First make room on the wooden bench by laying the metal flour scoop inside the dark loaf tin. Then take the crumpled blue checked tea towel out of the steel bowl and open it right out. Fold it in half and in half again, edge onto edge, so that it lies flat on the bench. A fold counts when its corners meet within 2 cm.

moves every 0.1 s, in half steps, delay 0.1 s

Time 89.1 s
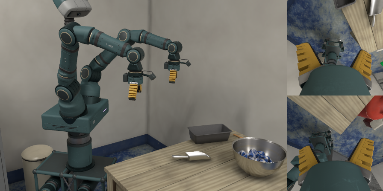C517 R494605587500600500481500402087e416536614 L548609678500600500481500402087e477552723

hold
R500506500 L500506500
R500518500e500518500 L500518500e500518500
R500536500e500536500 L500536500e500536500
R500548500e500546500 L500550500e500546500
R502548500e502542500 L502550500e500542500
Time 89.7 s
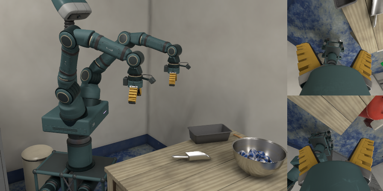C517 R494611587500600500481500402087e416540614 L548615678500600500481500402087e477556723

R500546500e502542500 L500544500e500542500
R500544500e500542500 L500542500e500542500
R500536500e498542500 L500536500e500542500
R500520500e496534502 L500522500e498534500
hold
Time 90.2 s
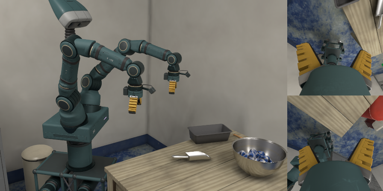C517 R494622587500600500481500402087e417551614 L548626678500600500481500402087e477567723

hold
hold
L500502500
R500502500500500500494
R506504502 L494500512
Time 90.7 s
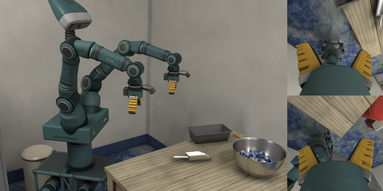C517 R494622587500600500481500402087e416553614 L548626678500600500481500402087e477569723

R514510504500498500487 L486500528
R530522510500494500500 L479500552
R546532514500490500481 L471500570
R564544515500488500500 L469500572
R576550517500486500492 L475500558
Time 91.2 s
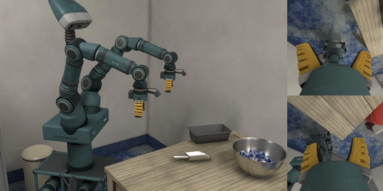C517 R502627589500600500486500401069e422555613 L542626690500600500481500402087e472564731

R580554519500484500500 L484500534
R582556519500484500492
R584556521500484498500
R582556521500484498492
R580554519500484498500
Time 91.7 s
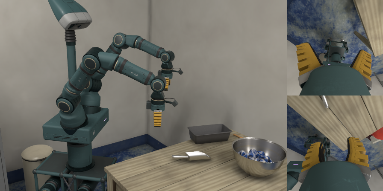C517 R523642595500600500500500400053e443566612 L540626697500600500481500402087e468560738

R582556521498484500492 L500500500
R582556519498484500500
R580554519500486498500
R576556519500486498500
R570560517500486498500
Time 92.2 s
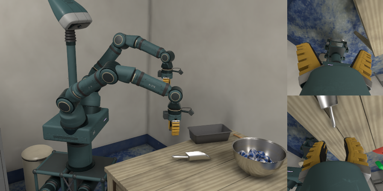C517 R545656600500600500514500401044e463583614 L540626697500600500481500402087e468560737

R554566513500490500500
R536570508500494500500
R520570504500496498500
R508566500
R500552500
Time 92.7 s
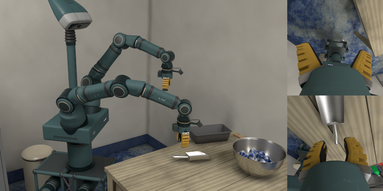C517 R556674603500600500522500402044e476602617 L540626696500600500481500402087e468560737

R498534500
R500518500
hold
hold
hold
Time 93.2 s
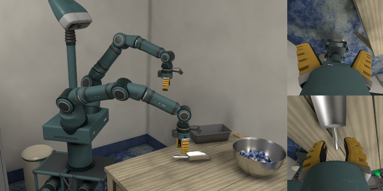C517 R556681603500600500522500402044e477606617 L540626696500600500481500402087e468560737

R500500500
R500508500
R500516500
R502530500
R504540502
R506546502
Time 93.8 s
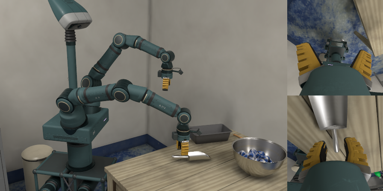C517 R556686603500600500522500402044e478608617 L540626697500600500481500402087e468560737

R506544502
R508534502
R512520502
R512510502
R508506502
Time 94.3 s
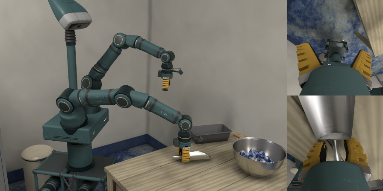C517 R559694603500600500522500402044e480616618 L540626697500600500481500402087e468560737

hold
hold
R500500500500498500460
R500500500500498500460
R500500500500500500460
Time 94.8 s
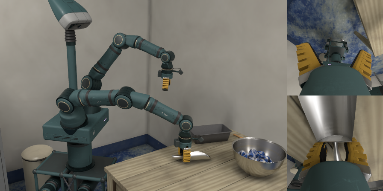C517 R559695604500600500522500403044e481618618 L540626697500600500481500402087e468560737

hold
R500500500500500500460
R500500500500500500478
hold
hold
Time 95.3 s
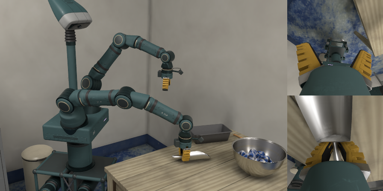C517 R559695604500600500522500402014e481618618 L540626696500600500481500402087e468560737

R500490500
R500476500
R500454500500502500500
R498438502500506500500
R496428504500512500500
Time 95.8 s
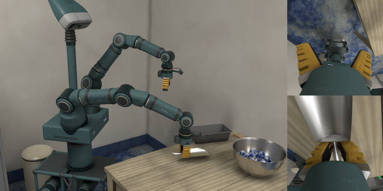C517 R559688604500600500521500402014e480615618 L540626696500600500481500402087e468560737

R494426508500518500500
R494432508500524500500
R492446508500524500500
R494460508500520500500
R494476506500514500500
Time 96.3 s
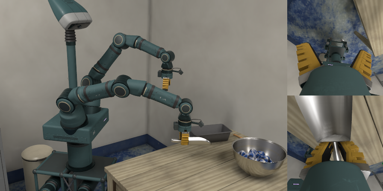C517 R557671606500600500503500400014e477603620 L540626696500600500481500402087e468560737

R498490502
R500496500
hold
hold
R494502508500506500500
R484506516500512500500
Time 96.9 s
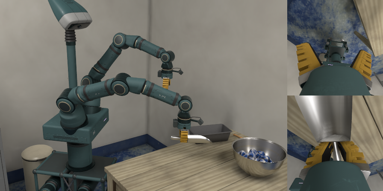C517 R557669606500600500499500400014e476600620 L540626697500600500481500402087e468560737

R470512532500522500500
R458516544500530500500
R447520557500538500500
R439524567500544500500
R437526569500546500500
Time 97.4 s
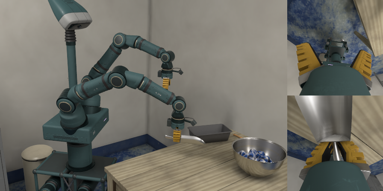C517 R548673615500600500476500403014e472589623 L540626696500600500481500402087e468560737

R439526567500544500500e480458526
R449530555500538500500
R458536544500532500500
R474542528500520500500
R486546514500510500500
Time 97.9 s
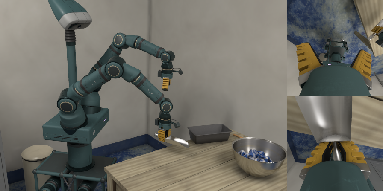C517 R533681631500600500442500418014e467580630 L540626696500600500481500402087e468560737

R494546506
R498540502
R500532502
R502522500
R500512500
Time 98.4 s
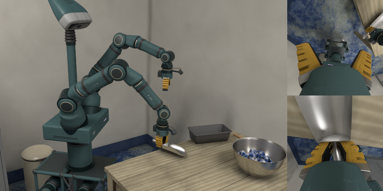C517 R531692633500600500439500421014e471584632 L540626697500600500481500402087e468560737

R500506498
hold
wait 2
R500500502500500500511
hold
R500500500
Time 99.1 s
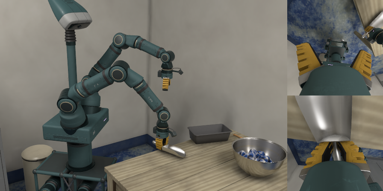C517 R532694633500600500439500421014e472586632 L540626696500600500481500402087e468560737

hold
hold
hold
R500500500500500500520
hold
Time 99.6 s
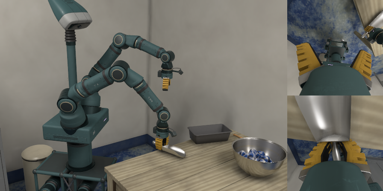C517 R532694633500600500439500421031e472585632 L540626696500600500481500402087e468560737

hold
hold
R500498500
R498492502
R496482504
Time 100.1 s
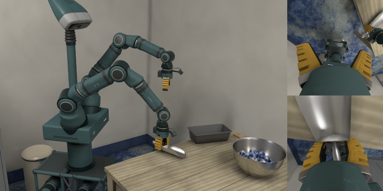C517 R532694633500600500439500421046e472585632 L540626696500600500481500402087e468560737

R492466506
R488454510500502498500
R484452516502508490500
R484458518504516480500
R484468524504524468500
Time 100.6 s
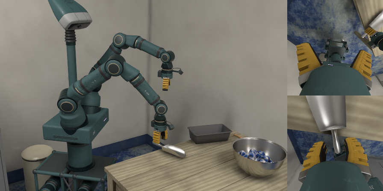C517 R529684636505600501436504424046e467578632 L540626697500600500481500402087e468560737

R482482528504530460503
R480492532506534454500
R480498532508536450504
R482498532507538448500
R482498532505540448500
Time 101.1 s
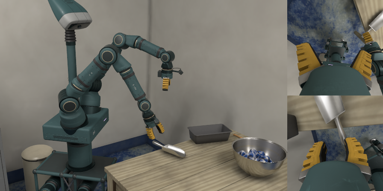C517 R524681644544590498424536446048e458566644 L540626696500600500481500402087e468560737

R484498528505538448500
R484502524505538446500
R484510516505540446500
R484518510503538448500
R486524506503538448500e539580588
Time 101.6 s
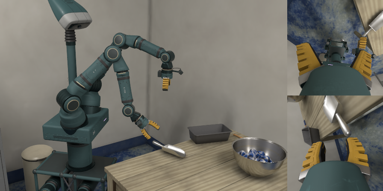C517 R519682650577561480436573476051e459570673 L540626697500600500481500402087e468560737

R486528504505538448500e539592582
R484530504505538446500
R484530502505538448500
R484530498506538450500
R486528494504534454500
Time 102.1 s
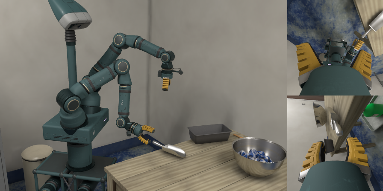C517 R515689651585522453473596497051e468593692 L540626697500600500481500402087e468560737

R490524492504526466500
R496522488502518476500
R500516488502510486500
R502510490
R502504494
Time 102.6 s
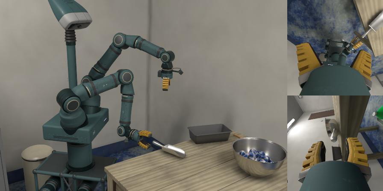C517 R513694648579504439497600502051e474610696 L540626697500600500481500402087e468560737

R502502498500500500500
hold
R500500500
R500500498500500500496
R504500496
R510500494
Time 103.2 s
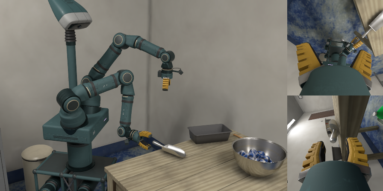C517 R513695648579504439497600502051e474610696 L540626696500600500481500402087e468560737

R518500490
R524498486
R528498482e506502490
R528500480e506504490
R528500478
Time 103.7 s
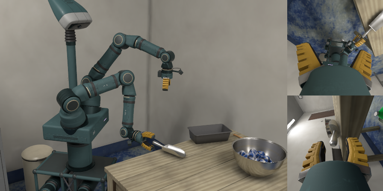C517 R518695644579504438497600502050e475610693 L540626696500600500481500402087e468560737

R528500478
R524500482
R520500484
R514500488
R510500492
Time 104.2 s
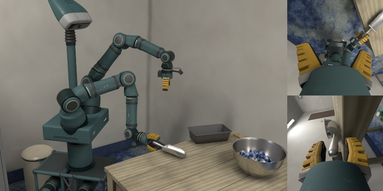C517 R525695639579504438497600502049e478611689 L540626697500600500481500402087e468560737

hold
R502500500
R500500500500500500486
hold
hold
hold
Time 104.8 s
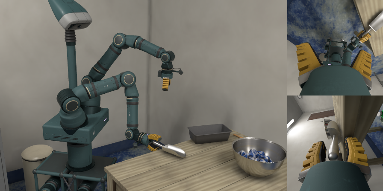C517 R526695638579504439497600502048e478611689 L540626696500600500481500402087e468560737

R500500500500500500486
hold
hold
hold
R500500500500500500486
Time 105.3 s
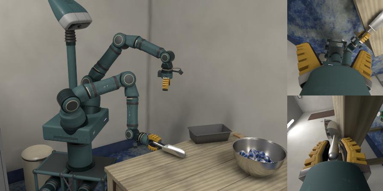C517 R526695638579504439497600502026e478611689 L540626697500600500481500402087e468560737

hold
hold
hold
R500500500500500500492
R500500500500500500492
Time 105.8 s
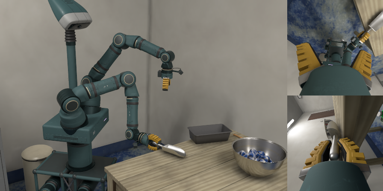C517 R526695638579504439497600502015e478611689 L540626697500600500481500402087e468560737

R500500500500500500494
R502500500500500500494
R502500500500500500494
hold
hold
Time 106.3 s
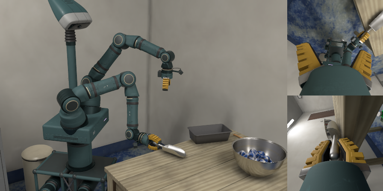C517 R527695638579504439497600502013e478611689 L540626697500600500481500402087e468560737

R500494500
R498484500
R500470500
R500458500
R502444498
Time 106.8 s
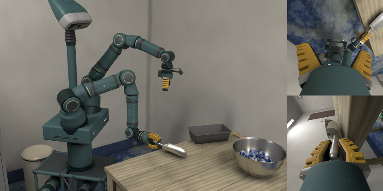C517 R526691638579504439497600503013e477608688 L540626696500600500481500402087e468560737

R502434498e476442500
R506426496
R508422494
R510424492
R510432492
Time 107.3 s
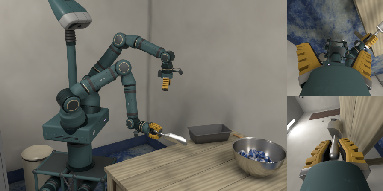C517 R528674637579504439497600503013e471592686 L540626697500600500481500402087e468560737

R510450494
R506468496
R502484496
hold
hold
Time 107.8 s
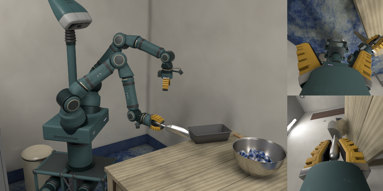C517 R529662636579504439497600503013e465582683 L540626696500600500481500402087e468560737

hold
R508496494498498500500
R518492482498492500500
R534484464500486498500
R548478450500480498500e512492454
R559472437500476500500e513492440
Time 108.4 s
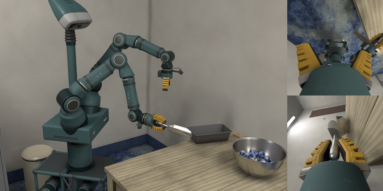C517 R533660632582503443497600502013e467581679 L540626697500600500481500402087e468560737

R567470429500472500500e515492428
R571468423500470500500e515494418
R573468423500470500500e513500418
R577472431500476500500e515510426
R583478441500480500500e519522438
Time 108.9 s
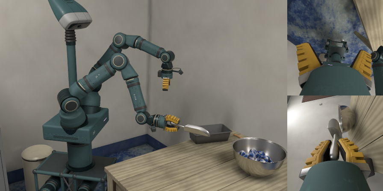C517 R551653614593504464497600501013e471580660 L540626696500600500481500402087e468560738

R594488453500488500500e526536454
R598496461500494500500e530548466
R600500469e534558474
R600502471500498498500e534566474
R592504475e532568474
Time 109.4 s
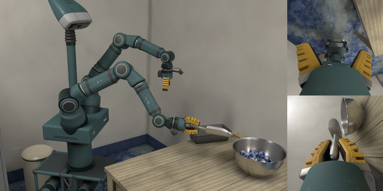C517 R576650601596504474496600501013e478590648 L540626696500600500481500402087e468560737

R588506477e528572472
R584508479e526578470
R578510479e522584468
R570508481
R558506485
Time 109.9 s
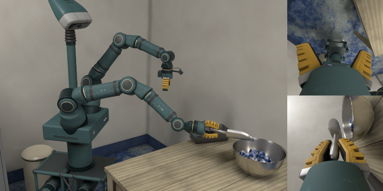C517 R599652594597504474496600500013e485610640 L540626697500600500481500402087e468560737

R542506492
R526504496
R514502500
hold
hold
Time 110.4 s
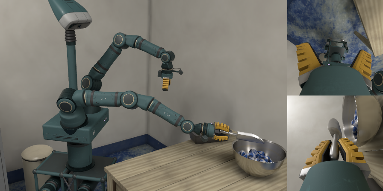C517 R609653591597504474496600501013e487626633 L540626696500600500481500402087e468560737

hold
hold
R500506500500500500500
R500516500500500502500
R500530500502500504500
R500538500502500504500
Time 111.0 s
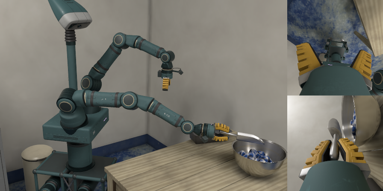C517 R609655592597504475496600501013e487627633 L540626697500600500481500402087e468560737

R498542500
R496538500500500502500
R494528502
R490520504
R484512506
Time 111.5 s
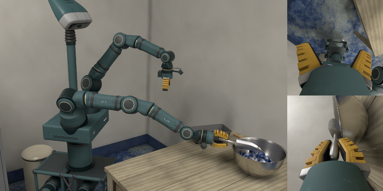C517 R609664592596507475493600502013e487633632 L540626696500600500481500402087e468560737

R478504506e500464526
R474502506e502462524
R472500508
R474500508
R476500506
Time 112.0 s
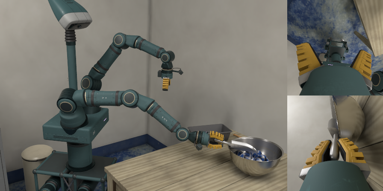C517 R603666593596507475493600502013e487624637 L540626697500600500481500402087e468560737

R482500504
R488500504
hold
hold
hold
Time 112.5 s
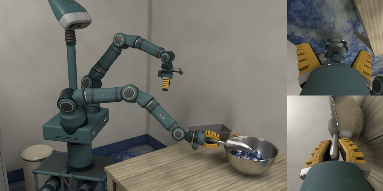C517 R599666595596507475493600502013e487619639 L540626696500600500481500402087e468560737

hold
R496502500
R492504502
R484504504
R476504508
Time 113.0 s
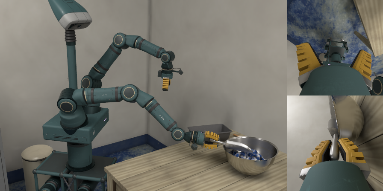C517 R598667595596507475493600502013e487619640 L540626696500600500481500402087e468560737

R468502510
R464502510
R462500510e494470522
R462500510
R464500510
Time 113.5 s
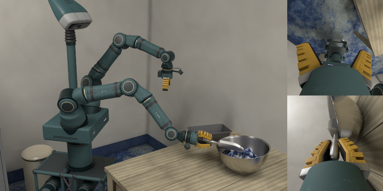C517 R589668598596507475493600502013e486611643 L540626696500600500481500402087e468560737

R468500508
R476502508
R484500504
R496498500
R504496498
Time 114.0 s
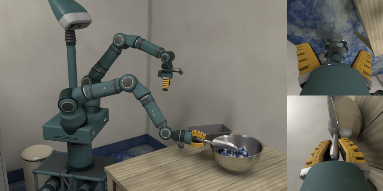C517 R582668599596507475493600502013e484606646 L540626697500600500481500402087e468560737

R510492498
R514488496
R514480496
R512472496
R506462498
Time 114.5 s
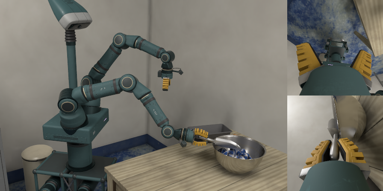C517 R585664598596507474493600502013e484606645 L540626696500600500481500402087e468560737

R504452500e490472506
R502446500e488466508
R500444500e486464506
R498458500
R498472500
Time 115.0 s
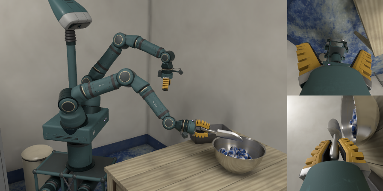C517 R586651598596507475493600502013e481598646 L540626696500600500481500402087e468560737

R500486502
hold
R500498500
hold
R498500500
R488500504500502498500
R476500506500504498500
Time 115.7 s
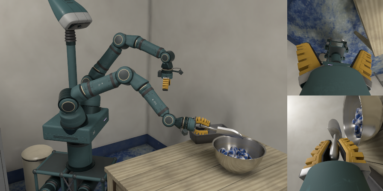C517 R585649598596507475493600502013e480595646 L540626696500600500481500402087e468560737

R454500512498508500500
R434502519498512500500e482464538
R416502525500514498500e476458548
R404504529500516498500e472456548
R402506531498516498500e472460548
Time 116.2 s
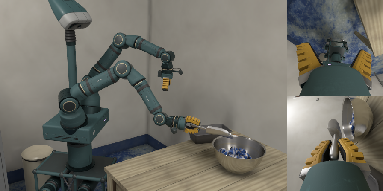C517 R571649602594507467494600502013e476587653 L540626697500600500481500402087e468560737

R404510535498516498500e474470550
R412520543500516498500e481482554
R424530549500516498500e489498556
R435542559498516498500e497512562
R439550569498516498500e501524568
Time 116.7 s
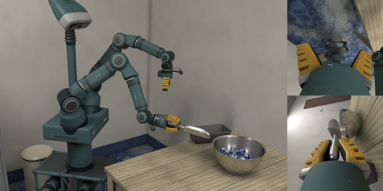C517 R547654613589506454495600503013e470580667 L540626696500600500481500402087e468560737

R443556575498514498500e501532572
R447556571500514498500e501536568
R449560567500514498500
R455558558498512498500
R466564544498508500500
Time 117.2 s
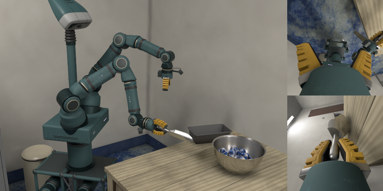C517 R532668631582504442497600503013e470588684 L540626696500600500481500402087e468560737

R478566530500506500500
R488570516
R496568506e520564516
R498560500
R500546500
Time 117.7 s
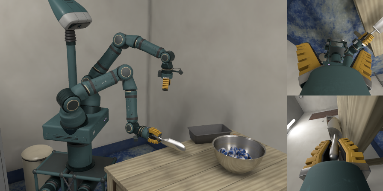C517 R526686638579503438497600502013e474604691 L540626697500600500481500402087e468560737

R500534500
R500522500
R500512500
R500506502
hold
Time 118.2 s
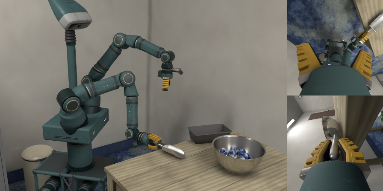C517 R526694638579503439497600502013e477612692 L540626697500600500481500402087e468560737

hold
hold
R500500500500500500514
hold
hold
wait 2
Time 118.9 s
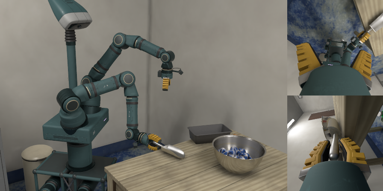C517 R526694638579503439497600502025e477612692 L540626696500600500481500402087e468560737

hold
R500500500500500500521
hold
hold
hold
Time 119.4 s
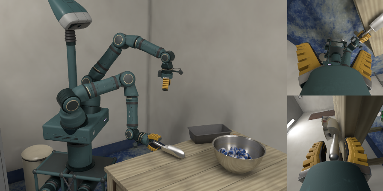C517 R526694638579503439497600502048e477612692 L540626696500600500481500402087e468560737

hold
hold
hold
hold
R496500502
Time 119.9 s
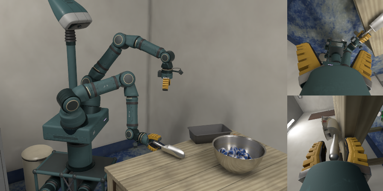C517 R526694638579503439497600502048e477612692 L540626696500600500481500402087e468560737

R492500506
R482500514
R470500524
R458498532
R452492536
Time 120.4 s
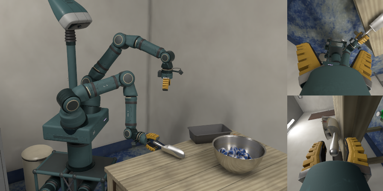C517 R523694641579503439497600502048e476612694 L540626696500600500481500402087e468560737

R456478534
R464456528
R474438514502500502500e468434508
R484426494502498504500
R494424468504496506500
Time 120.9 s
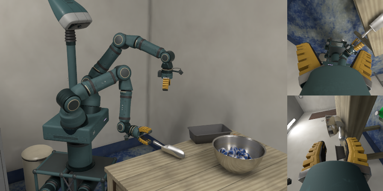C517 R512686649579504439497600503048e469602699 L540626697500600500481500402087e468560737

R501434444506494510500
R503440426508492514500
R503446414510490516500
R505452408512488516500
R507454406512488518500e469426392
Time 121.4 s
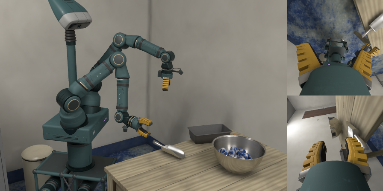C517 R512668634582516445486599508048e464579683 L540626697500600500481500402087e468560737

R511460406512488518500e463434394 L498504494500502500492
R515466408510488516500e463448394 L496510486498504498500
R523476406508486516497e467462398 L496520470496506498484
R531484404508486518500e473476404 L494532450492512496500
R535488404508486518500e477486408 L489542434490516494477
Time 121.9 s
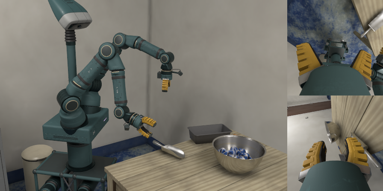C517 R516659608583534457470594515048e455564654 L539628693501600499478499402087e468560737

R537490406506486516500 L485550422488518492500
R539492404506486516500 L483556414488520492490
R541494402508486516500 L483556410488522492500
R535494410508486516500 L485556414486522492490
R531492420506488514500e483516424 L483556412486522492500
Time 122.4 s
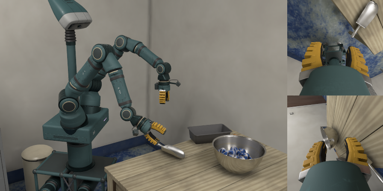C517 R526656582582549469454587517047e450563630 L535642673506599488462491408057e472564729

R525492438504490510500e487516444 L485556412486520492493
R520496460502492508500 L485556414486520492500
R510498478 L485558420488518492500
R504498494 L487560430490514494500
L489570440492512496500
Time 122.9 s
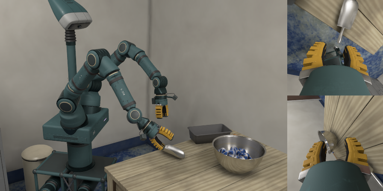C517 R532655567579557477445582516047e447567616 L531657650509596475444484418045e477571719

L494574454
L492574464498504498500
L494566472
L496552480
L498536488
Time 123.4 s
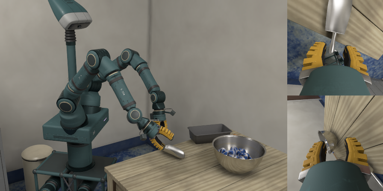C517 R532655567579557477445582515047e447567616 L529676637510595471439483423045e483582708

L498520494
L500506498
hold
hold
hold
L500508500
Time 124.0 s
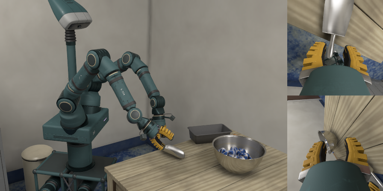C517 R532655567579557477445582515047e447567616 L529681636510595471439483423045e484585706

L500518500
L502532500500504500500
L504540498500506500500
L504544498500506500500
L504542496
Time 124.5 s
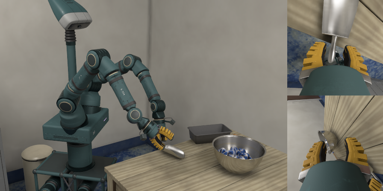C517 R532655567579557477445582515047e447567616 L529688635509595471437483424045e486589705

L506534494500502500500
L510522492500502500500
L508510494
L506504496
hold
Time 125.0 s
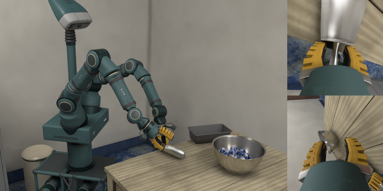C517 R532655567579557477445582515047e447567616 L531694634508595471435483426045e488595702

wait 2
L500500500500500500460
L500500500500500500460
L500500500500500500460
L500500500500500500460
L500500500500500500476
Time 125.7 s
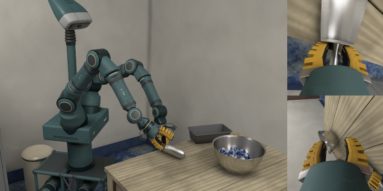C517 R532655567579557477445582515047e447567616 L531694634508595471435483426024e488596702

hold
hold
hold
hold
hold
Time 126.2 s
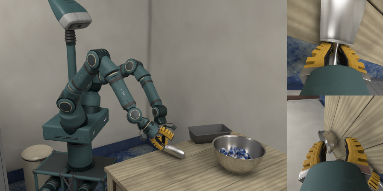C517 R532655567579557477445582515047e447567616 L531694634508595471435483426014e488596702

L500492498
L500480498
L502458500498498498500
L504440502498496498500
L510426506498488498500
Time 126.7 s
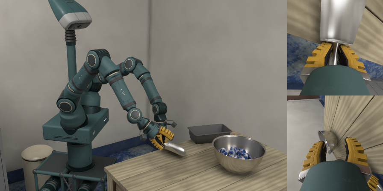C517 R532655567579557477445582515047e447567616 L532688634509595470436483425014e487593703

L514422506498482496500
L516432508498478496500
L518442510498476496500
L516460508498480496500
L512478506498486496500
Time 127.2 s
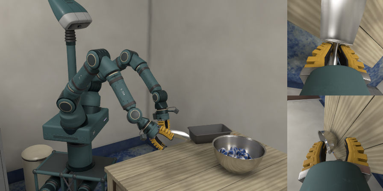C517 R532655567579557477445582515047e447567616 L536671636517594471450483415014e481582706

L506490502
hold
hold
hold
L510498504500496500500
L522498510498490498500
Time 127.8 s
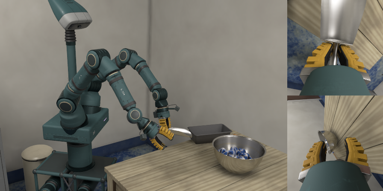C517 R532655567579557477445582515047e447567616 L537669636520594471454483413014e479580706

L540498520498482496500
L556496529496476496500
L574494535496470496500
L586496543494464494500
L588496543494462494500
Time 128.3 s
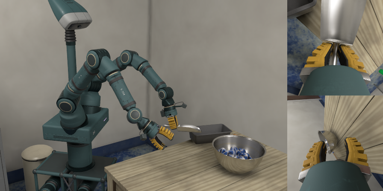C517 R532655567579557477445582515047e447567616 L551668643528592474472481406014e482582706

R502500500 L586494543494464494500
R510500508502500502500 L586494543496464494500
R520500518502500504500 L586496541496464494500
R538500532502500506500 L586500541496466494500
R556500545502500508500 L584504541496470494500
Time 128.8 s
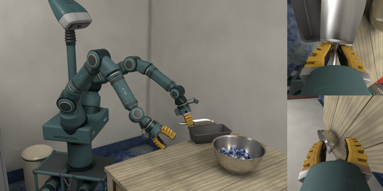C517 R535655570578559478443581516047e448567616 L575667655540590481505477403014e487591705

R573500559502500510500 L578508537496474494500
R581498565504500512500 L574514535498478496500
R585500571504500514500 L562524529498486496500
R585498567502500514500 L546534524498490496500
R585500569502500512500 L528538514
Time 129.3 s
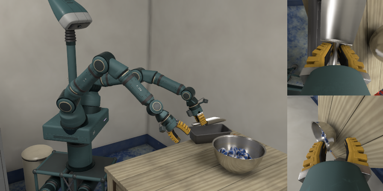C517 R555655586571568480435574518047e454571617 L594671664546588487522475406014e495610705

R583500561504500510500e542556484 L514542506500496498500
R582508549504500510500e550566488 L504546500
R580516529502500508500 L500548500
R574522515 L500544500
R560524501 L500538500
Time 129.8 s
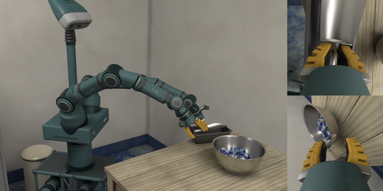C517 R577657599564574481429567520047e466587614 L596683665547587488525474407014e498621705

R542518492500500500500 L500524500
R526512492 L500516500
R512506496
R504502500
hold
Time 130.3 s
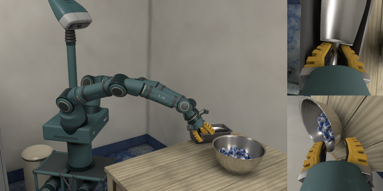C517 R586661598564575481428567521047e474600614 L596688665547587488525474407014e498625704

hold
L500500500
L500504500
L500508500
L500510500
L500510502
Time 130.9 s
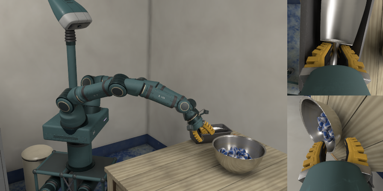C517 R586661598564574481428567520047e474600615 L596689665547587488525474407014e498626704

L500510502
L500510500
L500510500
L500500500
hold
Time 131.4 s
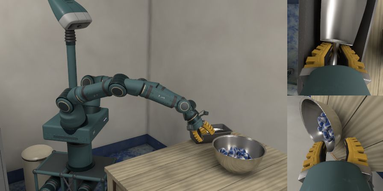C517 R585661598564574481429567520047e474600615 L596691666547587488525474407014e498627704

hold
hold
hold
hold
L500500500500500502510
L500500500500500502504
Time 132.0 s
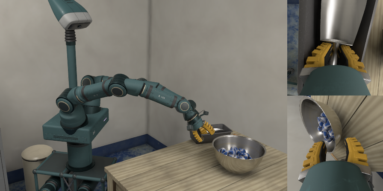C517 R586661598564574481428567520047e474600615 L596691666547587488525474407014e498627704

R502502500 L500500500500500500516
R506506498
R510512496
R516518494
R522524494
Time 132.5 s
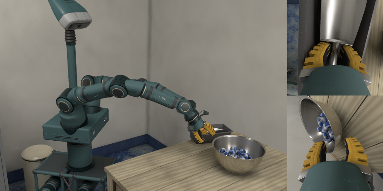C517 R587662598564574481428567520047e475602615 L596691666547587488525474407027e498627704

R528528494
R526528494 L500498500
R522524494 L498494500
R516518494 L494486500
R510512496 L490476502
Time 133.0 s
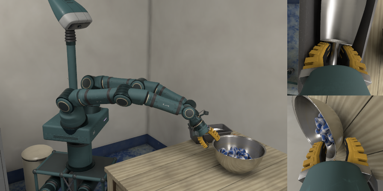C517 R593669596564575481428567520047e480615617 L596690666547587488525474407027e498626704

R506506498500500498483 L486464504
R502502500 L482456504
R500502500500500500468 L482452504
L484446504
R500500500500500500460 L486438504
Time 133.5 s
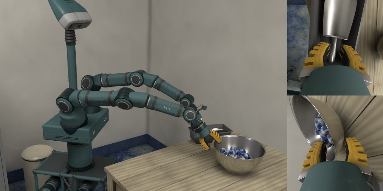C517 R594670595564574481429567520047e481619618 L592681666547587488525474407027e496612705

R500498500500500500462 L486432504
L488432502
L490438502
L492448502
L494464502
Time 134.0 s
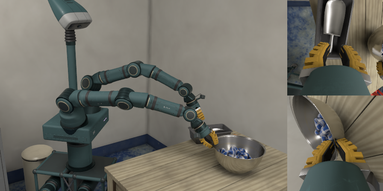C517 R594670595564574481429567521003e481619618 L589663667547587488525474407027e492598707

L498480502
L500492500
hold
hold
hold
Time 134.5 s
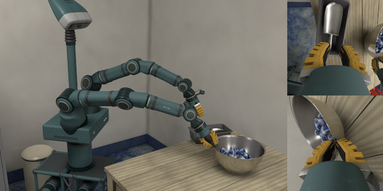C517 R594670595564574481428567521003e481619618 L588658668547587488525474407027e490595707

R494502504 L498500498502506500500
R486502508 L494496496504514500503
R474498514 L486492492508524500500
R460496520 L480488488510532498506
R448498525 L474486486514542498500
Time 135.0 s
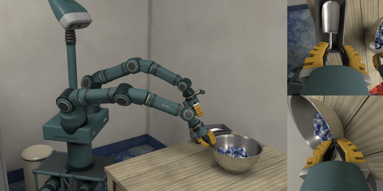C517 R591671598564574481429567520002e479613617 L586657666546588486512478403034e490594708

R440500529 L472482484516548498500
R438500529 L470482484518552498500
R438498529 L470482484518550498504
R438500531 L470482482516552498500
R440500531 L470484482516550498500
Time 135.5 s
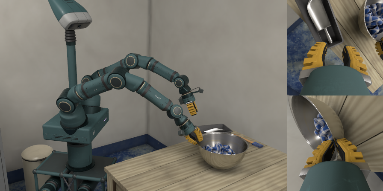C517 R575670605565574482429567521002e472592620 L578652662540590480468493405041e488588712

R440502531 L470484484516550498500
R440502529 L470482482518550498504
R440500529 L470484484518550498500
R440500531 L470484482518552498500
R440500529 L472482484516550498500
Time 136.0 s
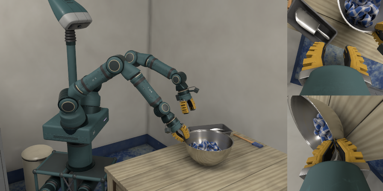C517 R558671613564574482429567521002e468578638 L570648657532592478428508431047e487585715

R440500529 L472482482516550498504
R440500529 L470484482516550498500
R440500529 L470484482518550498500
R440500529 L472490478518550498500
R440500529 L476500468516548498500
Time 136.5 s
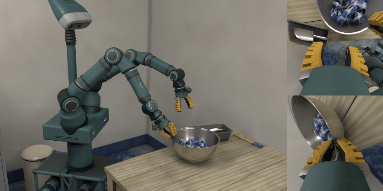C517 R542670620564574481429567521002e464571657 L563643653524595480406518472053e486583716

R448502527e480490550 L482516458514544498500
R456502522e484494544 L485528448514542498500
R468502516 L489542438514540498500
R480500508 L493546434512538498500
R490500504 L493546436512534498500
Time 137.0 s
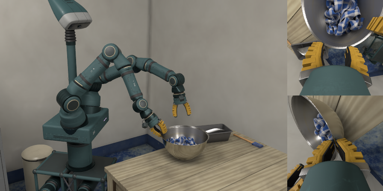C517 R530670626564574481429567521002e459568668 L558650640518597484403520514053e488591706

R496500502 L495540446510528498500
L496526462506520500500
L498516478504512500500
L500508490502506498500
hold
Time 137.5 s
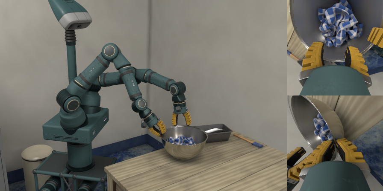C517 R530670626564574481428567521002e458568669 L557657629516598488408519534053e488607693

hold
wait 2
L500506500
L500516500
L500530500
L498542500
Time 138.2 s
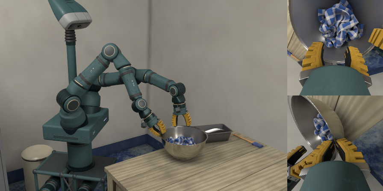C517 R530670626564574481428567521002e458568669 L557659629516598487408520534053e488607693

L498550500
L498550500
L500546500
L500544500
L500536500
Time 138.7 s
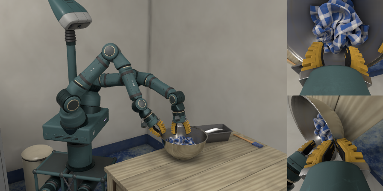C517 R530670626564574481428567521002e458568669 L557671629516598488408520534053e490611693

L500530500
L500522500
L500514500
L500506500
hold
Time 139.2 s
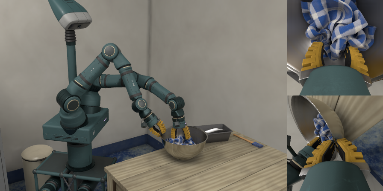C517 R530670626564574481428567521002e458568669 L557679629516598487408520534053e490614693

hold
L500498500500500500486
hold
hold
hold
L500500500500500500487
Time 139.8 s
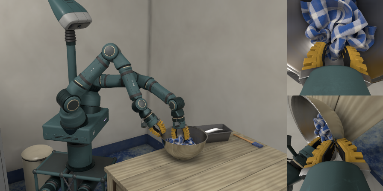C517 R530670626564574481428567521002e458568669 L557679629516598487408520534041e490614693

hold
hold
L500500500500500500496
hold
hold
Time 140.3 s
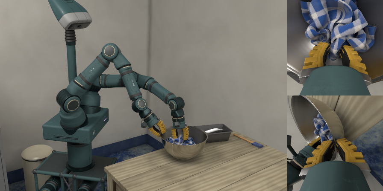C517 R530670626564574481428567521002e458568669 L557679629516598487408520534028e490614693

L500500500500500500490
L500500500500500500490
L500500500500500500493
hold
L500500500500500500492
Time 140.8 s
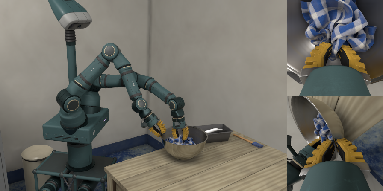C517 R530670626564574481428567521002e458568669 L557679629516598487408520534016e490614693

hold
L500500500500500500497
hold
hold
hold
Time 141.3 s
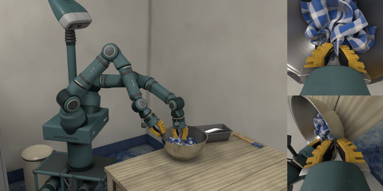C517 R530670626564574481428567521002e458568669 L557679629516598488408520534005e490614693

hold
L500500500500500500509
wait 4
L500500500500500500506
hold
hold
L500488500498500500500
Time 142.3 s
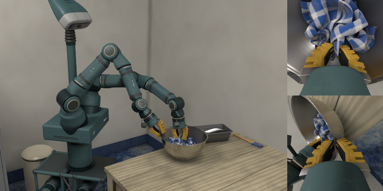C517 R530670626564574481428567521002e458568669 L557679629516598488408520534007e490614693

L498474500496498498500
L498450502496498496500
L496428502494496494500
L496410504492494492500
L494398504490492490500
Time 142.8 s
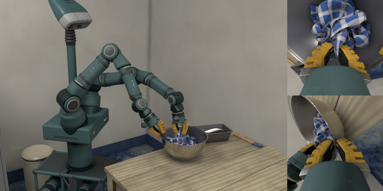C517 R530670626564574481428567521003e458568669 L557669629519597485408523532006e489606696

L496394506488492490500
L494394508488492492500
L494394512486492492500
L492394516484490490500
L490396522482486490500
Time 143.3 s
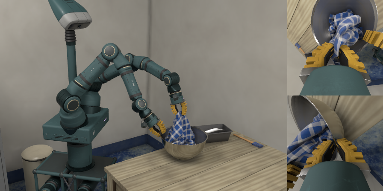C517 R530670626564574481428567521003e458568669 L555641631529593476409534522006e484586704

L490398524482486490500
L490398526482486490500
L490396526480484490500
L488394526480484490500
L488398526480486490500
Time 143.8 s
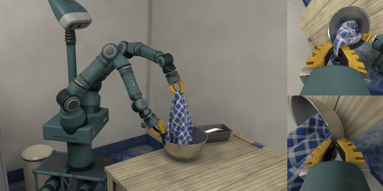C517 R530670626564574481428567521002e458568669 L553613637542584465411545502006e474569716

L488396526480486490500
L490398528480486492500
L488398528478486492500
L486398530478486494500
L484398532478486496500
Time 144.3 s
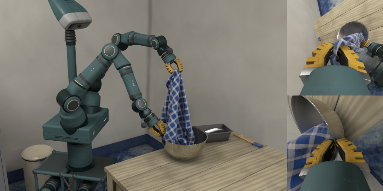C517 R530670626564574481428567521003e458568669 L549585645554572456416551482006e464559726

L484400532480486498500
L484398532478486498500
L484400532478488496508
L484400534478488496500
L484404534478488498500
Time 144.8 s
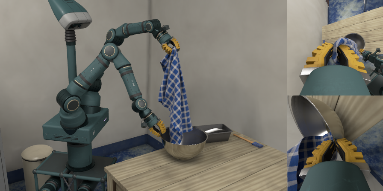C517 R530670626564574481428567521002e458568669 L545558653562561450421548461006e456553734

L486410530480488498500
L486422526482490498500
L490446518488494498500
L494466512492496500500
L498484504
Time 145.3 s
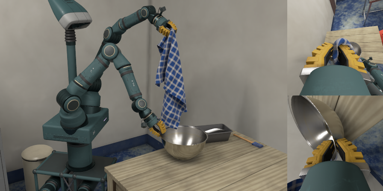C517 R530670626564574481428567521002e458568669 L541536661567551447426541447006e452551736

hold
hold
hold
hold
hold
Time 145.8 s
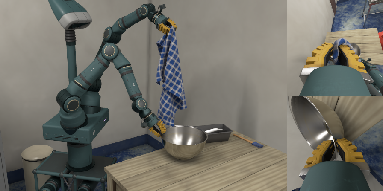C517 R530670626564574481428567521002e458568669 L541534662568551446427540445006e452551736

hold
hold
hold
hold
R508500496
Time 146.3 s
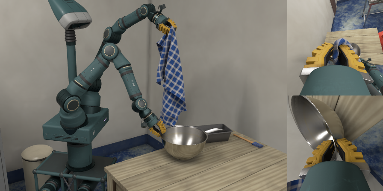C517 R530670626564574481428567521002e458568669 L541534662568551446426540445006e452551736

R518500492
R532502484
R546502478
R558502471
R564502469e526520454
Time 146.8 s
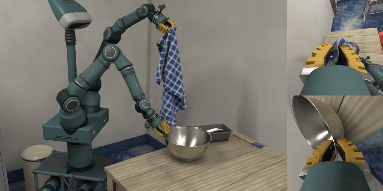C517 R536670624564575482428567521003e460569663 L541534662568551446427540445006e452551736

R568502467e525524448
R568502467e523524438
R566500467
R566500467
R566502467
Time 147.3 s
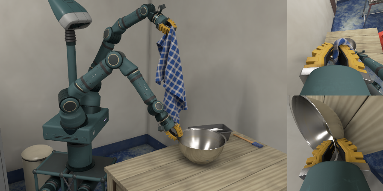C517 R553670615564575481428567521003e466574647 L541534662568551446427540445006e452551736

R566502469
R562502469
R562500471
R562500471
R562502473
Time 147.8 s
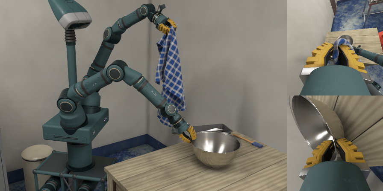C517 R570670607564575481428567521003e470585626 L541534662568551446427540445006e452551736

R562504473
R564502473
R562502473
R560504473
R558502475
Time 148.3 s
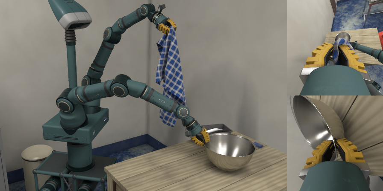C517 R586670600564575481428566521003e476603617 L541534662568551446427540445006e452551736

R550502480
R536502488
R520502494500500498517
R510500498
hold
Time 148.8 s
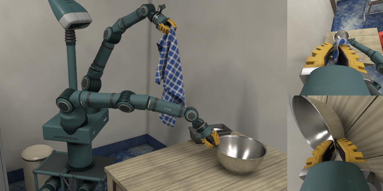C517 R596670595564575482428566521003e483625621 L541534662568551446426540445006e452551736

hold
hold
hold
R502500502500500500520
hold
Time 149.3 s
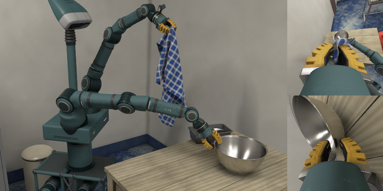C517 R597670595564574482429567521025e483626622 L541534662568551446426540445006e452551736

hold
hold
hold
hold
hold
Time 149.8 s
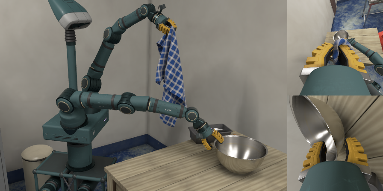C517 R597670595564575482428567521047e484627622 L541534661568551446426540445006e452551736

hold
R494492502
R488484504500500498492
R478474504
R470472508498500498480
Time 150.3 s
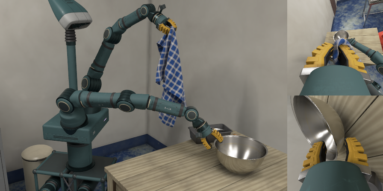C517 R596669595565574482429567521047e482621620 L541534661567551446426540445006e452551736

R470474508496500492500
R474486508496500486468
R482504504494500480500
R490518504494500476500
R494528504494500478500
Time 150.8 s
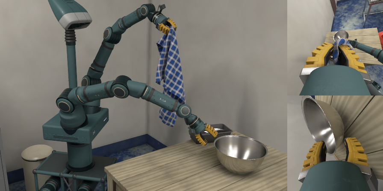C517 R589665597572566479436575518046e476602619 L541534661568551446426540445006e452551736

R496528502496500482476
R498516500496500484500e527510592
R498512498496500484500e527522588
R500508500494500482493e527532580
R502516496492502478500e525550576
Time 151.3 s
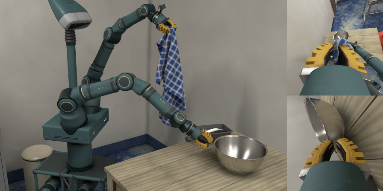C517 R588670598582552477450585515007e482602639 L541534661567551446426540445006e452551736

R504522496492502474500e525568574
R512522496492500474500
R520516494492500480500
R524512490496500488500
R528506490
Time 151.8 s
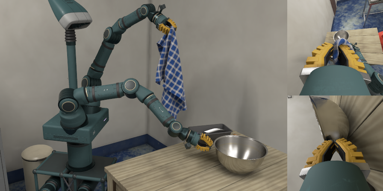C517 R591675597591533474468594509000e487617653 L541534662568551446426540445006e452551736

R530502492
R530504492
R528504492
R526500492
R526500494
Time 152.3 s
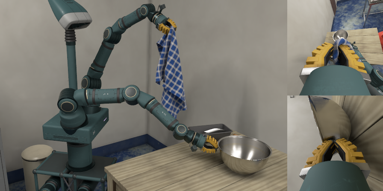C517 R598676595591531474470595509000e488624646 L541534662568551446427540445006e452551736

R526502492
R526502494
R526500494
R524502494
R520502492
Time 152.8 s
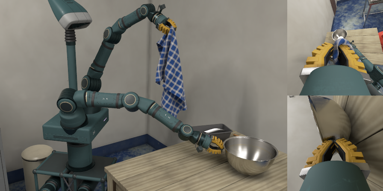C517 R605676593591531474470595509000e488631638 L541534662568551446427540445006e452551736

R514500494
R508498496
R504498498
hold
hold
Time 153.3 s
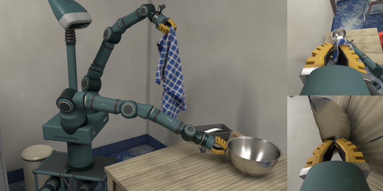C517 R608675592591531474470595509000e486639630 L541534662568551446426540445006e452551736

hold
hold
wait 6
R494504510
R480498510
R464484508
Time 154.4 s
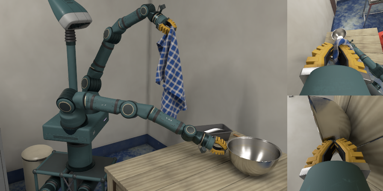C517 R608676592591531475470595509000e487637632 L541534661568551446427540445006e452551736

R448476505
R438474503498502504500
R434472493498502510500
R438466471498500518500
R447464449496498526500
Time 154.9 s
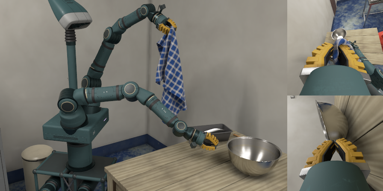C517 R594670593590533473468594508000e487615646 L541534662567551446426540445006e452551736

R463470446496498524500
R482482464498500518500
R490488474500500514500e473472434
R490488476498498510500e473476432
R488486474498498510500e471482430
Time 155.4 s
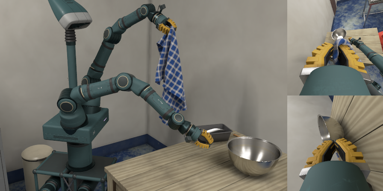C517 R586664582583548473451587506000e480600631 L541534662567551446426540445006e452551736

R490488478498500510500
R492490478498500510500
R490484472498500512500
R486476462498500512500
R484474460498500514500
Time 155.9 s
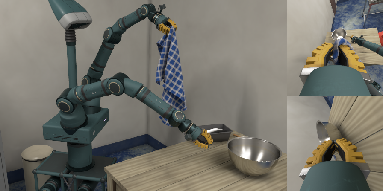C517 R583660575578555472443582504000e471598611 L541534662567551446426540445006e452551736

R486476466498498516500
R486478464498498516510e486512472
R474476450498498522508e488510476
R459468434498496530512
R441470433498494532500
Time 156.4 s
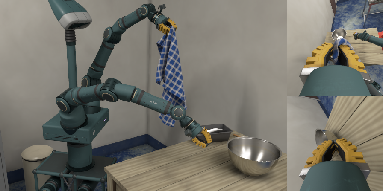C517 R578653564569566471431572501000e465602599 L541534661567551446426540445006e452551736

R427478441498492530519
R414484453500490526500 L498500498
R404492463504490526504 L494502494
R398496467504488524500 L486504488
R394498467504488524505 L482506484
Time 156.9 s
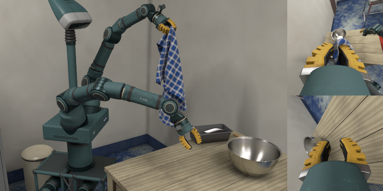C517 R558648549551582475415552496027e454597590 L541534661567551446426540445006e452551736

R392498467504488526500 L474508476
R394498467506488526504e440476475 L468512470
R396498467506488526500e442482477 L462516464
R396498467504488524505 L456518458
R396498469504488524500 L450520454
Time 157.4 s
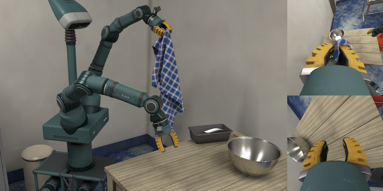C517 R529647540534593484406532487040e437589583 L533537654568551446427540445006e448549736

R392498467504488526500 L443522449
R402498469504488524500 L439526445
R416500473504490520500 L441528447
R436500479504494516500 L443532447
R456500486502496512500 L443532447
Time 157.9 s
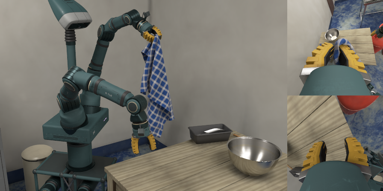C517 R503646532516598490403513477047e425583581 L519544641568551447427540445006e442547734

R480500492 L446534451
L448538453
R498500500 L448540453
L452540454
L454540456
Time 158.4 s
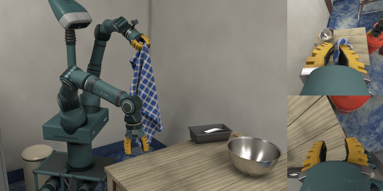C517 R497646530511599491403508476047e423582581 L504553627568551446427540445006e437546729

L456542458
L460538462
L464536466
L468530470
L472526474
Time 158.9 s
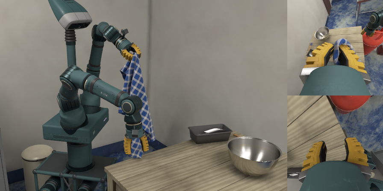C517 R497646530511599491403508476047e423582581 L493564616568551447427540445006e434546723

L476522478
L482516484
L488512488
L492508492
L494506496
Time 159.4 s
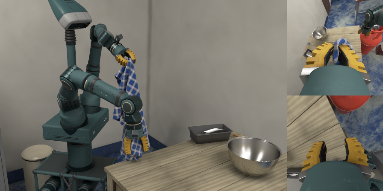C517 R497646530511599491403508476047e423582581 L487569611568551446427540445006e432547719

hold
hold
hold
hold
hold
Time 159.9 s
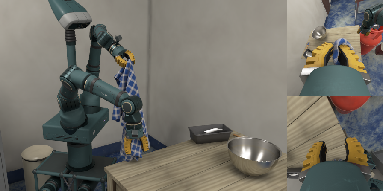C517 R497646530511599491403508476047e423582581 L486570611568551446427540445006e432547718

hold
hold
hold
hold
L504504500
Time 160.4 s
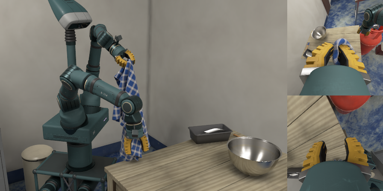C517 R497646530511599491403508476047e423582581 L486570611568551446427540445006e432547718

L512512502
L522524504
L532532504
L544538506
L552540507
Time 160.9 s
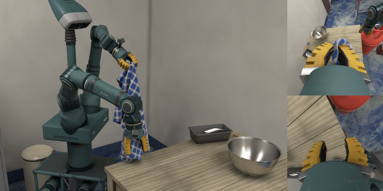C517 R497646530511599491403508476047e423582581 L491575611568551447427540445006e433547718

L558540509
L562540511
L562538509
L566538511
L566538511
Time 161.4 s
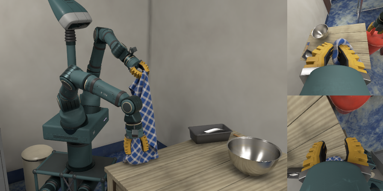C517 R497646530511599491403508476047e423582581 L506585613568551447427540445006e439549716

L566542511
L564544509
L566550509
L564554509
L562556509
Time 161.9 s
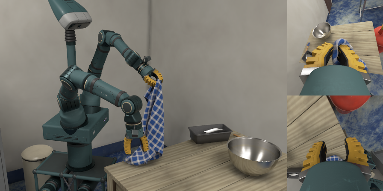C517 R497646530511599491403508476047e423582581 L524597616568551447427540445006e447553712

L564558511e534526478
L564560509e534528476
L564560511e534530474
L564560511e532532472
L562556513e532532474
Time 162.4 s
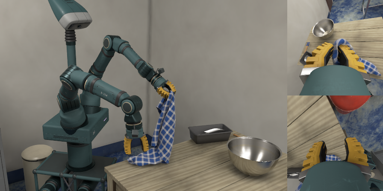C517 R497646530511599491403508476047e423582581 L541613619567551447426540445006e457560706

L564552517e534532480
L564544525e538532492
L562538533e542530506
L556528535e542524516
L548522532e538520522
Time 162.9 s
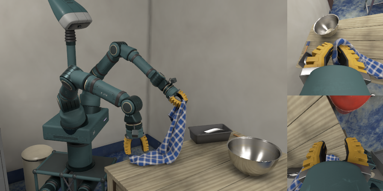C517 R497646530511599491403508476047e423582581 L558626625568551446427540445006e467569703

L532514522e528516518
L520508514e518510514
L510502506e508504508
Le504502502
L500500502e500500500
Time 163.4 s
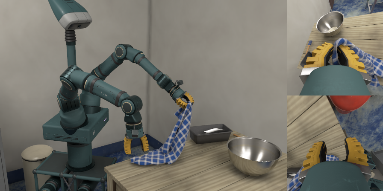C517 R497646530511599491403508476047e423582581 L566630630568551446427540445006e474573707

Le498500500
Le500500500
hold
hold
hold
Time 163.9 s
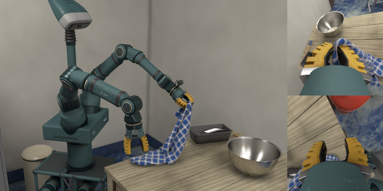C517 R497646530511599491403508476047e423582581 L566630630568551446427540445006e474573707

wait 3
R500504510
R500510522502502502500
R498516542502504502500
R499524562502508502500e488480510
R499530578504510504500 Le500500500
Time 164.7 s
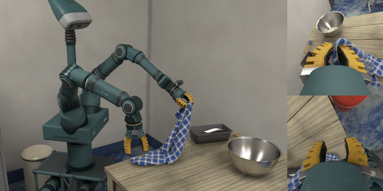C517 R497649537510599492403507478047e422580582 L566630630568551446427540445006e474573707

R499534588504510504500
R501536594504510504500
R499536594504510504500
R499536592506510504500
R499536594506510504497
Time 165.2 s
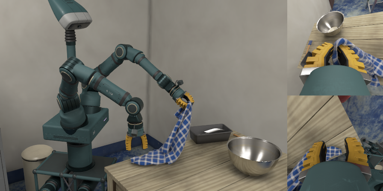C517 R497658561505600494401505488047e421574587 L566630630568551446427540445006e474573707

R499536592506512504500
R499536592504512504500e514496510 L500500500
R499536590504510504500
R499540588506510504500
R499544572504508502500
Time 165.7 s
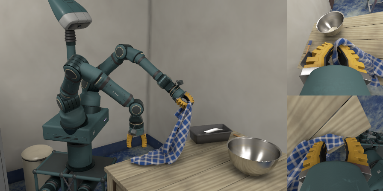C517 R496668585501600498400501498046e425572591 L566630630568551446427540445006e474573707

R499550554502506502500
R500552534
R500550518502502500500
R500538506
R498524500
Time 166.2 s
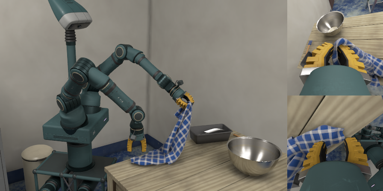C517 R496681596500600500400500502046e433576591 L566630630568551446427540445006e474573707

R500510500
R500502500
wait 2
R502510500
R504526500
R504542500
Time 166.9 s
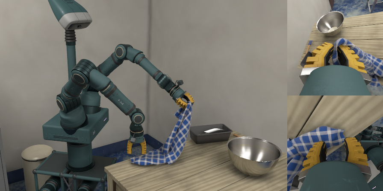C517 R496684596500600500400500502046e435578590 L566630630568551446427540445006e474573707

R506552500
R506548502
R504536500
R502524500
R500514500
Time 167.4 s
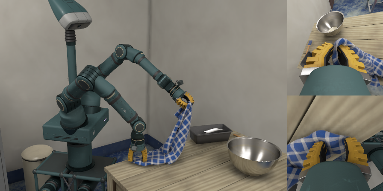C517 R498695596500600500400500502046e441584589 L566630630568551446427540445006e474573707

R500508500500500500497
R498508500500500502500
R498506500
hold
R498506500500500502490
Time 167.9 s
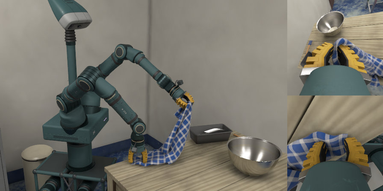C517 R498697596501600500400501502045e441585588 L566630630568551446427540445006e474573707

hold
R496506500500500502491
hold
hold
hold
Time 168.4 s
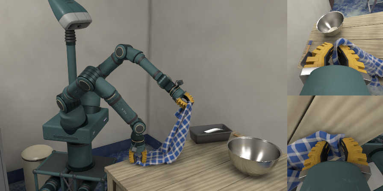C517 R498696596502600500400502502033e441585589 L566630630568551446427540445006e474573707

R496506500500500504490
hold
R498506500
hold
R498506500500500502490
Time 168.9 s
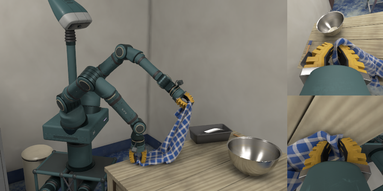C517 R498696596501600500400501502026e441585589 L566630630568551446427540445006e474573707

R496506500500500502490
R496506500500500502490
R496506500500500502490
hold
R498506498
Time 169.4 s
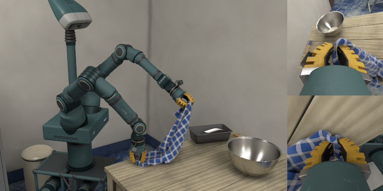C517 R498697596501600500400501502012e441585589 L566630630568551446427540445006e474573707

R498506498500500502494
hold
hold
hold
R498506500500500500497
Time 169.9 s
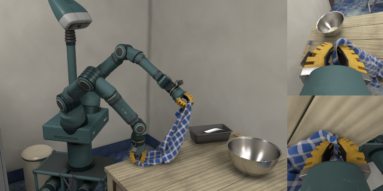C517 R498697596500600500400500502007e442585588 L566630630568551446427540445006e474573707

hold
hold
hold
R496498500
R498488500500500502508 Le502500502
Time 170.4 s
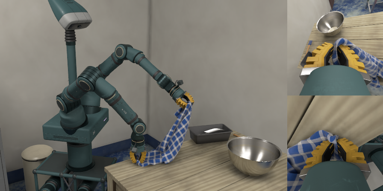C517 R498697596501600500400501502005e441585588 L566630630568551446427540445006e474573707

R500470496500498502490 L502498498498498500500
R502450492500498500510 L504494498496496502500
R502430484500498500500 L504486492494494506500e522510526
R506416476500496500500 L510480492490492508500e532514536
R508410468500494502505 L514474492486490512500e528516528
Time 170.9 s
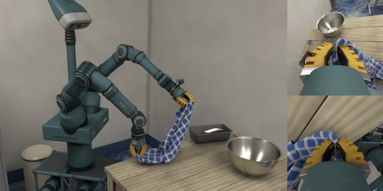C517 R498684594500600500400500501002e437579590 L567628629568551447427536441006e475574709

R508406462500492502500 L514470488484488514500e524516518
R508404458500492502500 L514468486484486514500
R510404460500492500500 L516468488484486514500
R508422466500494500500 L512476488486490512500
R504462482 L506488494
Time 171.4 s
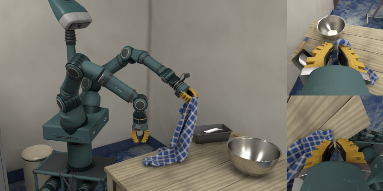C517 R500659583500600500400500494006e427571593 L571620626568552448432518429006e482578713

hold
L500500500
hold
R500500500
hold
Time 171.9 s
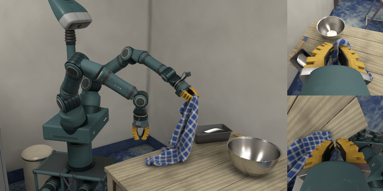C517 R501656582500600500400500493006e426570593 L571619626567552447432516428006e482579713

R500500500
hold
hold
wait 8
R508502506500502500494
R518506514500504500500
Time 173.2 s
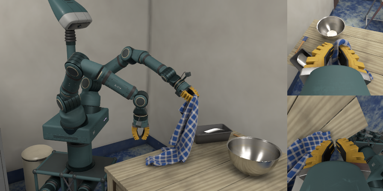C517 R501656582500600500400500493006e426570593 L571619626567552447432516428006e482579713

R530516524500506500500
R536526530500506500500
R540542532500504498500
R540556532500504498500
R536566528
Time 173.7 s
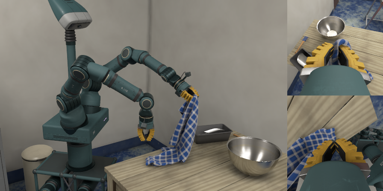C517 R509662588500600500400500498000e434574593 L571619626567552447432516428006e482579713

R532570526
R526562522
R522554520e534536494
R516538514 L500500500
R510526508
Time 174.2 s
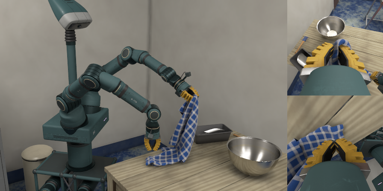C517 R517679595500600500400500499000e446584592 L571619626567552447432516428006e482579713

hold
R502502502
R500500500
hold
hold
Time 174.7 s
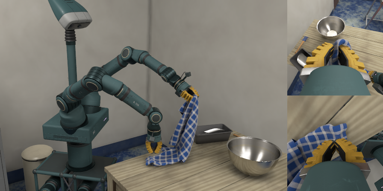C517 R518682596500600500400500499000e448586592 L571620626567552447432516428006e482579713

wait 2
R500504500500500500540
R500508500500500500540
R500512500500500500540
R500514500500500500540
R500512500500500500540
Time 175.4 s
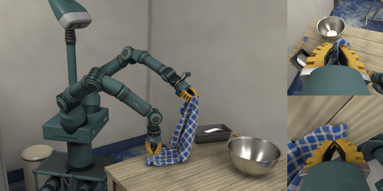C517 R518684596500600500400500499000e448587592 L571620626567552447432516428006e482579713

R502510500500500500540
R502506500500500500540
R500502500500500500540
R498500500500500500517
hold
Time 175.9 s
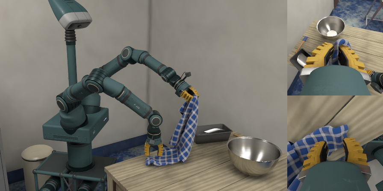C517 R518686596500600500400500499044e449588592 L571620626567552447432516428006e482579713

R500500500
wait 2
R500502500
R500514500
R500528500
R500540500
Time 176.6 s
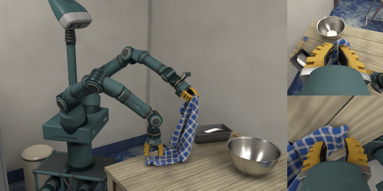C517 R518687596500600500400500499045e450589592 L571619626567552447432516428006e482579713

R500542500
R500536500
R500526500
R500516500
R500510500
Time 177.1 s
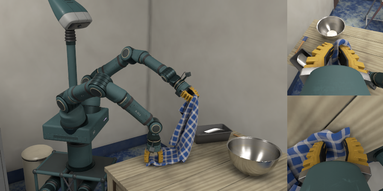C517 R518696596500600500400500499045e453594591 L571620626567552447432516428006e482579713

R500508500
R500508500500500500497
hold
R500506500500500500490
hold
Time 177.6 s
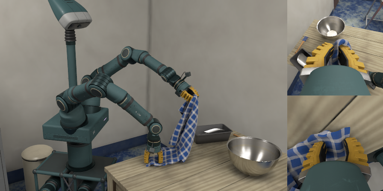C517 R518697596500600500400500499045e453594591 L571619626567552447432516428006e482579713

R498508500500500500490
R498506500
R498506498500500500490
hold
hold
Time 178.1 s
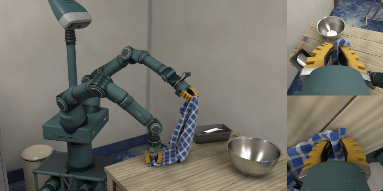C517 R518697596500600500400500499026e453594591 L571619626567552447432516428006e482579713

R500506500
R500508500500500500490
R500506500500500500490
R498506498500500500490
R498506498500500500491
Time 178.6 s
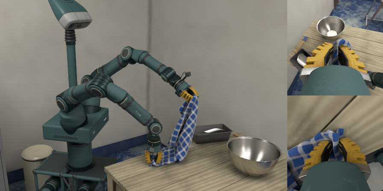C517 R518697596500600500400500499018e453594591 L571619626567552447432516428006e482579713

R498506498500500500491
hold
R500506500500500500494
R500508500500500500494
R500506500500500500494
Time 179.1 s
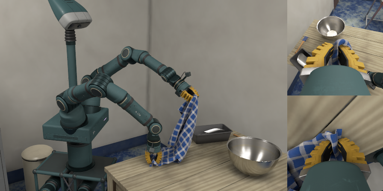C517 R518697596500600500400500498012e453594591 L571619626567552447432516428006e482579713

R500506500502500500493
hold
hold
hold
hold
R500508500500500500490
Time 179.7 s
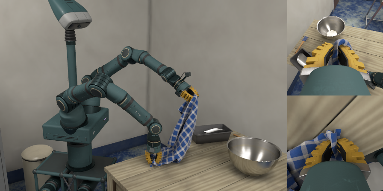C517 R518697596500600500400500498006e453594591 L571619626567552447432516428006e482579713

hold
R498508500
R498506500
hold
R498508500
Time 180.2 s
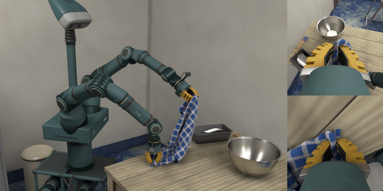C517 R518697596501600500400501498003e453594591 L571619626567552447432516428006e482579713

hold
hold
R498506500
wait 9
R498498500
R498488498
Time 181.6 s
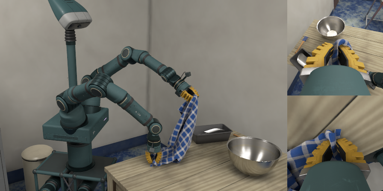C517 R518697596501600500400501498003e453594591 L571619626567552447432516428006e482579713

R498470494 L500498498
R498450490498498500500 L502496498
R496432478 L504492498498498502500
R494422468498496498500 L506488498496496504500
R490414456498494498500 L508482494496496504500
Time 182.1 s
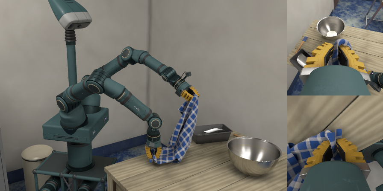C517 R518687594500600499400500497003e449588592 L572619625567552447432515428006e483579713

R488412450496494498500e454464496 L508480492496496504500
R487412444496494496500e454468496 L510480492496496504500
R489412444496494496500e458468500 L510480492496496504500
R489410446496494498500e462470502 L510478492494496504500
R487410444494492498500 L508478492494496504500
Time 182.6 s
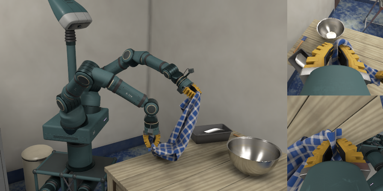C517 R515664580504600496400504492003e437578592 L574614623567553448434510425006e484583711

R487414446496492496500 L508482492496498502500
R489410444496494496500 L508478490496498500500
R491408448494494496500 L510476492494498498500
R492408450494492496500 L510476490494498496500
R492406450494492496500 L510476490494498494500
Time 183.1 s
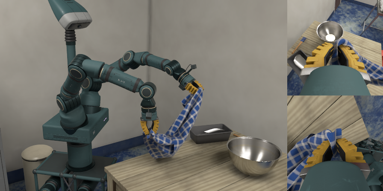C517 R512639566508599492401506485002e429571593 L576608621568552447436505423006e485585708

R494406450494494498500 L510476488494500494500
R494408454494494498500 L510476490494500492500
R496410454494494496500e500502498 L512476490494500492500
R494420458494494496500e504506496 L510478490496500492500
R494432462496494498500 L508480490496500494500
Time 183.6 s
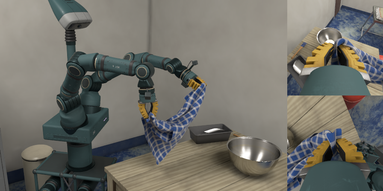C517 R510614553512599487403509479002e428569594 L579602618571544445437505423006e485588705

R498448476496496498500 L506486494
R498468486 L504492496498500498500
R498486492
hold
R502500500500498500500
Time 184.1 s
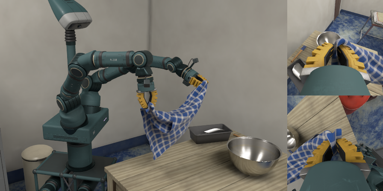C517 R509602547514598485403510476002e430571594 L580598617572541444437505423006e485590702

hold
hold
hold
hold
hold
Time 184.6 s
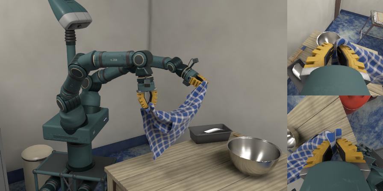C517 R509602547514598485404510475002e430571594 L580598617572541444437505423006e485590702

hold
hold
hold
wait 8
R504500494496498498500 L500498500
R510500486492496496500
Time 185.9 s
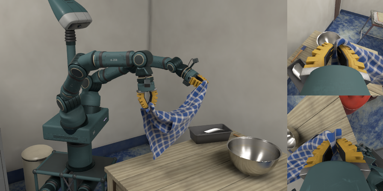C517 R509602547514598485404510475002e430571594 L580598617572541444437505422006e485590702

R518498474488490494500 L500498500
R526498462484486492500
R534498452480484490500 L502498500
R537498448476482488500 L502496502
R539496444474480486500
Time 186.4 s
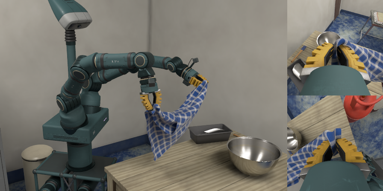C517 R515602539521595476407512465002e433574593 L580598617572541444437505423006e485590702

R537496444474480486500 L500496502
R532496450476482488500
R530498458480486490500 L502496500
R522498470486490492500
R514498482490494496500
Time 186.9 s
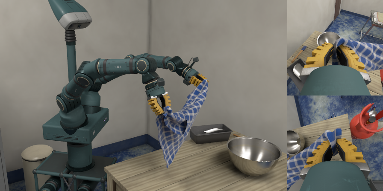C517 R524601525536585461416512448002e439580590 L581597617572541444437505422006e485590702

R506498490494496498500
hold
hold
hold
hold
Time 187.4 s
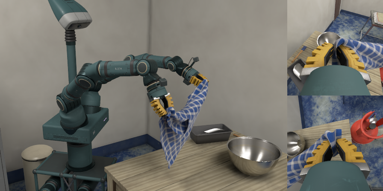C517 R526601523539582459418511444002e440582590 L581597617572541444437505422006e485591702

hold
hold
hold
hold
hold
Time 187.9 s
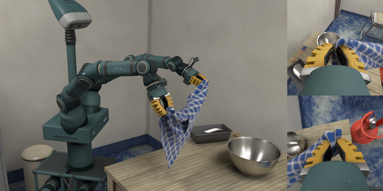C517 R526601523539582459418511444002e440582590 L581597617572541444437505422006e485591702

hold
hold
hold
hold
hold
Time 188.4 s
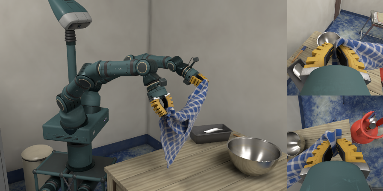C517 R526601523539582459418511444002e440582590 L581597617572541444437505422007e485591702

hold
hold
hold
hold
hold
hold
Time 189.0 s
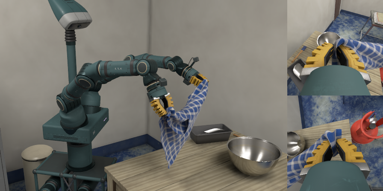C517 R526601523539582459418511444002e440582590 L581597617572541444437505422006e485591702

hold
R498510502502500500500 L500510502
R496526504502500502500 L498524502
R494548506504500504500 L498544504
R492568510506500506500 L496562506
R486580516508500508500e472498484 L492576510502500502500
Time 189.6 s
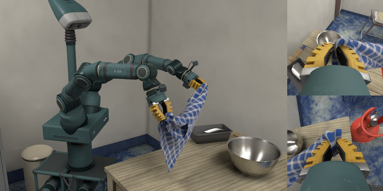C517 R525608524538584461417511445002e437581589 L581604618572541444437505422006e485589704

R476586524510500510500e468494486 L488580516504500506500
R464584536512500510500e464486494 L482574524506500508500
R458578546512500512500e464480500 L480568530508500512500
R451570554514500514500 L476556534510500514500
R449566559514500514500 L472552536512500516500
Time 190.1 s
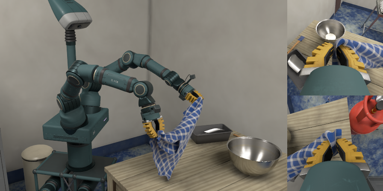C517 R517630533529590469416508446002e429578587 L577623623569548446437505423006e484585708

R445568561514500514500 L470552540514500518500
R447566561514500514500 L472550540514500518500
R447566561516500514500 L472546538510500514500
R447564565516500514500 L470542538508500512500
R445562567516498514500 L468536542508500510500
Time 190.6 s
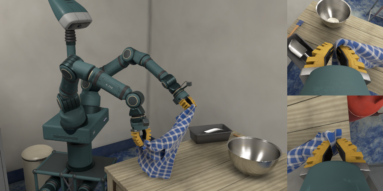C517 R502648549518597481415505447002e421572589 L569637633561563452436504423006e484580715

R447560569516500514500 L468534544506500508500
R447560569514500516500 L468532544506500506500e488478526
R449560567514500516500 L468530542504500506500
R455552560514500514500 L472526538504500506500
R461544552512500510500 L476522532504500504500
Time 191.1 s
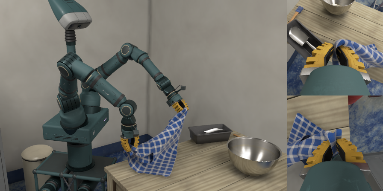C517 R488664567505600494415501447002e418569591 L561645645557569455436503423006e481574721

R470532538510500508500e494504492 L482516524
R480520522506500506500 L488510514502500502500
R490510510 L496506506
R498504504
hold
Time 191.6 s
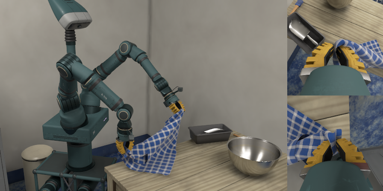C517 R482670574499600500415499447002e418570590 L557649650556571457436504423006e479571723

hold
hold
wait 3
R502510502
R504522504
R508536506
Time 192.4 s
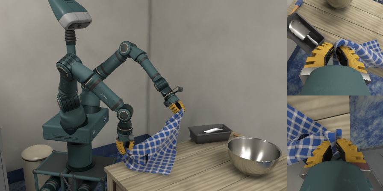C517 R483671574499600500415499447002e418570589 L557648650556571457436504423006e479571723

R510544508
R510548510
R510546510
R508538508
R506528504500500500523
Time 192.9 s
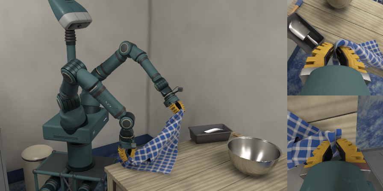C517 R485682577499600500415499447002e424576586 L557648649556571457436504423006e479571723

R504514502
hold
hold
R498500500500500500519
hold
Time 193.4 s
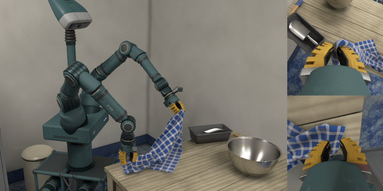C517 R486686577499600500415499447025e426579585 L557648650556571457436504423006e479571723

R500500500
hold
hold
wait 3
R502490500
R504476498
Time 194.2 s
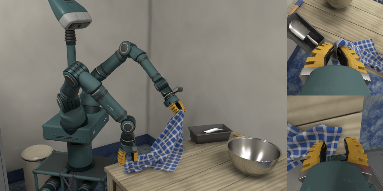C517 R486686577499600500415499447045e426579585 L557648649556571457436504423006e479571723

R512456496500498500500
R520444496500494500500
R538444496500488500500e496494504
R552456495500480500500
R572476491500468500500 L500500500
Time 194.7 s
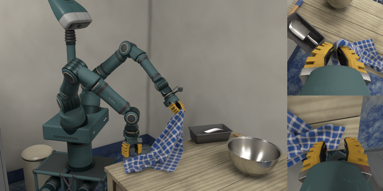C517 R492674576499600500419499442045e424575587 L557648650556571457436504423006e479571723

R590492493500458500500
R598504495500454500500
R600510495500452500500
R596512495500452500500
R594514497500454498500
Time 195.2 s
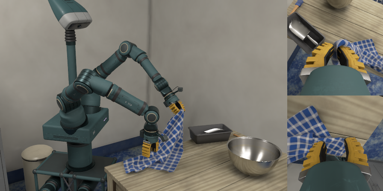C517 R516673575499600500447500415045e438587585 L557648650556571457436504423006e479571723

R580524497500462498500e560568503
R558534495498472500500e548562504
R538542498500482500500
R520544500500490498500
R506538498
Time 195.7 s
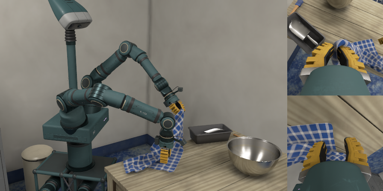C517 R533681574499600501472500404045e453604586 L557648650556571457436504423006e479571723

R500526498
R500510500
hold
hold
hold
R506506508
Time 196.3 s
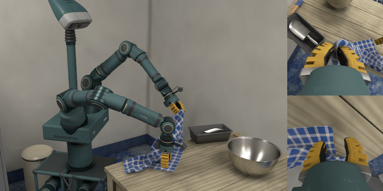C517 R533685574500600500473500404045e455607586 L557648650556571457436504423006e479571723

R514510516500502500500
R524516526500504500500
R530518530500506500500
R526516526
R520512520500504500500
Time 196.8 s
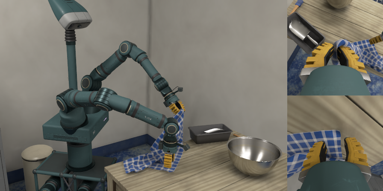C517 R538689580500600500470500405045e459610588 L557648650556571457436504423006e479571723

R510506512
R504502504
hold
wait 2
R500504500
R500514500
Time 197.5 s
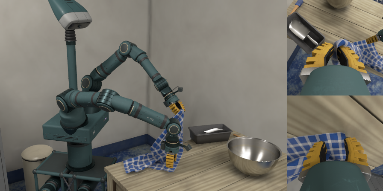C517 R540690582500600500469500405045e462612590 L557648650556571457436504423006e479571723

R500524500
R500530500
R500530500
R498526500
R500520500
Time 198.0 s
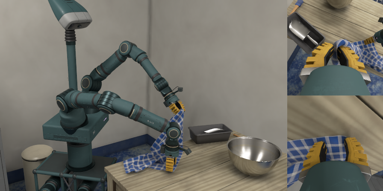C517 R540696582500600500469500405045e463616590 L557648650556571457436504423006e479571723

R498516500500500500497
R500514500
R500512500500500502500
R500510500
hold
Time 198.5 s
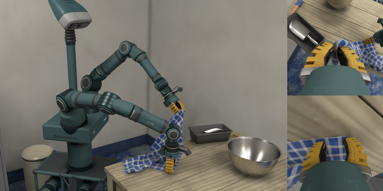C517 R540697582500600500469500405046e463616591 L557648650556571457436504423006e479571722

R498508500500500500490
R498508500500500500490
R498508500500500502492
hold
R500510500500500500490
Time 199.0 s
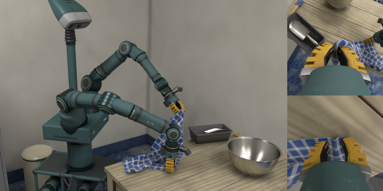C517 R540697582500600500469500405033e463616590 L557648650556571457436504423006e479571723

R500508498500500500490
R498508498500500502495
hold
R498508500500500500490
R498508500500500500490
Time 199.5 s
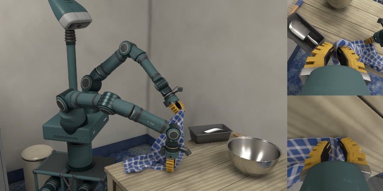C517 R540697581500600500469500405024e463616591 L557648650556571457436504423006e479571723

R498508500500500502493
hold
R500508500500500500493
hold
R500506500500500502497
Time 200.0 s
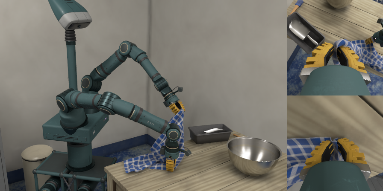C517 R540697582500600500469500405007e463616590 L557648650556571457436504423006e479571723

R500508500
hold
hold
hold
R498508500500500500500
hold
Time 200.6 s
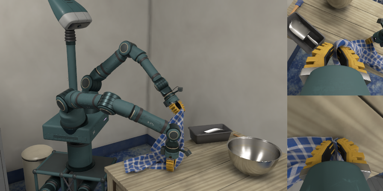C517 R540697581499600500469500405005e463616591 L557648650556571457436504423006e479571723

hold
hold
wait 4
R500496500 L500498498
R500480500 L500494498
R500458500 L500490500
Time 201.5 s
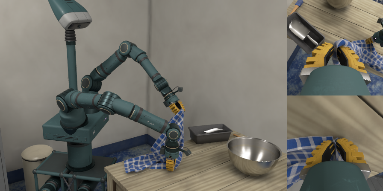C517 R540697581499600500469500405003e463616591 L557648649556571457436504423006e479571723

R500442502 L500486502
R500448502 L500488502
R500462500500500500496 L500492500
R500482498
R500492500
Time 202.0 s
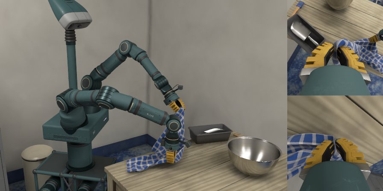C517 R540685582500600500469500405003e461609591 L557645650556571457436504423006e479570724

R500498500500500500509 L500500500
hold
hold
hold
hold
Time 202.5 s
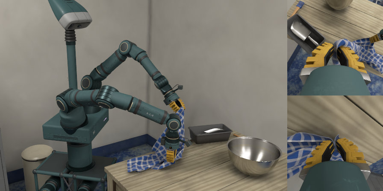C517 R540684581500600500469500405005e461608591 L557645650556571457436504423006e479570724

hold
R500502500500500500497
hold
hold
R500508500500500500506
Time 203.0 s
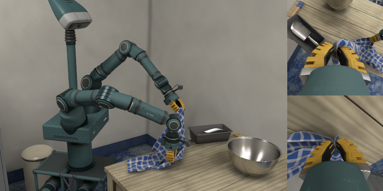C517 R540685581500600500469500405002e461608591 L557645650556571457436504423006e479570724

R500518500
R502532500
R502542500500498500500
R500542502
R500536500
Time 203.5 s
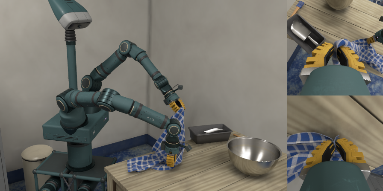C517 R540692582499600500470500405004e462612591 L557645650556571457436504423006e479570724

R500524500
R500516500500500500506
hold
R498502498500500500515
R498500496
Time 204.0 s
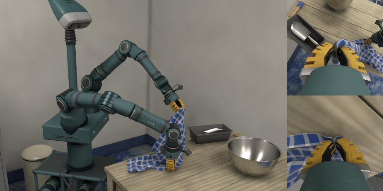C517 R540697581499600500470500405011e463615591 L557645650556571457436504423006e479570724

R498500494500500500512
R498500492
R496500490500500500510
R496500490e494506492
R496498490
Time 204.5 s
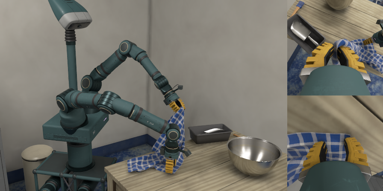C517 R540697580499600500470500405045e463615591 L557645650556571457436504423006e479570724

R498492490
R498482492
R498480494
R498482496
R500490498
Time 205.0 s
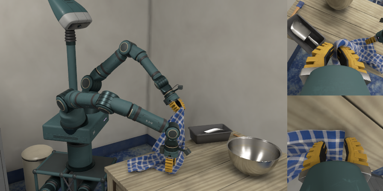C517 R539693577500600500470500405045e461614589 L557645650556571457436504423006e479571724

hold
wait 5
R500502500500502500503
R508504500500508500500
R518508502500514500500
R522512502500518500500
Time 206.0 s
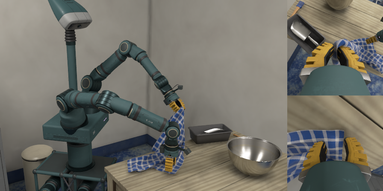C517 R539693577499600500467500406048e462614590 L557645650556571457436504423006e479571724

R518516502500518500500
R512518500500512500500
R506516500
R500516500
R498512500500500500496
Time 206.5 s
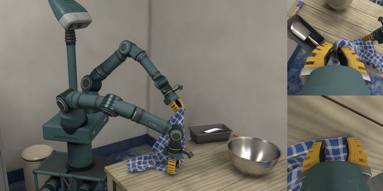C517 R544697578499600500456500410050e466620593 L557645650556571457436504423006e478571724

R498512500500500500500
R498510500
hold
R498508500500500502490
R498508500500500502490
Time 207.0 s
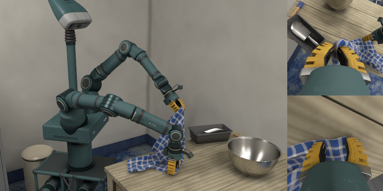C517 R544697578500600500456500410049e466619593 L557645650556571457436504423006e479571724

R498510498500500500490
R498510498500500500490
R498508498498500502490
hold
R498508498500500502490
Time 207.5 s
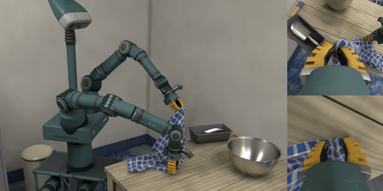C517 R544697578500600500456501410035e466619593 L557645650556571457436504423006e479571724

hold
R498510498498500500495
R498508498
R498508496500498502490
R498508498500498502490
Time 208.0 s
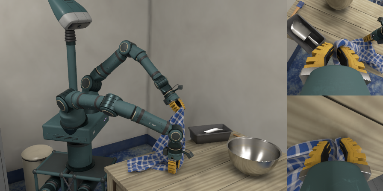C517 R544697578501600500456500410025e466619593 L557645650556571457436504423006e478571724

R498508498500500502491
hold
R498508498498500500493
hold
R498506498500500502497
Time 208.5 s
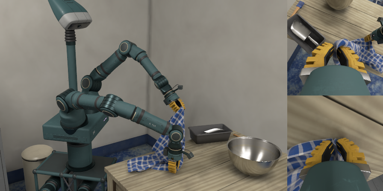C517 R544697578500600500456501410005e466620593 L557645650556571457436504423006e478571724

R498508498500500502500
hold
R498508498
hold
hold
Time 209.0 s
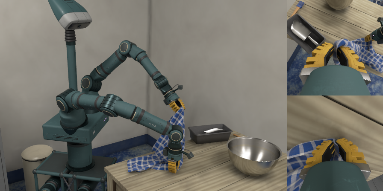C517 R544697578500600500456500410002e466620593 L557645650556571457436504423006e478571724

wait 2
R498496498
R498480498
R500458500500500500505
R500442502
R500446500
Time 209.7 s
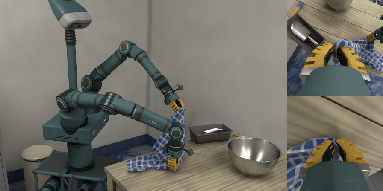C517 R543692578500600500456500410002e465617593 L557645650556571457436504423006e479571724

R500462500
R500482500500500500497
hold
hold
R500500498500500500506
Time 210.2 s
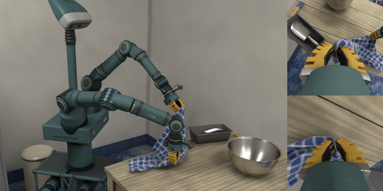C517 R543685578500600500456500410002e464612593 L557645650556571457436504423006e479571724

hold
hold
hold
hold
hold
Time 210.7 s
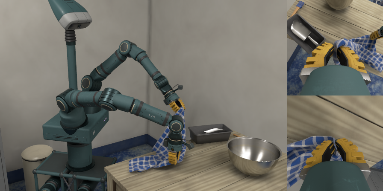C517 R543685577500600500456500410003e464612593 L557645650556571457436504423006e479571724

R500500500500500500496
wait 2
R496490500500502500508 L500494500498500500500
R492478496500504500500 L502486500
R484460492500506500500 L502474498498498500500
R476444490500510502500 L502466498498498498500
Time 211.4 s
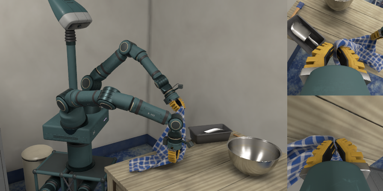C517 R542682577500600500455500411005e463610593 L557644650556571456436503423006e479570725

R470428488500512500500 L500456496496498498500
R464418486500514500500 L502448496496496498500
R464416486500514500500e458446490 L502448498496496498500
R464414486500514502500 L502448496496496498500
R464416484500514502500 L502448498496496496500
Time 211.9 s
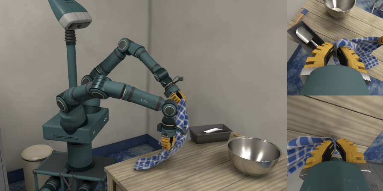C517 R534662574500600500445500417004e454596591 L558631649558568456438502421006e476568728

R464414486500516500500 L502448496496498498500
R464416486500516500500 L502450496496498498500
R464416486500514500500 L504448498496496498500
R462416488500514502500 L502448496496498498500
R458416490500516502500 L500448496496498498500
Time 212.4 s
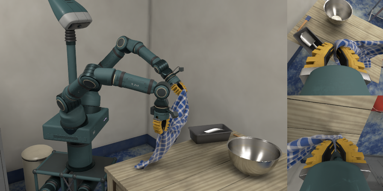C517 R524639570500600499434500425004e444583592 L559617648561565455441500420006e474565730

R454422496500518500500e456460508 L502448498
R450424500502518500500 L500448498
R446424505500516500500 L500450498
R448424507500516500500 L502450498
R446426507500518502500 L502450498
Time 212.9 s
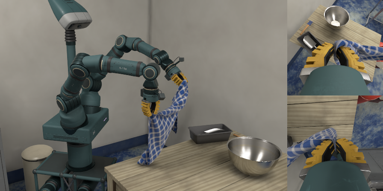C517 R511618570500600499423500437004e432571595 L559604647562564455441500419006e472564731

R446428505500518502500 L500450498
R446426505500518500500 L500450498
R444424507500518500500 L500448498
R446424507502518500500 L500450498
R448426505502518500500 L500452498
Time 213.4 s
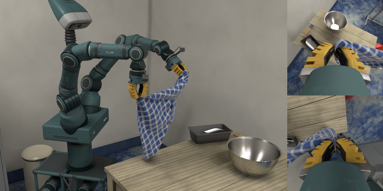C517 R496597571500600499413500450004e419560602 L559590647562564455441499419007e471563731

R452434504500516502500 L500456498
R458442506500514502500 L500460498
R470460504500510500500 L500472498
R482476500500506500500 L500484498
R492488500 L502492500
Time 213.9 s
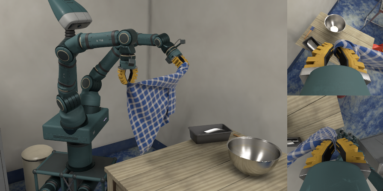C517 R485583573500600500408500462004e412555608 L558580646562564455441499419007e471563729

hold
hold
hold
hold
L500500500
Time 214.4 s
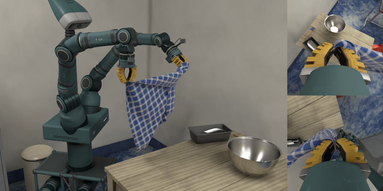C517 R485582573500600500407500462004e412555608 L559580646562564455441499419007e471563728

hold
hold
hold
hold
hold
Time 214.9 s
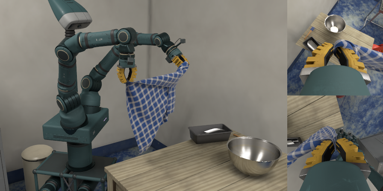C517 R485582573500600500408500462004e412555608 L559580646562564455441499419007e471563728

hold
hold
hold
hold
hold
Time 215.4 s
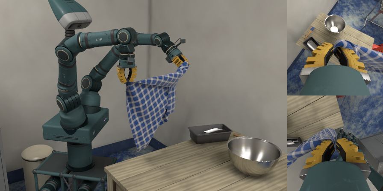C517 R485582573500600500408500462004e412555608 L559580646562564455441499419007e471563728

hold
hold
hold
hold
hold
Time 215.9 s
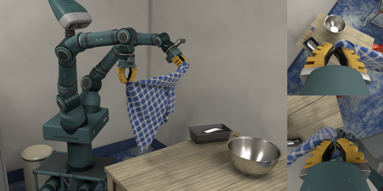C517 R485582573500600500408500462004e412555608 L559580646562564455441499419007e471563728

hold
hold
hold
hold
hold
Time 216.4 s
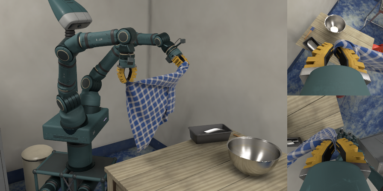C517 R485582573500600500408500462004e412555608 L559580646562564455441499419007e471563728

hold
hold
hold
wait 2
R502508496 L502508498
R506520492 L504518492
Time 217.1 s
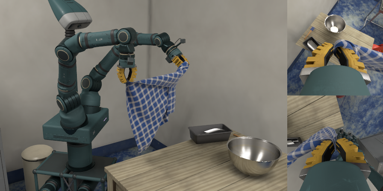C517 R485582573500600500408500462004e412555608 L559580646562564455441499419007e471563728

R512538482500502500500 L506532484
R516552474 L510544478
R524566464498500498500 L512558472e518518486
R530572454496500496500 L510564468
R533572446494500494500e522528466 L510568466
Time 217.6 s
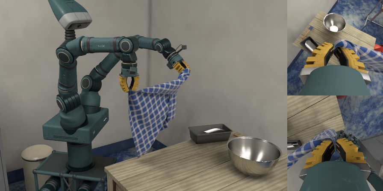C517 R489593567500600500407500463004e414557605 L561589641562564455441500419007e474566726

R535568442492500492500e524532464 L508566464
R539568438490500492500e526534464 L506566464
R541568438490500492500 L506566464
R539568440490500490500 L506568464
R535564440490500490500 L506570464
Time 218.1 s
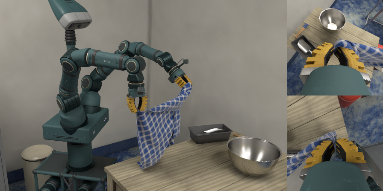C517 R498611552506600493407503462004e421566596 L563607632562564455441499419006e478571718

R531560446492500492500 L506572464
R528554454492500492500 L508576464
R524550462492500492500 L506584462
R520546466492500494500 L506586460
R518544470494500494500 L506588462
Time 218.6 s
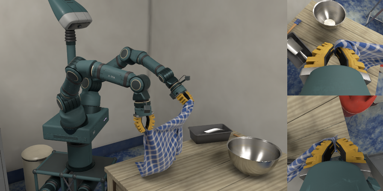C517 R507627538513598486408507462004e428575589 L564628622562564455441499419006e481580708

R516544472494500494500 L506592462
R514544472494500494500 L506588462
R514542472494500494500 L504586462e510562456
R516540474494500494500 L504582464e510562460
R514534478494500494500 L506572470e506556466
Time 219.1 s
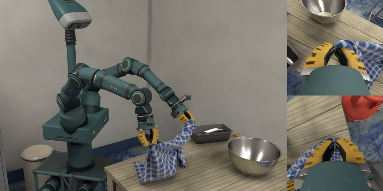C517 R511639531518596480408509461004e431581585 L566651612562564455441499419006e484594695

R508522484 L504548480e504542474
R504514490498500498500 L500532486e502528484
L500514494e500512494
R502500500
hold
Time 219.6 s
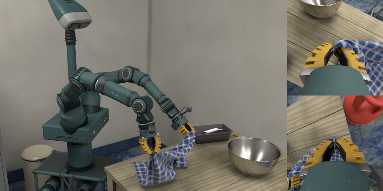C517 R513645527521595478409511461004e433585583 L567663606562564455441500419006e485604690

hold
hold
hold
hold
L498514496
L494532492
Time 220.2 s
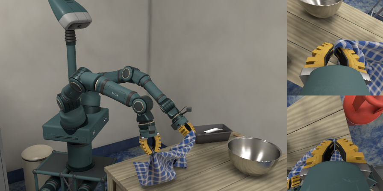C517 R513645527521595478409511461004e433585583 L567663607562564455441499419006e485604690

L490552486
L488560482
L490552484
L494540488500500500520
L498520496
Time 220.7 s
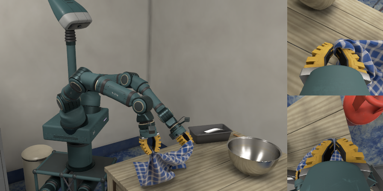C517 R513645527521595478409511461004e433585583 L564677603562564455441499419006e483611684

hold
L500498500
L498498500500500500521
hold
hold
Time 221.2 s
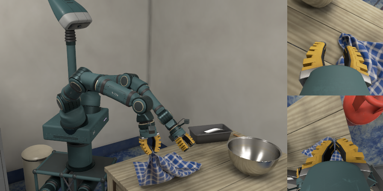C517 R513645527521595478409511461004e433585583 L564678603562564455441499419050e483613683

hold
hold
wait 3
L496490502
L488478508
L476462516
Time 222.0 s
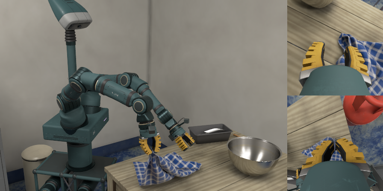C517 R513645527521595478409511461004e433585583 L563677603562564455441499419050e483612683

L468448524502500500500
L458442524506504506500
L450446524512510512500
L446460521518518518500
L444474515524524524500
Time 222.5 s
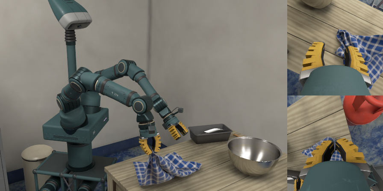C517 R513645527521595478409511461004e433585583 L553664609556570456437501422050e479594689

L444484509528528528500
L442492505530530530500
L436498497530532530500
L430506489530530526500
L426518477528528520500
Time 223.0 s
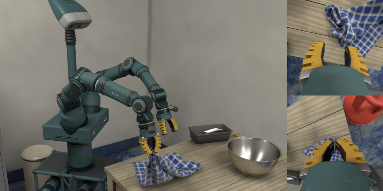C517 R513645527521595478409511461004e433585583 L537661610527590466419501441050e485594699

L420524465524528516500
L416532457522526514500
L412534453522524512500
L414536453522524510500e469544436
L418538455520524508500e469550438
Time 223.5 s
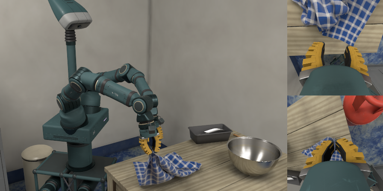C517 R513645527521595478409511461004e433585583 L515668600508598483407501462050e481601686

L428546461518520508500e465552442
L448550471514514506500
L466552482508510504500
L482550490504506502500
L494540496
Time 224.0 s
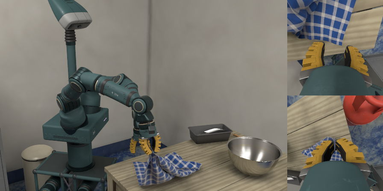C517 R513645527521595478409511461004e433585583 L500681592501600495403500476050e473614673

L498526498
hold
hold
L502500500
hold
L500502500
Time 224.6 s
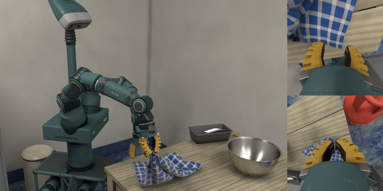C517 R513645527521595478409511461004e433585583 L500685591501600495403500477050e473617671

L500508500498500500500
L504518500496500498500
L506528502494500498500
L504536502
L502540500496500500500
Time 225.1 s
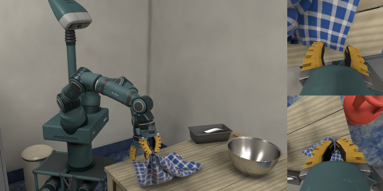C517 R513645527521595478409511461004e433585583 L501690591502600492403500477050e474618672

L500538498
L500530500
L500520500
L500514500
L498512500500500500496
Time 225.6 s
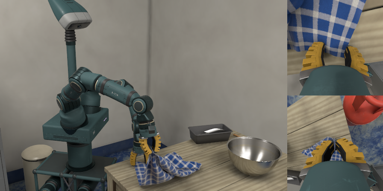C517 R513645527521595478409511461004e433585583 L501697591502600491403500477051e474622672

hold
L500510500500500502490
L498508500500500502490
L496508500500500502490
L496508500500500502490
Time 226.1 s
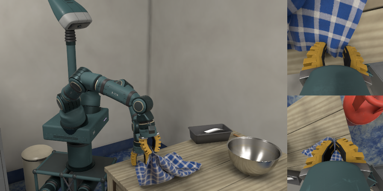C517 R513645527521595478409511461004e433585583 L501697591503600491403501477039e474622672

L498510500500500502490
L498508500500500502490
L496508500500500502492
hold
L498508500500500502490
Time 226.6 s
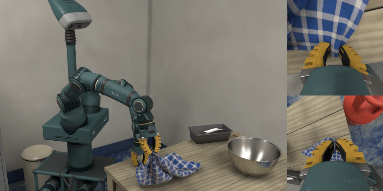C517 R513645527521595478409511461004e433585583 L501697591503600491403501476025e474622672

L498508500500500502490
L496508500500500502493
hold
L498508500500500502493
L498508500500500502493
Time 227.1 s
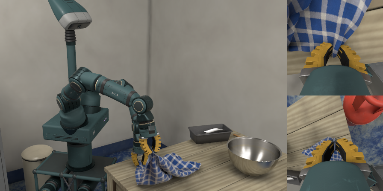C517 R513645527521595478409511461004e433585583 L501697591503600491403500476011e474622672

L498508500500500502495
hold
hold
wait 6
L498494500
L498478500
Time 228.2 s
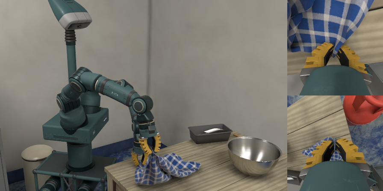C517 R513645527521595478409511461004e433585583 L501697591502600491403500476008e474622672

L498460500
L500444500
L500446500
L500464500
L500482500
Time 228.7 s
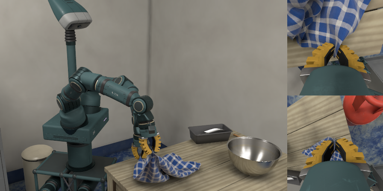C517 R513645527521595478409511461004e433585583 L501687591502600491403500476004e474616673

hold
hold
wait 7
R496496504502504500500 L506492504500504500500
R490494510504508502500 L514484510502508498500
R482486520506516502500 L526468520502514496500
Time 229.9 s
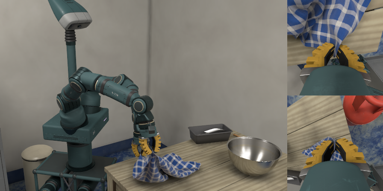C517 R513645527521595478408511462004e433585584 L501684591502600491403499477004e474615674

R474482530508522504500 L534458528502520496500
R466476538512528506500 L546446536502524496500
R462474542514532506500 L552438541502528496500
R462474542514532506500 L554436543502528496500
R462474544514534506500 L554436541502528496500
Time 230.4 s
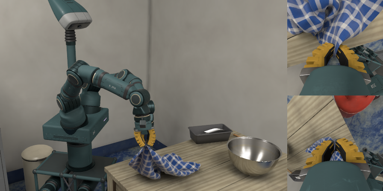C517 R506639535513598483402510484004e429577588 L511672599504600492400503496004e478608680

R462472546516534506500 L556434541502530496500
R464474542516532506500e476474514 L552438539502528496500
R476484526510520506500e484486506 L534460526502518496500
L512486510
hold
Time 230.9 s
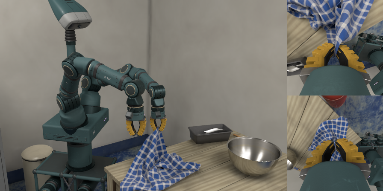C517 R497633546505600492401506512003e423569592 L524656609505600492402507520004e482602687

R500502498500500500500
hold
hold
hold
L500500500
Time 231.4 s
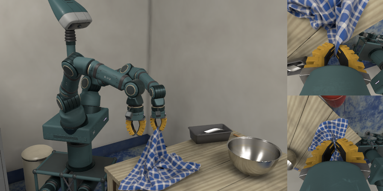C517 R497633546504600492401505512003e423569592 L525656610506600493402507520004e482602688

hold
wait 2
R498510502500502500512
R496524502502506500526
R492542502504512502500
R488560504504516502540
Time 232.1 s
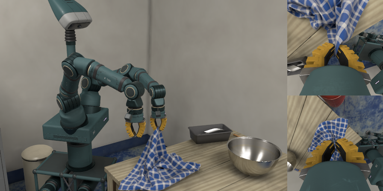C517 R496637546504600493401505515007e423570592 L524656610506600493402507520004e482602688

R484578508504520502500
R482588508506522502511
R482592508506522502500
R482590506506522502500
R484586506504520500500
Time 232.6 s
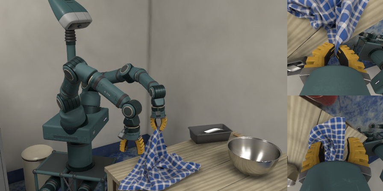C517 R492659548501600497406502534055e425574589 L525656609506600493402507520004e482602688

R488582504504516500500e508530478
R492578504e510534476
R496576502502504500500
R500562500500502500500
R500552500
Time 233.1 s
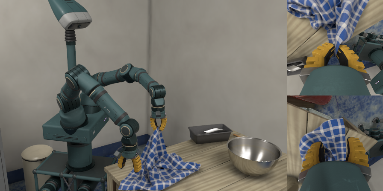C517 R489680549500600500410500543055e428582583 L524656610506600493402507520004e482602688

R500538500
R500522500
R500510500
hold
hold
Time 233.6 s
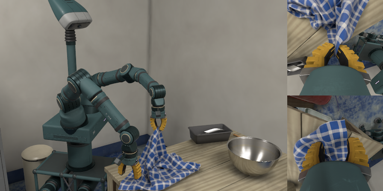C517 R489687549500600500410500543055e431586581 L524656610506600493402507520004e482602688

R500502500
R500508500
R502516500
R502524500
R502532500
R500536500
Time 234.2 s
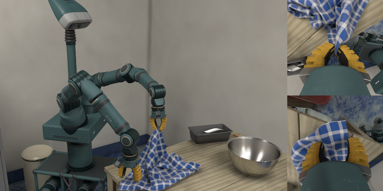C517 R489691549500600500410500543055e432588581 L524656610506600493402507520004e482602688

R500534500
R500526500
R500518500
R500512500
R500512500500500500497
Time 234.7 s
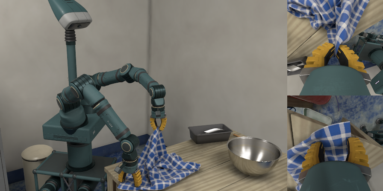C517 R490697549500600500410500543056e434592579 L524656610506600493402507520004e482602688

R500510500500500500506
R498508500500500500490
hold
R498508500500500500490
R500510500500500500490
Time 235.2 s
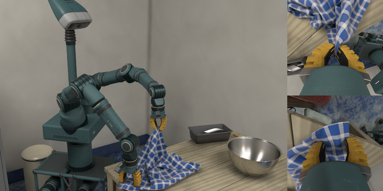C517 R490697549500600500410500543049e434592579 L524656610506600493402507520004e482602688

R500508500
hold
R498508500500500500490
hold
hold
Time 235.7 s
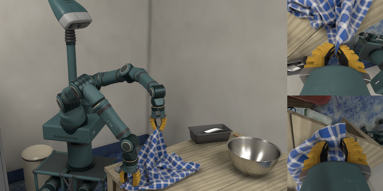C517 R490697549500600500410500543036e434592579 L524656610506600493402507520004e482602688

hold
R500508500500500500490
R500508500500500500490
R500506500500500500490
R498508500502500500490
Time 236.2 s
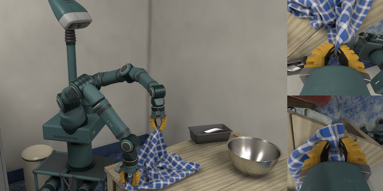C517 R490697549500600500410500543024e434592579 L524656610506600493402507520004e482602688

R498506500502500500490
R498508500
hold
hold
R498506500500500500493
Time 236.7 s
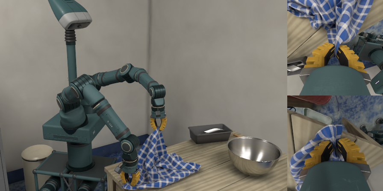C517 R490697549500600500410500543014e434592579 L524656610506600493402507520004e482602688

R498508500500500500493
hold
hold
hold
hold
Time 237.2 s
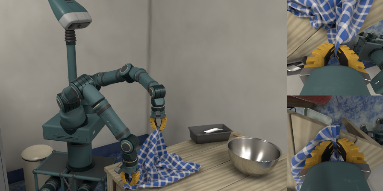C517 R490697549501600500410501543008e434592579 L524656610506600493402507520004e482602688

R498508500
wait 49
R500498502
R500484502
R504464500
R504450500
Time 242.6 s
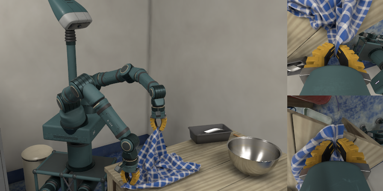C517 R490695549500600500410500543008e434591580 L525656609506600493402507520004e482602688

R506444500
R506446500
R504456500500500500503
R502468500
R502486502
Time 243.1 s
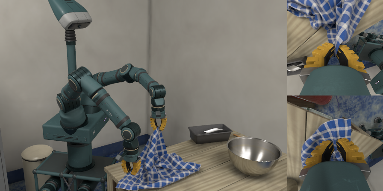C517 R491682549500600500410500543008e431584583 L524656610506600493402507520004e482602688

R502496500
R500500500500500500503
R500500498500500500492
hold
R500502500
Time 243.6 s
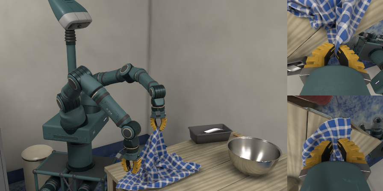C517 R491681549500600500410500543006e431583583 L524656610506600493402507520004e482602688

hold
R500500500500500500540
R496506502500500500540
R490516508500502500540
R482528512500504500540
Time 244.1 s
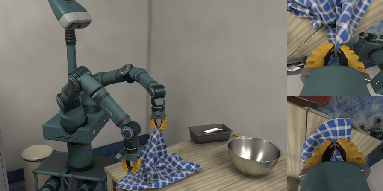C517 R491682549500600500410500544009e431584583 L524656610506600493402507520004e482602688

R480532516500504500526
R480530514
R484526512500502500500
R490516508
hold
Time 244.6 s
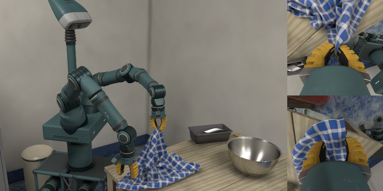C517 R486689553500600500411500546048e431584583 L524656610506600493402507520004e482602688

hold
R500500500
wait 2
R500502500
R502508500
R502514498
R502520498
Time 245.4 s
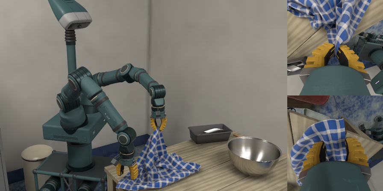C517 R486691553500600500411500546048e431584583 L524656610506600493402507520004e482602688

R502524498
R502526500
R500526500
R500520500
R500514500500500500497
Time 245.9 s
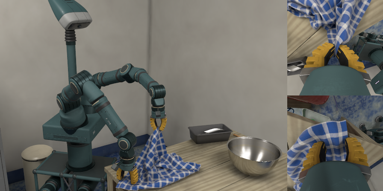C517 R486697553500600500411500546048e433588581 L524656610506600493402507520004e482602688

R500512500
R500510500
R500508500
R500508500500500500490
R500506500500500500490
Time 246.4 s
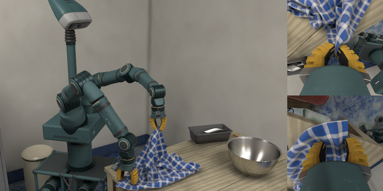C517 R486697553500600500411500546044e434589581 L524656610506600493402507520004e482602688

R500508500500500500490
hold
R498506500500500500490
hold
R498506500500500500495
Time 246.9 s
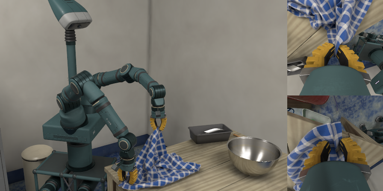C517 R487697553500600500411500546026e434589581 L524656610506600493402507520004e482602688

R498508500
R498508500500500500490
R498506500500500502490
R498506500502500502492
hold
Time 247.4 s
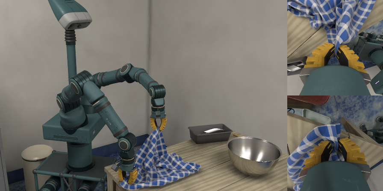C517 R487697553500600500411500546017e434589581 L524656610506600493402507520004e482602688

hold
R498508500
hold
hold
R498506500500500500493
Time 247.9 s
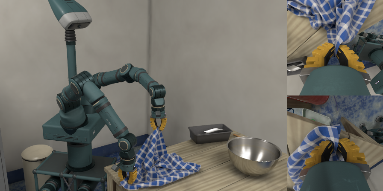C517 R487697552500600500411500546012e434589581 L524656610506600493402507520004e482602688

hold
R498506502500500502497
R498508500
hold
hold
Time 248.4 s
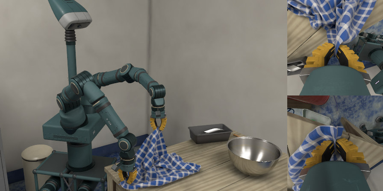C517 R487697552500600500411500546003e434589581 L524656610506600493402507520004e482602688

hold
R498506500500500500507
hold
hold
R498508500
hold
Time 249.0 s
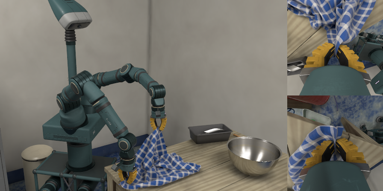C517 R487697552500600499411501546003e434589581 L524656610506600493402507520004e482602688

hold
hold
hold
hold
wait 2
R498500500 L500498500
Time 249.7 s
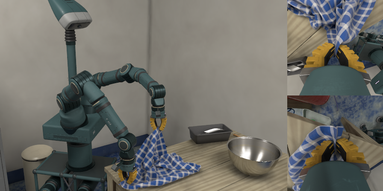C517 R487697552500600499411501546004e434589581 L524656610506600493402507520004e482602688

R498492500 L500496500
R500478500 L500490500
R500462502 L500486500
R500446504 L504478502500502498500
R498438506502502500500 L506474506500504498500
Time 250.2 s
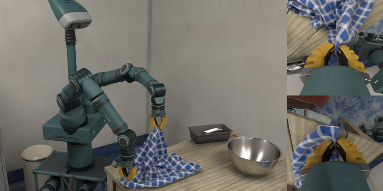C517 R486692553500600500411500546003e433586583 L525654610506600493402507520004e482601688

R498430510502506500500 L510466510498508496500
R496426514500506502500 L516462512498510496500
R496418516500508502500 L520456516498514494500
R494422518500508500500 L520456518498514494500
R494418518502508500500 L520452518498514492500
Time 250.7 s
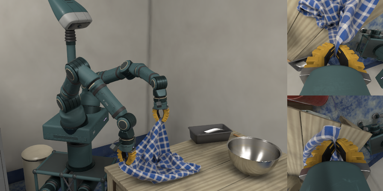C517 R485672556500600500414500551003e427574589 L528644613509599491405512529004e482597690

R492420518502508500500e468464526 L520452518498514492500
R494420518500508500500e468466526 L520454516498514494500
R492420516500508502500 L522454516498514494500
R494416518500508502500 L522452518498514492500
R494420518502508500500 L520454518498514492500
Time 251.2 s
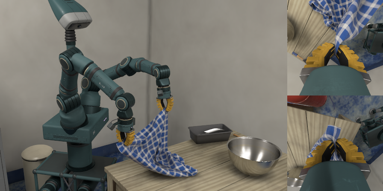C517 R484650561500600500418500557003e419564597 L534631617514598487411518541004e482592694

R494418518500510500500 L520452518498516492500
R494420518500510500500 L520452518498514492500
R496418520498508500500 L520446520496514492500
R496420520498508498500 L518444520494514490500
R498418522496510496500 L518442522492514488500
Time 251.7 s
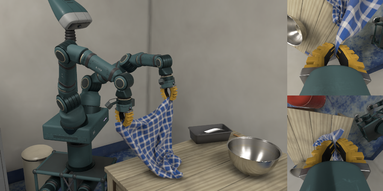C517 R482628566500600499423501564003e412556605 L539617622519597482419526552004e481588697

R498420522496510496500 L516438522490514486500
R498418522496510496500 L516436522490516486500
R498422520496508496500 L516438522490516488500
R500420520494508496500 L518438522490514488500
R500420522494510496500 L518436524490514486500
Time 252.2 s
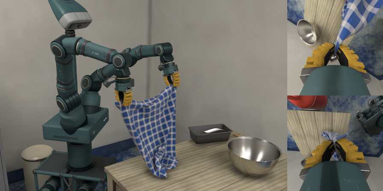C517 R482606572504600495429506570003e405552613 L544601628527592470430540560004e480581706

R498418522494510496500 L518434524490514486500
R496420520494510496500 L516436522488514486500
R498422518494508496500 L512434518488512484500
R496422516492506494500 L508432516486508484500
R494420514488504492500 L506426512484504484500
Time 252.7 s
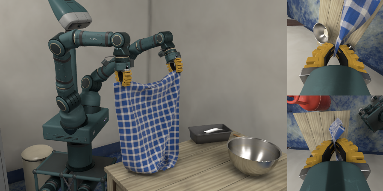C517 R481585577508599489436514575003e402549617 L548583634535584458444555562004e479576712

R492420510486504490500 L504424510480502482500e496480526
R492424508486504490500 L500422506480502482500
R492422508486502490500 L500422508480502482500
R490422508486502490500 L498420506478500482500
R490424508486502490500 L498424506478500482500
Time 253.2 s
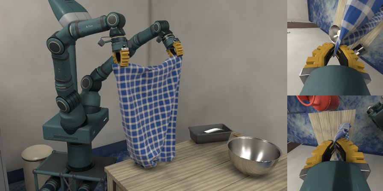C517 R479563580516596476440529574003e398548620 L548563636546568443456573552004e477570718

R494432506486502490500 L500430506482500484500
R496440506488502492500 L500438506484500486500
R496462504492500494500 L498460502488500490500
L500484500
hold
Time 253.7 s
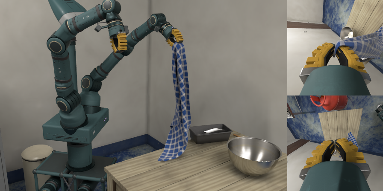C517 R477549581523591467443540572003e398548621 L548548638553554434465584541004e474567722

R502502498
L500500500
hold
hold
hold
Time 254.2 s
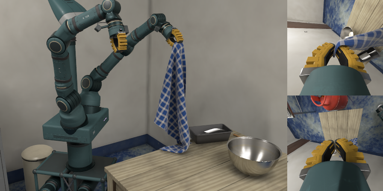C517 R477549581523591467443540572003e398548621 L548548637553554434465584541004e474567722

hold
hold
hold
hold
hold
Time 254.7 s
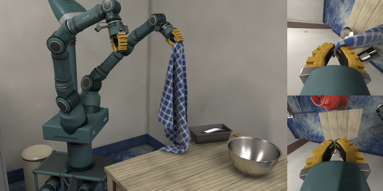C517 R477549581523591467443540572003e398548621 L548548637553554434465584541004e474567722

hold
hold
hold
hold
hold
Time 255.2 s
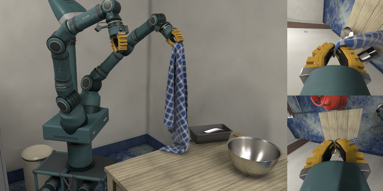C517 R477549581523591467443540572003e398548621 L548548637553554434465584541004e474567722

hold
hold
hold
hold
hold
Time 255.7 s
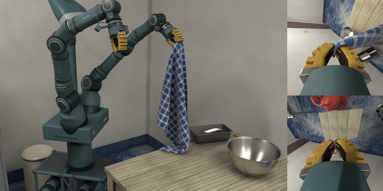C517 R477549581523591467443540572003e398548621 L548548637553554434465584541004e474567722

hold
hold
hold
hold
hold
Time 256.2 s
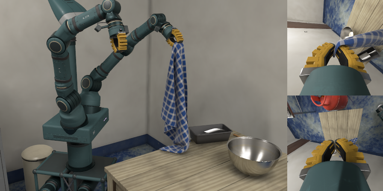C517 R477549581523591467443540572003e398548621 L548548637553554434465584541004e474567722

hold
hold
hold
hold
hold
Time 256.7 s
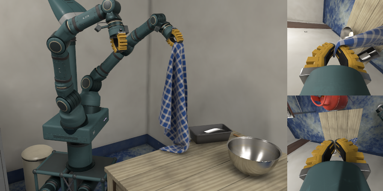C517 R477549581523591467443540572003e398548621 L548548637553554434465584541004e474567722

hold
hold
hold
hold
hold
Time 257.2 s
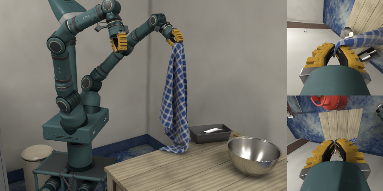C517 R477549581523591467443540572003e398548621 L548548637553554434465584541004e474567722

hold
hold
hold
hold
hold
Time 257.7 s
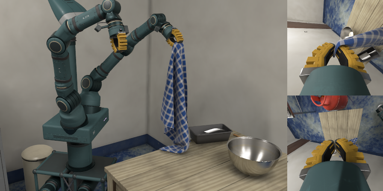C517 R477549581523591467443540572003e398548621 L548548637553554434465584541004e474567722

hold
hold
hold
hold
hold
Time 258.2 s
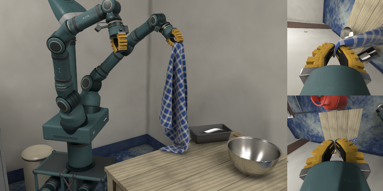C517 R477549581523591467443540572003e398548621 L548548637553554434465584541004e474567722

hold
hold
hold
hold
hold
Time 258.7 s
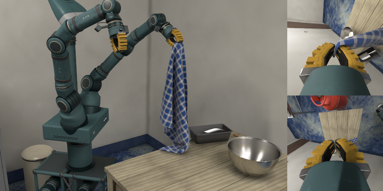C517 R477549581523591467443540572003e398548621 L548548637553554434465584541004e474567722

hold
hold
hold
hold
hold
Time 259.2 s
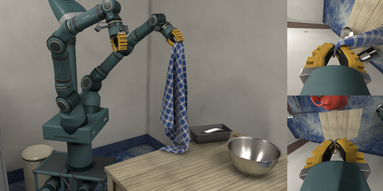C517 R477549581523591467443540572003e398548621 L548548637553554434465584541004e474567722

hold
hold
hold
hold
hold
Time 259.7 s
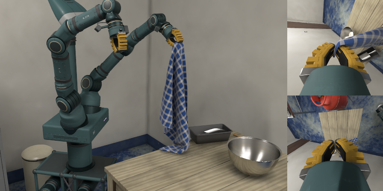C517 R477549581523591467443540572003e398548621 L548548637553554434465584541004e474567722

hold
hold
hold
R502510500500498502540 L506506498
R506524500502494502540 L512512494498500498500
R512546498502488506540 L524522490
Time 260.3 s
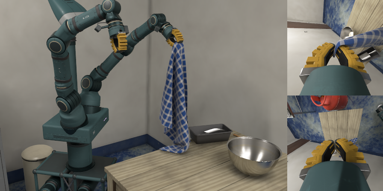C517 R477549581522592467442540571003e398548621 L548548637553554434465584541004e474567722

R516566498504484508540 L534530486498498496500
R520582498504480510533 L544540482496498496500
R522594496504478512500 L548546482494498496500
R524596498506476512500 L548550482496498494500
R524598498506474512500 L546552482496498494500
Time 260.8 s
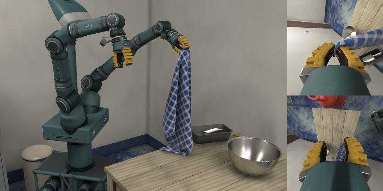C517 R482568581520594473429533562045e397548621 L558557633555550433467587538004e479572719

R524596498506474510500 L542554482
R524598498506476510500 L538558484498498498500
R524598498504476512500 L536560484498498498500
R524598496504476512500 L536560484
R524598496506476512500 L534554486498500498500
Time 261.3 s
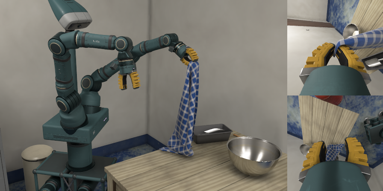C517 R488594580515597482414522546048e402549618 L569572629558547433469588535004e484580717

R524596498506476512500 L526544488
R524596500504474510500 L518532492
R526598500506472510500 L512522494500498498500
R528596500506472508500
R528596504508472508500 L500502498
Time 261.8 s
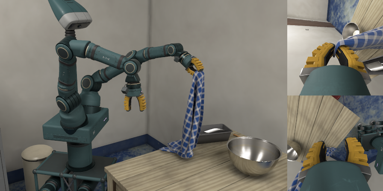C517 R495620580508599489404510524048e413554611 L575583626559545433470589534004e488586714

R528594506508470508500
R530592504508470508500e552540461
R528586502506472506500
R522574502506478504500
R516552504504484504500
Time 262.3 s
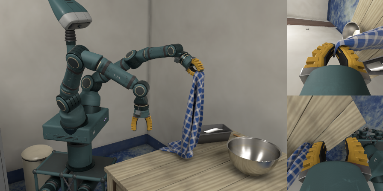C517 R503645580502600498400502498048e427563601 L575583626559545433471589534004e488586714

R510532504502490502500
R506514502
R500504500500498500500
hold
R500500500
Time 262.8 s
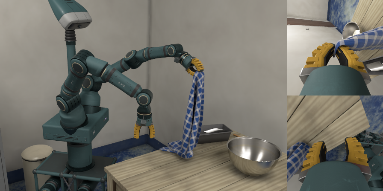C517 R505654581500600500401500490048e432568599 L575583626559545433471589534004e488586714

hold
hold
R506502510500496500500
R514508522500492500504
R524516542500484500500
R535524558500476500506
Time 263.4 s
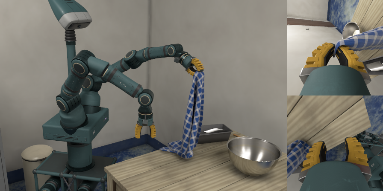C517 R507655584500600500401500485048e433568599 L575583626559545433470589534004e488586714

R545530574500468500500
R549532582500464500509
R553534587500462500500e550528510
R553536587500464500500
R551536584500466500500
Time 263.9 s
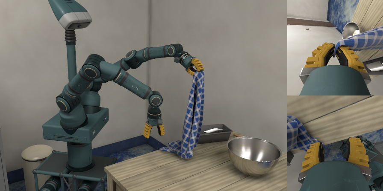C517 R520663605500600500410500456058e444573602 L575583626559545433470589534004e488586714

R551538582500468500500
R551540572500476498500
R551546560502482498500
R548550548
R544552540500496500500
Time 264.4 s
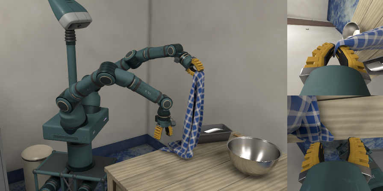C517 R533674624500600500423500436058e460583608 L575583626559545433470589534004e488586714

R540548532
R534542526
R526530518
R516518512
R506508506
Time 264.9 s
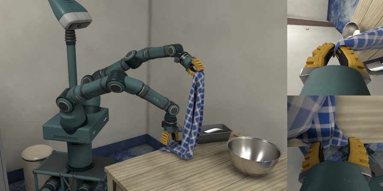C517 R542685631500600500423500436058e471594614 L575583626559545433470589534004e488586714

hold
R500500500
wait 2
R500506502
R500516504
R500524506
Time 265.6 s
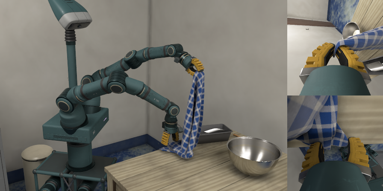C517 R543687632500600500423500436058e472595614 L575583626559545433471589534004e488586714

R500530506
R500534504
R500534500
R500526500
R500520500
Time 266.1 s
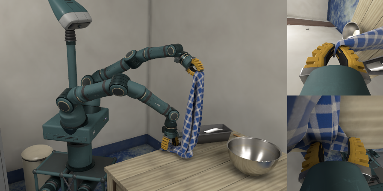C517 R543695633500600500423500436059e474600615 L575583626559545433470589534004e488586714

hold
R500502498
hold
R500504498500500500490
R500506500500500500490
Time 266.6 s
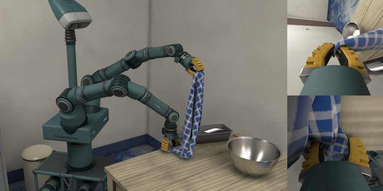C517 R543696633500600500424500436059e474601615 L575583626559545433471589534004e488586714

R500504500500500502490
R500504500
R500506498
R498506498498500502490
R496506498498500502490
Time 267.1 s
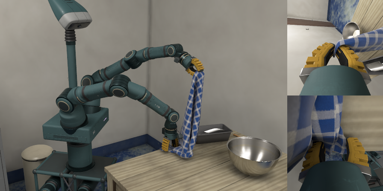C517 R543696633501600501424501435052e474601615 L575583626559545433471589534004e488586714

R498508498498500502490
hold
R498506498
R496506498500502502490
R498508498500502502490
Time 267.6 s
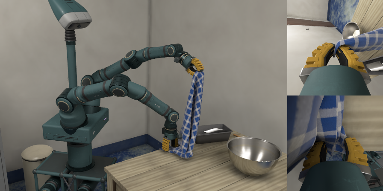C517 R543696633501600500424501435045e474601615 L575583626559545433471589534004e488586714

R498506498498500502490
hold
R498508498500500502490
R498508498500500502490
R496506498498500504490
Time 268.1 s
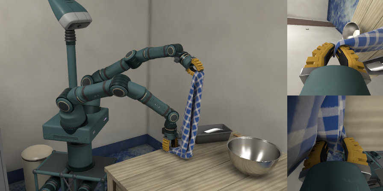C517 R543696633501600501424502436037e474600615 L575583626559545433471589534004e488586714

hold
R498508498500500502490
R498508498500500502490
R498506498500502502490
hold
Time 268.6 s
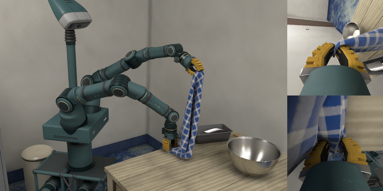C517 R543696633501600500424501435029e474601615 L575583626559545433471589534004e488586714

R498506498498500502490
R498506498498500502490
R498506498500500502490
hold
R498506498500500502492
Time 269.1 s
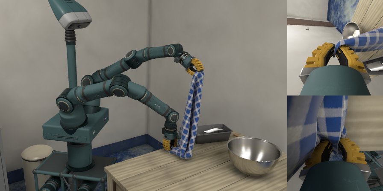C517 R543696633501600500423501436016e475601615 L575583626559545433471589534004e488586714

R498508498498500502492
R498506498498500502495
hold
hold
R500506498500500500500
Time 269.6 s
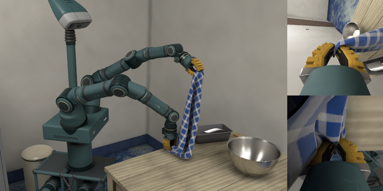C517 R543696633500600500424500436004e475601616 L575583626559545433471589534004e488586714

hold
R498506498
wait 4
R500500500
R500494500
R500480498
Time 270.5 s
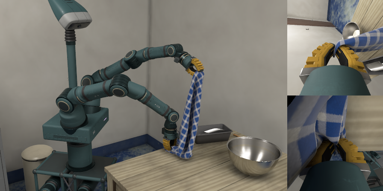C517 R543696633500600500424500436004e474600616 L575583626559545433471589534004e488586714

R498466498
R494454498
R490450494
R482448486
R472448480
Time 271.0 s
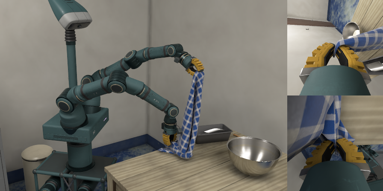C517 R542687632500600500424500436003e471594615 L575583626559545433470589534004e488586714

R468452480
R470460480
R478472484
R486484488
R492492494
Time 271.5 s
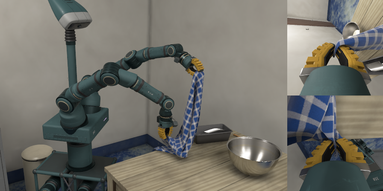C517 R535675627500600500424500436003e463584612 L575583626559545433471589534004e488586714

hold
hold
hold
hold
hold
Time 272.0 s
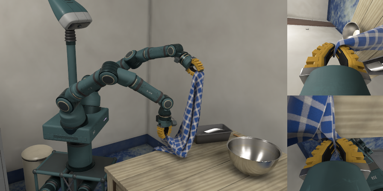C517 R534674626500600500423500436003e462583611 L575583626559545433470589534004e488586714

hold
hold
hold
hold
hold
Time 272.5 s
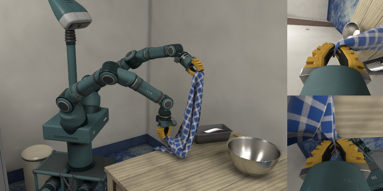C517 R534674626500600500423500436003e462583611 L575583626559545433470589534004e488586714

hold
hold
hold
R494492494
R486482488 L498498502
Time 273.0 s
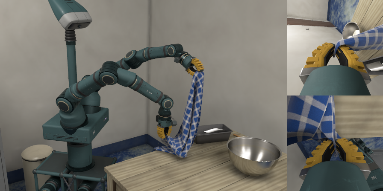C517 R534674626500600500423500436003e462583611 L575583626559545433470589534004e488586714

R474468476 L496498506
R464454464e454468476 L496496508
R452442454 L496496510
R445434449 L496496508
R443432449 L494496510
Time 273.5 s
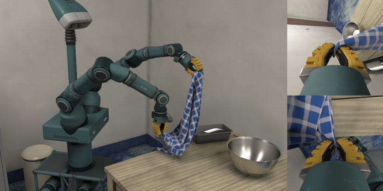C517 R526665619500600500423500436003e452576607 L575583627559545433470589534004e487584716

R443434449 L494496510
R443434447 L494496510
R443432447 L494496510
R443432447 L496496510
R445434447 L496496510
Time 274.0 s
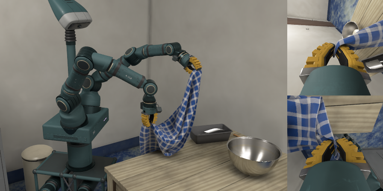C517 R510647605501600500423500436003e433564605 L573582629559545433470589534004e487581720

R443432445 L496496510500502500500
R443432449500502502500 L494496510502502500500
R446434451500504502500 L492496510504502500500
R447434449500504500500 L494496510506502502500
R448436451500506500500 L492496510506504502500
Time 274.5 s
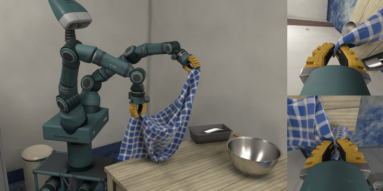C517 R496629591500600500423500437003e416556608 L572581632559546433471589536004e486579724

R450436452500508502500 L492498510508506500500
R450436454500508502500 L494498514510506500500
R450436454500508502500 L494496512510506502500
R450436452500508500500 L492496512510506502500
R450436452500508500500 L492498512510506500500
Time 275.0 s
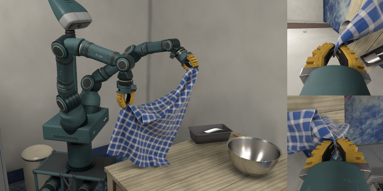C517 R482611578500600500419500442003e406552613 L570580635555552434472585544004e486579725

R448436453500508502500 L492498512510504500500
R448436455500508502500 L492496510510504500500
R450438452500508500500 L492496510510506500500
R452440454498506500500 L492496512508506502500
R456446458498506502500 L496496512508504502500
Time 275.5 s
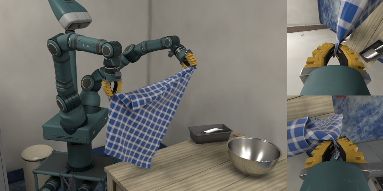C517 R468594565500600501415500448004e400550615 L568579638552558437474581553004e485578725

R462452466500506502500 L496496510508504500500
R472466474 L496500506
R482480482500504500500 L498500506502502500500
R492490492 L502500504502500500500
L500500500
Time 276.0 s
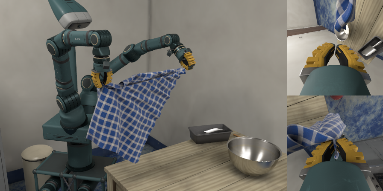C517 R459583557500600500413500451003e400550615 L566578641549561438476578558003e485577726

hold
hold
hold
hold
R500500500
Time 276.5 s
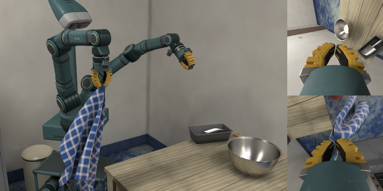C517 R459583557499600500412500452003e400550615 L566578641549562439475578558003e485577725

hold
hold
hold
hold
hold
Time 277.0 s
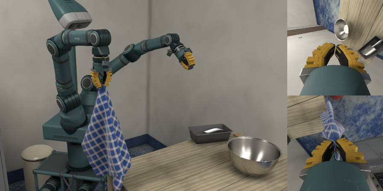C517 R459583557499600500412500452003e400550615 L566578641549562439475578558003e485577725

hold
hold
hold
hold
hold
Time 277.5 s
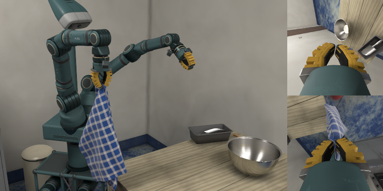C517 R459583557499600500412500452003e400550615 L566578641549562439475578558003e485577725

hold
hold
hold
hold
hold
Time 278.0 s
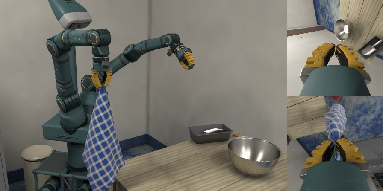C517 R459583557499600500412500452003e400550615 L566578641549562439475578558003e485577725

hold
hold
hold
hold
hold
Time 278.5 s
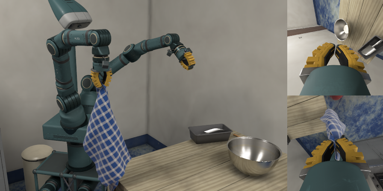C517 R459583557499600500412500452003e400550615 L566578641549562439475578558003e485577725

hold
hold
hold
hold
hold
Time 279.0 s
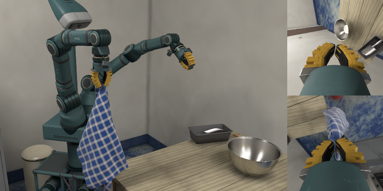C517 R459583557499600500412500452003e400550615 L566578641549562439475578558003e485577725

hold
hold
hold
hold
hold
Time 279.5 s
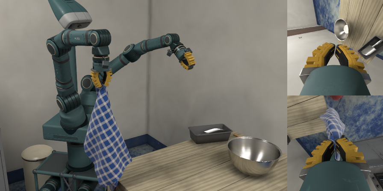C517 R459583557499600500412500452003e400550615 L566578641549562439475578558003e485577725

hold
hold
hold
hold
hold
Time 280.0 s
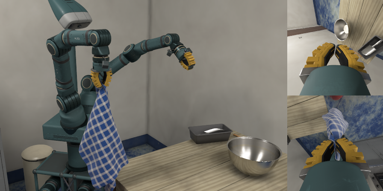C517 R459583557499600500412500452003e400550615 L566578641549562439475578558003e485577725

hold
hold
hold
hold
R500488500500500496500 L498510500502498502540
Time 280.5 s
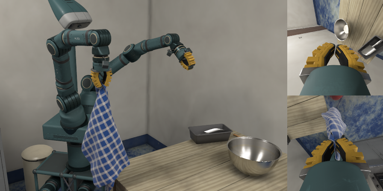C517 R459583557499600500412500452003e400550615 L566578641549562439475578558003e485577725

R502474502498500492500 L498522500504496506540
R504454502498500486500 L496538502506494510540
R506434504496500478500 L492554502508490514540
R508416504496500472500 L490568502510488518540
R508402506496502470500 L488578500512486522500
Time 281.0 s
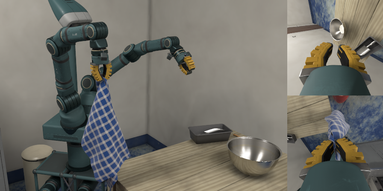C517 R460574557510600499413508452003e399550616 L566586641548567444467573560027e485577726

R508402504496502468500 L490584500514486522500
R510402504496500468500 L490586500516486522500
R512402508496500468500 L488584502514486522500
R518410512496500468500 L488584500514486522500
R528424520500500470500 L490582502514486522500
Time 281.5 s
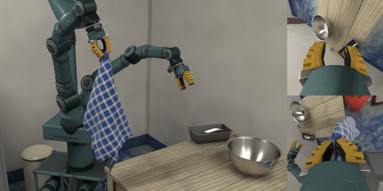C517 R462547559538592495418531452003e400550615 L562608641539582459446557562047e487580723

R540436528504500472500 L490582500514484522500
R552448537508498474500 L490584502514484522500
R562460545510498476500 L488584502514486522500
R568470549510498478500 L490574502512488520500
R569478551510496482500 L490560500510488518500
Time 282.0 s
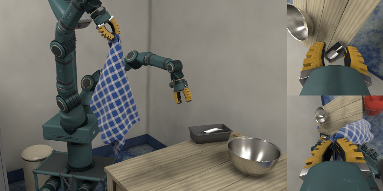C517 R474531567559580498428552453003e405551613 L560631641526593475428536560048e490588716

R571486553512496484500 L494544500508492512500
R568494549512496488500 L496528500504496508500
R571496551512496490500 L498514500
R570500549512496490500
R570502549512496490500
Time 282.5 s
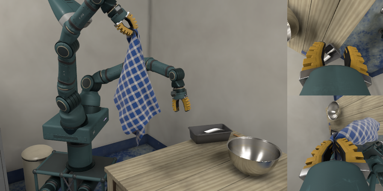C517 R492528581569572508437565457003e411552614 L558641641518597481422525557048e491593712

R568502549512494492500
R562502545510496492500
R556502539510496492500
R536500528
R522500518504498496500
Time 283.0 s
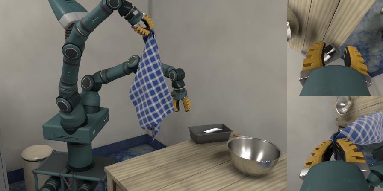C517 R509528593573566518444573462003e418553614 L558641641518597481422525557048e491593712

R510500508
hold
hold
hold
hold
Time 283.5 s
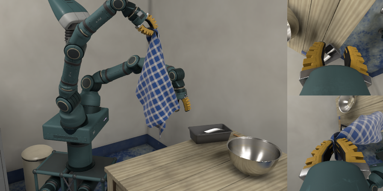C517 R513528596574564520445575462003e420554614 L558641641518597481422525557048e491593712

hold
hold
hold
hold
hold
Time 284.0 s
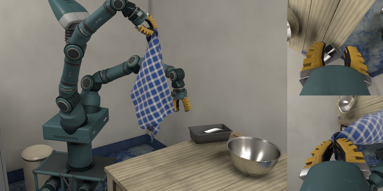C517 R513528596574564520445575462003e420554614 L558641641518597481422525557048e491593712

hold
hold
hold
hold
hold
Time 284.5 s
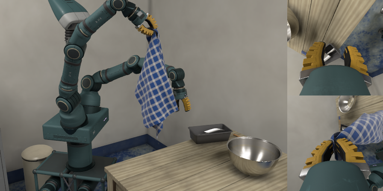C517 R512528596574564520445575462003e420554614 L558641641518597481422525557048e491593712

hold
hold
hold
hold
hold
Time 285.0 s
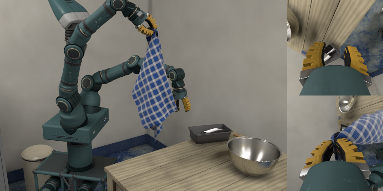C517 R512528596574564520445575462003e420554614 L558641641518597481422525557048e491593712

hold
hold
hold
hold
hold
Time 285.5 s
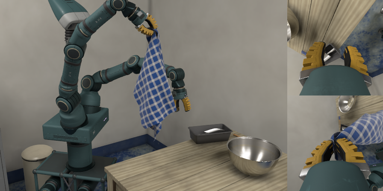C517 R512528596574564520445575462003e420554614 L558641641518597481422525557048e491593712

hold
hold
hold
hold
hold
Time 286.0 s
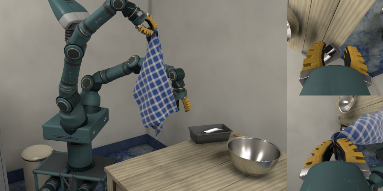C517 R512528596574564520445575462003e420554614 L558641641518597481422525557048e491593712

hold
hold
hold
hold
hold
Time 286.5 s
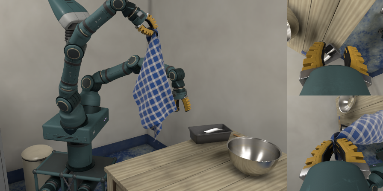C517 R512528596574564520445575462003e420554614 L558641641518597481422525557048e491593712

hold
hold
hold
hold
hold
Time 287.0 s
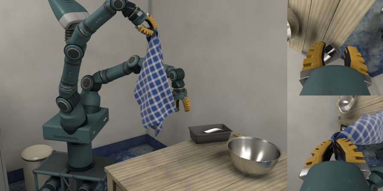C517 R512528596574564520445575462003e420554614 L558641641518597481422525557048e491593712

hold
hold
hold
hold
hold
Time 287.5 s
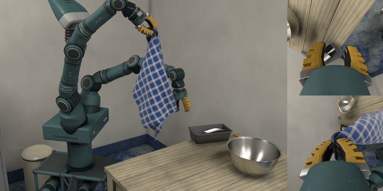C517 R512528596574564520445575462003e420554614 L558641641518597481422525557048e491593712

hold
hold
hold
hold
hold
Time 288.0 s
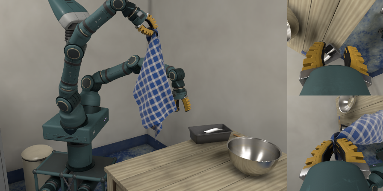C517 R512528596574564520445575462003e420554614 L558641641518597481422525557048e491593712

hold
hold
L498498500500498500500
L494492500494498500500
L490482498488498502500
L482468498476496506500e504480548
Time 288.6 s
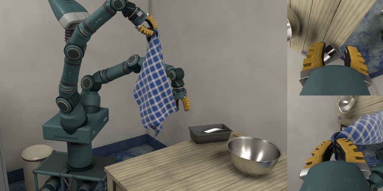C517 R513528596574564520445575463003e420554614 L557640641518596478421527555048e491592713

L474456496466494508500
L466444496456490508500
L460432494450490510500
L458428494446490513500
L460430494446490513500
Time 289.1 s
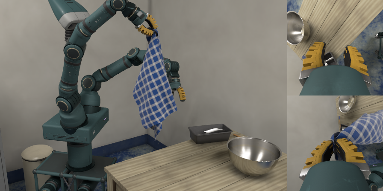C517 R512528596574564520445575462003e419553614 L549626640514584447415538538048e491584730

L458430494446490511500
L456428490446490511500
L454426486446490513500
L454426484446490513500
L448422481446490511500
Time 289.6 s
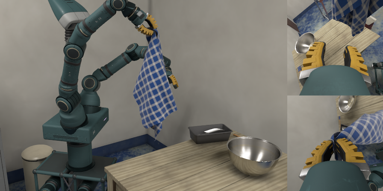C517 R512528596574564520445575462003e419553614 L537607637514551415409540509048e488580750

L446420477446490511500
L446422473448492511500
L452432470452492510500
L464448470462494508500
L476462472474496504500
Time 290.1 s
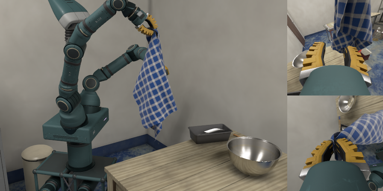C517 R513528596574564520445575462003e419553614 L524587631519509402406530484048e488582759

L488478478484498502500
L496490484
L500498492
hold
hold
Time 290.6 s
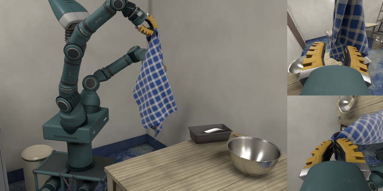C517 R512528596574564520445575462003e419553614 L522583626520500402406527480048e490584756

hold
L502500492500500500497
L504500484
L506500472
L508500464500500500492
L508502458
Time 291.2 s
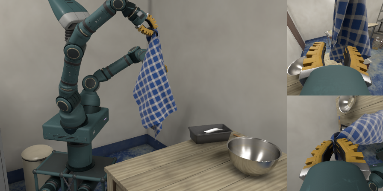C517 R513528596574564520445575462003e419553614 L523583622520500402406527481043e491585753

L508502458500498500495
L508500464
L506498472
L504500482
L502500490
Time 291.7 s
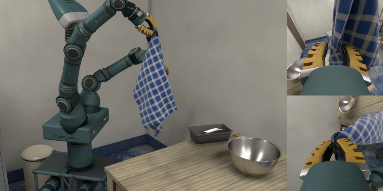C517 R512528596574564520445575462003e419553614 L525583613521500402406527480038e492585742

L502500496
hold
hold
L500500500500500500480
hold
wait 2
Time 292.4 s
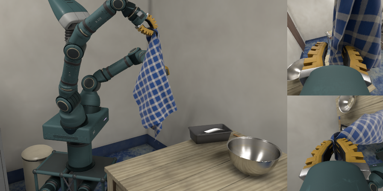C517 R512528596574564520445575462003e419553614 L525583612521500402406527480037e492585741

hold
hold
L500500500500500500480
hold
hold
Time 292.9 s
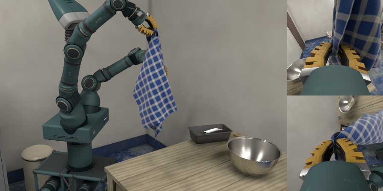C517 R512528596574564520445575462003e419553614 L525583612521500402406527480007e492585741

hold
hold
hold
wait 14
R502504498 L498500502502500502500
R504510494 L494500506506498506500
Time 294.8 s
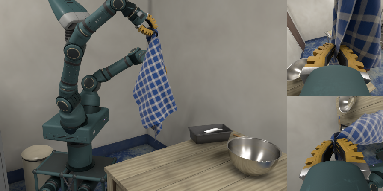C517 R513528596574564520445575462003e419553614 L525583612521500402406526480001e492585741

R506518488 L488498508512494510500
R506526484 L484494512518490512500
R508532480 L480494516524488516500
R510538478 L480494518526486518500
R512540478 L480494520528484520500
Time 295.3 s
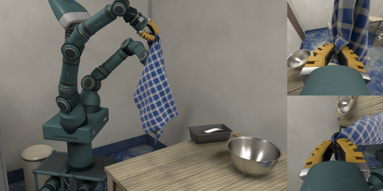C517 R515535592574564520445575462003e417553613 L521583615527518405405519476001e480570740

R512542476 L478492520528484520500
R512540476 L476490520528484520500
R510540478 L476492518528486520500
R510544478 L472492512528486520500
R508544478 L468494506528484518500
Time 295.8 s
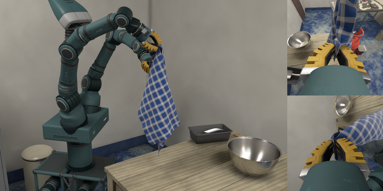C517 R518546586574564520445575462003e415554611 L515580620533546417406509467001e456552733

R508544478 L462492502528484518500
R508546480 L460492500528484520500
R508546480 L460494498528486520500
R508546480 L458492496528486520500
R508546480 L458492496528486518500
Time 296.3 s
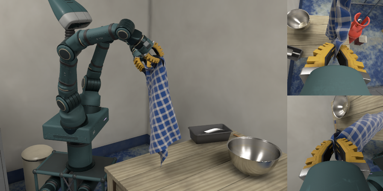C517 R520558580574564520445575462003e414554610 L504578620533570437410502456001e444549724

R508546482 L458492496528486518500
R508540482 L462494498524486518500
R506534484 L468494498520488514500
R504526490 L476496500516492510500
R502516494 L484496500510496508500
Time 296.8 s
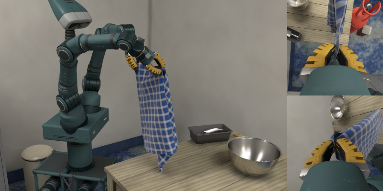C517 R522569576574564520445575462003e414555608 L494576620528586458416500445001e441550714

R502506498 L494500500
hold
R500500500
hold
hold
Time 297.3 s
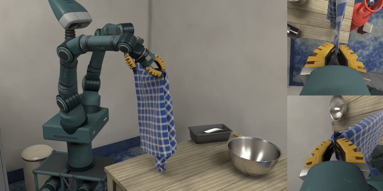C517 R522571575574564520445575462003e414555607 L493576619526588461417500444001e441551711

hold
hold
hold
hold
hold
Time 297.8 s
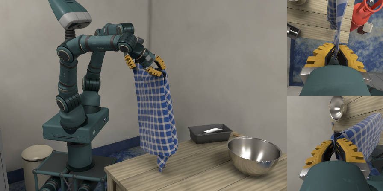C517 R522571575574564520445575462003e414555607 L493576619526588461417500444001e441551711

hold
hold
hold
hold
hold
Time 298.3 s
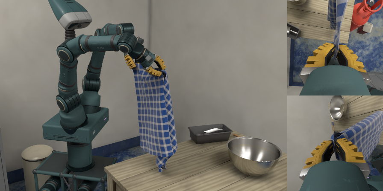C517 R522571575574564520445575462003e414555607 L493576619526588461417500444001e441551711

hold
hold
hold
hold
hold
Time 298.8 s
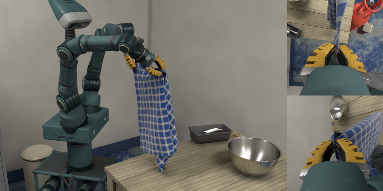C517 R522571575574564520445575462003e414555607 L493576619526588461417500444001e441551711

hold
hold
hold
hold
hold
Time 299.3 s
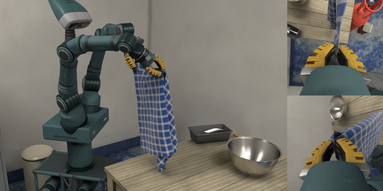C517 R522571575574564520445575462003e414555607 L493576619526588461417500444001e441551711

hold
R508506500 L508498498500498498500
R520512500e514512486 L518494496498498498500
R536520498 L534490492492496496500
R550528496 L550486490490496494500
R566534497 L562480485486494492500
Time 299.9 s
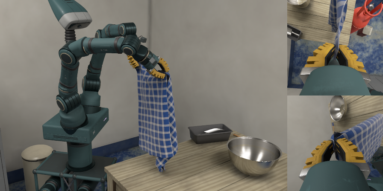C517 R527574575574564520445575462003e417558605 L498574618529586458418500443001e442552710

R574540497 L572478485484494490500
R576544497 L574478483484494490500
R570544499 L570478485486494490500
R558546507 L560480487486494490500
R540550514 L546486492486494492500
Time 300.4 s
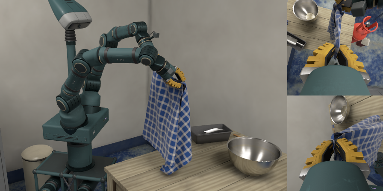C517 R546585574574564520445575462003e433567600 L517569614538577449421499438001e450557704

R516552526 L530488498488494494500
R500556534 L520490500490496494500
R490558536 L514492502492498494500
R486560538 L510494504492498496500
R488554536 L508498504494496496500
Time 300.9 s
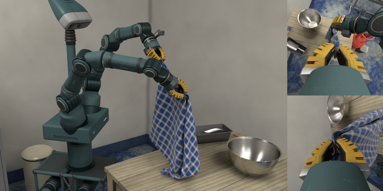C517 R549600582574564520445575463003e433567600 L524566614544570444423497436001e453559704

R490548530 L508496502494496496500
R492534520
R496522514 L504496502498500498500
R498510508
hold
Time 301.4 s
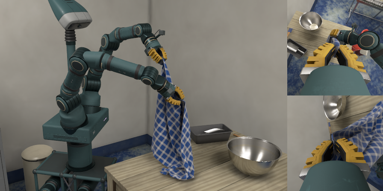C517 R547609589574564520445575463003e430565601 L525566614546567443424496435001e452558705

hold
hold
hold
hold
hold
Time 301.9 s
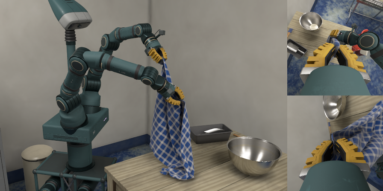C517 R547609589574564520445575463003e430565601 L525566614547567443424496435001e452558706

hold
hold
hold
hold
hold
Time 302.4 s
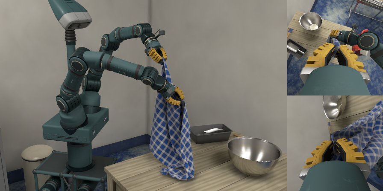C517 R547609589574564520445575463003e430565601 L525566614547567443424496435001e452558706

hold
hold
hold
hold
hold
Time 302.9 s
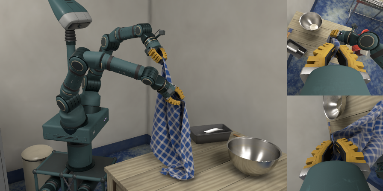C517 R547609589574564520445575463003e430565601 L525566614547567443424496435001e452558706

hold
hold
hold
hold
hold
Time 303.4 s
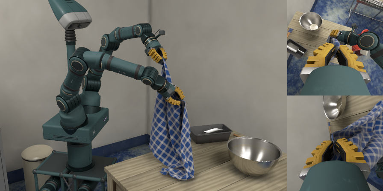C517 R547609589574564520445575463003e430565601 L525566614547567443424496435001e452558706

hold
hold
hold
hold
hold
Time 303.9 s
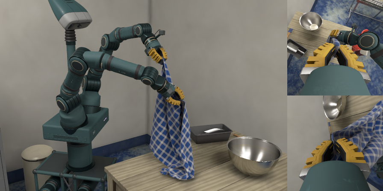C517 R547609589574564520445575463003e430565601 L525566614547567443424496435001e452558706

hold
hold
hold
hold
hold
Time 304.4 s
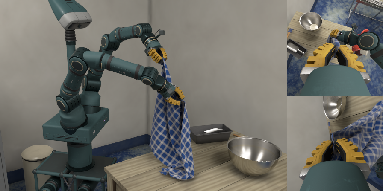C517 R547609589574564520445575463003e430565601 L525566614547567443424496435001e452558706

hold
hold
hold
hold
hold
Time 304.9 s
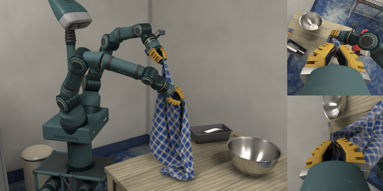C517 R547609589574564520445575463003e430565601 L525566614547567443424496435001e452558706

hold
hold
hold
hold
hold
R496490498 L494500504500502500500
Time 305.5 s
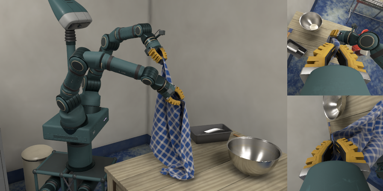C517 R547609589574564520445575463003e430565601 L525566614547567443424496435001e452558706

R488478496 L488500508502504502500
R478458494 L476500516506508502500
R468440490 L468502520510512504500
R460422486 L458502526512516506500
R454412486 L454504528512518506500
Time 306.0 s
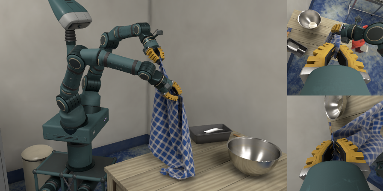C517 R542601587574564520445575463003e426562603 L521566617542570443421498439001e451556709

R448412489 L452504532514518506500
R446418491500502500500 L450506532514518506500
R442434497500506500500 L448508533514518506500
R436446503500508500500 L446508535514516506500
R426456511500512500500 L440506539512516506500
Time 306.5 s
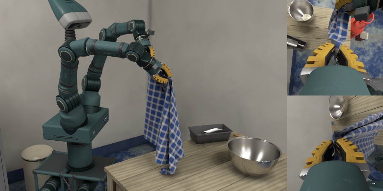C517 R528580584575564518445575464003e414555609 L508568625529579446412500452001e447551719

R420466515500514500500 L436508539512516504500
R420472517500514500500 L438510539512516504500
R422474515500514502500 L440508537512516506500
R430476513500512502500 L446508535510514506500
R440478513500510500500 L452506530510512504500
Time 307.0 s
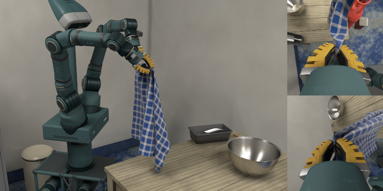C517 R508571588577564509441575471003e395548621 L492570635518585451406501466001e441547730

R458484508500508500500 L466504520508508504500
R474492504500506502500 L480504512504506502500
R488498502 L492502506
hold
hold
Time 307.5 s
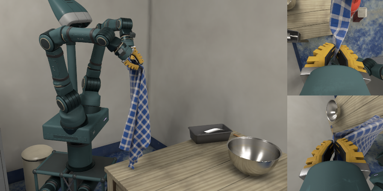C517 R497567590577564503438575475003e387546629 L484571641513588454404500472001e438545735

hold
hold
hold
hold
hold
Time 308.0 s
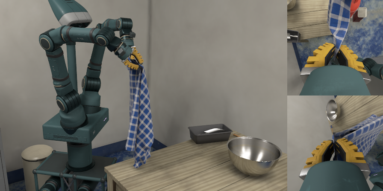C517 R497567590576564504438575474003e387546629 L484571641513588455404500472001e438545735

hold
hold
hold
hold
hold
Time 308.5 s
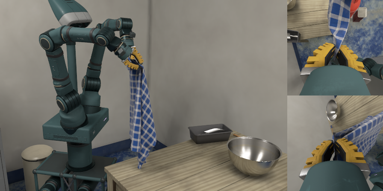C517 R497567590576564504438575474003e387546629 L484571640513588455404500472001e438545735

hold
hold
hold
hold
hold
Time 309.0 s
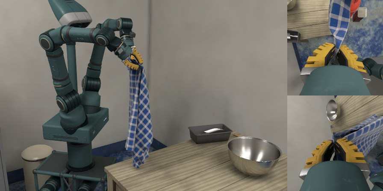C517 R497567590576564504438575474003e387546629 L484571640513588455404500472001e438545735

hold
hold
hold
hold
hold
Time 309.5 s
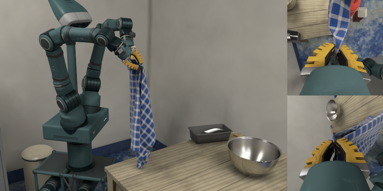C517 R497567590576564504438575474003e387546629 L484571640513588455404500472001e438545735

hold
hold
hold
hold
hold
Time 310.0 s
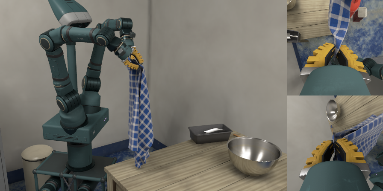C517 R497567590576564504438575474003e387546629 L484571640513588455404500472001e438545735

hold
hold
hold
hold
hold
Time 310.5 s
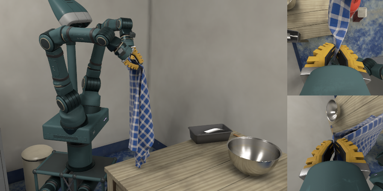C517 R497567590576564504438575474003e387546629 L484571640513588455404500472001e438545735

hold
hold
hold
hold
hold
hold
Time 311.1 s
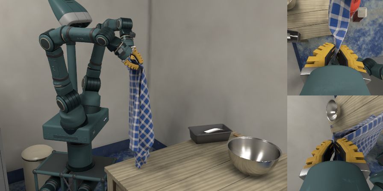C517 R497567590576564504438575474003e387546629 L484571640513588455404500472001e438545735

hold
hold
hold
hold
hold
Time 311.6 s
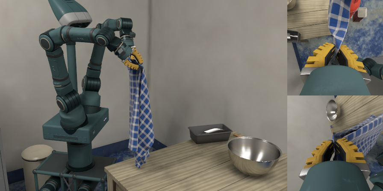C517 R497567590576564504438575474003e387546629 L484571640513588455404500472001e438545735

hold
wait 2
R500508498 L500510498
R502520496 L500522496
R502540494 L502540494
R502558494 L504556492
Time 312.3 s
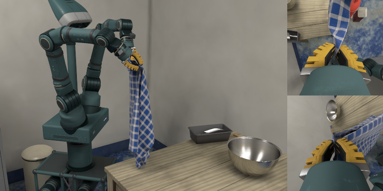C517 R498569590577564503438575474003e387546629 L484573640513588455404500472001e438546735

R504570492 L504570492
R506578490 L506580492
R512578492 L514578494
R522572498 L522572498e510504486
R534562504 L532560504
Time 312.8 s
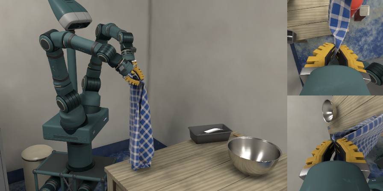C517 R499587587577564504439575475003e388547626 L486592638513588455404500473001e440546735

R542558510 L542556510
R550556514 L552556513
R556556513 L556556513
R558556513 L558558513
R560558515 L560560515
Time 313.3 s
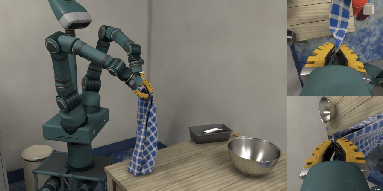C517 R511603590576564504438574474003e398549618 L497607640513588454404500472001e445548732

R560560515 L562560515
R560560515 L562558515
R560560515 L560558515
R560560515 L558558515
R556560513 L558554513
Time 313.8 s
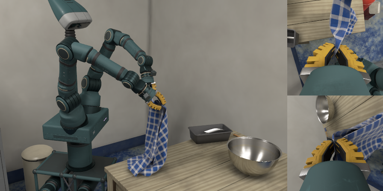C517 R527619594576564504438574475003e414555610 L513623644513588455404500473001e456553729

R554564513 L556554513
R554564513 L554554513
R556564513 L556554515
R556564513 L556554515
R554562513 L554552513500500500500
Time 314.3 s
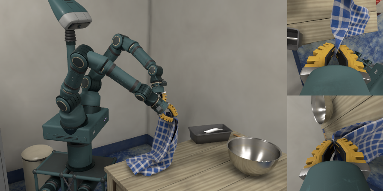C517 R542636598576564504438574474003e432563605 L529638648513588455404500473001e468561726

R548556514 L548546512
R542548512 L542540510
R528534506 L530528508
R518520504 L518518506
R508508502 L508506502
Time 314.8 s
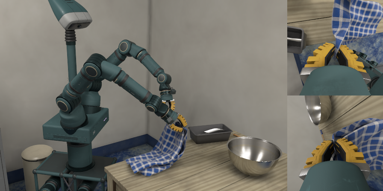C517 R554650601576564504438574474003e446573604 L541650651513588455404500473001e478570725

R502502502
L500500500
hold
hold
hold
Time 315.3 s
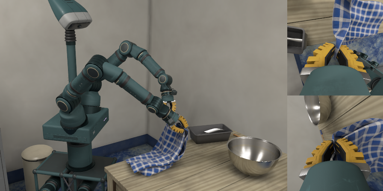C517 R555651601576564504438575474003e447574604 L542650651513588455404500473001e479571725

hold
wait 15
R504502496 L506500498
R510502492 L512502494500502500500
R520504486 L520504488500504500500
R528506480 L528504482500504500500
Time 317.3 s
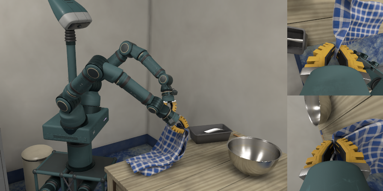C517 R556652600577564503438575475003e448575603 L543651651513588455404500473001e480572724

R536508476 L536504478500506500500
R540508472 L540506474500506500500
R542508472 L542508474500506500500
R540508470 L542506476500508500500
R536508472 L538504478500506500500
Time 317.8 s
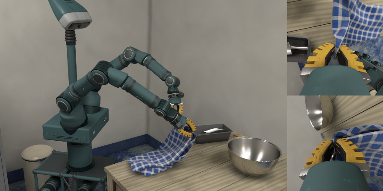C517 R566654594576564504438574474003e455582603 L552652645510588454402500478001e486581718

R532506478 L532504480500504500500
R522504484 L524502486500504498500
R514502492 L516502492
R506500496
hold
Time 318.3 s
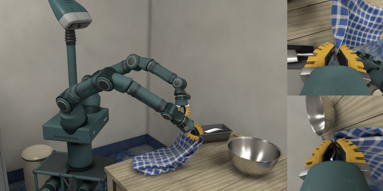C517 R573655588576564504438574474003e460589603 L560653641508588454402500482001e490591713

hold
hold
R500500500
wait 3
R500496498 L502496498
R498490496 L502492496500502500500
R496480492 L504484492500502498500
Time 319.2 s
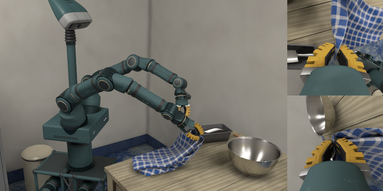C517 R573655588576564504438575474003e460589603 L560652640509588454402500483001e490591712

R494474490 L504478490500502498500
R492466488 L506472488500504496500
R490462486 L508468486502504496500
R490460484 L508466484502504496500
R492460484 L508468484500504496500
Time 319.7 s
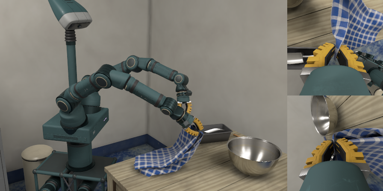C517 R571647585576564504438575474003e458586603 L562645637510589454401503485001e490592710

R492466486 L508470488500502496500
R494470490e486492492 L506474490500502496500
R496478492e490496492 L504482492
R496486492e494496496 L502490492500502498500
Re498498500 L502496498
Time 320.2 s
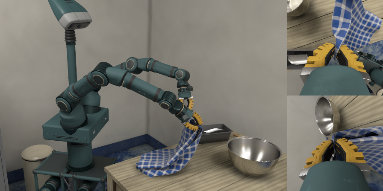C517 R569639582576564503438575474003e454582602 L563639634511588454401506488001e489594706

R500498500
L500498500
hold
hold
hold
hold
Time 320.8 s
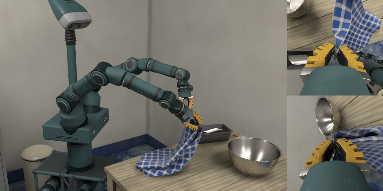C517 R569638582576564504438575474003e454582602 L564638634511588454401507488001e489594706

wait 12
R500490500 L500492500
R500480500 L500480500
R500468500 L502466498498498498500
R500462500 L502462498498498496500
R500466500 L502466498498498496500
R500478500 L500474500
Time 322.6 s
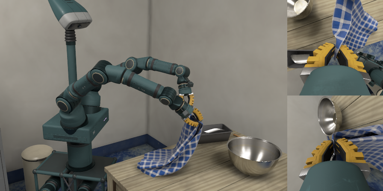C517 R569632582576564504438575474003e453580603 L564632634513588454401508487001e489593705

R500496502 L500486500
R500512504
R498530508
R498544512
R498554514
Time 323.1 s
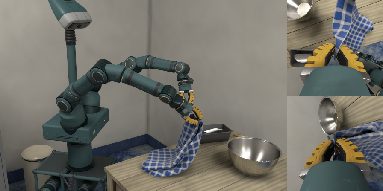C517 R569633583576564504438575474003e453580604 L564629634514587453401509487001e488592705

R498562518
R496564518
R496562516
R496558514
R498548514
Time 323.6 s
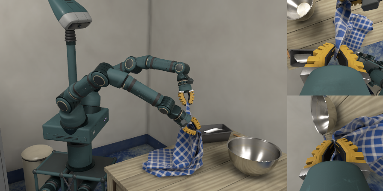C517 R568649587576564504438575474003e455584602 L564629634514587453401509487001e488592705

R498534510
R500522506
R500510502
hold
hold
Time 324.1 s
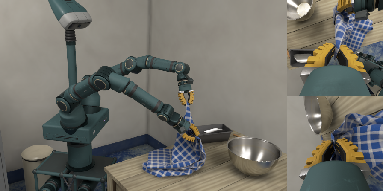C517 R568657589576564503438575474003e457587600 L564629634514587453401509487001e488592705

hold
hold
hold
hold
R500500500500500500514
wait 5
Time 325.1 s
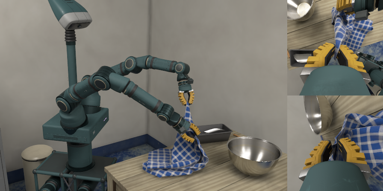C517 R568657589576564504438575474019e457587600 L564629634514587453401509487001e488592705

R500500500500500500512
hold
hold
hold
R500500502500500500512
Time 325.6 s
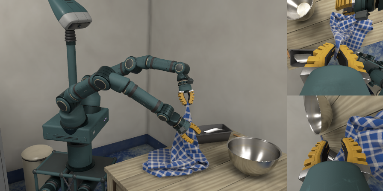C517 R568657589576564504438575474033e457587600 L564629634514587453401509487001e488592705

hold
R500500500
hold
R496496498
R486488496500502498500
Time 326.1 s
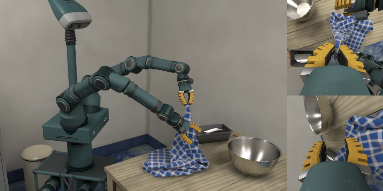C517 R568657589576564504438575474047e457587600 L564629634514587453401509487001e488592705

R470476492500504496503
R454464486500506496500
R438454487500508494505
R426452491500512492500
R420462503498516488500
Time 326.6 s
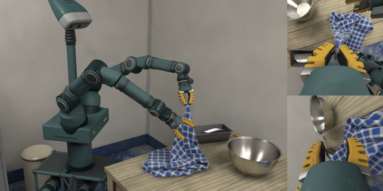C517 R557648587579561499440577478053e447579598 L564629634514587453401508487001e488593705

R420478523498520486500
R422496541498524484503
R423512559496526482500
R423522567496528480500
R423524571498530478500
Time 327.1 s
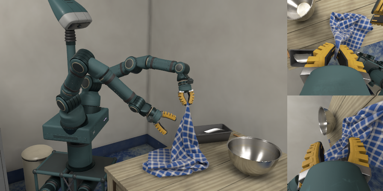C517 R535646596585549481449585487058e431567600 L564629634514587453401509487001e488593705

R425526571498530478500
R431532571496530480500
R441540569496530480500
R451552570496532478500
R463564570496530478500
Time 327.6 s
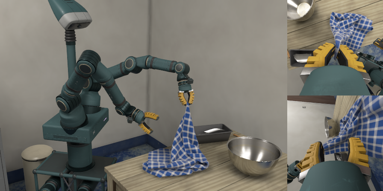C517 R516654614584531456464593497058e438568602 L564629634514587453401509487001e488592705

R471576572496530480500
R479580570496530480500
R479580570496530480500e625616581
R479580568496528480500e611594625
R481576564496528480500e590566661
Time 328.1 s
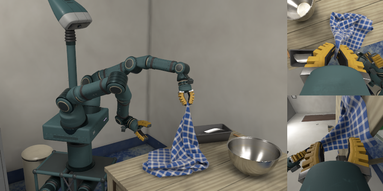C517 R509674633573514434482598501058e471596612 L564629633514587453401509487001e488592705

R487570554496524482500e564554657
R494566538498520486500e539556622
R502566522500518488500e525556592
R510566508500514492500e515550578
R516558502500510494500e509542566
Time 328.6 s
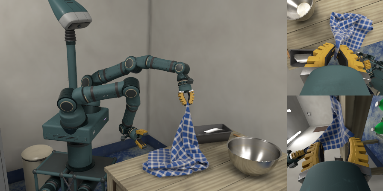C517 R507693643561503420496600501058e486612647 L564629633514587453401509487001e488592705

R516550496500508496500e505536554
R512538496500506496500e502530542
R508528498500504498500e500522530
R504516500e500510516
hold
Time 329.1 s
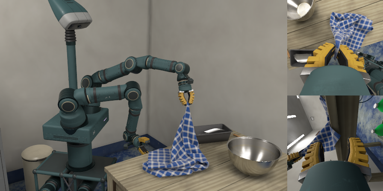C517 R510703643556500417500600500058e488622661 L564629634514587453401509487001e488593705

hold
hold
R502500500
hold
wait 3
R508500486e498496510
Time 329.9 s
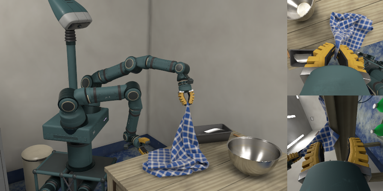C517 R510704643556500417500600500058e488622662 L564629634514587453401509487001e488592705

R516502472e496488520
R524500462e496490518
R528500458e496490514
R524498466
R518496478
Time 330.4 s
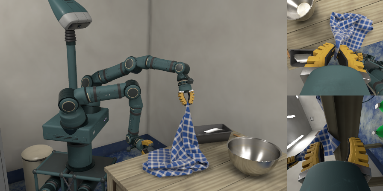C517 R516704634556500417500600500058e487620665 L564629634514587453401509487001e488593705

R508490488
R502482496
R494478506
R490478514500500500484
R492484512
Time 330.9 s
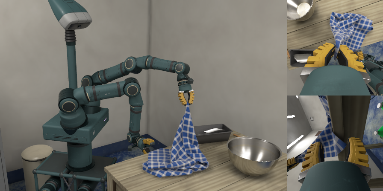C517 R517700633556500417500600500058e486616664 L564629634514587453401509487001e488593705

R498490506500500500464
hold
R500500498500500500460
R502500498500500500470
R502500498
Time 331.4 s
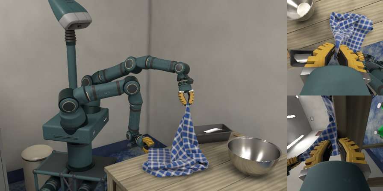C517 R516698634556500417500600500011e486614665 L564629634514587453401509487001e488593705

hold
hold
hold
hold
hold
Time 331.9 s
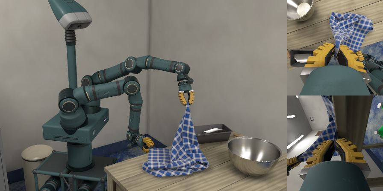C517 R516698634556500417500600500001e486614664 L564629634514587453401509487001e488593705

hold
hold
hold
hold
hold
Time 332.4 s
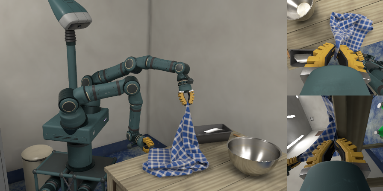C517 R516698634556500417500600500001e486614664 L564629634514587453401509487001e488593705

hold
hold
hold
hold
hold
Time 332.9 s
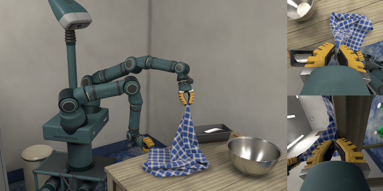C517 R516698634556500417500600500001e486614664 L564629634514587453401509487001e488593705

hold
hold
hold
hold
hold
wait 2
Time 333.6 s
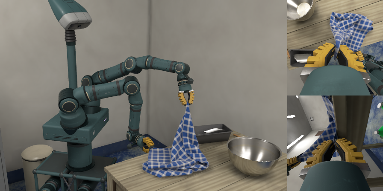C517 R516698634556500417500600500001e486614664 L564629634514587453401509487001e488593705

hold
hold
hold
hold
hold
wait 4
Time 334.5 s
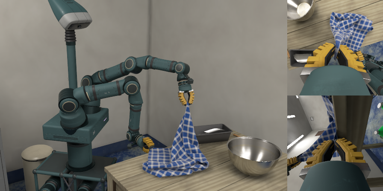C517 R516698634556500417500600500001e486614664 L564629634514587453401509487001e488593705

hold
hold
hold
hold
hold
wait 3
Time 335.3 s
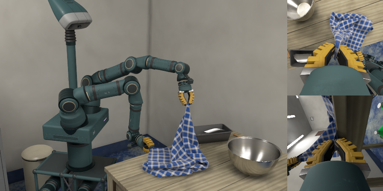C517 R516698634556500417500600500001e486614664 L564629634514587453401509487001e488593705

hold
hold
hold
hold
hold
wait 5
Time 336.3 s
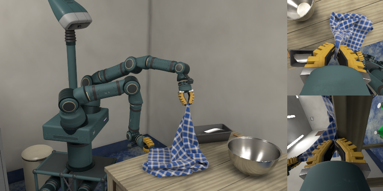C517 R516698634556500417500600500001e486614664 L564629634514587453401509487001e488593705

R500492498504498500500 L500498500498498498500
R498482496508496502500 L500498500498494498500
R498466492514494506500 L500494500496488500500
R498452486520490508500 L498490500494484502500
R496438472524486510500 L498486500490478506500
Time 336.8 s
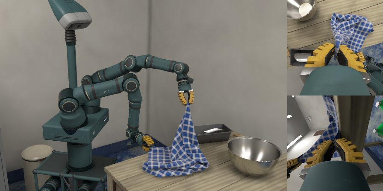C517 R516694633558506419498600506001e484608662 L564629633517586452402509482001e487590706

R492430458528484514500 L496482500484470512500
R491426442530482518500 L492480500480466518500
R491424430530480520500 L492476502478464524500
R491424424530480520500 L490474500476462528500e488472516
R491424420528480520500 L490474500474460528500
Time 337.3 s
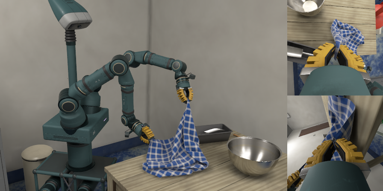C517 R514676621567534434482594529001e468577641 L562624634519581445411492456001e485584710

R491422420528478520500 L488472500474460528500
R489424422530478520500 L490474502474462528500
R487420422530480520500 L492472502472462528500
R485422428528482518500 L490474502474464528500
R483430444524484514500 L490476502478470526500
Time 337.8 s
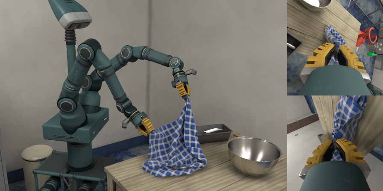C517 R512656600568560459459578546001e432555620 L560617634521572434438458434001e481576716

R482442458518490510500 L494476500482478524500
R482450468516492508500 L496478500484482522500
R482458478512494506500 L496482500486486518500
R484466488508498502500 L496486500490490514500
R488472492506500500500 L498488500492492512500
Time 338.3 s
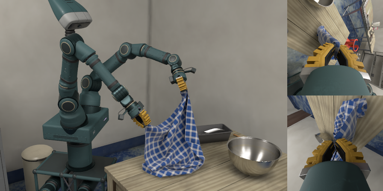C517 R507640588566572477447566554001e414550620 L558611634521565427464436432001e479573719

R486476490506500502500 L498488500492494510500
R484474490506500502500e494490534 L496488498492494510500
R484472490504500502500e492490530 L496488500492494510500
R484470488504500502500e490492526 L498486500492492512500
R478462486508500502500e484490530 L498482500490490516500
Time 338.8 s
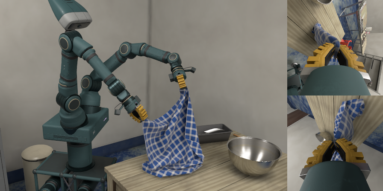C517 R503633586565574481446562557001e411547628 L557608634520562424475428435001e479572720

R470452484510500502500e486490540 L496478500486488520500
R466444484510500502500e495488554 L494474500484486522500
R460432480512500502500e503490562 L492470500480484528500
R452418474516498502500 L492464498476482534500
R446406473518498504500 L492458500474478538500
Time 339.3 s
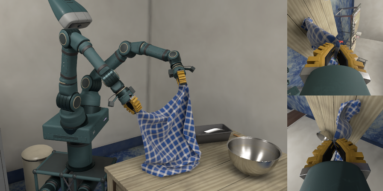C517 R495619582564576488445556562001e409544640 L556601633518555418497417444001e478571722

R444406473518500504500 L490456498474478538500
R448408475518500504500 L490454498474478538500
R450406476518500504500e494500502 L492450500474478538500
R454404484516500502500e492500498 L490438502474482540500
R460400494516502502500e496500500 L490426504476484542500
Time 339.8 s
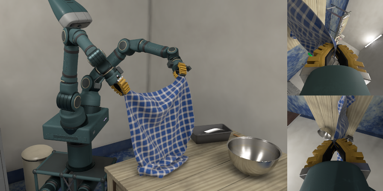C517 R481594576562578501443544570001e408543648 L554589633518541410538413468001e476568726

R468396502514502502500e498500500 L492414506476486542500
R474394508514504500500e498500498 L492406506476486544500
R476396510514504500500e496500492 L492404506476488544500
R476392510514504500500e496500484 L492398506476488546500
R478404510512504500500e494500478 L494410506480490542500
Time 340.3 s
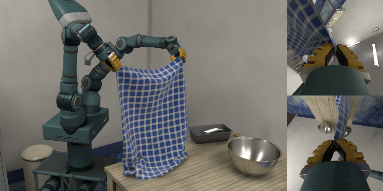C517 R472566577562578510445534576001e407543648 L551566635516527405572431493001e473565726

R480414508512504500500 L494420506482492536500
R486434506510502500500 L494440504484492528500
R490456504 L496460502488494518500
R496480502504500500500 L498480500494498510500
R500494500
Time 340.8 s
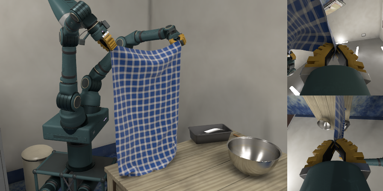C517 R467545579562577515447528580001e406543642 L549548636517518403589455507001e472564724

hold
L500500500
R500500500
hold
hold
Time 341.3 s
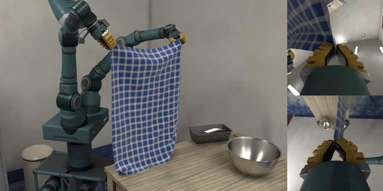C517 R467545579562577516447527580000e406543641 L549547636517517403590457508001e472565724

hold
hold
hold
hold
hold
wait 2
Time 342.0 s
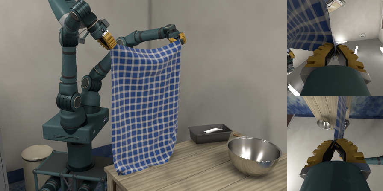C517 R467545579562577516447527580000e406543641 L549547636517517403590457508001e472565724

hold
hold
hold
hold
hold
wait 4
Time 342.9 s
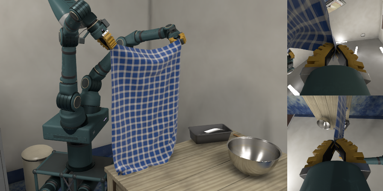C517 R467545579562577516447527580000e406543641 L549547636517517403590457508001e472565724

hold
hold
hold
hold
hold
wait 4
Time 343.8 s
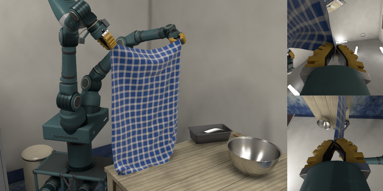C517 R467545579562577516447527580001e406543641 L550547636517517403590457508001e472565724

hold
hold
hold
hold
hold
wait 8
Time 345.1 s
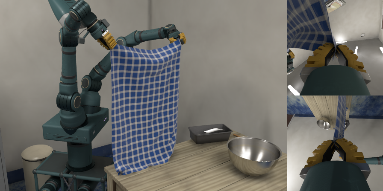C517 R467545579562577516447527580000e406543641 L549547636517517403590457508001e472565724

hold
hold
hold
hold
hold
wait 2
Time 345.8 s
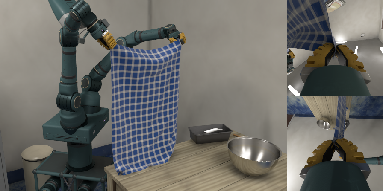C517 R467545579562577516447527580000e406543641 L550547636517517403590457508001e472565724

hold
hold
hold
hold
hold
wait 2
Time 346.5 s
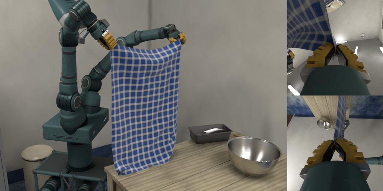C517 R467545579562577516447527580000e406543641 L550547636517517403590457508001e472565724

hold
hold
hold
hold
hold
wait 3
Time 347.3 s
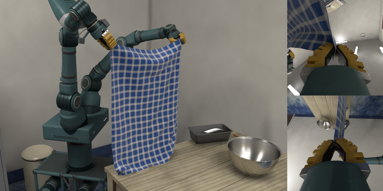C517 R467545579562577516447527580001e406543641 L550547636517517403590457508001e472565724

hold
hold
hold
hold
hold
hold
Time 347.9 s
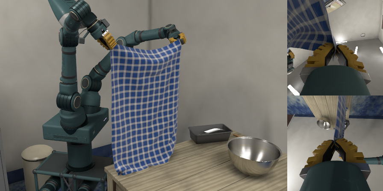C517 R467545579562577516447527580000e406543641 L549547636517517403590457508001e472565724

hold
hold
hold
hold
hold
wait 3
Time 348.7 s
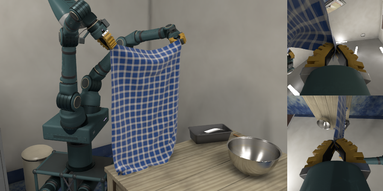C517 R467545579562577516447527580001e406543641 L549547636517517403590457508001e472565724

hold
hold
hold
hold
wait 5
R498494502498500498500 L500494502500498500500
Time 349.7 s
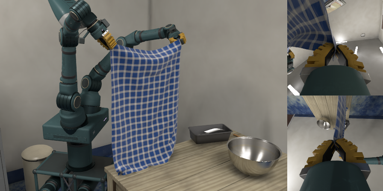C517 R467545579562577516447527580001e406543641 L549547636517517403590457508001e472565724

R498486502 L498486504498496500500
R496474506500500498500 L496474506496496500500
R494466506498502496500 L494464508494494500500
R494456508498502494500 L494454510492492500500
R492448510498502494500 L492446514490490500500
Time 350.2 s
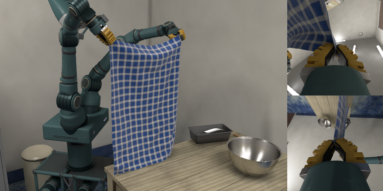C517 R466539580564575514448529580001e406543641 L549541637521514403590458513001e470563725

R492448510498502496500 L492446514490490500500
R492450508498500496500 L492446512490490498500
R494452508496500494500 L494450512492492498500
R494460508 L494458510492492500500
R496472506498502496500 L496472506
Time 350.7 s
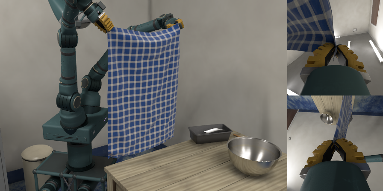C517 R464525583568573511450534580000e405544637 L547527641529506404588458524001e467560726

R498482502 L498482504496496500500
R500490500 L500492502
hold
hold
R500500502 L500500500
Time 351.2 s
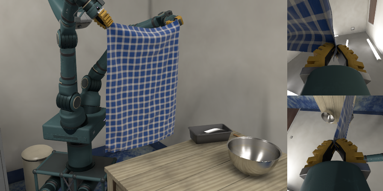C517 R464522583569572511451535580001e405544635 L546523642531504405587459527001e466559726

hold
hold
hold
hold
hold
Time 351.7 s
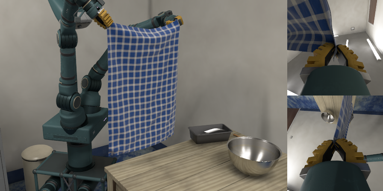C517 R464522584569572511451535580000e405544635 L546523642531504405587459527001e466559726

hold
hold
hold
hold
hold
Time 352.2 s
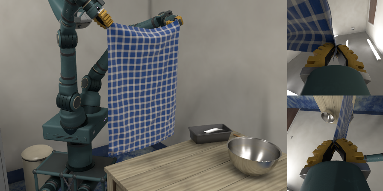C517 R464522584569572511451535580001e405544635 L546523642531504405587459527001e466559726

hold
hold
hold
hold
hold
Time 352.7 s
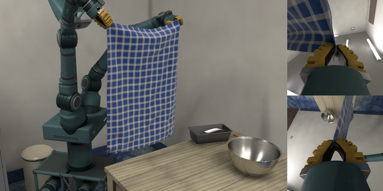C517 R464522584569572511451535580001e405544635 L546523642531504405587459527001e466559726

hold
hold
hold
hold
hold
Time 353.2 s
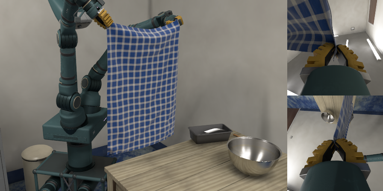C517 R464522584569572511451535580000e405544635 L546523642531504405587459527001e466559726

hold
hold
hold
hold
hold
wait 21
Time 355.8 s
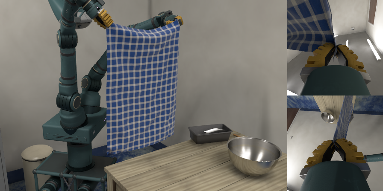C517 R464522584569572511451535580001e405544635 L546523642531504405587459527001e466559726

hold
hold
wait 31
R500506500 L502506498
R502514500 L504514498
R504526502500500502500 L508526496502500500500
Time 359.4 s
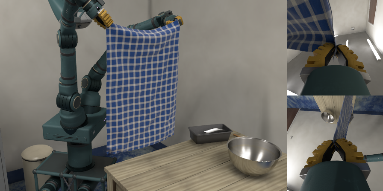C517 R464522584569572511451535580001e405544636 L546524641531504405587459527001e466559726

R504538502500500504500 L510536496504498500500
R504546502 L514548492504498500500
R504552500500500504500e496496536 L514552490504498500500
R506554496 L516554488
R510556488 L516556482
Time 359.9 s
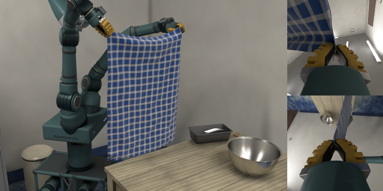C517 R465533584567573511450534580001e405543644 L549534640532506406587459527001e466559728

R518554476498500502500 L522556474502498500500
R526556464 L526558464502496500500
R532558450 L530558454500494500500
R537562442 L535562446500490498500
R543564436 L539564442500488496500
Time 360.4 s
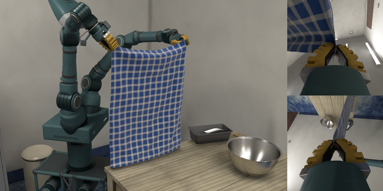C517 R470548576566574510450534580001e406543643 L555549632535507406586458529001e471563725

R545566434496500500500e487512424 L539566440498486496500
R541564434494500502500 L537566444498484494500
R537560440492500502500 L534560450498482490500
R532552450492500502500 L530554460496482490500
R526536464494500502500e457532418 L520540470496486492500
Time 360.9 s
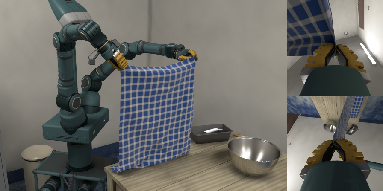C517 R482565560565576509449535578001e403547623 L565566617547504412579454540001e478574714

R518524474494500500500e469530434 L514528478498490494500
R518522480494500500500e486526450 L510520484498492494500
R514524476e492524458 L512524482498492494500
R518524478496500502500e496524458 L512526480500492494500
R516524476496500502500 L512528478500492494500
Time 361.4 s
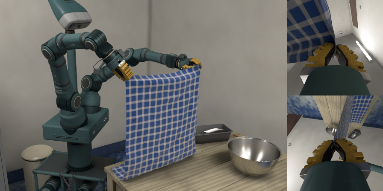C517 R487573552564577505448538576001e396555606 L570575610556499417572451549001e485583712

R516528474494500500500 L514528478498492494500e542572498
R520540470494498502500 L518536478500490492500e542586490
R526548466492498502500 L522542476500486490500e532586476
R526548464492498502500 L522544472500486488500
R526562462492498504500 L520560470504486486500
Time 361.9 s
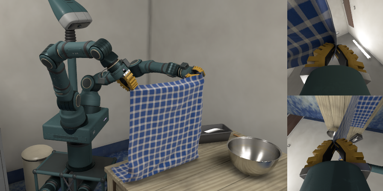C517 R492583544563578502446541574001e397562595 L574584604563495423564446555001e494601710

R530592456490498504500 L520592468514484480500
R534622452488496506500 L520620468528484474500
R530638456488494506500 L516634472538488470500
R522640470486492508500 L508634484548492468500
R512630482486492510500 L504630492554494467500
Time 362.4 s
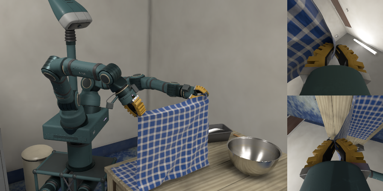C517 R500609533559581497442545568001e402574583 L579610596572495430544425550001e495621699

R502618496486492514500 L500618498560498465500
R492604508488490516500 L496604504566502463500
R484592520490490516500 L492590510570506463500
R478582528490490516500 L488582516572512467500
R474568534492490516500 L486570522570518473500
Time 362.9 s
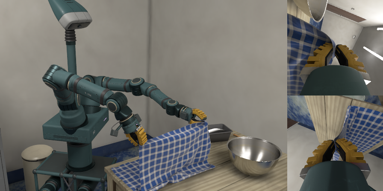C517 R501640533549587492431544557001e405581577 L578641596572510432514401500001e495625698

R474554536494490514500e490502498 L484558528568522481500
R474546536496492514500e488502498 L482548530564524485500
R474542536498492514500 L480542530562524487500
R476538538498492512500 L482542530562524487500
R472540540498492512500 L482538534564526487500
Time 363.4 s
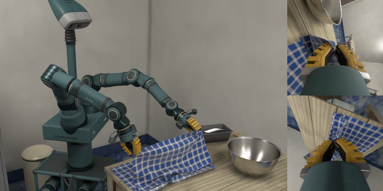C517 R494655542538592492421537548001e403581578 L574656602563539432488419443001e490609695

R468544544498492514500e494498502 L478542538566532487500e460474460
R466548550498490516500e494502498 L474546544568538491500e478486478
R467548552500490516500 L474550546566544495500e490498486
R465546552502490516500e496502498 L472546546564550497500e496504494
R463548554502490516500e496508494 L468548548564554501500
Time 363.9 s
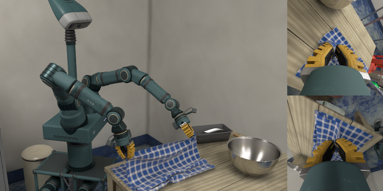C517 R486667555527596493413527541001e402579578 L568668613548570447458465416001e482603687

R465544552502492516500e498508494 L472544546558550503500
R468538544502494514500 L476538540550544504500
R478528532500496510500 L482528530536534502500
R484518522500496506500e498508494 L486518518526522502500
R492508512 L492512508514512502500
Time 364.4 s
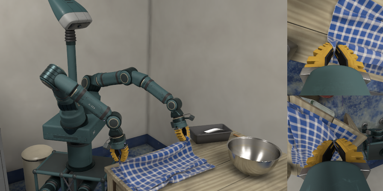C517 R477678567515599495408516535000e402581578 L561678623529591470425501434001e482606685

R496504504
hold
hold
hold
L500500500
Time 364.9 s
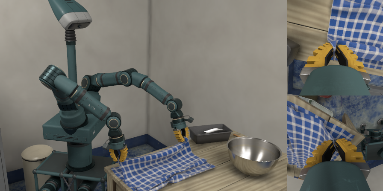C517 R476679569514599495407514534001e401582577 L560679625526593474422505438001e482607685

hold
hold
hold
hold
hold
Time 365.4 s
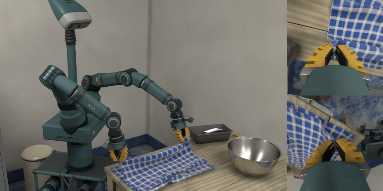C517 R476679569514599496407514534001e401582577 L560679625526593474422505438001e482607685

hold
hold
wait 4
R504490496500502498500 L502490496494494500500
R506476492500504494500 L504476492486488502500
R508454486502506490500 L508454488474476504500
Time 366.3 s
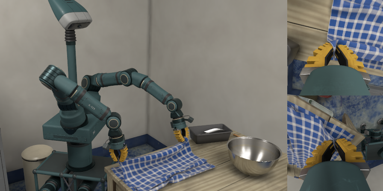C517 R477678568514599495407515535001e401581577 L560679624527592473423504437001e482606685

R512434482502510484500 L512438484464466506500
R516418476502514480500 L516418476452458508500
R520406472502514476500 L516408472446452511500
R520402470502514476500 L518404474444450513500
R518404470502516476500 L516404474442450513500
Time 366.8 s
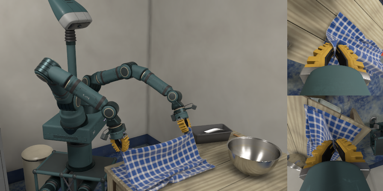C517 R480660563529596495415528544001e394574583 L563661619534581451448473419001e482596691

R516402476502516476500 L516404478442452515500
R514400482504514478500 L512402482444456521500
R506398492508512482500 L506400494448464529500
R498398498510512484500 L500398502448470535500
R492396508512510486500e464484526 L494396510448478541500
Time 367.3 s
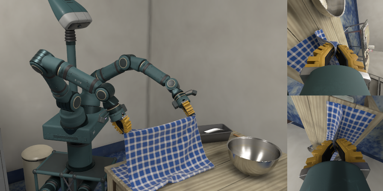C517 R484633558546588493428542555001e386566592 L566635614546558433490428431001e480586698

R488396514514508488500e462492518 L490394514448484545500
R486396514516508488500e464498514 L490396514448486545500
R486396516516510488500e468500512 L490396514448486545500
R488392516516510488500e472502510 L490394516448484547500
R486394518516508488500e478502508 L488394516448486547500
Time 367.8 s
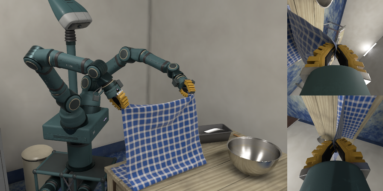C517 R481605561556583499439543567001e377563597 L564607617540539417533409473001e479577710

R484398520514506490500e480500506 L486398518452488542500
R482398524514506492500e484498508 L484398524458490540500
R478400530512506494500e488496510 L480400532468494536500
R472402536510504494500 L476404536474498532500
R470406540510500496500 L472404540480502530500
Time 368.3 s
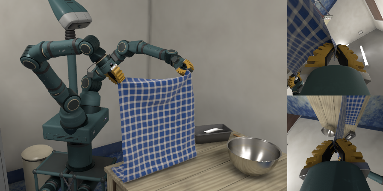C517 R476577567564577505447539576001e372563600 L560579623538519409567427512001e475568720

R470408542510500500500 L470406542484504528500
R470408544508500500500e504492510 L470406544486504526500
R470408546508500500500e506492508 L470408544486504526500
R468416542508500500500 L470414542486504524500
R472422542508500500500 L470420540488504522500
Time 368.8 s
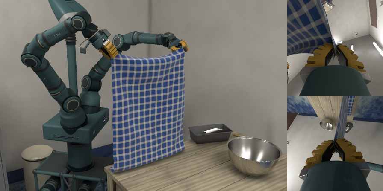C517 R468552578565575511449534579001e371561603 L552554635531514406584449520000e467560726

R474438540506500500500 L474438540490502518500
R474456538504500500500 L476454538494502512500
R474472534504498500500 L476472534
R476482532 L478482532
R478488532 L478488532
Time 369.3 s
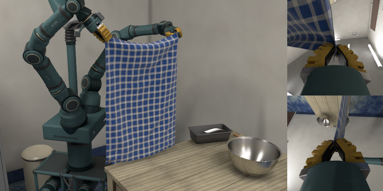C517 R461537589565574514448530580001e372559606 L545539645527511404590463522001e461555733

R480488530502500500500 L480488532
R482490528 L482490528
R484492524e492506496 L484490524
R488494516 L488494518
R492494510502498500500 L492496510
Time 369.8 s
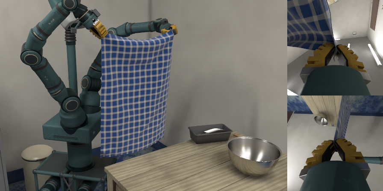C517 R455535597565574515448529581001e368560607 L540536653528511404590462522001e455552740

hold
hold
hold
hold
hold
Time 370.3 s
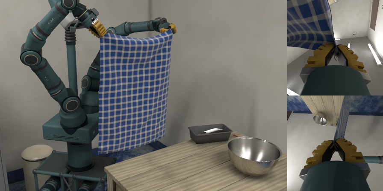C517 R454534598565574517448528580001e368560606 L539535654527511404590462522001e454552741

hold
hold
hold
hold
hold
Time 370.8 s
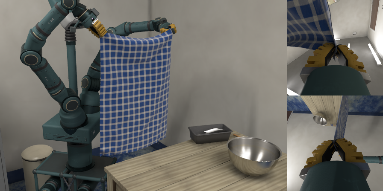C517 R454534598565574517447528580001e368560606 L539535654527511404590462522001e454552741

hold
hold
hold
hold
hold
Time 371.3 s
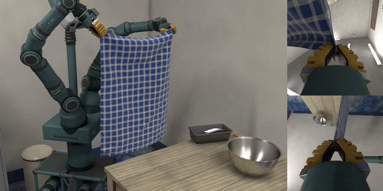C517 R454534598565574517447528580001e368560606 L539535654527511404590462522001e454552741

hold
hold
hold
hold
hold
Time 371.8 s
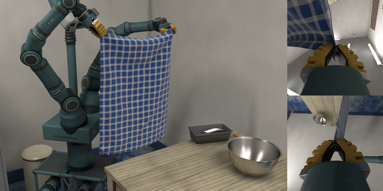C517 R454534598565574517447528580001e368560606 L539535654527511404590462522001e454552741

hold
hold
hold
hold
hold
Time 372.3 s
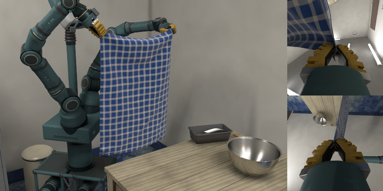C517 R454534598565574517447528580001e368560606 L539535654527511404590462522001e454552741

hold
hold
hold
hold
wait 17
Le508504512
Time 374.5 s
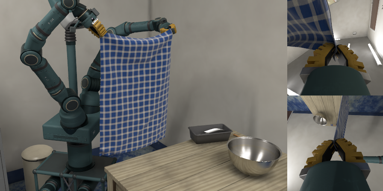C517 R454534598565574517448528580001e368560606 L539535654527511404590462522001e454552741

hold
R500500502 Le512508518
Le514508520
Le514508520
R500500500 Le512508516
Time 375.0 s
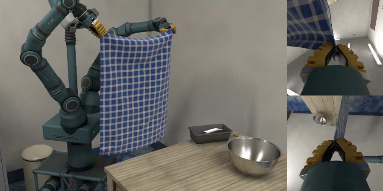C517 R454534598565574517448528580001e368560606 L539535654527511404590462522001e457553745

Le514510514
R500504498 L500504500
R500508500 L500510500
R500518500 L500520500
R500532498 L500534498
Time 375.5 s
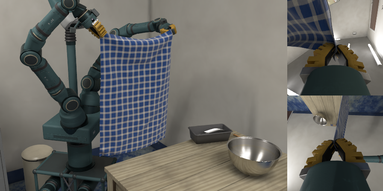C517 R454535598565574517447528580001e368560606 L539536654528511404590463522001e459555748

R502542496 L502546498
R504550496 L502556496
R506548490 L506554490
R510540482498502500500e490514488 L512544482
R518528470 L520532472498498498500
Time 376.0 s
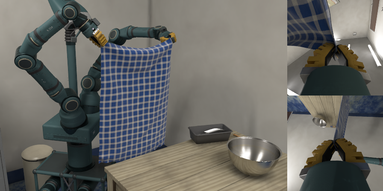C517 R455546597565574517447528580001e361564605 L540548653527511404590462522001e460555751

R528516460496502500500 L526520462498496496500
R532508454 L532510456500496496500
R536504452496502498500 L534504452500496496500
R535506448494502498500 L533506448498496496500
R535510448 L533510448498496496500
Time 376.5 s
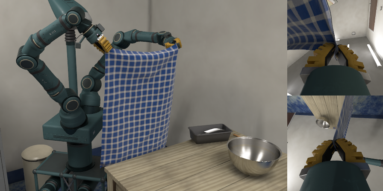C517 R462550586566574514449531580001e366563603 L547553643530509405588460524001e468560743

R536518450496502500500e532492492 L536518452498494496500
R537530446 L533530448498494496500
R535544444 L535544448500492498500
R535554446 L535552448500490500500
R537560446498500500500 L537560448500488498500
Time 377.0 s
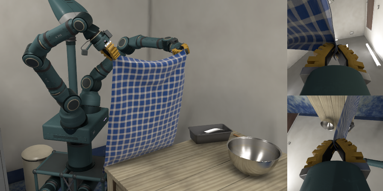C517 R472557572566575511450533580001e375561602 L556560629535507407586458529001e477567731

R539566444496500500500e530504484 L537566444498486496500
R541570442492500500500e532506480 L539570442498484492500
R541574440490498502500e536508478 L539572442498480488500
R541574440488498504500e540514472 L539572442498478486500
R543576438486498504500e540524462 L541574440498476486500
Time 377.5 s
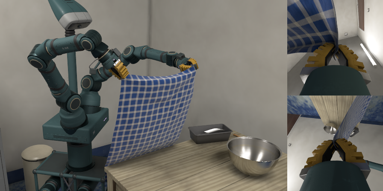C517 R483575557565576508449536578001e383562597 L566577614548504412579454540001e486581719

R543578438486498504500e538532456 L539578440500476484500
R539580442486498504500e534538456 L535576446502478482500e525604438
R534588452486498504500 L534582456508478478500
R528596460488498504500 L526590462518478474500
R520606470488496506500 L518602470528480470500
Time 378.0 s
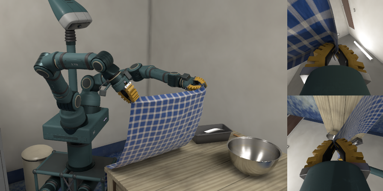C517 R493596542562579500445543572001e393570586 L576598599565497424561441554001e494606704

R512608480488496508500 L510602482536484466500
R504608494488494510500 L504604494546488462500
R498604502488492514500 L500598502554496461500
R490596512488490516500 L492590510564504463500
R484580524488490516500 L486576520570512467500
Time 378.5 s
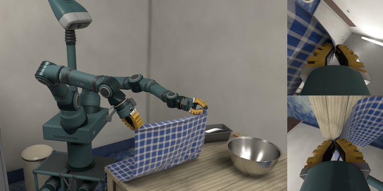C517 R497624537555583495438545564001e396578580 L579626595573501431531410532001e494620697

R476568532490488516500 L480564530576518471500
R472558536492488518500 L478558536578522475500
R472554540494488518500 L476554540580524477500
R472554544494488518500 L474554544582526477500
R470554544494488518500 L474550544582530477500
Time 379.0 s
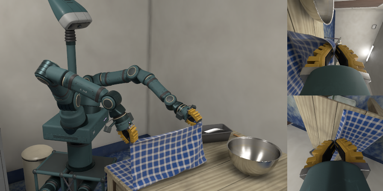C517 R491643545542590493425539553001e395576581 L573644602564530430503407463000e491604699

R470554544494488518500 L474552544580536479500
R470554544496488518500 L472552544576544485500
R472554546500488518500 L472554544574552491500
R470552544502490516500 L470554542570556493500
R470552544500490516500 L470554542568558495500
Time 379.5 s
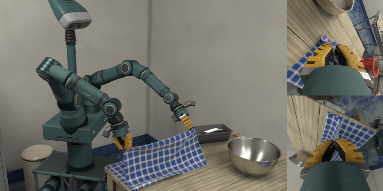C517 R483657557528596493414528542001e397574583 L566657614548566443465455418001e483595694

R472548542500490516500 L472550540564556497500
R476544538500490516500 L476544536558552499500
R480536528502492512500 L480536528546542500500
R486526520502496508500 L486526520532528500500
R492514512500498504500 L492514510518516498500
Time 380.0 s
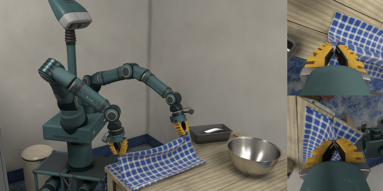C517 R476670568515599495408516535001e399575582 L560670624528590468426499432001e484599691

L496506504
L500500500502502500500
L500500500
R500500500 L500500500
hold
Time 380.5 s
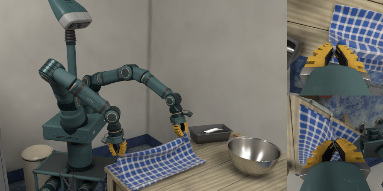C517 R475672569513599496407514534001e400575582 L558672626527593474422505438001e484601690

hold
hold
R500498500 L500498498500498500500
R504492496500502498500 L502492496494494500500
R506482490500504494500 L506484490486488502500
R512466482502506490500 L512468484472476504500
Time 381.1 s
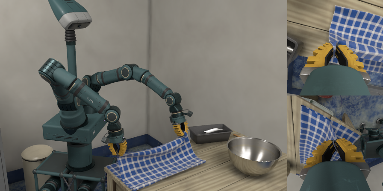C517 R476670569515599495408515535001e399575582 L559670625528592472424503436001e483600690

R518450474502508486500 L516452474460464506500
R522436466502512482500 L522438468448456507500
R526430462500514480500 L524432464442452509500
R528424458500514478500 L526426462438448509500
R528424460502514478500 L526426460438446509500
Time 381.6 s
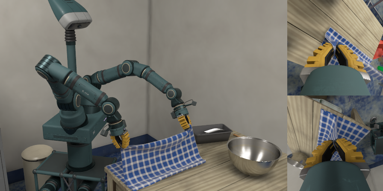C517 R481655560529596494415528544001e395572585 L564656617537576447452467419001e484595695

R526424460502514478500 L526424460438448509500
R526422462502514478500 L526422462436450511500
R524418466504512480500 L522420470436456517500
R520412470508512482500 L518414474434464523500
R514410476510512484500 L514410478432474525500
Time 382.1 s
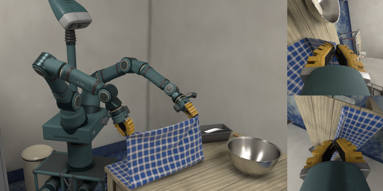C517 R488634550546589493427542555001e391569587 L570635608557547433494421439001e482591695

R512404482512512484500 L514404482428480529500
R510400484512510486500 L512400484426484531500
R510398486512510488500 L510400484426486531500
R510402486512510488500 L510402486428486529500
R508402488514510488500 L510402490430488527500
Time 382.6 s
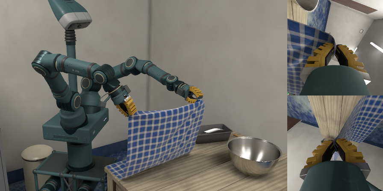C517 R490607546556583496439544566001e390567589 L573610603562515423525403502001e489594705

R504406492512508488500 L508406494440490523500
R502414496510506490500 L504412498452492518500
R498418500510506492500 L498416502462496512500
R496422506510504494500 L496422508470498508500
R494424508508504496500 L496424510474500506500
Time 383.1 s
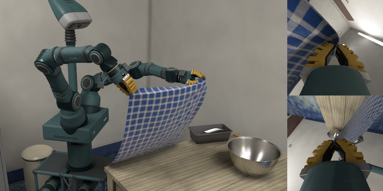C517 R491583545563577501448542574001e392566591 L574586602567492426540421546001e493601707

R494428508508502496500 L494426508476500504500
R494434508508502496500 L494434506480500504500
R496444506506502496500 L496444506482500504500
R498460504504502498500 L496458504486500502500
R498476502502502498500 L498474504492500500500
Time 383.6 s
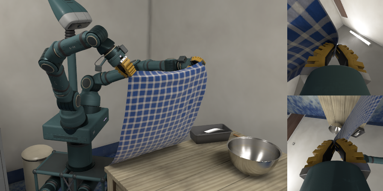C517 R489566547566575504451539578001e396565592 L573568605568481429544433560001e491598706

R500490500 L500490500496500500500
hold
L500500500
hold
hold
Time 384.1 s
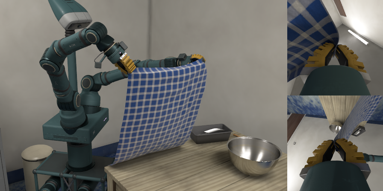C517 R489564547567574504452539579001e397564592 L573566605568479430544435562001e491598705

hold
hold
hold
hold
hold
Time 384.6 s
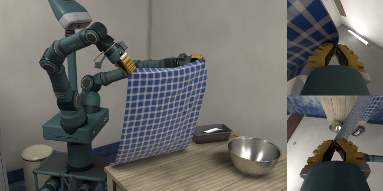C517 R489564547567574504452539579001e397564592 L573566605568479430544435562001e491598705

hold
hold
hold
hold
hold
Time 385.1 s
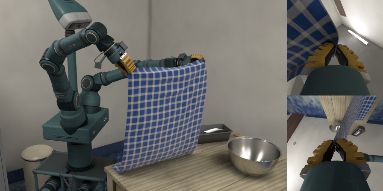C517 R489564547567574504452539579001e397564592 L573566605568479430544435562001e491598705

hold
hold
hold
hold
hold
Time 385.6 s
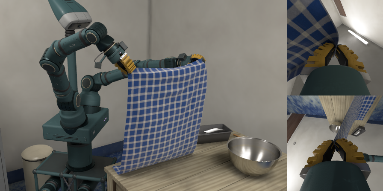C517 R489564547567574504452539579001e397564592 L573566605568479430544435562001e491598705

hold
hold
hold
hold
hold
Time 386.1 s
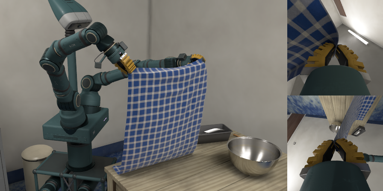C517 R489564547567574504452539579001e397564592 L573566605568479430544435562001e491598705

hold
hold
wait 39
R496494506 L496494506500504502500
R490488514502500500500 L490488512502506506500
R480476526 L482478522502512510500
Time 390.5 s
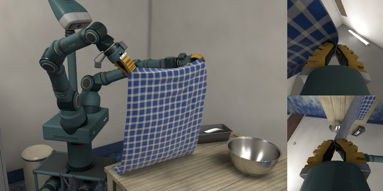C517 R489563548567574505452538579000e397564593 L572566605567480428546435561001e491598706

R474470532 L476472530502516514500
R474468534502498500500 L476470534502518516500
R476470534 L476470532502518516500
R476472530 L478472530502516516500
R472468536502500502500 L474466538504516518500
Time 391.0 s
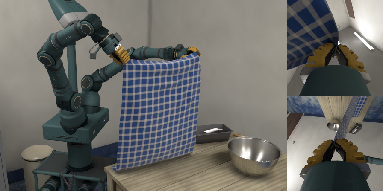C517 R483556556567574506451537579001e393559600 L566558613558489419562441552001e485581715

R468462544e474490518 L470464546504518518500
R466460546504498500500e468498508 L470462548504518518500
R466466544e468504502 L472470542504516516500
R468468542504498500500e472504500 L472470538504516514500
R470468542504498502500e476504500 L472472538504514512500
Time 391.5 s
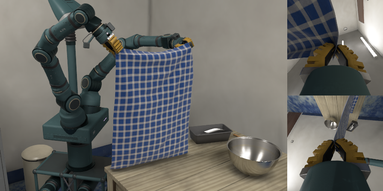C517 R474546567567574508451536579001e385556605 L558549624545500411578450539001e472566719

R470468542504498502500e480502500 L472470538504514512500
R472470540504498500500 L474472534504514510500
R474476534 L476476530504512508500
R478480528502498500500 L478480528502508506500
R482484524502498502500 L480484526502506506500
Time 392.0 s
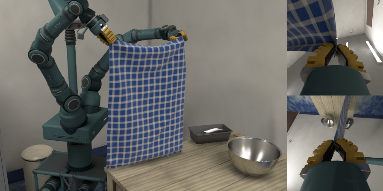C517 R467539577566574511450533580001e380557605 L551542633534506406586457528001e468561725

R484488520 L484490522
R488492516502500500500 L486492520
R488494514504500500500 L486494520
R488494516 L486492520500502502500
R490494516 L488494520
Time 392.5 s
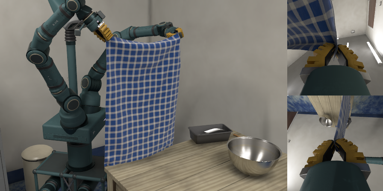C517 R463536582566574513449531580001e377558605 L547539639532508406587458526001e464557730

R490494514 L488494518
R490494512502498500500 L488494516
R492494508 L492494512
R496496506 L496498506502500502500
hold
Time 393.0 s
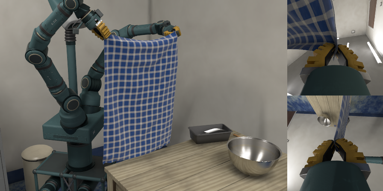C517 R461534585566574514449530580001e375558605 L544538643531508405588459525001e461555735

L498498502
hold
hold
hold
hold
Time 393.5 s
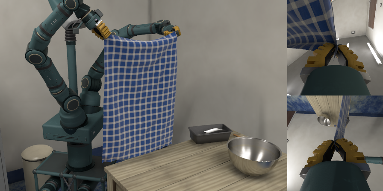C517 R461534586566574514448530580001e375558605 L544537644531509405588460525001e461555735

hold
hold
hold
hold
hold
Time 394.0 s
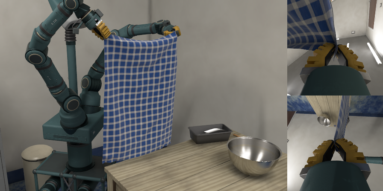C517 R461534586566574514448530580001e375558605 L544537644531509405588460525001e461555735

hold
hold
hold
hold
hold
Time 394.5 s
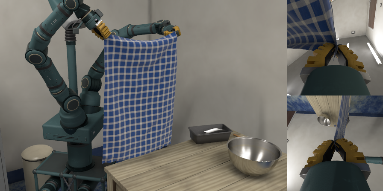C517 R461534586566574514448530580001e375558605 L544537644531509405588460525001e461555735

hold
hold
R500506500 L502506498
R500514498 L502512498
R502524496 L504524496
R504532494 L504534494
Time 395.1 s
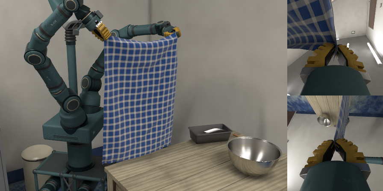C517 R461536585566574514448530580001e374559605 L544539643531509405588460525001e461555735

R508542488e482516486 L508544486500500498500
R514548480498502500500e484518484 L512548480500498496500
R520552472496502500500 L520554472500496496500
R524556466 L522556466498494494500
R530558458498500500500 L530558458498490492500
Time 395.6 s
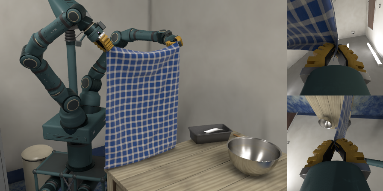C517 R464549581566574512449532580001e370562602 L548552638533508406586457527001e464557735

R537562446498502498500 L536562450500486492500
R543564438496502498500e520506482 L539564440502484492500
R543562438e528506480 L541562440500482490500
R534548452496500500500e526502486 L532546454500486490500e544542480
R522532468 L522530470500490494500e536534492
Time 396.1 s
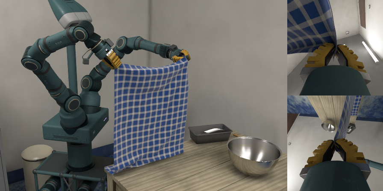C517 R474565566566574510450533580001e374564598 L557568624546505411578451538001e474565727

R514520478 L514518480498492496500e528528494
R512520476498500500500 L512520478498494496500e532532496
R516524476496500502500 L514526474500494496500e540544500
R518522478 L516524476500494494500e554564507
R518522478496500500500 L516524478500492494500e564586507
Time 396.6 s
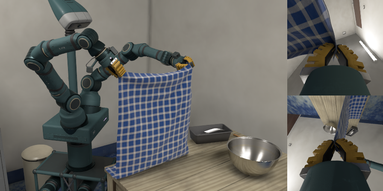C517 R479572559565575509449535579001e378564596 L561575617551503414574447543001e483575726

R518528472496500500500 L520524478498490494500
R520532470494500502500 L522528474496490492500
R520530470494500502500 L522524472496490490500
R520530472494500502500 L520526472496490492500
R524538464494500502500 L520534462496488490500
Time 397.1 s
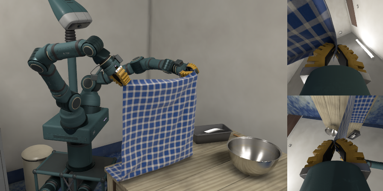C517 R484579552564576506449538577001e384565593 L567582611559497419566444550001e496596724

R535558446490498502500 L533554444496482486500
R545578432486496504500 L545576432498476482500
R547598430486496506500 L545598430504476480500
R539608442486496508500 L535606442512480482500
R528616460486496508500 L524616460524486482500
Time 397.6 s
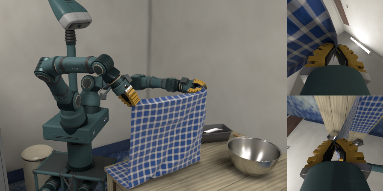C517 R495599537561579500445543572000e393573583 L577601596571489431548435559001e496619702

R518622474486494508500 L514620474536492480500
R508624486486492510500e502538472 L508620488548496476500
R498620498486492514500e500530478 L500614498558500469500
R488602514488492516500 L492596512566508467500
R480586530490490516500 L482582526574514469500
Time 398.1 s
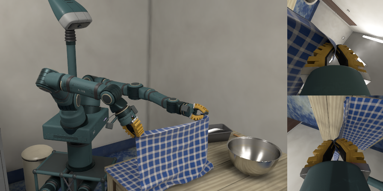C517 R498631532553585494436545562001e397584575 L579632591573500431527408528001e492631691

R474564536492488516500 L478566536574516473500
R470554538492488516500 L476558540574518475500
R472546538494490514500 L478550538570518479500
R474544536496492514500 L480544538564518483500
R476542534496490514500 L478542536562518481500
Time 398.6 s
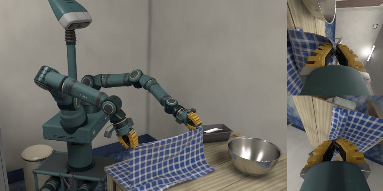C517 R491647542541591492424539552001e395582576 L573648600565530430503407463001e494614700

R476542536496490514500 L478542536562522481500
R476544540496490514500 L476542538564528483500
R474544540498490514500 L476540542566536485500e450464454
R472544542500490516500 L474544544570548489500e468482470
R470544544500490516500 L474548546572554493500
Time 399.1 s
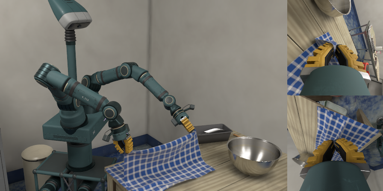C517 R484659552530595493415530544000e395580578 L567659610554558439474443422001e482598691

R470544546500490518500 L470546544572560495500
R470544542500490516500 L470546542568558497500
R472542542500490516500 L472544540566556497500
R478534536502492514500 L478538534556548497500
R484524524502496510500 L484526522540534498500
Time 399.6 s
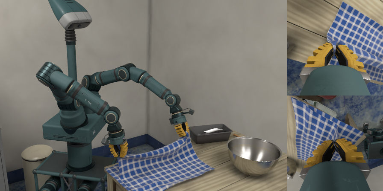C517 R477670564516599495408517536001e397579579 L559670621530588464430495428001e480600686

R490514514 L492516512524520498500
R496506506500498502500 L496508504
hold
hold
hold
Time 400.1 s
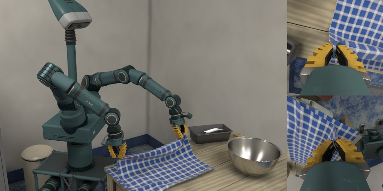C517 R475673566513599496407514534001e398579578 L558673624527593474422505438001e479603683

hold
hold
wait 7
R504488492500502496500 L502488494490492502500
R510472484500504492500 L508474486478482502500
R518448470500506488500 L514452476460466500500
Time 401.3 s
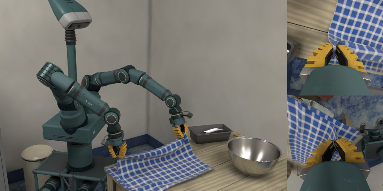C517 R476671565515599496408515535001e398579579 L558671622528591470425501434001e479602684

R526432458500510484500 L520438466444454503500
R532418450500512480500 L526422460432444503500
R531416448500512478500 L526420460430442503500
R531416448500512478500 L526420458428442505500
R533416448502512480500 L526418456426444507500
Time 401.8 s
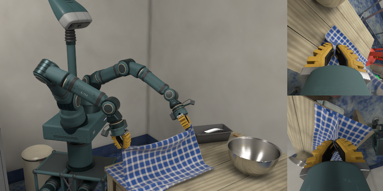C517 R483652553531595493415530543000e393576581 L564653613547568443460458418001e479593689

R533414448504512480500 L528420458424450511500
R534416450506514480500 L526420458424460517500
R530428458506512482500 L522426466428472519500
R528436462508510486500 L522430470432482519500e554546549
R526436464508510486500 L524430472432486519500e548558534
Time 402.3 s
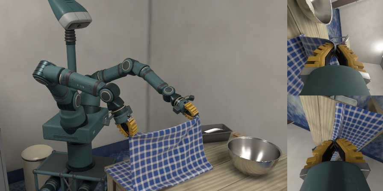C517 R491630541546589494427542554001e393577580 L570633602564532431497410456001e485594697

R528428458510512484500 L522424464424484523500e538570514
R528430456510512484500 L522422464420484523500e530582492
R530440456510512486500 L526434464422484523500
R528464460508510488500 L526458470434486523500
R522502468 L518500474458492518500
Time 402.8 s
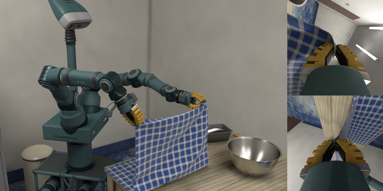C517 R499613529556582496439545565001e399582577 L576614593572498431520405523001e492612697

R514540478 L512538480480498510500
R510570486494498504500 L508572486502500500500
R502590496490496508500 L502586494522500492500
R492592508490492512500 L492588504540504486500
R480588522490490514500 L484584514554508479500
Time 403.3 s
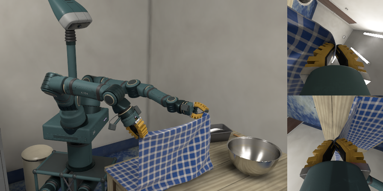C517 R501629526555584494437545563001e403588573 L579628590574498432522406526001e490626688

R470576538490488516500 L476578526568514477500
R462568546490486518500 L470572536576520477500
R460558548492484518500 L470562544578520479500
R462554548492486518500 L470558544576520481500
R462556548494486518500 L470556544578524481500
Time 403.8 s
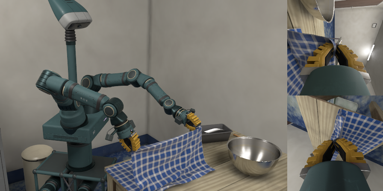C517 R493648536542590493423540551001e398586574 L572648598565529430500408462001e492611697

R461556552494484520500 L468556546578530483500
R461556552496484520500 L466554546580542485500
R462552550498486518500 L464550544576550489500
R462550548500488518500 L464550544574556495500
R462548548500488518500 L464550542574560497500
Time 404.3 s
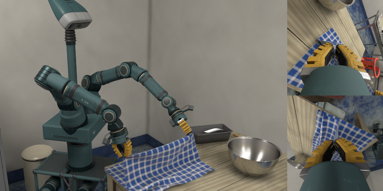C517 R483662550527596493412528538001e396582577 L563662611549566443466454418001e481597690

R464546546500488518500 L464548540572560499500
R466544544500490516500 L466544538568556499500
R474532534502492512500 L474534528552544499500
R482522522502494508500 L482524518536530500500
R490512512 L488514508520516500500
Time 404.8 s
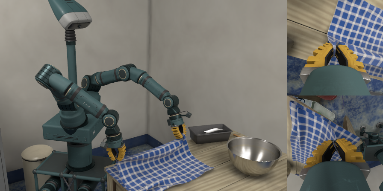C517 R474673560515599496406515530001e396581577 L556673621528591470428500431001e480600686

R496504504500500502500
hold
hold
hold
hold
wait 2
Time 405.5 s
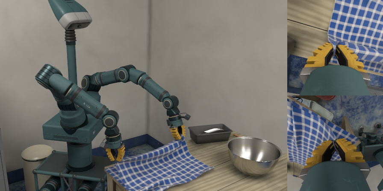C517 R473674561513599496405514529001e397581577 L554674621527593474425504434001e479601684

hold
hold
hold
hold
hold
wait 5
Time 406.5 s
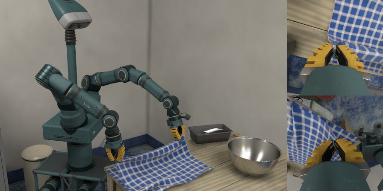C517 R473674561513599496405514529001e397581577 L554674621527593474425503434001e479601684

hold
hold
hold
hold
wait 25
R506486494500502496500 L504488494490492500500
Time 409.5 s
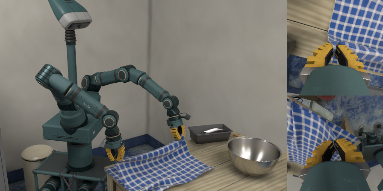C517 R473674561513599496405514529001e397581577 L554674621527593474425503434001e479601684

R512470486500504492500 L510472488478484500500
R522446472500508488500 L518450478460470500500
R530426462500512482500 L524434470446458501500
R536414456500514480500 L528422464438452501500
R538408454500514478500 L528416462434450499500
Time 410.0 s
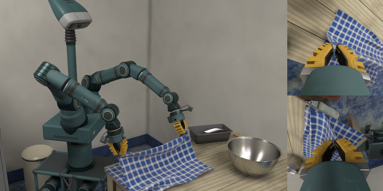C517 R479661555524597494410524536000e394578579 L559663616536581454444479420001e480596689

R540408454500514476500 L530416462432450499500
R538410452500516476500 L528418464432450501500
R541406448500516476500 L528412464428454507500
R543408446500514476500 L526412462426462513500
R545408440498514474500 L528410462420470521500
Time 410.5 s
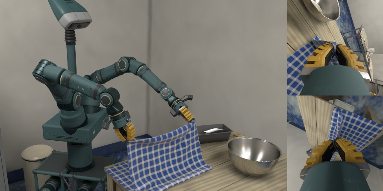C517 R489636541543590490423542548000e393576581 L566640606560545434481428433001e479590693

R547410438498516474500 L524408460418478527500e550542540
R549406434500516472500 L526400462412482529500e548556530
R549406434500516472500 L522400460410486527500e540572512
R547418432498516472500 L524410462412486527500
R547434438498514476500 L524426466420488527500
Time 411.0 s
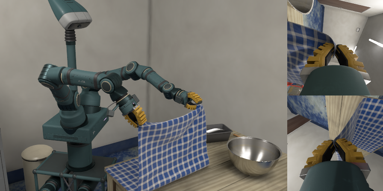C517 R502611524561577482443559557001e399580578 L572615595568506427511401502001e490601700

R539472446498512482500 L522466472440490523500
R532514458498508490500 L516510478464494518500
R524548466496506496500 L510544480484498512500
R520564474496504500500 L508562484498500508500
R514572484498502506500 L504576488512502500500
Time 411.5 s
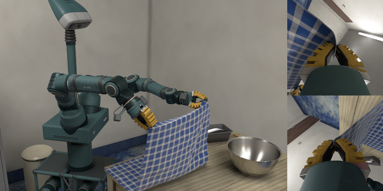C517 R511611512567570476454565560001e410588573 L577613589573492432527412540001e489618689

R506574492498498508500 L500584494522500492500
R496570504498494512500 L496586504536502486500
R484566518498492516500 L490582512548506482500
R468556540500488520500 L482574526562512477500
R455548558502484524500 L474574536576518475500
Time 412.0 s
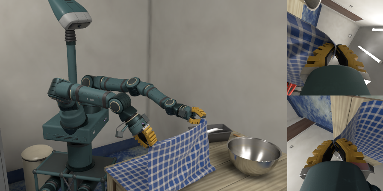C517 R510630513561576477445561557001e411594571 L576635589571505430518402511001e490623690

R447540567502482528500 L472568546584522475500
R447538569502482528500 L472562548584522477500
R449540571502482526500 L472558550582524477500
R447546573502482526500 L470558550584530479500
R445554573502482528500 L468558550582538483500
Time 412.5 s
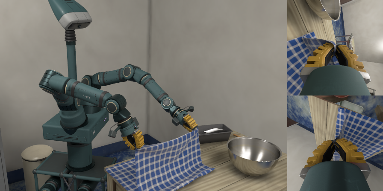C517 R497642531544589487424545547000e401586574 L568652601561542433490420441001e486603693

R445562571502484526500 L468554548578548489500
R447568569502484524500 L466554546574556495500
R449568569502484524500 L466550544570558497500
R449570567504486524500 L466550544570558497500
R453566562504488520500 L468548542568556499500
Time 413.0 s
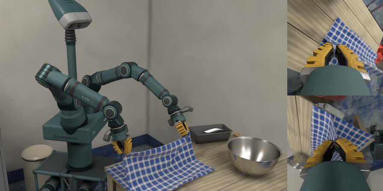C517 R482659550524597493410525535001e396580578 L559666614538579452449474418001e482597690

R461554552502488516500 L474538534556546499500e492522476
R472538536500492512500 L482528524538532500500
R486520520500496508500 L488514510520518500500
L496508504
L500502500502502500500
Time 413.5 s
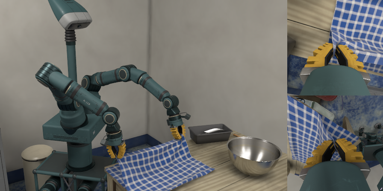C517 R475670560513599495405514529001e396579579 L554674621527593474425503434001e480601686

hold
R500500500
hold
hold
hold
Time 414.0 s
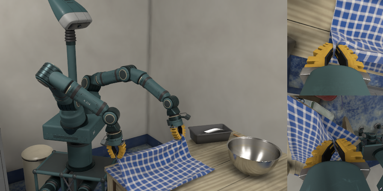C517 R475670560513599495405514529001e397579579 L555674621527593474425503434001e481601686

hold
hold
hold
hold
hold
hold
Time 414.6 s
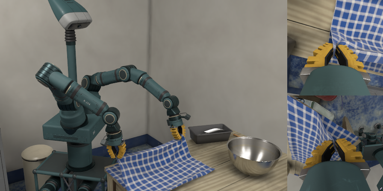C517 R475670560513599495405514529000e397579579 L555674621527593474425503434001e481601686

hold
hold
hold
hold
hold
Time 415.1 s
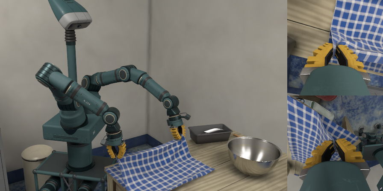C517 R475670560513599495405514529000e397579579 L555674621527593474425503434001e481601686

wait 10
R496502506502500502500 L496504504502500502500
R490506512 L492508510506502506500
R482512522502498504500e502488508 L486516520510504510500
R476518532502498508500 L480522528512506512500
R474524540502498510500 L476528532514506516500
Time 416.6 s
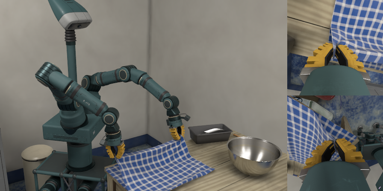C517 R472671562512599497405512529000e396578579 L553676624523595477424503435001e481602686

R472532540502498510500 L476532534516506518500
R474536538502498508500 L478536532518506516500
R478538534504500508500 L480534528516504514500
R480538528504500508500 L482532524514504512500
R484540522502500506500 L484532520512504510500
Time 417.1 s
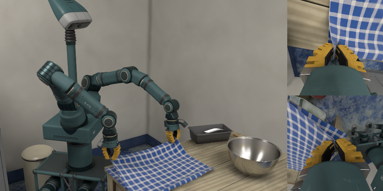C517 R466679573503600499404504528000e398578579 L547684632508599490420501440001e483604687

R488538516500500504500e504526482 L490528514508502508500
R492536512e496534476 L492526510506500506500
R494534508 L494524508506500504500
R496534506 L496522506
R498528504 L498518504502500502500
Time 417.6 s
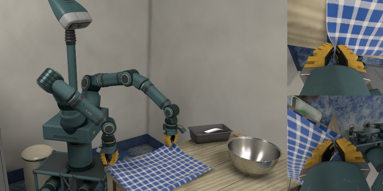C517 R463690577500600500404500528000e399585574 L544692636502600498419500441001e484608686

R498524504e496528484 L496516504502500502500
R498518502e492528484 L496512502502500502500
R498512500500500500510e492522488 L498508500502500502510
R500504502500500500508e496510496 L502502500502500500508
hold
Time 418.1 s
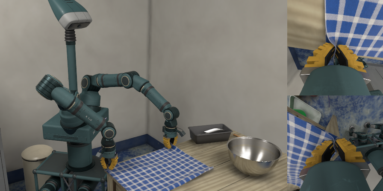C517 R462695577500600500404500528000e398591571 L543695636500600500419500441001e484611685

R498500500
hold
hold
R500500500500500500504 L500502500500500500504
hold
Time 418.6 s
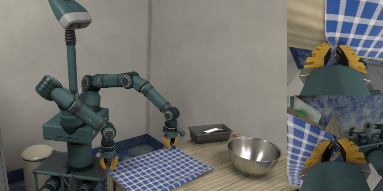C517 R462695578500600500404500528008e398592571 L544695636500600500419500441009e484611685

R498500500500500500514 L502500502500500500514
R496500502 L504500504
R494500502500500500511 L504500504500500500526
R494500502 L504500504
R494500502500500500509 L506500504500500500510
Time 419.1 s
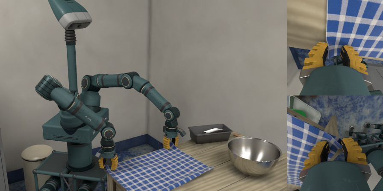C517 R461695578500600500404500528036e398592571 L544696637500600500419500441036e484612685

R494500502 L506500504
R492500502 L506500504
R492500502 L506500504
R492500502 L506500506
L506500504
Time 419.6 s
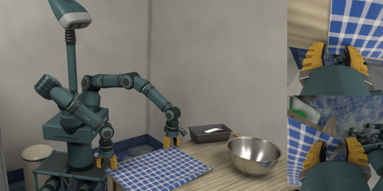C517 R459696578500600500404500528047e396591571 L546695638500600500419500441048e485612686

R496498500 L504498502
R498492500 L500492500
R500484500 L500484500
R502468502 L500468500
R504454500 L500456500498500500500
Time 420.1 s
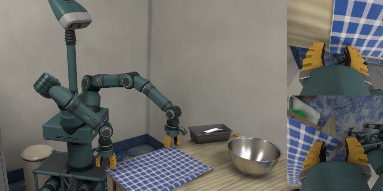C517 R459694578500600500404500528047e395589572 L546694639500600500419500441048e485612686

R512442494500496498500 L500448500
R524438488498492496500 L500448500496500498500
R542438480496488496500 L500454498494500496500
R558438473496484494500 L500460498492500494500
R568440469496482492500 L500468500490500492500
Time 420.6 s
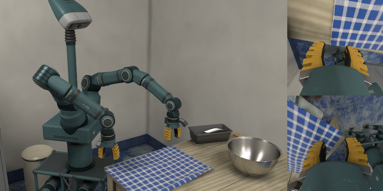C517 R464679576502600498403503522047e394581577 L547681639502600497419500441048e484603689

R572440467494480490500 L500470498488500492500
R566446471494480490500 L498474500490500492500
R558454475494484492500 L498478500492500494500
R544466480496488494500 L500484498494500496500
R526480488498492496500 L500492498496500498500
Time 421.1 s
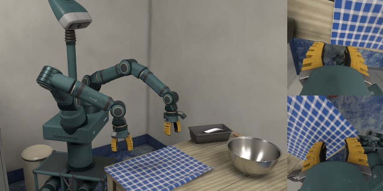C517 R481664568511599495401511505047e398582576 L546674638509599488419500441048e481593693

R512492494498496498500 L500496500498500498500
hold
hold
hold
hold
R498496498
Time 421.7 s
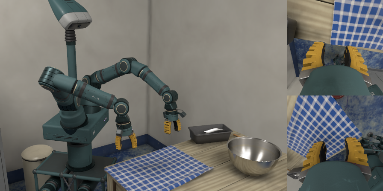C517 R485661567513599494401513501047e400583576 L546672638510599486419500441048e481591694

R496490496500498500500e496488508
R494484494e494482512
R492478492498496498500e490480514
R492472490498494496500e488476516
R490466488498494496500e486470522
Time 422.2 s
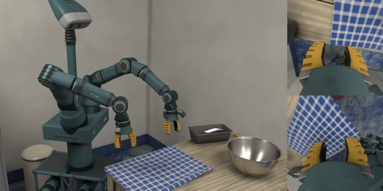C517 R484658566513599494401513500047e399580578 L546672638510599486419500441048e481591694

R488458486498494498500e486466528
R486454486496492498500e486464532
R488448488494490496500e486460538
R488444488494488494500e486456544
R490442492494486496500e490454548
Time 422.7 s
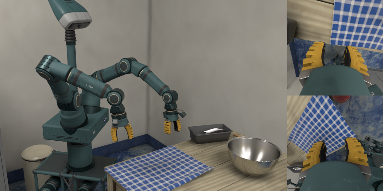C517 R481646562517598491402516492047e395570586 L546672638510599486419500441048e481591694

R490438492492486496500e495452554
R494434496490484496500e501450562
R498436500488482496500e507452566
R504436504486480496500e513454570
R508440508486480498500e521458572
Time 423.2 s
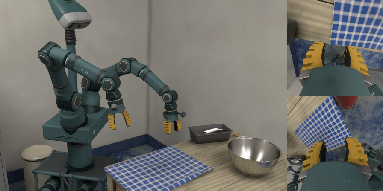C517 R479630561523596486405519476047e394558601 L546672638510599486419500441048e481591694

R514442512484476498500
R522450514482476500500
R528456516480474502500e547472578
R534466518482472502500e557476579
R542476520480472504500e569484579
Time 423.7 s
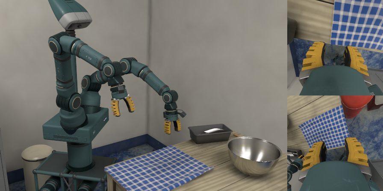C517 R483615564528593477412514454047e402548621 L546672638510599486419500441048e481591694

R548486520480472506500e575494573
R556496515478470508500e583502569
R564504513478468510500e589512561
R576514511478468510500e593522551
R592522511476468510500e600534543
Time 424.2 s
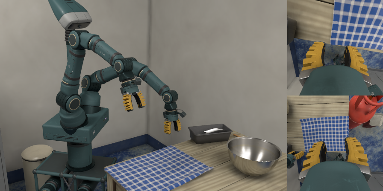C517 R497612569529590467428498431047e423547641 L546672638510599486419500441048e481591694

R610532511476466508500e602544531
R624540513480466506500e602552515
R636550515484466502500e598560499
R638558519488468498500e588564487
R634566523492470496500e578568477
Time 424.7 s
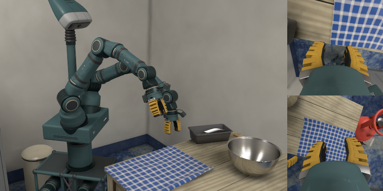C517 R527622572534585460453479414047e451559647 L546672638510599486419500441048e481591694

R624570527498472494500e568568469
R614574527502474492500
R602576525504476492500
R588574521506480490500
R576570519510484488500
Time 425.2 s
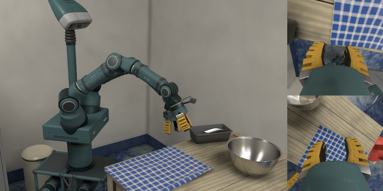C517 R559642578546583469474479406047e469579639 L546672638510599486419500441048e481591694

R566566515510486488500
R556560511510490488500
R546552508512492488500
R538544504510494490500
R532538502510496490500
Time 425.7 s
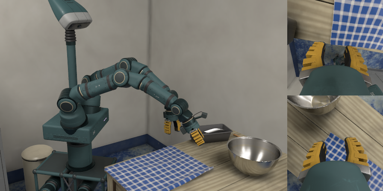C517 R576661582556581482484490402047e478596629 L546672638510599486419500441048e481591694

R526532502508496490500
R520524498508498492500
R514520496506498494500
R510514496504500494500
R506510498504500496500
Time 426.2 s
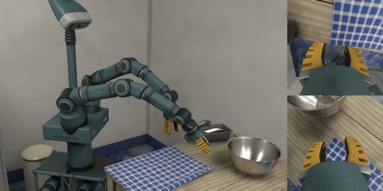C517 R582669582562578490486498401047e480606623 L546672638510599486419500441048e481591694

hold
hold
hold
R500512498 L496512498500500502497
R500528498500500500497 L492526496502500506500
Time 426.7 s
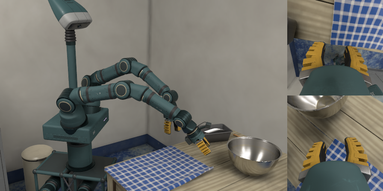C517 R583670582564577491486500401047e480608622 L546672638510599486419500441048e481591694

R500546498 L488542494504498508500
R500552500 L486550492504498510500
R500546500 L486546492504498508497
R500534500498500500500 L490534496504498506500
R500518500 L494516498
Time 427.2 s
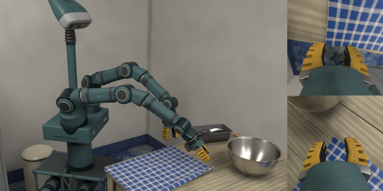C517 R583681582564577491486500401046e481614620 L543683637503599489420496440047e483598691

L498506500500500502500
L500500500
hold
R500500500 L498500500
R502506500 L500508500
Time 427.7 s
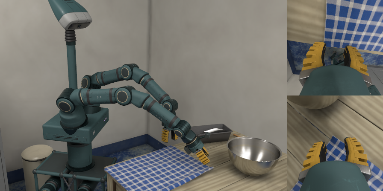C517 R583683581564577491486499401046e481615620 L542685636502599490420495440047e483600690

R504516500 L500518498
R504528500 L500530498
R504536500 L500538498
R504538498 L500544500
R504540498 L502542500
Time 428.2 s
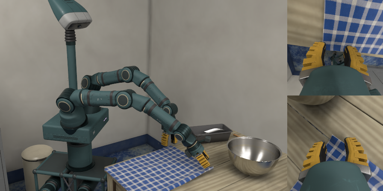C517 R584690582564577491486500401046e482620620 L542692636502600490420495440047e484603689

R504530498 L500532500
R502520500 L500520500
R502510500 L498516500500500500496
R504508498 L498512500
R506506498500500500497 L498510500
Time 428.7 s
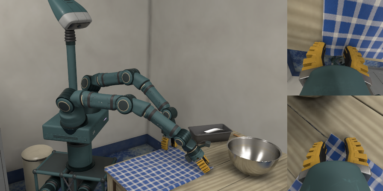C517 R585695581564577491486500401046e483627619 L543697636503600491420497440047e485607688

R504506498500500500490 L498508500498500504490
R504506500
L498510500500500502490
R502508498500500500492 L498510500500500502490
hold
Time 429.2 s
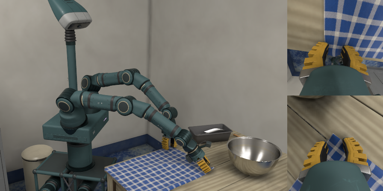C517 R586695581564576491486500401035e483629619 L543697636503600491420497440033e485607688

R500508498500500500490
L498510500500500502490
R502508496498500502494
hold
hold
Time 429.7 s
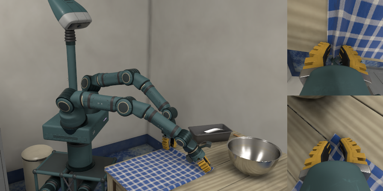C517 R586696581564577492487500401024e483630619 L543697636503599490420496440025e485607688

R500508498500502500490 L496510502500500502490
L496510502500500502490
R500510498498500500493 L498508502500500502491
L498510502500500502491
L498510502500500502491
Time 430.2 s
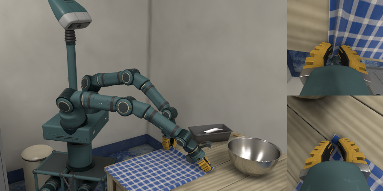C517 R586696581564576491487500401014e483630619 L543697636502599490420496440018e485607688

hold
hold
R502510496500500502496 L498510500502498502494
R502510496500500502490
R500510496498500500494
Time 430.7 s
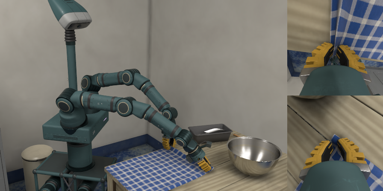C517 R586696581564576492487500401008e483630619 L543697636502599490420496440008e485608688

hold
hold
R500510498 L498510502
hold
hold
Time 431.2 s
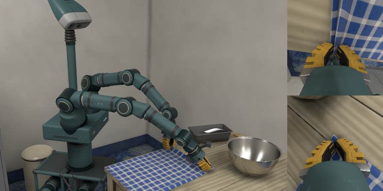C517 R586696581564576491487500401004e483630619 L543697636502599490421496439008e485608688

R502512498
hold
R500510500
L498512502
hold
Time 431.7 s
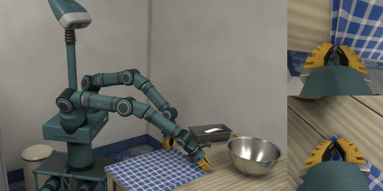C517 R586696581564576491487500401004e483630619 L543697636502599490421496439008e485608688

hold
R502512498 L498510502
hold
hold
R500510500
L498512502
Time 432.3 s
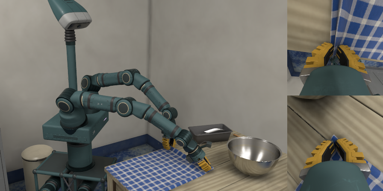C517 R586696581564576492487500401004e483631619 L542697636502599490421496439008e485608688

hold
hold
R502512498 L498510502
hold
hold
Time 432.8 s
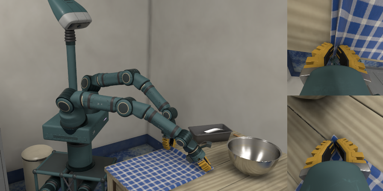C517 R586696581564576492487500401004e483631619 L542697636502599490421496439008e485608688

R500510500
L498512502
hold
hold
R502512498 L498510502
hold
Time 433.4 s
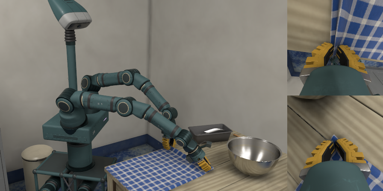C517 R586696581564576491487500401004e483630619 L542697636502599490421496439008e485608688

hold
R500510500
L498512502
hold
hold
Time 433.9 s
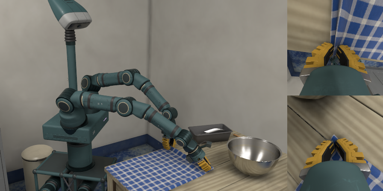C517 R586696581564576491487500401004e483630619 L543697636502599490421496439008e485608688

R502512498 L498510502
hold
hold
R500510500
L498512502
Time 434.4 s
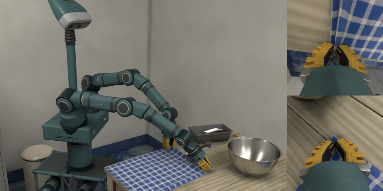C517 R586696581564576492487500401004e483631619 L542697636502599490421496439008e485608688

hold
hold
R502512498 L498510502
hold
hold
R500510500 L498512502
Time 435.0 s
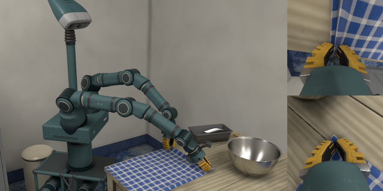C517 R586696581564576492487500401004e483631619 L542697636502599490421496439008e485608688

hold
hold
R502512498
L498510502
hold
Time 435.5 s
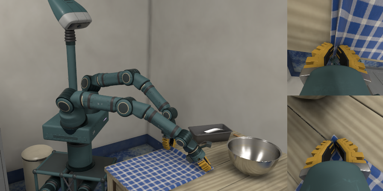C517 R586696581564576491487500401004e483631619 L542697636502599490421496439008e485608688

R500510500
L498512502
hold
hold
R502512498 L498510502
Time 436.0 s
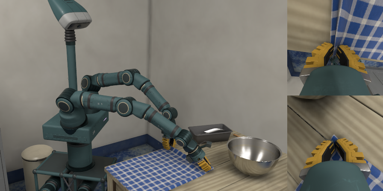C517 R586696581564576491487500401004e483630619 L542697636502599490421496439008e485608688

hold
hold
R500512500
hold
hold
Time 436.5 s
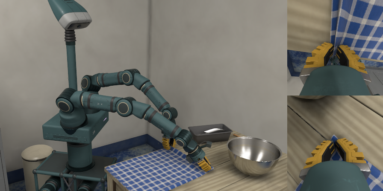C517 R586696581564576491487500401004e483630619 L542697636502599490421496439008e485608688

R498498498 L496498500
R494482494 L492482498
R488452490 L486452492500500500497
R482428488 L482428486
R482428488 L482428486
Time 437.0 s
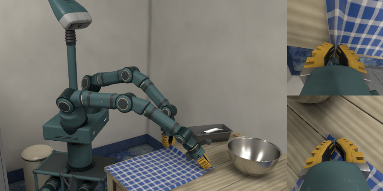C517 R584689580564576491487500401003e482624618 L541690635502599490421495439007e484604688

R486448488 L486448488
R494476494 L494474494500500500503
L498492498500500500504
hold
R502500500
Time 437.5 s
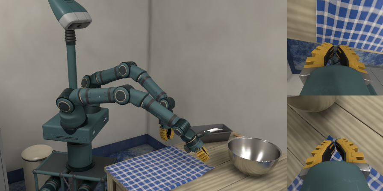C517 R582680578564576491487500401003e480613618 L538681633502599490421496439011e480596689

R500500500 L500500500
hold
hold
R500502500500504500509 L502502502500500500509
R500504504500510500520 L504504504500500500520
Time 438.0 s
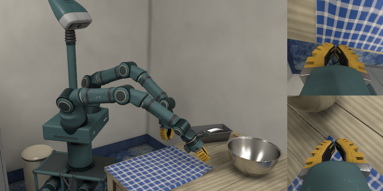C517 R582680578564576491487500401003e480613618 L538681633502599490421496439004e480596689

R500510508500520500500 L506510506
R500514510500528500524 L508514506500502500521
R502516512500536500500 L510516508
R502518514500542500509 L514516510498502498510
R502518516500544500500 L514518510
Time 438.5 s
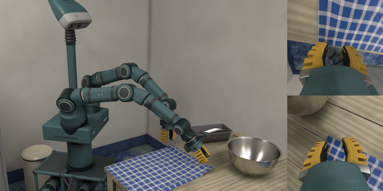C517 R582683580560576476463500407043e483613626 L540684634502599490420496440043e482598689

R502516514500542500500 L514520510
R502514512500538500500 L512518508500502500500
R502514510500534500500 L510514508
R502510510500524500500 L508510506
R500506506500514500500 L504506504
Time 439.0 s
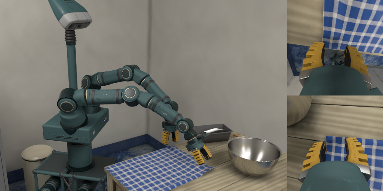C517 R582687583548577458434500425048e488623642 L544688637503599489419496441048e484602690

R500502502500508500500
L500500500
hold
hold
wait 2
R500508500 L500508500
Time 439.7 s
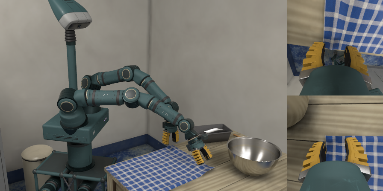C517 R582687584546577455430500428048e488626643 L544689637503599489419496441048e485602691

R498518502 L502520500
R498528502 L502528498
R500532502 L502532498
R500530500 L500528498
R500522500 L500524500
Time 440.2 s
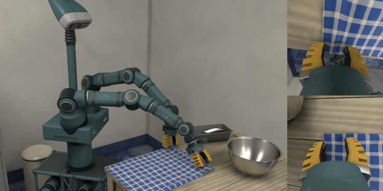C517 R582693584546577455430500428048e488629643 L544695637503599489419496441048e486606690

R500514500 L500514502
R500510498 L498512502
R502508498
R502508498500500500497 L498510502500500502496
hold
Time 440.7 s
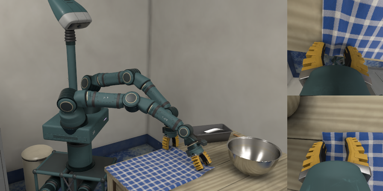C517 R582696584547576455430500428048e488632642 L544697637504599489419497441048e486607689

hold
R500510498500500502490 L498510502500500502490
hold
R500508498
hold
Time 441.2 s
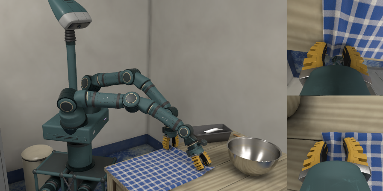C517 R583696584547576455431500428040e488632642 L544697637504599489419497442041e486607689

R500510498500500502490 L498510498498500502490
hold
L498510500500500502495
R498508498
R498510498500500500490 L498510500500500502490
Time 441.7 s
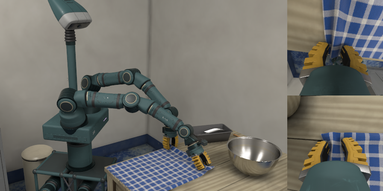C517 R583696584547576455431500428033e488632642 L544697637504599489419497442032e486607690

L498510500500500502490
hold
hold
R500508500500502502490 L498510500500500502490
hold
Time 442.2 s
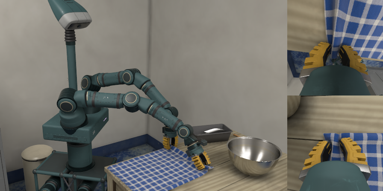C517 R582696584547576455431500428022e488632642 L544697637504599489419497442025e486607689

R500510500
hold
L500510500
hold
R500510500502500502490 L500510502500500502491
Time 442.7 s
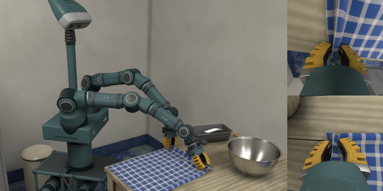C517 R582696584546576455430500428019e488632642 L544697637503599489419496442018e486608689

hold
L500510500
R500510498500500500500
R500510500500500500495 L498510500500500500494
hold
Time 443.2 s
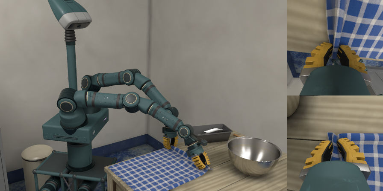C517 R582696584546576455430500428008e488633642 L544697637503599489419496442009e486608690

L500512502
hold
R502510500502500500497 L500510502
hold
R502508500502500500505 L500510502500500500497
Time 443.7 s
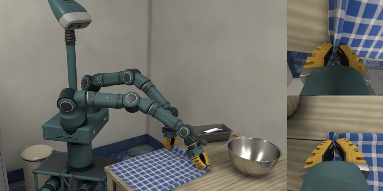C517 R582696584546576455430500428003e488632642 L544697637503599489419496442008e486608690

L500510502500500500497
hold
hold
R500510500 L500510502502500502497
hold
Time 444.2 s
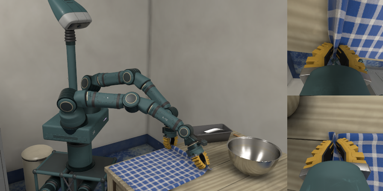C517 R582696584546576455430500428005e488632642 L544697637503599488419496442007e486607690

hold
R502510500502500500497
hold
hold
R500510500500500500505
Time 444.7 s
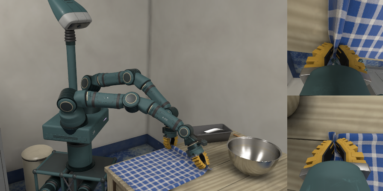C517 R582696584546576455430500428002e488632642 L544697637503599489419496442007e486608690

hold
hold
R500510498502500500497
hold
hold
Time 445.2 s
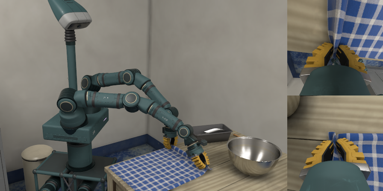C517 R582696584547576455431500428006e488632642 L544697637503599489419496442007e486608690

R500504498502500500505 L500506502
R498496498502500500507 L498498502
R496482496 L498484500
R492464494 L498468498500498500506
R488448490 L496450496
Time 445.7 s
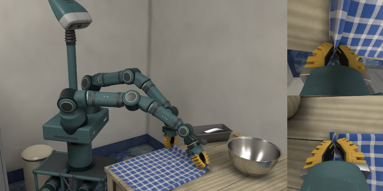C517 R582693583546577456431500428004e488630643 L544695637502599489419496442005e486606690

R482442486 L492442496500500500500
R482444486 L494442496
R482450486 L494448496
R486462490 L496462496
R492476492 L496476498
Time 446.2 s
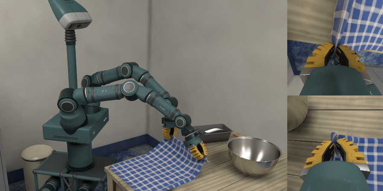C517 R577679580547577456431501428004e487615644 L542680636503599489419496441005e483598691

R496488496
L500498500
hold
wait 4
R500498500 L500496500
R500488500e502492504 L500486500e500486500
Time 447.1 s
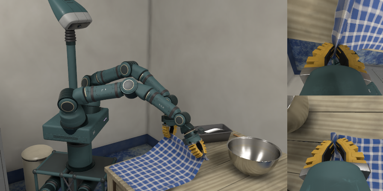C517 R576677579547577456431500428004e486612644 L542678636503599489419496441005e482596692

R500472500e502476502 L500472500e500472498
R502458500e500462500 L500458500e500458500
R500450500e500454500 L500450500e498452500
R500444500e498448500 L500444500e498448502
R500450500e498452500 L500450500e498454502
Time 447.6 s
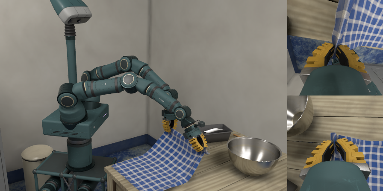C517 R576667579547577456431500428004e486605644 L542668635503599489419496441005e482588692

R500456500e500458500 L500456500e500458500
R500462500e500462500 L500462500e500460500
R500460500e500460500 L500460500e500458500
R500462500e500462500 L498462502e500460500
R500460500e500460500 L500460500e500458500
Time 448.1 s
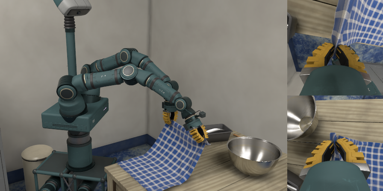C517 R576655579546577456431500428004e486593644 L542656635503599489419496441005e482576692

R500458500e500458500 L500458500e500458500
R500458500e500458500 L500458500e500458500
R500464500e502464498 L500464500e502462500
R500476500e502472498 L500476500e502470498
Re502486498 Le502484498
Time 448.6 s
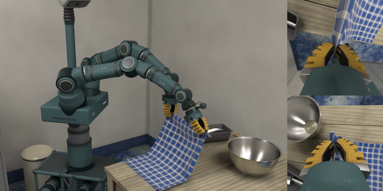C517 R576645579547577456431500428004e486582644 L542646635503599489419496441005e482565692

hold
hold
hold
hold
hold
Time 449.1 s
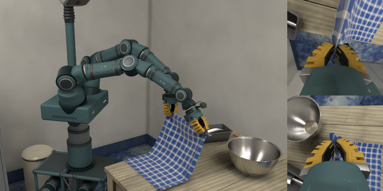C517 R576645579546577456431500428004e486580644 L542646636503599489419496441005e482563691

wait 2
Le512502514
Le518504524
Le520506526
Le516506522
R500490496500502500500 L502490498498502500500
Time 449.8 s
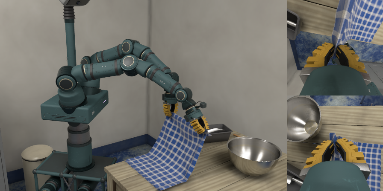C517 R576645579547577456431500428004e486580644 L542646636503599489419496441005e485564695

R500478492498504500500 L506478494498504498500
R500456484498506498500 L512456488496508496500
R500436476500508496500 L514436480496512494500
R502414468500512494500 L520416474494514492500
R500402464500514494500 L522406472492516490500
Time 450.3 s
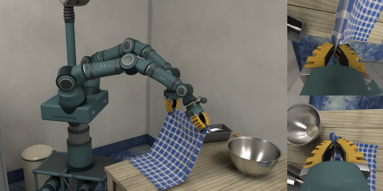C517 R576636576546576453428501431004e485578643 L544637633505599486416496446005e485563697

R500398464498514494500 L524400472490516490500
R498396462498514494500 L522396470488516488500
R492400464498512492500 L516398472486514486500
R488398464496510490500 L510398474486512484500
R482408470496506492500 L500410476486510484500
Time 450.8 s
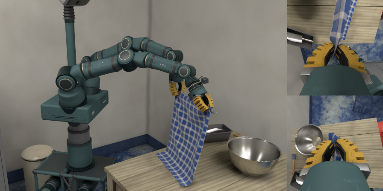C517 R576609566544572447420505440004e482571637 L550610625512596476409501459005e483560696

R476422472498506496500 L494424478486506486500
R468458472502508502500 L480458478494504494500
R462494474506508508500 L466492476502504502500
R450532472510508512500 L452530474508504510500
R440554473514508512500 L442556475510504512500
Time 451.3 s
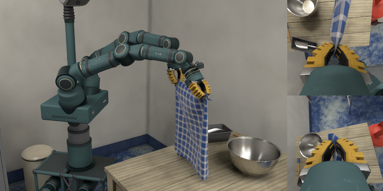C517 R568594559541572444416506446004e479564634 L546595619518593468407505464005e479554696

R430566471518504506500e486472502 L430568475512502512500
R424568471520502500500 L424568473510500510500
R420570469518502498500 L420568471508500508500
R422568469516500498500 L422568473506502506500
R422572469514498498500 L424570473504502506500
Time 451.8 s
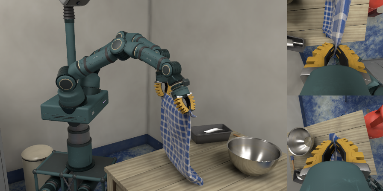C517 R550611551536581455414511450004e474556633 L528612612509597476406500466005e475553692

R422572469512498496500 L424572473504500506500
R422574469512500498500 L424574473504500506500
R422574469512500498500 L424572473502500506500
R428574473512498498500 L430572475502500506500
R434574475512498498500 L434574477502500506500
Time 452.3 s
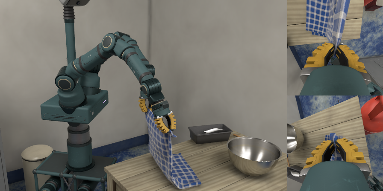C517 R529630543539585465415518451004e465549619 L507631605503598480406496466005e470554685

R452576480510498498500e479518442 L452578484504500506500
R478578490 L478578492504500504500
R512580506498500502500 L514580504504500502500
R540578516492502504500 L542578516506500500500
R564576525486502506500 L562576523504500496500
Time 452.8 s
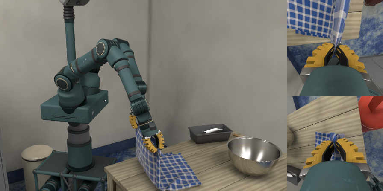C517 R520651539540587470415522451004e462555606 L498652601500599483406494466005e469563678

R574570527482502506500 L574570527504500494500
R578566531480502508500 L576566527502500494500
R580566529478502510500 L576568529502500494500
R574560527480502508500 L570564525
R564556525484500508500 L560558523
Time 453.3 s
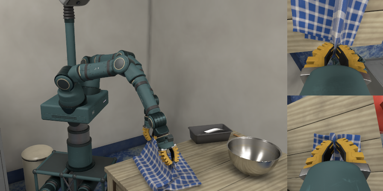C517 R539670546533584456413508451004e481579621 L517671608503599487406499466005e477580677

R546542520490500506500 L542542516500500498500
R530530514494500504500 L528528510
R514512504496500500500e502522500 L514512506
R504504502 L504504502
hold
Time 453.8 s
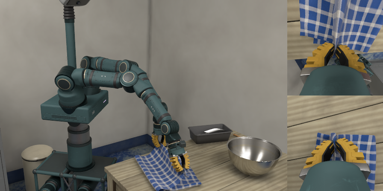C517 R550680551529581449413500450004e486599630 L527682612504599487406500466005e482593679

hold
hold
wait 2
R498500496
hold
hold
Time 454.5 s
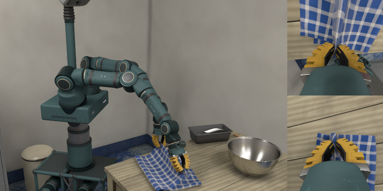C517 R550680550529581449413500450004e486599630 L527682612505599487406500466005e482593679

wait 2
R500498500 L500498500
R496490498502500500500 L496490498
R492480496504500498500 L492480498
R484464494506500496500 L486464494500500502500
R478448492508500494500 L480448492
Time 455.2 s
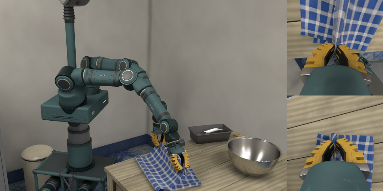C517 R549677550530581450413502450004e486596629 L526679612505599487406500466005e481591679

R472434490510500492500 L472434490498500504500
R468428488512500490500 L470426490498500504500
R468422488512498490500 L470422488498500504500
R472424490512498492500 L474422490500500504500
R480420492510500492500 L482418492500502504500
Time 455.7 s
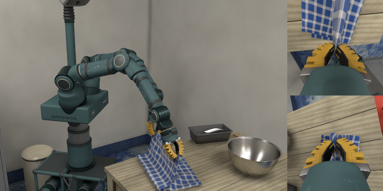C517 R541659547537583458414513450004e479573621 L519660609502599485406497466005e479576680

R488418496508500494500 L490418496
R498416500504500494500 L500418500500500502500
R504418502504500496500 L506418502
R510422506 L510420504
R516422506502500498500e496476526 L516422504498500500500
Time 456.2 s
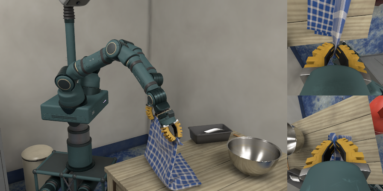C517 R539637547542583463415521451004e470557620 L518638608500599485406495466005e476564683

R520426508 L520428506
R522434508500500498500 L522434508498500500500
R524438508 L524438508498500498500
R526438508 L526438510498500498500
R524444510 L522444510498500500500
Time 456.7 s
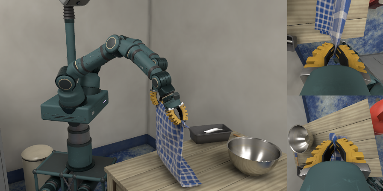C517 R545618549543582463416522451004e470552626 L524620610501599483406495466005e475559687

R520450508 L520448506
R514454504 L514454504498500500500
R510460502 L510460504
R508464502 L508466504
R506472504 L506472502
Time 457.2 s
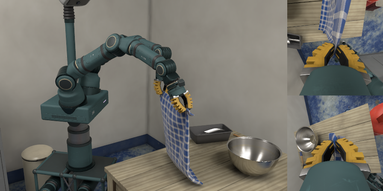C517 R549606550543583463415522451004e470551627 L528607612501598482406494466005e476558688

R504480502 L504480500
R502488500 L502488500
R502494500 L500496500
L500498500
R500500500
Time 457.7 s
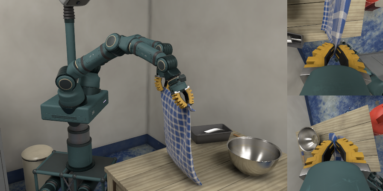C517 R550602551543582463416522451004e469550627 L529603612501598482406494466005e475559687

hold
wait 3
R502500502
hold
hold
hold
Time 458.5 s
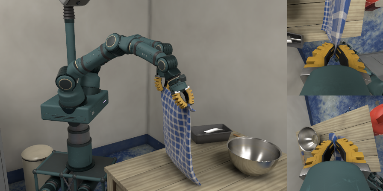C517 R550602551543582463416522451004e469551628 L529603612501598482406494466005e475559687

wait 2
R498500500 L500502500
R494506498 L494506498
R486512496 L486512496
R474524490 L474522492
R464534486 L464534488
R454546482 L454546482
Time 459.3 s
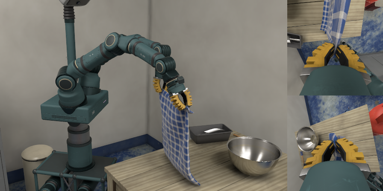C517 R547605550543582463416522451004e468549627 L526606611501598482406494466005e475557688

R450552480502500500500e486488488 L450552480
R448560479 L448560481
R448568481504500500500 L448568483502500502500
R448574481506498500500 L448574483
R450578478506498502500 L450578482502500502500
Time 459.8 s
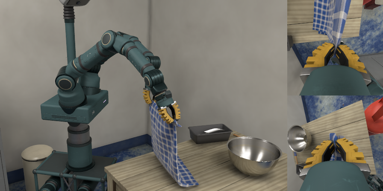C517 R535619545543583464416523452004e464546623 L513621607500598482406494466005e471554686

R458578482506498500500 L456576484502500502500
R468578490504498500500 L466578490502498502500
R490576500502498500500 L486576500
R514576512500496500500 L506576510502496502500
R542574528496494500500 L530574524500494500500
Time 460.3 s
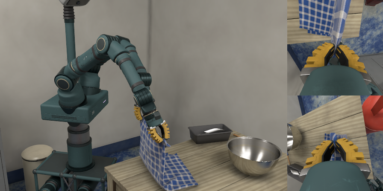C517 R525640542543584469416525451004e461550611 L503641603499599484406494465005e470559681

R560568539492494500500 L546568532500492500500
R572560549490494500500 L552560539500492498500
R577552553490492500500 L556554543502490496500
R579550553490492500500 L558552543502490496500
R579550555490492500500 L558550543502490496500
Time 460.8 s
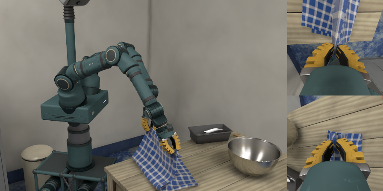C517 R541658552545583466420521445004e472564614 L514659612501599485409495459005e477568682

R579548559490492500500 L558548547502490496500
R581546561490490498500 L558548547502490496500
R577544557492492498500 L554544543502490496500
R573546553492492498500 L552544543502490496500
R571544553492492498500 L554544543500492498500
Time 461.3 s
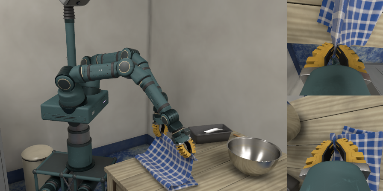C517 R562671567548579463424516437004e484583629 L530672624506599487413498450005e484577686

R564540549492494496500 L552542541500494498500
R554536539494496496500 L544536534500494498500
R544530532496496498500 L536530528
R532520522 L526520520500496500500
R520514516498498498500 L518512512
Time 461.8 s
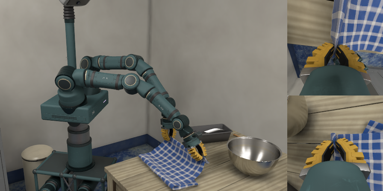C517 R578681579551576461428514432004e488606638 L542682634508599488416500445005e490587690

R508506506 L508504504
R502502502
hold
L500500500
hold
hold
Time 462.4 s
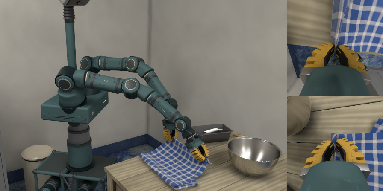C517 R580683582552576461429514431004e487611638 L545684635508599488417500444005e491589691

R498502498498500502500 L500504500
R492508496496502504500 L500508502500500502500
R486516494492502506500 L500516502500500504500
R482520492490504510500 L498520502500500504500
R480526490488504510500 L498524502500500504500
R480526490490504508500 L498526500498500504500
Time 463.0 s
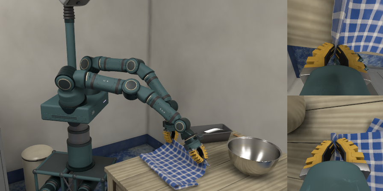C517 R578686580548576456427507432004e487613640 L544687636506599488417498444005e491592691

R486526492492502506500 L500526500
R494522496 L500522500
R496524498 L500520500500500502500
R498520498 L500518500
R500518500 L500518500
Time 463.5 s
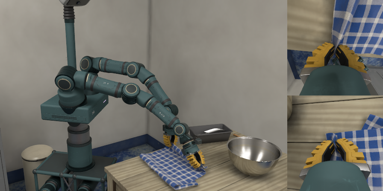C517 R575692579544575451426500433004e486619640 L544693636503599487417496444005e492598691

R500514500 L500516500
R500512500 L500510500
R500510500500500500505 L500508500
hold
hold
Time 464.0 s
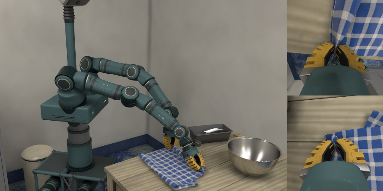C517 R575695579544575451426500433005e485623638 L544696636503599487417495444005e492602691

L498506502
hold
hold
hold
R500500500 L500500502
R500494500 L500494502
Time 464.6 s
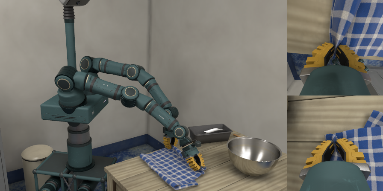C517 R575695579544575451426500433004e485623638 L544696636503599487417495444005e492602691

R500482500 L498484500
R498470498500502500507 L498472498
R496458494504502498500 L496458494496502502500
R494450490508502496500e510442508 L490450490494504508500
R488442486510502494500e508424504 L486442486490504512500
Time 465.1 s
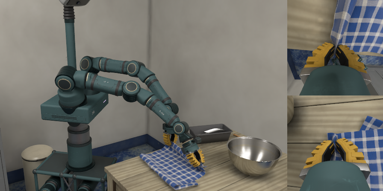C517 R574688578545576452425502434004e487616641 L544689635502599485417494445005e492596692

R484440484514502492500e506414490 L482440482488506514500
R484442482514502492500e498414476 L482444482488506514500
R486450482514502492500e492426474 L484452484488506514500
R490464488510502494500e494448478 L488464488492504510500
R494478494506502496500 L492476492494502506500
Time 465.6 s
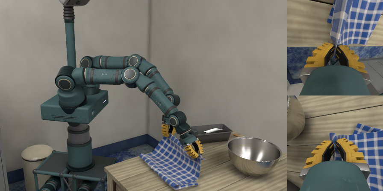C517 R570673574549577460424515436004e488595638 L539675631489596476416478451005e494588697

R496490496 L496490496
R498498498502500500500
hold
L500500500
hold
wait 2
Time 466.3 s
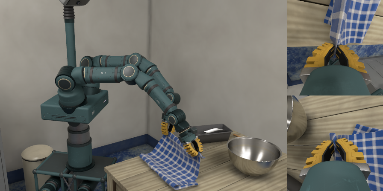C517 R570672573550578461424517437004e487591636 L538673630488596474416476451005e494586698

hold
R502504502 L504506504
R504510504498500500500 L510512508504500498500
R506518508 L518522516506498494500
R510524512496500500500 L526530522508496490500
R512532518496500500500 L530542530510494488500
R514536520496500500500 L534546532512494486500
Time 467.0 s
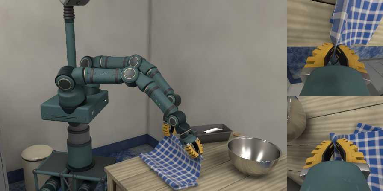C517 R571675575550577460424516437004e488595637 L542677633492597478416481449005e494589697

R512534518496502500500 L532544530512494486500
R510526514496502500500 L524542524510496490500
R508516510 L516536516506498492500
R504510506 L508532510504498496500
R502506502 L500524502502498498500
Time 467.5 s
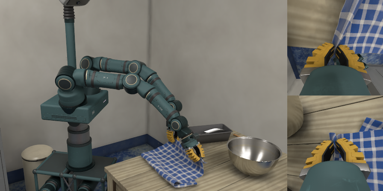C517 R574683579549576457424514437004e488605641 L549689640502599486417494445005e494597695

L494522498
R500500500 L490518494
L488516492
L490512492
L490510492
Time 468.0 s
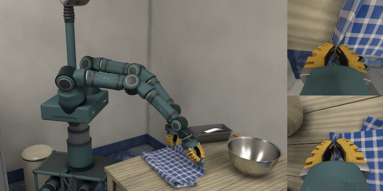C517 R574683580549576457424514437004e488606641 L548694639503599487417496444005e493600693

L492506494
L494504496
hold
hold
hold
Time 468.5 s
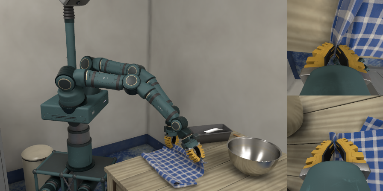C517 R574683579549576457424514437004e488606641 L546696638503599487417496444004e492601692

hold
L500504500
L500506500
hold
L500506500500500500510
L498506500500500500507
hold
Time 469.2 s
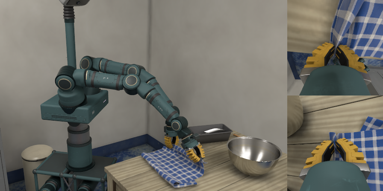C517 R574683580549576457424514437004e488606641 L546696638503599487417496444004e492602692

hold
hold
L500500500
L500498500
L500498500500500500493
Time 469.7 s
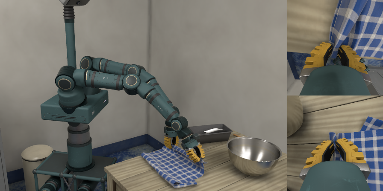C517 R574683579549576457424514437004e488606641 L546697638503599487417496444016e492602692

hold
hold
hold
hold
L500500500500500500496
L500500500500500500509
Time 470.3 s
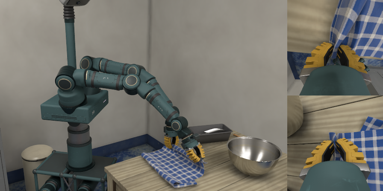C517 R574683579549576457424514437004e488606641 L546696638503599487417496444009e492601692

hold
hold
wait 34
L500500500500500500507
L498500498
L494500494500500500516
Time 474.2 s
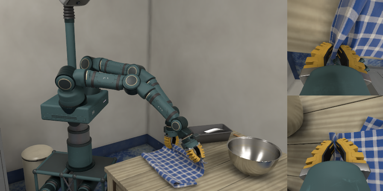C517 R574683579549576457424514437004e488606641 L546696638503599487417496444013e492601692

L492500494
L490500494500500500520
L492500494
L492500494500500500507
L490502494
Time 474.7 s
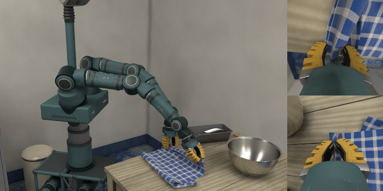C517 R574683579549576457424514437004e488606641 L544696637503599487417496444041e492600691

L490504494
L492506494
L492508494
L494510496500500500497
hold
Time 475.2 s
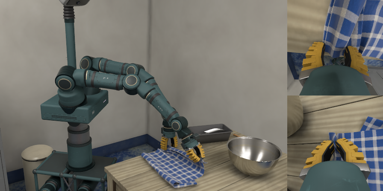C517 R574683580549576457424514437004e488606641 L542697635504599487417496444049e491600690

hold
hold
hold
hold
L498510500500500502490
hold
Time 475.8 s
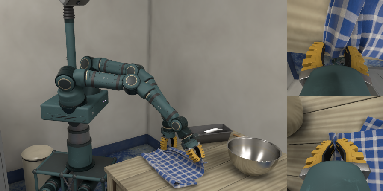C517 R574683580549576457424514437004e488606641 L542697635504599488417496444049e491600690

hold
L498508502
L498508502500500500490
hold
hold
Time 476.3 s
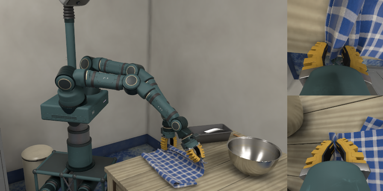C517 R574683579549576457424514437004e488606641 L541697635503599487417496444035e491600690

hold
L500510502500500500490
hold
L502508502500500500495
hold
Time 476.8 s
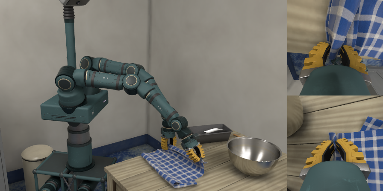C517 R574683580549576457424514437004e488606641 L541697635503599487417495444028e491600690

L500508502502500500490
L500510502
hold
L502508502500500498500
L502508502500500498491
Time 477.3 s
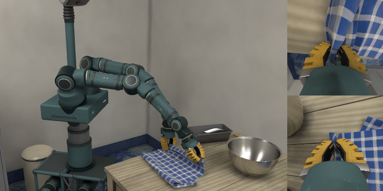C517 R574683579549576457424514437004e488606641 L541697635503599487417495444019e491600690

hold
hold
hold
L500510502502500500494
hold
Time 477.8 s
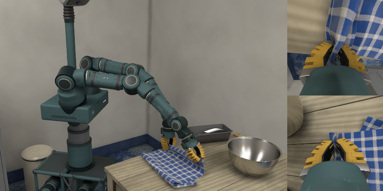C517 R574683580549576457424514437004e488606641 L541697635503599487417495444009e491600690

L500508504500500500497
hold
hold
L502510502
hold
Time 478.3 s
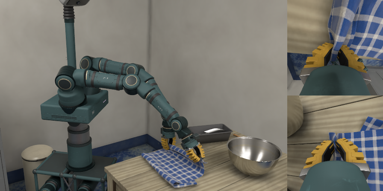C517 R574683579549576457424514437004e488606641 L541697635503599487417495444004e491600690

L502508502
hold
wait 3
L500504502
L500498502
L502488502
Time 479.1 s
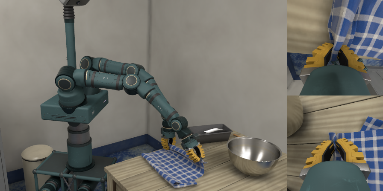C517 R574683579549576457424514437004e488606641 L541697635503599487417495444004e491600690

R498498498 L500474500
R496490494 L498462496498502504500
R492484492502498500500 L496454492494504508500
R486476486504498500500 L494446488488504514500
R482468482504500500500 L488444482484506518500
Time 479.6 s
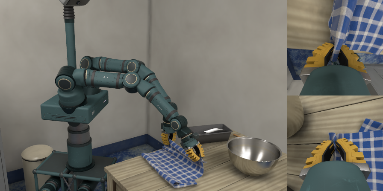C517 R573681578550576458424514436004e488603641 L541688634499599484416490446004e492594692

R480464480504500500500 L490444480484506520500
R482468484504498500500 L492452484486506518500
R486476486504500500500 L492464488490504514500
R490486492 L494480492494502510500
R496494496 L498490496
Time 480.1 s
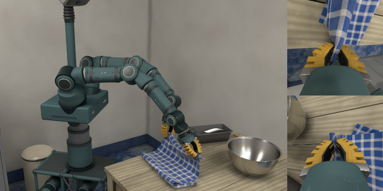C517 R569673574550577461424517437004e487591636 L538676630483595473417472452003e495590697

L500498498498500502500
hold
hold
hold
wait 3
R494494494502500498500 L496496496498502502500
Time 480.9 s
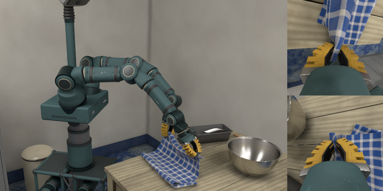C517 R568673574550578461424517437004e487590635 L538675629482594472417470452003e495591698

R486486488504500498500 L490488492496502504500
R474474478508502496500 L482478486492502508500
R466466472510502494500 L474470480488502512500
R456458464514504492500 L468464476486502516500
R450452460516504490500 L464458470486502520500
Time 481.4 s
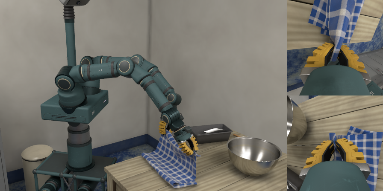C517 R562667569552578465424523439004e483580628 L533670626475591466419461456003e495589699

R450446458516504490500 L462456470484504520500
R450444456514504490500 L464454470484504520500
R452444460514504490500 L468452472484502520500
R452442460514504490500 L474450474486502520500
R454444462514504490500 L478450476486504518500
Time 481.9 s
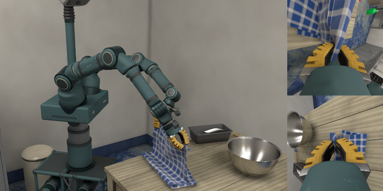C517 R549652558558576473425539447004e467562607 L524658618458579455427441465003e496587701

R456442464514504490500 L480450476486504518500
R460442466512502492500e450462476 L482448476488502518500
R462442468512504492500e456464486 L484448478488502518500
R472442474510504492500e462468492 L490446484488502516500
R482440480508504492500e472472500 L498446490490502514500
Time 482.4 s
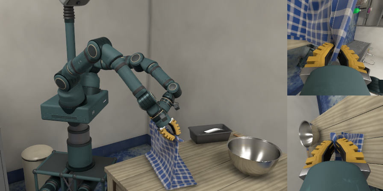C517 R538636549564574479427551454004e452551598 L519644612445565448437427474003e496587701

R496440488506502494500e486474512 L508442494490500512500
R508438494506502494500e494478518 L516444498492498510500
R514442500504502494500e500482520 L520446502492496508500
R516440500e500482522 L520444504492496506500
R516444502502500496500e502484520 L520446504494494504500
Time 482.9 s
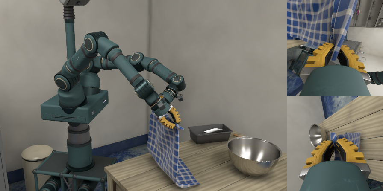C517 R538620546568571482429557458004e448544601 L522629611440556442445419480003e496587701

R514452504e502488518 L516454504496494504500
R514460502 L514460504496494502500
R512464502500502500500 L514464504496494498500
R514464506 L512464506496494496500
R512466506 L510468506498494498500
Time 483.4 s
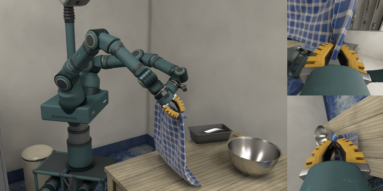C517 R542609547569570482430558459004e449541606 L527617612443553437446418480003e496582703

R510468504 L510470504498494498500
R510474502 L510476504498496498500
R506482500 L506482504498496498500
R504490502 L504488502
R502494502
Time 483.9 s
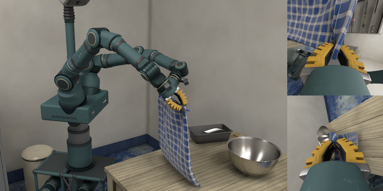C517 R544602548569570482430558459004e450540609 L529610613447553434445419479003e496578706

L502498500
hold
hold
hold
hold
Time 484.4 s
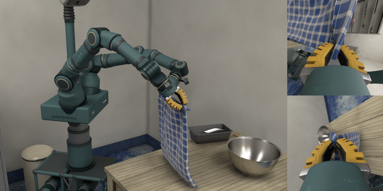C517 R544601548569570482430558459004e450540609 L529610613447553434446419479003e496578706

hold
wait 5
L498500500502500496500
L498498500504502492500
L498496498508504486500
L500496498514504482500
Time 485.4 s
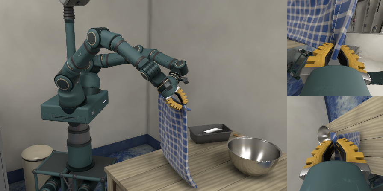C517 R544601548569570482430558459004e450540609 L529610613449556435442422478003e495576706

L498494498516504476500
L496494498518506472500
L496494498520508472500
L496494498522506472500
R500500498 L496496498520506472500
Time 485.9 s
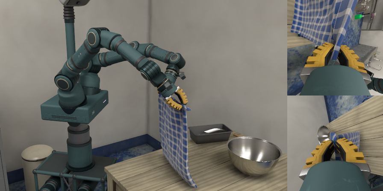C517 R544601548569570482430558459004e450540609 L528609613461576448425441470003e491570701

L498494498520508470500
L498494498520506470500
L496492496520506470500
R500498500 L494492498520504470500
L492492498520504470500
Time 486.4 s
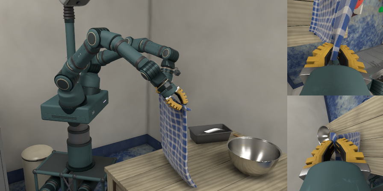C517 R544601548569570482430558459004e450540609 L527607612482592466411470467003e484562695

L490492496518502470500
R498498498 L490492494518500470500
L488492496518500468500
L488490496516500468500
R498498500 L490490496514500472500
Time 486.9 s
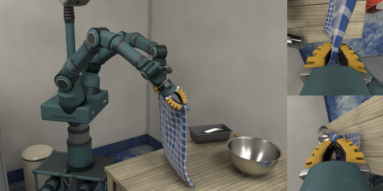C517 R544601548569570482430558459004e450540609 L525605611509598482406502465003e474554691

L492492496514500476500
L494496498510500484500
L496496498506500490500
R500500500
L498500500502500498500
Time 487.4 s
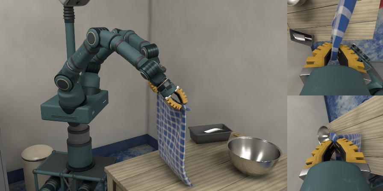C517 R544601548569570482430558459004e450540609 L523603610525596490408520466003e467549687

hold
hold
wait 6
R494506498 L494506498498500502500
R486512496498500504500 L486514496498500506500
R476524492496500508500 L476524492496500510500
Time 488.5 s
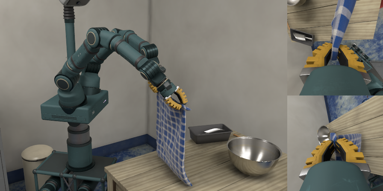C517 R543601548569570482430558459004e449540609 L522604610525596490408520466003e467549687

R468534488494500512500 L466536486494500512500
R460546484492500514500 L458550484494500516500
R454556482490500516500 L452558482494500518500
R452564482492500516500 L450566482496500516500
R452570482494498516500 L452572482498500514500
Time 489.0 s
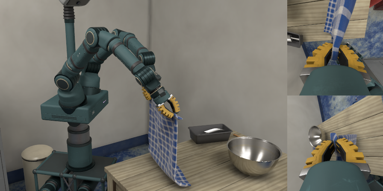C517 R534611544561576477424548456004e448539608 L513615607513598486406507466003e468550687

R452576482494498516500 L452580482498500512500
R456580482494500514500 L454582482498500510500
R464580486494500514500 L460582486498500510500
R472580490494498514500 L468582490500500508500
R490580500492496512500 L486580500500498506500
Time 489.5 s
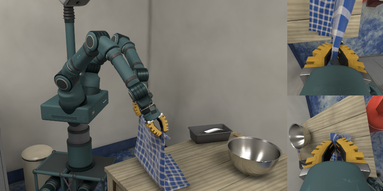C517 R523631540550582473419534453004e450544604 L501635602502599484406497466003e469556682

R514576512492496508500 L506574510500496504500
R542572528490496506500 L530568522500494502500
R562566539490496504500 L546562532500494500500
R574562549490494504500 L554558539500492498500
R579556553490492502500 L558554543500490498500
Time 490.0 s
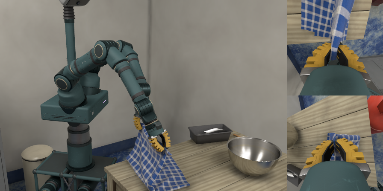C517 R528652544545584469418524448004e461556604 L504655606500599485408494462003e474566681

R579552555490492500500 L558548545502490498500
R579552555490494500500 L560546547502492496500
R583552559490494498500 L562546549502492496500
R581548559488494498500 L565546551502492496500
R575546557490494498500 L564542549502492496500
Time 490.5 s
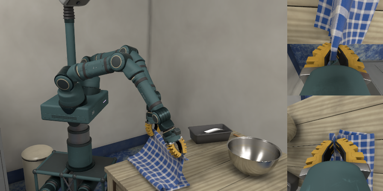C517 R550666559546581464422519441004e477572618 L520668618503599486411497454003e482573685

R571544557492496498500 L564542549502494496500
R560540547492498498500 L562540545500494498500
R552536541492498498500 L558542545500492502500
R540530534 L554540543500492502500
R534528530496500498500 L552540539500494504500
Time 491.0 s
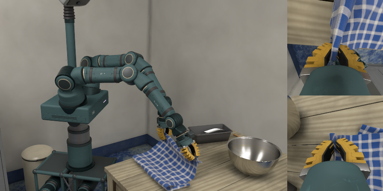C517 R567677573548578460424515437004e487592634 L536680631506599487414498449003e489584691

R526524524496500498500 L546538534500494504500
R520520520 L538538528
R514512514 L524534518500496500500
R508506508 L510530508
R504504504498500500500 L502526502
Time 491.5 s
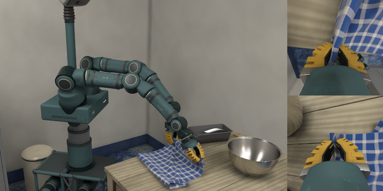C517 R574683579549576458424514436004e488604639 L548690639504599488417496445003e494597695

L496524498
L492518494
L490514492
L492508494
L496506498
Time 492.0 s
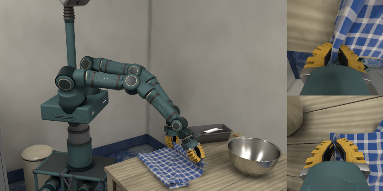C517 R574684580549576457424513436004e488605640 L547696638504599488417496444003e493602694

L498504500
hold
hold
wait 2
L500504500
L500508500
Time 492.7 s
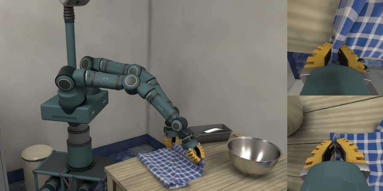C517 R574684579549576457424513436004e488605640 L546697638504599488417496444003e493602694

L500510500500500502500
R500500500 L500510500500500502507
L498510500
hold
L498508500
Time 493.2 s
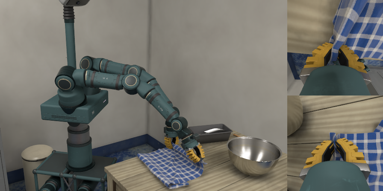C517 R574684580549576457424513436004e488605640 L546697638503599487417496444003e493603694

hold
L502506502
L502504502
hold
hold
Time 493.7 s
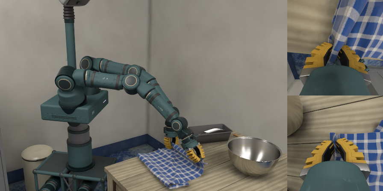C517 R574684580549576457424513436004e488605640 L546697638503599488417496444010e493603693

hold
hold
L500504502500500500497
L500504502500500500507
hold
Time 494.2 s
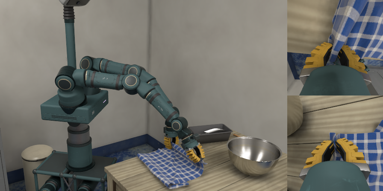C517 R574684580549576457424513436004e488605640 L546697638503599487417496444011e493603693

hold
hold
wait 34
L500504500500500500510
L498504498500500500506
L494504496500500500514
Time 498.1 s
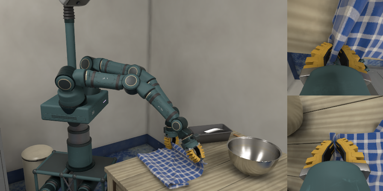C517 R574684580549576457424513436004e488605640 L546697638503599487417496444011e493603694

L492504494
L490504494500500500522
L492504496
L492504496500500500506
L490506494
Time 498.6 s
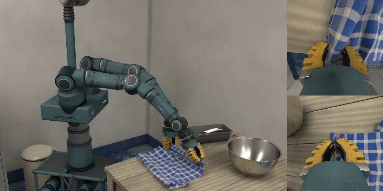C517 R574684579549576457424513436004e488605640 L544697637503599487417496444034e493602693

L492506496
L490508494
L490508494500500500496
hold
hold
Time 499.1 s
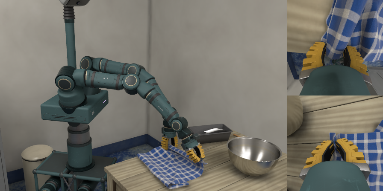C517 R574684580549576457424513436004e488605640 L543697636504599488417497444045e492601692

hold
hold
hold
L494508496498500502490
L492508496
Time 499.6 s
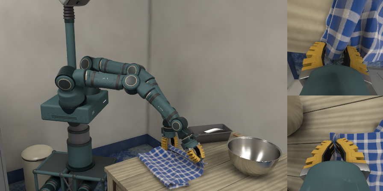C517 R574684580549576457424513436004e488605640 L542697636505599488417497444044e492600692

L490508494500500502490
L488510492500500502490
L486508492500502502490
L486508490500502502490
L486508492500500502490
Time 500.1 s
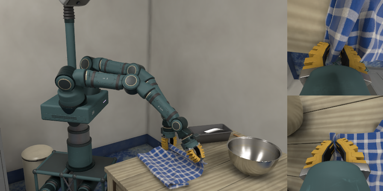C517 R574684580549576457424513436004e488605640 L541697635504599488417496444026e492600691

L488508492498500502490
L490506494498500500492
L490506494500500500492
L490506494500500500495
L490508494
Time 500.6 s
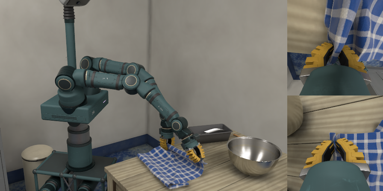C517 R574684580549576457424513436004e488605640 L539697633504599487417496444008e491599690

hold
hold
hold
hold
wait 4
L496502498
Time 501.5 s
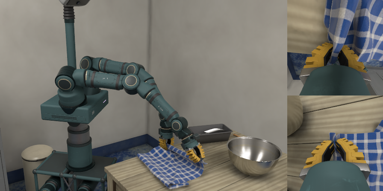C517 R574684580549576457424513436004e488605640 L538697633504599487417496444005e491599690

L496496498
R500498498 L496484498
R498494498502500500500 L498468496
R494484494502500498500 L498454494500502500500
R488474486504500498500 L496444494500504498500
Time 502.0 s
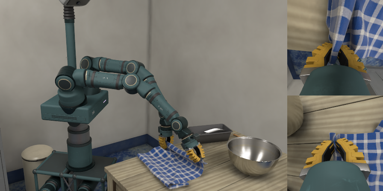C517 R574683579549576458424514436004e488605640 L538693632504599487417496444005e491596690

R482462482506500498500 L494436490500506496500
R476452476508500498500 L492432486500506496500
R476448478508500496500e488428470 L492436486500506496500
R480454480506498498500e486440472 L492444488500506496500
R486466486504500498500e488458482 L494458492
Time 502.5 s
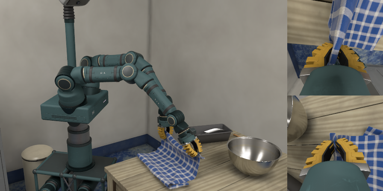C517 R569671574552577462425520437004e486589634 L536676629506599486414499449005e489582691

R490480490504500498500e492476486 L496476496500502498500
R496492494e496488490 L500490496500502500500
L502496498
hold
hold
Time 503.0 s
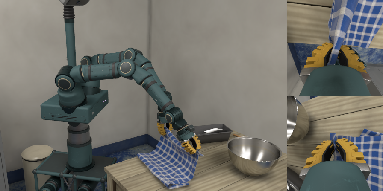C517 R567668572553577464425522437004e484583630 L535671628507599486413499450005e488577691

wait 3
R496494496 L496494496
R490488492500502502500 L492488492500502498500
R482478484 L488480488500504498500
R474470478502504502500 L484474484498504500500
R468462468502506502500 L480464478498504500500
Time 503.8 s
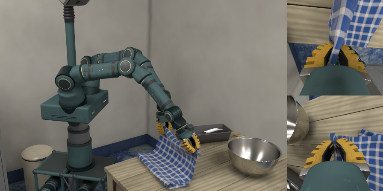C517 R565665571552577463424521438004e484580630 L534669627508599486413500451005e487575690

R464458466502506502500 L476458474498506498500
R464454466502506502500 L476456472496508498500
R464452466502506502500 L478456474496506498500
R468452470502506502500 L482454476496506498500
R470450472500506502500 L482454478498506500500
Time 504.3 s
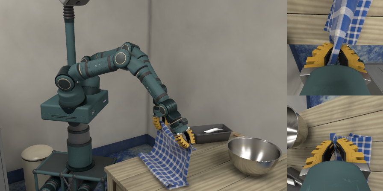C517 R556654562549579462421521442004e479568626 L528658620508598483410500456005e483568689

R472448472498506502500 L484454480498506500500
R474448474498506504500 L486454480496506498500
R474448476500506504500 L486452480496506498500
R474446476500506502500 L486452480496506500500
R478446478498506502500 L490450482498506500500
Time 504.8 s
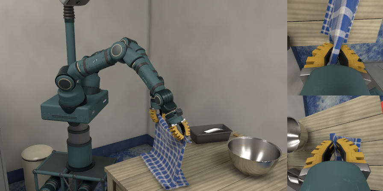C517 R549640555545580459418519447004e475559627 L524646615508598480408500461005e480561690

R486448482496506502500 L494452486498504498500
R496448488496504504500 L502450490498504498500
R502446494 L506450496498502500500
R506446496496502504500 L510450498498502500500
R508446498496502504500 L512450498
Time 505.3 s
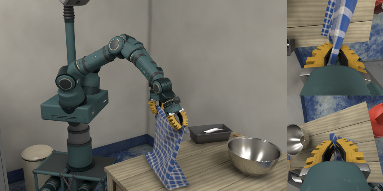C517 R545626551541580456415516449004e472554630 L523632611508597477406500465005e477557691

R512446498496502504500 L514448498
R512448498496502504500 L512450500498502500500
R512452500496502504500e506506514 L512454502
R514454504496500504500e506506512 L516456504
R518458506496500504500 L518460504
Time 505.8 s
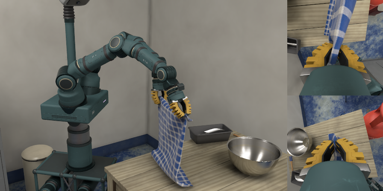C517 R548612550538580453414511451004e473553633 L526619611508597476406499466005e477554692

R520462506496500502500 L520462504498500498500
R520466506496500502500 L520466506
R520466508496500504500 L520466508
R520466508 L520466508
R522466508496500502500 L520468508498500500500
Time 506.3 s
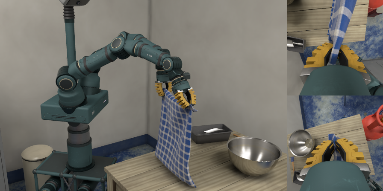C517 R553602552535579450414507450004e475556635 L531609613509596475406500466005e477554693

R520470506496500502500 L520472508
R522474508496500502500 L522474508498500498500
R522478508 L524476508
R522480508496498500500 L522480508498500498500
R522482508 L520484508498498498500
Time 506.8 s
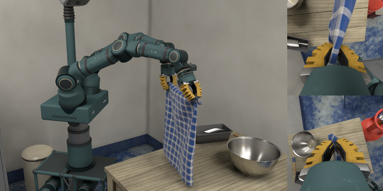C517 R559594554533578448413504450004e476559633 L537601615509596473406500466005e478556693

R518484508 L518486508498498498500
R512490504498500500500 L512490504498500498500
R508492502 L508492502
hold
hold
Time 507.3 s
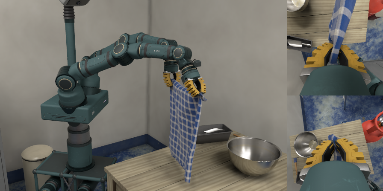C517 R563590556534577446414502449004e477563630 L541598616511595472406501466005e479557693

hold
hold
hold
hold
hold
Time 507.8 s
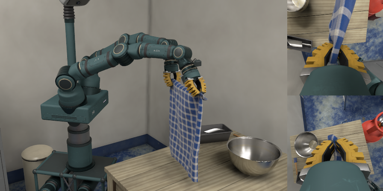C517 R563590556534577446414502449004e477563630 L541598617511595472406501466005e480557693

hold
hold
hold
hold
hold
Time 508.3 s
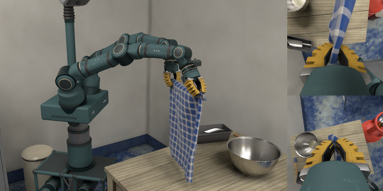C517 R563590556534577446414502449004e477563630 L541598617511595472406501466005e480557693

hold
hold
hold
hold
hold
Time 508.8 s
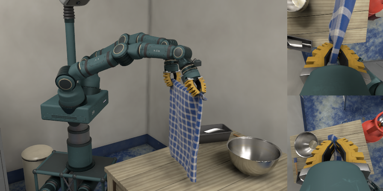C517 R563590556534577446414502449004e477563630 L541598617511595472406501466005e480557693

hold
hold
hold
hold
hold
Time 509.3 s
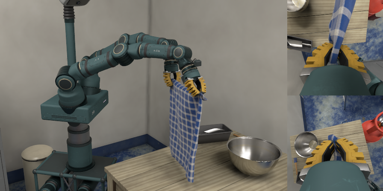C517 R563590556534577446414502449004e477563630 L541598617511595472406501466005e480557693

hold
hold
hold
hold
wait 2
R504500502 L504500502502500496500
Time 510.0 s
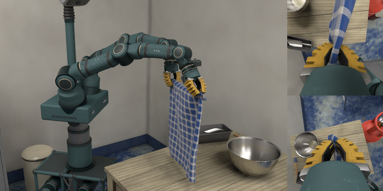C517 R563590556534577446414502449004e477563630 L541598617511595472406501466005e480557693

R506500504502498496500 L506500504504500490500
R512500506506498490500 L510500506506500484500
R516500510508500486500 L514500508510500478500
R520500510510500484500 L520502512514498470500
R524502512512498482500 L524504512514498466500
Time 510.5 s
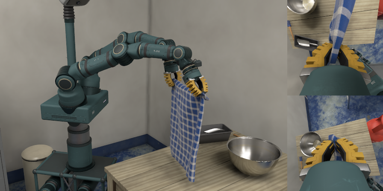C517 R566590558540577450415511449004e477563629 L544598618524594478407516466005e478555693

R524502512512498480500 L524502514514498464500
R524500514512498480500 L524504514516500464500
R524500514512498480500 L524502514516500466500
R526502514512498480500 L524504512516498466500
R524502514512498480500 L524502512516498464500
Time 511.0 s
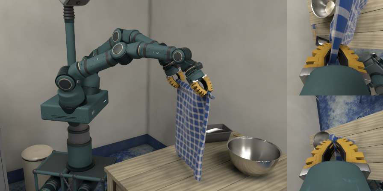C517 R573591561554573459419532450004e476562628 L550599622553584490418549470005e471549691

R524502514512498480500 L524502514516498464500
R524500512512498480500 L522502514516498464500
R526502512512498480500 L524504514516500464500
R522502510510500482500 L520504512514500468500
R518500510510500484500 L518502510512498474500
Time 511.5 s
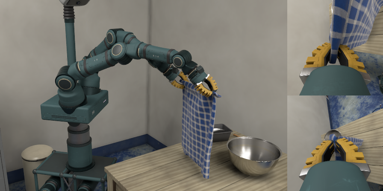C517 R579591564567566467427551454004e476561627 L557600625578563502439576478005e464548685

R512498508506498488500 L512500506508498482500
R508500504504498494500 L508500504504500488500
L504500502502500494500
hold
R500500500
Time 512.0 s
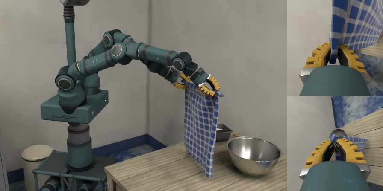C517 R582591566572563471432558456004e475561626 L559600627585552505449584482005e460549680

hold
hold
hold
hold
hold
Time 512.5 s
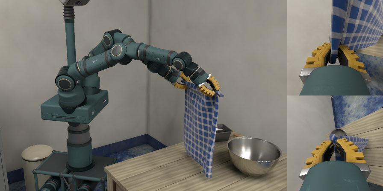C517 R582591566572563471432558456004e476561626 L559600627585552505449584482005e460549680

hold
hold
hold
hold
hold
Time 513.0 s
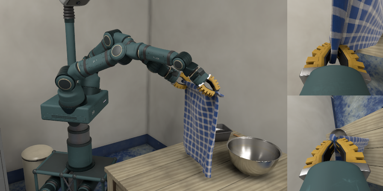C517 R582591566572563471432558456004e476561626 L559600627585552505449584482005e460549680

hold
hold
hold
hold
R498502500500500502500 L494502500500500502500
R494506502500498504500 L488506500498498508500
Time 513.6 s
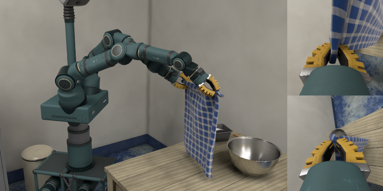C517 R582591566572563471431558456004e476561626 L559600627585552505449584482005e460549680

R488510502502496510500 L480508500494496514500
R482514502502494514500 L474512498492494520500
R474524498502494516500 L462522494490494526500
R468532494502494516500 L456528490488494528500
R462536490500494514500e494484504 L452534488488496528500
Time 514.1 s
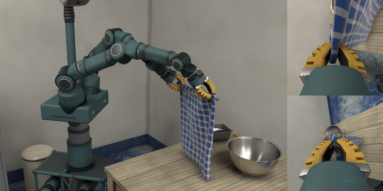C517 R577596566566570474428551453004e475560626 L552604626575566505437573474005e461547683

R454544484500494510500e490478506 L448540483488498526500
R450546482500496508500e484474500 L446544481490498526500
R448548479500498508500e482476492 L446548479490498526500
R448550477500498508500e482478488 L446548477490498526500
R446554477500498506500e484482484 L446552477490498528500
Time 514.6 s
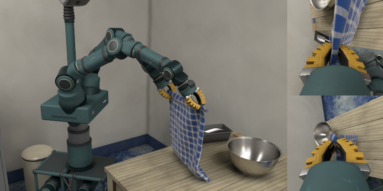C517 R565608561561576477425544450004e471555626 L538615621557582499422553466005e462547685

R446554477500498506500 L446552477490498528500
R446554477500498508500 L448552479492498528500
R446556475500498508500 L448554477492498528500
R448556475500498506500 L448556479492500526500
R446558475500498506500 L448558479492500526500
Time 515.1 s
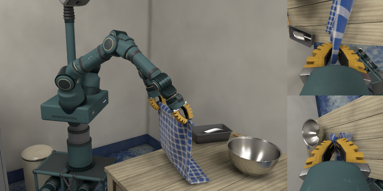C517 R550622555556579478424540449004e467551620 L524630615535594493413529461005e466550685

R448558477502498506500 L448556479492500524500
R448560477502498506500 L450558478492498524500
R452558476500498506500 L452558478492498524500
R460558484500498508500 L458560482494498520500
R470560490500496508500 L466560488496498518500
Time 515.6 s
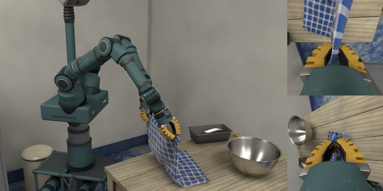C517 R537638548552583479423536448004e463552611 L510645609514598487409507459005e470557683

R484558498498496508500 L478556494500498512500
R496552502496496506500 L488550500502496508500
R504538506496496504500 L496538502
R504524506498498504500 L500524504502498502500
R502510504 L500512502
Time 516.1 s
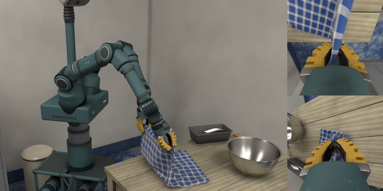C517 R534651548549585479423530444004e464558607 L506658608506599487410500457005e473565680

hold
hold
hold
hold
hold
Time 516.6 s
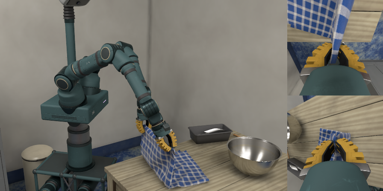C517 R534652549548585479423530444004e465559608 L506659608506599488410500457005e473566680

hold
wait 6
Le518508514
Le534516524
Re504502504 Le538522528
Le536524528
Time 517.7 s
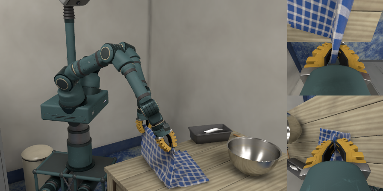C517 R534652549548585479423530444004e465559608 L506659608506599488410500457005e477568682

Le534528526
Le534532528
Le532534528
Le532540526
Le532546528
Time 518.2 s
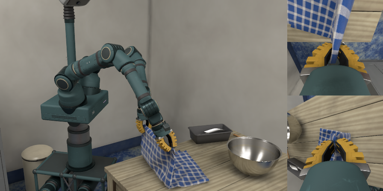C517 R535652549548585479423530444004e466559609 L506659608506599488410500457005e486576689

Le528548524
Le524548522
Le522556520
Le518556518
Le516564518
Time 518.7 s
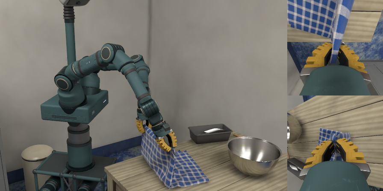C517 R534652549548585479422530444004e466559608 L506659608506599488410500457005e493589695

Le512566514
Re500500502 Le506564510
R502504502 L500504502e502560504
R508504506498498500500 L504504504500498500500e502534506
R516508514496498500500 L510508510502496498500e502510506
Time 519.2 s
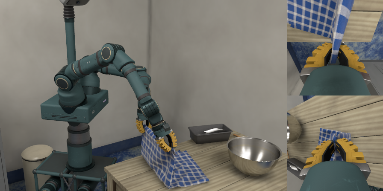C517 R535652549548585479423530444004e466559608 L506659608505599488410499456005e496606698

R528516528494496502500 L516516520506496496500
R540518536490496504500 L524518528506494494500
R546528544488494504500 L530526536508492492500
R552530549488492504500 L532528538510492492500
R550530550488494504500 L530530536510492490500
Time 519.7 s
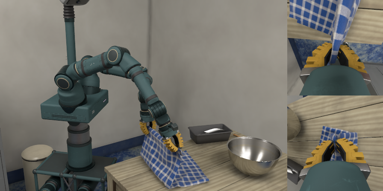C517 R544657558547585475425523438004e472563615 L512664615511599494413507451005e497607701

R548532550488494502500 L532530536508492490500e508512514
R548532550488494502500 L532532538508492490500
R546536548488494502500 L530534538510492490500
R544532544488494500500 L528528532508492490500
R538536542488494500500 L524534530508492492500
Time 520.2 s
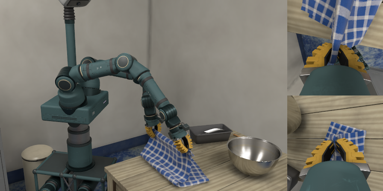C517 R557666571546583468428514432004e481575629 L521672625520598503418519446005e499609705

R536534540490494500500 L522534528508492492500
R534536538492494500500 L520534526508494492500
R532534534492494500500 L518532524506494494500e500518504
R528532532490494500500 L516530522506494494500e498520506
R526532530492496500500 L516528522506496494500
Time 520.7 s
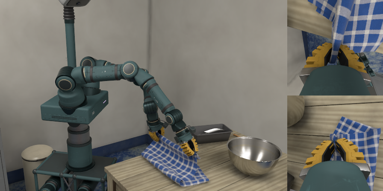C517 R567676581548580464432508427004e487587639 L526681632526596511423527442005e499612707

R522532526494496500500 L514528520506496494500
R516530520494498500500 L512528516504496494500
R514526518494498500500 L510524514504498496500
R512526518496498500500 L510524514504500496500
R512526516496498500500 L508522512502500496500
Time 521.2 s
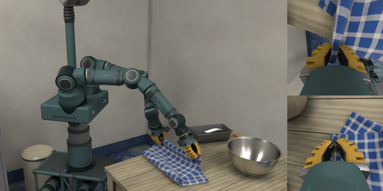C517 R572683587549578460434503425004e489599646 L530689637530594516426534442005e499616707

R510524514496500500500 L506522512502498496500
R510520512496500500500 L506518510
R506512508 L506512506502500498500
R502508504 L504506504502500498500
R502502502
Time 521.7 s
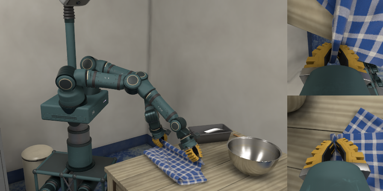C517 R574689590549577458434501425004e489608649 L532693639533593518427537442005e498618708

hold
R500502500
hold
L500500500500500500510
hold
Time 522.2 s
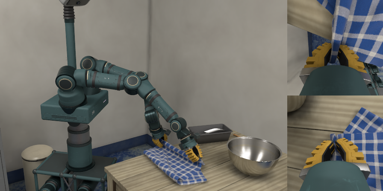C517 R574689590549577458434501425004e489608649 L532693639533593518428537442005e498618707

L502500502
hold
L500500500500500500497
hold
L500500500500500500496
hold
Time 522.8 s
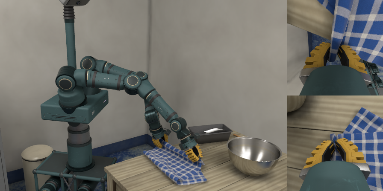C517 R574689590549577458434501425004e489608649 L532693639533593518428537442017e498618708

hold
hold
hold
L500500500498502498539
L502500502494502496528
L504498506490504492500
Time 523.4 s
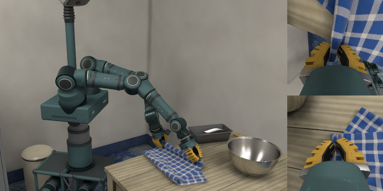C517 R574689590549577458434501425004e489608649 L532693640534592517427537442015e499618708

L506498510486508488540
L506498512480510486539
L508498512476510484532
L508500512474510486500
L508500512474510488500
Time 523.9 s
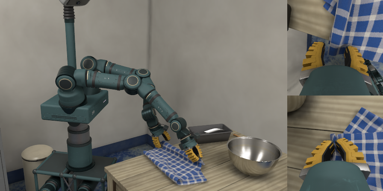C517 R574689590549577458434501425004e489608649 L534693642546589498428536441060e502616718

L506498512476510490500
L506498510480508490500
L506498508486506494500
L504500504490504496500
L502500502
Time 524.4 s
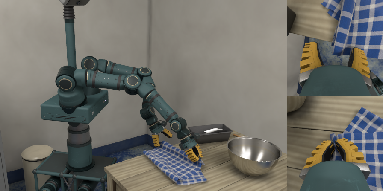C517 R574689590549577458434501425004e489608649 L535693645552583479426531441072e504616731

hold
hold
L498498504496500502494
L496498508492500504490
L492496516484500508500
L488494522478498510490
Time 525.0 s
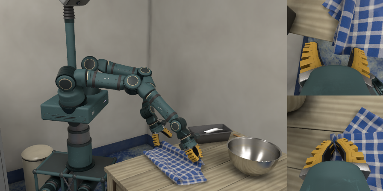C517 R574689590549577458434501425004e489608649 L535692646551582475425528440068e505617734

L486492528472498514500
L486492530468500516495
L490492530466498520500
L492494524468496522495
L496498518472496522500
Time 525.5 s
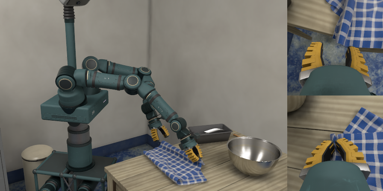C517 R574689590549577458434501425004e489608649 L532690653540580455424501434056e503620753

L498500516472494524494
L500500512472494524500
L502502512472494526495
L502502510474496526500e490508528
L502502512474496526494e492502524
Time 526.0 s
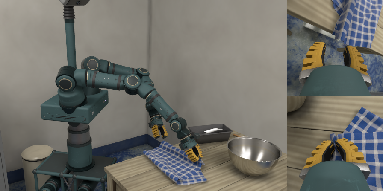C517 R574689590549577458434501425004e489608649 L531690657526573437432468435046e500624764

L500504510472498524500e496492518
L502506510472498522494e496496514
L504508508474498518500e484534518
L504510506476500516500e462582526
L502510506474502518495
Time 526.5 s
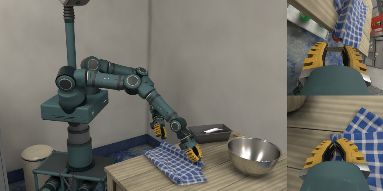C517 R574689590549577458434501425004e489608649 L532691659514560421443440444038e497627770

L504508504470502518500
L504510504468498518497
L504510504470494516500e450576494
L504510502474488516496e462552496
L504508498476480518500e470538498
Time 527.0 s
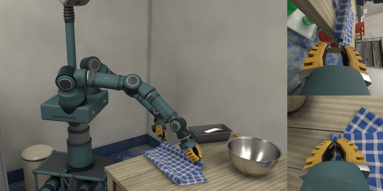C517 R574689590549577458434501425004e489608649 L533694661506539408455419463034e482654772

L502508496478476518497e472530500
L502508496480474516500e476526500
L502510496480474516496e474528498
L502508496480474518500e472530496
L502506496482476516497e474528494
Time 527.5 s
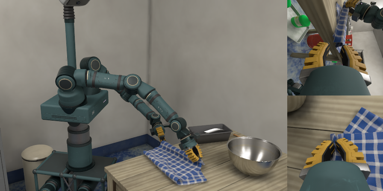C517 R574689590549577458434501425004e489608649 L534696660522522405476407473030e475663772

L502506498486480512500e484516496
L502504498490486508500e494506498
L502504498492488508500e498502498
L500504498492488508500e498502498
L500502498492490506500e500502498
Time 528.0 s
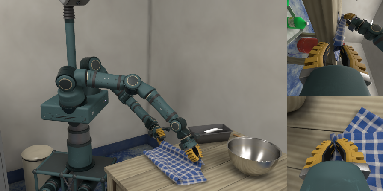C517 R574689590549577458434501425004e489608649 L534698659536513408491402482029e471666771

L500502498492490506500e500502498
L502504496492490506500e502500496
L502502496492490506500e504498496
L502502498492490506500e506498496
L504504496492488506500e508498494
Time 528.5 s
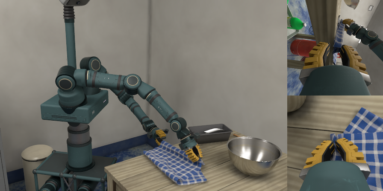C517 R574689590549577458434501425004e489608649 L535698659544509410498401489029e471666770

L508508490492484504500e512498484
L512508486492482504500e514496478
L514508484494484502500e516496474
L512506486496486500500e514496476
L508506488498490498500e508500482
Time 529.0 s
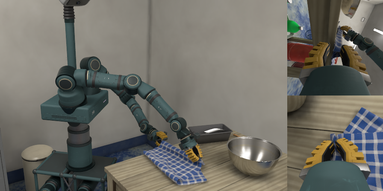C517 R574689590549577458434501425004e489608649 L537700656555505416503400496029e475665766

L506502494e504502490
Le500502496
hold
hold
hold
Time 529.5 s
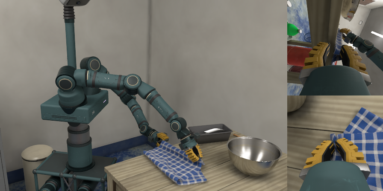C517 R574689590549577458434501425004e489608649 L538701654558503419502400497029e476665764

L500500496500500500496e506496496
L502500494e512490492
L506500488500498500500e516488488
L510500484e518490482
L510500482500498500495e516490480
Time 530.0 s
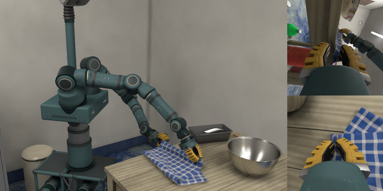C517 R574689590549577458434501425004e489608649 L539701652559503419502400497027e478663762

L510498482e516488480
L508498486500498500500e516488484
L506498490e514488488
L504498492e514486490
Le512486494
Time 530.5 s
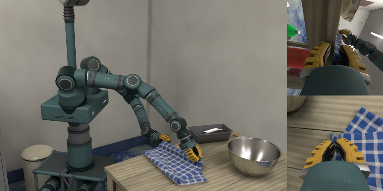C517 R574689590549577458434501425004e489608649 L541700648560503420502400497024e482660757

hold
hold
hold
L500500500500500500487
Le508490498
hold
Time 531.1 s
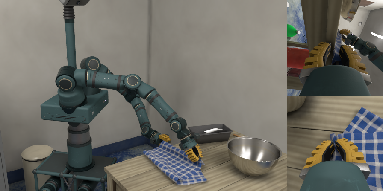C517 R574689590549577458434501425004e489608649 L541700648560503420502400497024e484659757

hold
hold
hold
L500500500500500500486
Le510488498
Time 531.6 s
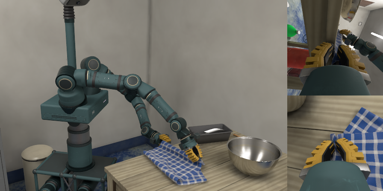C517 R574689590549577458434501425004e489608649 L541700648560503420502400497010e485658756

hold
hold
L500500500
Le508490496
Le512484496
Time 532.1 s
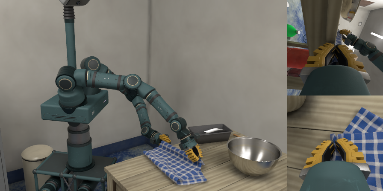C517 R574689590549577458434501425004e489608649 L541700648560503420502400497000e486656756

R500500500 Le514484494
hold
hold
hold
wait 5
Le506490498
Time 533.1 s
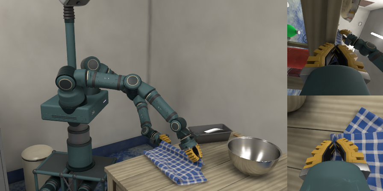C517 R574689590549577458434501425004e489608649 L541700648560503420502400497000e489653755

L500498502
R498500502 L498498506e510484500
R498500504 L498500510e510482504
R498500504 L498498512e506488506
R496500504 L498500514
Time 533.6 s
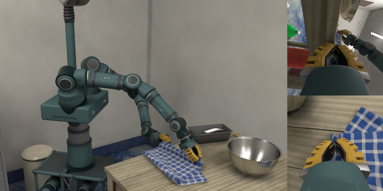C517 R574689591549577458434501425004e489608649 L541700649560503420502400497000e491650755

R496500504 L500500514
R498500504 L500500512
L500500508
L498500504
L498500502
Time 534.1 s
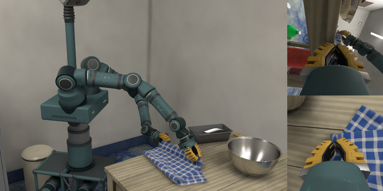C517 R573689592549577458434501425004e489607650 L541700653560503420502400497000e491649757

hold
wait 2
L500498500500500500510
L500496500500500500522
L500492500
L500492500
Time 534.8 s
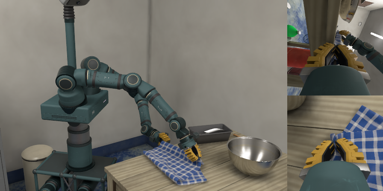C517 R573689592549577458434501425004e489607650 L541699653560503420502400497000e491649758

L500494498
L498496496
L494498492
L492500490
L492500488
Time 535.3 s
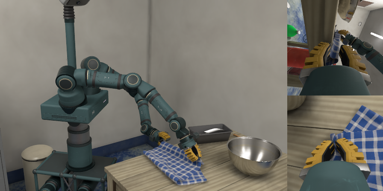C517 R573689592549577458434501425004e489607650 L540698652560503420502400497024e491648758

L492500490
L494500492
L496500496
hold
hold
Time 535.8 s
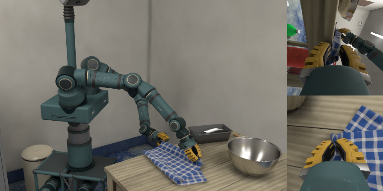C517 R573689592549577458434501425004e489607650 L538698650560503420502400497024e491649757

hold
L502500502
L502500504
L504500508
L504500512500500500510
L504502516
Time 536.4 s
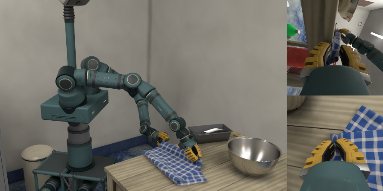C517 R573689592549577458434501425004e489607650 L539698651560503420502400497024e491649757

L500506518
L498508518
L496508516
L496506510
L496504506
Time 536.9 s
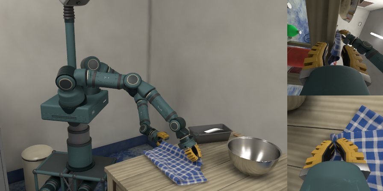C517 R573689592549577458434501425004e489607650 L539699655560503420502400497036e490649760

hold
hold
hold
L500502500498500504500
L498502500496500508500
L496502498490500512500
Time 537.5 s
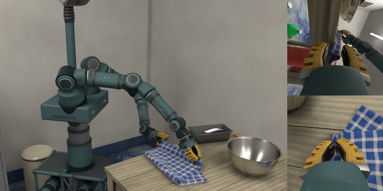C517 R573689592549577458434501425004e489607650 L538700656560504420504400498036e490649761

L496504496486500518500
L496506496484500524500
L496506496480500526500
L494504494480500526500
L494506492480500526500
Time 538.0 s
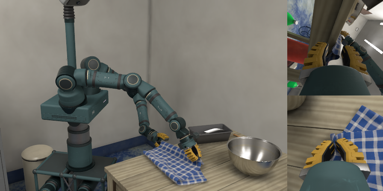C517 R573689592549577458434501425004e489607650 L537701655559504420523403513036e489651761

L496504490484500522500e506498488
L498504490488500516500e512490484
L502502488494500508500
L506502486496500504500
L508502486
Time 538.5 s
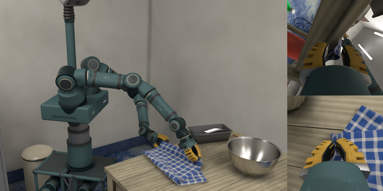C517 R573689592549577458434501425004e489607650 L537702652559503419537410523036e490651758

R500500500 L508500486
L508500488
L506500490
L504500492
Le508490490
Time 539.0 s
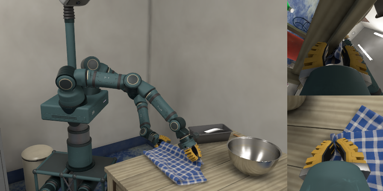C517 R573689592549577458434501425004e489607650 L538702649559503419537410523036e490651754

L502500498
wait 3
L500500500500500500486
L500498500500500500474
hold
L498496500500500500464
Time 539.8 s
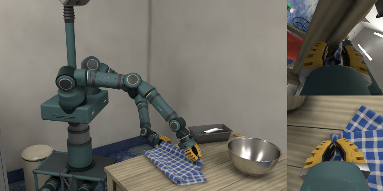C517 R573689592549577458434501425004e489607650 L539702648559503419537410523036e491650753

hold
L500498498
hold
hold
hold
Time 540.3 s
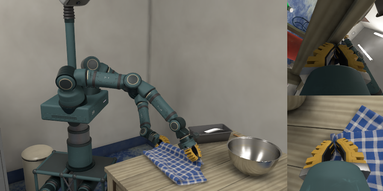C517 R573689592549577458434501425004e489607650 L539702648559503419537410523001e491650753

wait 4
R498498500 L500496500504500498500
R498496500 L500492500506500494500
R498492500498502500500 L498484500510502488500
R498492500498504500500 L498478498514502482500
R496490500500506500500 L500472498518504478500
R496488498500506502500 L500468496522504474500
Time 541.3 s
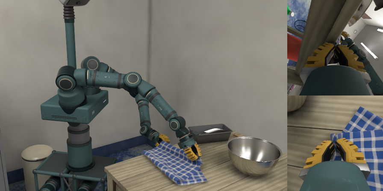C517 R573688591548576457433500426004e489606651 L538698648558504419530406517001e493647754

R494484496500506502500 L498464496524504472500
R494484496500504500500 L496464496522504474500
R490482492500504498500 L496464494520506474500
R486478488502504498500 L494462488518510474500
R484474484504504498500 L492458486518512474500
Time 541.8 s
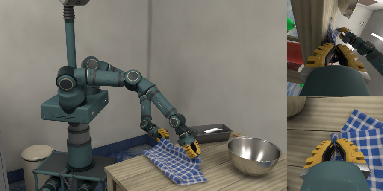C517 R571684590546576455430500429004e489603653 L538689647556507418506400496001e498636754

R482470480506504498500 L490456484518514472500e516454496
R478472478506502498500 L488456484516514474500
R478472478506502498500 L490458484516514474500
R478472480506504498500 L490458482518514474500
R480472480506504498500 L490458484518514474500
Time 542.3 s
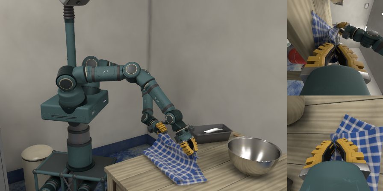C517 R566676585546578457428505431004e488590648 L535678643547507412480404481001e502623753

R482474480504502498500 L490462486514514476500
R484478482504502498500 L492466488512512480500
R488484488 L494476490510508486500
R492490494502500500500 L496484494506504490500
L498494498
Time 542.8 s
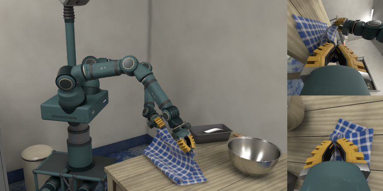C517 R561670581547578459426509433004e486580642 L533668639539510409459413473001e505611749

hold
R500500500
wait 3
L500500500
R500498498 L498498498502502498500e500500502
R496494496502502498500 L496492496502504496500e500496504
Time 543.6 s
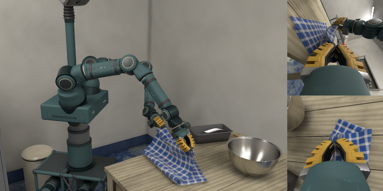C517 R561669580547578459426510433004e486579641 L533668639539510409457414472001e505610749

R492488492 L494484492504504490500
R488478484504502496500 L490472486508506482500
R484470478506502496500 L484462480510510476500
R478464474508502496500 L482454476512514472500e502424462
R476460474508502494500 L478450472514514468500e497404440
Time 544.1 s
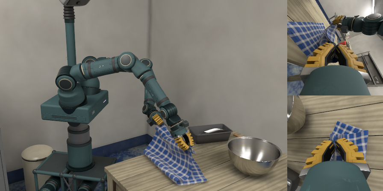C517 R558665577548578461425513435004e483573636 L530662636535511407446421470001e506603747

R476460472508502494500 L478448472514514468500e489398432
R478456472508504494500 L478444472512514466500e483406440
R480456476508504496500 L484446476512514468500e477416448
R486450478508502496500 L490440478512512470500e474418454
R496444484506502494500e482468496 L496434482510510472500e472424470
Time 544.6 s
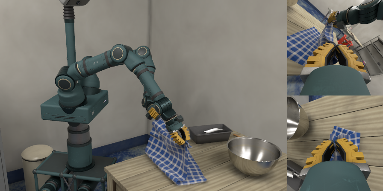C517 R552654570551579465425522438004e475561626 L525648629526512404422445471001e503579731

R504438488506502494500 L502430488508508474500e468424474
R512432496506502494500 L512428494506506478500e468430484
R516428496506502494500 L516424496506506478500
R518426496506504494500 L516424496506506480500
R520430498506504496500 L518426498504506482500
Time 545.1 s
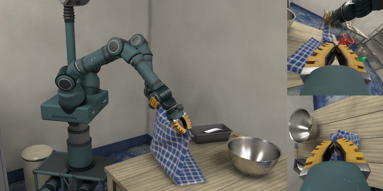C517 R554637567555578469425529441004e471553627 L526630626522514403409467474001e495560726

R524434502504502496500 L524432500502504484500
R528440504504500496500 L528436504502504488500
R530442506504502496500 L530440506
R532446508504502496500 L534444508
R534448510502500496500 L536448510500500498500
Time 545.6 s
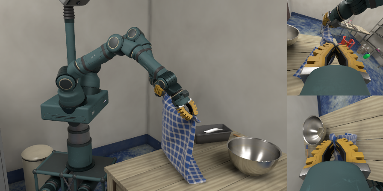C517 R560620568557577471425535444004e471551632 L532612626520514403405479477001e490550729

R534450508502500496500 L538450510
R536448508502502496500 L538448510500502500500
R534450508502502496500 L536450510e496494514
R534454510502500496500 L536452512e500498516
R530458508500500494500 L534456510
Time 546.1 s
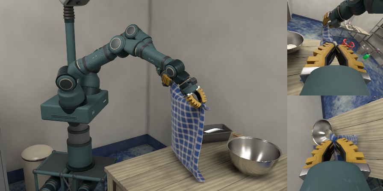C517 R569606570559576472425539446004e473554634 L542598629519514403405479478001e488547733

R530462508500500492500 L532462508
R528466508500500492500 L528468508
R526474506500500492500 L528474508
R526476508498500492500 L528476508
R526476508498500490500 L528476508
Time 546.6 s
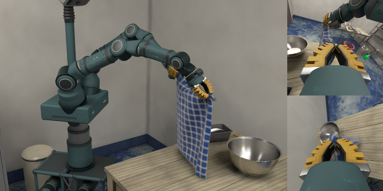C517 R577596572564572473428543446004e475558632 L550588631519514403405479478001e487546733

R524476508498500490500 L524476508
R522480508500500492500 L522480508
R518484506500500494500 L518484506
R512490504 L512490504
R508494502 L508492502
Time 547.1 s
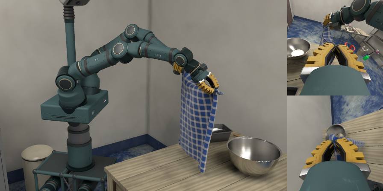C517 R583591574569567472431548445004e477561631 L557583633519514403405479478001e487546732

hold
hold
hold
R500498500
hold
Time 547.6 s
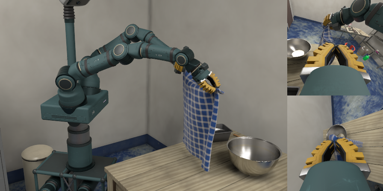C517 R584590575569567472431548445004e477562631 L558582634519514403405479478001e487547732

hold
hold
hold
hold
hold
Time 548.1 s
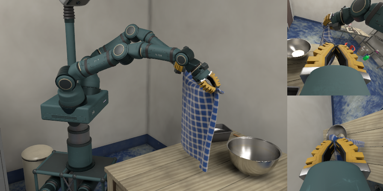C517 R584590575569567472431548445004e477562631 L558582634519514403405479478001e487547732

hold
hold
hold
hold
hold
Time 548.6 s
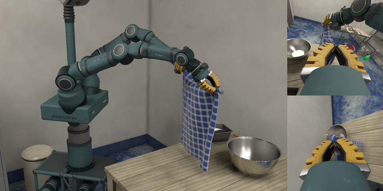C517 R584590575569567472431548445004e477562631 L558582634519514403405479478001e487547732

hold
hold
hold
hold
hold
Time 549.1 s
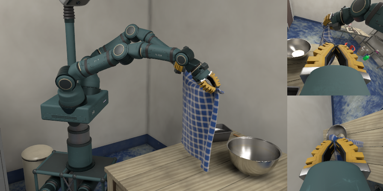C517 R584590575569567472431548445004e477562631 L558582634519514403405479478001e487547732

hold
hold
hold
hold
hold
R502500502498500498500 L502500502500496494500
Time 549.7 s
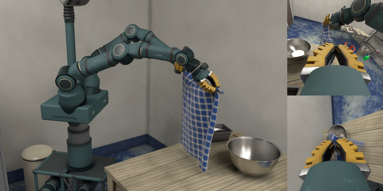C517 R584590575569567472431548445004e477562631 L558582634519514403405479478001e487547732

R504500502498500496500 L504500504498490488500
R508500502498500492500 L506498508498482482500
R510500502498500492500 L506500508498478478500
R510500502496500494500 L506500508498480482500
R508500504498500494500 L504502506500484486500
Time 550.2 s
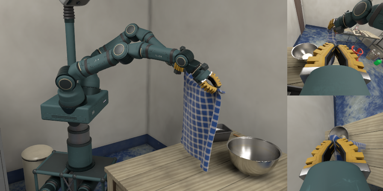C517 R586590575572563470434550444004e477562632 L559582635533509406406492466001e487546736

R504500502 L502500504
hold
hold
hold
hold
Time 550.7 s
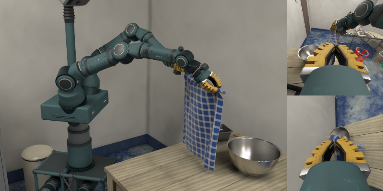C517 R587590575574561470435551444004e477562632 L560582636539507408408496461001e487545737

L500500500
hold
hold
hold
hold
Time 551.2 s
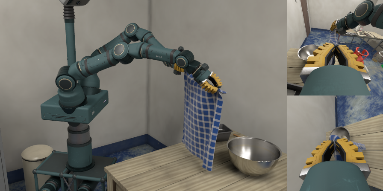C517 R587590575574561470435551444004e477562632 L560582636539507408408496461001e487545737

hold
hold
hold
hold
hold
hold
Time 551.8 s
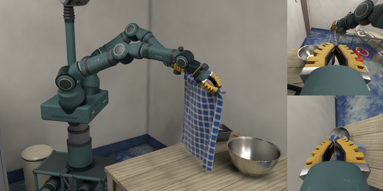C517 R587590575574561470435551444004e477562632 L560582636539507408408496461001e487546737

hold
hold
hold
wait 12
R496502500500500502500 L496504498
R492506496502500506500 L490506496
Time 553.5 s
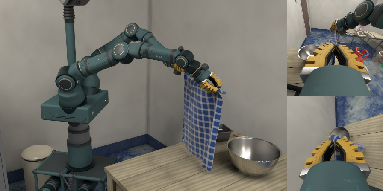C517 R587590575574561470435551444004e477562632 L560582636539507408408496461001e487546737

R482512492504500510500 L482512490
R474518486506500514500 L474518486500502500500
R466522482506500516500 L464524482500504500500
R458526478506500516500 L458528480500504502500
R452532476504498514500e488480502 L450532476500506504500
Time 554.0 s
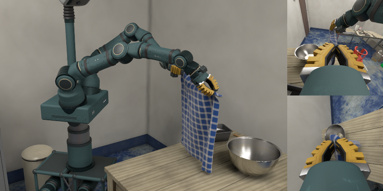C517 R581594573567569472430547446004e476561631 L554585633537507408407496462001e486545736

R450534474502498510500 L448532475500508504500
R448536475502498508500 L448538475500508504500
R448540475504500506500 L448542475502506506500
R448546475502500506500 L446546473502508506500e498502472
R448552475502498506500 L446550473500508506500e496502464
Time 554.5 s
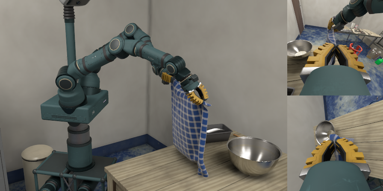C517 R568603566561575476427542446004e472554630 L541595626532509406406492468001e486545732

R448554475 L448556475500508508500e494502454
R448554473502498504500 L450556476500508508500e494504454
R448556473502498506500 L448554475502508506500e492506450
R448558475 L448558475502506506500e492508450
R448558475500500504500 L448558475502506506500e489510444
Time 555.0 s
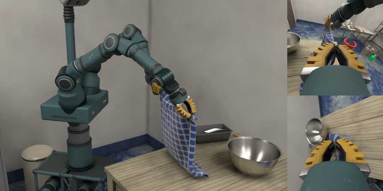C517 R554617559558578478426540446004e467550624 L527609620524511404404487475001e485546721

R448556475500498506500 L448558475502506506500e483510436
R448556475500498506500 L448556475502504504500e481512434
R448556473500498506500 L446556475502504504500e481516436
R446556473500500506500 L446558475500502504500e475520430
R448556475500500506500 L448556475500502504500e469522426
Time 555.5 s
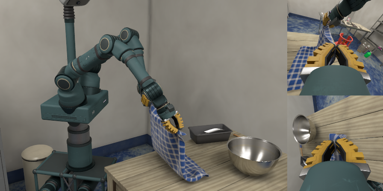C517 R540633552555581478425536445004e463550615 L512625613519514403404482479001e481549704

R450556476500500506500 L450558474e471528428
R460554478500498506500 L458556478500500502500e473530436
R470552486500498506500 L468552486500500502500e484534450
R482544492498500504500 L482544492500500502500e498530472
R492532496 L492532496e506526484
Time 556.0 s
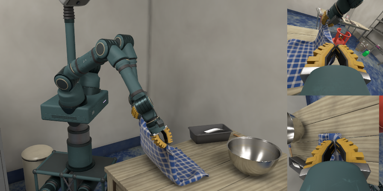C517 R529648546551584479424532444004e460554606 L501639607517514403404480480001e474557687

R500520500 L500520500e506518492
R502510500500500502500 L502510500
hold
hold
hold
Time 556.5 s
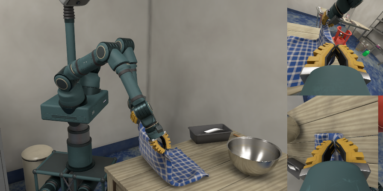C517 R528653546549584478423530444004e461556604 L500645606517514403404479480001e475561685

hold
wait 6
R506502504 L506502504500500502500
R514504510498500500500 L514504510498500504500
R524506518496500502500 L530508520498498506500
R534508526496500502500 L542510528498496508500
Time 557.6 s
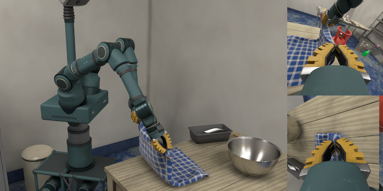C517 R529653547549584477423530444004e462557605 L501645607517514402404478480001e476561686

R542512532494500502500 L552514535498494510500
R548514534494502502500 L558516539498492512500
R550516536492502504500 L562520539498492516500
R550518534492502504500 L560522535498492520500
R546522530492500502500 L556526533496490524500
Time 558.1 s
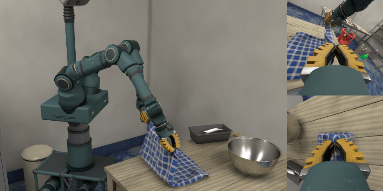C517 R540656555547584473422525443004e471562615 L515649616521514403409468475001e483565692

R542524526492500502500 L552530529496490528500
R538526520492502502500 L550534526498488532500
R536528520490502500500 L550536524498488534500
R536530520490502500500 L548538524496486534500
R534530518492502502500 L544538522496486534500
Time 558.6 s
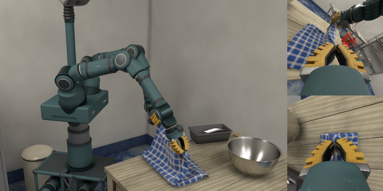C517 R551663561545583466421519442004e480573626 L529657624526518405423444468001e491573699

R530528518492500502500 L540538520496486534500
R526530514490500500500 L536538518496486534500
R526530514490500500500 L532540518494486534500
R526530514492502502500 L532540516494486534500
R522528512494502502500 L530538516496488532500
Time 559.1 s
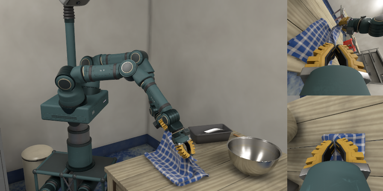C517 R559671566544580459420514441004e486586634 L540667629532523408449422463001e497582705

R518522510494500500500 L524530512496490526500
R512516508 L516522508496492518500
R508510506496500500500 L510514506498494510500
R504506502
L500502500500500502500
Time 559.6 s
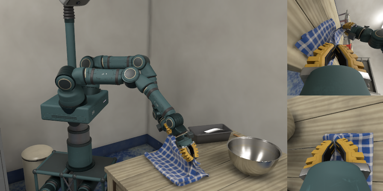C517 R564676568543578455420510441004e488596639 L546675632534527410470412462001e499589708

hold
R500500500 L500500500
hold
hold
hold
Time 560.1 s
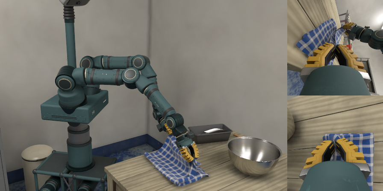C517 R564676568543578455420510441004e488597639 L546675632534527410471412462001e499589708

hold
R500504502 L500504502500498502500
R502508506 L500508506498494506500
R504514514496498502500 L500516512496490510500
R504520520494498502500 L500524518494488512500
R504524524494498502500 L502530522492486514500
R504528524494496504500 L502532524492484518500
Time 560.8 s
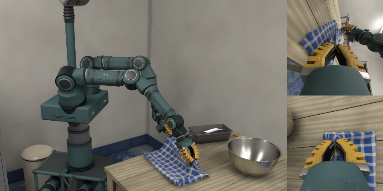C517 R565679571542578453420508440004e488599642 L546679634538528412479410463001e500592709

R506528524494496504500 L500530520492484518500
R504528524494496504500 L498528520492486516500
R504524520 L498522516494490512500
R502524516498498502500 L498520512494492510500
R502522512498496502500 L496518510494494510500
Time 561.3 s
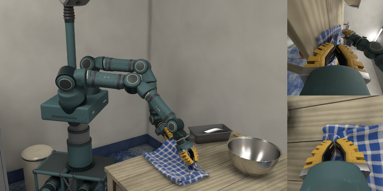C517 R566686577541577451422503438004e489607647 L546686640545528415497405468001e502597713

R502522514498496502500 L496518510496494510500
R502520514498498502500 L498516510496494508500
R502516510 L498512508496494506500
R502512506 L498508506496496504500
R500508504500498500500 L498506502498498504500
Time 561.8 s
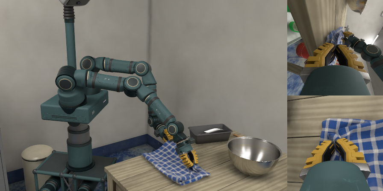C517 R566692580541576450423500436004e488612649 L545690642548528417506404472001e502601715

L500504500500500502500
hold
hold
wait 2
R502496504 L500498504
R506492508 L500494508498498500500
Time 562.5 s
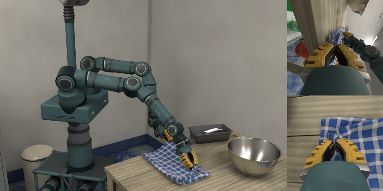C517 R566693581542576451424500436004e488612649 L545691642548528417508404473001e502602715

R508486516500498502500 L502490514496498498500
R510482524500496502500 L502488520496496498500
R512476528500494500500 L504486524496496496500
R514474532 L504482528494494496500
R516478534500494500500 L504486530492494496500
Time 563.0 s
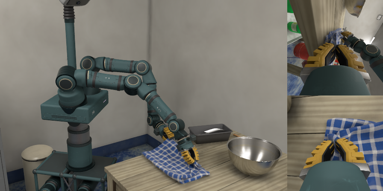C517 R569689586543577452425500434004e489609652 L545689647550525417507403475001e503600718

R518486536500494500500e498500526 L504494532492494498500
R518494538500494500500e498508526 L506502534492494498500
R518504542500494500500e498512522 L504508532492494498500
R516510540500492500500 L502514532494492498500
R516510536500494500500 L504514530494492498500
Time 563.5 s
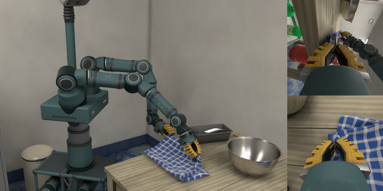C517 R573686596545577454429500430004e488609658 L547688655556518419506402483001e505601724

R514512532500494500500 L504514528492494500500
R512516528 L502516524494496500500
R510518522500496500500 L502516518494496500500
R506520516 L502518514
R504518512 L502516512496498500500
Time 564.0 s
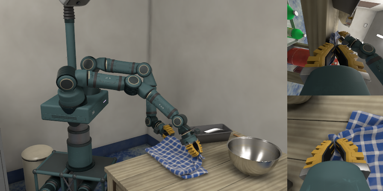C517 R577689604547577456432499426004e488613661 L547691662560513421506401489001e505606728

R506514512 L504512512496498500500
R504512508 L502510508
R502508504500498500500 L500508504498500500500
hold
hold
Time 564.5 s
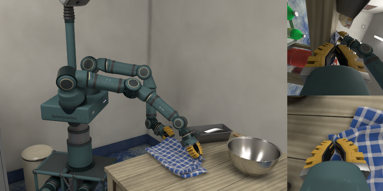C517 R578693606547577457433499426004e487617661 L548695664561511421506401491001e505611730

hold
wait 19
R500500502500500500510
hold
R500502500
hold
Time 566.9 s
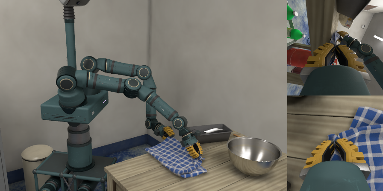C517 R578693607548577457433500425004e487617661 L548695664561510421506401492001e505611730

hold
R500498500500500500496
hold
R500500500
hold
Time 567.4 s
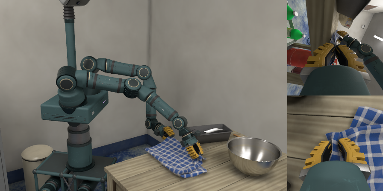C517 R578693606548577457433500426016e487617660 L548695664561510421506401492001e505611730

hold
hold
hold
R500500500500500500510
hold
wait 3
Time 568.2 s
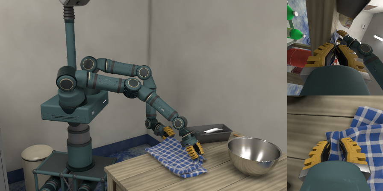C517 R578693606548577457433499426026e487617660 L548695664561510421506401492001e505611730

hold
R500502500500500500510
hold
hold
hold
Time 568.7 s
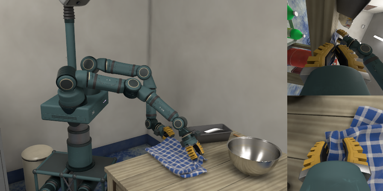C517 R578694606548577457433499426038e487617660 L548695664561510421506401492001e505611730

R500500502500500500509
hold
R500502500
hold
hold
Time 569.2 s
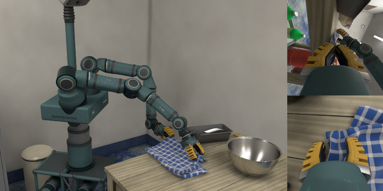C517 R578694606548577457433499426049e487617660 L548695664561510421506401492001e505611730

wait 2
R500502500
R500498500
R502492500
R502484500
R502478498
R504474496
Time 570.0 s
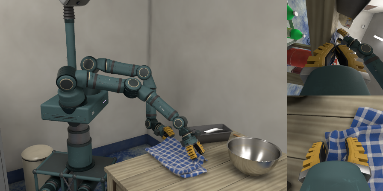C517 R578692606548577457433499426049e487616661 L548695664561510421506401492001e505611730

R504478498
R502486498
hold
hold
hold
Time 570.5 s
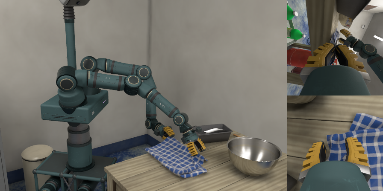C517 R579688606548577457433499425049e488613661 L548695664561510421506401492001e505611730

R506504496498500498496
R512506490496498496500
R518512482494494494500
R524514478494492492500
R520514482494494492495
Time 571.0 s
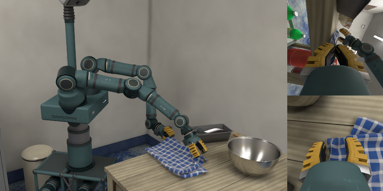C517 R582689603551574456435499424047e488616658 L548695664561510421506401492001e505611730

R516508488496496494500
R508504496498498496500
hold
R500500500
hold
R500502500
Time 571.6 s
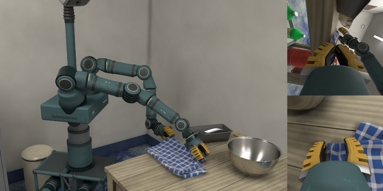C517 R584691601555571455437500422044e487622653 L548695664561510421506401492001e505611730

R498506498
R496512496
R496516496
R496518496
R498516496
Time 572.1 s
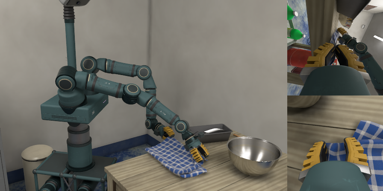C517 R584694600555571455437500422044e486623652 L548695664561510421506401492001e505611730

R498512496
R498508498
R500508500
R500508500
R498508500500500500497
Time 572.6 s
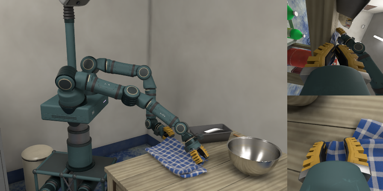C517 R583696600555570455437499422044e486625651 L548695664561510421506401492001e505611730

hold
R500508500502500500490
hold
hold
hold
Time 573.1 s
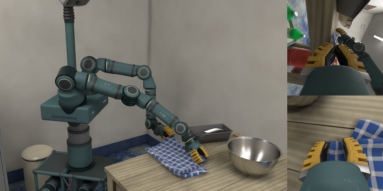C517 R583695600555570455437500422038e486625651 L548695664561510421506401492001e505611730

R498508500500500500490
hold
R500508502502500500490
R500508502502500500490
R500508502502500500490
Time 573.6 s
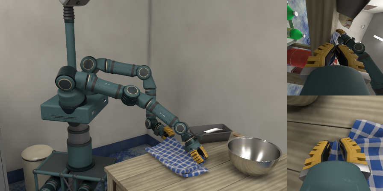C517 R583695599555570455437499422024e486625651 L548695664561510421506401492001e505611730

R500508502502500500490
R502508502502500500492
hold
R500508502502500500495
R500506502502500500495
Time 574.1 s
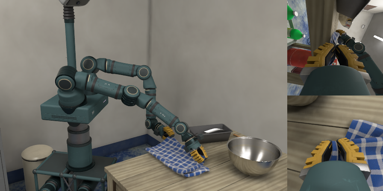C517 R583695599555570455437499422007e486625651 L548695664561510421506401492001e505611730

hold
R500508502
hold
hold
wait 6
R498504498 L500498500502500498500
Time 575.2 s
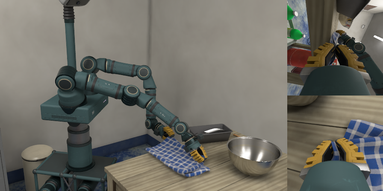C517 R583695600555570455437499422004e486625651 L548695664561510421506401492001e505611730

R496500496 L500494496504498496500
R494492490504502498500 L498486492506498492500
R490484486 L494480490508498488500
R486478482504500496500 L492474488510498484500
R484474482504500496508 L492472486512498482500
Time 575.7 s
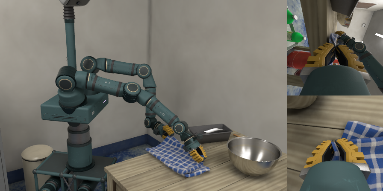C517 R581693597555571456437501422004e487621652 L547691663563510423499401487001e505608728

R482472480504500498500 L492470484512500480500
R480472478504502498500 L492468482512500480500
R478470474506502498500 L488464480514502480500
R476470470506504498500 L484460476514506480500
R476468468506504498500 L484456470514510482500
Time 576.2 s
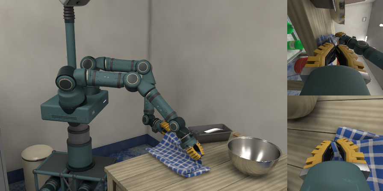C517 R576685591557571458436507423004e489604648 L544683658564507423481405475001e504600723

R472470466506506498500 L482452466514514482500
R472468464506506496500 L480450466516516480500
R472468466506506496500 L480452468516514480500
R474470468504506498500 L482456470514512482500
R478474474504504498500 L484462474512510486500
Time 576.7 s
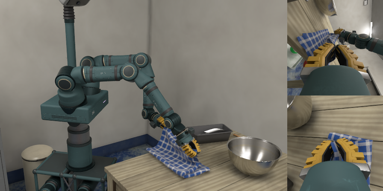C517 R569677582557571459432512427004e487588637 L539670650555508417461414466001e502588717

R484484482 L490474482508508490500
R490490486502502500500 L494482488506506494500
R496496494502502500500
hold
R500500500
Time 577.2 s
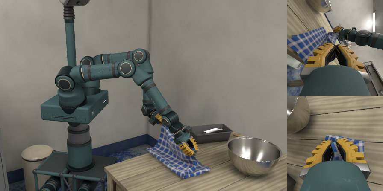C517 R566674579557572459431515429004e484582631 L537665646551509415454419463001e500581714

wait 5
R498496496 L498494496502502496500
R494490492500502498500 L494486490504504492500
R490482484502504498500 L488474482508508486500
R486474478504504498500 L484464476510512480500
R480468472506504496500 L480456468514514476500
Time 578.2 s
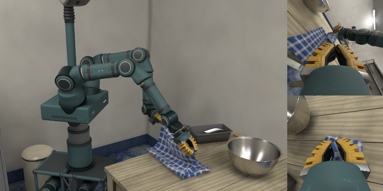C517 R565672577557571459430516430004e483580629 L536662644549509413448423463001e498578712

R478464468506506494500 L478450464516516474500
R478462466506506496500 L476448462516516472500
R480462468506506496500 L478446464516516472500
R484458472506506496500 L482444468516516472500
R488452474506506496500 L486440472514514474500
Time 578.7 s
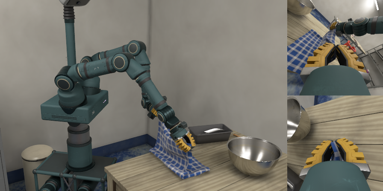C517 R559662569558571460428522435004e477570620 L530649635539511408427444462001e491566706

R498444482506504496500 L494436478512510476500
R508438486506504494500 L502432482510510476500
R512432488506504494500 L506428486508508478500
R514432492506504494500 L510428488506506478500
R518430494506504494500 L512426490506506478500
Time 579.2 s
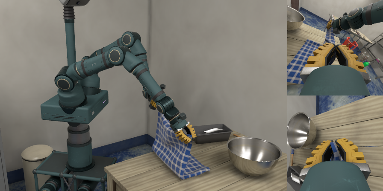C517 R559647564559571461426529439004e473562620 L529631629532512406413466466001e483552705

R518434494506504496500 L514428492506506480500
R520436494506504496500 L518434496506504484500
R522440498504502496500 L522440498504502488500
R524444500502502496500 L528444500502500490500
R528448502502502496500 L530446504500500492500
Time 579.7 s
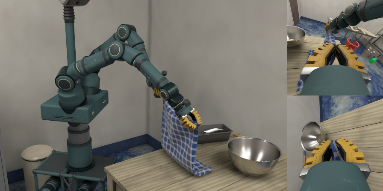C517 R564629562561570463426535443004e473558625 L533613627530512405407483468001e477542709

R528448502502502496500 L534446506498500494500
R528450502502502496500 L534450506500498496500
R528450502502502496500 L532450506500498494500
R528450502502502496500 L532448506500498494500
R526454502502502496500 L530452506500498494500
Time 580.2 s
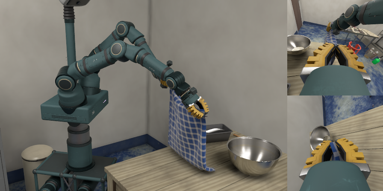C517 R571615563563569464426539445004e475559629 L542599628531510406406488468001e475539713

R524458502502502496500 L528458504500498494500
R522462502502502496500 L526462504498496494500
R522466504502500494500 L524468506498496496500
R522470504500500494500 L522470506500496496500
R520474504500500496500 L520472506500496496500
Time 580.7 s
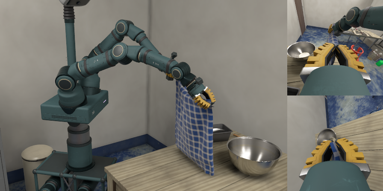C517 R578604564565567464427543447004e476562628 L549588630534508406406493465001e474537715

R518474504500500496500 L518474504500496496500
R514478502500500496500 L516480504500496496500
R510484502 L510484502
R506492502500498498500 L506490500
R504496500 L504496500
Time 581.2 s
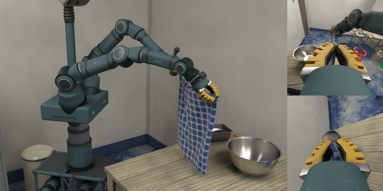C517 R582598565567565464428545447004e478565627 L554582631537507407407496462001e474536716

hold
hold
hold
hold
hold
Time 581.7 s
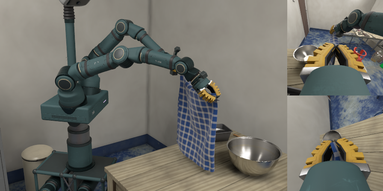C517 R583598565568564465429546447004e478566626 L554581631537507407407496462001e474536716

hold
hold
hold
hold
hold
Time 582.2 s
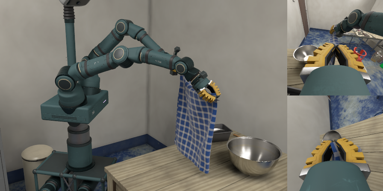C517 R583598565568564465429546447004e478566626 L554581631537507407407496462001e474536716

hold
hold
hold
hold
hold
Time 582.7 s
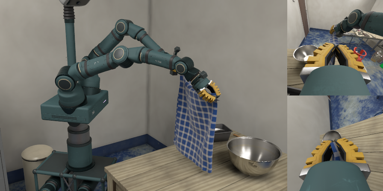C517 R583598565568564465429546447004e478566626 L554581631537507407407496462001e474536716

hold
hold
hold
hold
hold
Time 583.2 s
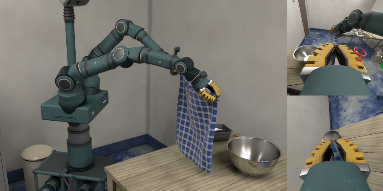C517 R583598565568564465429546447004e478566626 L554581631537507407407496462001e474536716

hold
hold
hold
hold
R498498506 L500496500
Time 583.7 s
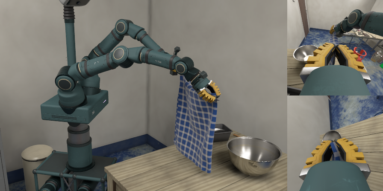C517 R583598565568564465429546447004e478566626 L554581631537507407407496462001e474536716

R494496512500502502500 L500492500
R490494520502502504500 L498488502
R490494526502500504500 L498488502
R492494522500500504500e500484526 L500490500
R494496516 L502492498
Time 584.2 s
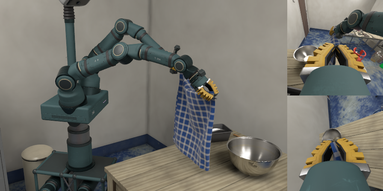C517 R581597569566566465428545447004e477562630 L554579631537507407407496462001e473536716

R496500508500500502500
R498498502 L500498500
hold
hold
hold
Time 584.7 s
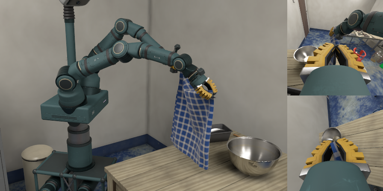C517 R580596571566567465427544447004e477560633 L554578631537507407407496462001e473535716

hold
R500500500
hold
hold
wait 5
L500500500500500504500
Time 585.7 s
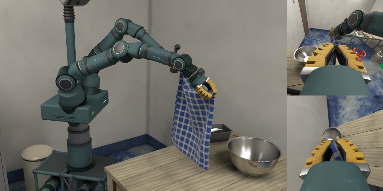C517 R580596571566567465427544447004e477560633 L554578631537507407407496462001e473535716

R500500498 L500502502498500508500
R502500498 L502502502494498516500
R502500496 L502504502490498522500
R502498496 L504504500488498528500
R502498496 L504506502486498534500
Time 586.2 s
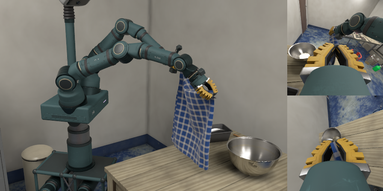C517 R580596570565567464427544447004e477561633 L554579631537507408409481462001e473535717

R502498496 L504504502484496536500
R502500494 L504506502486496534500
R502500496 L504506502486498534500
R502500496 L504506502486498534500
R504498496 L504504504486498536500
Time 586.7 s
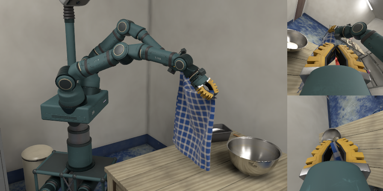C517 R581596569566567465427544447004e477562631 L556580632537507408422449464001e476537719

R502498494 L504504502486498536500
R502500494 L504504502484498536500
R502500496 L504506502484496534500
R502500498 L502506502486496534500
R502498498500500498500 L502508502486498536500
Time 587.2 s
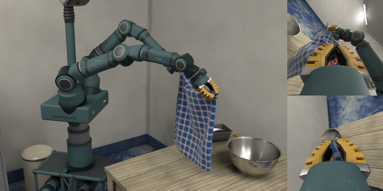C517 R582596568566567465427544447004e478564629 L557582632538507408445422472001e478538721

R500498496 L504506502486498536500
R500500496 L504506502486498536500e504504500
L502506502486498534500
R502500498500500498500 L502508500484496534500
R502500498498500498500 L504508502484496536500
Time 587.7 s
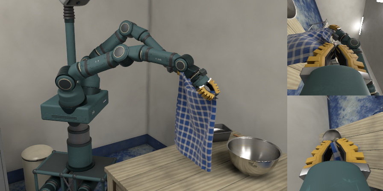C517 R582596567566566465428544447004e478564629 L557583633537507407474405482001e479540722

R502500498498500498500 L504508502486498536500
L502506502486498534500
R500498498500500498500 L502506502486498534500
L502506502488498530500
R500500498 L502504500490498526500
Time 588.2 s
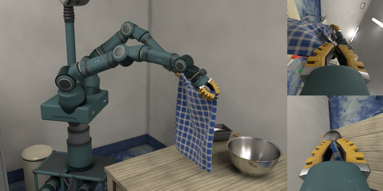C517 R582596566567564464428545447004e478564629 L558585633537507407506400495001e482541724

L502504500492498520500
R500500498 L502502502494498512500
hold
hold
hold
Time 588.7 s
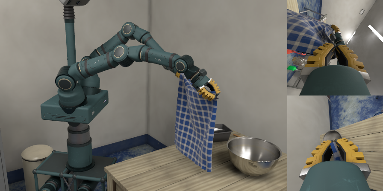C517 R582596566567564464428545447004e478564628 L559586633538507408519402500001e483542725

hold
hold
L500500500500500502500
hold
hold
hold
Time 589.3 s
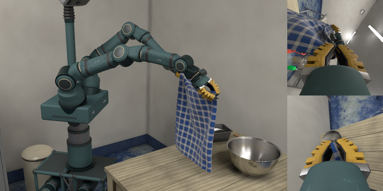C517 R582596566567564464428545447004e478564628 L559586633538507408519402500001e483542725

hold
L500500500498500504500
L500500500496500508500
L500502500494500514500
L498504500492498522500
L498506500488498528500
L498506500486498532500
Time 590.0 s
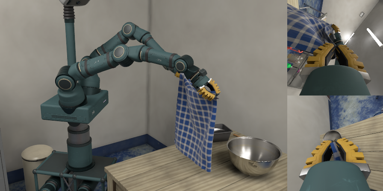C517 R582596566567564464428545447004e478564628 L559587633537507408529405504001e483543726

L500504500486498532500
L500504500486496534500
R500500500500500502500 L498506500486496534500
L498506500486498534500
L500506500486498534500
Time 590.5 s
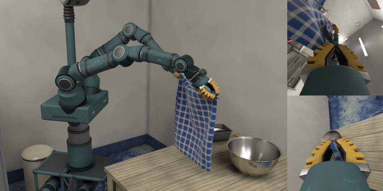C517 R582596566567565464428545447004e478565628 L558588633538507408556419517001e484544728

L500504498486498534500
L498504498488498532500
R500500500502500502500 L498504500486498532500
L498506500486498532500
L500506500486498534500
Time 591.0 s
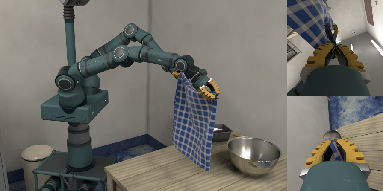C517 R582596566566566464428545447004e478565628 L558589633537507407577443527001e486545729

L498504500486498534500
L498504502486496534500
L498504500488496532500
L500506500486498532500
R500500500500500502500 L500506500486498532500
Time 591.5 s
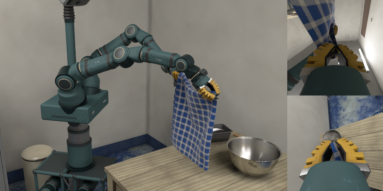C517 R582596566566566465428544447004e478566628 L558591633538507408590473535001e487547731

L498504500486498532500
L498504498488498530500
L498504500490498526500
L500502500492498518500
L500502500496500512500
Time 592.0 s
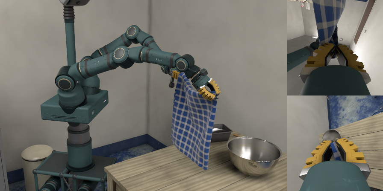C517 R582596566566567465427544447004e478566627 L557592633538507408593503538001e489549733

L500502500498500506500
L500500500
hold
hold
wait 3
L500502500498500504500
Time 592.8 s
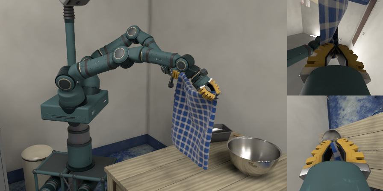C517 R582596566566567465427544447004e478566627 L557592633538507408592509538001e489549734

R500498500 L500504500496500508500
L500506500494498514500
R502498498500500498500 L502510502494498518500
R502496496 L502514502490498524500
R502496496498500496500 L502514502488498526500
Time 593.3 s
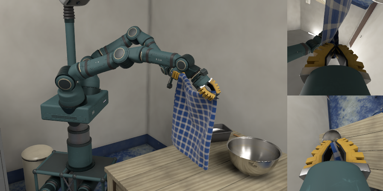C517 R583596566566566465428544447004e478566627 L558594633538507408590521538001e490550734

R500498496 L500512500490498526500
R500498498 L500510500492498522500
R500498498500500498500 L500508500494500516500
R502500498 L500506500496500510500
hold
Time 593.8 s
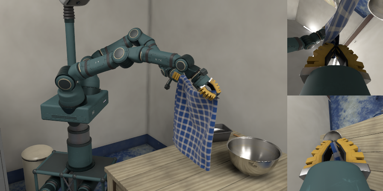C517 R583595565568564464429545447004e478566627 L558597633537507407583541537001e492553735

L500500500
hold
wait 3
L500498500500500496500
L500498500504500492500
L500496500508500486500
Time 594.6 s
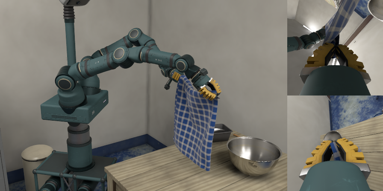C517 R583595565568564464429546447004e478566627 L558597633537507408583541537001e492553735

L500494500510500478500
R498498500 L500492500514500472500
L502492502516500468500
L500490502516500466500
L500490502518500464500
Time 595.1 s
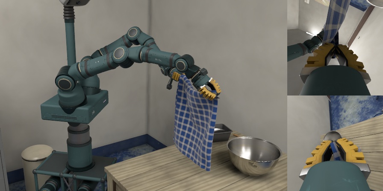C517 R583595565568564464429546447004e478566627 L558595633539509408590519540001e490550734

L502490500518500466500
L502490500516500466500
R500500502 L502490500516500466500
L500490500518500466500
L500490500518500466500
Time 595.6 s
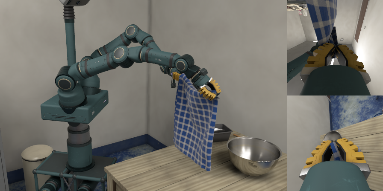C517 R583595565568564464429546447004e478565627 L558593633542510410590483540001e487547731

L500490500516500466500
L500492500516500466500
L500490500516500466500
R498500502 L502490502518498466500
L500490500518498466500
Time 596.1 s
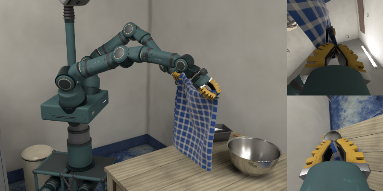C517 R583595565568564464429546447004e478565627 L558590633545510411579450535001e484543728

L500490500518500466500
L500490500516500466500
L502490500516500466500
L502492500516500466500
L500492500516500470500
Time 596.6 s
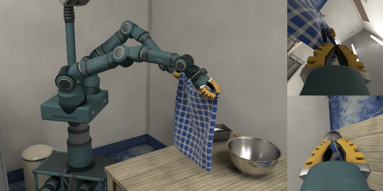C517 R583595565568564464429546447004e478565628 L559588633548509413558423525001e481540724

L500494502514500474500
L500494500508500482500
L502496500506500488500
hold
hold
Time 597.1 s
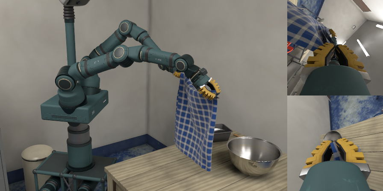C517 R583595565568564464429546447004e478565628 L559586633550507414541410516001e479539722

hold
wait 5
R502500504 L498500504
R502500510500498500500 L498500506
R506500518 L500498512
R508498522498496500500 L498498518500498500500
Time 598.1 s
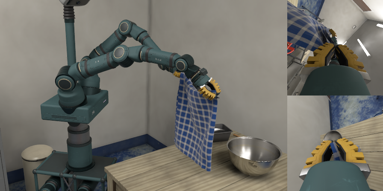C517 R583595566568564464429545446004e478565628 L559586634550507414540410516001e478539722

R510500528498494502500 L498500524
R510500530500494502500 L498502524
R512500534500494500500 L498500524500498500500
R512500536500494500500 L498500526
R510498534500494500500 L498498526500498500500
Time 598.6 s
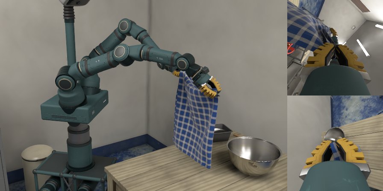C517 R586595574569564467431545443004e478564631 L558586640551508415540410516001e477537725

R510500532500494502500 L498502526500498500500
R512500532498494502500 L498500524
R514500534498494500500 L498500526500498500500
R512500534500492500500 L498500526
R510500534500492500500 L498500526500498500500
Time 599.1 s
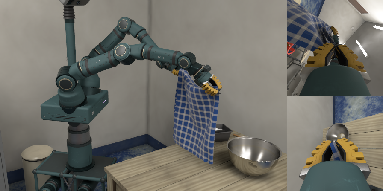C517 R589595583570565470434543439004e479563635 L558586647553507415540410517001e476534729

R512500532500494500500 L498500524500498500500
R512498534500494502500 L498500524500498500500
R512500534498494502500 L498500526500498500500
R512500532498494500500 L498500524500498500500
R510500528500494500500 L498500522
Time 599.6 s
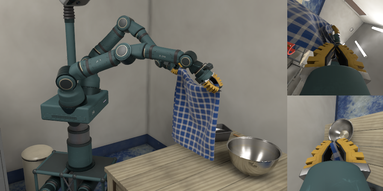C517 R592595592571565474438543434004e480564638 L557586654555507417540410518001e474533733

R508500524 L498502518500498500500
R506500518500496500500 L498500514
R504498512 L500498510
R502498504
L500500500
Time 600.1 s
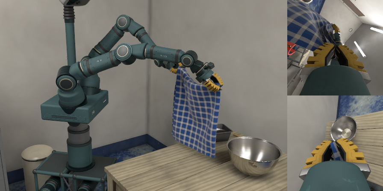C517 R594595598572565477440542432004e480564640 L557586658556507417539410518001e473532736

hold
R500500500
hold
hold
hold
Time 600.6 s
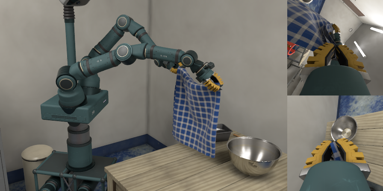C517 R594595598572565477440542432004e480564640 L557586658556507417539410518001e473532736

hold
hold
hold
hold
hold
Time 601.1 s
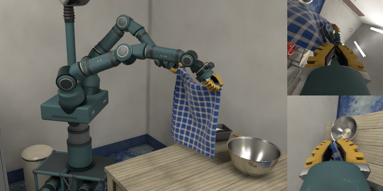C517 R594595598572565477440542432004e480564640 L557586658556507417539410518001e473532736

hold
hold
hold
hold
hold
hold
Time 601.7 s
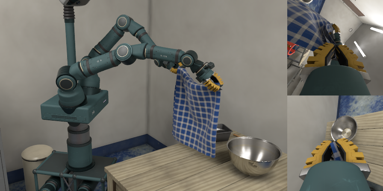C517 R594595598572565477440542432004e480564640 L557586658556507417539410518001e473532736

hold
hold
hold
hold
hold
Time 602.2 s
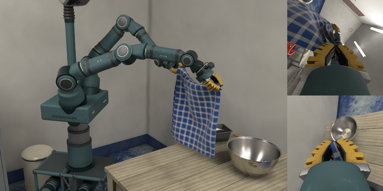C517 R594595598572565477440542432004e480564640 L557586658556507417539410518001e473532736

R496504498 L496504498
R494508496502500502500 L494508496500500498500
R490514492 L488514490502502496500
R484522486504500502500 L482520486502504496500
R478528482e492482502 L476526480504506496500
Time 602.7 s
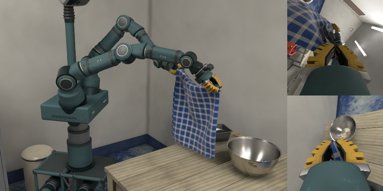C517 R593597596572566478440543432004e480563640 L555588657555507417538409517001e474532735

R472530478 L470530476504508494500
R468532474502500502500 L464532472506508494500e502504474
R464534472 L460534468506508494500
R462536470500500502500 L458534464506510492500
R460540470498500502500 L458538466508512492500
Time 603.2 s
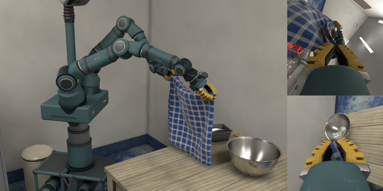C517 R584606590571567479440543433004e476557638 L546597649549508413534407511001e474533730

R460544470 L458542468508510492500
R460546468500500504500 L456546466506510494500
R460548466500500504500 L458546464504510494500
R460552468 L458550466504512494500
R458552468500500504500 L458550466506512494500
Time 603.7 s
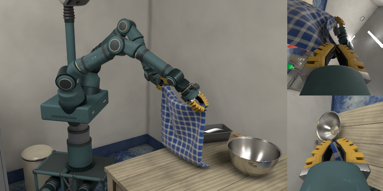C517 R574618582570568478439541433004e472552631 L535608640541510410528404502001e476537722

R458552468498498504500 L456550466506510494500
R458552466498498504500 L456554466506510494500
R458554466 L456556464506510496500
R460554468500500504500 L460552466504510496500
R460554468498500504500 L460550468504508496500
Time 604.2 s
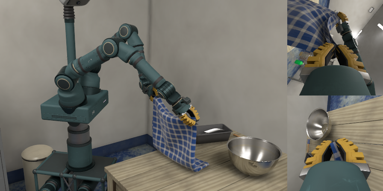C517 R563632573568570478438539432004e466552618 L523623631533513407523403495001e479543712

R460552468498498504500 L458550468504508496500
R462548468500498504500 L460548468502508496500
R462548470500498506500 L460550468502506496500
R464546472498498506500 L464546470502506498500
R466542476 L466542474500506498500
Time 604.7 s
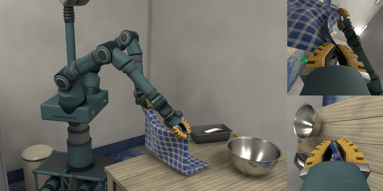C517 R552645565565573478437535430004e461556604 L512636623527514405519402491001e481552702

R470536478500500504500 L470536478500506498500
R480526484 L478524484
R488516492500500502500 L488514490
R494508496 L494508496
L498502498
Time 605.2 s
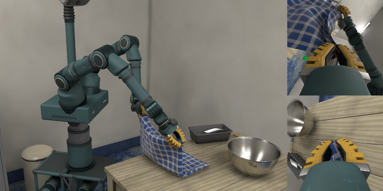C517 R546653560563574478436533430004e458560597 L506643618524514404518402490001e481558695

hold
L500500500500502498500
R500498500
L500500500500500500500
hold
hold
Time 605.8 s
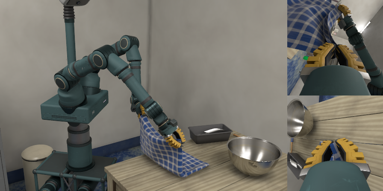C517 R546653560563574478436533430004e458560596 L506643618524514404517402490001e481558695

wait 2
R502494500 L504494502
R506488500 L508488504500498502500
R510476502500502498500 L516476508
R512466502500504496500 L522468510498496504500
R518456504500506496500 L528458512496496504500
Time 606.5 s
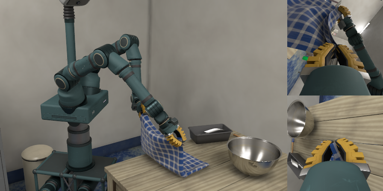C517 R547651560563574478436533430004e458559598 L508640619525514404518402490001e481556697

R520454504500506496500 L532452512496496504500
R524448506502506494500 L536448514498494504500
R522448504502506496500 L536450514498494506500
R522448504500506496500 L536450512496496506500
R528446506500506496500 L542446512496496506500
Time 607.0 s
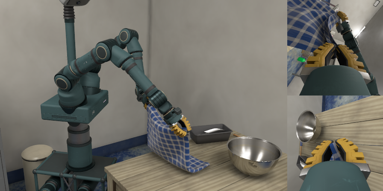C517 R553638561565572475434537434004e461553607 L516628622529513405523403494001e480549704

R532448504502506496500 L546446514496496508500
R534446504502506496500 L548446514496496508500
R534444504500506498500e527500554 L548448514496496508500
R534444504500508498500e527504552 L550448514496496508500
R534444504500508496500e522506542 L550450514494496508500
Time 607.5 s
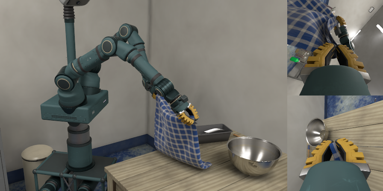C517 R561623563566570472432540438004e466551619 L528614625531511406530404498001e479543713

R532448504500506496500e520510532 L548452512494496508500
R532448504500506496500 L546456512494496508500
R532450504500506496500 L546458512494496508500
R532450502500506496500 L548460514494496508500
R532452502500506496500 L546464512494496508500
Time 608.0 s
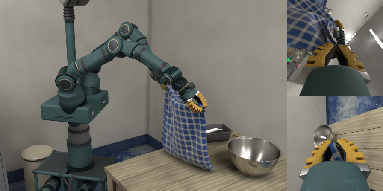C517 R569609564566568468430542443004e471554628 L541602629534509406537407504001e480541719

R530456502500506496500 L542468510494496508500
R528458502500506496500 L538472510494496508500
R524464502500504496500 L532478508496494508500
R520470502498502496500 L526484506496494506500
R518474502498500494500 L524488506496494506500
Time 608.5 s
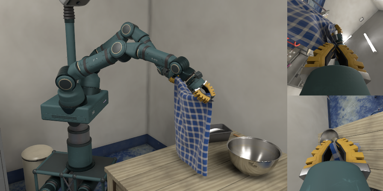C517 R577598564567566465428544446004e475559629 L552594632537507407543410510001e481542722

R518476502498500494500 L522492508498496506500
R518478504498502494500 L520492508498496506500
R514482504 L516494504498496506500
R510486502498500498500 L510496502
R506492498498500498500 L506496502500498502500
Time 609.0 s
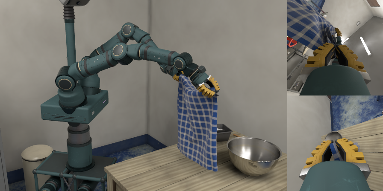C517 R582592565569562463430547446004e477562629 L558591633540507409548413514001e482543723

hold
R500498500
L500500500
hold
hold
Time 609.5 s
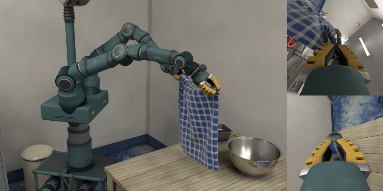C517 R583590565570561463430547446004e477563628 L559591633541507409548414515001e482543723

hold
hold
hold
hold
hold
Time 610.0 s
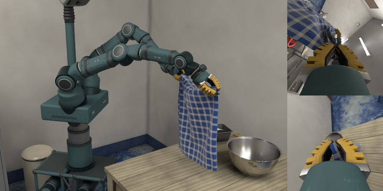C517 R583590565570561463430547446004e477563628 L559591633541507409548414515001e482543723

hold
hold
hold
hold
hold
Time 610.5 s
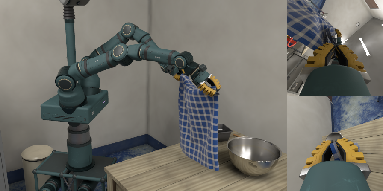C517 R583590565570561463430547446004e477563628 L559591633541507409548414515001e482543723

hold
hold
hold
hold
hold
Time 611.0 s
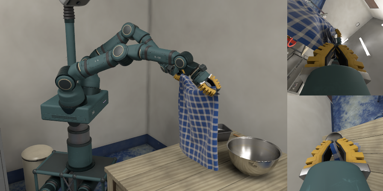C517 R583590565570561463430547446004e477563628 L559591633541507409548414515001e482543723

hold
R500504504 L502496498498500504500
R498508506502500502500 L502494496496502506500
R496512510502500504500 L504490494494502510500
R496514514502500506500 L504488494494502514500
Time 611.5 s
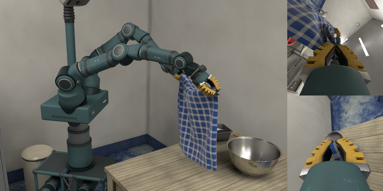C517 R582592566569562463430546446004e477563629 L559590633540507409551415516001e483543723

R496516516502500506500 L506484494494502514500
R494516516504500506500 L506486494494502514500
R496514512 L504490494496502512500
R496510508502500504500 L502492496496500508500
L500494498498500504500
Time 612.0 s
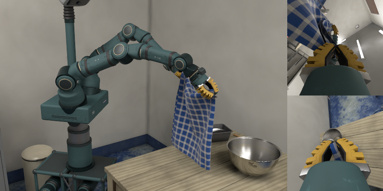C517 R581596570566566465428545447004e477562631 L560587631538507408561423519001e484544723

hold
hold
hold
hold
hold
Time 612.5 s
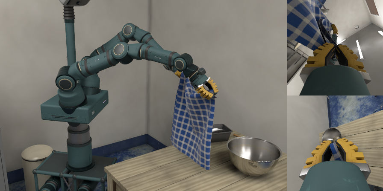C517 R581596570566567465427544447004e477562632 L560586631538507408562424519001e483544724

hold
hold
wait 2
R502500506 L498500504
R504500510500498500500 L496500508502498496500
R508500518500494500500 L492500516504494492500
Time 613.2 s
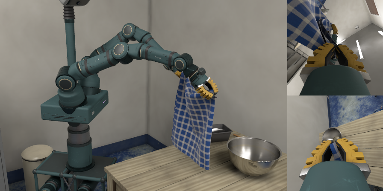C517 R581596570566567465427544447004e477562632 L560586631538507408562424519001e483544724

R510498526500490500500 L486500522504490490500
R514498532500488500500 L484498530506488488500e474470508
R516498538500486500500 L482498536508488486500
R516498538500486500500 L480498536508488486500
R516498538500486500500 L482500534508488488500
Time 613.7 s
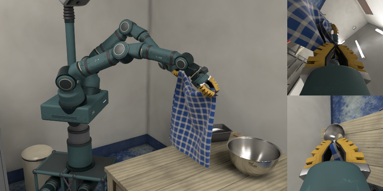C517 R584596577568567471432544441004e477561633 L557586638546507412552417520001e478538726

R514498536500488500500 L482500530506490488500
R512500534500488500500 L482500526506490490500
R510500532500488500500 L484500524506492492500
R510500532502488500500 L484498522504492492500
R510498532500490500500 L486500524504492494500
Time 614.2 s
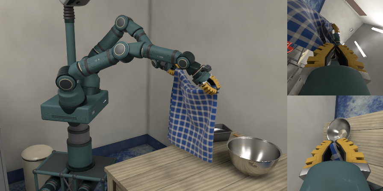C517 R588595587571567479440544433004e477561635 L552586646555507417541411519001e472531728

R510500530500490500500 L486500522504494494500
R508500530500490500500 L486500520504494494500
R506500524500492500500 L488498516504494496500
R504498516 L490498510504496496500
R502500510500496500500 L494500508
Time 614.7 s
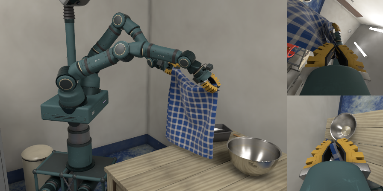C517 R590595595573567485446544428004e477560636 L548586651561507421535408518001e467528730

R502500506
hold
hold
hold
hold
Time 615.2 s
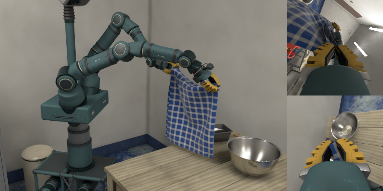C517 R591595596573567487447544427004e477560636 L547586652561507421534408518001e467527730

R498504496 L498504496
R494508494 L494508494500502498500
R490514490 L488516488502506498500
R486518488e494488504 L484522484502508498500
R478526480 L478528478504510496500
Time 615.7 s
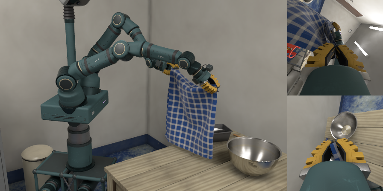C517 R590597595573567487447544427004e477559636 L546587651560507420533407517001e467528729

R474530474 L472532472506512492500
R470534470 L466532466506512492500
R468534468498500502500 L464532462508512492500
R464536466 L460536462508512490500
R464540466 L460540462508512490500
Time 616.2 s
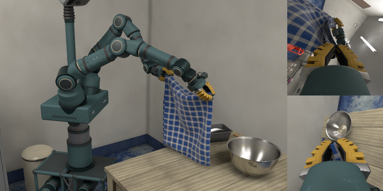C517 R583605588573567486447543427004e474554633 L538596643552508415529405509001e470530724

R462546462500500502500 L460544460506512492500
R462548462500500504500 L460546458506512494500
R462550464 L462548462506512494500
R462552464498500504500 L460550462506512494500
R462552462498498504500 L460550462506510494500
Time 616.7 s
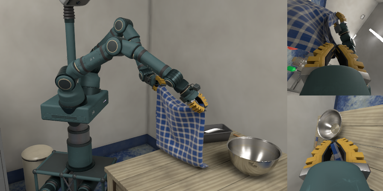C517 R573617579572568486446542427004e469552624 L528607633543510410522403500001e472535714

R462554462 L460554460506510494500
R460554462498500502500 L460556460506510494500
R462556464498500504500 L460554460506510496500
R462554464498498504500 L462552462504510496500
R462554462498498504500 L462552462504508494500
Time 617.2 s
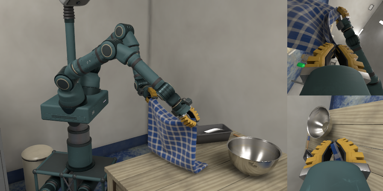C517 R562632569570570485445539426004e465554612 L517622622535513407517402493001e474543703

R464552464500500504500 L462552462504508494500
R464550466500500504500 L462550464504508494500
R464550466498498506500e490522468 L464550466502508494500
R466548466498498506500e492522472 L466546466502508496500
R470544470498500504500e490522472 L470542470502508496500
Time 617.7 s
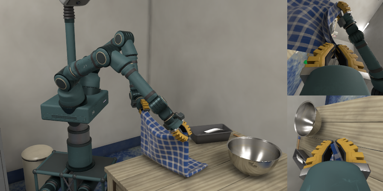C517 R552646559567573485445535425004e461560600 L507635612529514405511401489001e474553691

R474538474498500504500 L472536474500506496500
R480526482 L478528482500504498500
R488516488 L488516488500502498500
L496508496
hold
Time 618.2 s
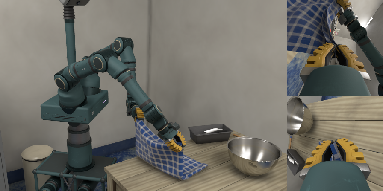C517 R546654553565574484444533424004e458564595 L501644606524514404507401488001e474560684

hold
hold
L500500500
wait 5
R500504498 L500504500
R500510496498500502500 L502510500502502498500
R502518494496502502500 L506518502502500496500
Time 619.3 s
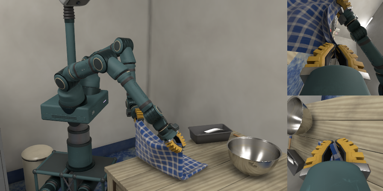C517 R546655553565575484444533424004e458565594 L500645606524514404507401487001e474560684

R506524496496504502500 L512522504500500496500
R512528502494504504500 L520524510502498494500
R520526510494504504500 L528524518502496492500
R528520520492504504500 L536520526502494490500
R532518526492502504500 L546516532504492490500
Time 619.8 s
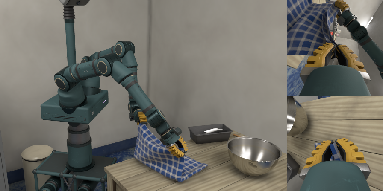C517 R549661554562576479441527424004e463569597 L505651609527514405502401486001e476565683

R536516530490500504500 L550514534504490490500
R536520534490500504500 L550516532504490490500
R536524534490502504500 L546518528504490488500
R536530534490502504500 L544520526504490488500
R536534534488500504500 L542522522504492488500
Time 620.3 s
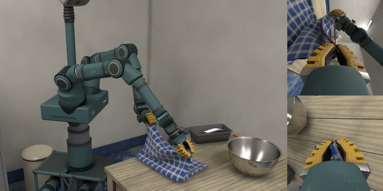C517 R559667562559576472439518423004e474575609 L518655617536514408493402482001e480569685

R532536534488500502500 L540522520506492490500
R528538532488502502500 L538522518506492490500
R526540528488502504500 L534520516504492490500
R522538524488500504500 L530520514504494492500
R518536522490500502500 L526518510504494492500
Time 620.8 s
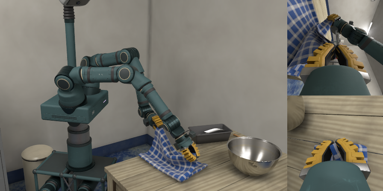C517 R567677570556574463438508422004e484588624 L529661622544514411485404477001e482575685

R514534516490500502500 L520516506504494492500
R512532514492500502500 L514514506502494494500
R508528512494500502500 L512510506502496496500
R504522508496500500500 L508508504502496498500
R504514504496500500500 L504506502502498498500
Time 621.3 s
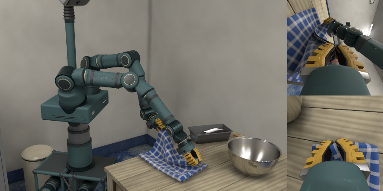C517 R570686574555573458438501421004e487601634 L533665624548514414481405474001e483579684

R502510502
L502502500
hold
hold
hold
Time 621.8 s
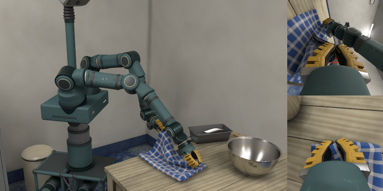C517 R571687575555572457438500421004e488604636 L534665624549514414480406473001e484580684

hold
R500502500
R500504500 L500500500
R500510500 L500502500
R502512498 L502502498
R502514496 L502502498
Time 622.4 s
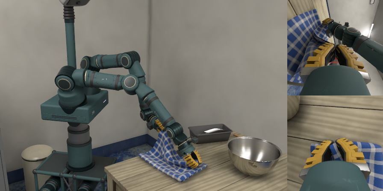C517 R571689575555572457438500421004e487605636 L534666624549514414480406473001e484580684

R502514496 L504502496
R504512494 L504504496
R506510492 L506504494
R508508494 L506504494
R508506494 L506502494
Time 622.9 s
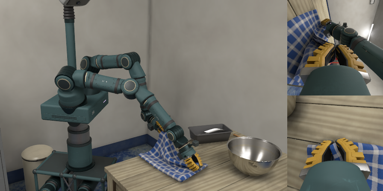C517 R572692573555572457438500421004e487611635 L535666623549514414480406473001e484582684

R506506492 L506502492
R508506492 L506504492
R508506492 L506504492
R506504494 L506502494
R504502496 L504500496
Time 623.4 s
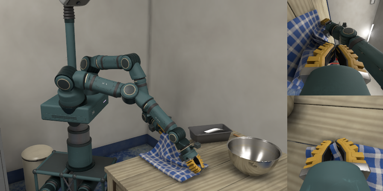C517 R574693571554572457438500421004e486617634 L537667621549514414480406473001e484583683

R502502498 L502500498
hold
hold
hold
R500494500 L498498500
R498488502 L498494502
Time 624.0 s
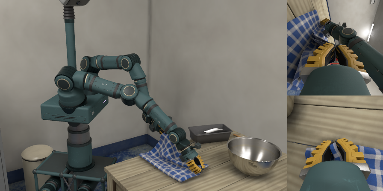C517 R574693571555572457438500421004e485618633 L537667620549514414480406473001e484584683

R494482504 L494490506
R490484510 L492490510
R490490514 L490496510
R490502512 L492502510
R494512508 L496504504
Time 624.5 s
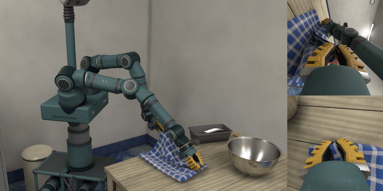C517 R572690573555572457438500421004e487611635 L535666622549514414480406473001e484581684

R500514500 L502504500
R504514494 L504506496
R508510494 L506506494
R508506492 L506504492
R508504490 L506502492
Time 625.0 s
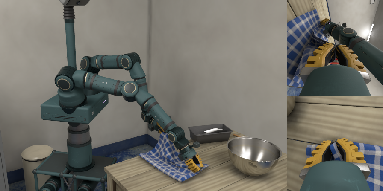C517 R573693573555572457438500421004e486614635 L536667622549514414480406473001e484582684

R508504490500500498500 L506502492
R508504492498498496500 L506502492
R506502492498498494500 L506502492e494504492
R504502494 L504500494
R502500496 L502500496
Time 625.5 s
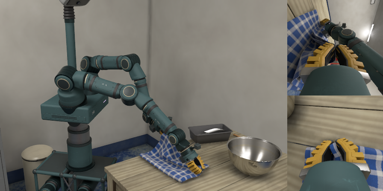C517 R575694570557570457439501421004e485618632 L537667620549514414480406473001e484584683

hold
hold
hold
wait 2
R500496502 L500502504500498502500
R500494502 L500504508500496504500
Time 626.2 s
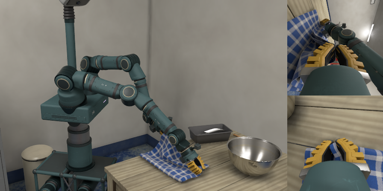C517 R575694570557570457439501421004e485619631 L538667620549514414481406473001e483584682

R498490504500500502500 L500506516500496506500
R496486506500500504500 L500512524500494510500
R494484508502502504500 L500520530502492514500
R492488508 L500526534502490516500
R492494508500502502500 L502532536504490518500
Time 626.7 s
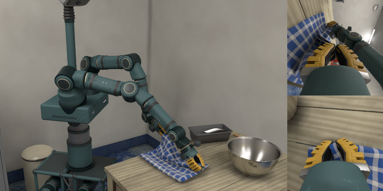C517 R574691571555571457438501421004e486614634 L538671625553520417491405472001e485584684

R492498508 L502538538506488520500
R492500508 L500538534508490518500
R494502508 L498538532508490516500
R494504506 L500536528506490514500
R496504504 L500536524506490514500
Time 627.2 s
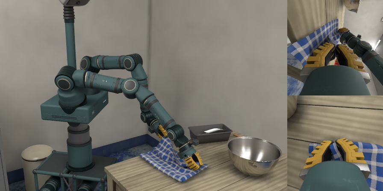C517 R572691574555572457438500422004e487610636 L538681635556533424509406466001e487585687

R496506504 L498536520506492514500
R496506502 L498534518506494512500
R498506502 L498530516504494510500
R498506502 L498526514502494508500
R498506502 L498522510502496506500
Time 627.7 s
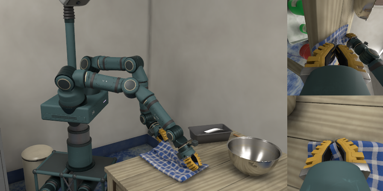C517 R571692574554572457438500422004e487609636 L537689639557542430521409463001e489588689

R498504502 L500516506502496504500
R500504500 L500510504
R500502500 L500506502
hold
hold
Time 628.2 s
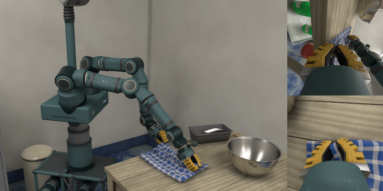C517 R571693575554572457438500422004e487610636 L537693641558544431524410463001e489590689

hold
R500496500 L498494498498502498500
R500492500 L498486496498502496500
R500484498 L498474490496506492500
R498478496 L498464486494508488500
R496472494502500500500 L498454482494510486500
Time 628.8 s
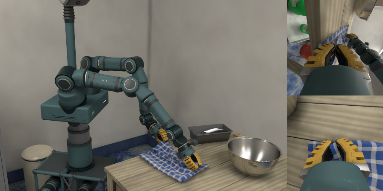C517 R571691574555572457438500422004e487608636 L537689639557540429519409464001e489589689

R494468494 L494446478494512484500
R490464488504500500500 L486444476492512484500
R488462486506500498500 L480442472490512486500
R482460480508500498500 L474442468492514490500
R480460480508498498500 L472440466492514490500
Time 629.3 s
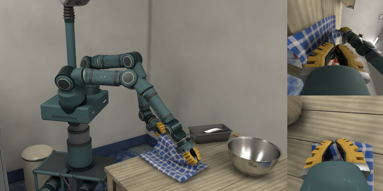C517 R568682572555573459438503422004e486596631 L533674633554527420503405469001e487582688

R480458478508498498500 L468440466490514492500
R478460478510500496500 L466444466490512494500
R476462474510500496500 L462448464492512496500
R472464472512500496500 L458454460492514498500
R468466470512500496500 L454458458492516500500
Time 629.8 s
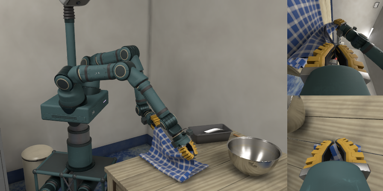C517 R562671565558574465438512422004e480581617 L524659624545518413495403477001e482572686

R466470468512498496500 L452466460492514504500
R466472466512498496500 L448472459494514506500
R468474468512498496500 L448478461496514506500
R470480472510500498500e466480464 L450484462496514506500
R470486472510500498500e470484470 L454490466496512506500
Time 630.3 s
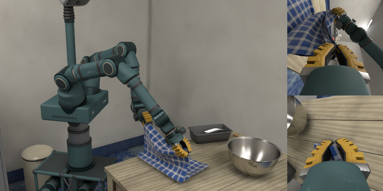C517 R553663557561575474440522423004e468572602 L511652613532515407496402483001e478566684

R472490474508498498500e472490470 L456496468498512506500
R472492474508498496500e470492468 L456500470498512506500
R476498480506500498500e476498474 L464510476498510506500
R482504486504500498500e482504476 L472516480498508504500
R490512492e490508484 L480520486500506502500
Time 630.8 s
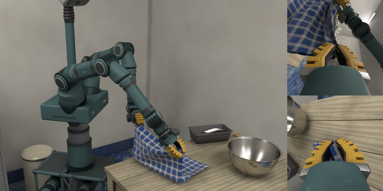C517 R546661551562575479441528425004e461569594 L500652605522514404500401486001e475566681

R494512492502500500500e494510488 L488520490500506500500
R496510496e496508492 L492518496
R496508498e498506494 L496512498
hold
hold
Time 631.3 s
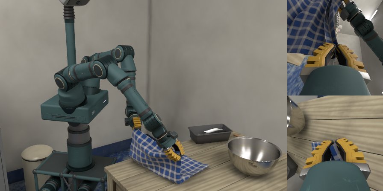C517 R545664550563575480441529425004e459571591 L497656603519514403499401486001e475570679

hold
hold
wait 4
R504502504498500500500 L506502504
R510502508 L512502510500496498500
R520504516496500502500 L524504520502494496500
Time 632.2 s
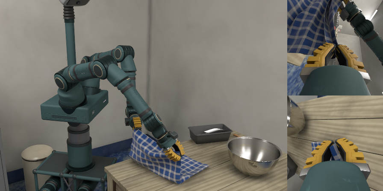C517 R545664550563575480441529425004e459571591 L498656604520514403499401486001e475571679

R528506522494500504500 L532504528502490496500
R534510530492502504500 L542508534502488494500
R538512534490502504500 L548510540502486494500e510506508
R538516534490500504500 L550516542502486494500
R538520534490500504500 L548520542504486496500
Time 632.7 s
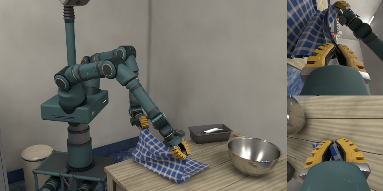C517 R553667558560576475440522423004e467574600 L508658612530514406496401484001e478571681

R536524532490502504500 L548526544504484496500
R538528534490502502500 L546532546504484498500
R534532532490500502500 L544536544506486500500
R530534530490500502500 L544538542508486500500
R524532526490502502500 L538540538508486504500
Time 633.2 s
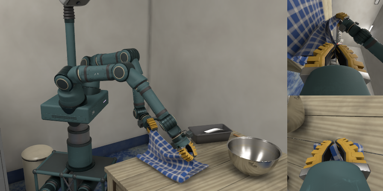C517 R563674566558575468439514422004e479582615 L521666624543518411496402479001e483576685

R522532522490502504500 L536542538508486506500
R520532520490500504500 L534542536510486508500
R518532520490500502500 L530544534510486510500
R512532516492500502500 L526544532510486512500
R512530512494500502500 L524540528510488510500
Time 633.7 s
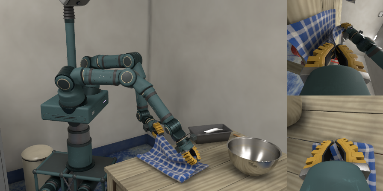C517 R568682572556573461438505422004e485594628 L530678633552528419506405471001e487582687

R510528508494500500500 L522536524508488510500
R506526508494500500500 L516536522508488510500
R504524506 L512534520508490510500
R504520506496500500500 L512530516506492508500
R502518504 L510526514504492508500
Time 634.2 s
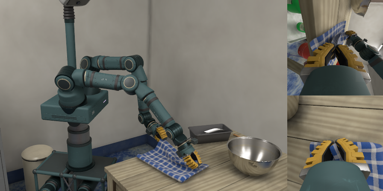C517 R570689574555572458438501421004e487605634 L535687639557539427518408465001e489586689

R502514504 L506524512504494506500
R502512500 L504518508504496504500
R500510500 L504514506502496504500
R500506500 L504510504502498504500
R500502500 L502506504
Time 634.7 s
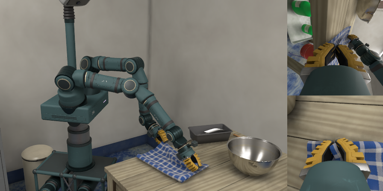C517 R571693575555572457438500421004e487609635 L536692642558543431524410464001e490590689

L500502502
hold
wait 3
R500498500 L500496498
R500494500 L498490496500500498500
R500488498 L494482494498502494500
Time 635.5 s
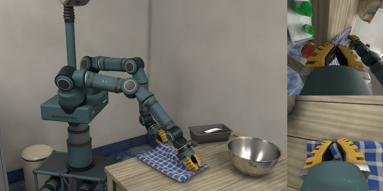C517 R571693574555572457438500421004e487610635 L536693642557544431524410463001e490590689

R498484496 L490472490498504492500
R494478496502500500500 L488462482496508490500
R492470494504500500500 L484454476494512488500
R490466490506500500500 L478452474492514488500
R490466488506500500500 L474450470490516488500
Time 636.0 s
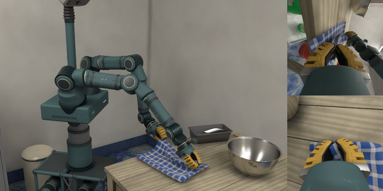C517 R570688574555572458438502422004e487602633 L534685638557538427515408465001e488585688

R488464484508500498500 L470452466490518486500
R484464482510500498500 L468450464490518486500
R480462478510500498500 L464450460488518488500
R478464478510500498500 L462452460488516490500
R476466476510498498500 L460456458490516492500
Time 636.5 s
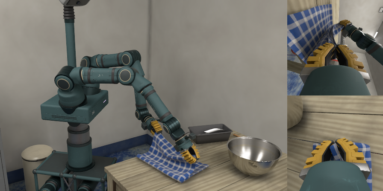C517 R566678569556574463438508422004e484589624 L525671629548524416499404472001e484578686

R472468472510498496500 L458460456492516494500
R468468468512500496500 L456462454492516498500
R468470468512500498500 L454466454492516502500e480480486
R466474466510498498500 L454472456492516506500e480484484
R464478464510498496500 L454478456494514506500e482490486
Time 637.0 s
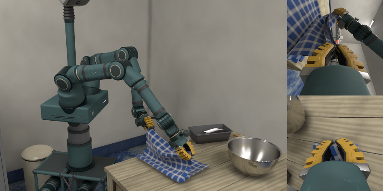C517 R558669562558576471439517423004e475577609 L514660618536515408493402481001e480573683

R460482462512500496500 L452484456494514506500
R460486464512500496500 L450490458494512508500
R462490468510498498500 L454496462494512508500
R462496468510498498500e468494464 L456502464494510508500
R468504470508498498500e474500470 L462508466496508506500
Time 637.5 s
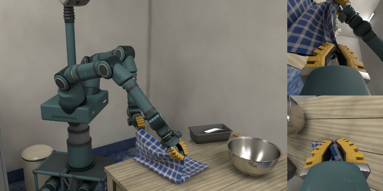C517 R548665553561576479440527424004e463572595 L501657606524512404497401487001e476572679

R472506472506500498500 L466512470498508506500
R478508478504500498500 L472514474498508506500
R482508484504500498500 L476516480
R486508488 L484510486500502502500
R492504492502500500500 L488506490500502502500
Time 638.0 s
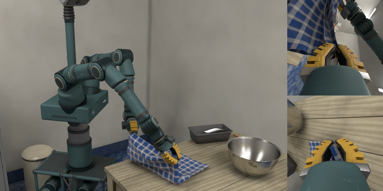C517 R541666546563576483441532426004e457573588 L492660599517510402502401490001e474576675

R496502496
hold
hold
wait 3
R500500500
hold
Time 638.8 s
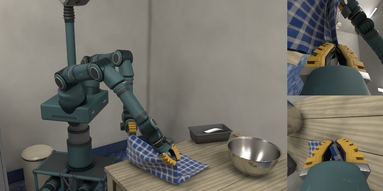C517 R540667545563576484441533426004e456574587 L491660598516511402502401490001e473577675

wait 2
R504500504 L506500504500500498500
R508500508498500500500 L512500510500498496500
R518500516496500502500 L522500522500496494500
R524500522494500502500 L532500530502492494500
R532500528490502502500 L542502538504490492500
R534504530490502502500 L546506540504490492500
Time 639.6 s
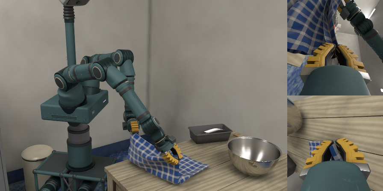C517 R543667548562576482441530425004e459574590 L495660601519510402499401489001e475576676

R538512534490502502500 L548512542506488492500
R538520536490502502500 L550520544506486492500
R538526536488500504500 L550526544508486494500
R536528532488500504500 L546532542510486496500
R534530532490500502500 L546536542510486498500
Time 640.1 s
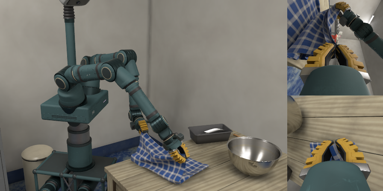C517 R553671557560576474440521423004e468577599 L508664613531514406493402483001e479577680

R532532532490502502500 L542540542510486500500e510520504
R530534530490502504500 L542542542510484502500
R530530528490502502500 L538542538510484506500
R528528526492500502500 L536542538510484508500
R524530522492500502500 L534540534508486506500
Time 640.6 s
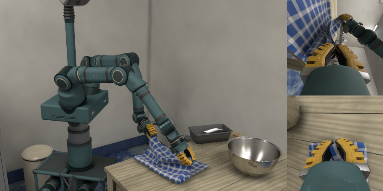C517 R561679565558575467438513422004e478586612 L520675624543523413497404473001e483582682

R522528522492500502500 L532536534508486508500
R518526520492500502500 L530534532508484510500
R516522518492500502500 L526530530508484510500
R514522514492500502500 L524528528508484510500
R514520512492500502500 L524524526506486510500
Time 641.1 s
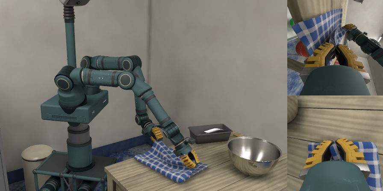C517 R567686570556573462438506422004e485597625 L528685633552533421509406467001e486587685

R512518512494502500500 L522524526506488508500
R510514510496502500500 L518520524504490508500
R506512508496500500500 L514516518504492506500
R504512506 L514512516504494506500
R504510504498500502500 L514510516502496506500
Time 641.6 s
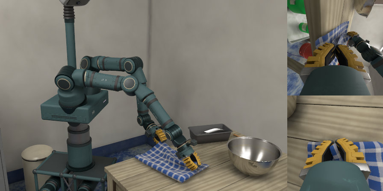C517 R570691573555572458438501422004e487606634 L533690639557541429519409464001e488589687

R504510506 L512510516502496504500
R504508506 L510510514502496504500
R502504502 L506506508
R502502500 L502502504
L502502504
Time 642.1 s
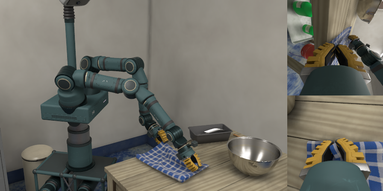C517 R571693574555572457438500422004e487611637 L536693642558544431524410463001e490590689

R500502500 L500502502
hold
hold
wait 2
R500502500
R500504500
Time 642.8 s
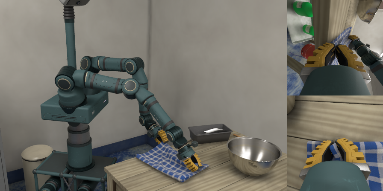C517 R571693575555572457438500422004e487611637 L536693642558544431524410463001e490590689

R500508500
R500508498
R500506500500500500510
R504502504500500500508
R508500508500500500517
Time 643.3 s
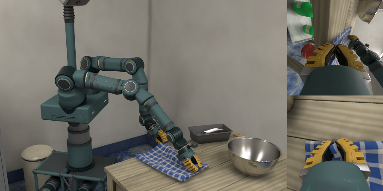C517 R571694574554572457438500422004e487613637 L536693642558544431524410463001e490590689

R508502508
R508502506500500500526
R508500506
R508500508500500500509
R508500508
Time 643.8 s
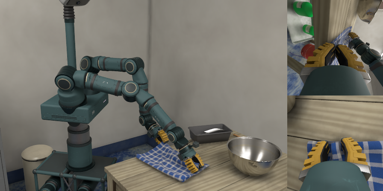C517 R573695576554572457438500422032e487616639 L536693642558544431524410463001e490590689

R510500508500500500507
R510500506
R508504506500498500506
R506504506
R506504506500500500505
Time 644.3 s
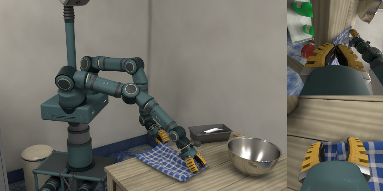C517 R575695578554572457438500421058e486619639 L536693643558544431524410463001e490590689

R506504506
R506506506500500500503
R504504502
R504504502
hold
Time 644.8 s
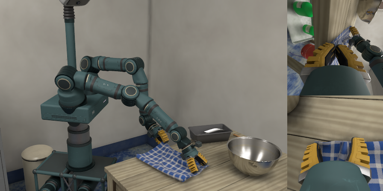C517 R577696580554572457438500421069e486622639 L536693643558544431524410463001e490590689

hold
hold
R500504500
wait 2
R500498502
R500494502500500500496
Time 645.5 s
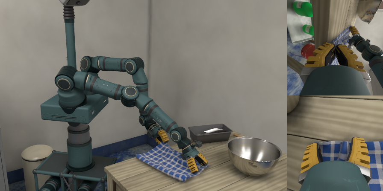C517 R577696580554572457438500421069e486623639 L536693643558544431524410463001e490590689

R500482500
R500472498502500502492
R498460500504500506500
R496454502508500510500
R496448500512500516497
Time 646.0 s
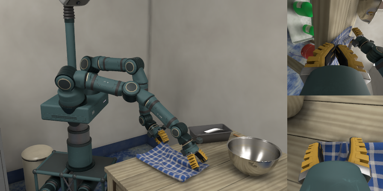C517 R576689580553574459438500421062e487616641 L536693642558544431524410463001e490590689

R494448500516500520500
R492450500516500520500
R494458500514500518500
R496470500510500514500
R496482500506500508500
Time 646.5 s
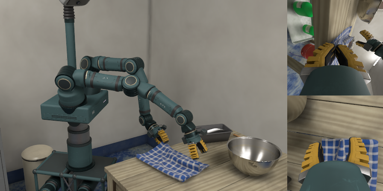C517 R575677580540587469438500421062e488607637 L536693643558544431524410463001e490590689

R498490500
R500496500500500502500
hold
hold
hold
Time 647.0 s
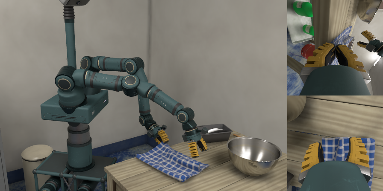C517 R575675580537588471438500421062e487606636 L536693642558544431524410463001e490590689

hold
R498504500498500496489
R496508496496500492482
R494512494490500486500
R490516490486500482500
R488522490486500482500e504490524
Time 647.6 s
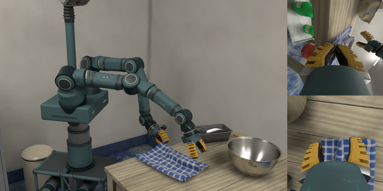C517 R574676579542585468438500421060e488604639 L536693643558544431524410463001e490590689

R488524490486500482500
R492528494488500486500
R494526496492502492500
R496528496
R500524500
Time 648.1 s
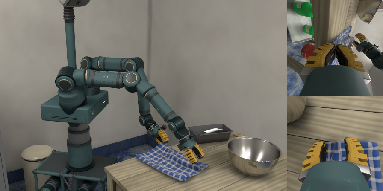C517 R571683577552574458438500421046e488603642 L536693643558544431524410463001e490590689

R500516500
R500510500500498500493
hold
R498502500500500500489
R496500498
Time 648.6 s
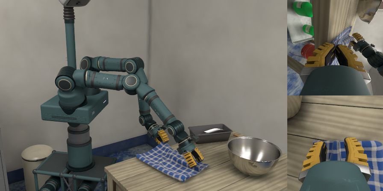C517 R571687577553574459438500421046e488606640 L536693643558544431524410463001e490590689

R494502498500500500492
R492502496
R492502496500500500493
R492502496
R490504496
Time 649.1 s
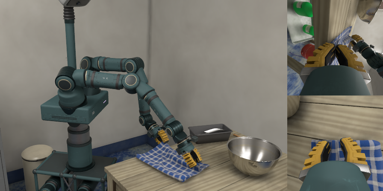C517 R570687576553574458438500421026e488604639 L536693642558544431524410463001e490590689

R492502496
R492502496
hold
R496500498
R498502500
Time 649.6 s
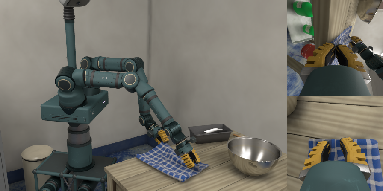C517 R568688575553574458438500421026e488601637 L536693643558544431524410463001e490590689

R498504498
R498510498
R498514498
R498518498
R498518498
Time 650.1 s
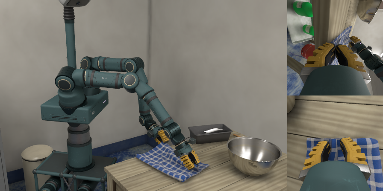C517 R567690575553574458438500421026e487602636 L536693643558544431524410463001e490590689

R498516498
R496514498
R498510500
R498508500
hold
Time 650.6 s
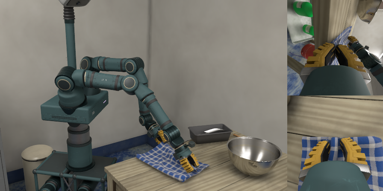C517 R566694575553574458438500421026e487605634 L536693643558544431524410463001e490590689

R500502500500500500497
hold
hold
hold
hold
hold
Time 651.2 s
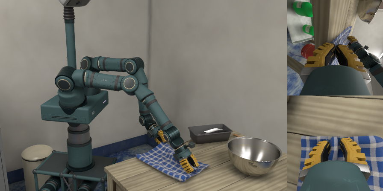C517 R566694575553574458438500421026e487605634 L536693643558544431524410463001e490590689

hold
R500502500
R500506500
R500510498
R500512498
hold
R498508500
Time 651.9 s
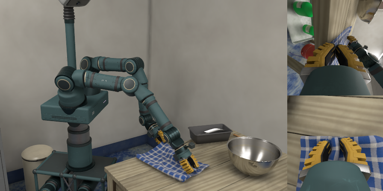C517 R567695575553574458438500421025e487607634 L536693643558544431524410463001e490590689

hold
R498506498
R500506500500500500505
hold
R502506502500500502512
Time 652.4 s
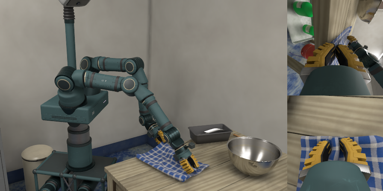C517 R567695575553574459438500421025e487607634 L536693643558544431524410463001e490590689

R506506504
R508506508500500500506
R508506506
R508506504500500500506
R510506506
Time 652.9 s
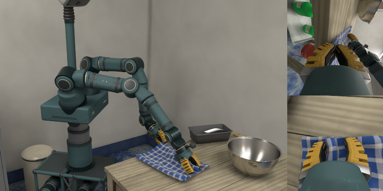C517 R568695576553574459438500421052e487609636 L536693643558544431524410463001e490590689

R510506504500500500507
R510508504
R510506504500500500507
R512508506
R512506504500500500506
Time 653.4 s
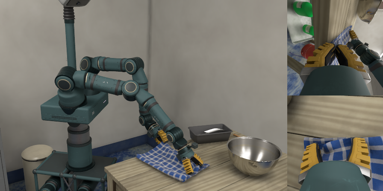C517 R571696577553574459438500421071e487614639 L536693643558544431524410463001e490590689

R510508504
R510506502500500500505
R510506502
R508504500500500500504
R506504500
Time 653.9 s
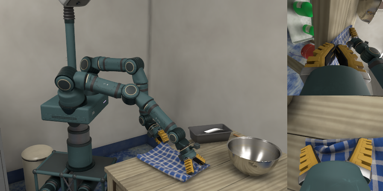C517 R574697578553574459438500421086e486620639 L536693643558544431524410463001e490590689

R506502500
R504502502
R502504500
hold
R500504500
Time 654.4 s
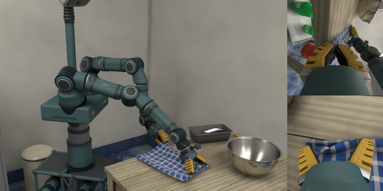C517 R574698578553574459438500421087e486622638 L536693643558544431524410463001e490590689

hold
hold
R500498500
R500492500500500500490
R500482500500500500490
R500468504500500500490
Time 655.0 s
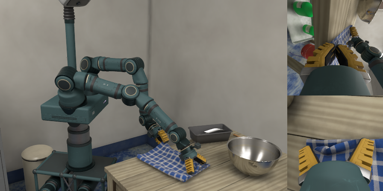C517 R574697578553574459438500421087e486621639 L536693642558544431524410463001e490590689

R498456508502500502500
R498452516504500504479
R496448522504500508500
R494448528506500508500
R494450528506500508500
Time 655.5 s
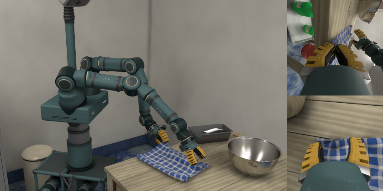C517 R574685582550577461438500421061e488609643 L536693642558544431524410463001e490590689

R494458524506500508500
R496472516
R498482510502500502500
R498492506
hold
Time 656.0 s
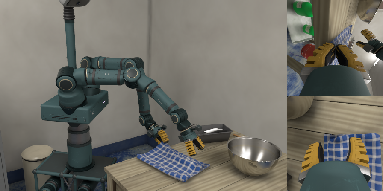C517 R573676587547581464438500421061e489599649 L536693643558544431524410463001e490590689

hold
hold
R502506496500500500470
R502512494498500498460
R502520492494500494460
R502528490492500492460
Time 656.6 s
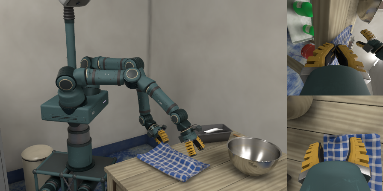C517 R573677586547580463438500421061e489599648 L536693643558544431524410463001e490590689

R502536488492500490460
R504538488494500490481
R506534490494500492500
R508530496496500494500
R508526500496500496500
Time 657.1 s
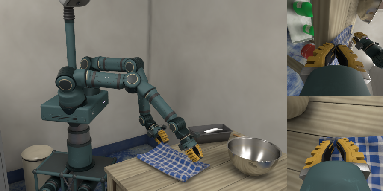C517 R574686583553574458438500421005e489606645 L536693642558544431524410463001e490590689

R508522502
R506518502498500498500
R506516502
R506514504500500498500
R506514504500500498500
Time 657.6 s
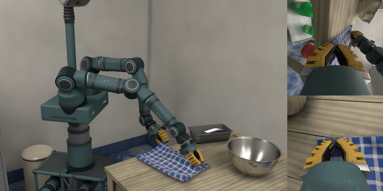C517 R576691584555572457438500421005e488614645 L536693643558544431524410463001e490590689

R508510504
R508508504
R508506504498500498500
R510504504
R508504506500498498500
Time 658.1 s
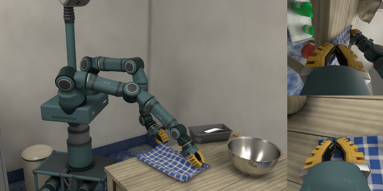C517 R578694585556571456438500421005e487619645 L536693643558544431524410463001e490590689

R510502506500498496500
R510500504
R510500506498498496500
R508500506
R508500504
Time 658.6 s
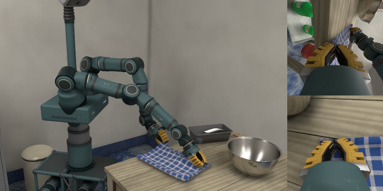C517 R580694586558569456439501421005e487622645 L536693643558544431524410463001e490590689

R506500502500500498500
hold
R502500502
hold
hold
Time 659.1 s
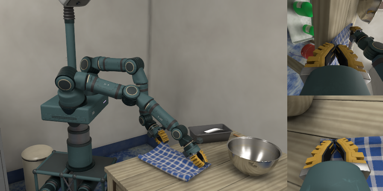C517 R581694587559568456439502420005e486623644 L536693643558544431524410463001e490590689

hold
R500496500
R500490500500500500504
R502482500
R500476498500500500522
R494466500502500502500
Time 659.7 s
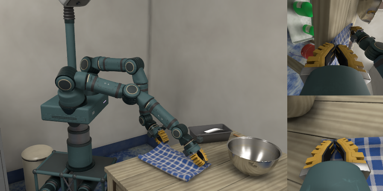C517 R581692587559568456440502420005e487621645 L536693643558544431524410463001e490590689

R490460504504500506534e508454518
R486458510506500510500e506450522
R480458512508502514500
R478460512508502514500
R480464510508502514500
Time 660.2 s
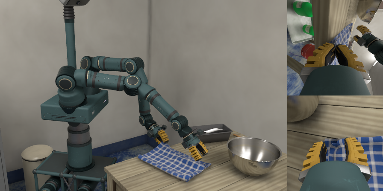C517 R578682588555573459439501421046e489608649 L536693642558544431524410463001e490590689

R484476506506502510500
R490486504504500506500
hold
hold
R500500500
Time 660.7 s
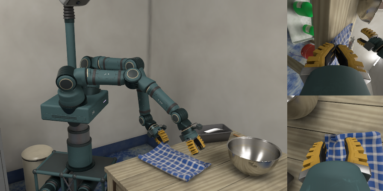C517 R575676590549579462439500421046e489600652 L536693643558544431524410463001e490590689

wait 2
L502500500
L502500502
L502502504
L502502504
L504502502
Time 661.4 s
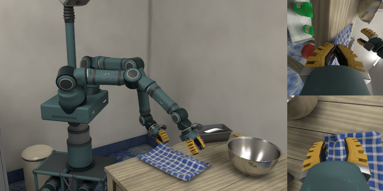C517 R575676590549579462439500421046e489600652 L537693643558544431524410463001e490590689

L504500502498500500510
L502500502500500502507
hold
L500498500500500500500
L500500500
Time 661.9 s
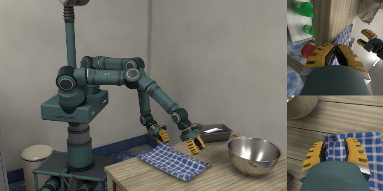C517 R575676590549579462439500421046e489600652 L537693643557544431525411463005e490590690

L500500500500500500497
hold
L500500500500500500505
L500500500500500500507
hold
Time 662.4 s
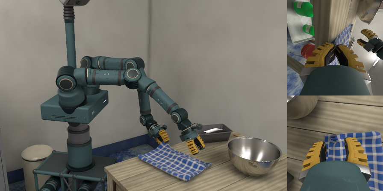C517 R575676590549579462439500421046e489600652 L537693643558544431525410463002e490590690

L500498500
hold
hold
hold
L500498500500500500503
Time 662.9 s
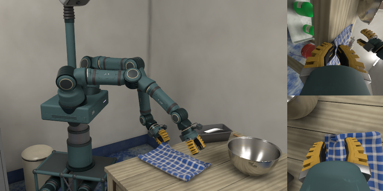C517 R575676590549579462439500421046e489600652 L537693643558544431525410463010e490590690

hold
L500498500
L500498500
hold
L500498500
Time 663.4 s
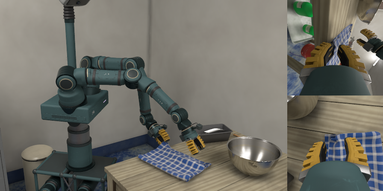C517 R575676590549579462439500421046e489600652 L537693643558544431525410463015e490590690

hold
L498500502
L496500504
L494498508498500498500
L492498510
L488500514498500498500
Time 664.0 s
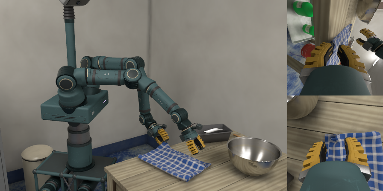C517 R575676590549579462439500421046e489600652 L536692645558543431524410464015e490589690

L486500516496500498503
L484502520494500496500
L484504522492500492508
L482512524486500488500
L482516526480500484513e520548526
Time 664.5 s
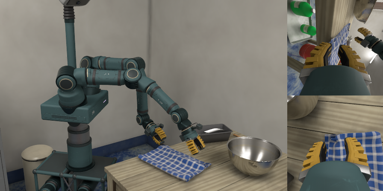C517 R575676590549579462439500421046e489600652 L532693650560537429520407469024e491590692

L484524528478500482500e530568544
L490530526476500482507e531582554
L494536520474500482500e525590558
L496544516474500484500e517598558
L502538514476500486500e509590554
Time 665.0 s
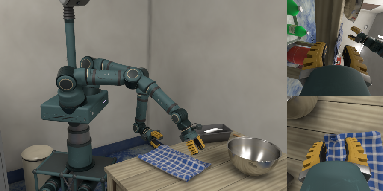C517 R575677590549579462439500421046e489601652 L529700656564511424505401489043e498609702

L502534510480500490500e502580548
L502524506486500492500e498558536
L500516504490500494500e496538522
Le498518512
hold
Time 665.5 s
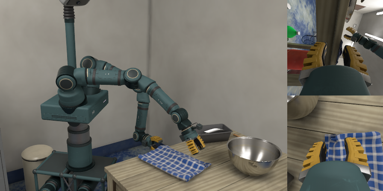C517 R575676590549579462439500421046e489600652 L530707658564495424497400504043e498627713

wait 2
L500502500
R500498500e500504504 L500506500e500506500
Re500506506 L500512500e500512500
Re500506504 L500518502e500516500
Re500506504 L500522500e500522500
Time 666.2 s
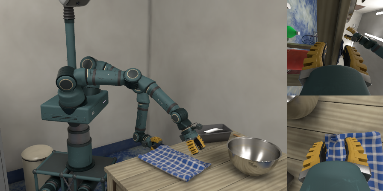C517 R575676590549579462439500421046e489601653 L530709658564495424497400504043e498629714

Re498508504 L500528500e500528500
Re498508504 L500532500e502532500
Re498510506 L500536500e502534500
Re498514508 L500538500e500538500
Re498514506 L500540500e500540500
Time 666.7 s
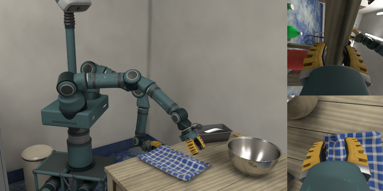C517 R575677590549579462439500421046e489603654 L530717658564495424497400504043e498637714

Re496516506 L500544500e500544500
Re496518506 L500542500e500542500
Re496518506 L500540500e500540500
Re496518504 L500540500e500540500
Re496518504 L500540500e500540500
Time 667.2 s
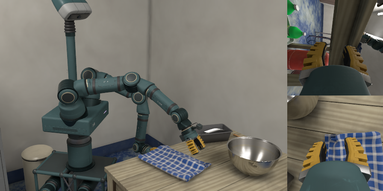C517 R575676590549579462439500421046e488607656 L530728658564495424497400504043e498648714

Re496518504 L500536500e500536500
R500500500e496516502 L500532500e500532500
Re498514502 L500528500e500526500
Re498512502 L500522500e500522500
L500518500
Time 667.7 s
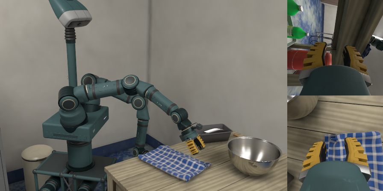C517 R575676590549579462439500421046e487612657 L530737658564495424497400504043e498657714

R500502500e500506500 L500512500e500512500
Re500504500
hold
hold
hold
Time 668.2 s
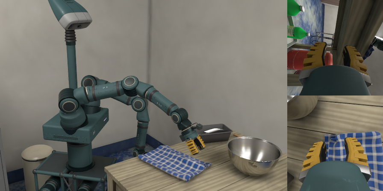C517 R575676590549579462439500421046e486613657 L530740658564495424497400504043e498660714

hold
R502504498500504500494
R502510496498508500490
R504518490496514498500
R506526486496520496500
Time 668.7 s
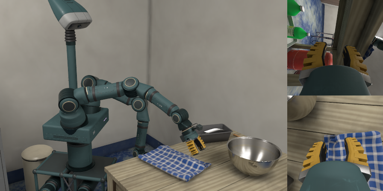C517 R575678589547578460436500424043e487615657 L530740658564495424497400504043e498660714

R508532484496524494500
R508536484494524496500
R506536486494518496500
R504532490496512496500
R502528494498508496500
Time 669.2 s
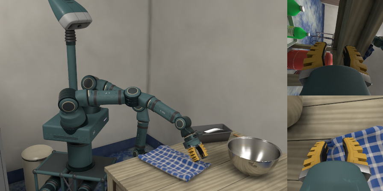C517 R577686586542575448422499437038e489629657 L530740658564495424497400504043e498660714

R502526496498504498500
R502522500
R500518500
R500516500
R500514498
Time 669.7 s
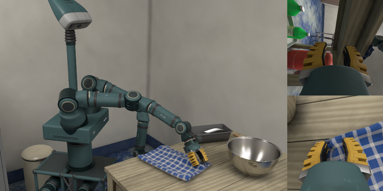C517 R577692585541573446421500439038e489635656 L530740658564495424497400504043e498660714

R500508498
R500504500500500500497
R500502502500500500506
hold
hold
hold
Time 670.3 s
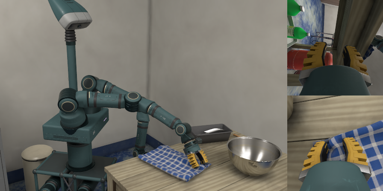C517 R577694585541573446421500439038e489636656 L530740658564495424497400504043e498660714

hold
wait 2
R500500500500500500509
hold
hold
R500504500
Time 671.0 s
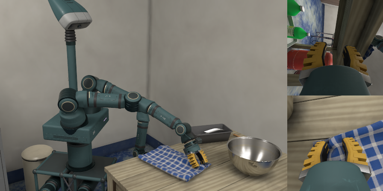C517 R577694585541573446421500439037e489636656 L530740658564495424497400504043e498660714

R500508500
R500512500
R500510500
R500510500
R500510500500500500500
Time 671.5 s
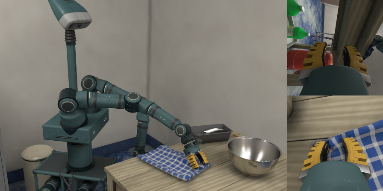C517 R577695585541573446421500439037e489637656 L530740658564495424497400504043e498660714

R500508500
hold
R500504500500500502510
R502502500500500500504
R506502500500500500509
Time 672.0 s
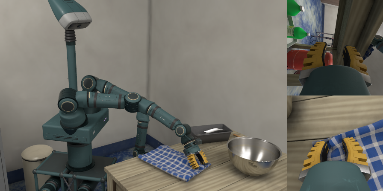C517 R577695585541573446421500439037e489637656 L530740658564495424497400504043e498660714

R506504502
R506506502500500500508
R506506502
R508506500500500500513
R506506500
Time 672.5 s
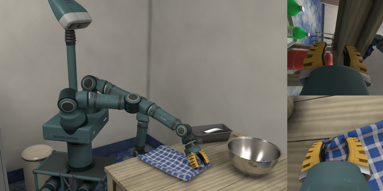C517 R579695585542573446421500439052e489638655 L530740658564495424497400504043e498660714

R506506500500500500504
R508506500
R508506500500500500503
R508508500
hold
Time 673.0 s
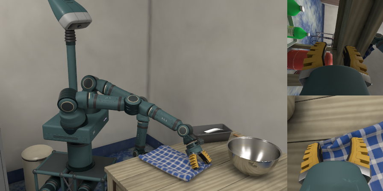C517 R581696586542573446421500439067e489640652 L530740658564495424497400504043e498660714

R502504498
hold
R502506498
hold
hold
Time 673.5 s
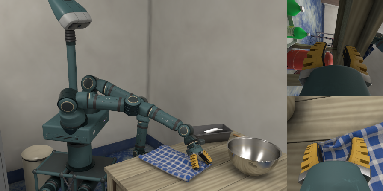C517 R581696586541573446421499439068e489641651 L530740658564495424497400504043e498660714

R500502498
R500496498502500500491
R500486500
R498474500502498500490
R496462504502496502500
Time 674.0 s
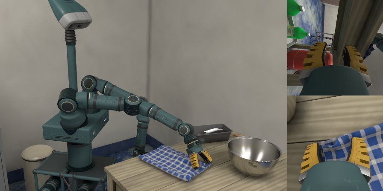C517 R581694586541573446421500439065e489640651 L530740658564495424497400504043e498660714

R490458506504496504485
R486456510506492506500
R482456514508490508500
R482458516510490508500
R482466514510492506500
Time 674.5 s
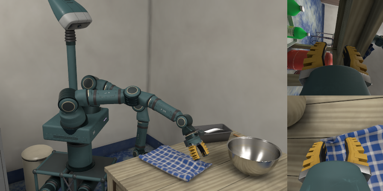C517 R578683588541578453425499434047e489627655 L530740658564495424497400504043e498660714

R486476508506494504500
R492484506504496504500
hold
hold
R500500498
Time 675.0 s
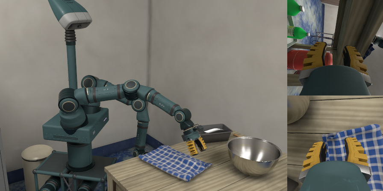C517 R575678590541581458428500431047e488619657 L530740658564495424497400504043e498660714

hold
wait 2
R504504500500498500479
R508508498500498498461
R516516498498498498500
R524522498498498498460
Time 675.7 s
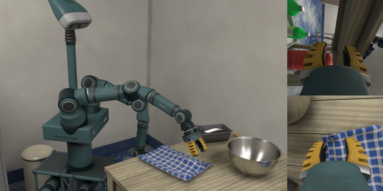C517 R577679590541581458429501430047e488620656 L530740658564495424497400504043e498660714

R528530496498498498500
R526532494498496498473
R520530496498496498500
R516526498498498498500
R508524502
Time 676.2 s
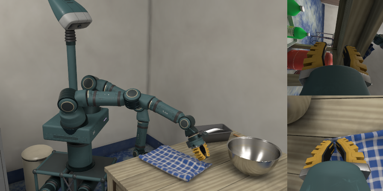C517 R583687589543580458430500428006e489629649 L530740658564495424497400504043e498660714

R502522502
R498516504
R496514506
R494512506
R494510508
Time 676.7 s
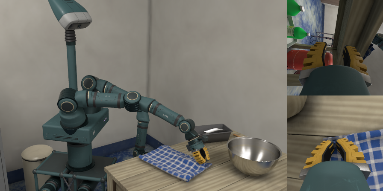C517 R583692590544579458430500428006e489633648 L530740658564495424497400504043e498660714

R494508506e500504518
R494508506
R492508506
R492506508
R492504508
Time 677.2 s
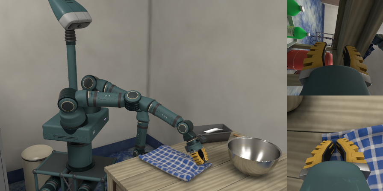C517 R581694591544579458430500428006e489633652 L530740658564495424497400504043e498660714

R492502506500500500497
R492502506
R494500506
R496500504500500500505
hold
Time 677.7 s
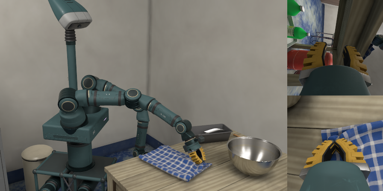C517 R579694593544579458430500428000e489631656 L530740658564495424497400504043e498660714

R500498502
R500494502
R498488500
R498484500500500500516
R498478500
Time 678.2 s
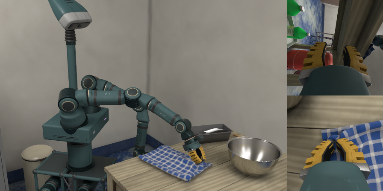C517 R579693593544579458430500428013e489630657 L530740658564495424497400504043e498660714

R496472498500502500517
R494466496502502502500
R492460496502502502500
R492460496502504502500
R492464496502504502500
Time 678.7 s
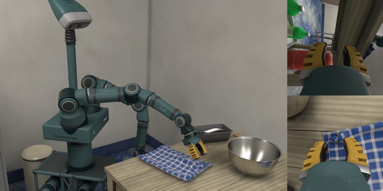C517 R577684593543580458429500429042e488624658 L530740658564495424497400504043e498660714

R494476496502502502500
R496484496502502502500
hold
R500498500
hold
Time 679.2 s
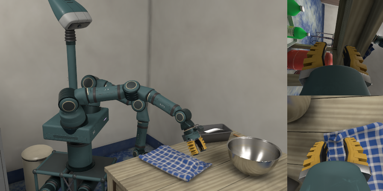C517 R576679592541581458428500431042e488620658 L530740658564495424497400504043e498660714

hold
R500504496498500500504
R500508490498498498509
R502516482498498496500
R502520474496498496506
R502528472496496496500
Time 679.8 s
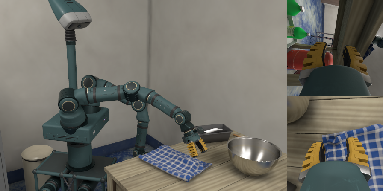C517 R576681589542580457429501430054e488621656 L530740658564495424497400504043e498660714

R502530472496496496500
R500528476496498496500
R502528482496498496500
R502526490
R500526496
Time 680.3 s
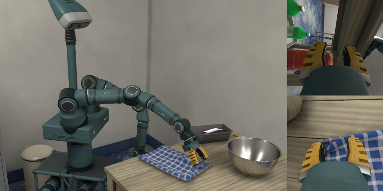C517 R577689583546577456430500428054e489625652 L530740658564495424497400504043e498660714

R500522500
R500518500
R500514500
R500512500e500516504
R500510502e500512504
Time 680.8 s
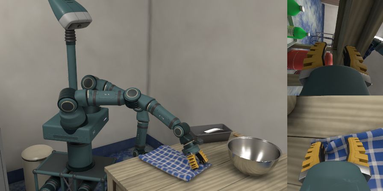C517 R577694583546577456430500428054e489629650 L530740658564495424497400504043e498660714

R500506502
R500500500500500500497
hold
hold
hold
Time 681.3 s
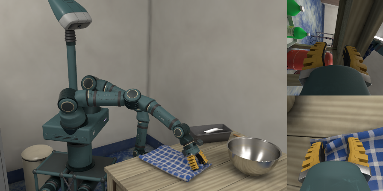C517 R577695583546577456431500428053e489630651 L530740658564495424497400504043e498660714

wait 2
R500502500
R500508500
R500512500
R500512500
hold
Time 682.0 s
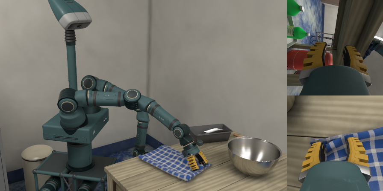C517 R577695583547576455431500428054e489631651 L530740658564495424497400504043e498660714

R500510500
R500508500500500502503
R502508500
R504508502500500500508
R506508502
R506506502500500500503
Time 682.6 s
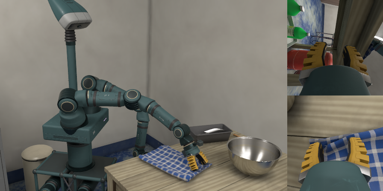C517 R577696583546577456431500428062e489631650 L530740658564495424497400504043e498660714

R506506502
R504506502500500500503
R506508504
hold
hold
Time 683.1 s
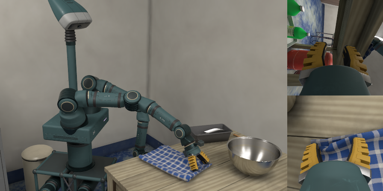C517 R579696584547576455431500428071e489633650 L530740658564495424497400504043e498660714

hold
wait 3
R502502500
R502496500502500502490
R500486500502500502490
R498474502500502500490
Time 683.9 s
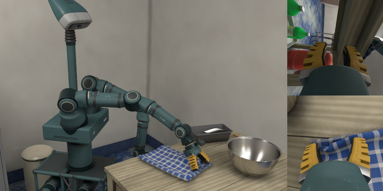C517 R579696584546577456431500428071e489633650 L530740658564495424497400504043e498660714

R498464510500502500500
R496460514502502502475
R494458520504502504500
R492458524504504506500
R494460526504504506500
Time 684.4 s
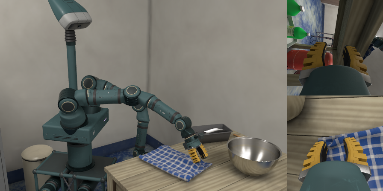C517 R578686588544579457429501429042e489626653 L530740658564495424497400504043e498660714

R492468522504504504500
R494478516504502502500
R498486512502502502500
R500496506
R500500502
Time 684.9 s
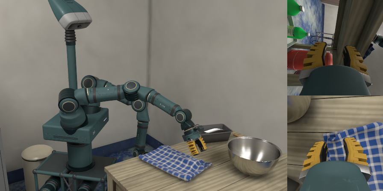C517 R577679592540581458428500431042e488620657 L530740658564495424497400504043e498660714

hold
hold
L502492500500502500493
L502480500500502502488
L504462498502504502500
L508446498504504502483
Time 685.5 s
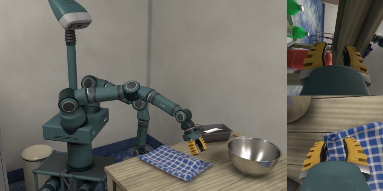C517 R577679592540581458427500431042e488620658 L530737658564496423498400504038e499658714

L510430498504506502500
L510422498504506502500
L512422496502506502500e508418502
Re500500500 L512426494502506502496e502422498
L512430494
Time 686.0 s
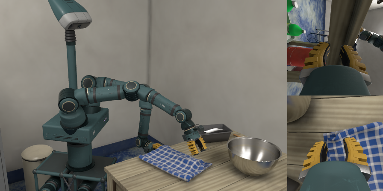C517 R576679592540581458427500431042e488620658 L533718657560499420500400501026e502638715

L510434492
L512440490
L512448488
L514462484
L514476484
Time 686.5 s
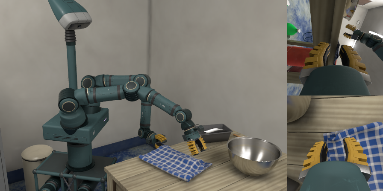C517 R576679592540581458427500431042e488620658 L536702655559500419500400500026e502622716

L514484484
L512492484
L508498486
L506500492
hold
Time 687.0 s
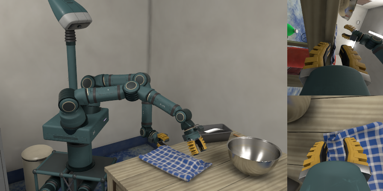C517 R577679592540581458427500431042e488620658 L539699651559500419500400500026e501619715

L500500500
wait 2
L500500500502500502496
L500500500504500504500
L502498498508500506500
L502498498512500508500
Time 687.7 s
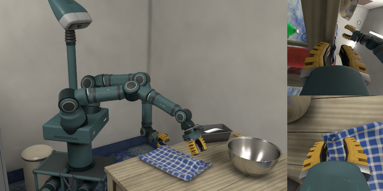C517 R577679592540581458427500431042e488620658 L539699650559502419501400499026e501618715

L502498498514500510495
L502498498516500512493
L500498498518500512500
L500498498518500512496
L502498498516500512500
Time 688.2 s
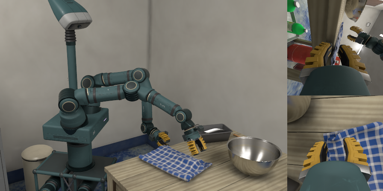C517 R577679592540581458427500431042e488620658 L539699650558518420510402486019e499610714

L502498498516500512500
L502498498514500512500
L500498498512500510500
L502498500510500506500
L502500500506500504500
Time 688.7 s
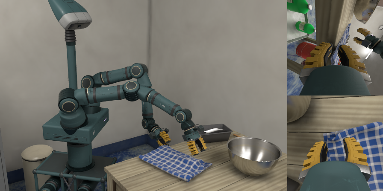C517 R576679592540581458427500431042e488620658 L540698649555534424520406473018e496603713

L500500498
hold
hold
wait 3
L502500498
hold
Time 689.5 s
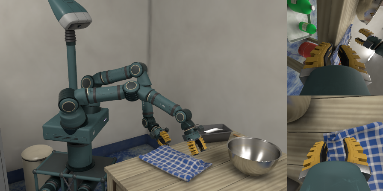C517 R576679592540581458427500431042e488620658 L540698649554537425522407470018e495602712

L502500496
L504500494
L504500494
L504500496
L504500496
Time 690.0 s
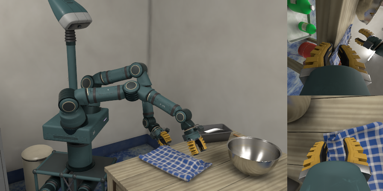C517 R577679592540581458427500431042e488620658 L541698648554537425522407470018e495602712

L504500494
L504500494
L504500496
L502500496
L502500496
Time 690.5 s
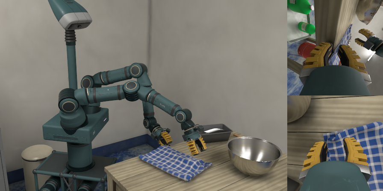C517 R576679592540581458427500431042e488620658 L542698647554537425522407470018e495603711

L502500496502500500500
L502500498
hold
hold
L502500500
hold
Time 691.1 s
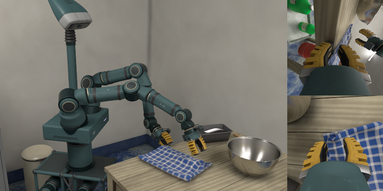C517 R576679592540581458427500431042e488620658 L542698646554538425522407469018e495603710

hold
L502500498
L502498496
L502498496
L500500500
hold
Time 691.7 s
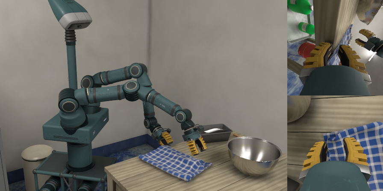C517 R576679592540581458427500431042e488620658 L542698646554538425522407469018e495603710

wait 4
L500500500500500500491
hold
hold
L500498498
L500496498498500500488
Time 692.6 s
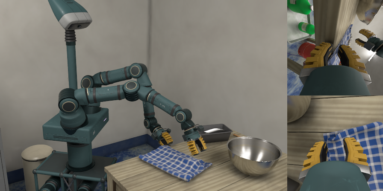C517 R577679592540581458427500431042e488620658 L542698646554538425522408469012e495603710

hold
hold
L502496494
L502494494
hold
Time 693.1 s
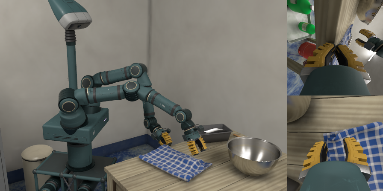C517 R577679592540581458427500431042e488620658 L542698646554538425523407469001e495603711

hold
hold
L502494492
hold
hold
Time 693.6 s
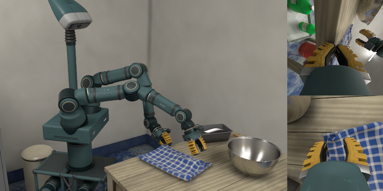C517 R577679592540581458427500431042e488620658 L542698646554538425523408469000e495602711

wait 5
L500494492
L500494494
L498494494
L498494496
L496496498
L496500500
L496502502
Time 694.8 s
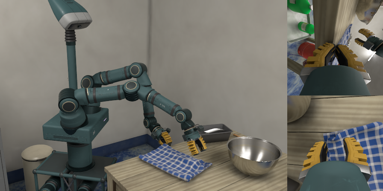C517 R576679592540581458427500431042e488620658 L542697646554537425522407470001e495602711

hold
L498500502
L498500502
hold
hold
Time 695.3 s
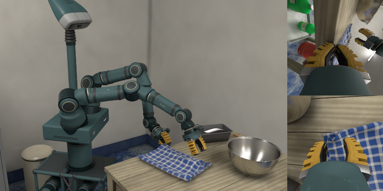C517 R576679592540581458427500431042e488620658 L541697646554537425522407470001e495602711

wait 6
L500500502
L498500502
L498500504
L498500504
L498500504
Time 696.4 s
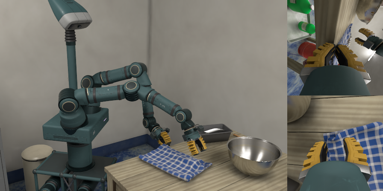C517 R576679592540581458427500431042e488620658 L540698647554537425522407470001e495602711

L496500504
L496500504
L496500506
hold
L498500502
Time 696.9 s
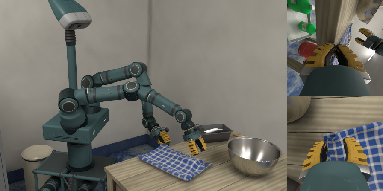C517 R577679592540581458427500431042e488620658 L540698648554537425522407470001e495601711

hold
hold
L500500502
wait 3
R504504500500500498488
R510508498500498496480
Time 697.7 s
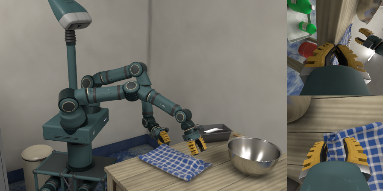C517 R577679592540581458427500431042e488620658 L539698648554537425522407470001e495601712

R518516496502498492500
R524520496502496488500
R528524498502496486500
R528528496502496488500
R524530496502496492500
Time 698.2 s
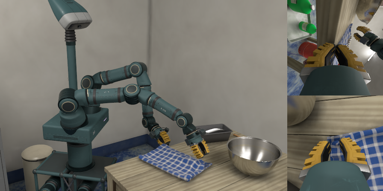C517 R582684592549578460430507429024e488624654 L539698649554537425522407470001e495601712

R518528496502498494500
R512522500
R506520500
R502518500
R502516500
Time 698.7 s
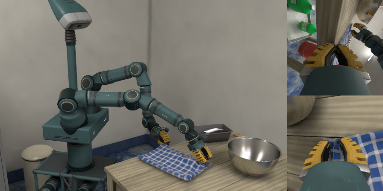C517 R586691591552576461431511429024e489631649 L539698648554537425522407470001e495601712

R502512500
R500510500
R500508500
R500506500
hold
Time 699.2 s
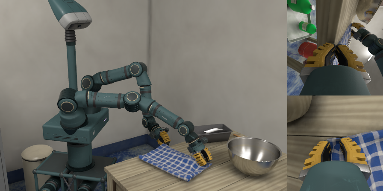C517 R586694591552576461431511429024e489633648 L539698648554537425522407470001e495601712

hold
hold
R500502500
R500504500
R500504500
hold
R500502500500500500493
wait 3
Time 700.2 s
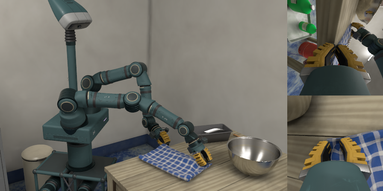C517 R586694591552576461431510428024e489634648 L539698648554537425522407470001e495601712

hold
R502502500500500500496
R502502500500500500490
R502502502
hold
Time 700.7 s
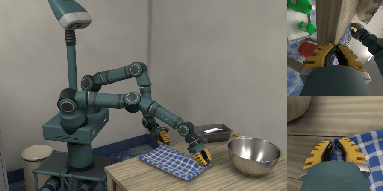C517 R586694591551576461431510428012e489634648 L539698648554537425522407470001e495601712

R502502502500500498495
hold
hold
hold
R502502500500500500497
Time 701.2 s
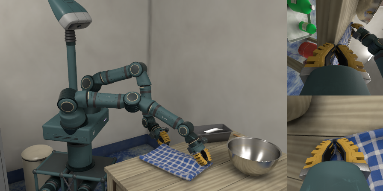C517 R586694591552576461431510429006e489634648 L539698648554537425522407470001e495601712

hold
R502502500502500500506
hold
hold
R500502500500500500497
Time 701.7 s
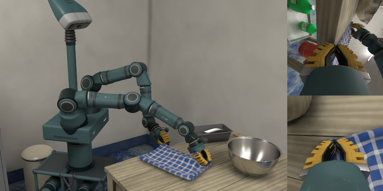C517 R586694591552576461431510429005e489634648 L539698648554537425522407470001e495601712

hold
hold
R502502498500500500505
hold
hold
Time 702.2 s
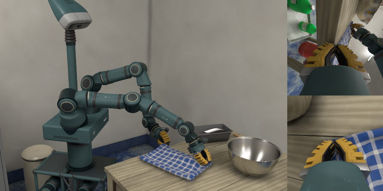C517 R586694591551576461431510429001e489634648 L539698648554537425522407470001e495601712

hold
R500502498500500500497
hold
hold
R500502500500500498505
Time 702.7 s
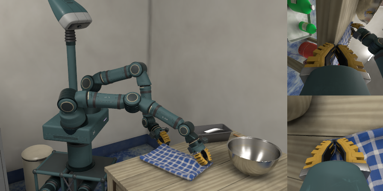C517 R586694591551576461431510429005e489634648 L539698649554537425522407470001e495601712

hold
hold
hold
hold
hold
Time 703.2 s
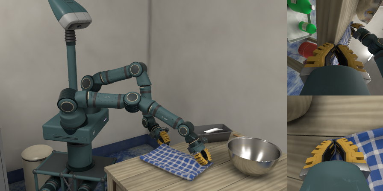C517 R586694591552576461431510428003e489634648 L539698648554537425522407470001e495601712

hold
hold
R500502498500500500496
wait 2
R500502500500500500509
hold
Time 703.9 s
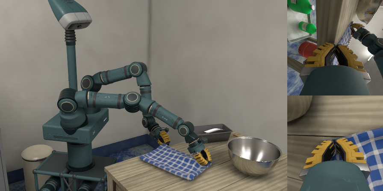C517 R586694591552576461431510428001e489634648 L539698649554537425522407470001e495601712

hold
hold
hold
hold
R500502498502500500497
hold
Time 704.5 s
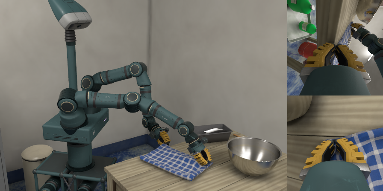C517 R586694591552576461431510428005e489634648 L539698648554537425522407470001e495601712

hold
R502502500500500500507
hold
hold
hold
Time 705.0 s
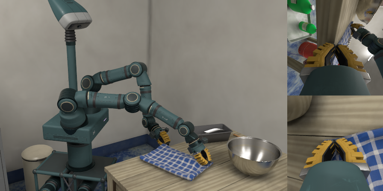C517 R586694591552576461431511428001e489634648 L539698648554537425522407470001e495601712

hold
hold
hold
hold
R500500498
hold
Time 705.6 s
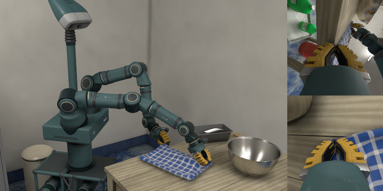C517 R586694591552576461431511428004e489634648 L539698648554537425522407470001e495601712

hold
R500500500
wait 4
R502498500
R504496500
R504494500
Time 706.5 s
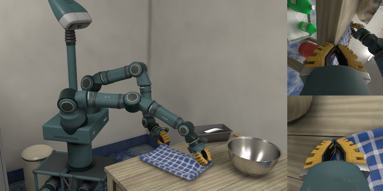C517 R586694591552576461431511428004e489634648 L539698648554537425522407470001e495601712

R506492500
R508490502
R506494502
R504498502
hold
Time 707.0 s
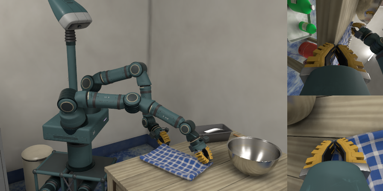C517 R588692592552576461431511428004e489635646 L539698648554537425522407470001e495601712

R500500500500500500495
hold
hold
hold
hold
hold
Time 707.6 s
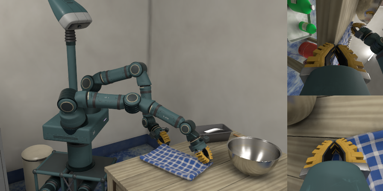C517 R588692592552576461431511428000e489635646 L539698648554537425522407470001e495601712

hold
R500498500500500500522
R498496500500500500524
R496490500
R494484500
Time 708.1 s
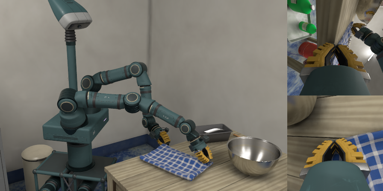C517 R588691592552576461431511428004e489634647 L539698648554537425522407470001e495601712

R490476502
R486472502
R480468504
R476470504
R474472504
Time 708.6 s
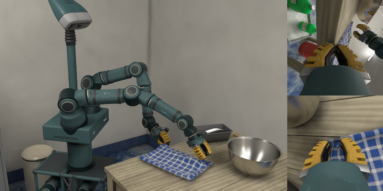C517 R584684592552576461431511428026e488625651 L539698648554537425522407470001e495601712

R474478504
R480486502
R488492502
hold
hold
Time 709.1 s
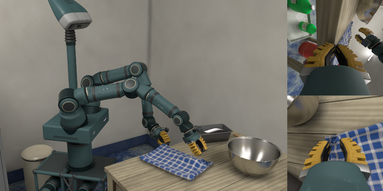C517 R579680593552576461431511428026e487616656 L539698648554537425522407470001e495601712

hold
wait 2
R504504500500500500495
R508508502
R516516504
R522522506500500500496
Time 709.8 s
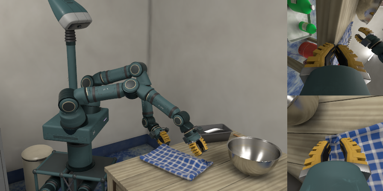C517 R580681593552576461431511428023e487617656 L539698648554537425522407470001e495601712

R524526506
R522528506
R516526506
R510526506
R506522502
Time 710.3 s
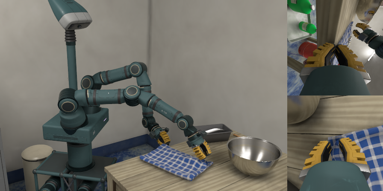C517 R585687595552576461431511429021e489627653 L539698648554537425522407470001e495601712

R504516500
R502514500
R500514500
R500512500
R500510500
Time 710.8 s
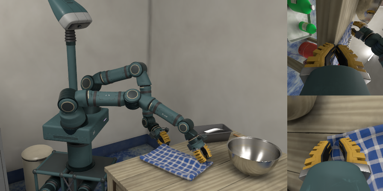C517 R586692595552576461431511429021e489631651 L539698648554537425522407470001e495601712

R500508500
hold
hold
hold
R502504500
R502506500500500500493
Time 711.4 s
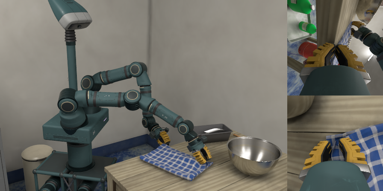C517 R586694595552576461431511428021e489632651 L539698648554537425522407470001e495601712

R498504498
R496504496500500500488
R496504494
R496502496500500500494
R496502496
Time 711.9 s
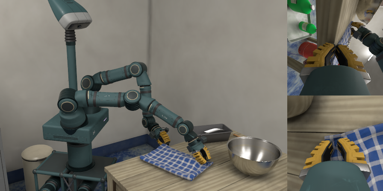C517 R586694594552576461431510428012e489632651 L539698648554537425522407470001e495601712

R498502496
R498502496
hold
R498502498
hold
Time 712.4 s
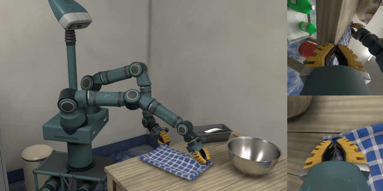C517 R585694594552576461431510428006e489631651 L539698649554537425522407470001e495601712

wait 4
R500500498
R500498498
R502496498
hold
R502498500
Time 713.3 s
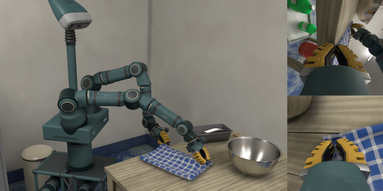C517 R585694593552576461431510428006e489631651 L539698648554537425522407470001e495601712

hold
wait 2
R502502500
R502506500
hold
hold
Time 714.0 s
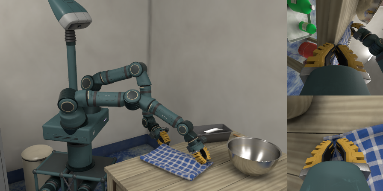C517 R585694593552576461431510428006e489632650 L539698648554537425522407470001e495601712

R500502500
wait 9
R500502500500500500504
R500502500500500500494
hold
hold
hold
hold
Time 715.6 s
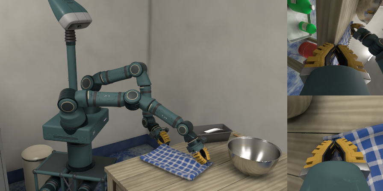C517 R585694593552576461431510428001e489632651 L539698648554537425522407470001e495601712

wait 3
R502498500
R502496498
R504494498
R506494498
R506494498
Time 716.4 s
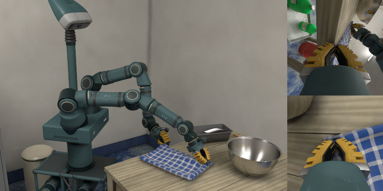C517 R586694593552576461431510428001e489632650 L539698648554537425522407470001e495601712

R508498496
R508498496
R508500498
R510500498500498496500
R508500498500498494500
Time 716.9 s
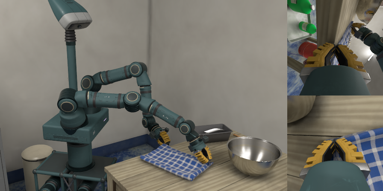C517 R587693593552576461431510428001e489634648 L539698648554537425522407470001e495601712

R504500498498498494500
hold
hold
hold
hold
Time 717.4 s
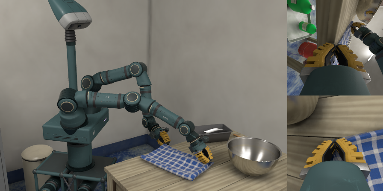C517 R588693592555574461432512427001e489634647 L539698648554537425522407470001e495601712

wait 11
R504502502
R506502504
R506504504500500496500
R504504504500498494500
R504504504
R504502502500498498500
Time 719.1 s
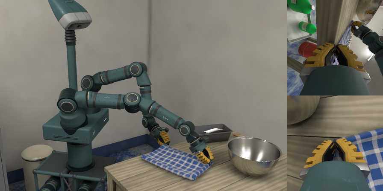C517 R590693593556573461433513427000e489634648 L539698648554537425522407470001e495601712

hold
R500502500500500500512
hold
hold
hold
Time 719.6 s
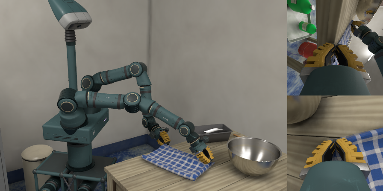C517 R590693594557572462433514427009e489635648 L539698648554537425522407470001e495601712

hold
R504500502
R506500506500500500497
hold
R502500502500500498500
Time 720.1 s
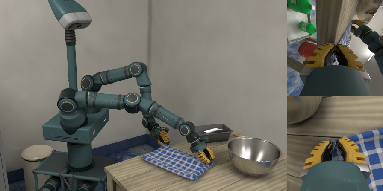C517 R590694594557573461433513427014e489635647 L539698648554537425522407470001e495601712

R502500500
hold
hold
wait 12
R502496498500496500500
R506494498500492500500
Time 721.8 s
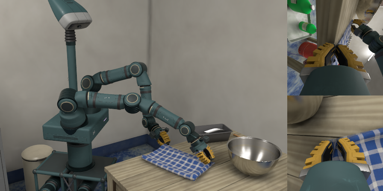C517 R591693595558572461433514427013e489635648 L539698648554537425522407470001e495601712

R508494500498488496500
R510496504496482494500e500488496
R512500506498480496500
R512502504498482498500
R510506504498486494500
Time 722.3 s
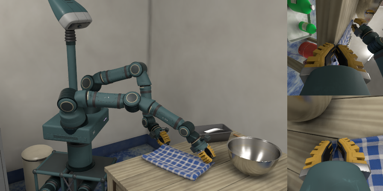C517 R593692595564570468444514419013e489633645 L539697648554537425522407470001e495601712

R508508508498490492500
R506508508498494496500
R504508504
R502508502
hold
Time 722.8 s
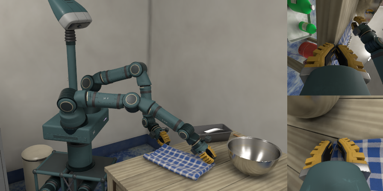C517 R595693596569567472451514414014e488633643 L539698648554537425522407470001e495601711

hold
hold
R500500500
R498490500
R496478498504504506500
R494468496504510512500
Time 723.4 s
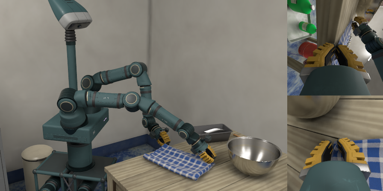C517 R594692596568567472451514414014e488632643 L539698648554537425522407470001e495601712

R494478496502508510500
R498492498
hold
hold
hold
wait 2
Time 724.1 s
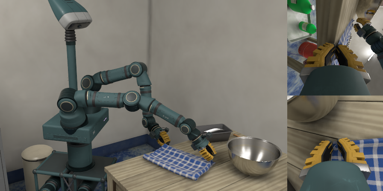C517 R594688596563571470446513416013e489631644 L539698648554537425522407470001e495601712

R496496494500502502500
R492492488500504502500
R488484476500508504500
R484478466500512504500
R478474456498514506500
R469474448498516508500
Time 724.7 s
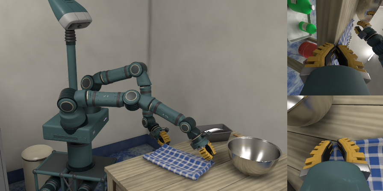C517 R591685591560573467442511420013e488629643 L539698648554537425522407470001e495601712

R465478442500516508500
R459484436502518510500
R455494436504518510500
R453498436504518510500e494496478
R449500432504518510500e496500474
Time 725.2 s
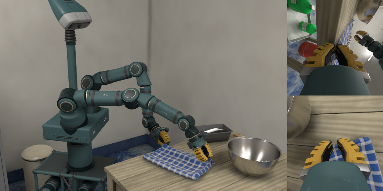C517 R582681576548578459429507430013e488625639 L539698648554537425522407470001e495601712

R449502430504518510500e494504470
R457500438502514508500
R464500450502512508500
R472500464502510506500
R482500476502506504500
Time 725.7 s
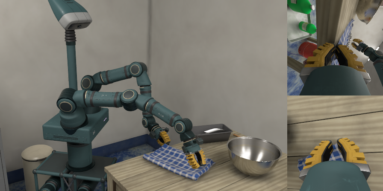C517 R570681559535582456420503441013e486626631 L539698648554537425522407470001e495601712

R494500490
R498500496500502500500
R500500500
hold
L500500500500500500511
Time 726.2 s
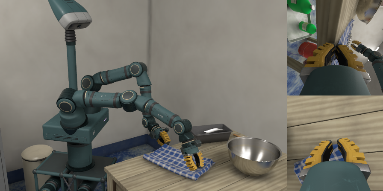C517 R567681556533583455418502443013e486626629 L539698648554537425522407470001e495601712

hold
hold
hold
hold
hold
hold
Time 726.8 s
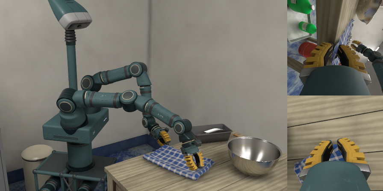C517 R567681556533583455418502443013e486626629 L539698648554537425522407470014e495601712

hold
L500500502
L498500504
L496500508
L494500510
L494502516498500498500
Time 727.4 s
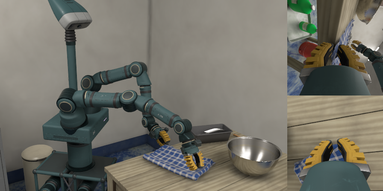C517 R567681556533583455418502443013e486626629 L539698650554537425522407470013e495601712

L492502522
L488506530496500496500
L486504534492500494500
L486508536492500494500
L490506532492500494500
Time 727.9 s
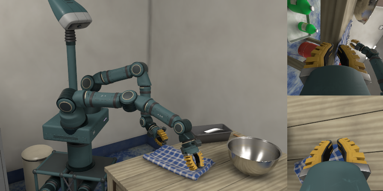C517 R567681556533583455418502443013e486626629 L536699657556532423519405474013e496602715

L492504524494500496500
L496502516496500498500
L498502506498500498500
hold
hold
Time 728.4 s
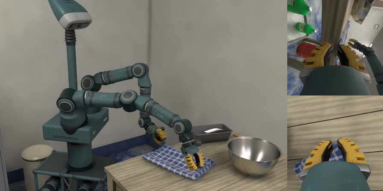C517 R567681556533583455418502443013e486626629 L534699661557528422516404478013e498604719

hold
R494500506500498502496 L498500498
R484498514502496502500 L496500494500500500503
R472496530506494504500 L494500490
R460496542508494508500 L492498488500498500505
R453496554508492510494 L490498484
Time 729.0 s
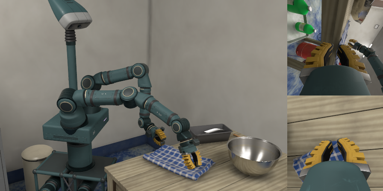C517 R564680559533585458419502441012e486620634 L534699660557528422516404478016e498604718

R445496563510490510488e491432560 L488500482500498500500
R441494565510488510500e487432554 L486500482500498500500
R439496563510488512500e482436546 L488500482500496500500
R443498561510490512500e480442538 L492498482
R445502561510490510500e478448532 L494498482500498500500
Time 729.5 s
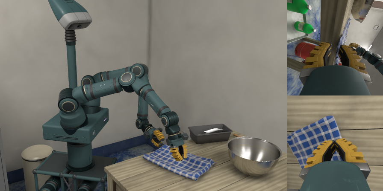C517 R549679575529590468425500434000e483602649 L531699656558528424517404478021e497604714

R447508559510490510500e478454530 L498500482500498500500
R449512557508492510500e480462526 L502500482500498500500
R453514552508494508500e482468524 L506500486500496500500
R451518552508492508500 L506500486
R452518550508492508500 L506500484500498500500
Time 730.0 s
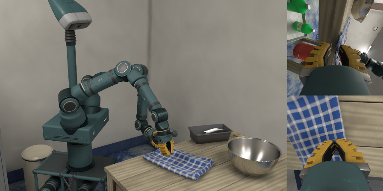C517 R535681590524594477431500428000e478590656 L531699651560527425517404479021e496605711

R454518548506494508500 L508500484500498500500
R462520542506494508500 L508500486500498500500
R468518534506494506500 L508500488
R478520524504496506500 L506500488
R486520514504498504500 L508500490
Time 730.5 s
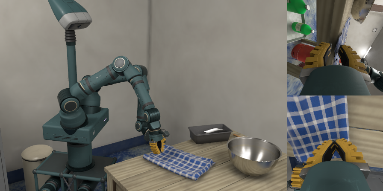C517 R524686602519597484436500423000e474584660 L532699647561527426518404479021e495605709

R492518508 L508500492
R494514504502498502500 L506500492
R496510504
R498506502502500502500 L502500498
R500504502
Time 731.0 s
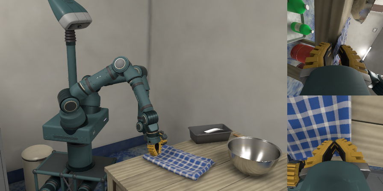C517 R522690605517598487437500422000e474585659 L534699645561527426518404479021e495606708

hold
L500500500
hold
L500500500500500500479
R500504500
R500510500
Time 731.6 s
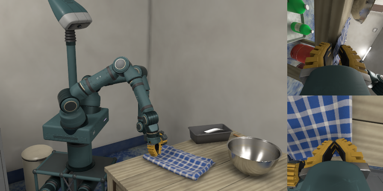C517 R522691605516598487437500422000e474585659 L534699645561527426518404479021e495606708

R500512498e506510504
R500512498e506510504
R500510500e504506500
R500510500e502504496
R500510500
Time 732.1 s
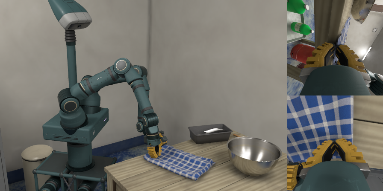C517 R522694605516598487437500422000e476587659 L534699645561527426518404479001e495606708

R500508500
R500504500
hold
hold
R500502500
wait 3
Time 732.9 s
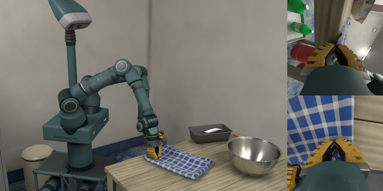C517 R522695605516598487437500422000e476588658 L534699645561527426518404479001e495606708

R500492500
R500482500
R502476504
R506478508
R512484520
R518490530
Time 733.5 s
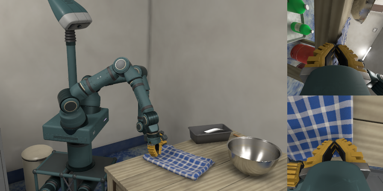C517 R522691606516598487437500422000e475586660 L534699645561527426518404479001e495606708

R522502538
R522512538
R514520524
R506520510
R500518500
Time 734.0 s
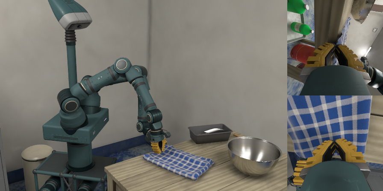C517 R527692614516598487437500423000e475589666 L534699645561527426518404479001e495606708

R500514500
R500508500
R500504500
hold
hold
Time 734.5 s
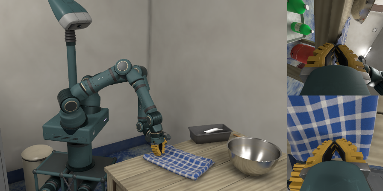C517 R527695614516598487437500422000e476590665 L534699645561527426518404479001e495606708

hold
R500502500
R500504500
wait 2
R498500498
R496500496
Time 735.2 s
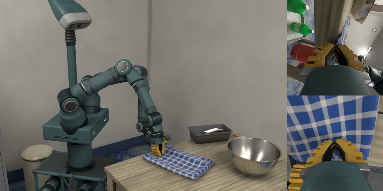C517 R527696614516598487437500422000e476590665 L534699645561527426518404479001e495606708

R494500494
R494500494e502502504
R496500496e502502504
R496500496
hold
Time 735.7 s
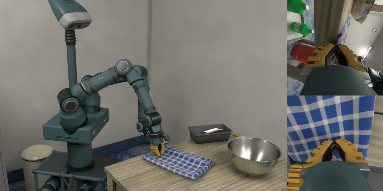C517 R526696613516598487437500422000e477590665 L534699645561527426518404479001e495606708

hold
hold
R500502500
hold
R500504500
hold
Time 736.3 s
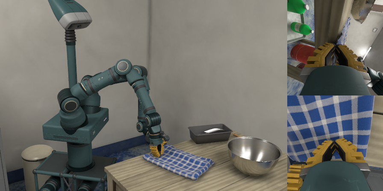C517 R525696613516598487437500423000e477590665 L534699645561527426518404479001e495606708

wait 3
R498502498
hold
R496502496
R494502494
R494502494
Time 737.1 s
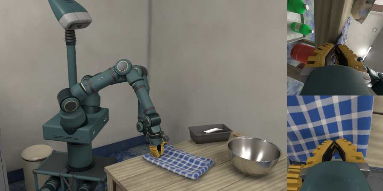C517 R525696612516598487437500422000e477590664 L534699645561527426518404479001e495606708

R494502494
R494502494
R494502494
hold
hold
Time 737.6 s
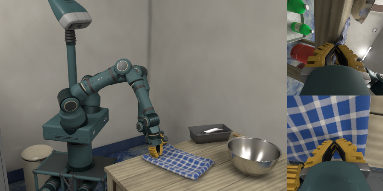C517 R523696611516598487437500423000e476589663 L534699645561527426518404479001e495606708

hold
R498502498
R496502496
hold
R500500498 L502500500500500500511
R500494500
R500488500
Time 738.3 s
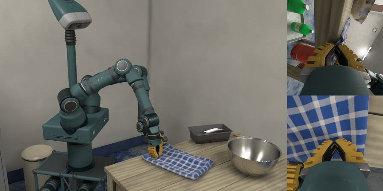C517 R523696610516598487437500423000e476589662 L534699645561527426518404479001e495606708

R500480500
R500478500
R500486500
L498500500500500500497
R502500500 L500502500500500500497
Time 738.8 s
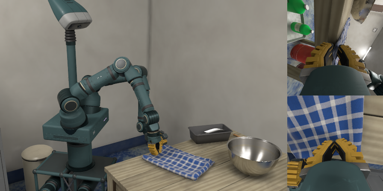C517 R523692610516598487437500422000e475586663 L534699645561527426518404479013e495606708

L500500498500500500497
hold
hold
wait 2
R504496498 L498500504
R508492494 L496500506
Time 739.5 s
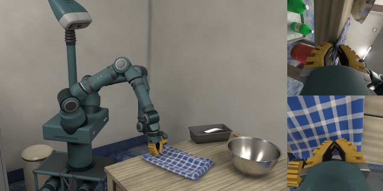C517 R523692610516598487437500422000e475586663 L534699645561527426518404479013e495606707

R516486488 L494500510
R526480480 L492500514500502500500
R538478472498500500500 L490500520500504500500
R548482466 L488498526500504500500
R532490476 L492498518
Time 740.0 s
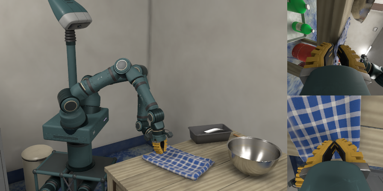C517 R530687605516598487437500423000e476588662 L532699649560527425517404479013e496605709

R512498490 L496500506
hold
hold
R506500494 L500504504500500500504
R516498488 L498510508498502498510
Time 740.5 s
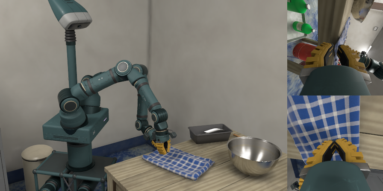C517 R533687603516598487437500423000e478591660 L531699651560527425517404478013e496604711

R528498478 L494520514496502496500
R540498470498500498500 L494528518494502496504
R548500460498500496500 L492536522492504494500
R552500457 L492542524490504494500
R548504462498500498500 L492548522490504492500
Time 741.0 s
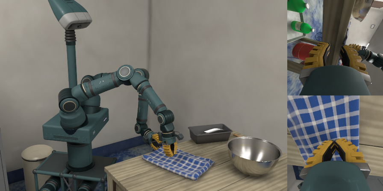C517 R543686595518597486437500423000e481596655 L529706655559521422513402483028e499611712

R538510470 L496550514490502492500
R526514480 L498556510488502492500
R516518486500500498500 L502556506488500492500
R510518492 L502554504490500492500
R508516494 L502546502492500492500
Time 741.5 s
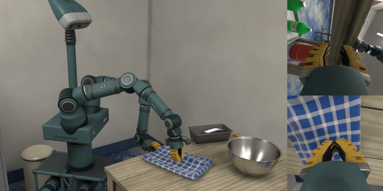C517 R550690589518597485437500423000e484606647 L529720658559509420506400493028e502631714

R506512496 L500534502494500494500
R504508496 L500522502496500498500
hold
L500502500
hold
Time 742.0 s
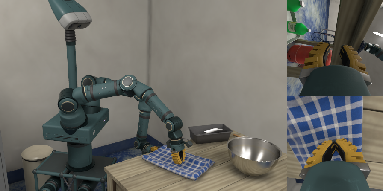C517 R552692588519597485437500423000e485608646 L529726659559504419502400497028e502642714

hold
R500506500
R500514500e504512502
R500518500e504514504
R500514500
R500510500
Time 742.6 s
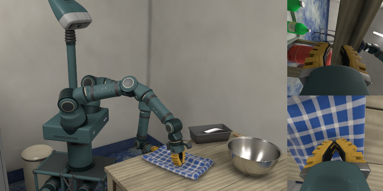C517 R552695588519597485437500423000e486610646 L529726659559504419502400497028e502641714

R498508500
R500506500
R500504500
hold
hold
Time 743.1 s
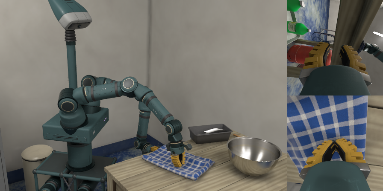C517 R552696588519597485437500423000e486611646 L529726659559504419502400497028e502641714

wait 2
R500502500
R500504500
R500506500
R498506498
R496504496
R492504492
R488504488500502500500
R484504482500504500500
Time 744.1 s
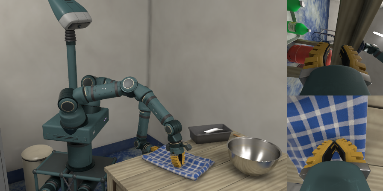C517 R551696587519597485437500423000e486611645 L529726659559504419502400497028e502641714

R480504478500506500500
R476504474500506500500
R474504472500506500500
R472504472500506500500
R470504470500506500500
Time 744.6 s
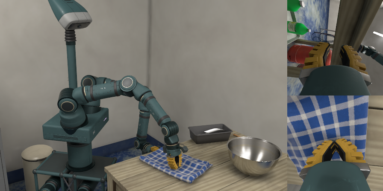C517 R546696582518597484433501426000e485609643 L529726659559504419502400497028e502641714

R470504468498508502500
R468504466498508502500
R470504468500506500500
R470504470500506500500
R474504472500506500500
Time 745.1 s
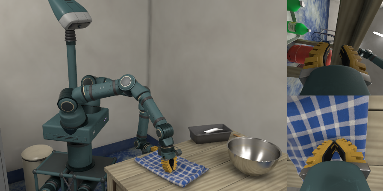C517 R538696574517597483429500430000e484606639 L529726659559504419502400497028e502641714

R476504474500506500500
R476504476500506500500
R480504480
R486504484500502502500
R490504490500502502500
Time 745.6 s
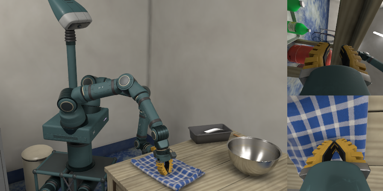C517 R532696568517597482425501434000e482604635 L529726659559504419502400497028e502641714

R492504494
R496504496
hold
hold
R498502498
R498498498498500500510
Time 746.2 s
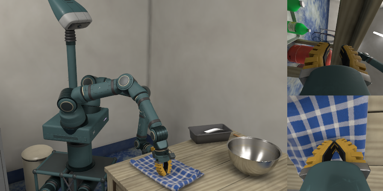C517 R531696567516597482425500434000e482604635 L529726659559504419502400497028e502641714

R500492498498502498507
R504484498498502498511
R510472498498502494500
R518462498496502488500
R532460496494504482500
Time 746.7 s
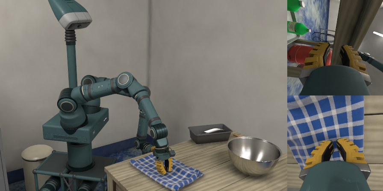C517 R532692567519596480424502436007e482602635 L529726659559504419502400497028e502641714

R546466496494504478500
R562474493494506472500
R572480493494508470500e502510494
R582486493494510468500e508524496
R588492495492510468500
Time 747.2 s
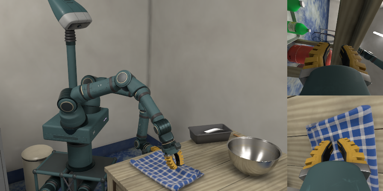C517 R547684565539588473422516440013e480599634 L529726659559504419502400497028e502641714

R584496493494510468500
R574498493494510470500
R560504493496508476500
R548512496498506480500
R530518496500502486500
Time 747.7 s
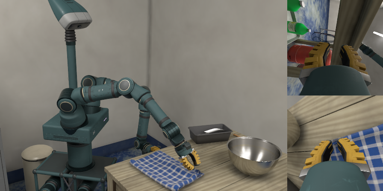C517 R567684564557575465423533445013e483608632 L529726659559504419502400497028e502641714

R514520498502500494500
R506516498502500496500
R504510498
hold
hold
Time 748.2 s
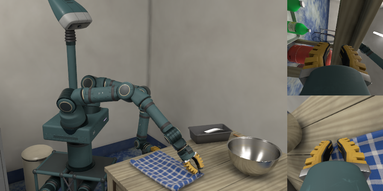C517 R570688563560572465425537446013e483613628 L529726659559504419502400497028e502641714

hold
R500504500
R500508500
R500512500
R500512500
R498512500
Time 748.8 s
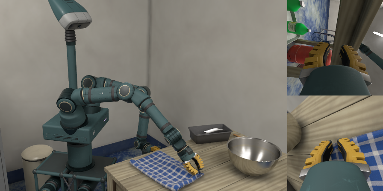C517 R570689563560572465425537446013e483614627 L529726659559504419502400497028e502641714

R500510500
R500510500
R500510500
R500508500
R500500500
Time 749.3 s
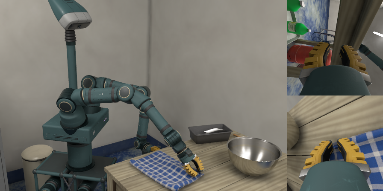C517 R570692563560572465425537446012e483615627 L529726659559504419502400497028e502641714

hold
hold
hold
hold
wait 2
R502502500500500502500
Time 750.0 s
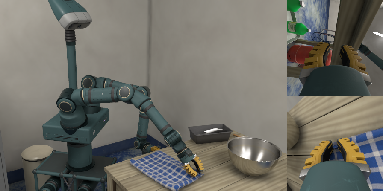C517 R570691563560572465425537446012e483615627 L529726659559504419502400497028e502641714

R502504500498498504500
R504504504496498508500
R504504502494500510505
R506506504492500512500
R508506504490500512509
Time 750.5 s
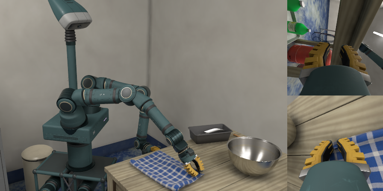C517 R571692564556574463423531444012e485618630 L529726659559504419502400497028e502641714

R506504504490500512500
R506502504492500510500
R506504504492500510500
R506508504492500512500
R504508504492500510500
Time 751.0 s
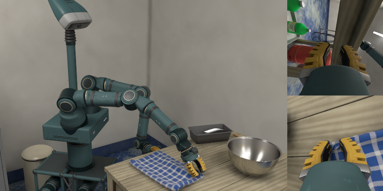C517 R572693565548577458421518442024e487626635 L529726659559504419502400497028e502641714

R502508500492502510500
R502508500492500510500
R502508500494500508500
R500506500494500508500
R500506500494500508500
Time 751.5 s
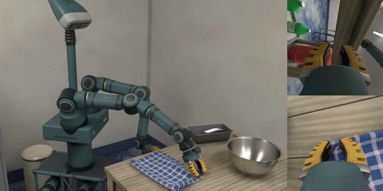C517 R573695565541578452419507441024e488633637 L529726659559504419502400497028e502641714

R502506500496500506500
R502506500496500506500
hold
R500504500498500502500
R500504500
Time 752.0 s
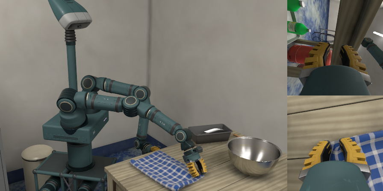C517 R573695565537578449419500441024e488636637 L529726659559504419502400497028e502641714

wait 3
R500506500
hold
hold
R500502500
R500498500
R500492500
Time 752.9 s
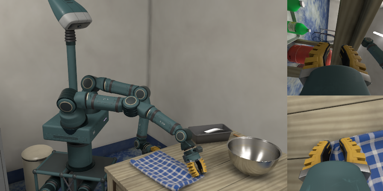C517 R573695565537578449419499441024e488636637 L529726659559504419502400497028e502641714

R500486498500500500490
R498480498502500498493
R496476498506500492487
R492476500510500486500
R486476498514500480500
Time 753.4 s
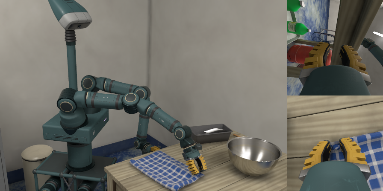C517 R572691565539578451419504441024e488632638 L529726659559504419502400497028e502641714

R484480498518500476500
R484484496520500476500
R488490498520500476500
R490494498516500480500
R494496498512500486500
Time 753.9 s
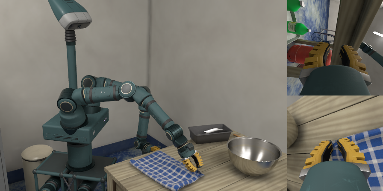C517 R569686565556574463423530444014e485614634 L529726659559504419502400497028e502641714

R496498498508500490500
hold
hold
hold
hold
R498502496498500504500
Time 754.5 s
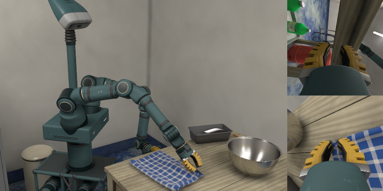C517 R568686564560572466425537446013e482608627 L529726659559504419502400497028e502641714

R494504494494500508500
R492506490490500512500
R488508486488500514500
R490512486488500516500
R492514488488500516500
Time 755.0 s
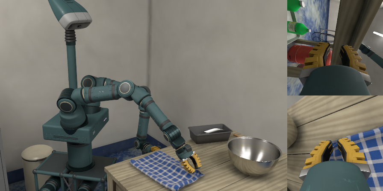C517 R566687562554575462422528444013e484612631 L529726659559504419502400497028e502641714

R494518492492500512500
R496518496494500508500
R498516498
R500514500498500502500
R500512500
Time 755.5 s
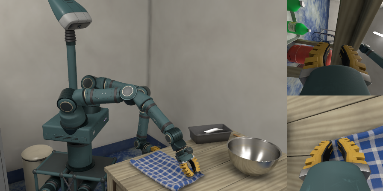C517 R565691560547577457420516442013e486619634 L529726659559504419502400497028e502641714

R500508500
R500504500
R500504500
hold
hold
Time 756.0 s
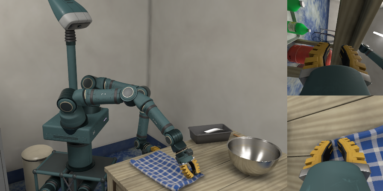C517 R565694560547577456420516442013e486620634 L529726659559504419502400497028e502641714

hold
R498502500
R500506500
R500508500500500502496
R500508500
R502508500498500502510
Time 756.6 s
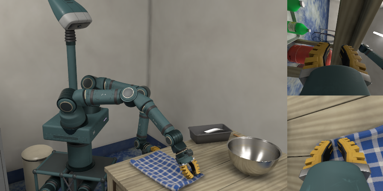C517 R565694560546577456420515442013e486621634 L529726659559504419502400497028e502641714

R504506502498500502504
R506506504498500502511
R506506504498500504500
R506506506498500504512
R506506504498500504500
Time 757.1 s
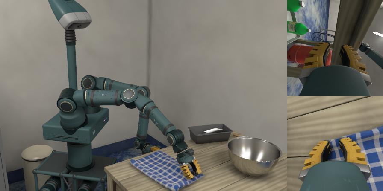C517 R566695561544577455420512442028e487624636 L529726659559504419502400497028e502641714

R506504504498500504504
R506506504498500504500
R506506504498500504503
R506506506498500502500
R504506504498500502503
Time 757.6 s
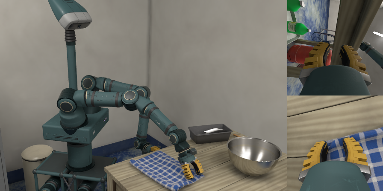C517 R567695562541578453419507442039e487627637 L529726659559504419502400497028e502641714

R506508506498500504500
R506508504498500504503
R506508504498500502500
R504508504498500502500
R504508504
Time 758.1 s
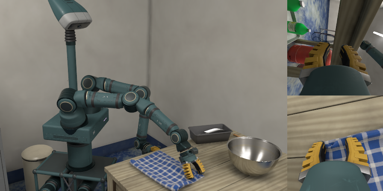C517 R568695563539578451419504441049e488630638 L529726659559504419502400497028e502641714

R506508504500500502500
R504508504500500504500
R502508502500500504503
R502508502500500502500
R502508502498500502500
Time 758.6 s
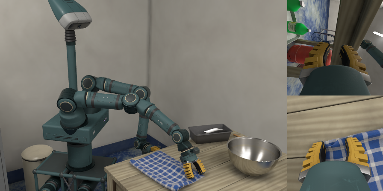C517 R569695564537578450419500441050e488632638 L529726659559504419502400497028e502641714

R502506502
hold
R500506500500500502496
hold
hold
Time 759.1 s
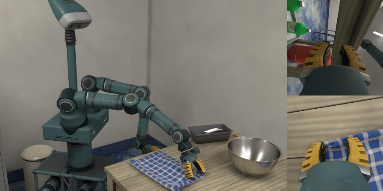C517 R569696564536578449419499441053e488633638 L529726659559504419502400497028e502641714

hold
hold
hold
R500508500500500500496
R500508500500500500509
hold
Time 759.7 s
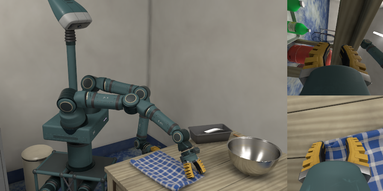C517 R569696564537578449419500441051e488633638 L529726659559504419502400497028e502641714

hold
hold
R500508502
hold
R502508502
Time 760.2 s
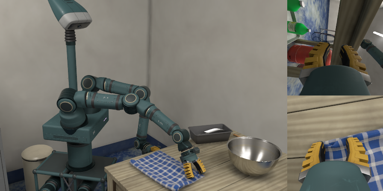C517 R569696564537578449419500441052e488633638 L529726659559504419502400497028e502641714

R504508504502500500505
hold
R502508502
hold
hold
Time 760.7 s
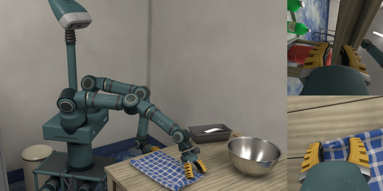C517 R570696564537578449419500441060e488633638 L529726659559504419502400497028e502641714

hold
R500506502500500502500
hold
R500506500
R500506500500502500500
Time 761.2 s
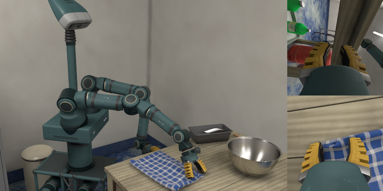C517 R570696564536578449419498441060e488634638 L529726659559504419502400497028e502641714

hold
hold
hold
R500504500
R500500500
R500492500
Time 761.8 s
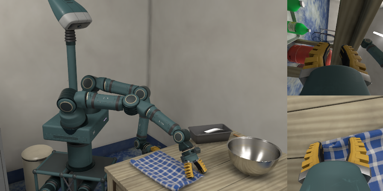C517 R570696564536578448419498442060e488634638 L529726659559504419502400497028e502641714

R498484500
R496476500
R492470498
R488464494
R488474494
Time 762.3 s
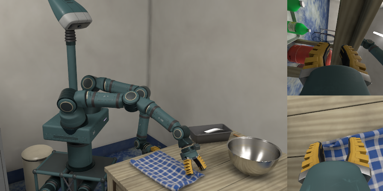C517 R569690564536578448419498442060e488630640 L529726659559504419502400497028e502641714

hold
hold
R498492502502500500505 L500496502500500500511
R492482504502500502510 L496488506502502502523
R486466506504500502500 L494478514504502502500
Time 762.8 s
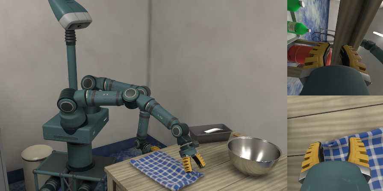C517 R567687564535578449419499442060e488626641 L529726659559504419502400497028e502641714

R480456508508500504512 L494470518506504504529
R466446512510500506500 L492464520506504504500
R452444516512500506503 L492462520506504504521
R434446521512500506500 L494462520506504504500
R420454523512502508500 L496464518506504504505
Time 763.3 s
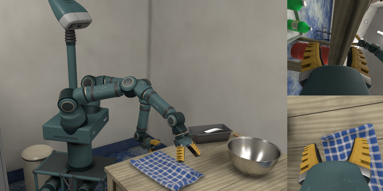C517 R559674567532583456419500441075e486611644 L527717664556511418506401491064e503630717

R410460525512502510500e468416532 L496466516506504504500
R408462525512502510503e464422528 L496468514504504504504
R402462525512502510500e458420524 L498468512504504502500
R400462525512502510500e454422518 L498466514504504502505
R402462525512502510500e452430516 L498468514504504502500
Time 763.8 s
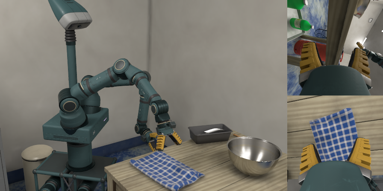C517 R534663574525590464418500442079e476587652 L526708668552516416508401486079e502617719

R402462525514504510500e448434517 L498468514504504504500
R402464525512504510500e448438517 L498470512504504504500
R400466525512502510500e446442515 L500470512504504502500
R400470527512502508500e444446515 L498474510504504502500
R398474529512502508500 L498476508504502502500
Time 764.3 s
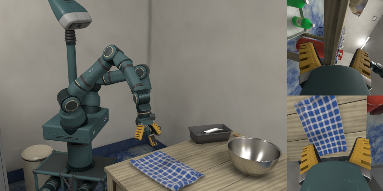C517 R508654581518595475417500444079e462569656 L526700672549520415510402482081e500607722

R398478529510500508500 L498478506
R402480529510500510500 L500480506502502502500
R410484527510502508500 L502484506504502502500
R424486523508502506500e458476518 L502486504
R444490517504500506500e472486516 L500490502
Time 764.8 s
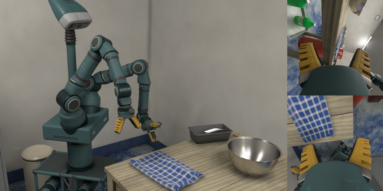C517 R483649589512598484417501444079e445556659 L526695673547524415512403479081e498600724

R468492508502500504500e484492510 L500494502
R484496502
L500498500
hold
hold
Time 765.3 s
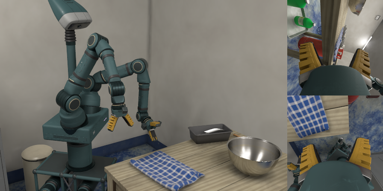C517 R476648591510598486417500444079e440554661 L526693673547524415512403479081e497598724

hold
hold
R508502492500498500480
R520508482500496500460
R538516468498492498500
R554520455496488496460
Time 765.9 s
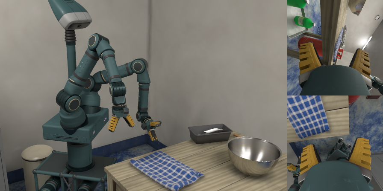C517 R478649589510598486418500443079e442555659 L526693674547524415512403479081e497598724

R567526443494486496460
R575530435494484494460
R579532431494482494460e551542435
R581532431494480494500e553550439
R581534433496482496500
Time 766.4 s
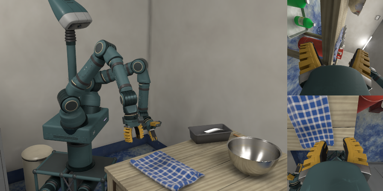C517 R496656574516597483426500433041e454562644 L526693673547524415512403479081e497598724

R577534437496488496500
R577538439498490496500
R575540443
R577542443500498500500
R577544445
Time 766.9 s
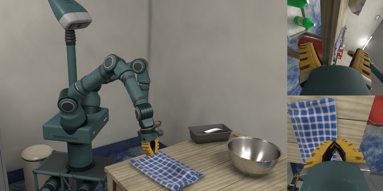C517 R517665557520597483434500425000e467579629 L526693673547524415512403479081e497598724

R575544447e540600452
R573544447500500500500e531608446
R566544455e521606442
R558546459
R540546472
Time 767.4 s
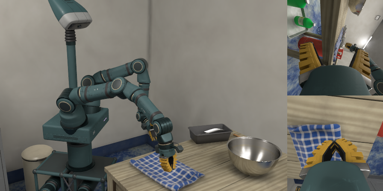C517 R536677543518597484434500425000e476607615 L526693673547524415512403479081e497598724

R526548482498498496500
R514544490
R506540496498500496500
R504534500
R502528500
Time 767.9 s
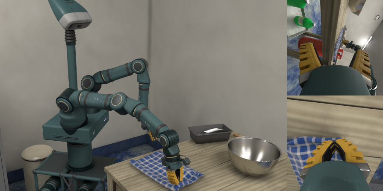C517 R543689538520596483434500424000e476622607 L526693673547524415512403479081e497598724

R500522498
R500520500
R500514502
R500510500
hold
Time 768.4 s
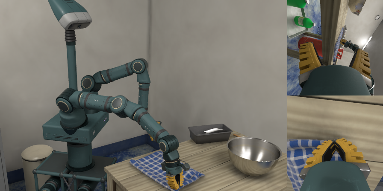C517 R543694538521596482434500425000e476626606 L526693674547524415512403479081e497598724

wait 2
R500508500
hold
R500510500
hold
R500508500
hold
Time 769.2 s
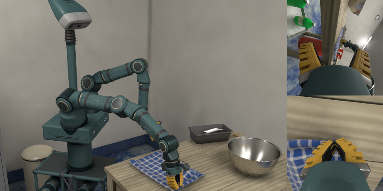C517 R543695538521596482434500425000e476626606 L526693674547524415512403479081e497598724

hold
R500504498
R500504500
R502506500
hold
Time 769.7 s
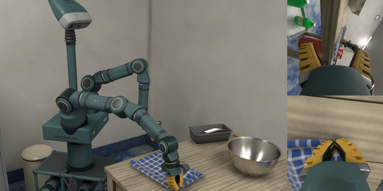C517 R543696538521596482434500425000e476626606 L526693674547524415512403479081e497598724

hold
hold
R500498500
R500494500
R500486500
R498478500
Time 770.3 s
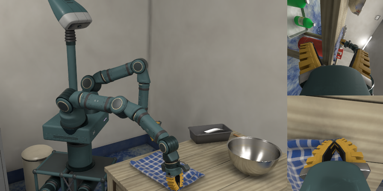C517 R543695538521596482434500425000e476626606 L526693673547524415512403479081e497598724

R496466502
R492458506500500500508
R486446512500500502500
R478438516502500504524
R468434524
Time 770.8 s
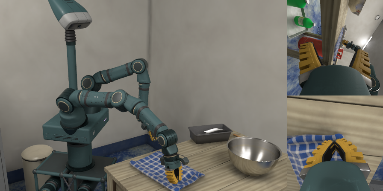C517 R541686540521596482434500425000e477617609 L526693673547524415512403479081e497598724

R456436530502500504527
R442442541e487404554
R430448547500500502518e479402558
R425452553e467400556
R421456553502500502519e458408550
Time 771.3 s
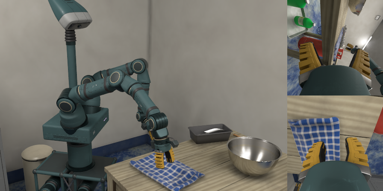C517 R528670549519597483434500425059e473593621 L526693673547524415512403479081e497598724

R419454555 L500500500
R421456555500500502503
R421458555
R423462557502502502500
R423466561502504502500e440440549
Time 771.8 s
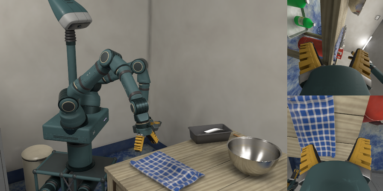C517 R507658563519597484435500424080e459569634 L526693674547524415512403479081e497598724

R423470567502506504500e445448555
R425474571504508506500e445454557
R427478571504508506500e445462557
R435484563504508506500e453470554
R445486557504506506500e458478548
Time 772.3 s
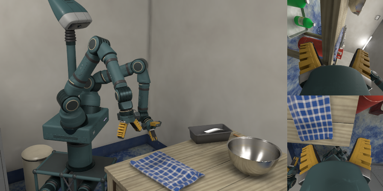C517 R486651581515598486431500428080e443555647 L526693673547524415512403479081e497598724

R460488538504504504500e472486536
R474492522502504502500e482492526
R490496510
hold
hold
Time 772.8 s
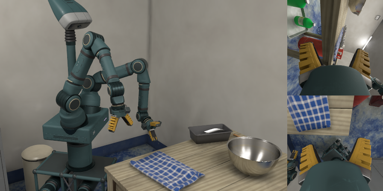C517 R477648591513598487428500430080e435551656 L526693674547524415512403479081e497598724

hold
hold
hold
hold
hold
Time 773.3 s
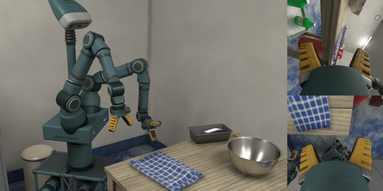C517 R477648591512598487428500431080e435551656 L526693674547524415512403479081e497598724

hold
hold
hold
hold
hold
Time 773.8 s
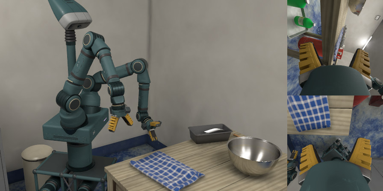C517 R477648591512598487428500431080e435551656 L526693674547524415512403479081e497598724

done
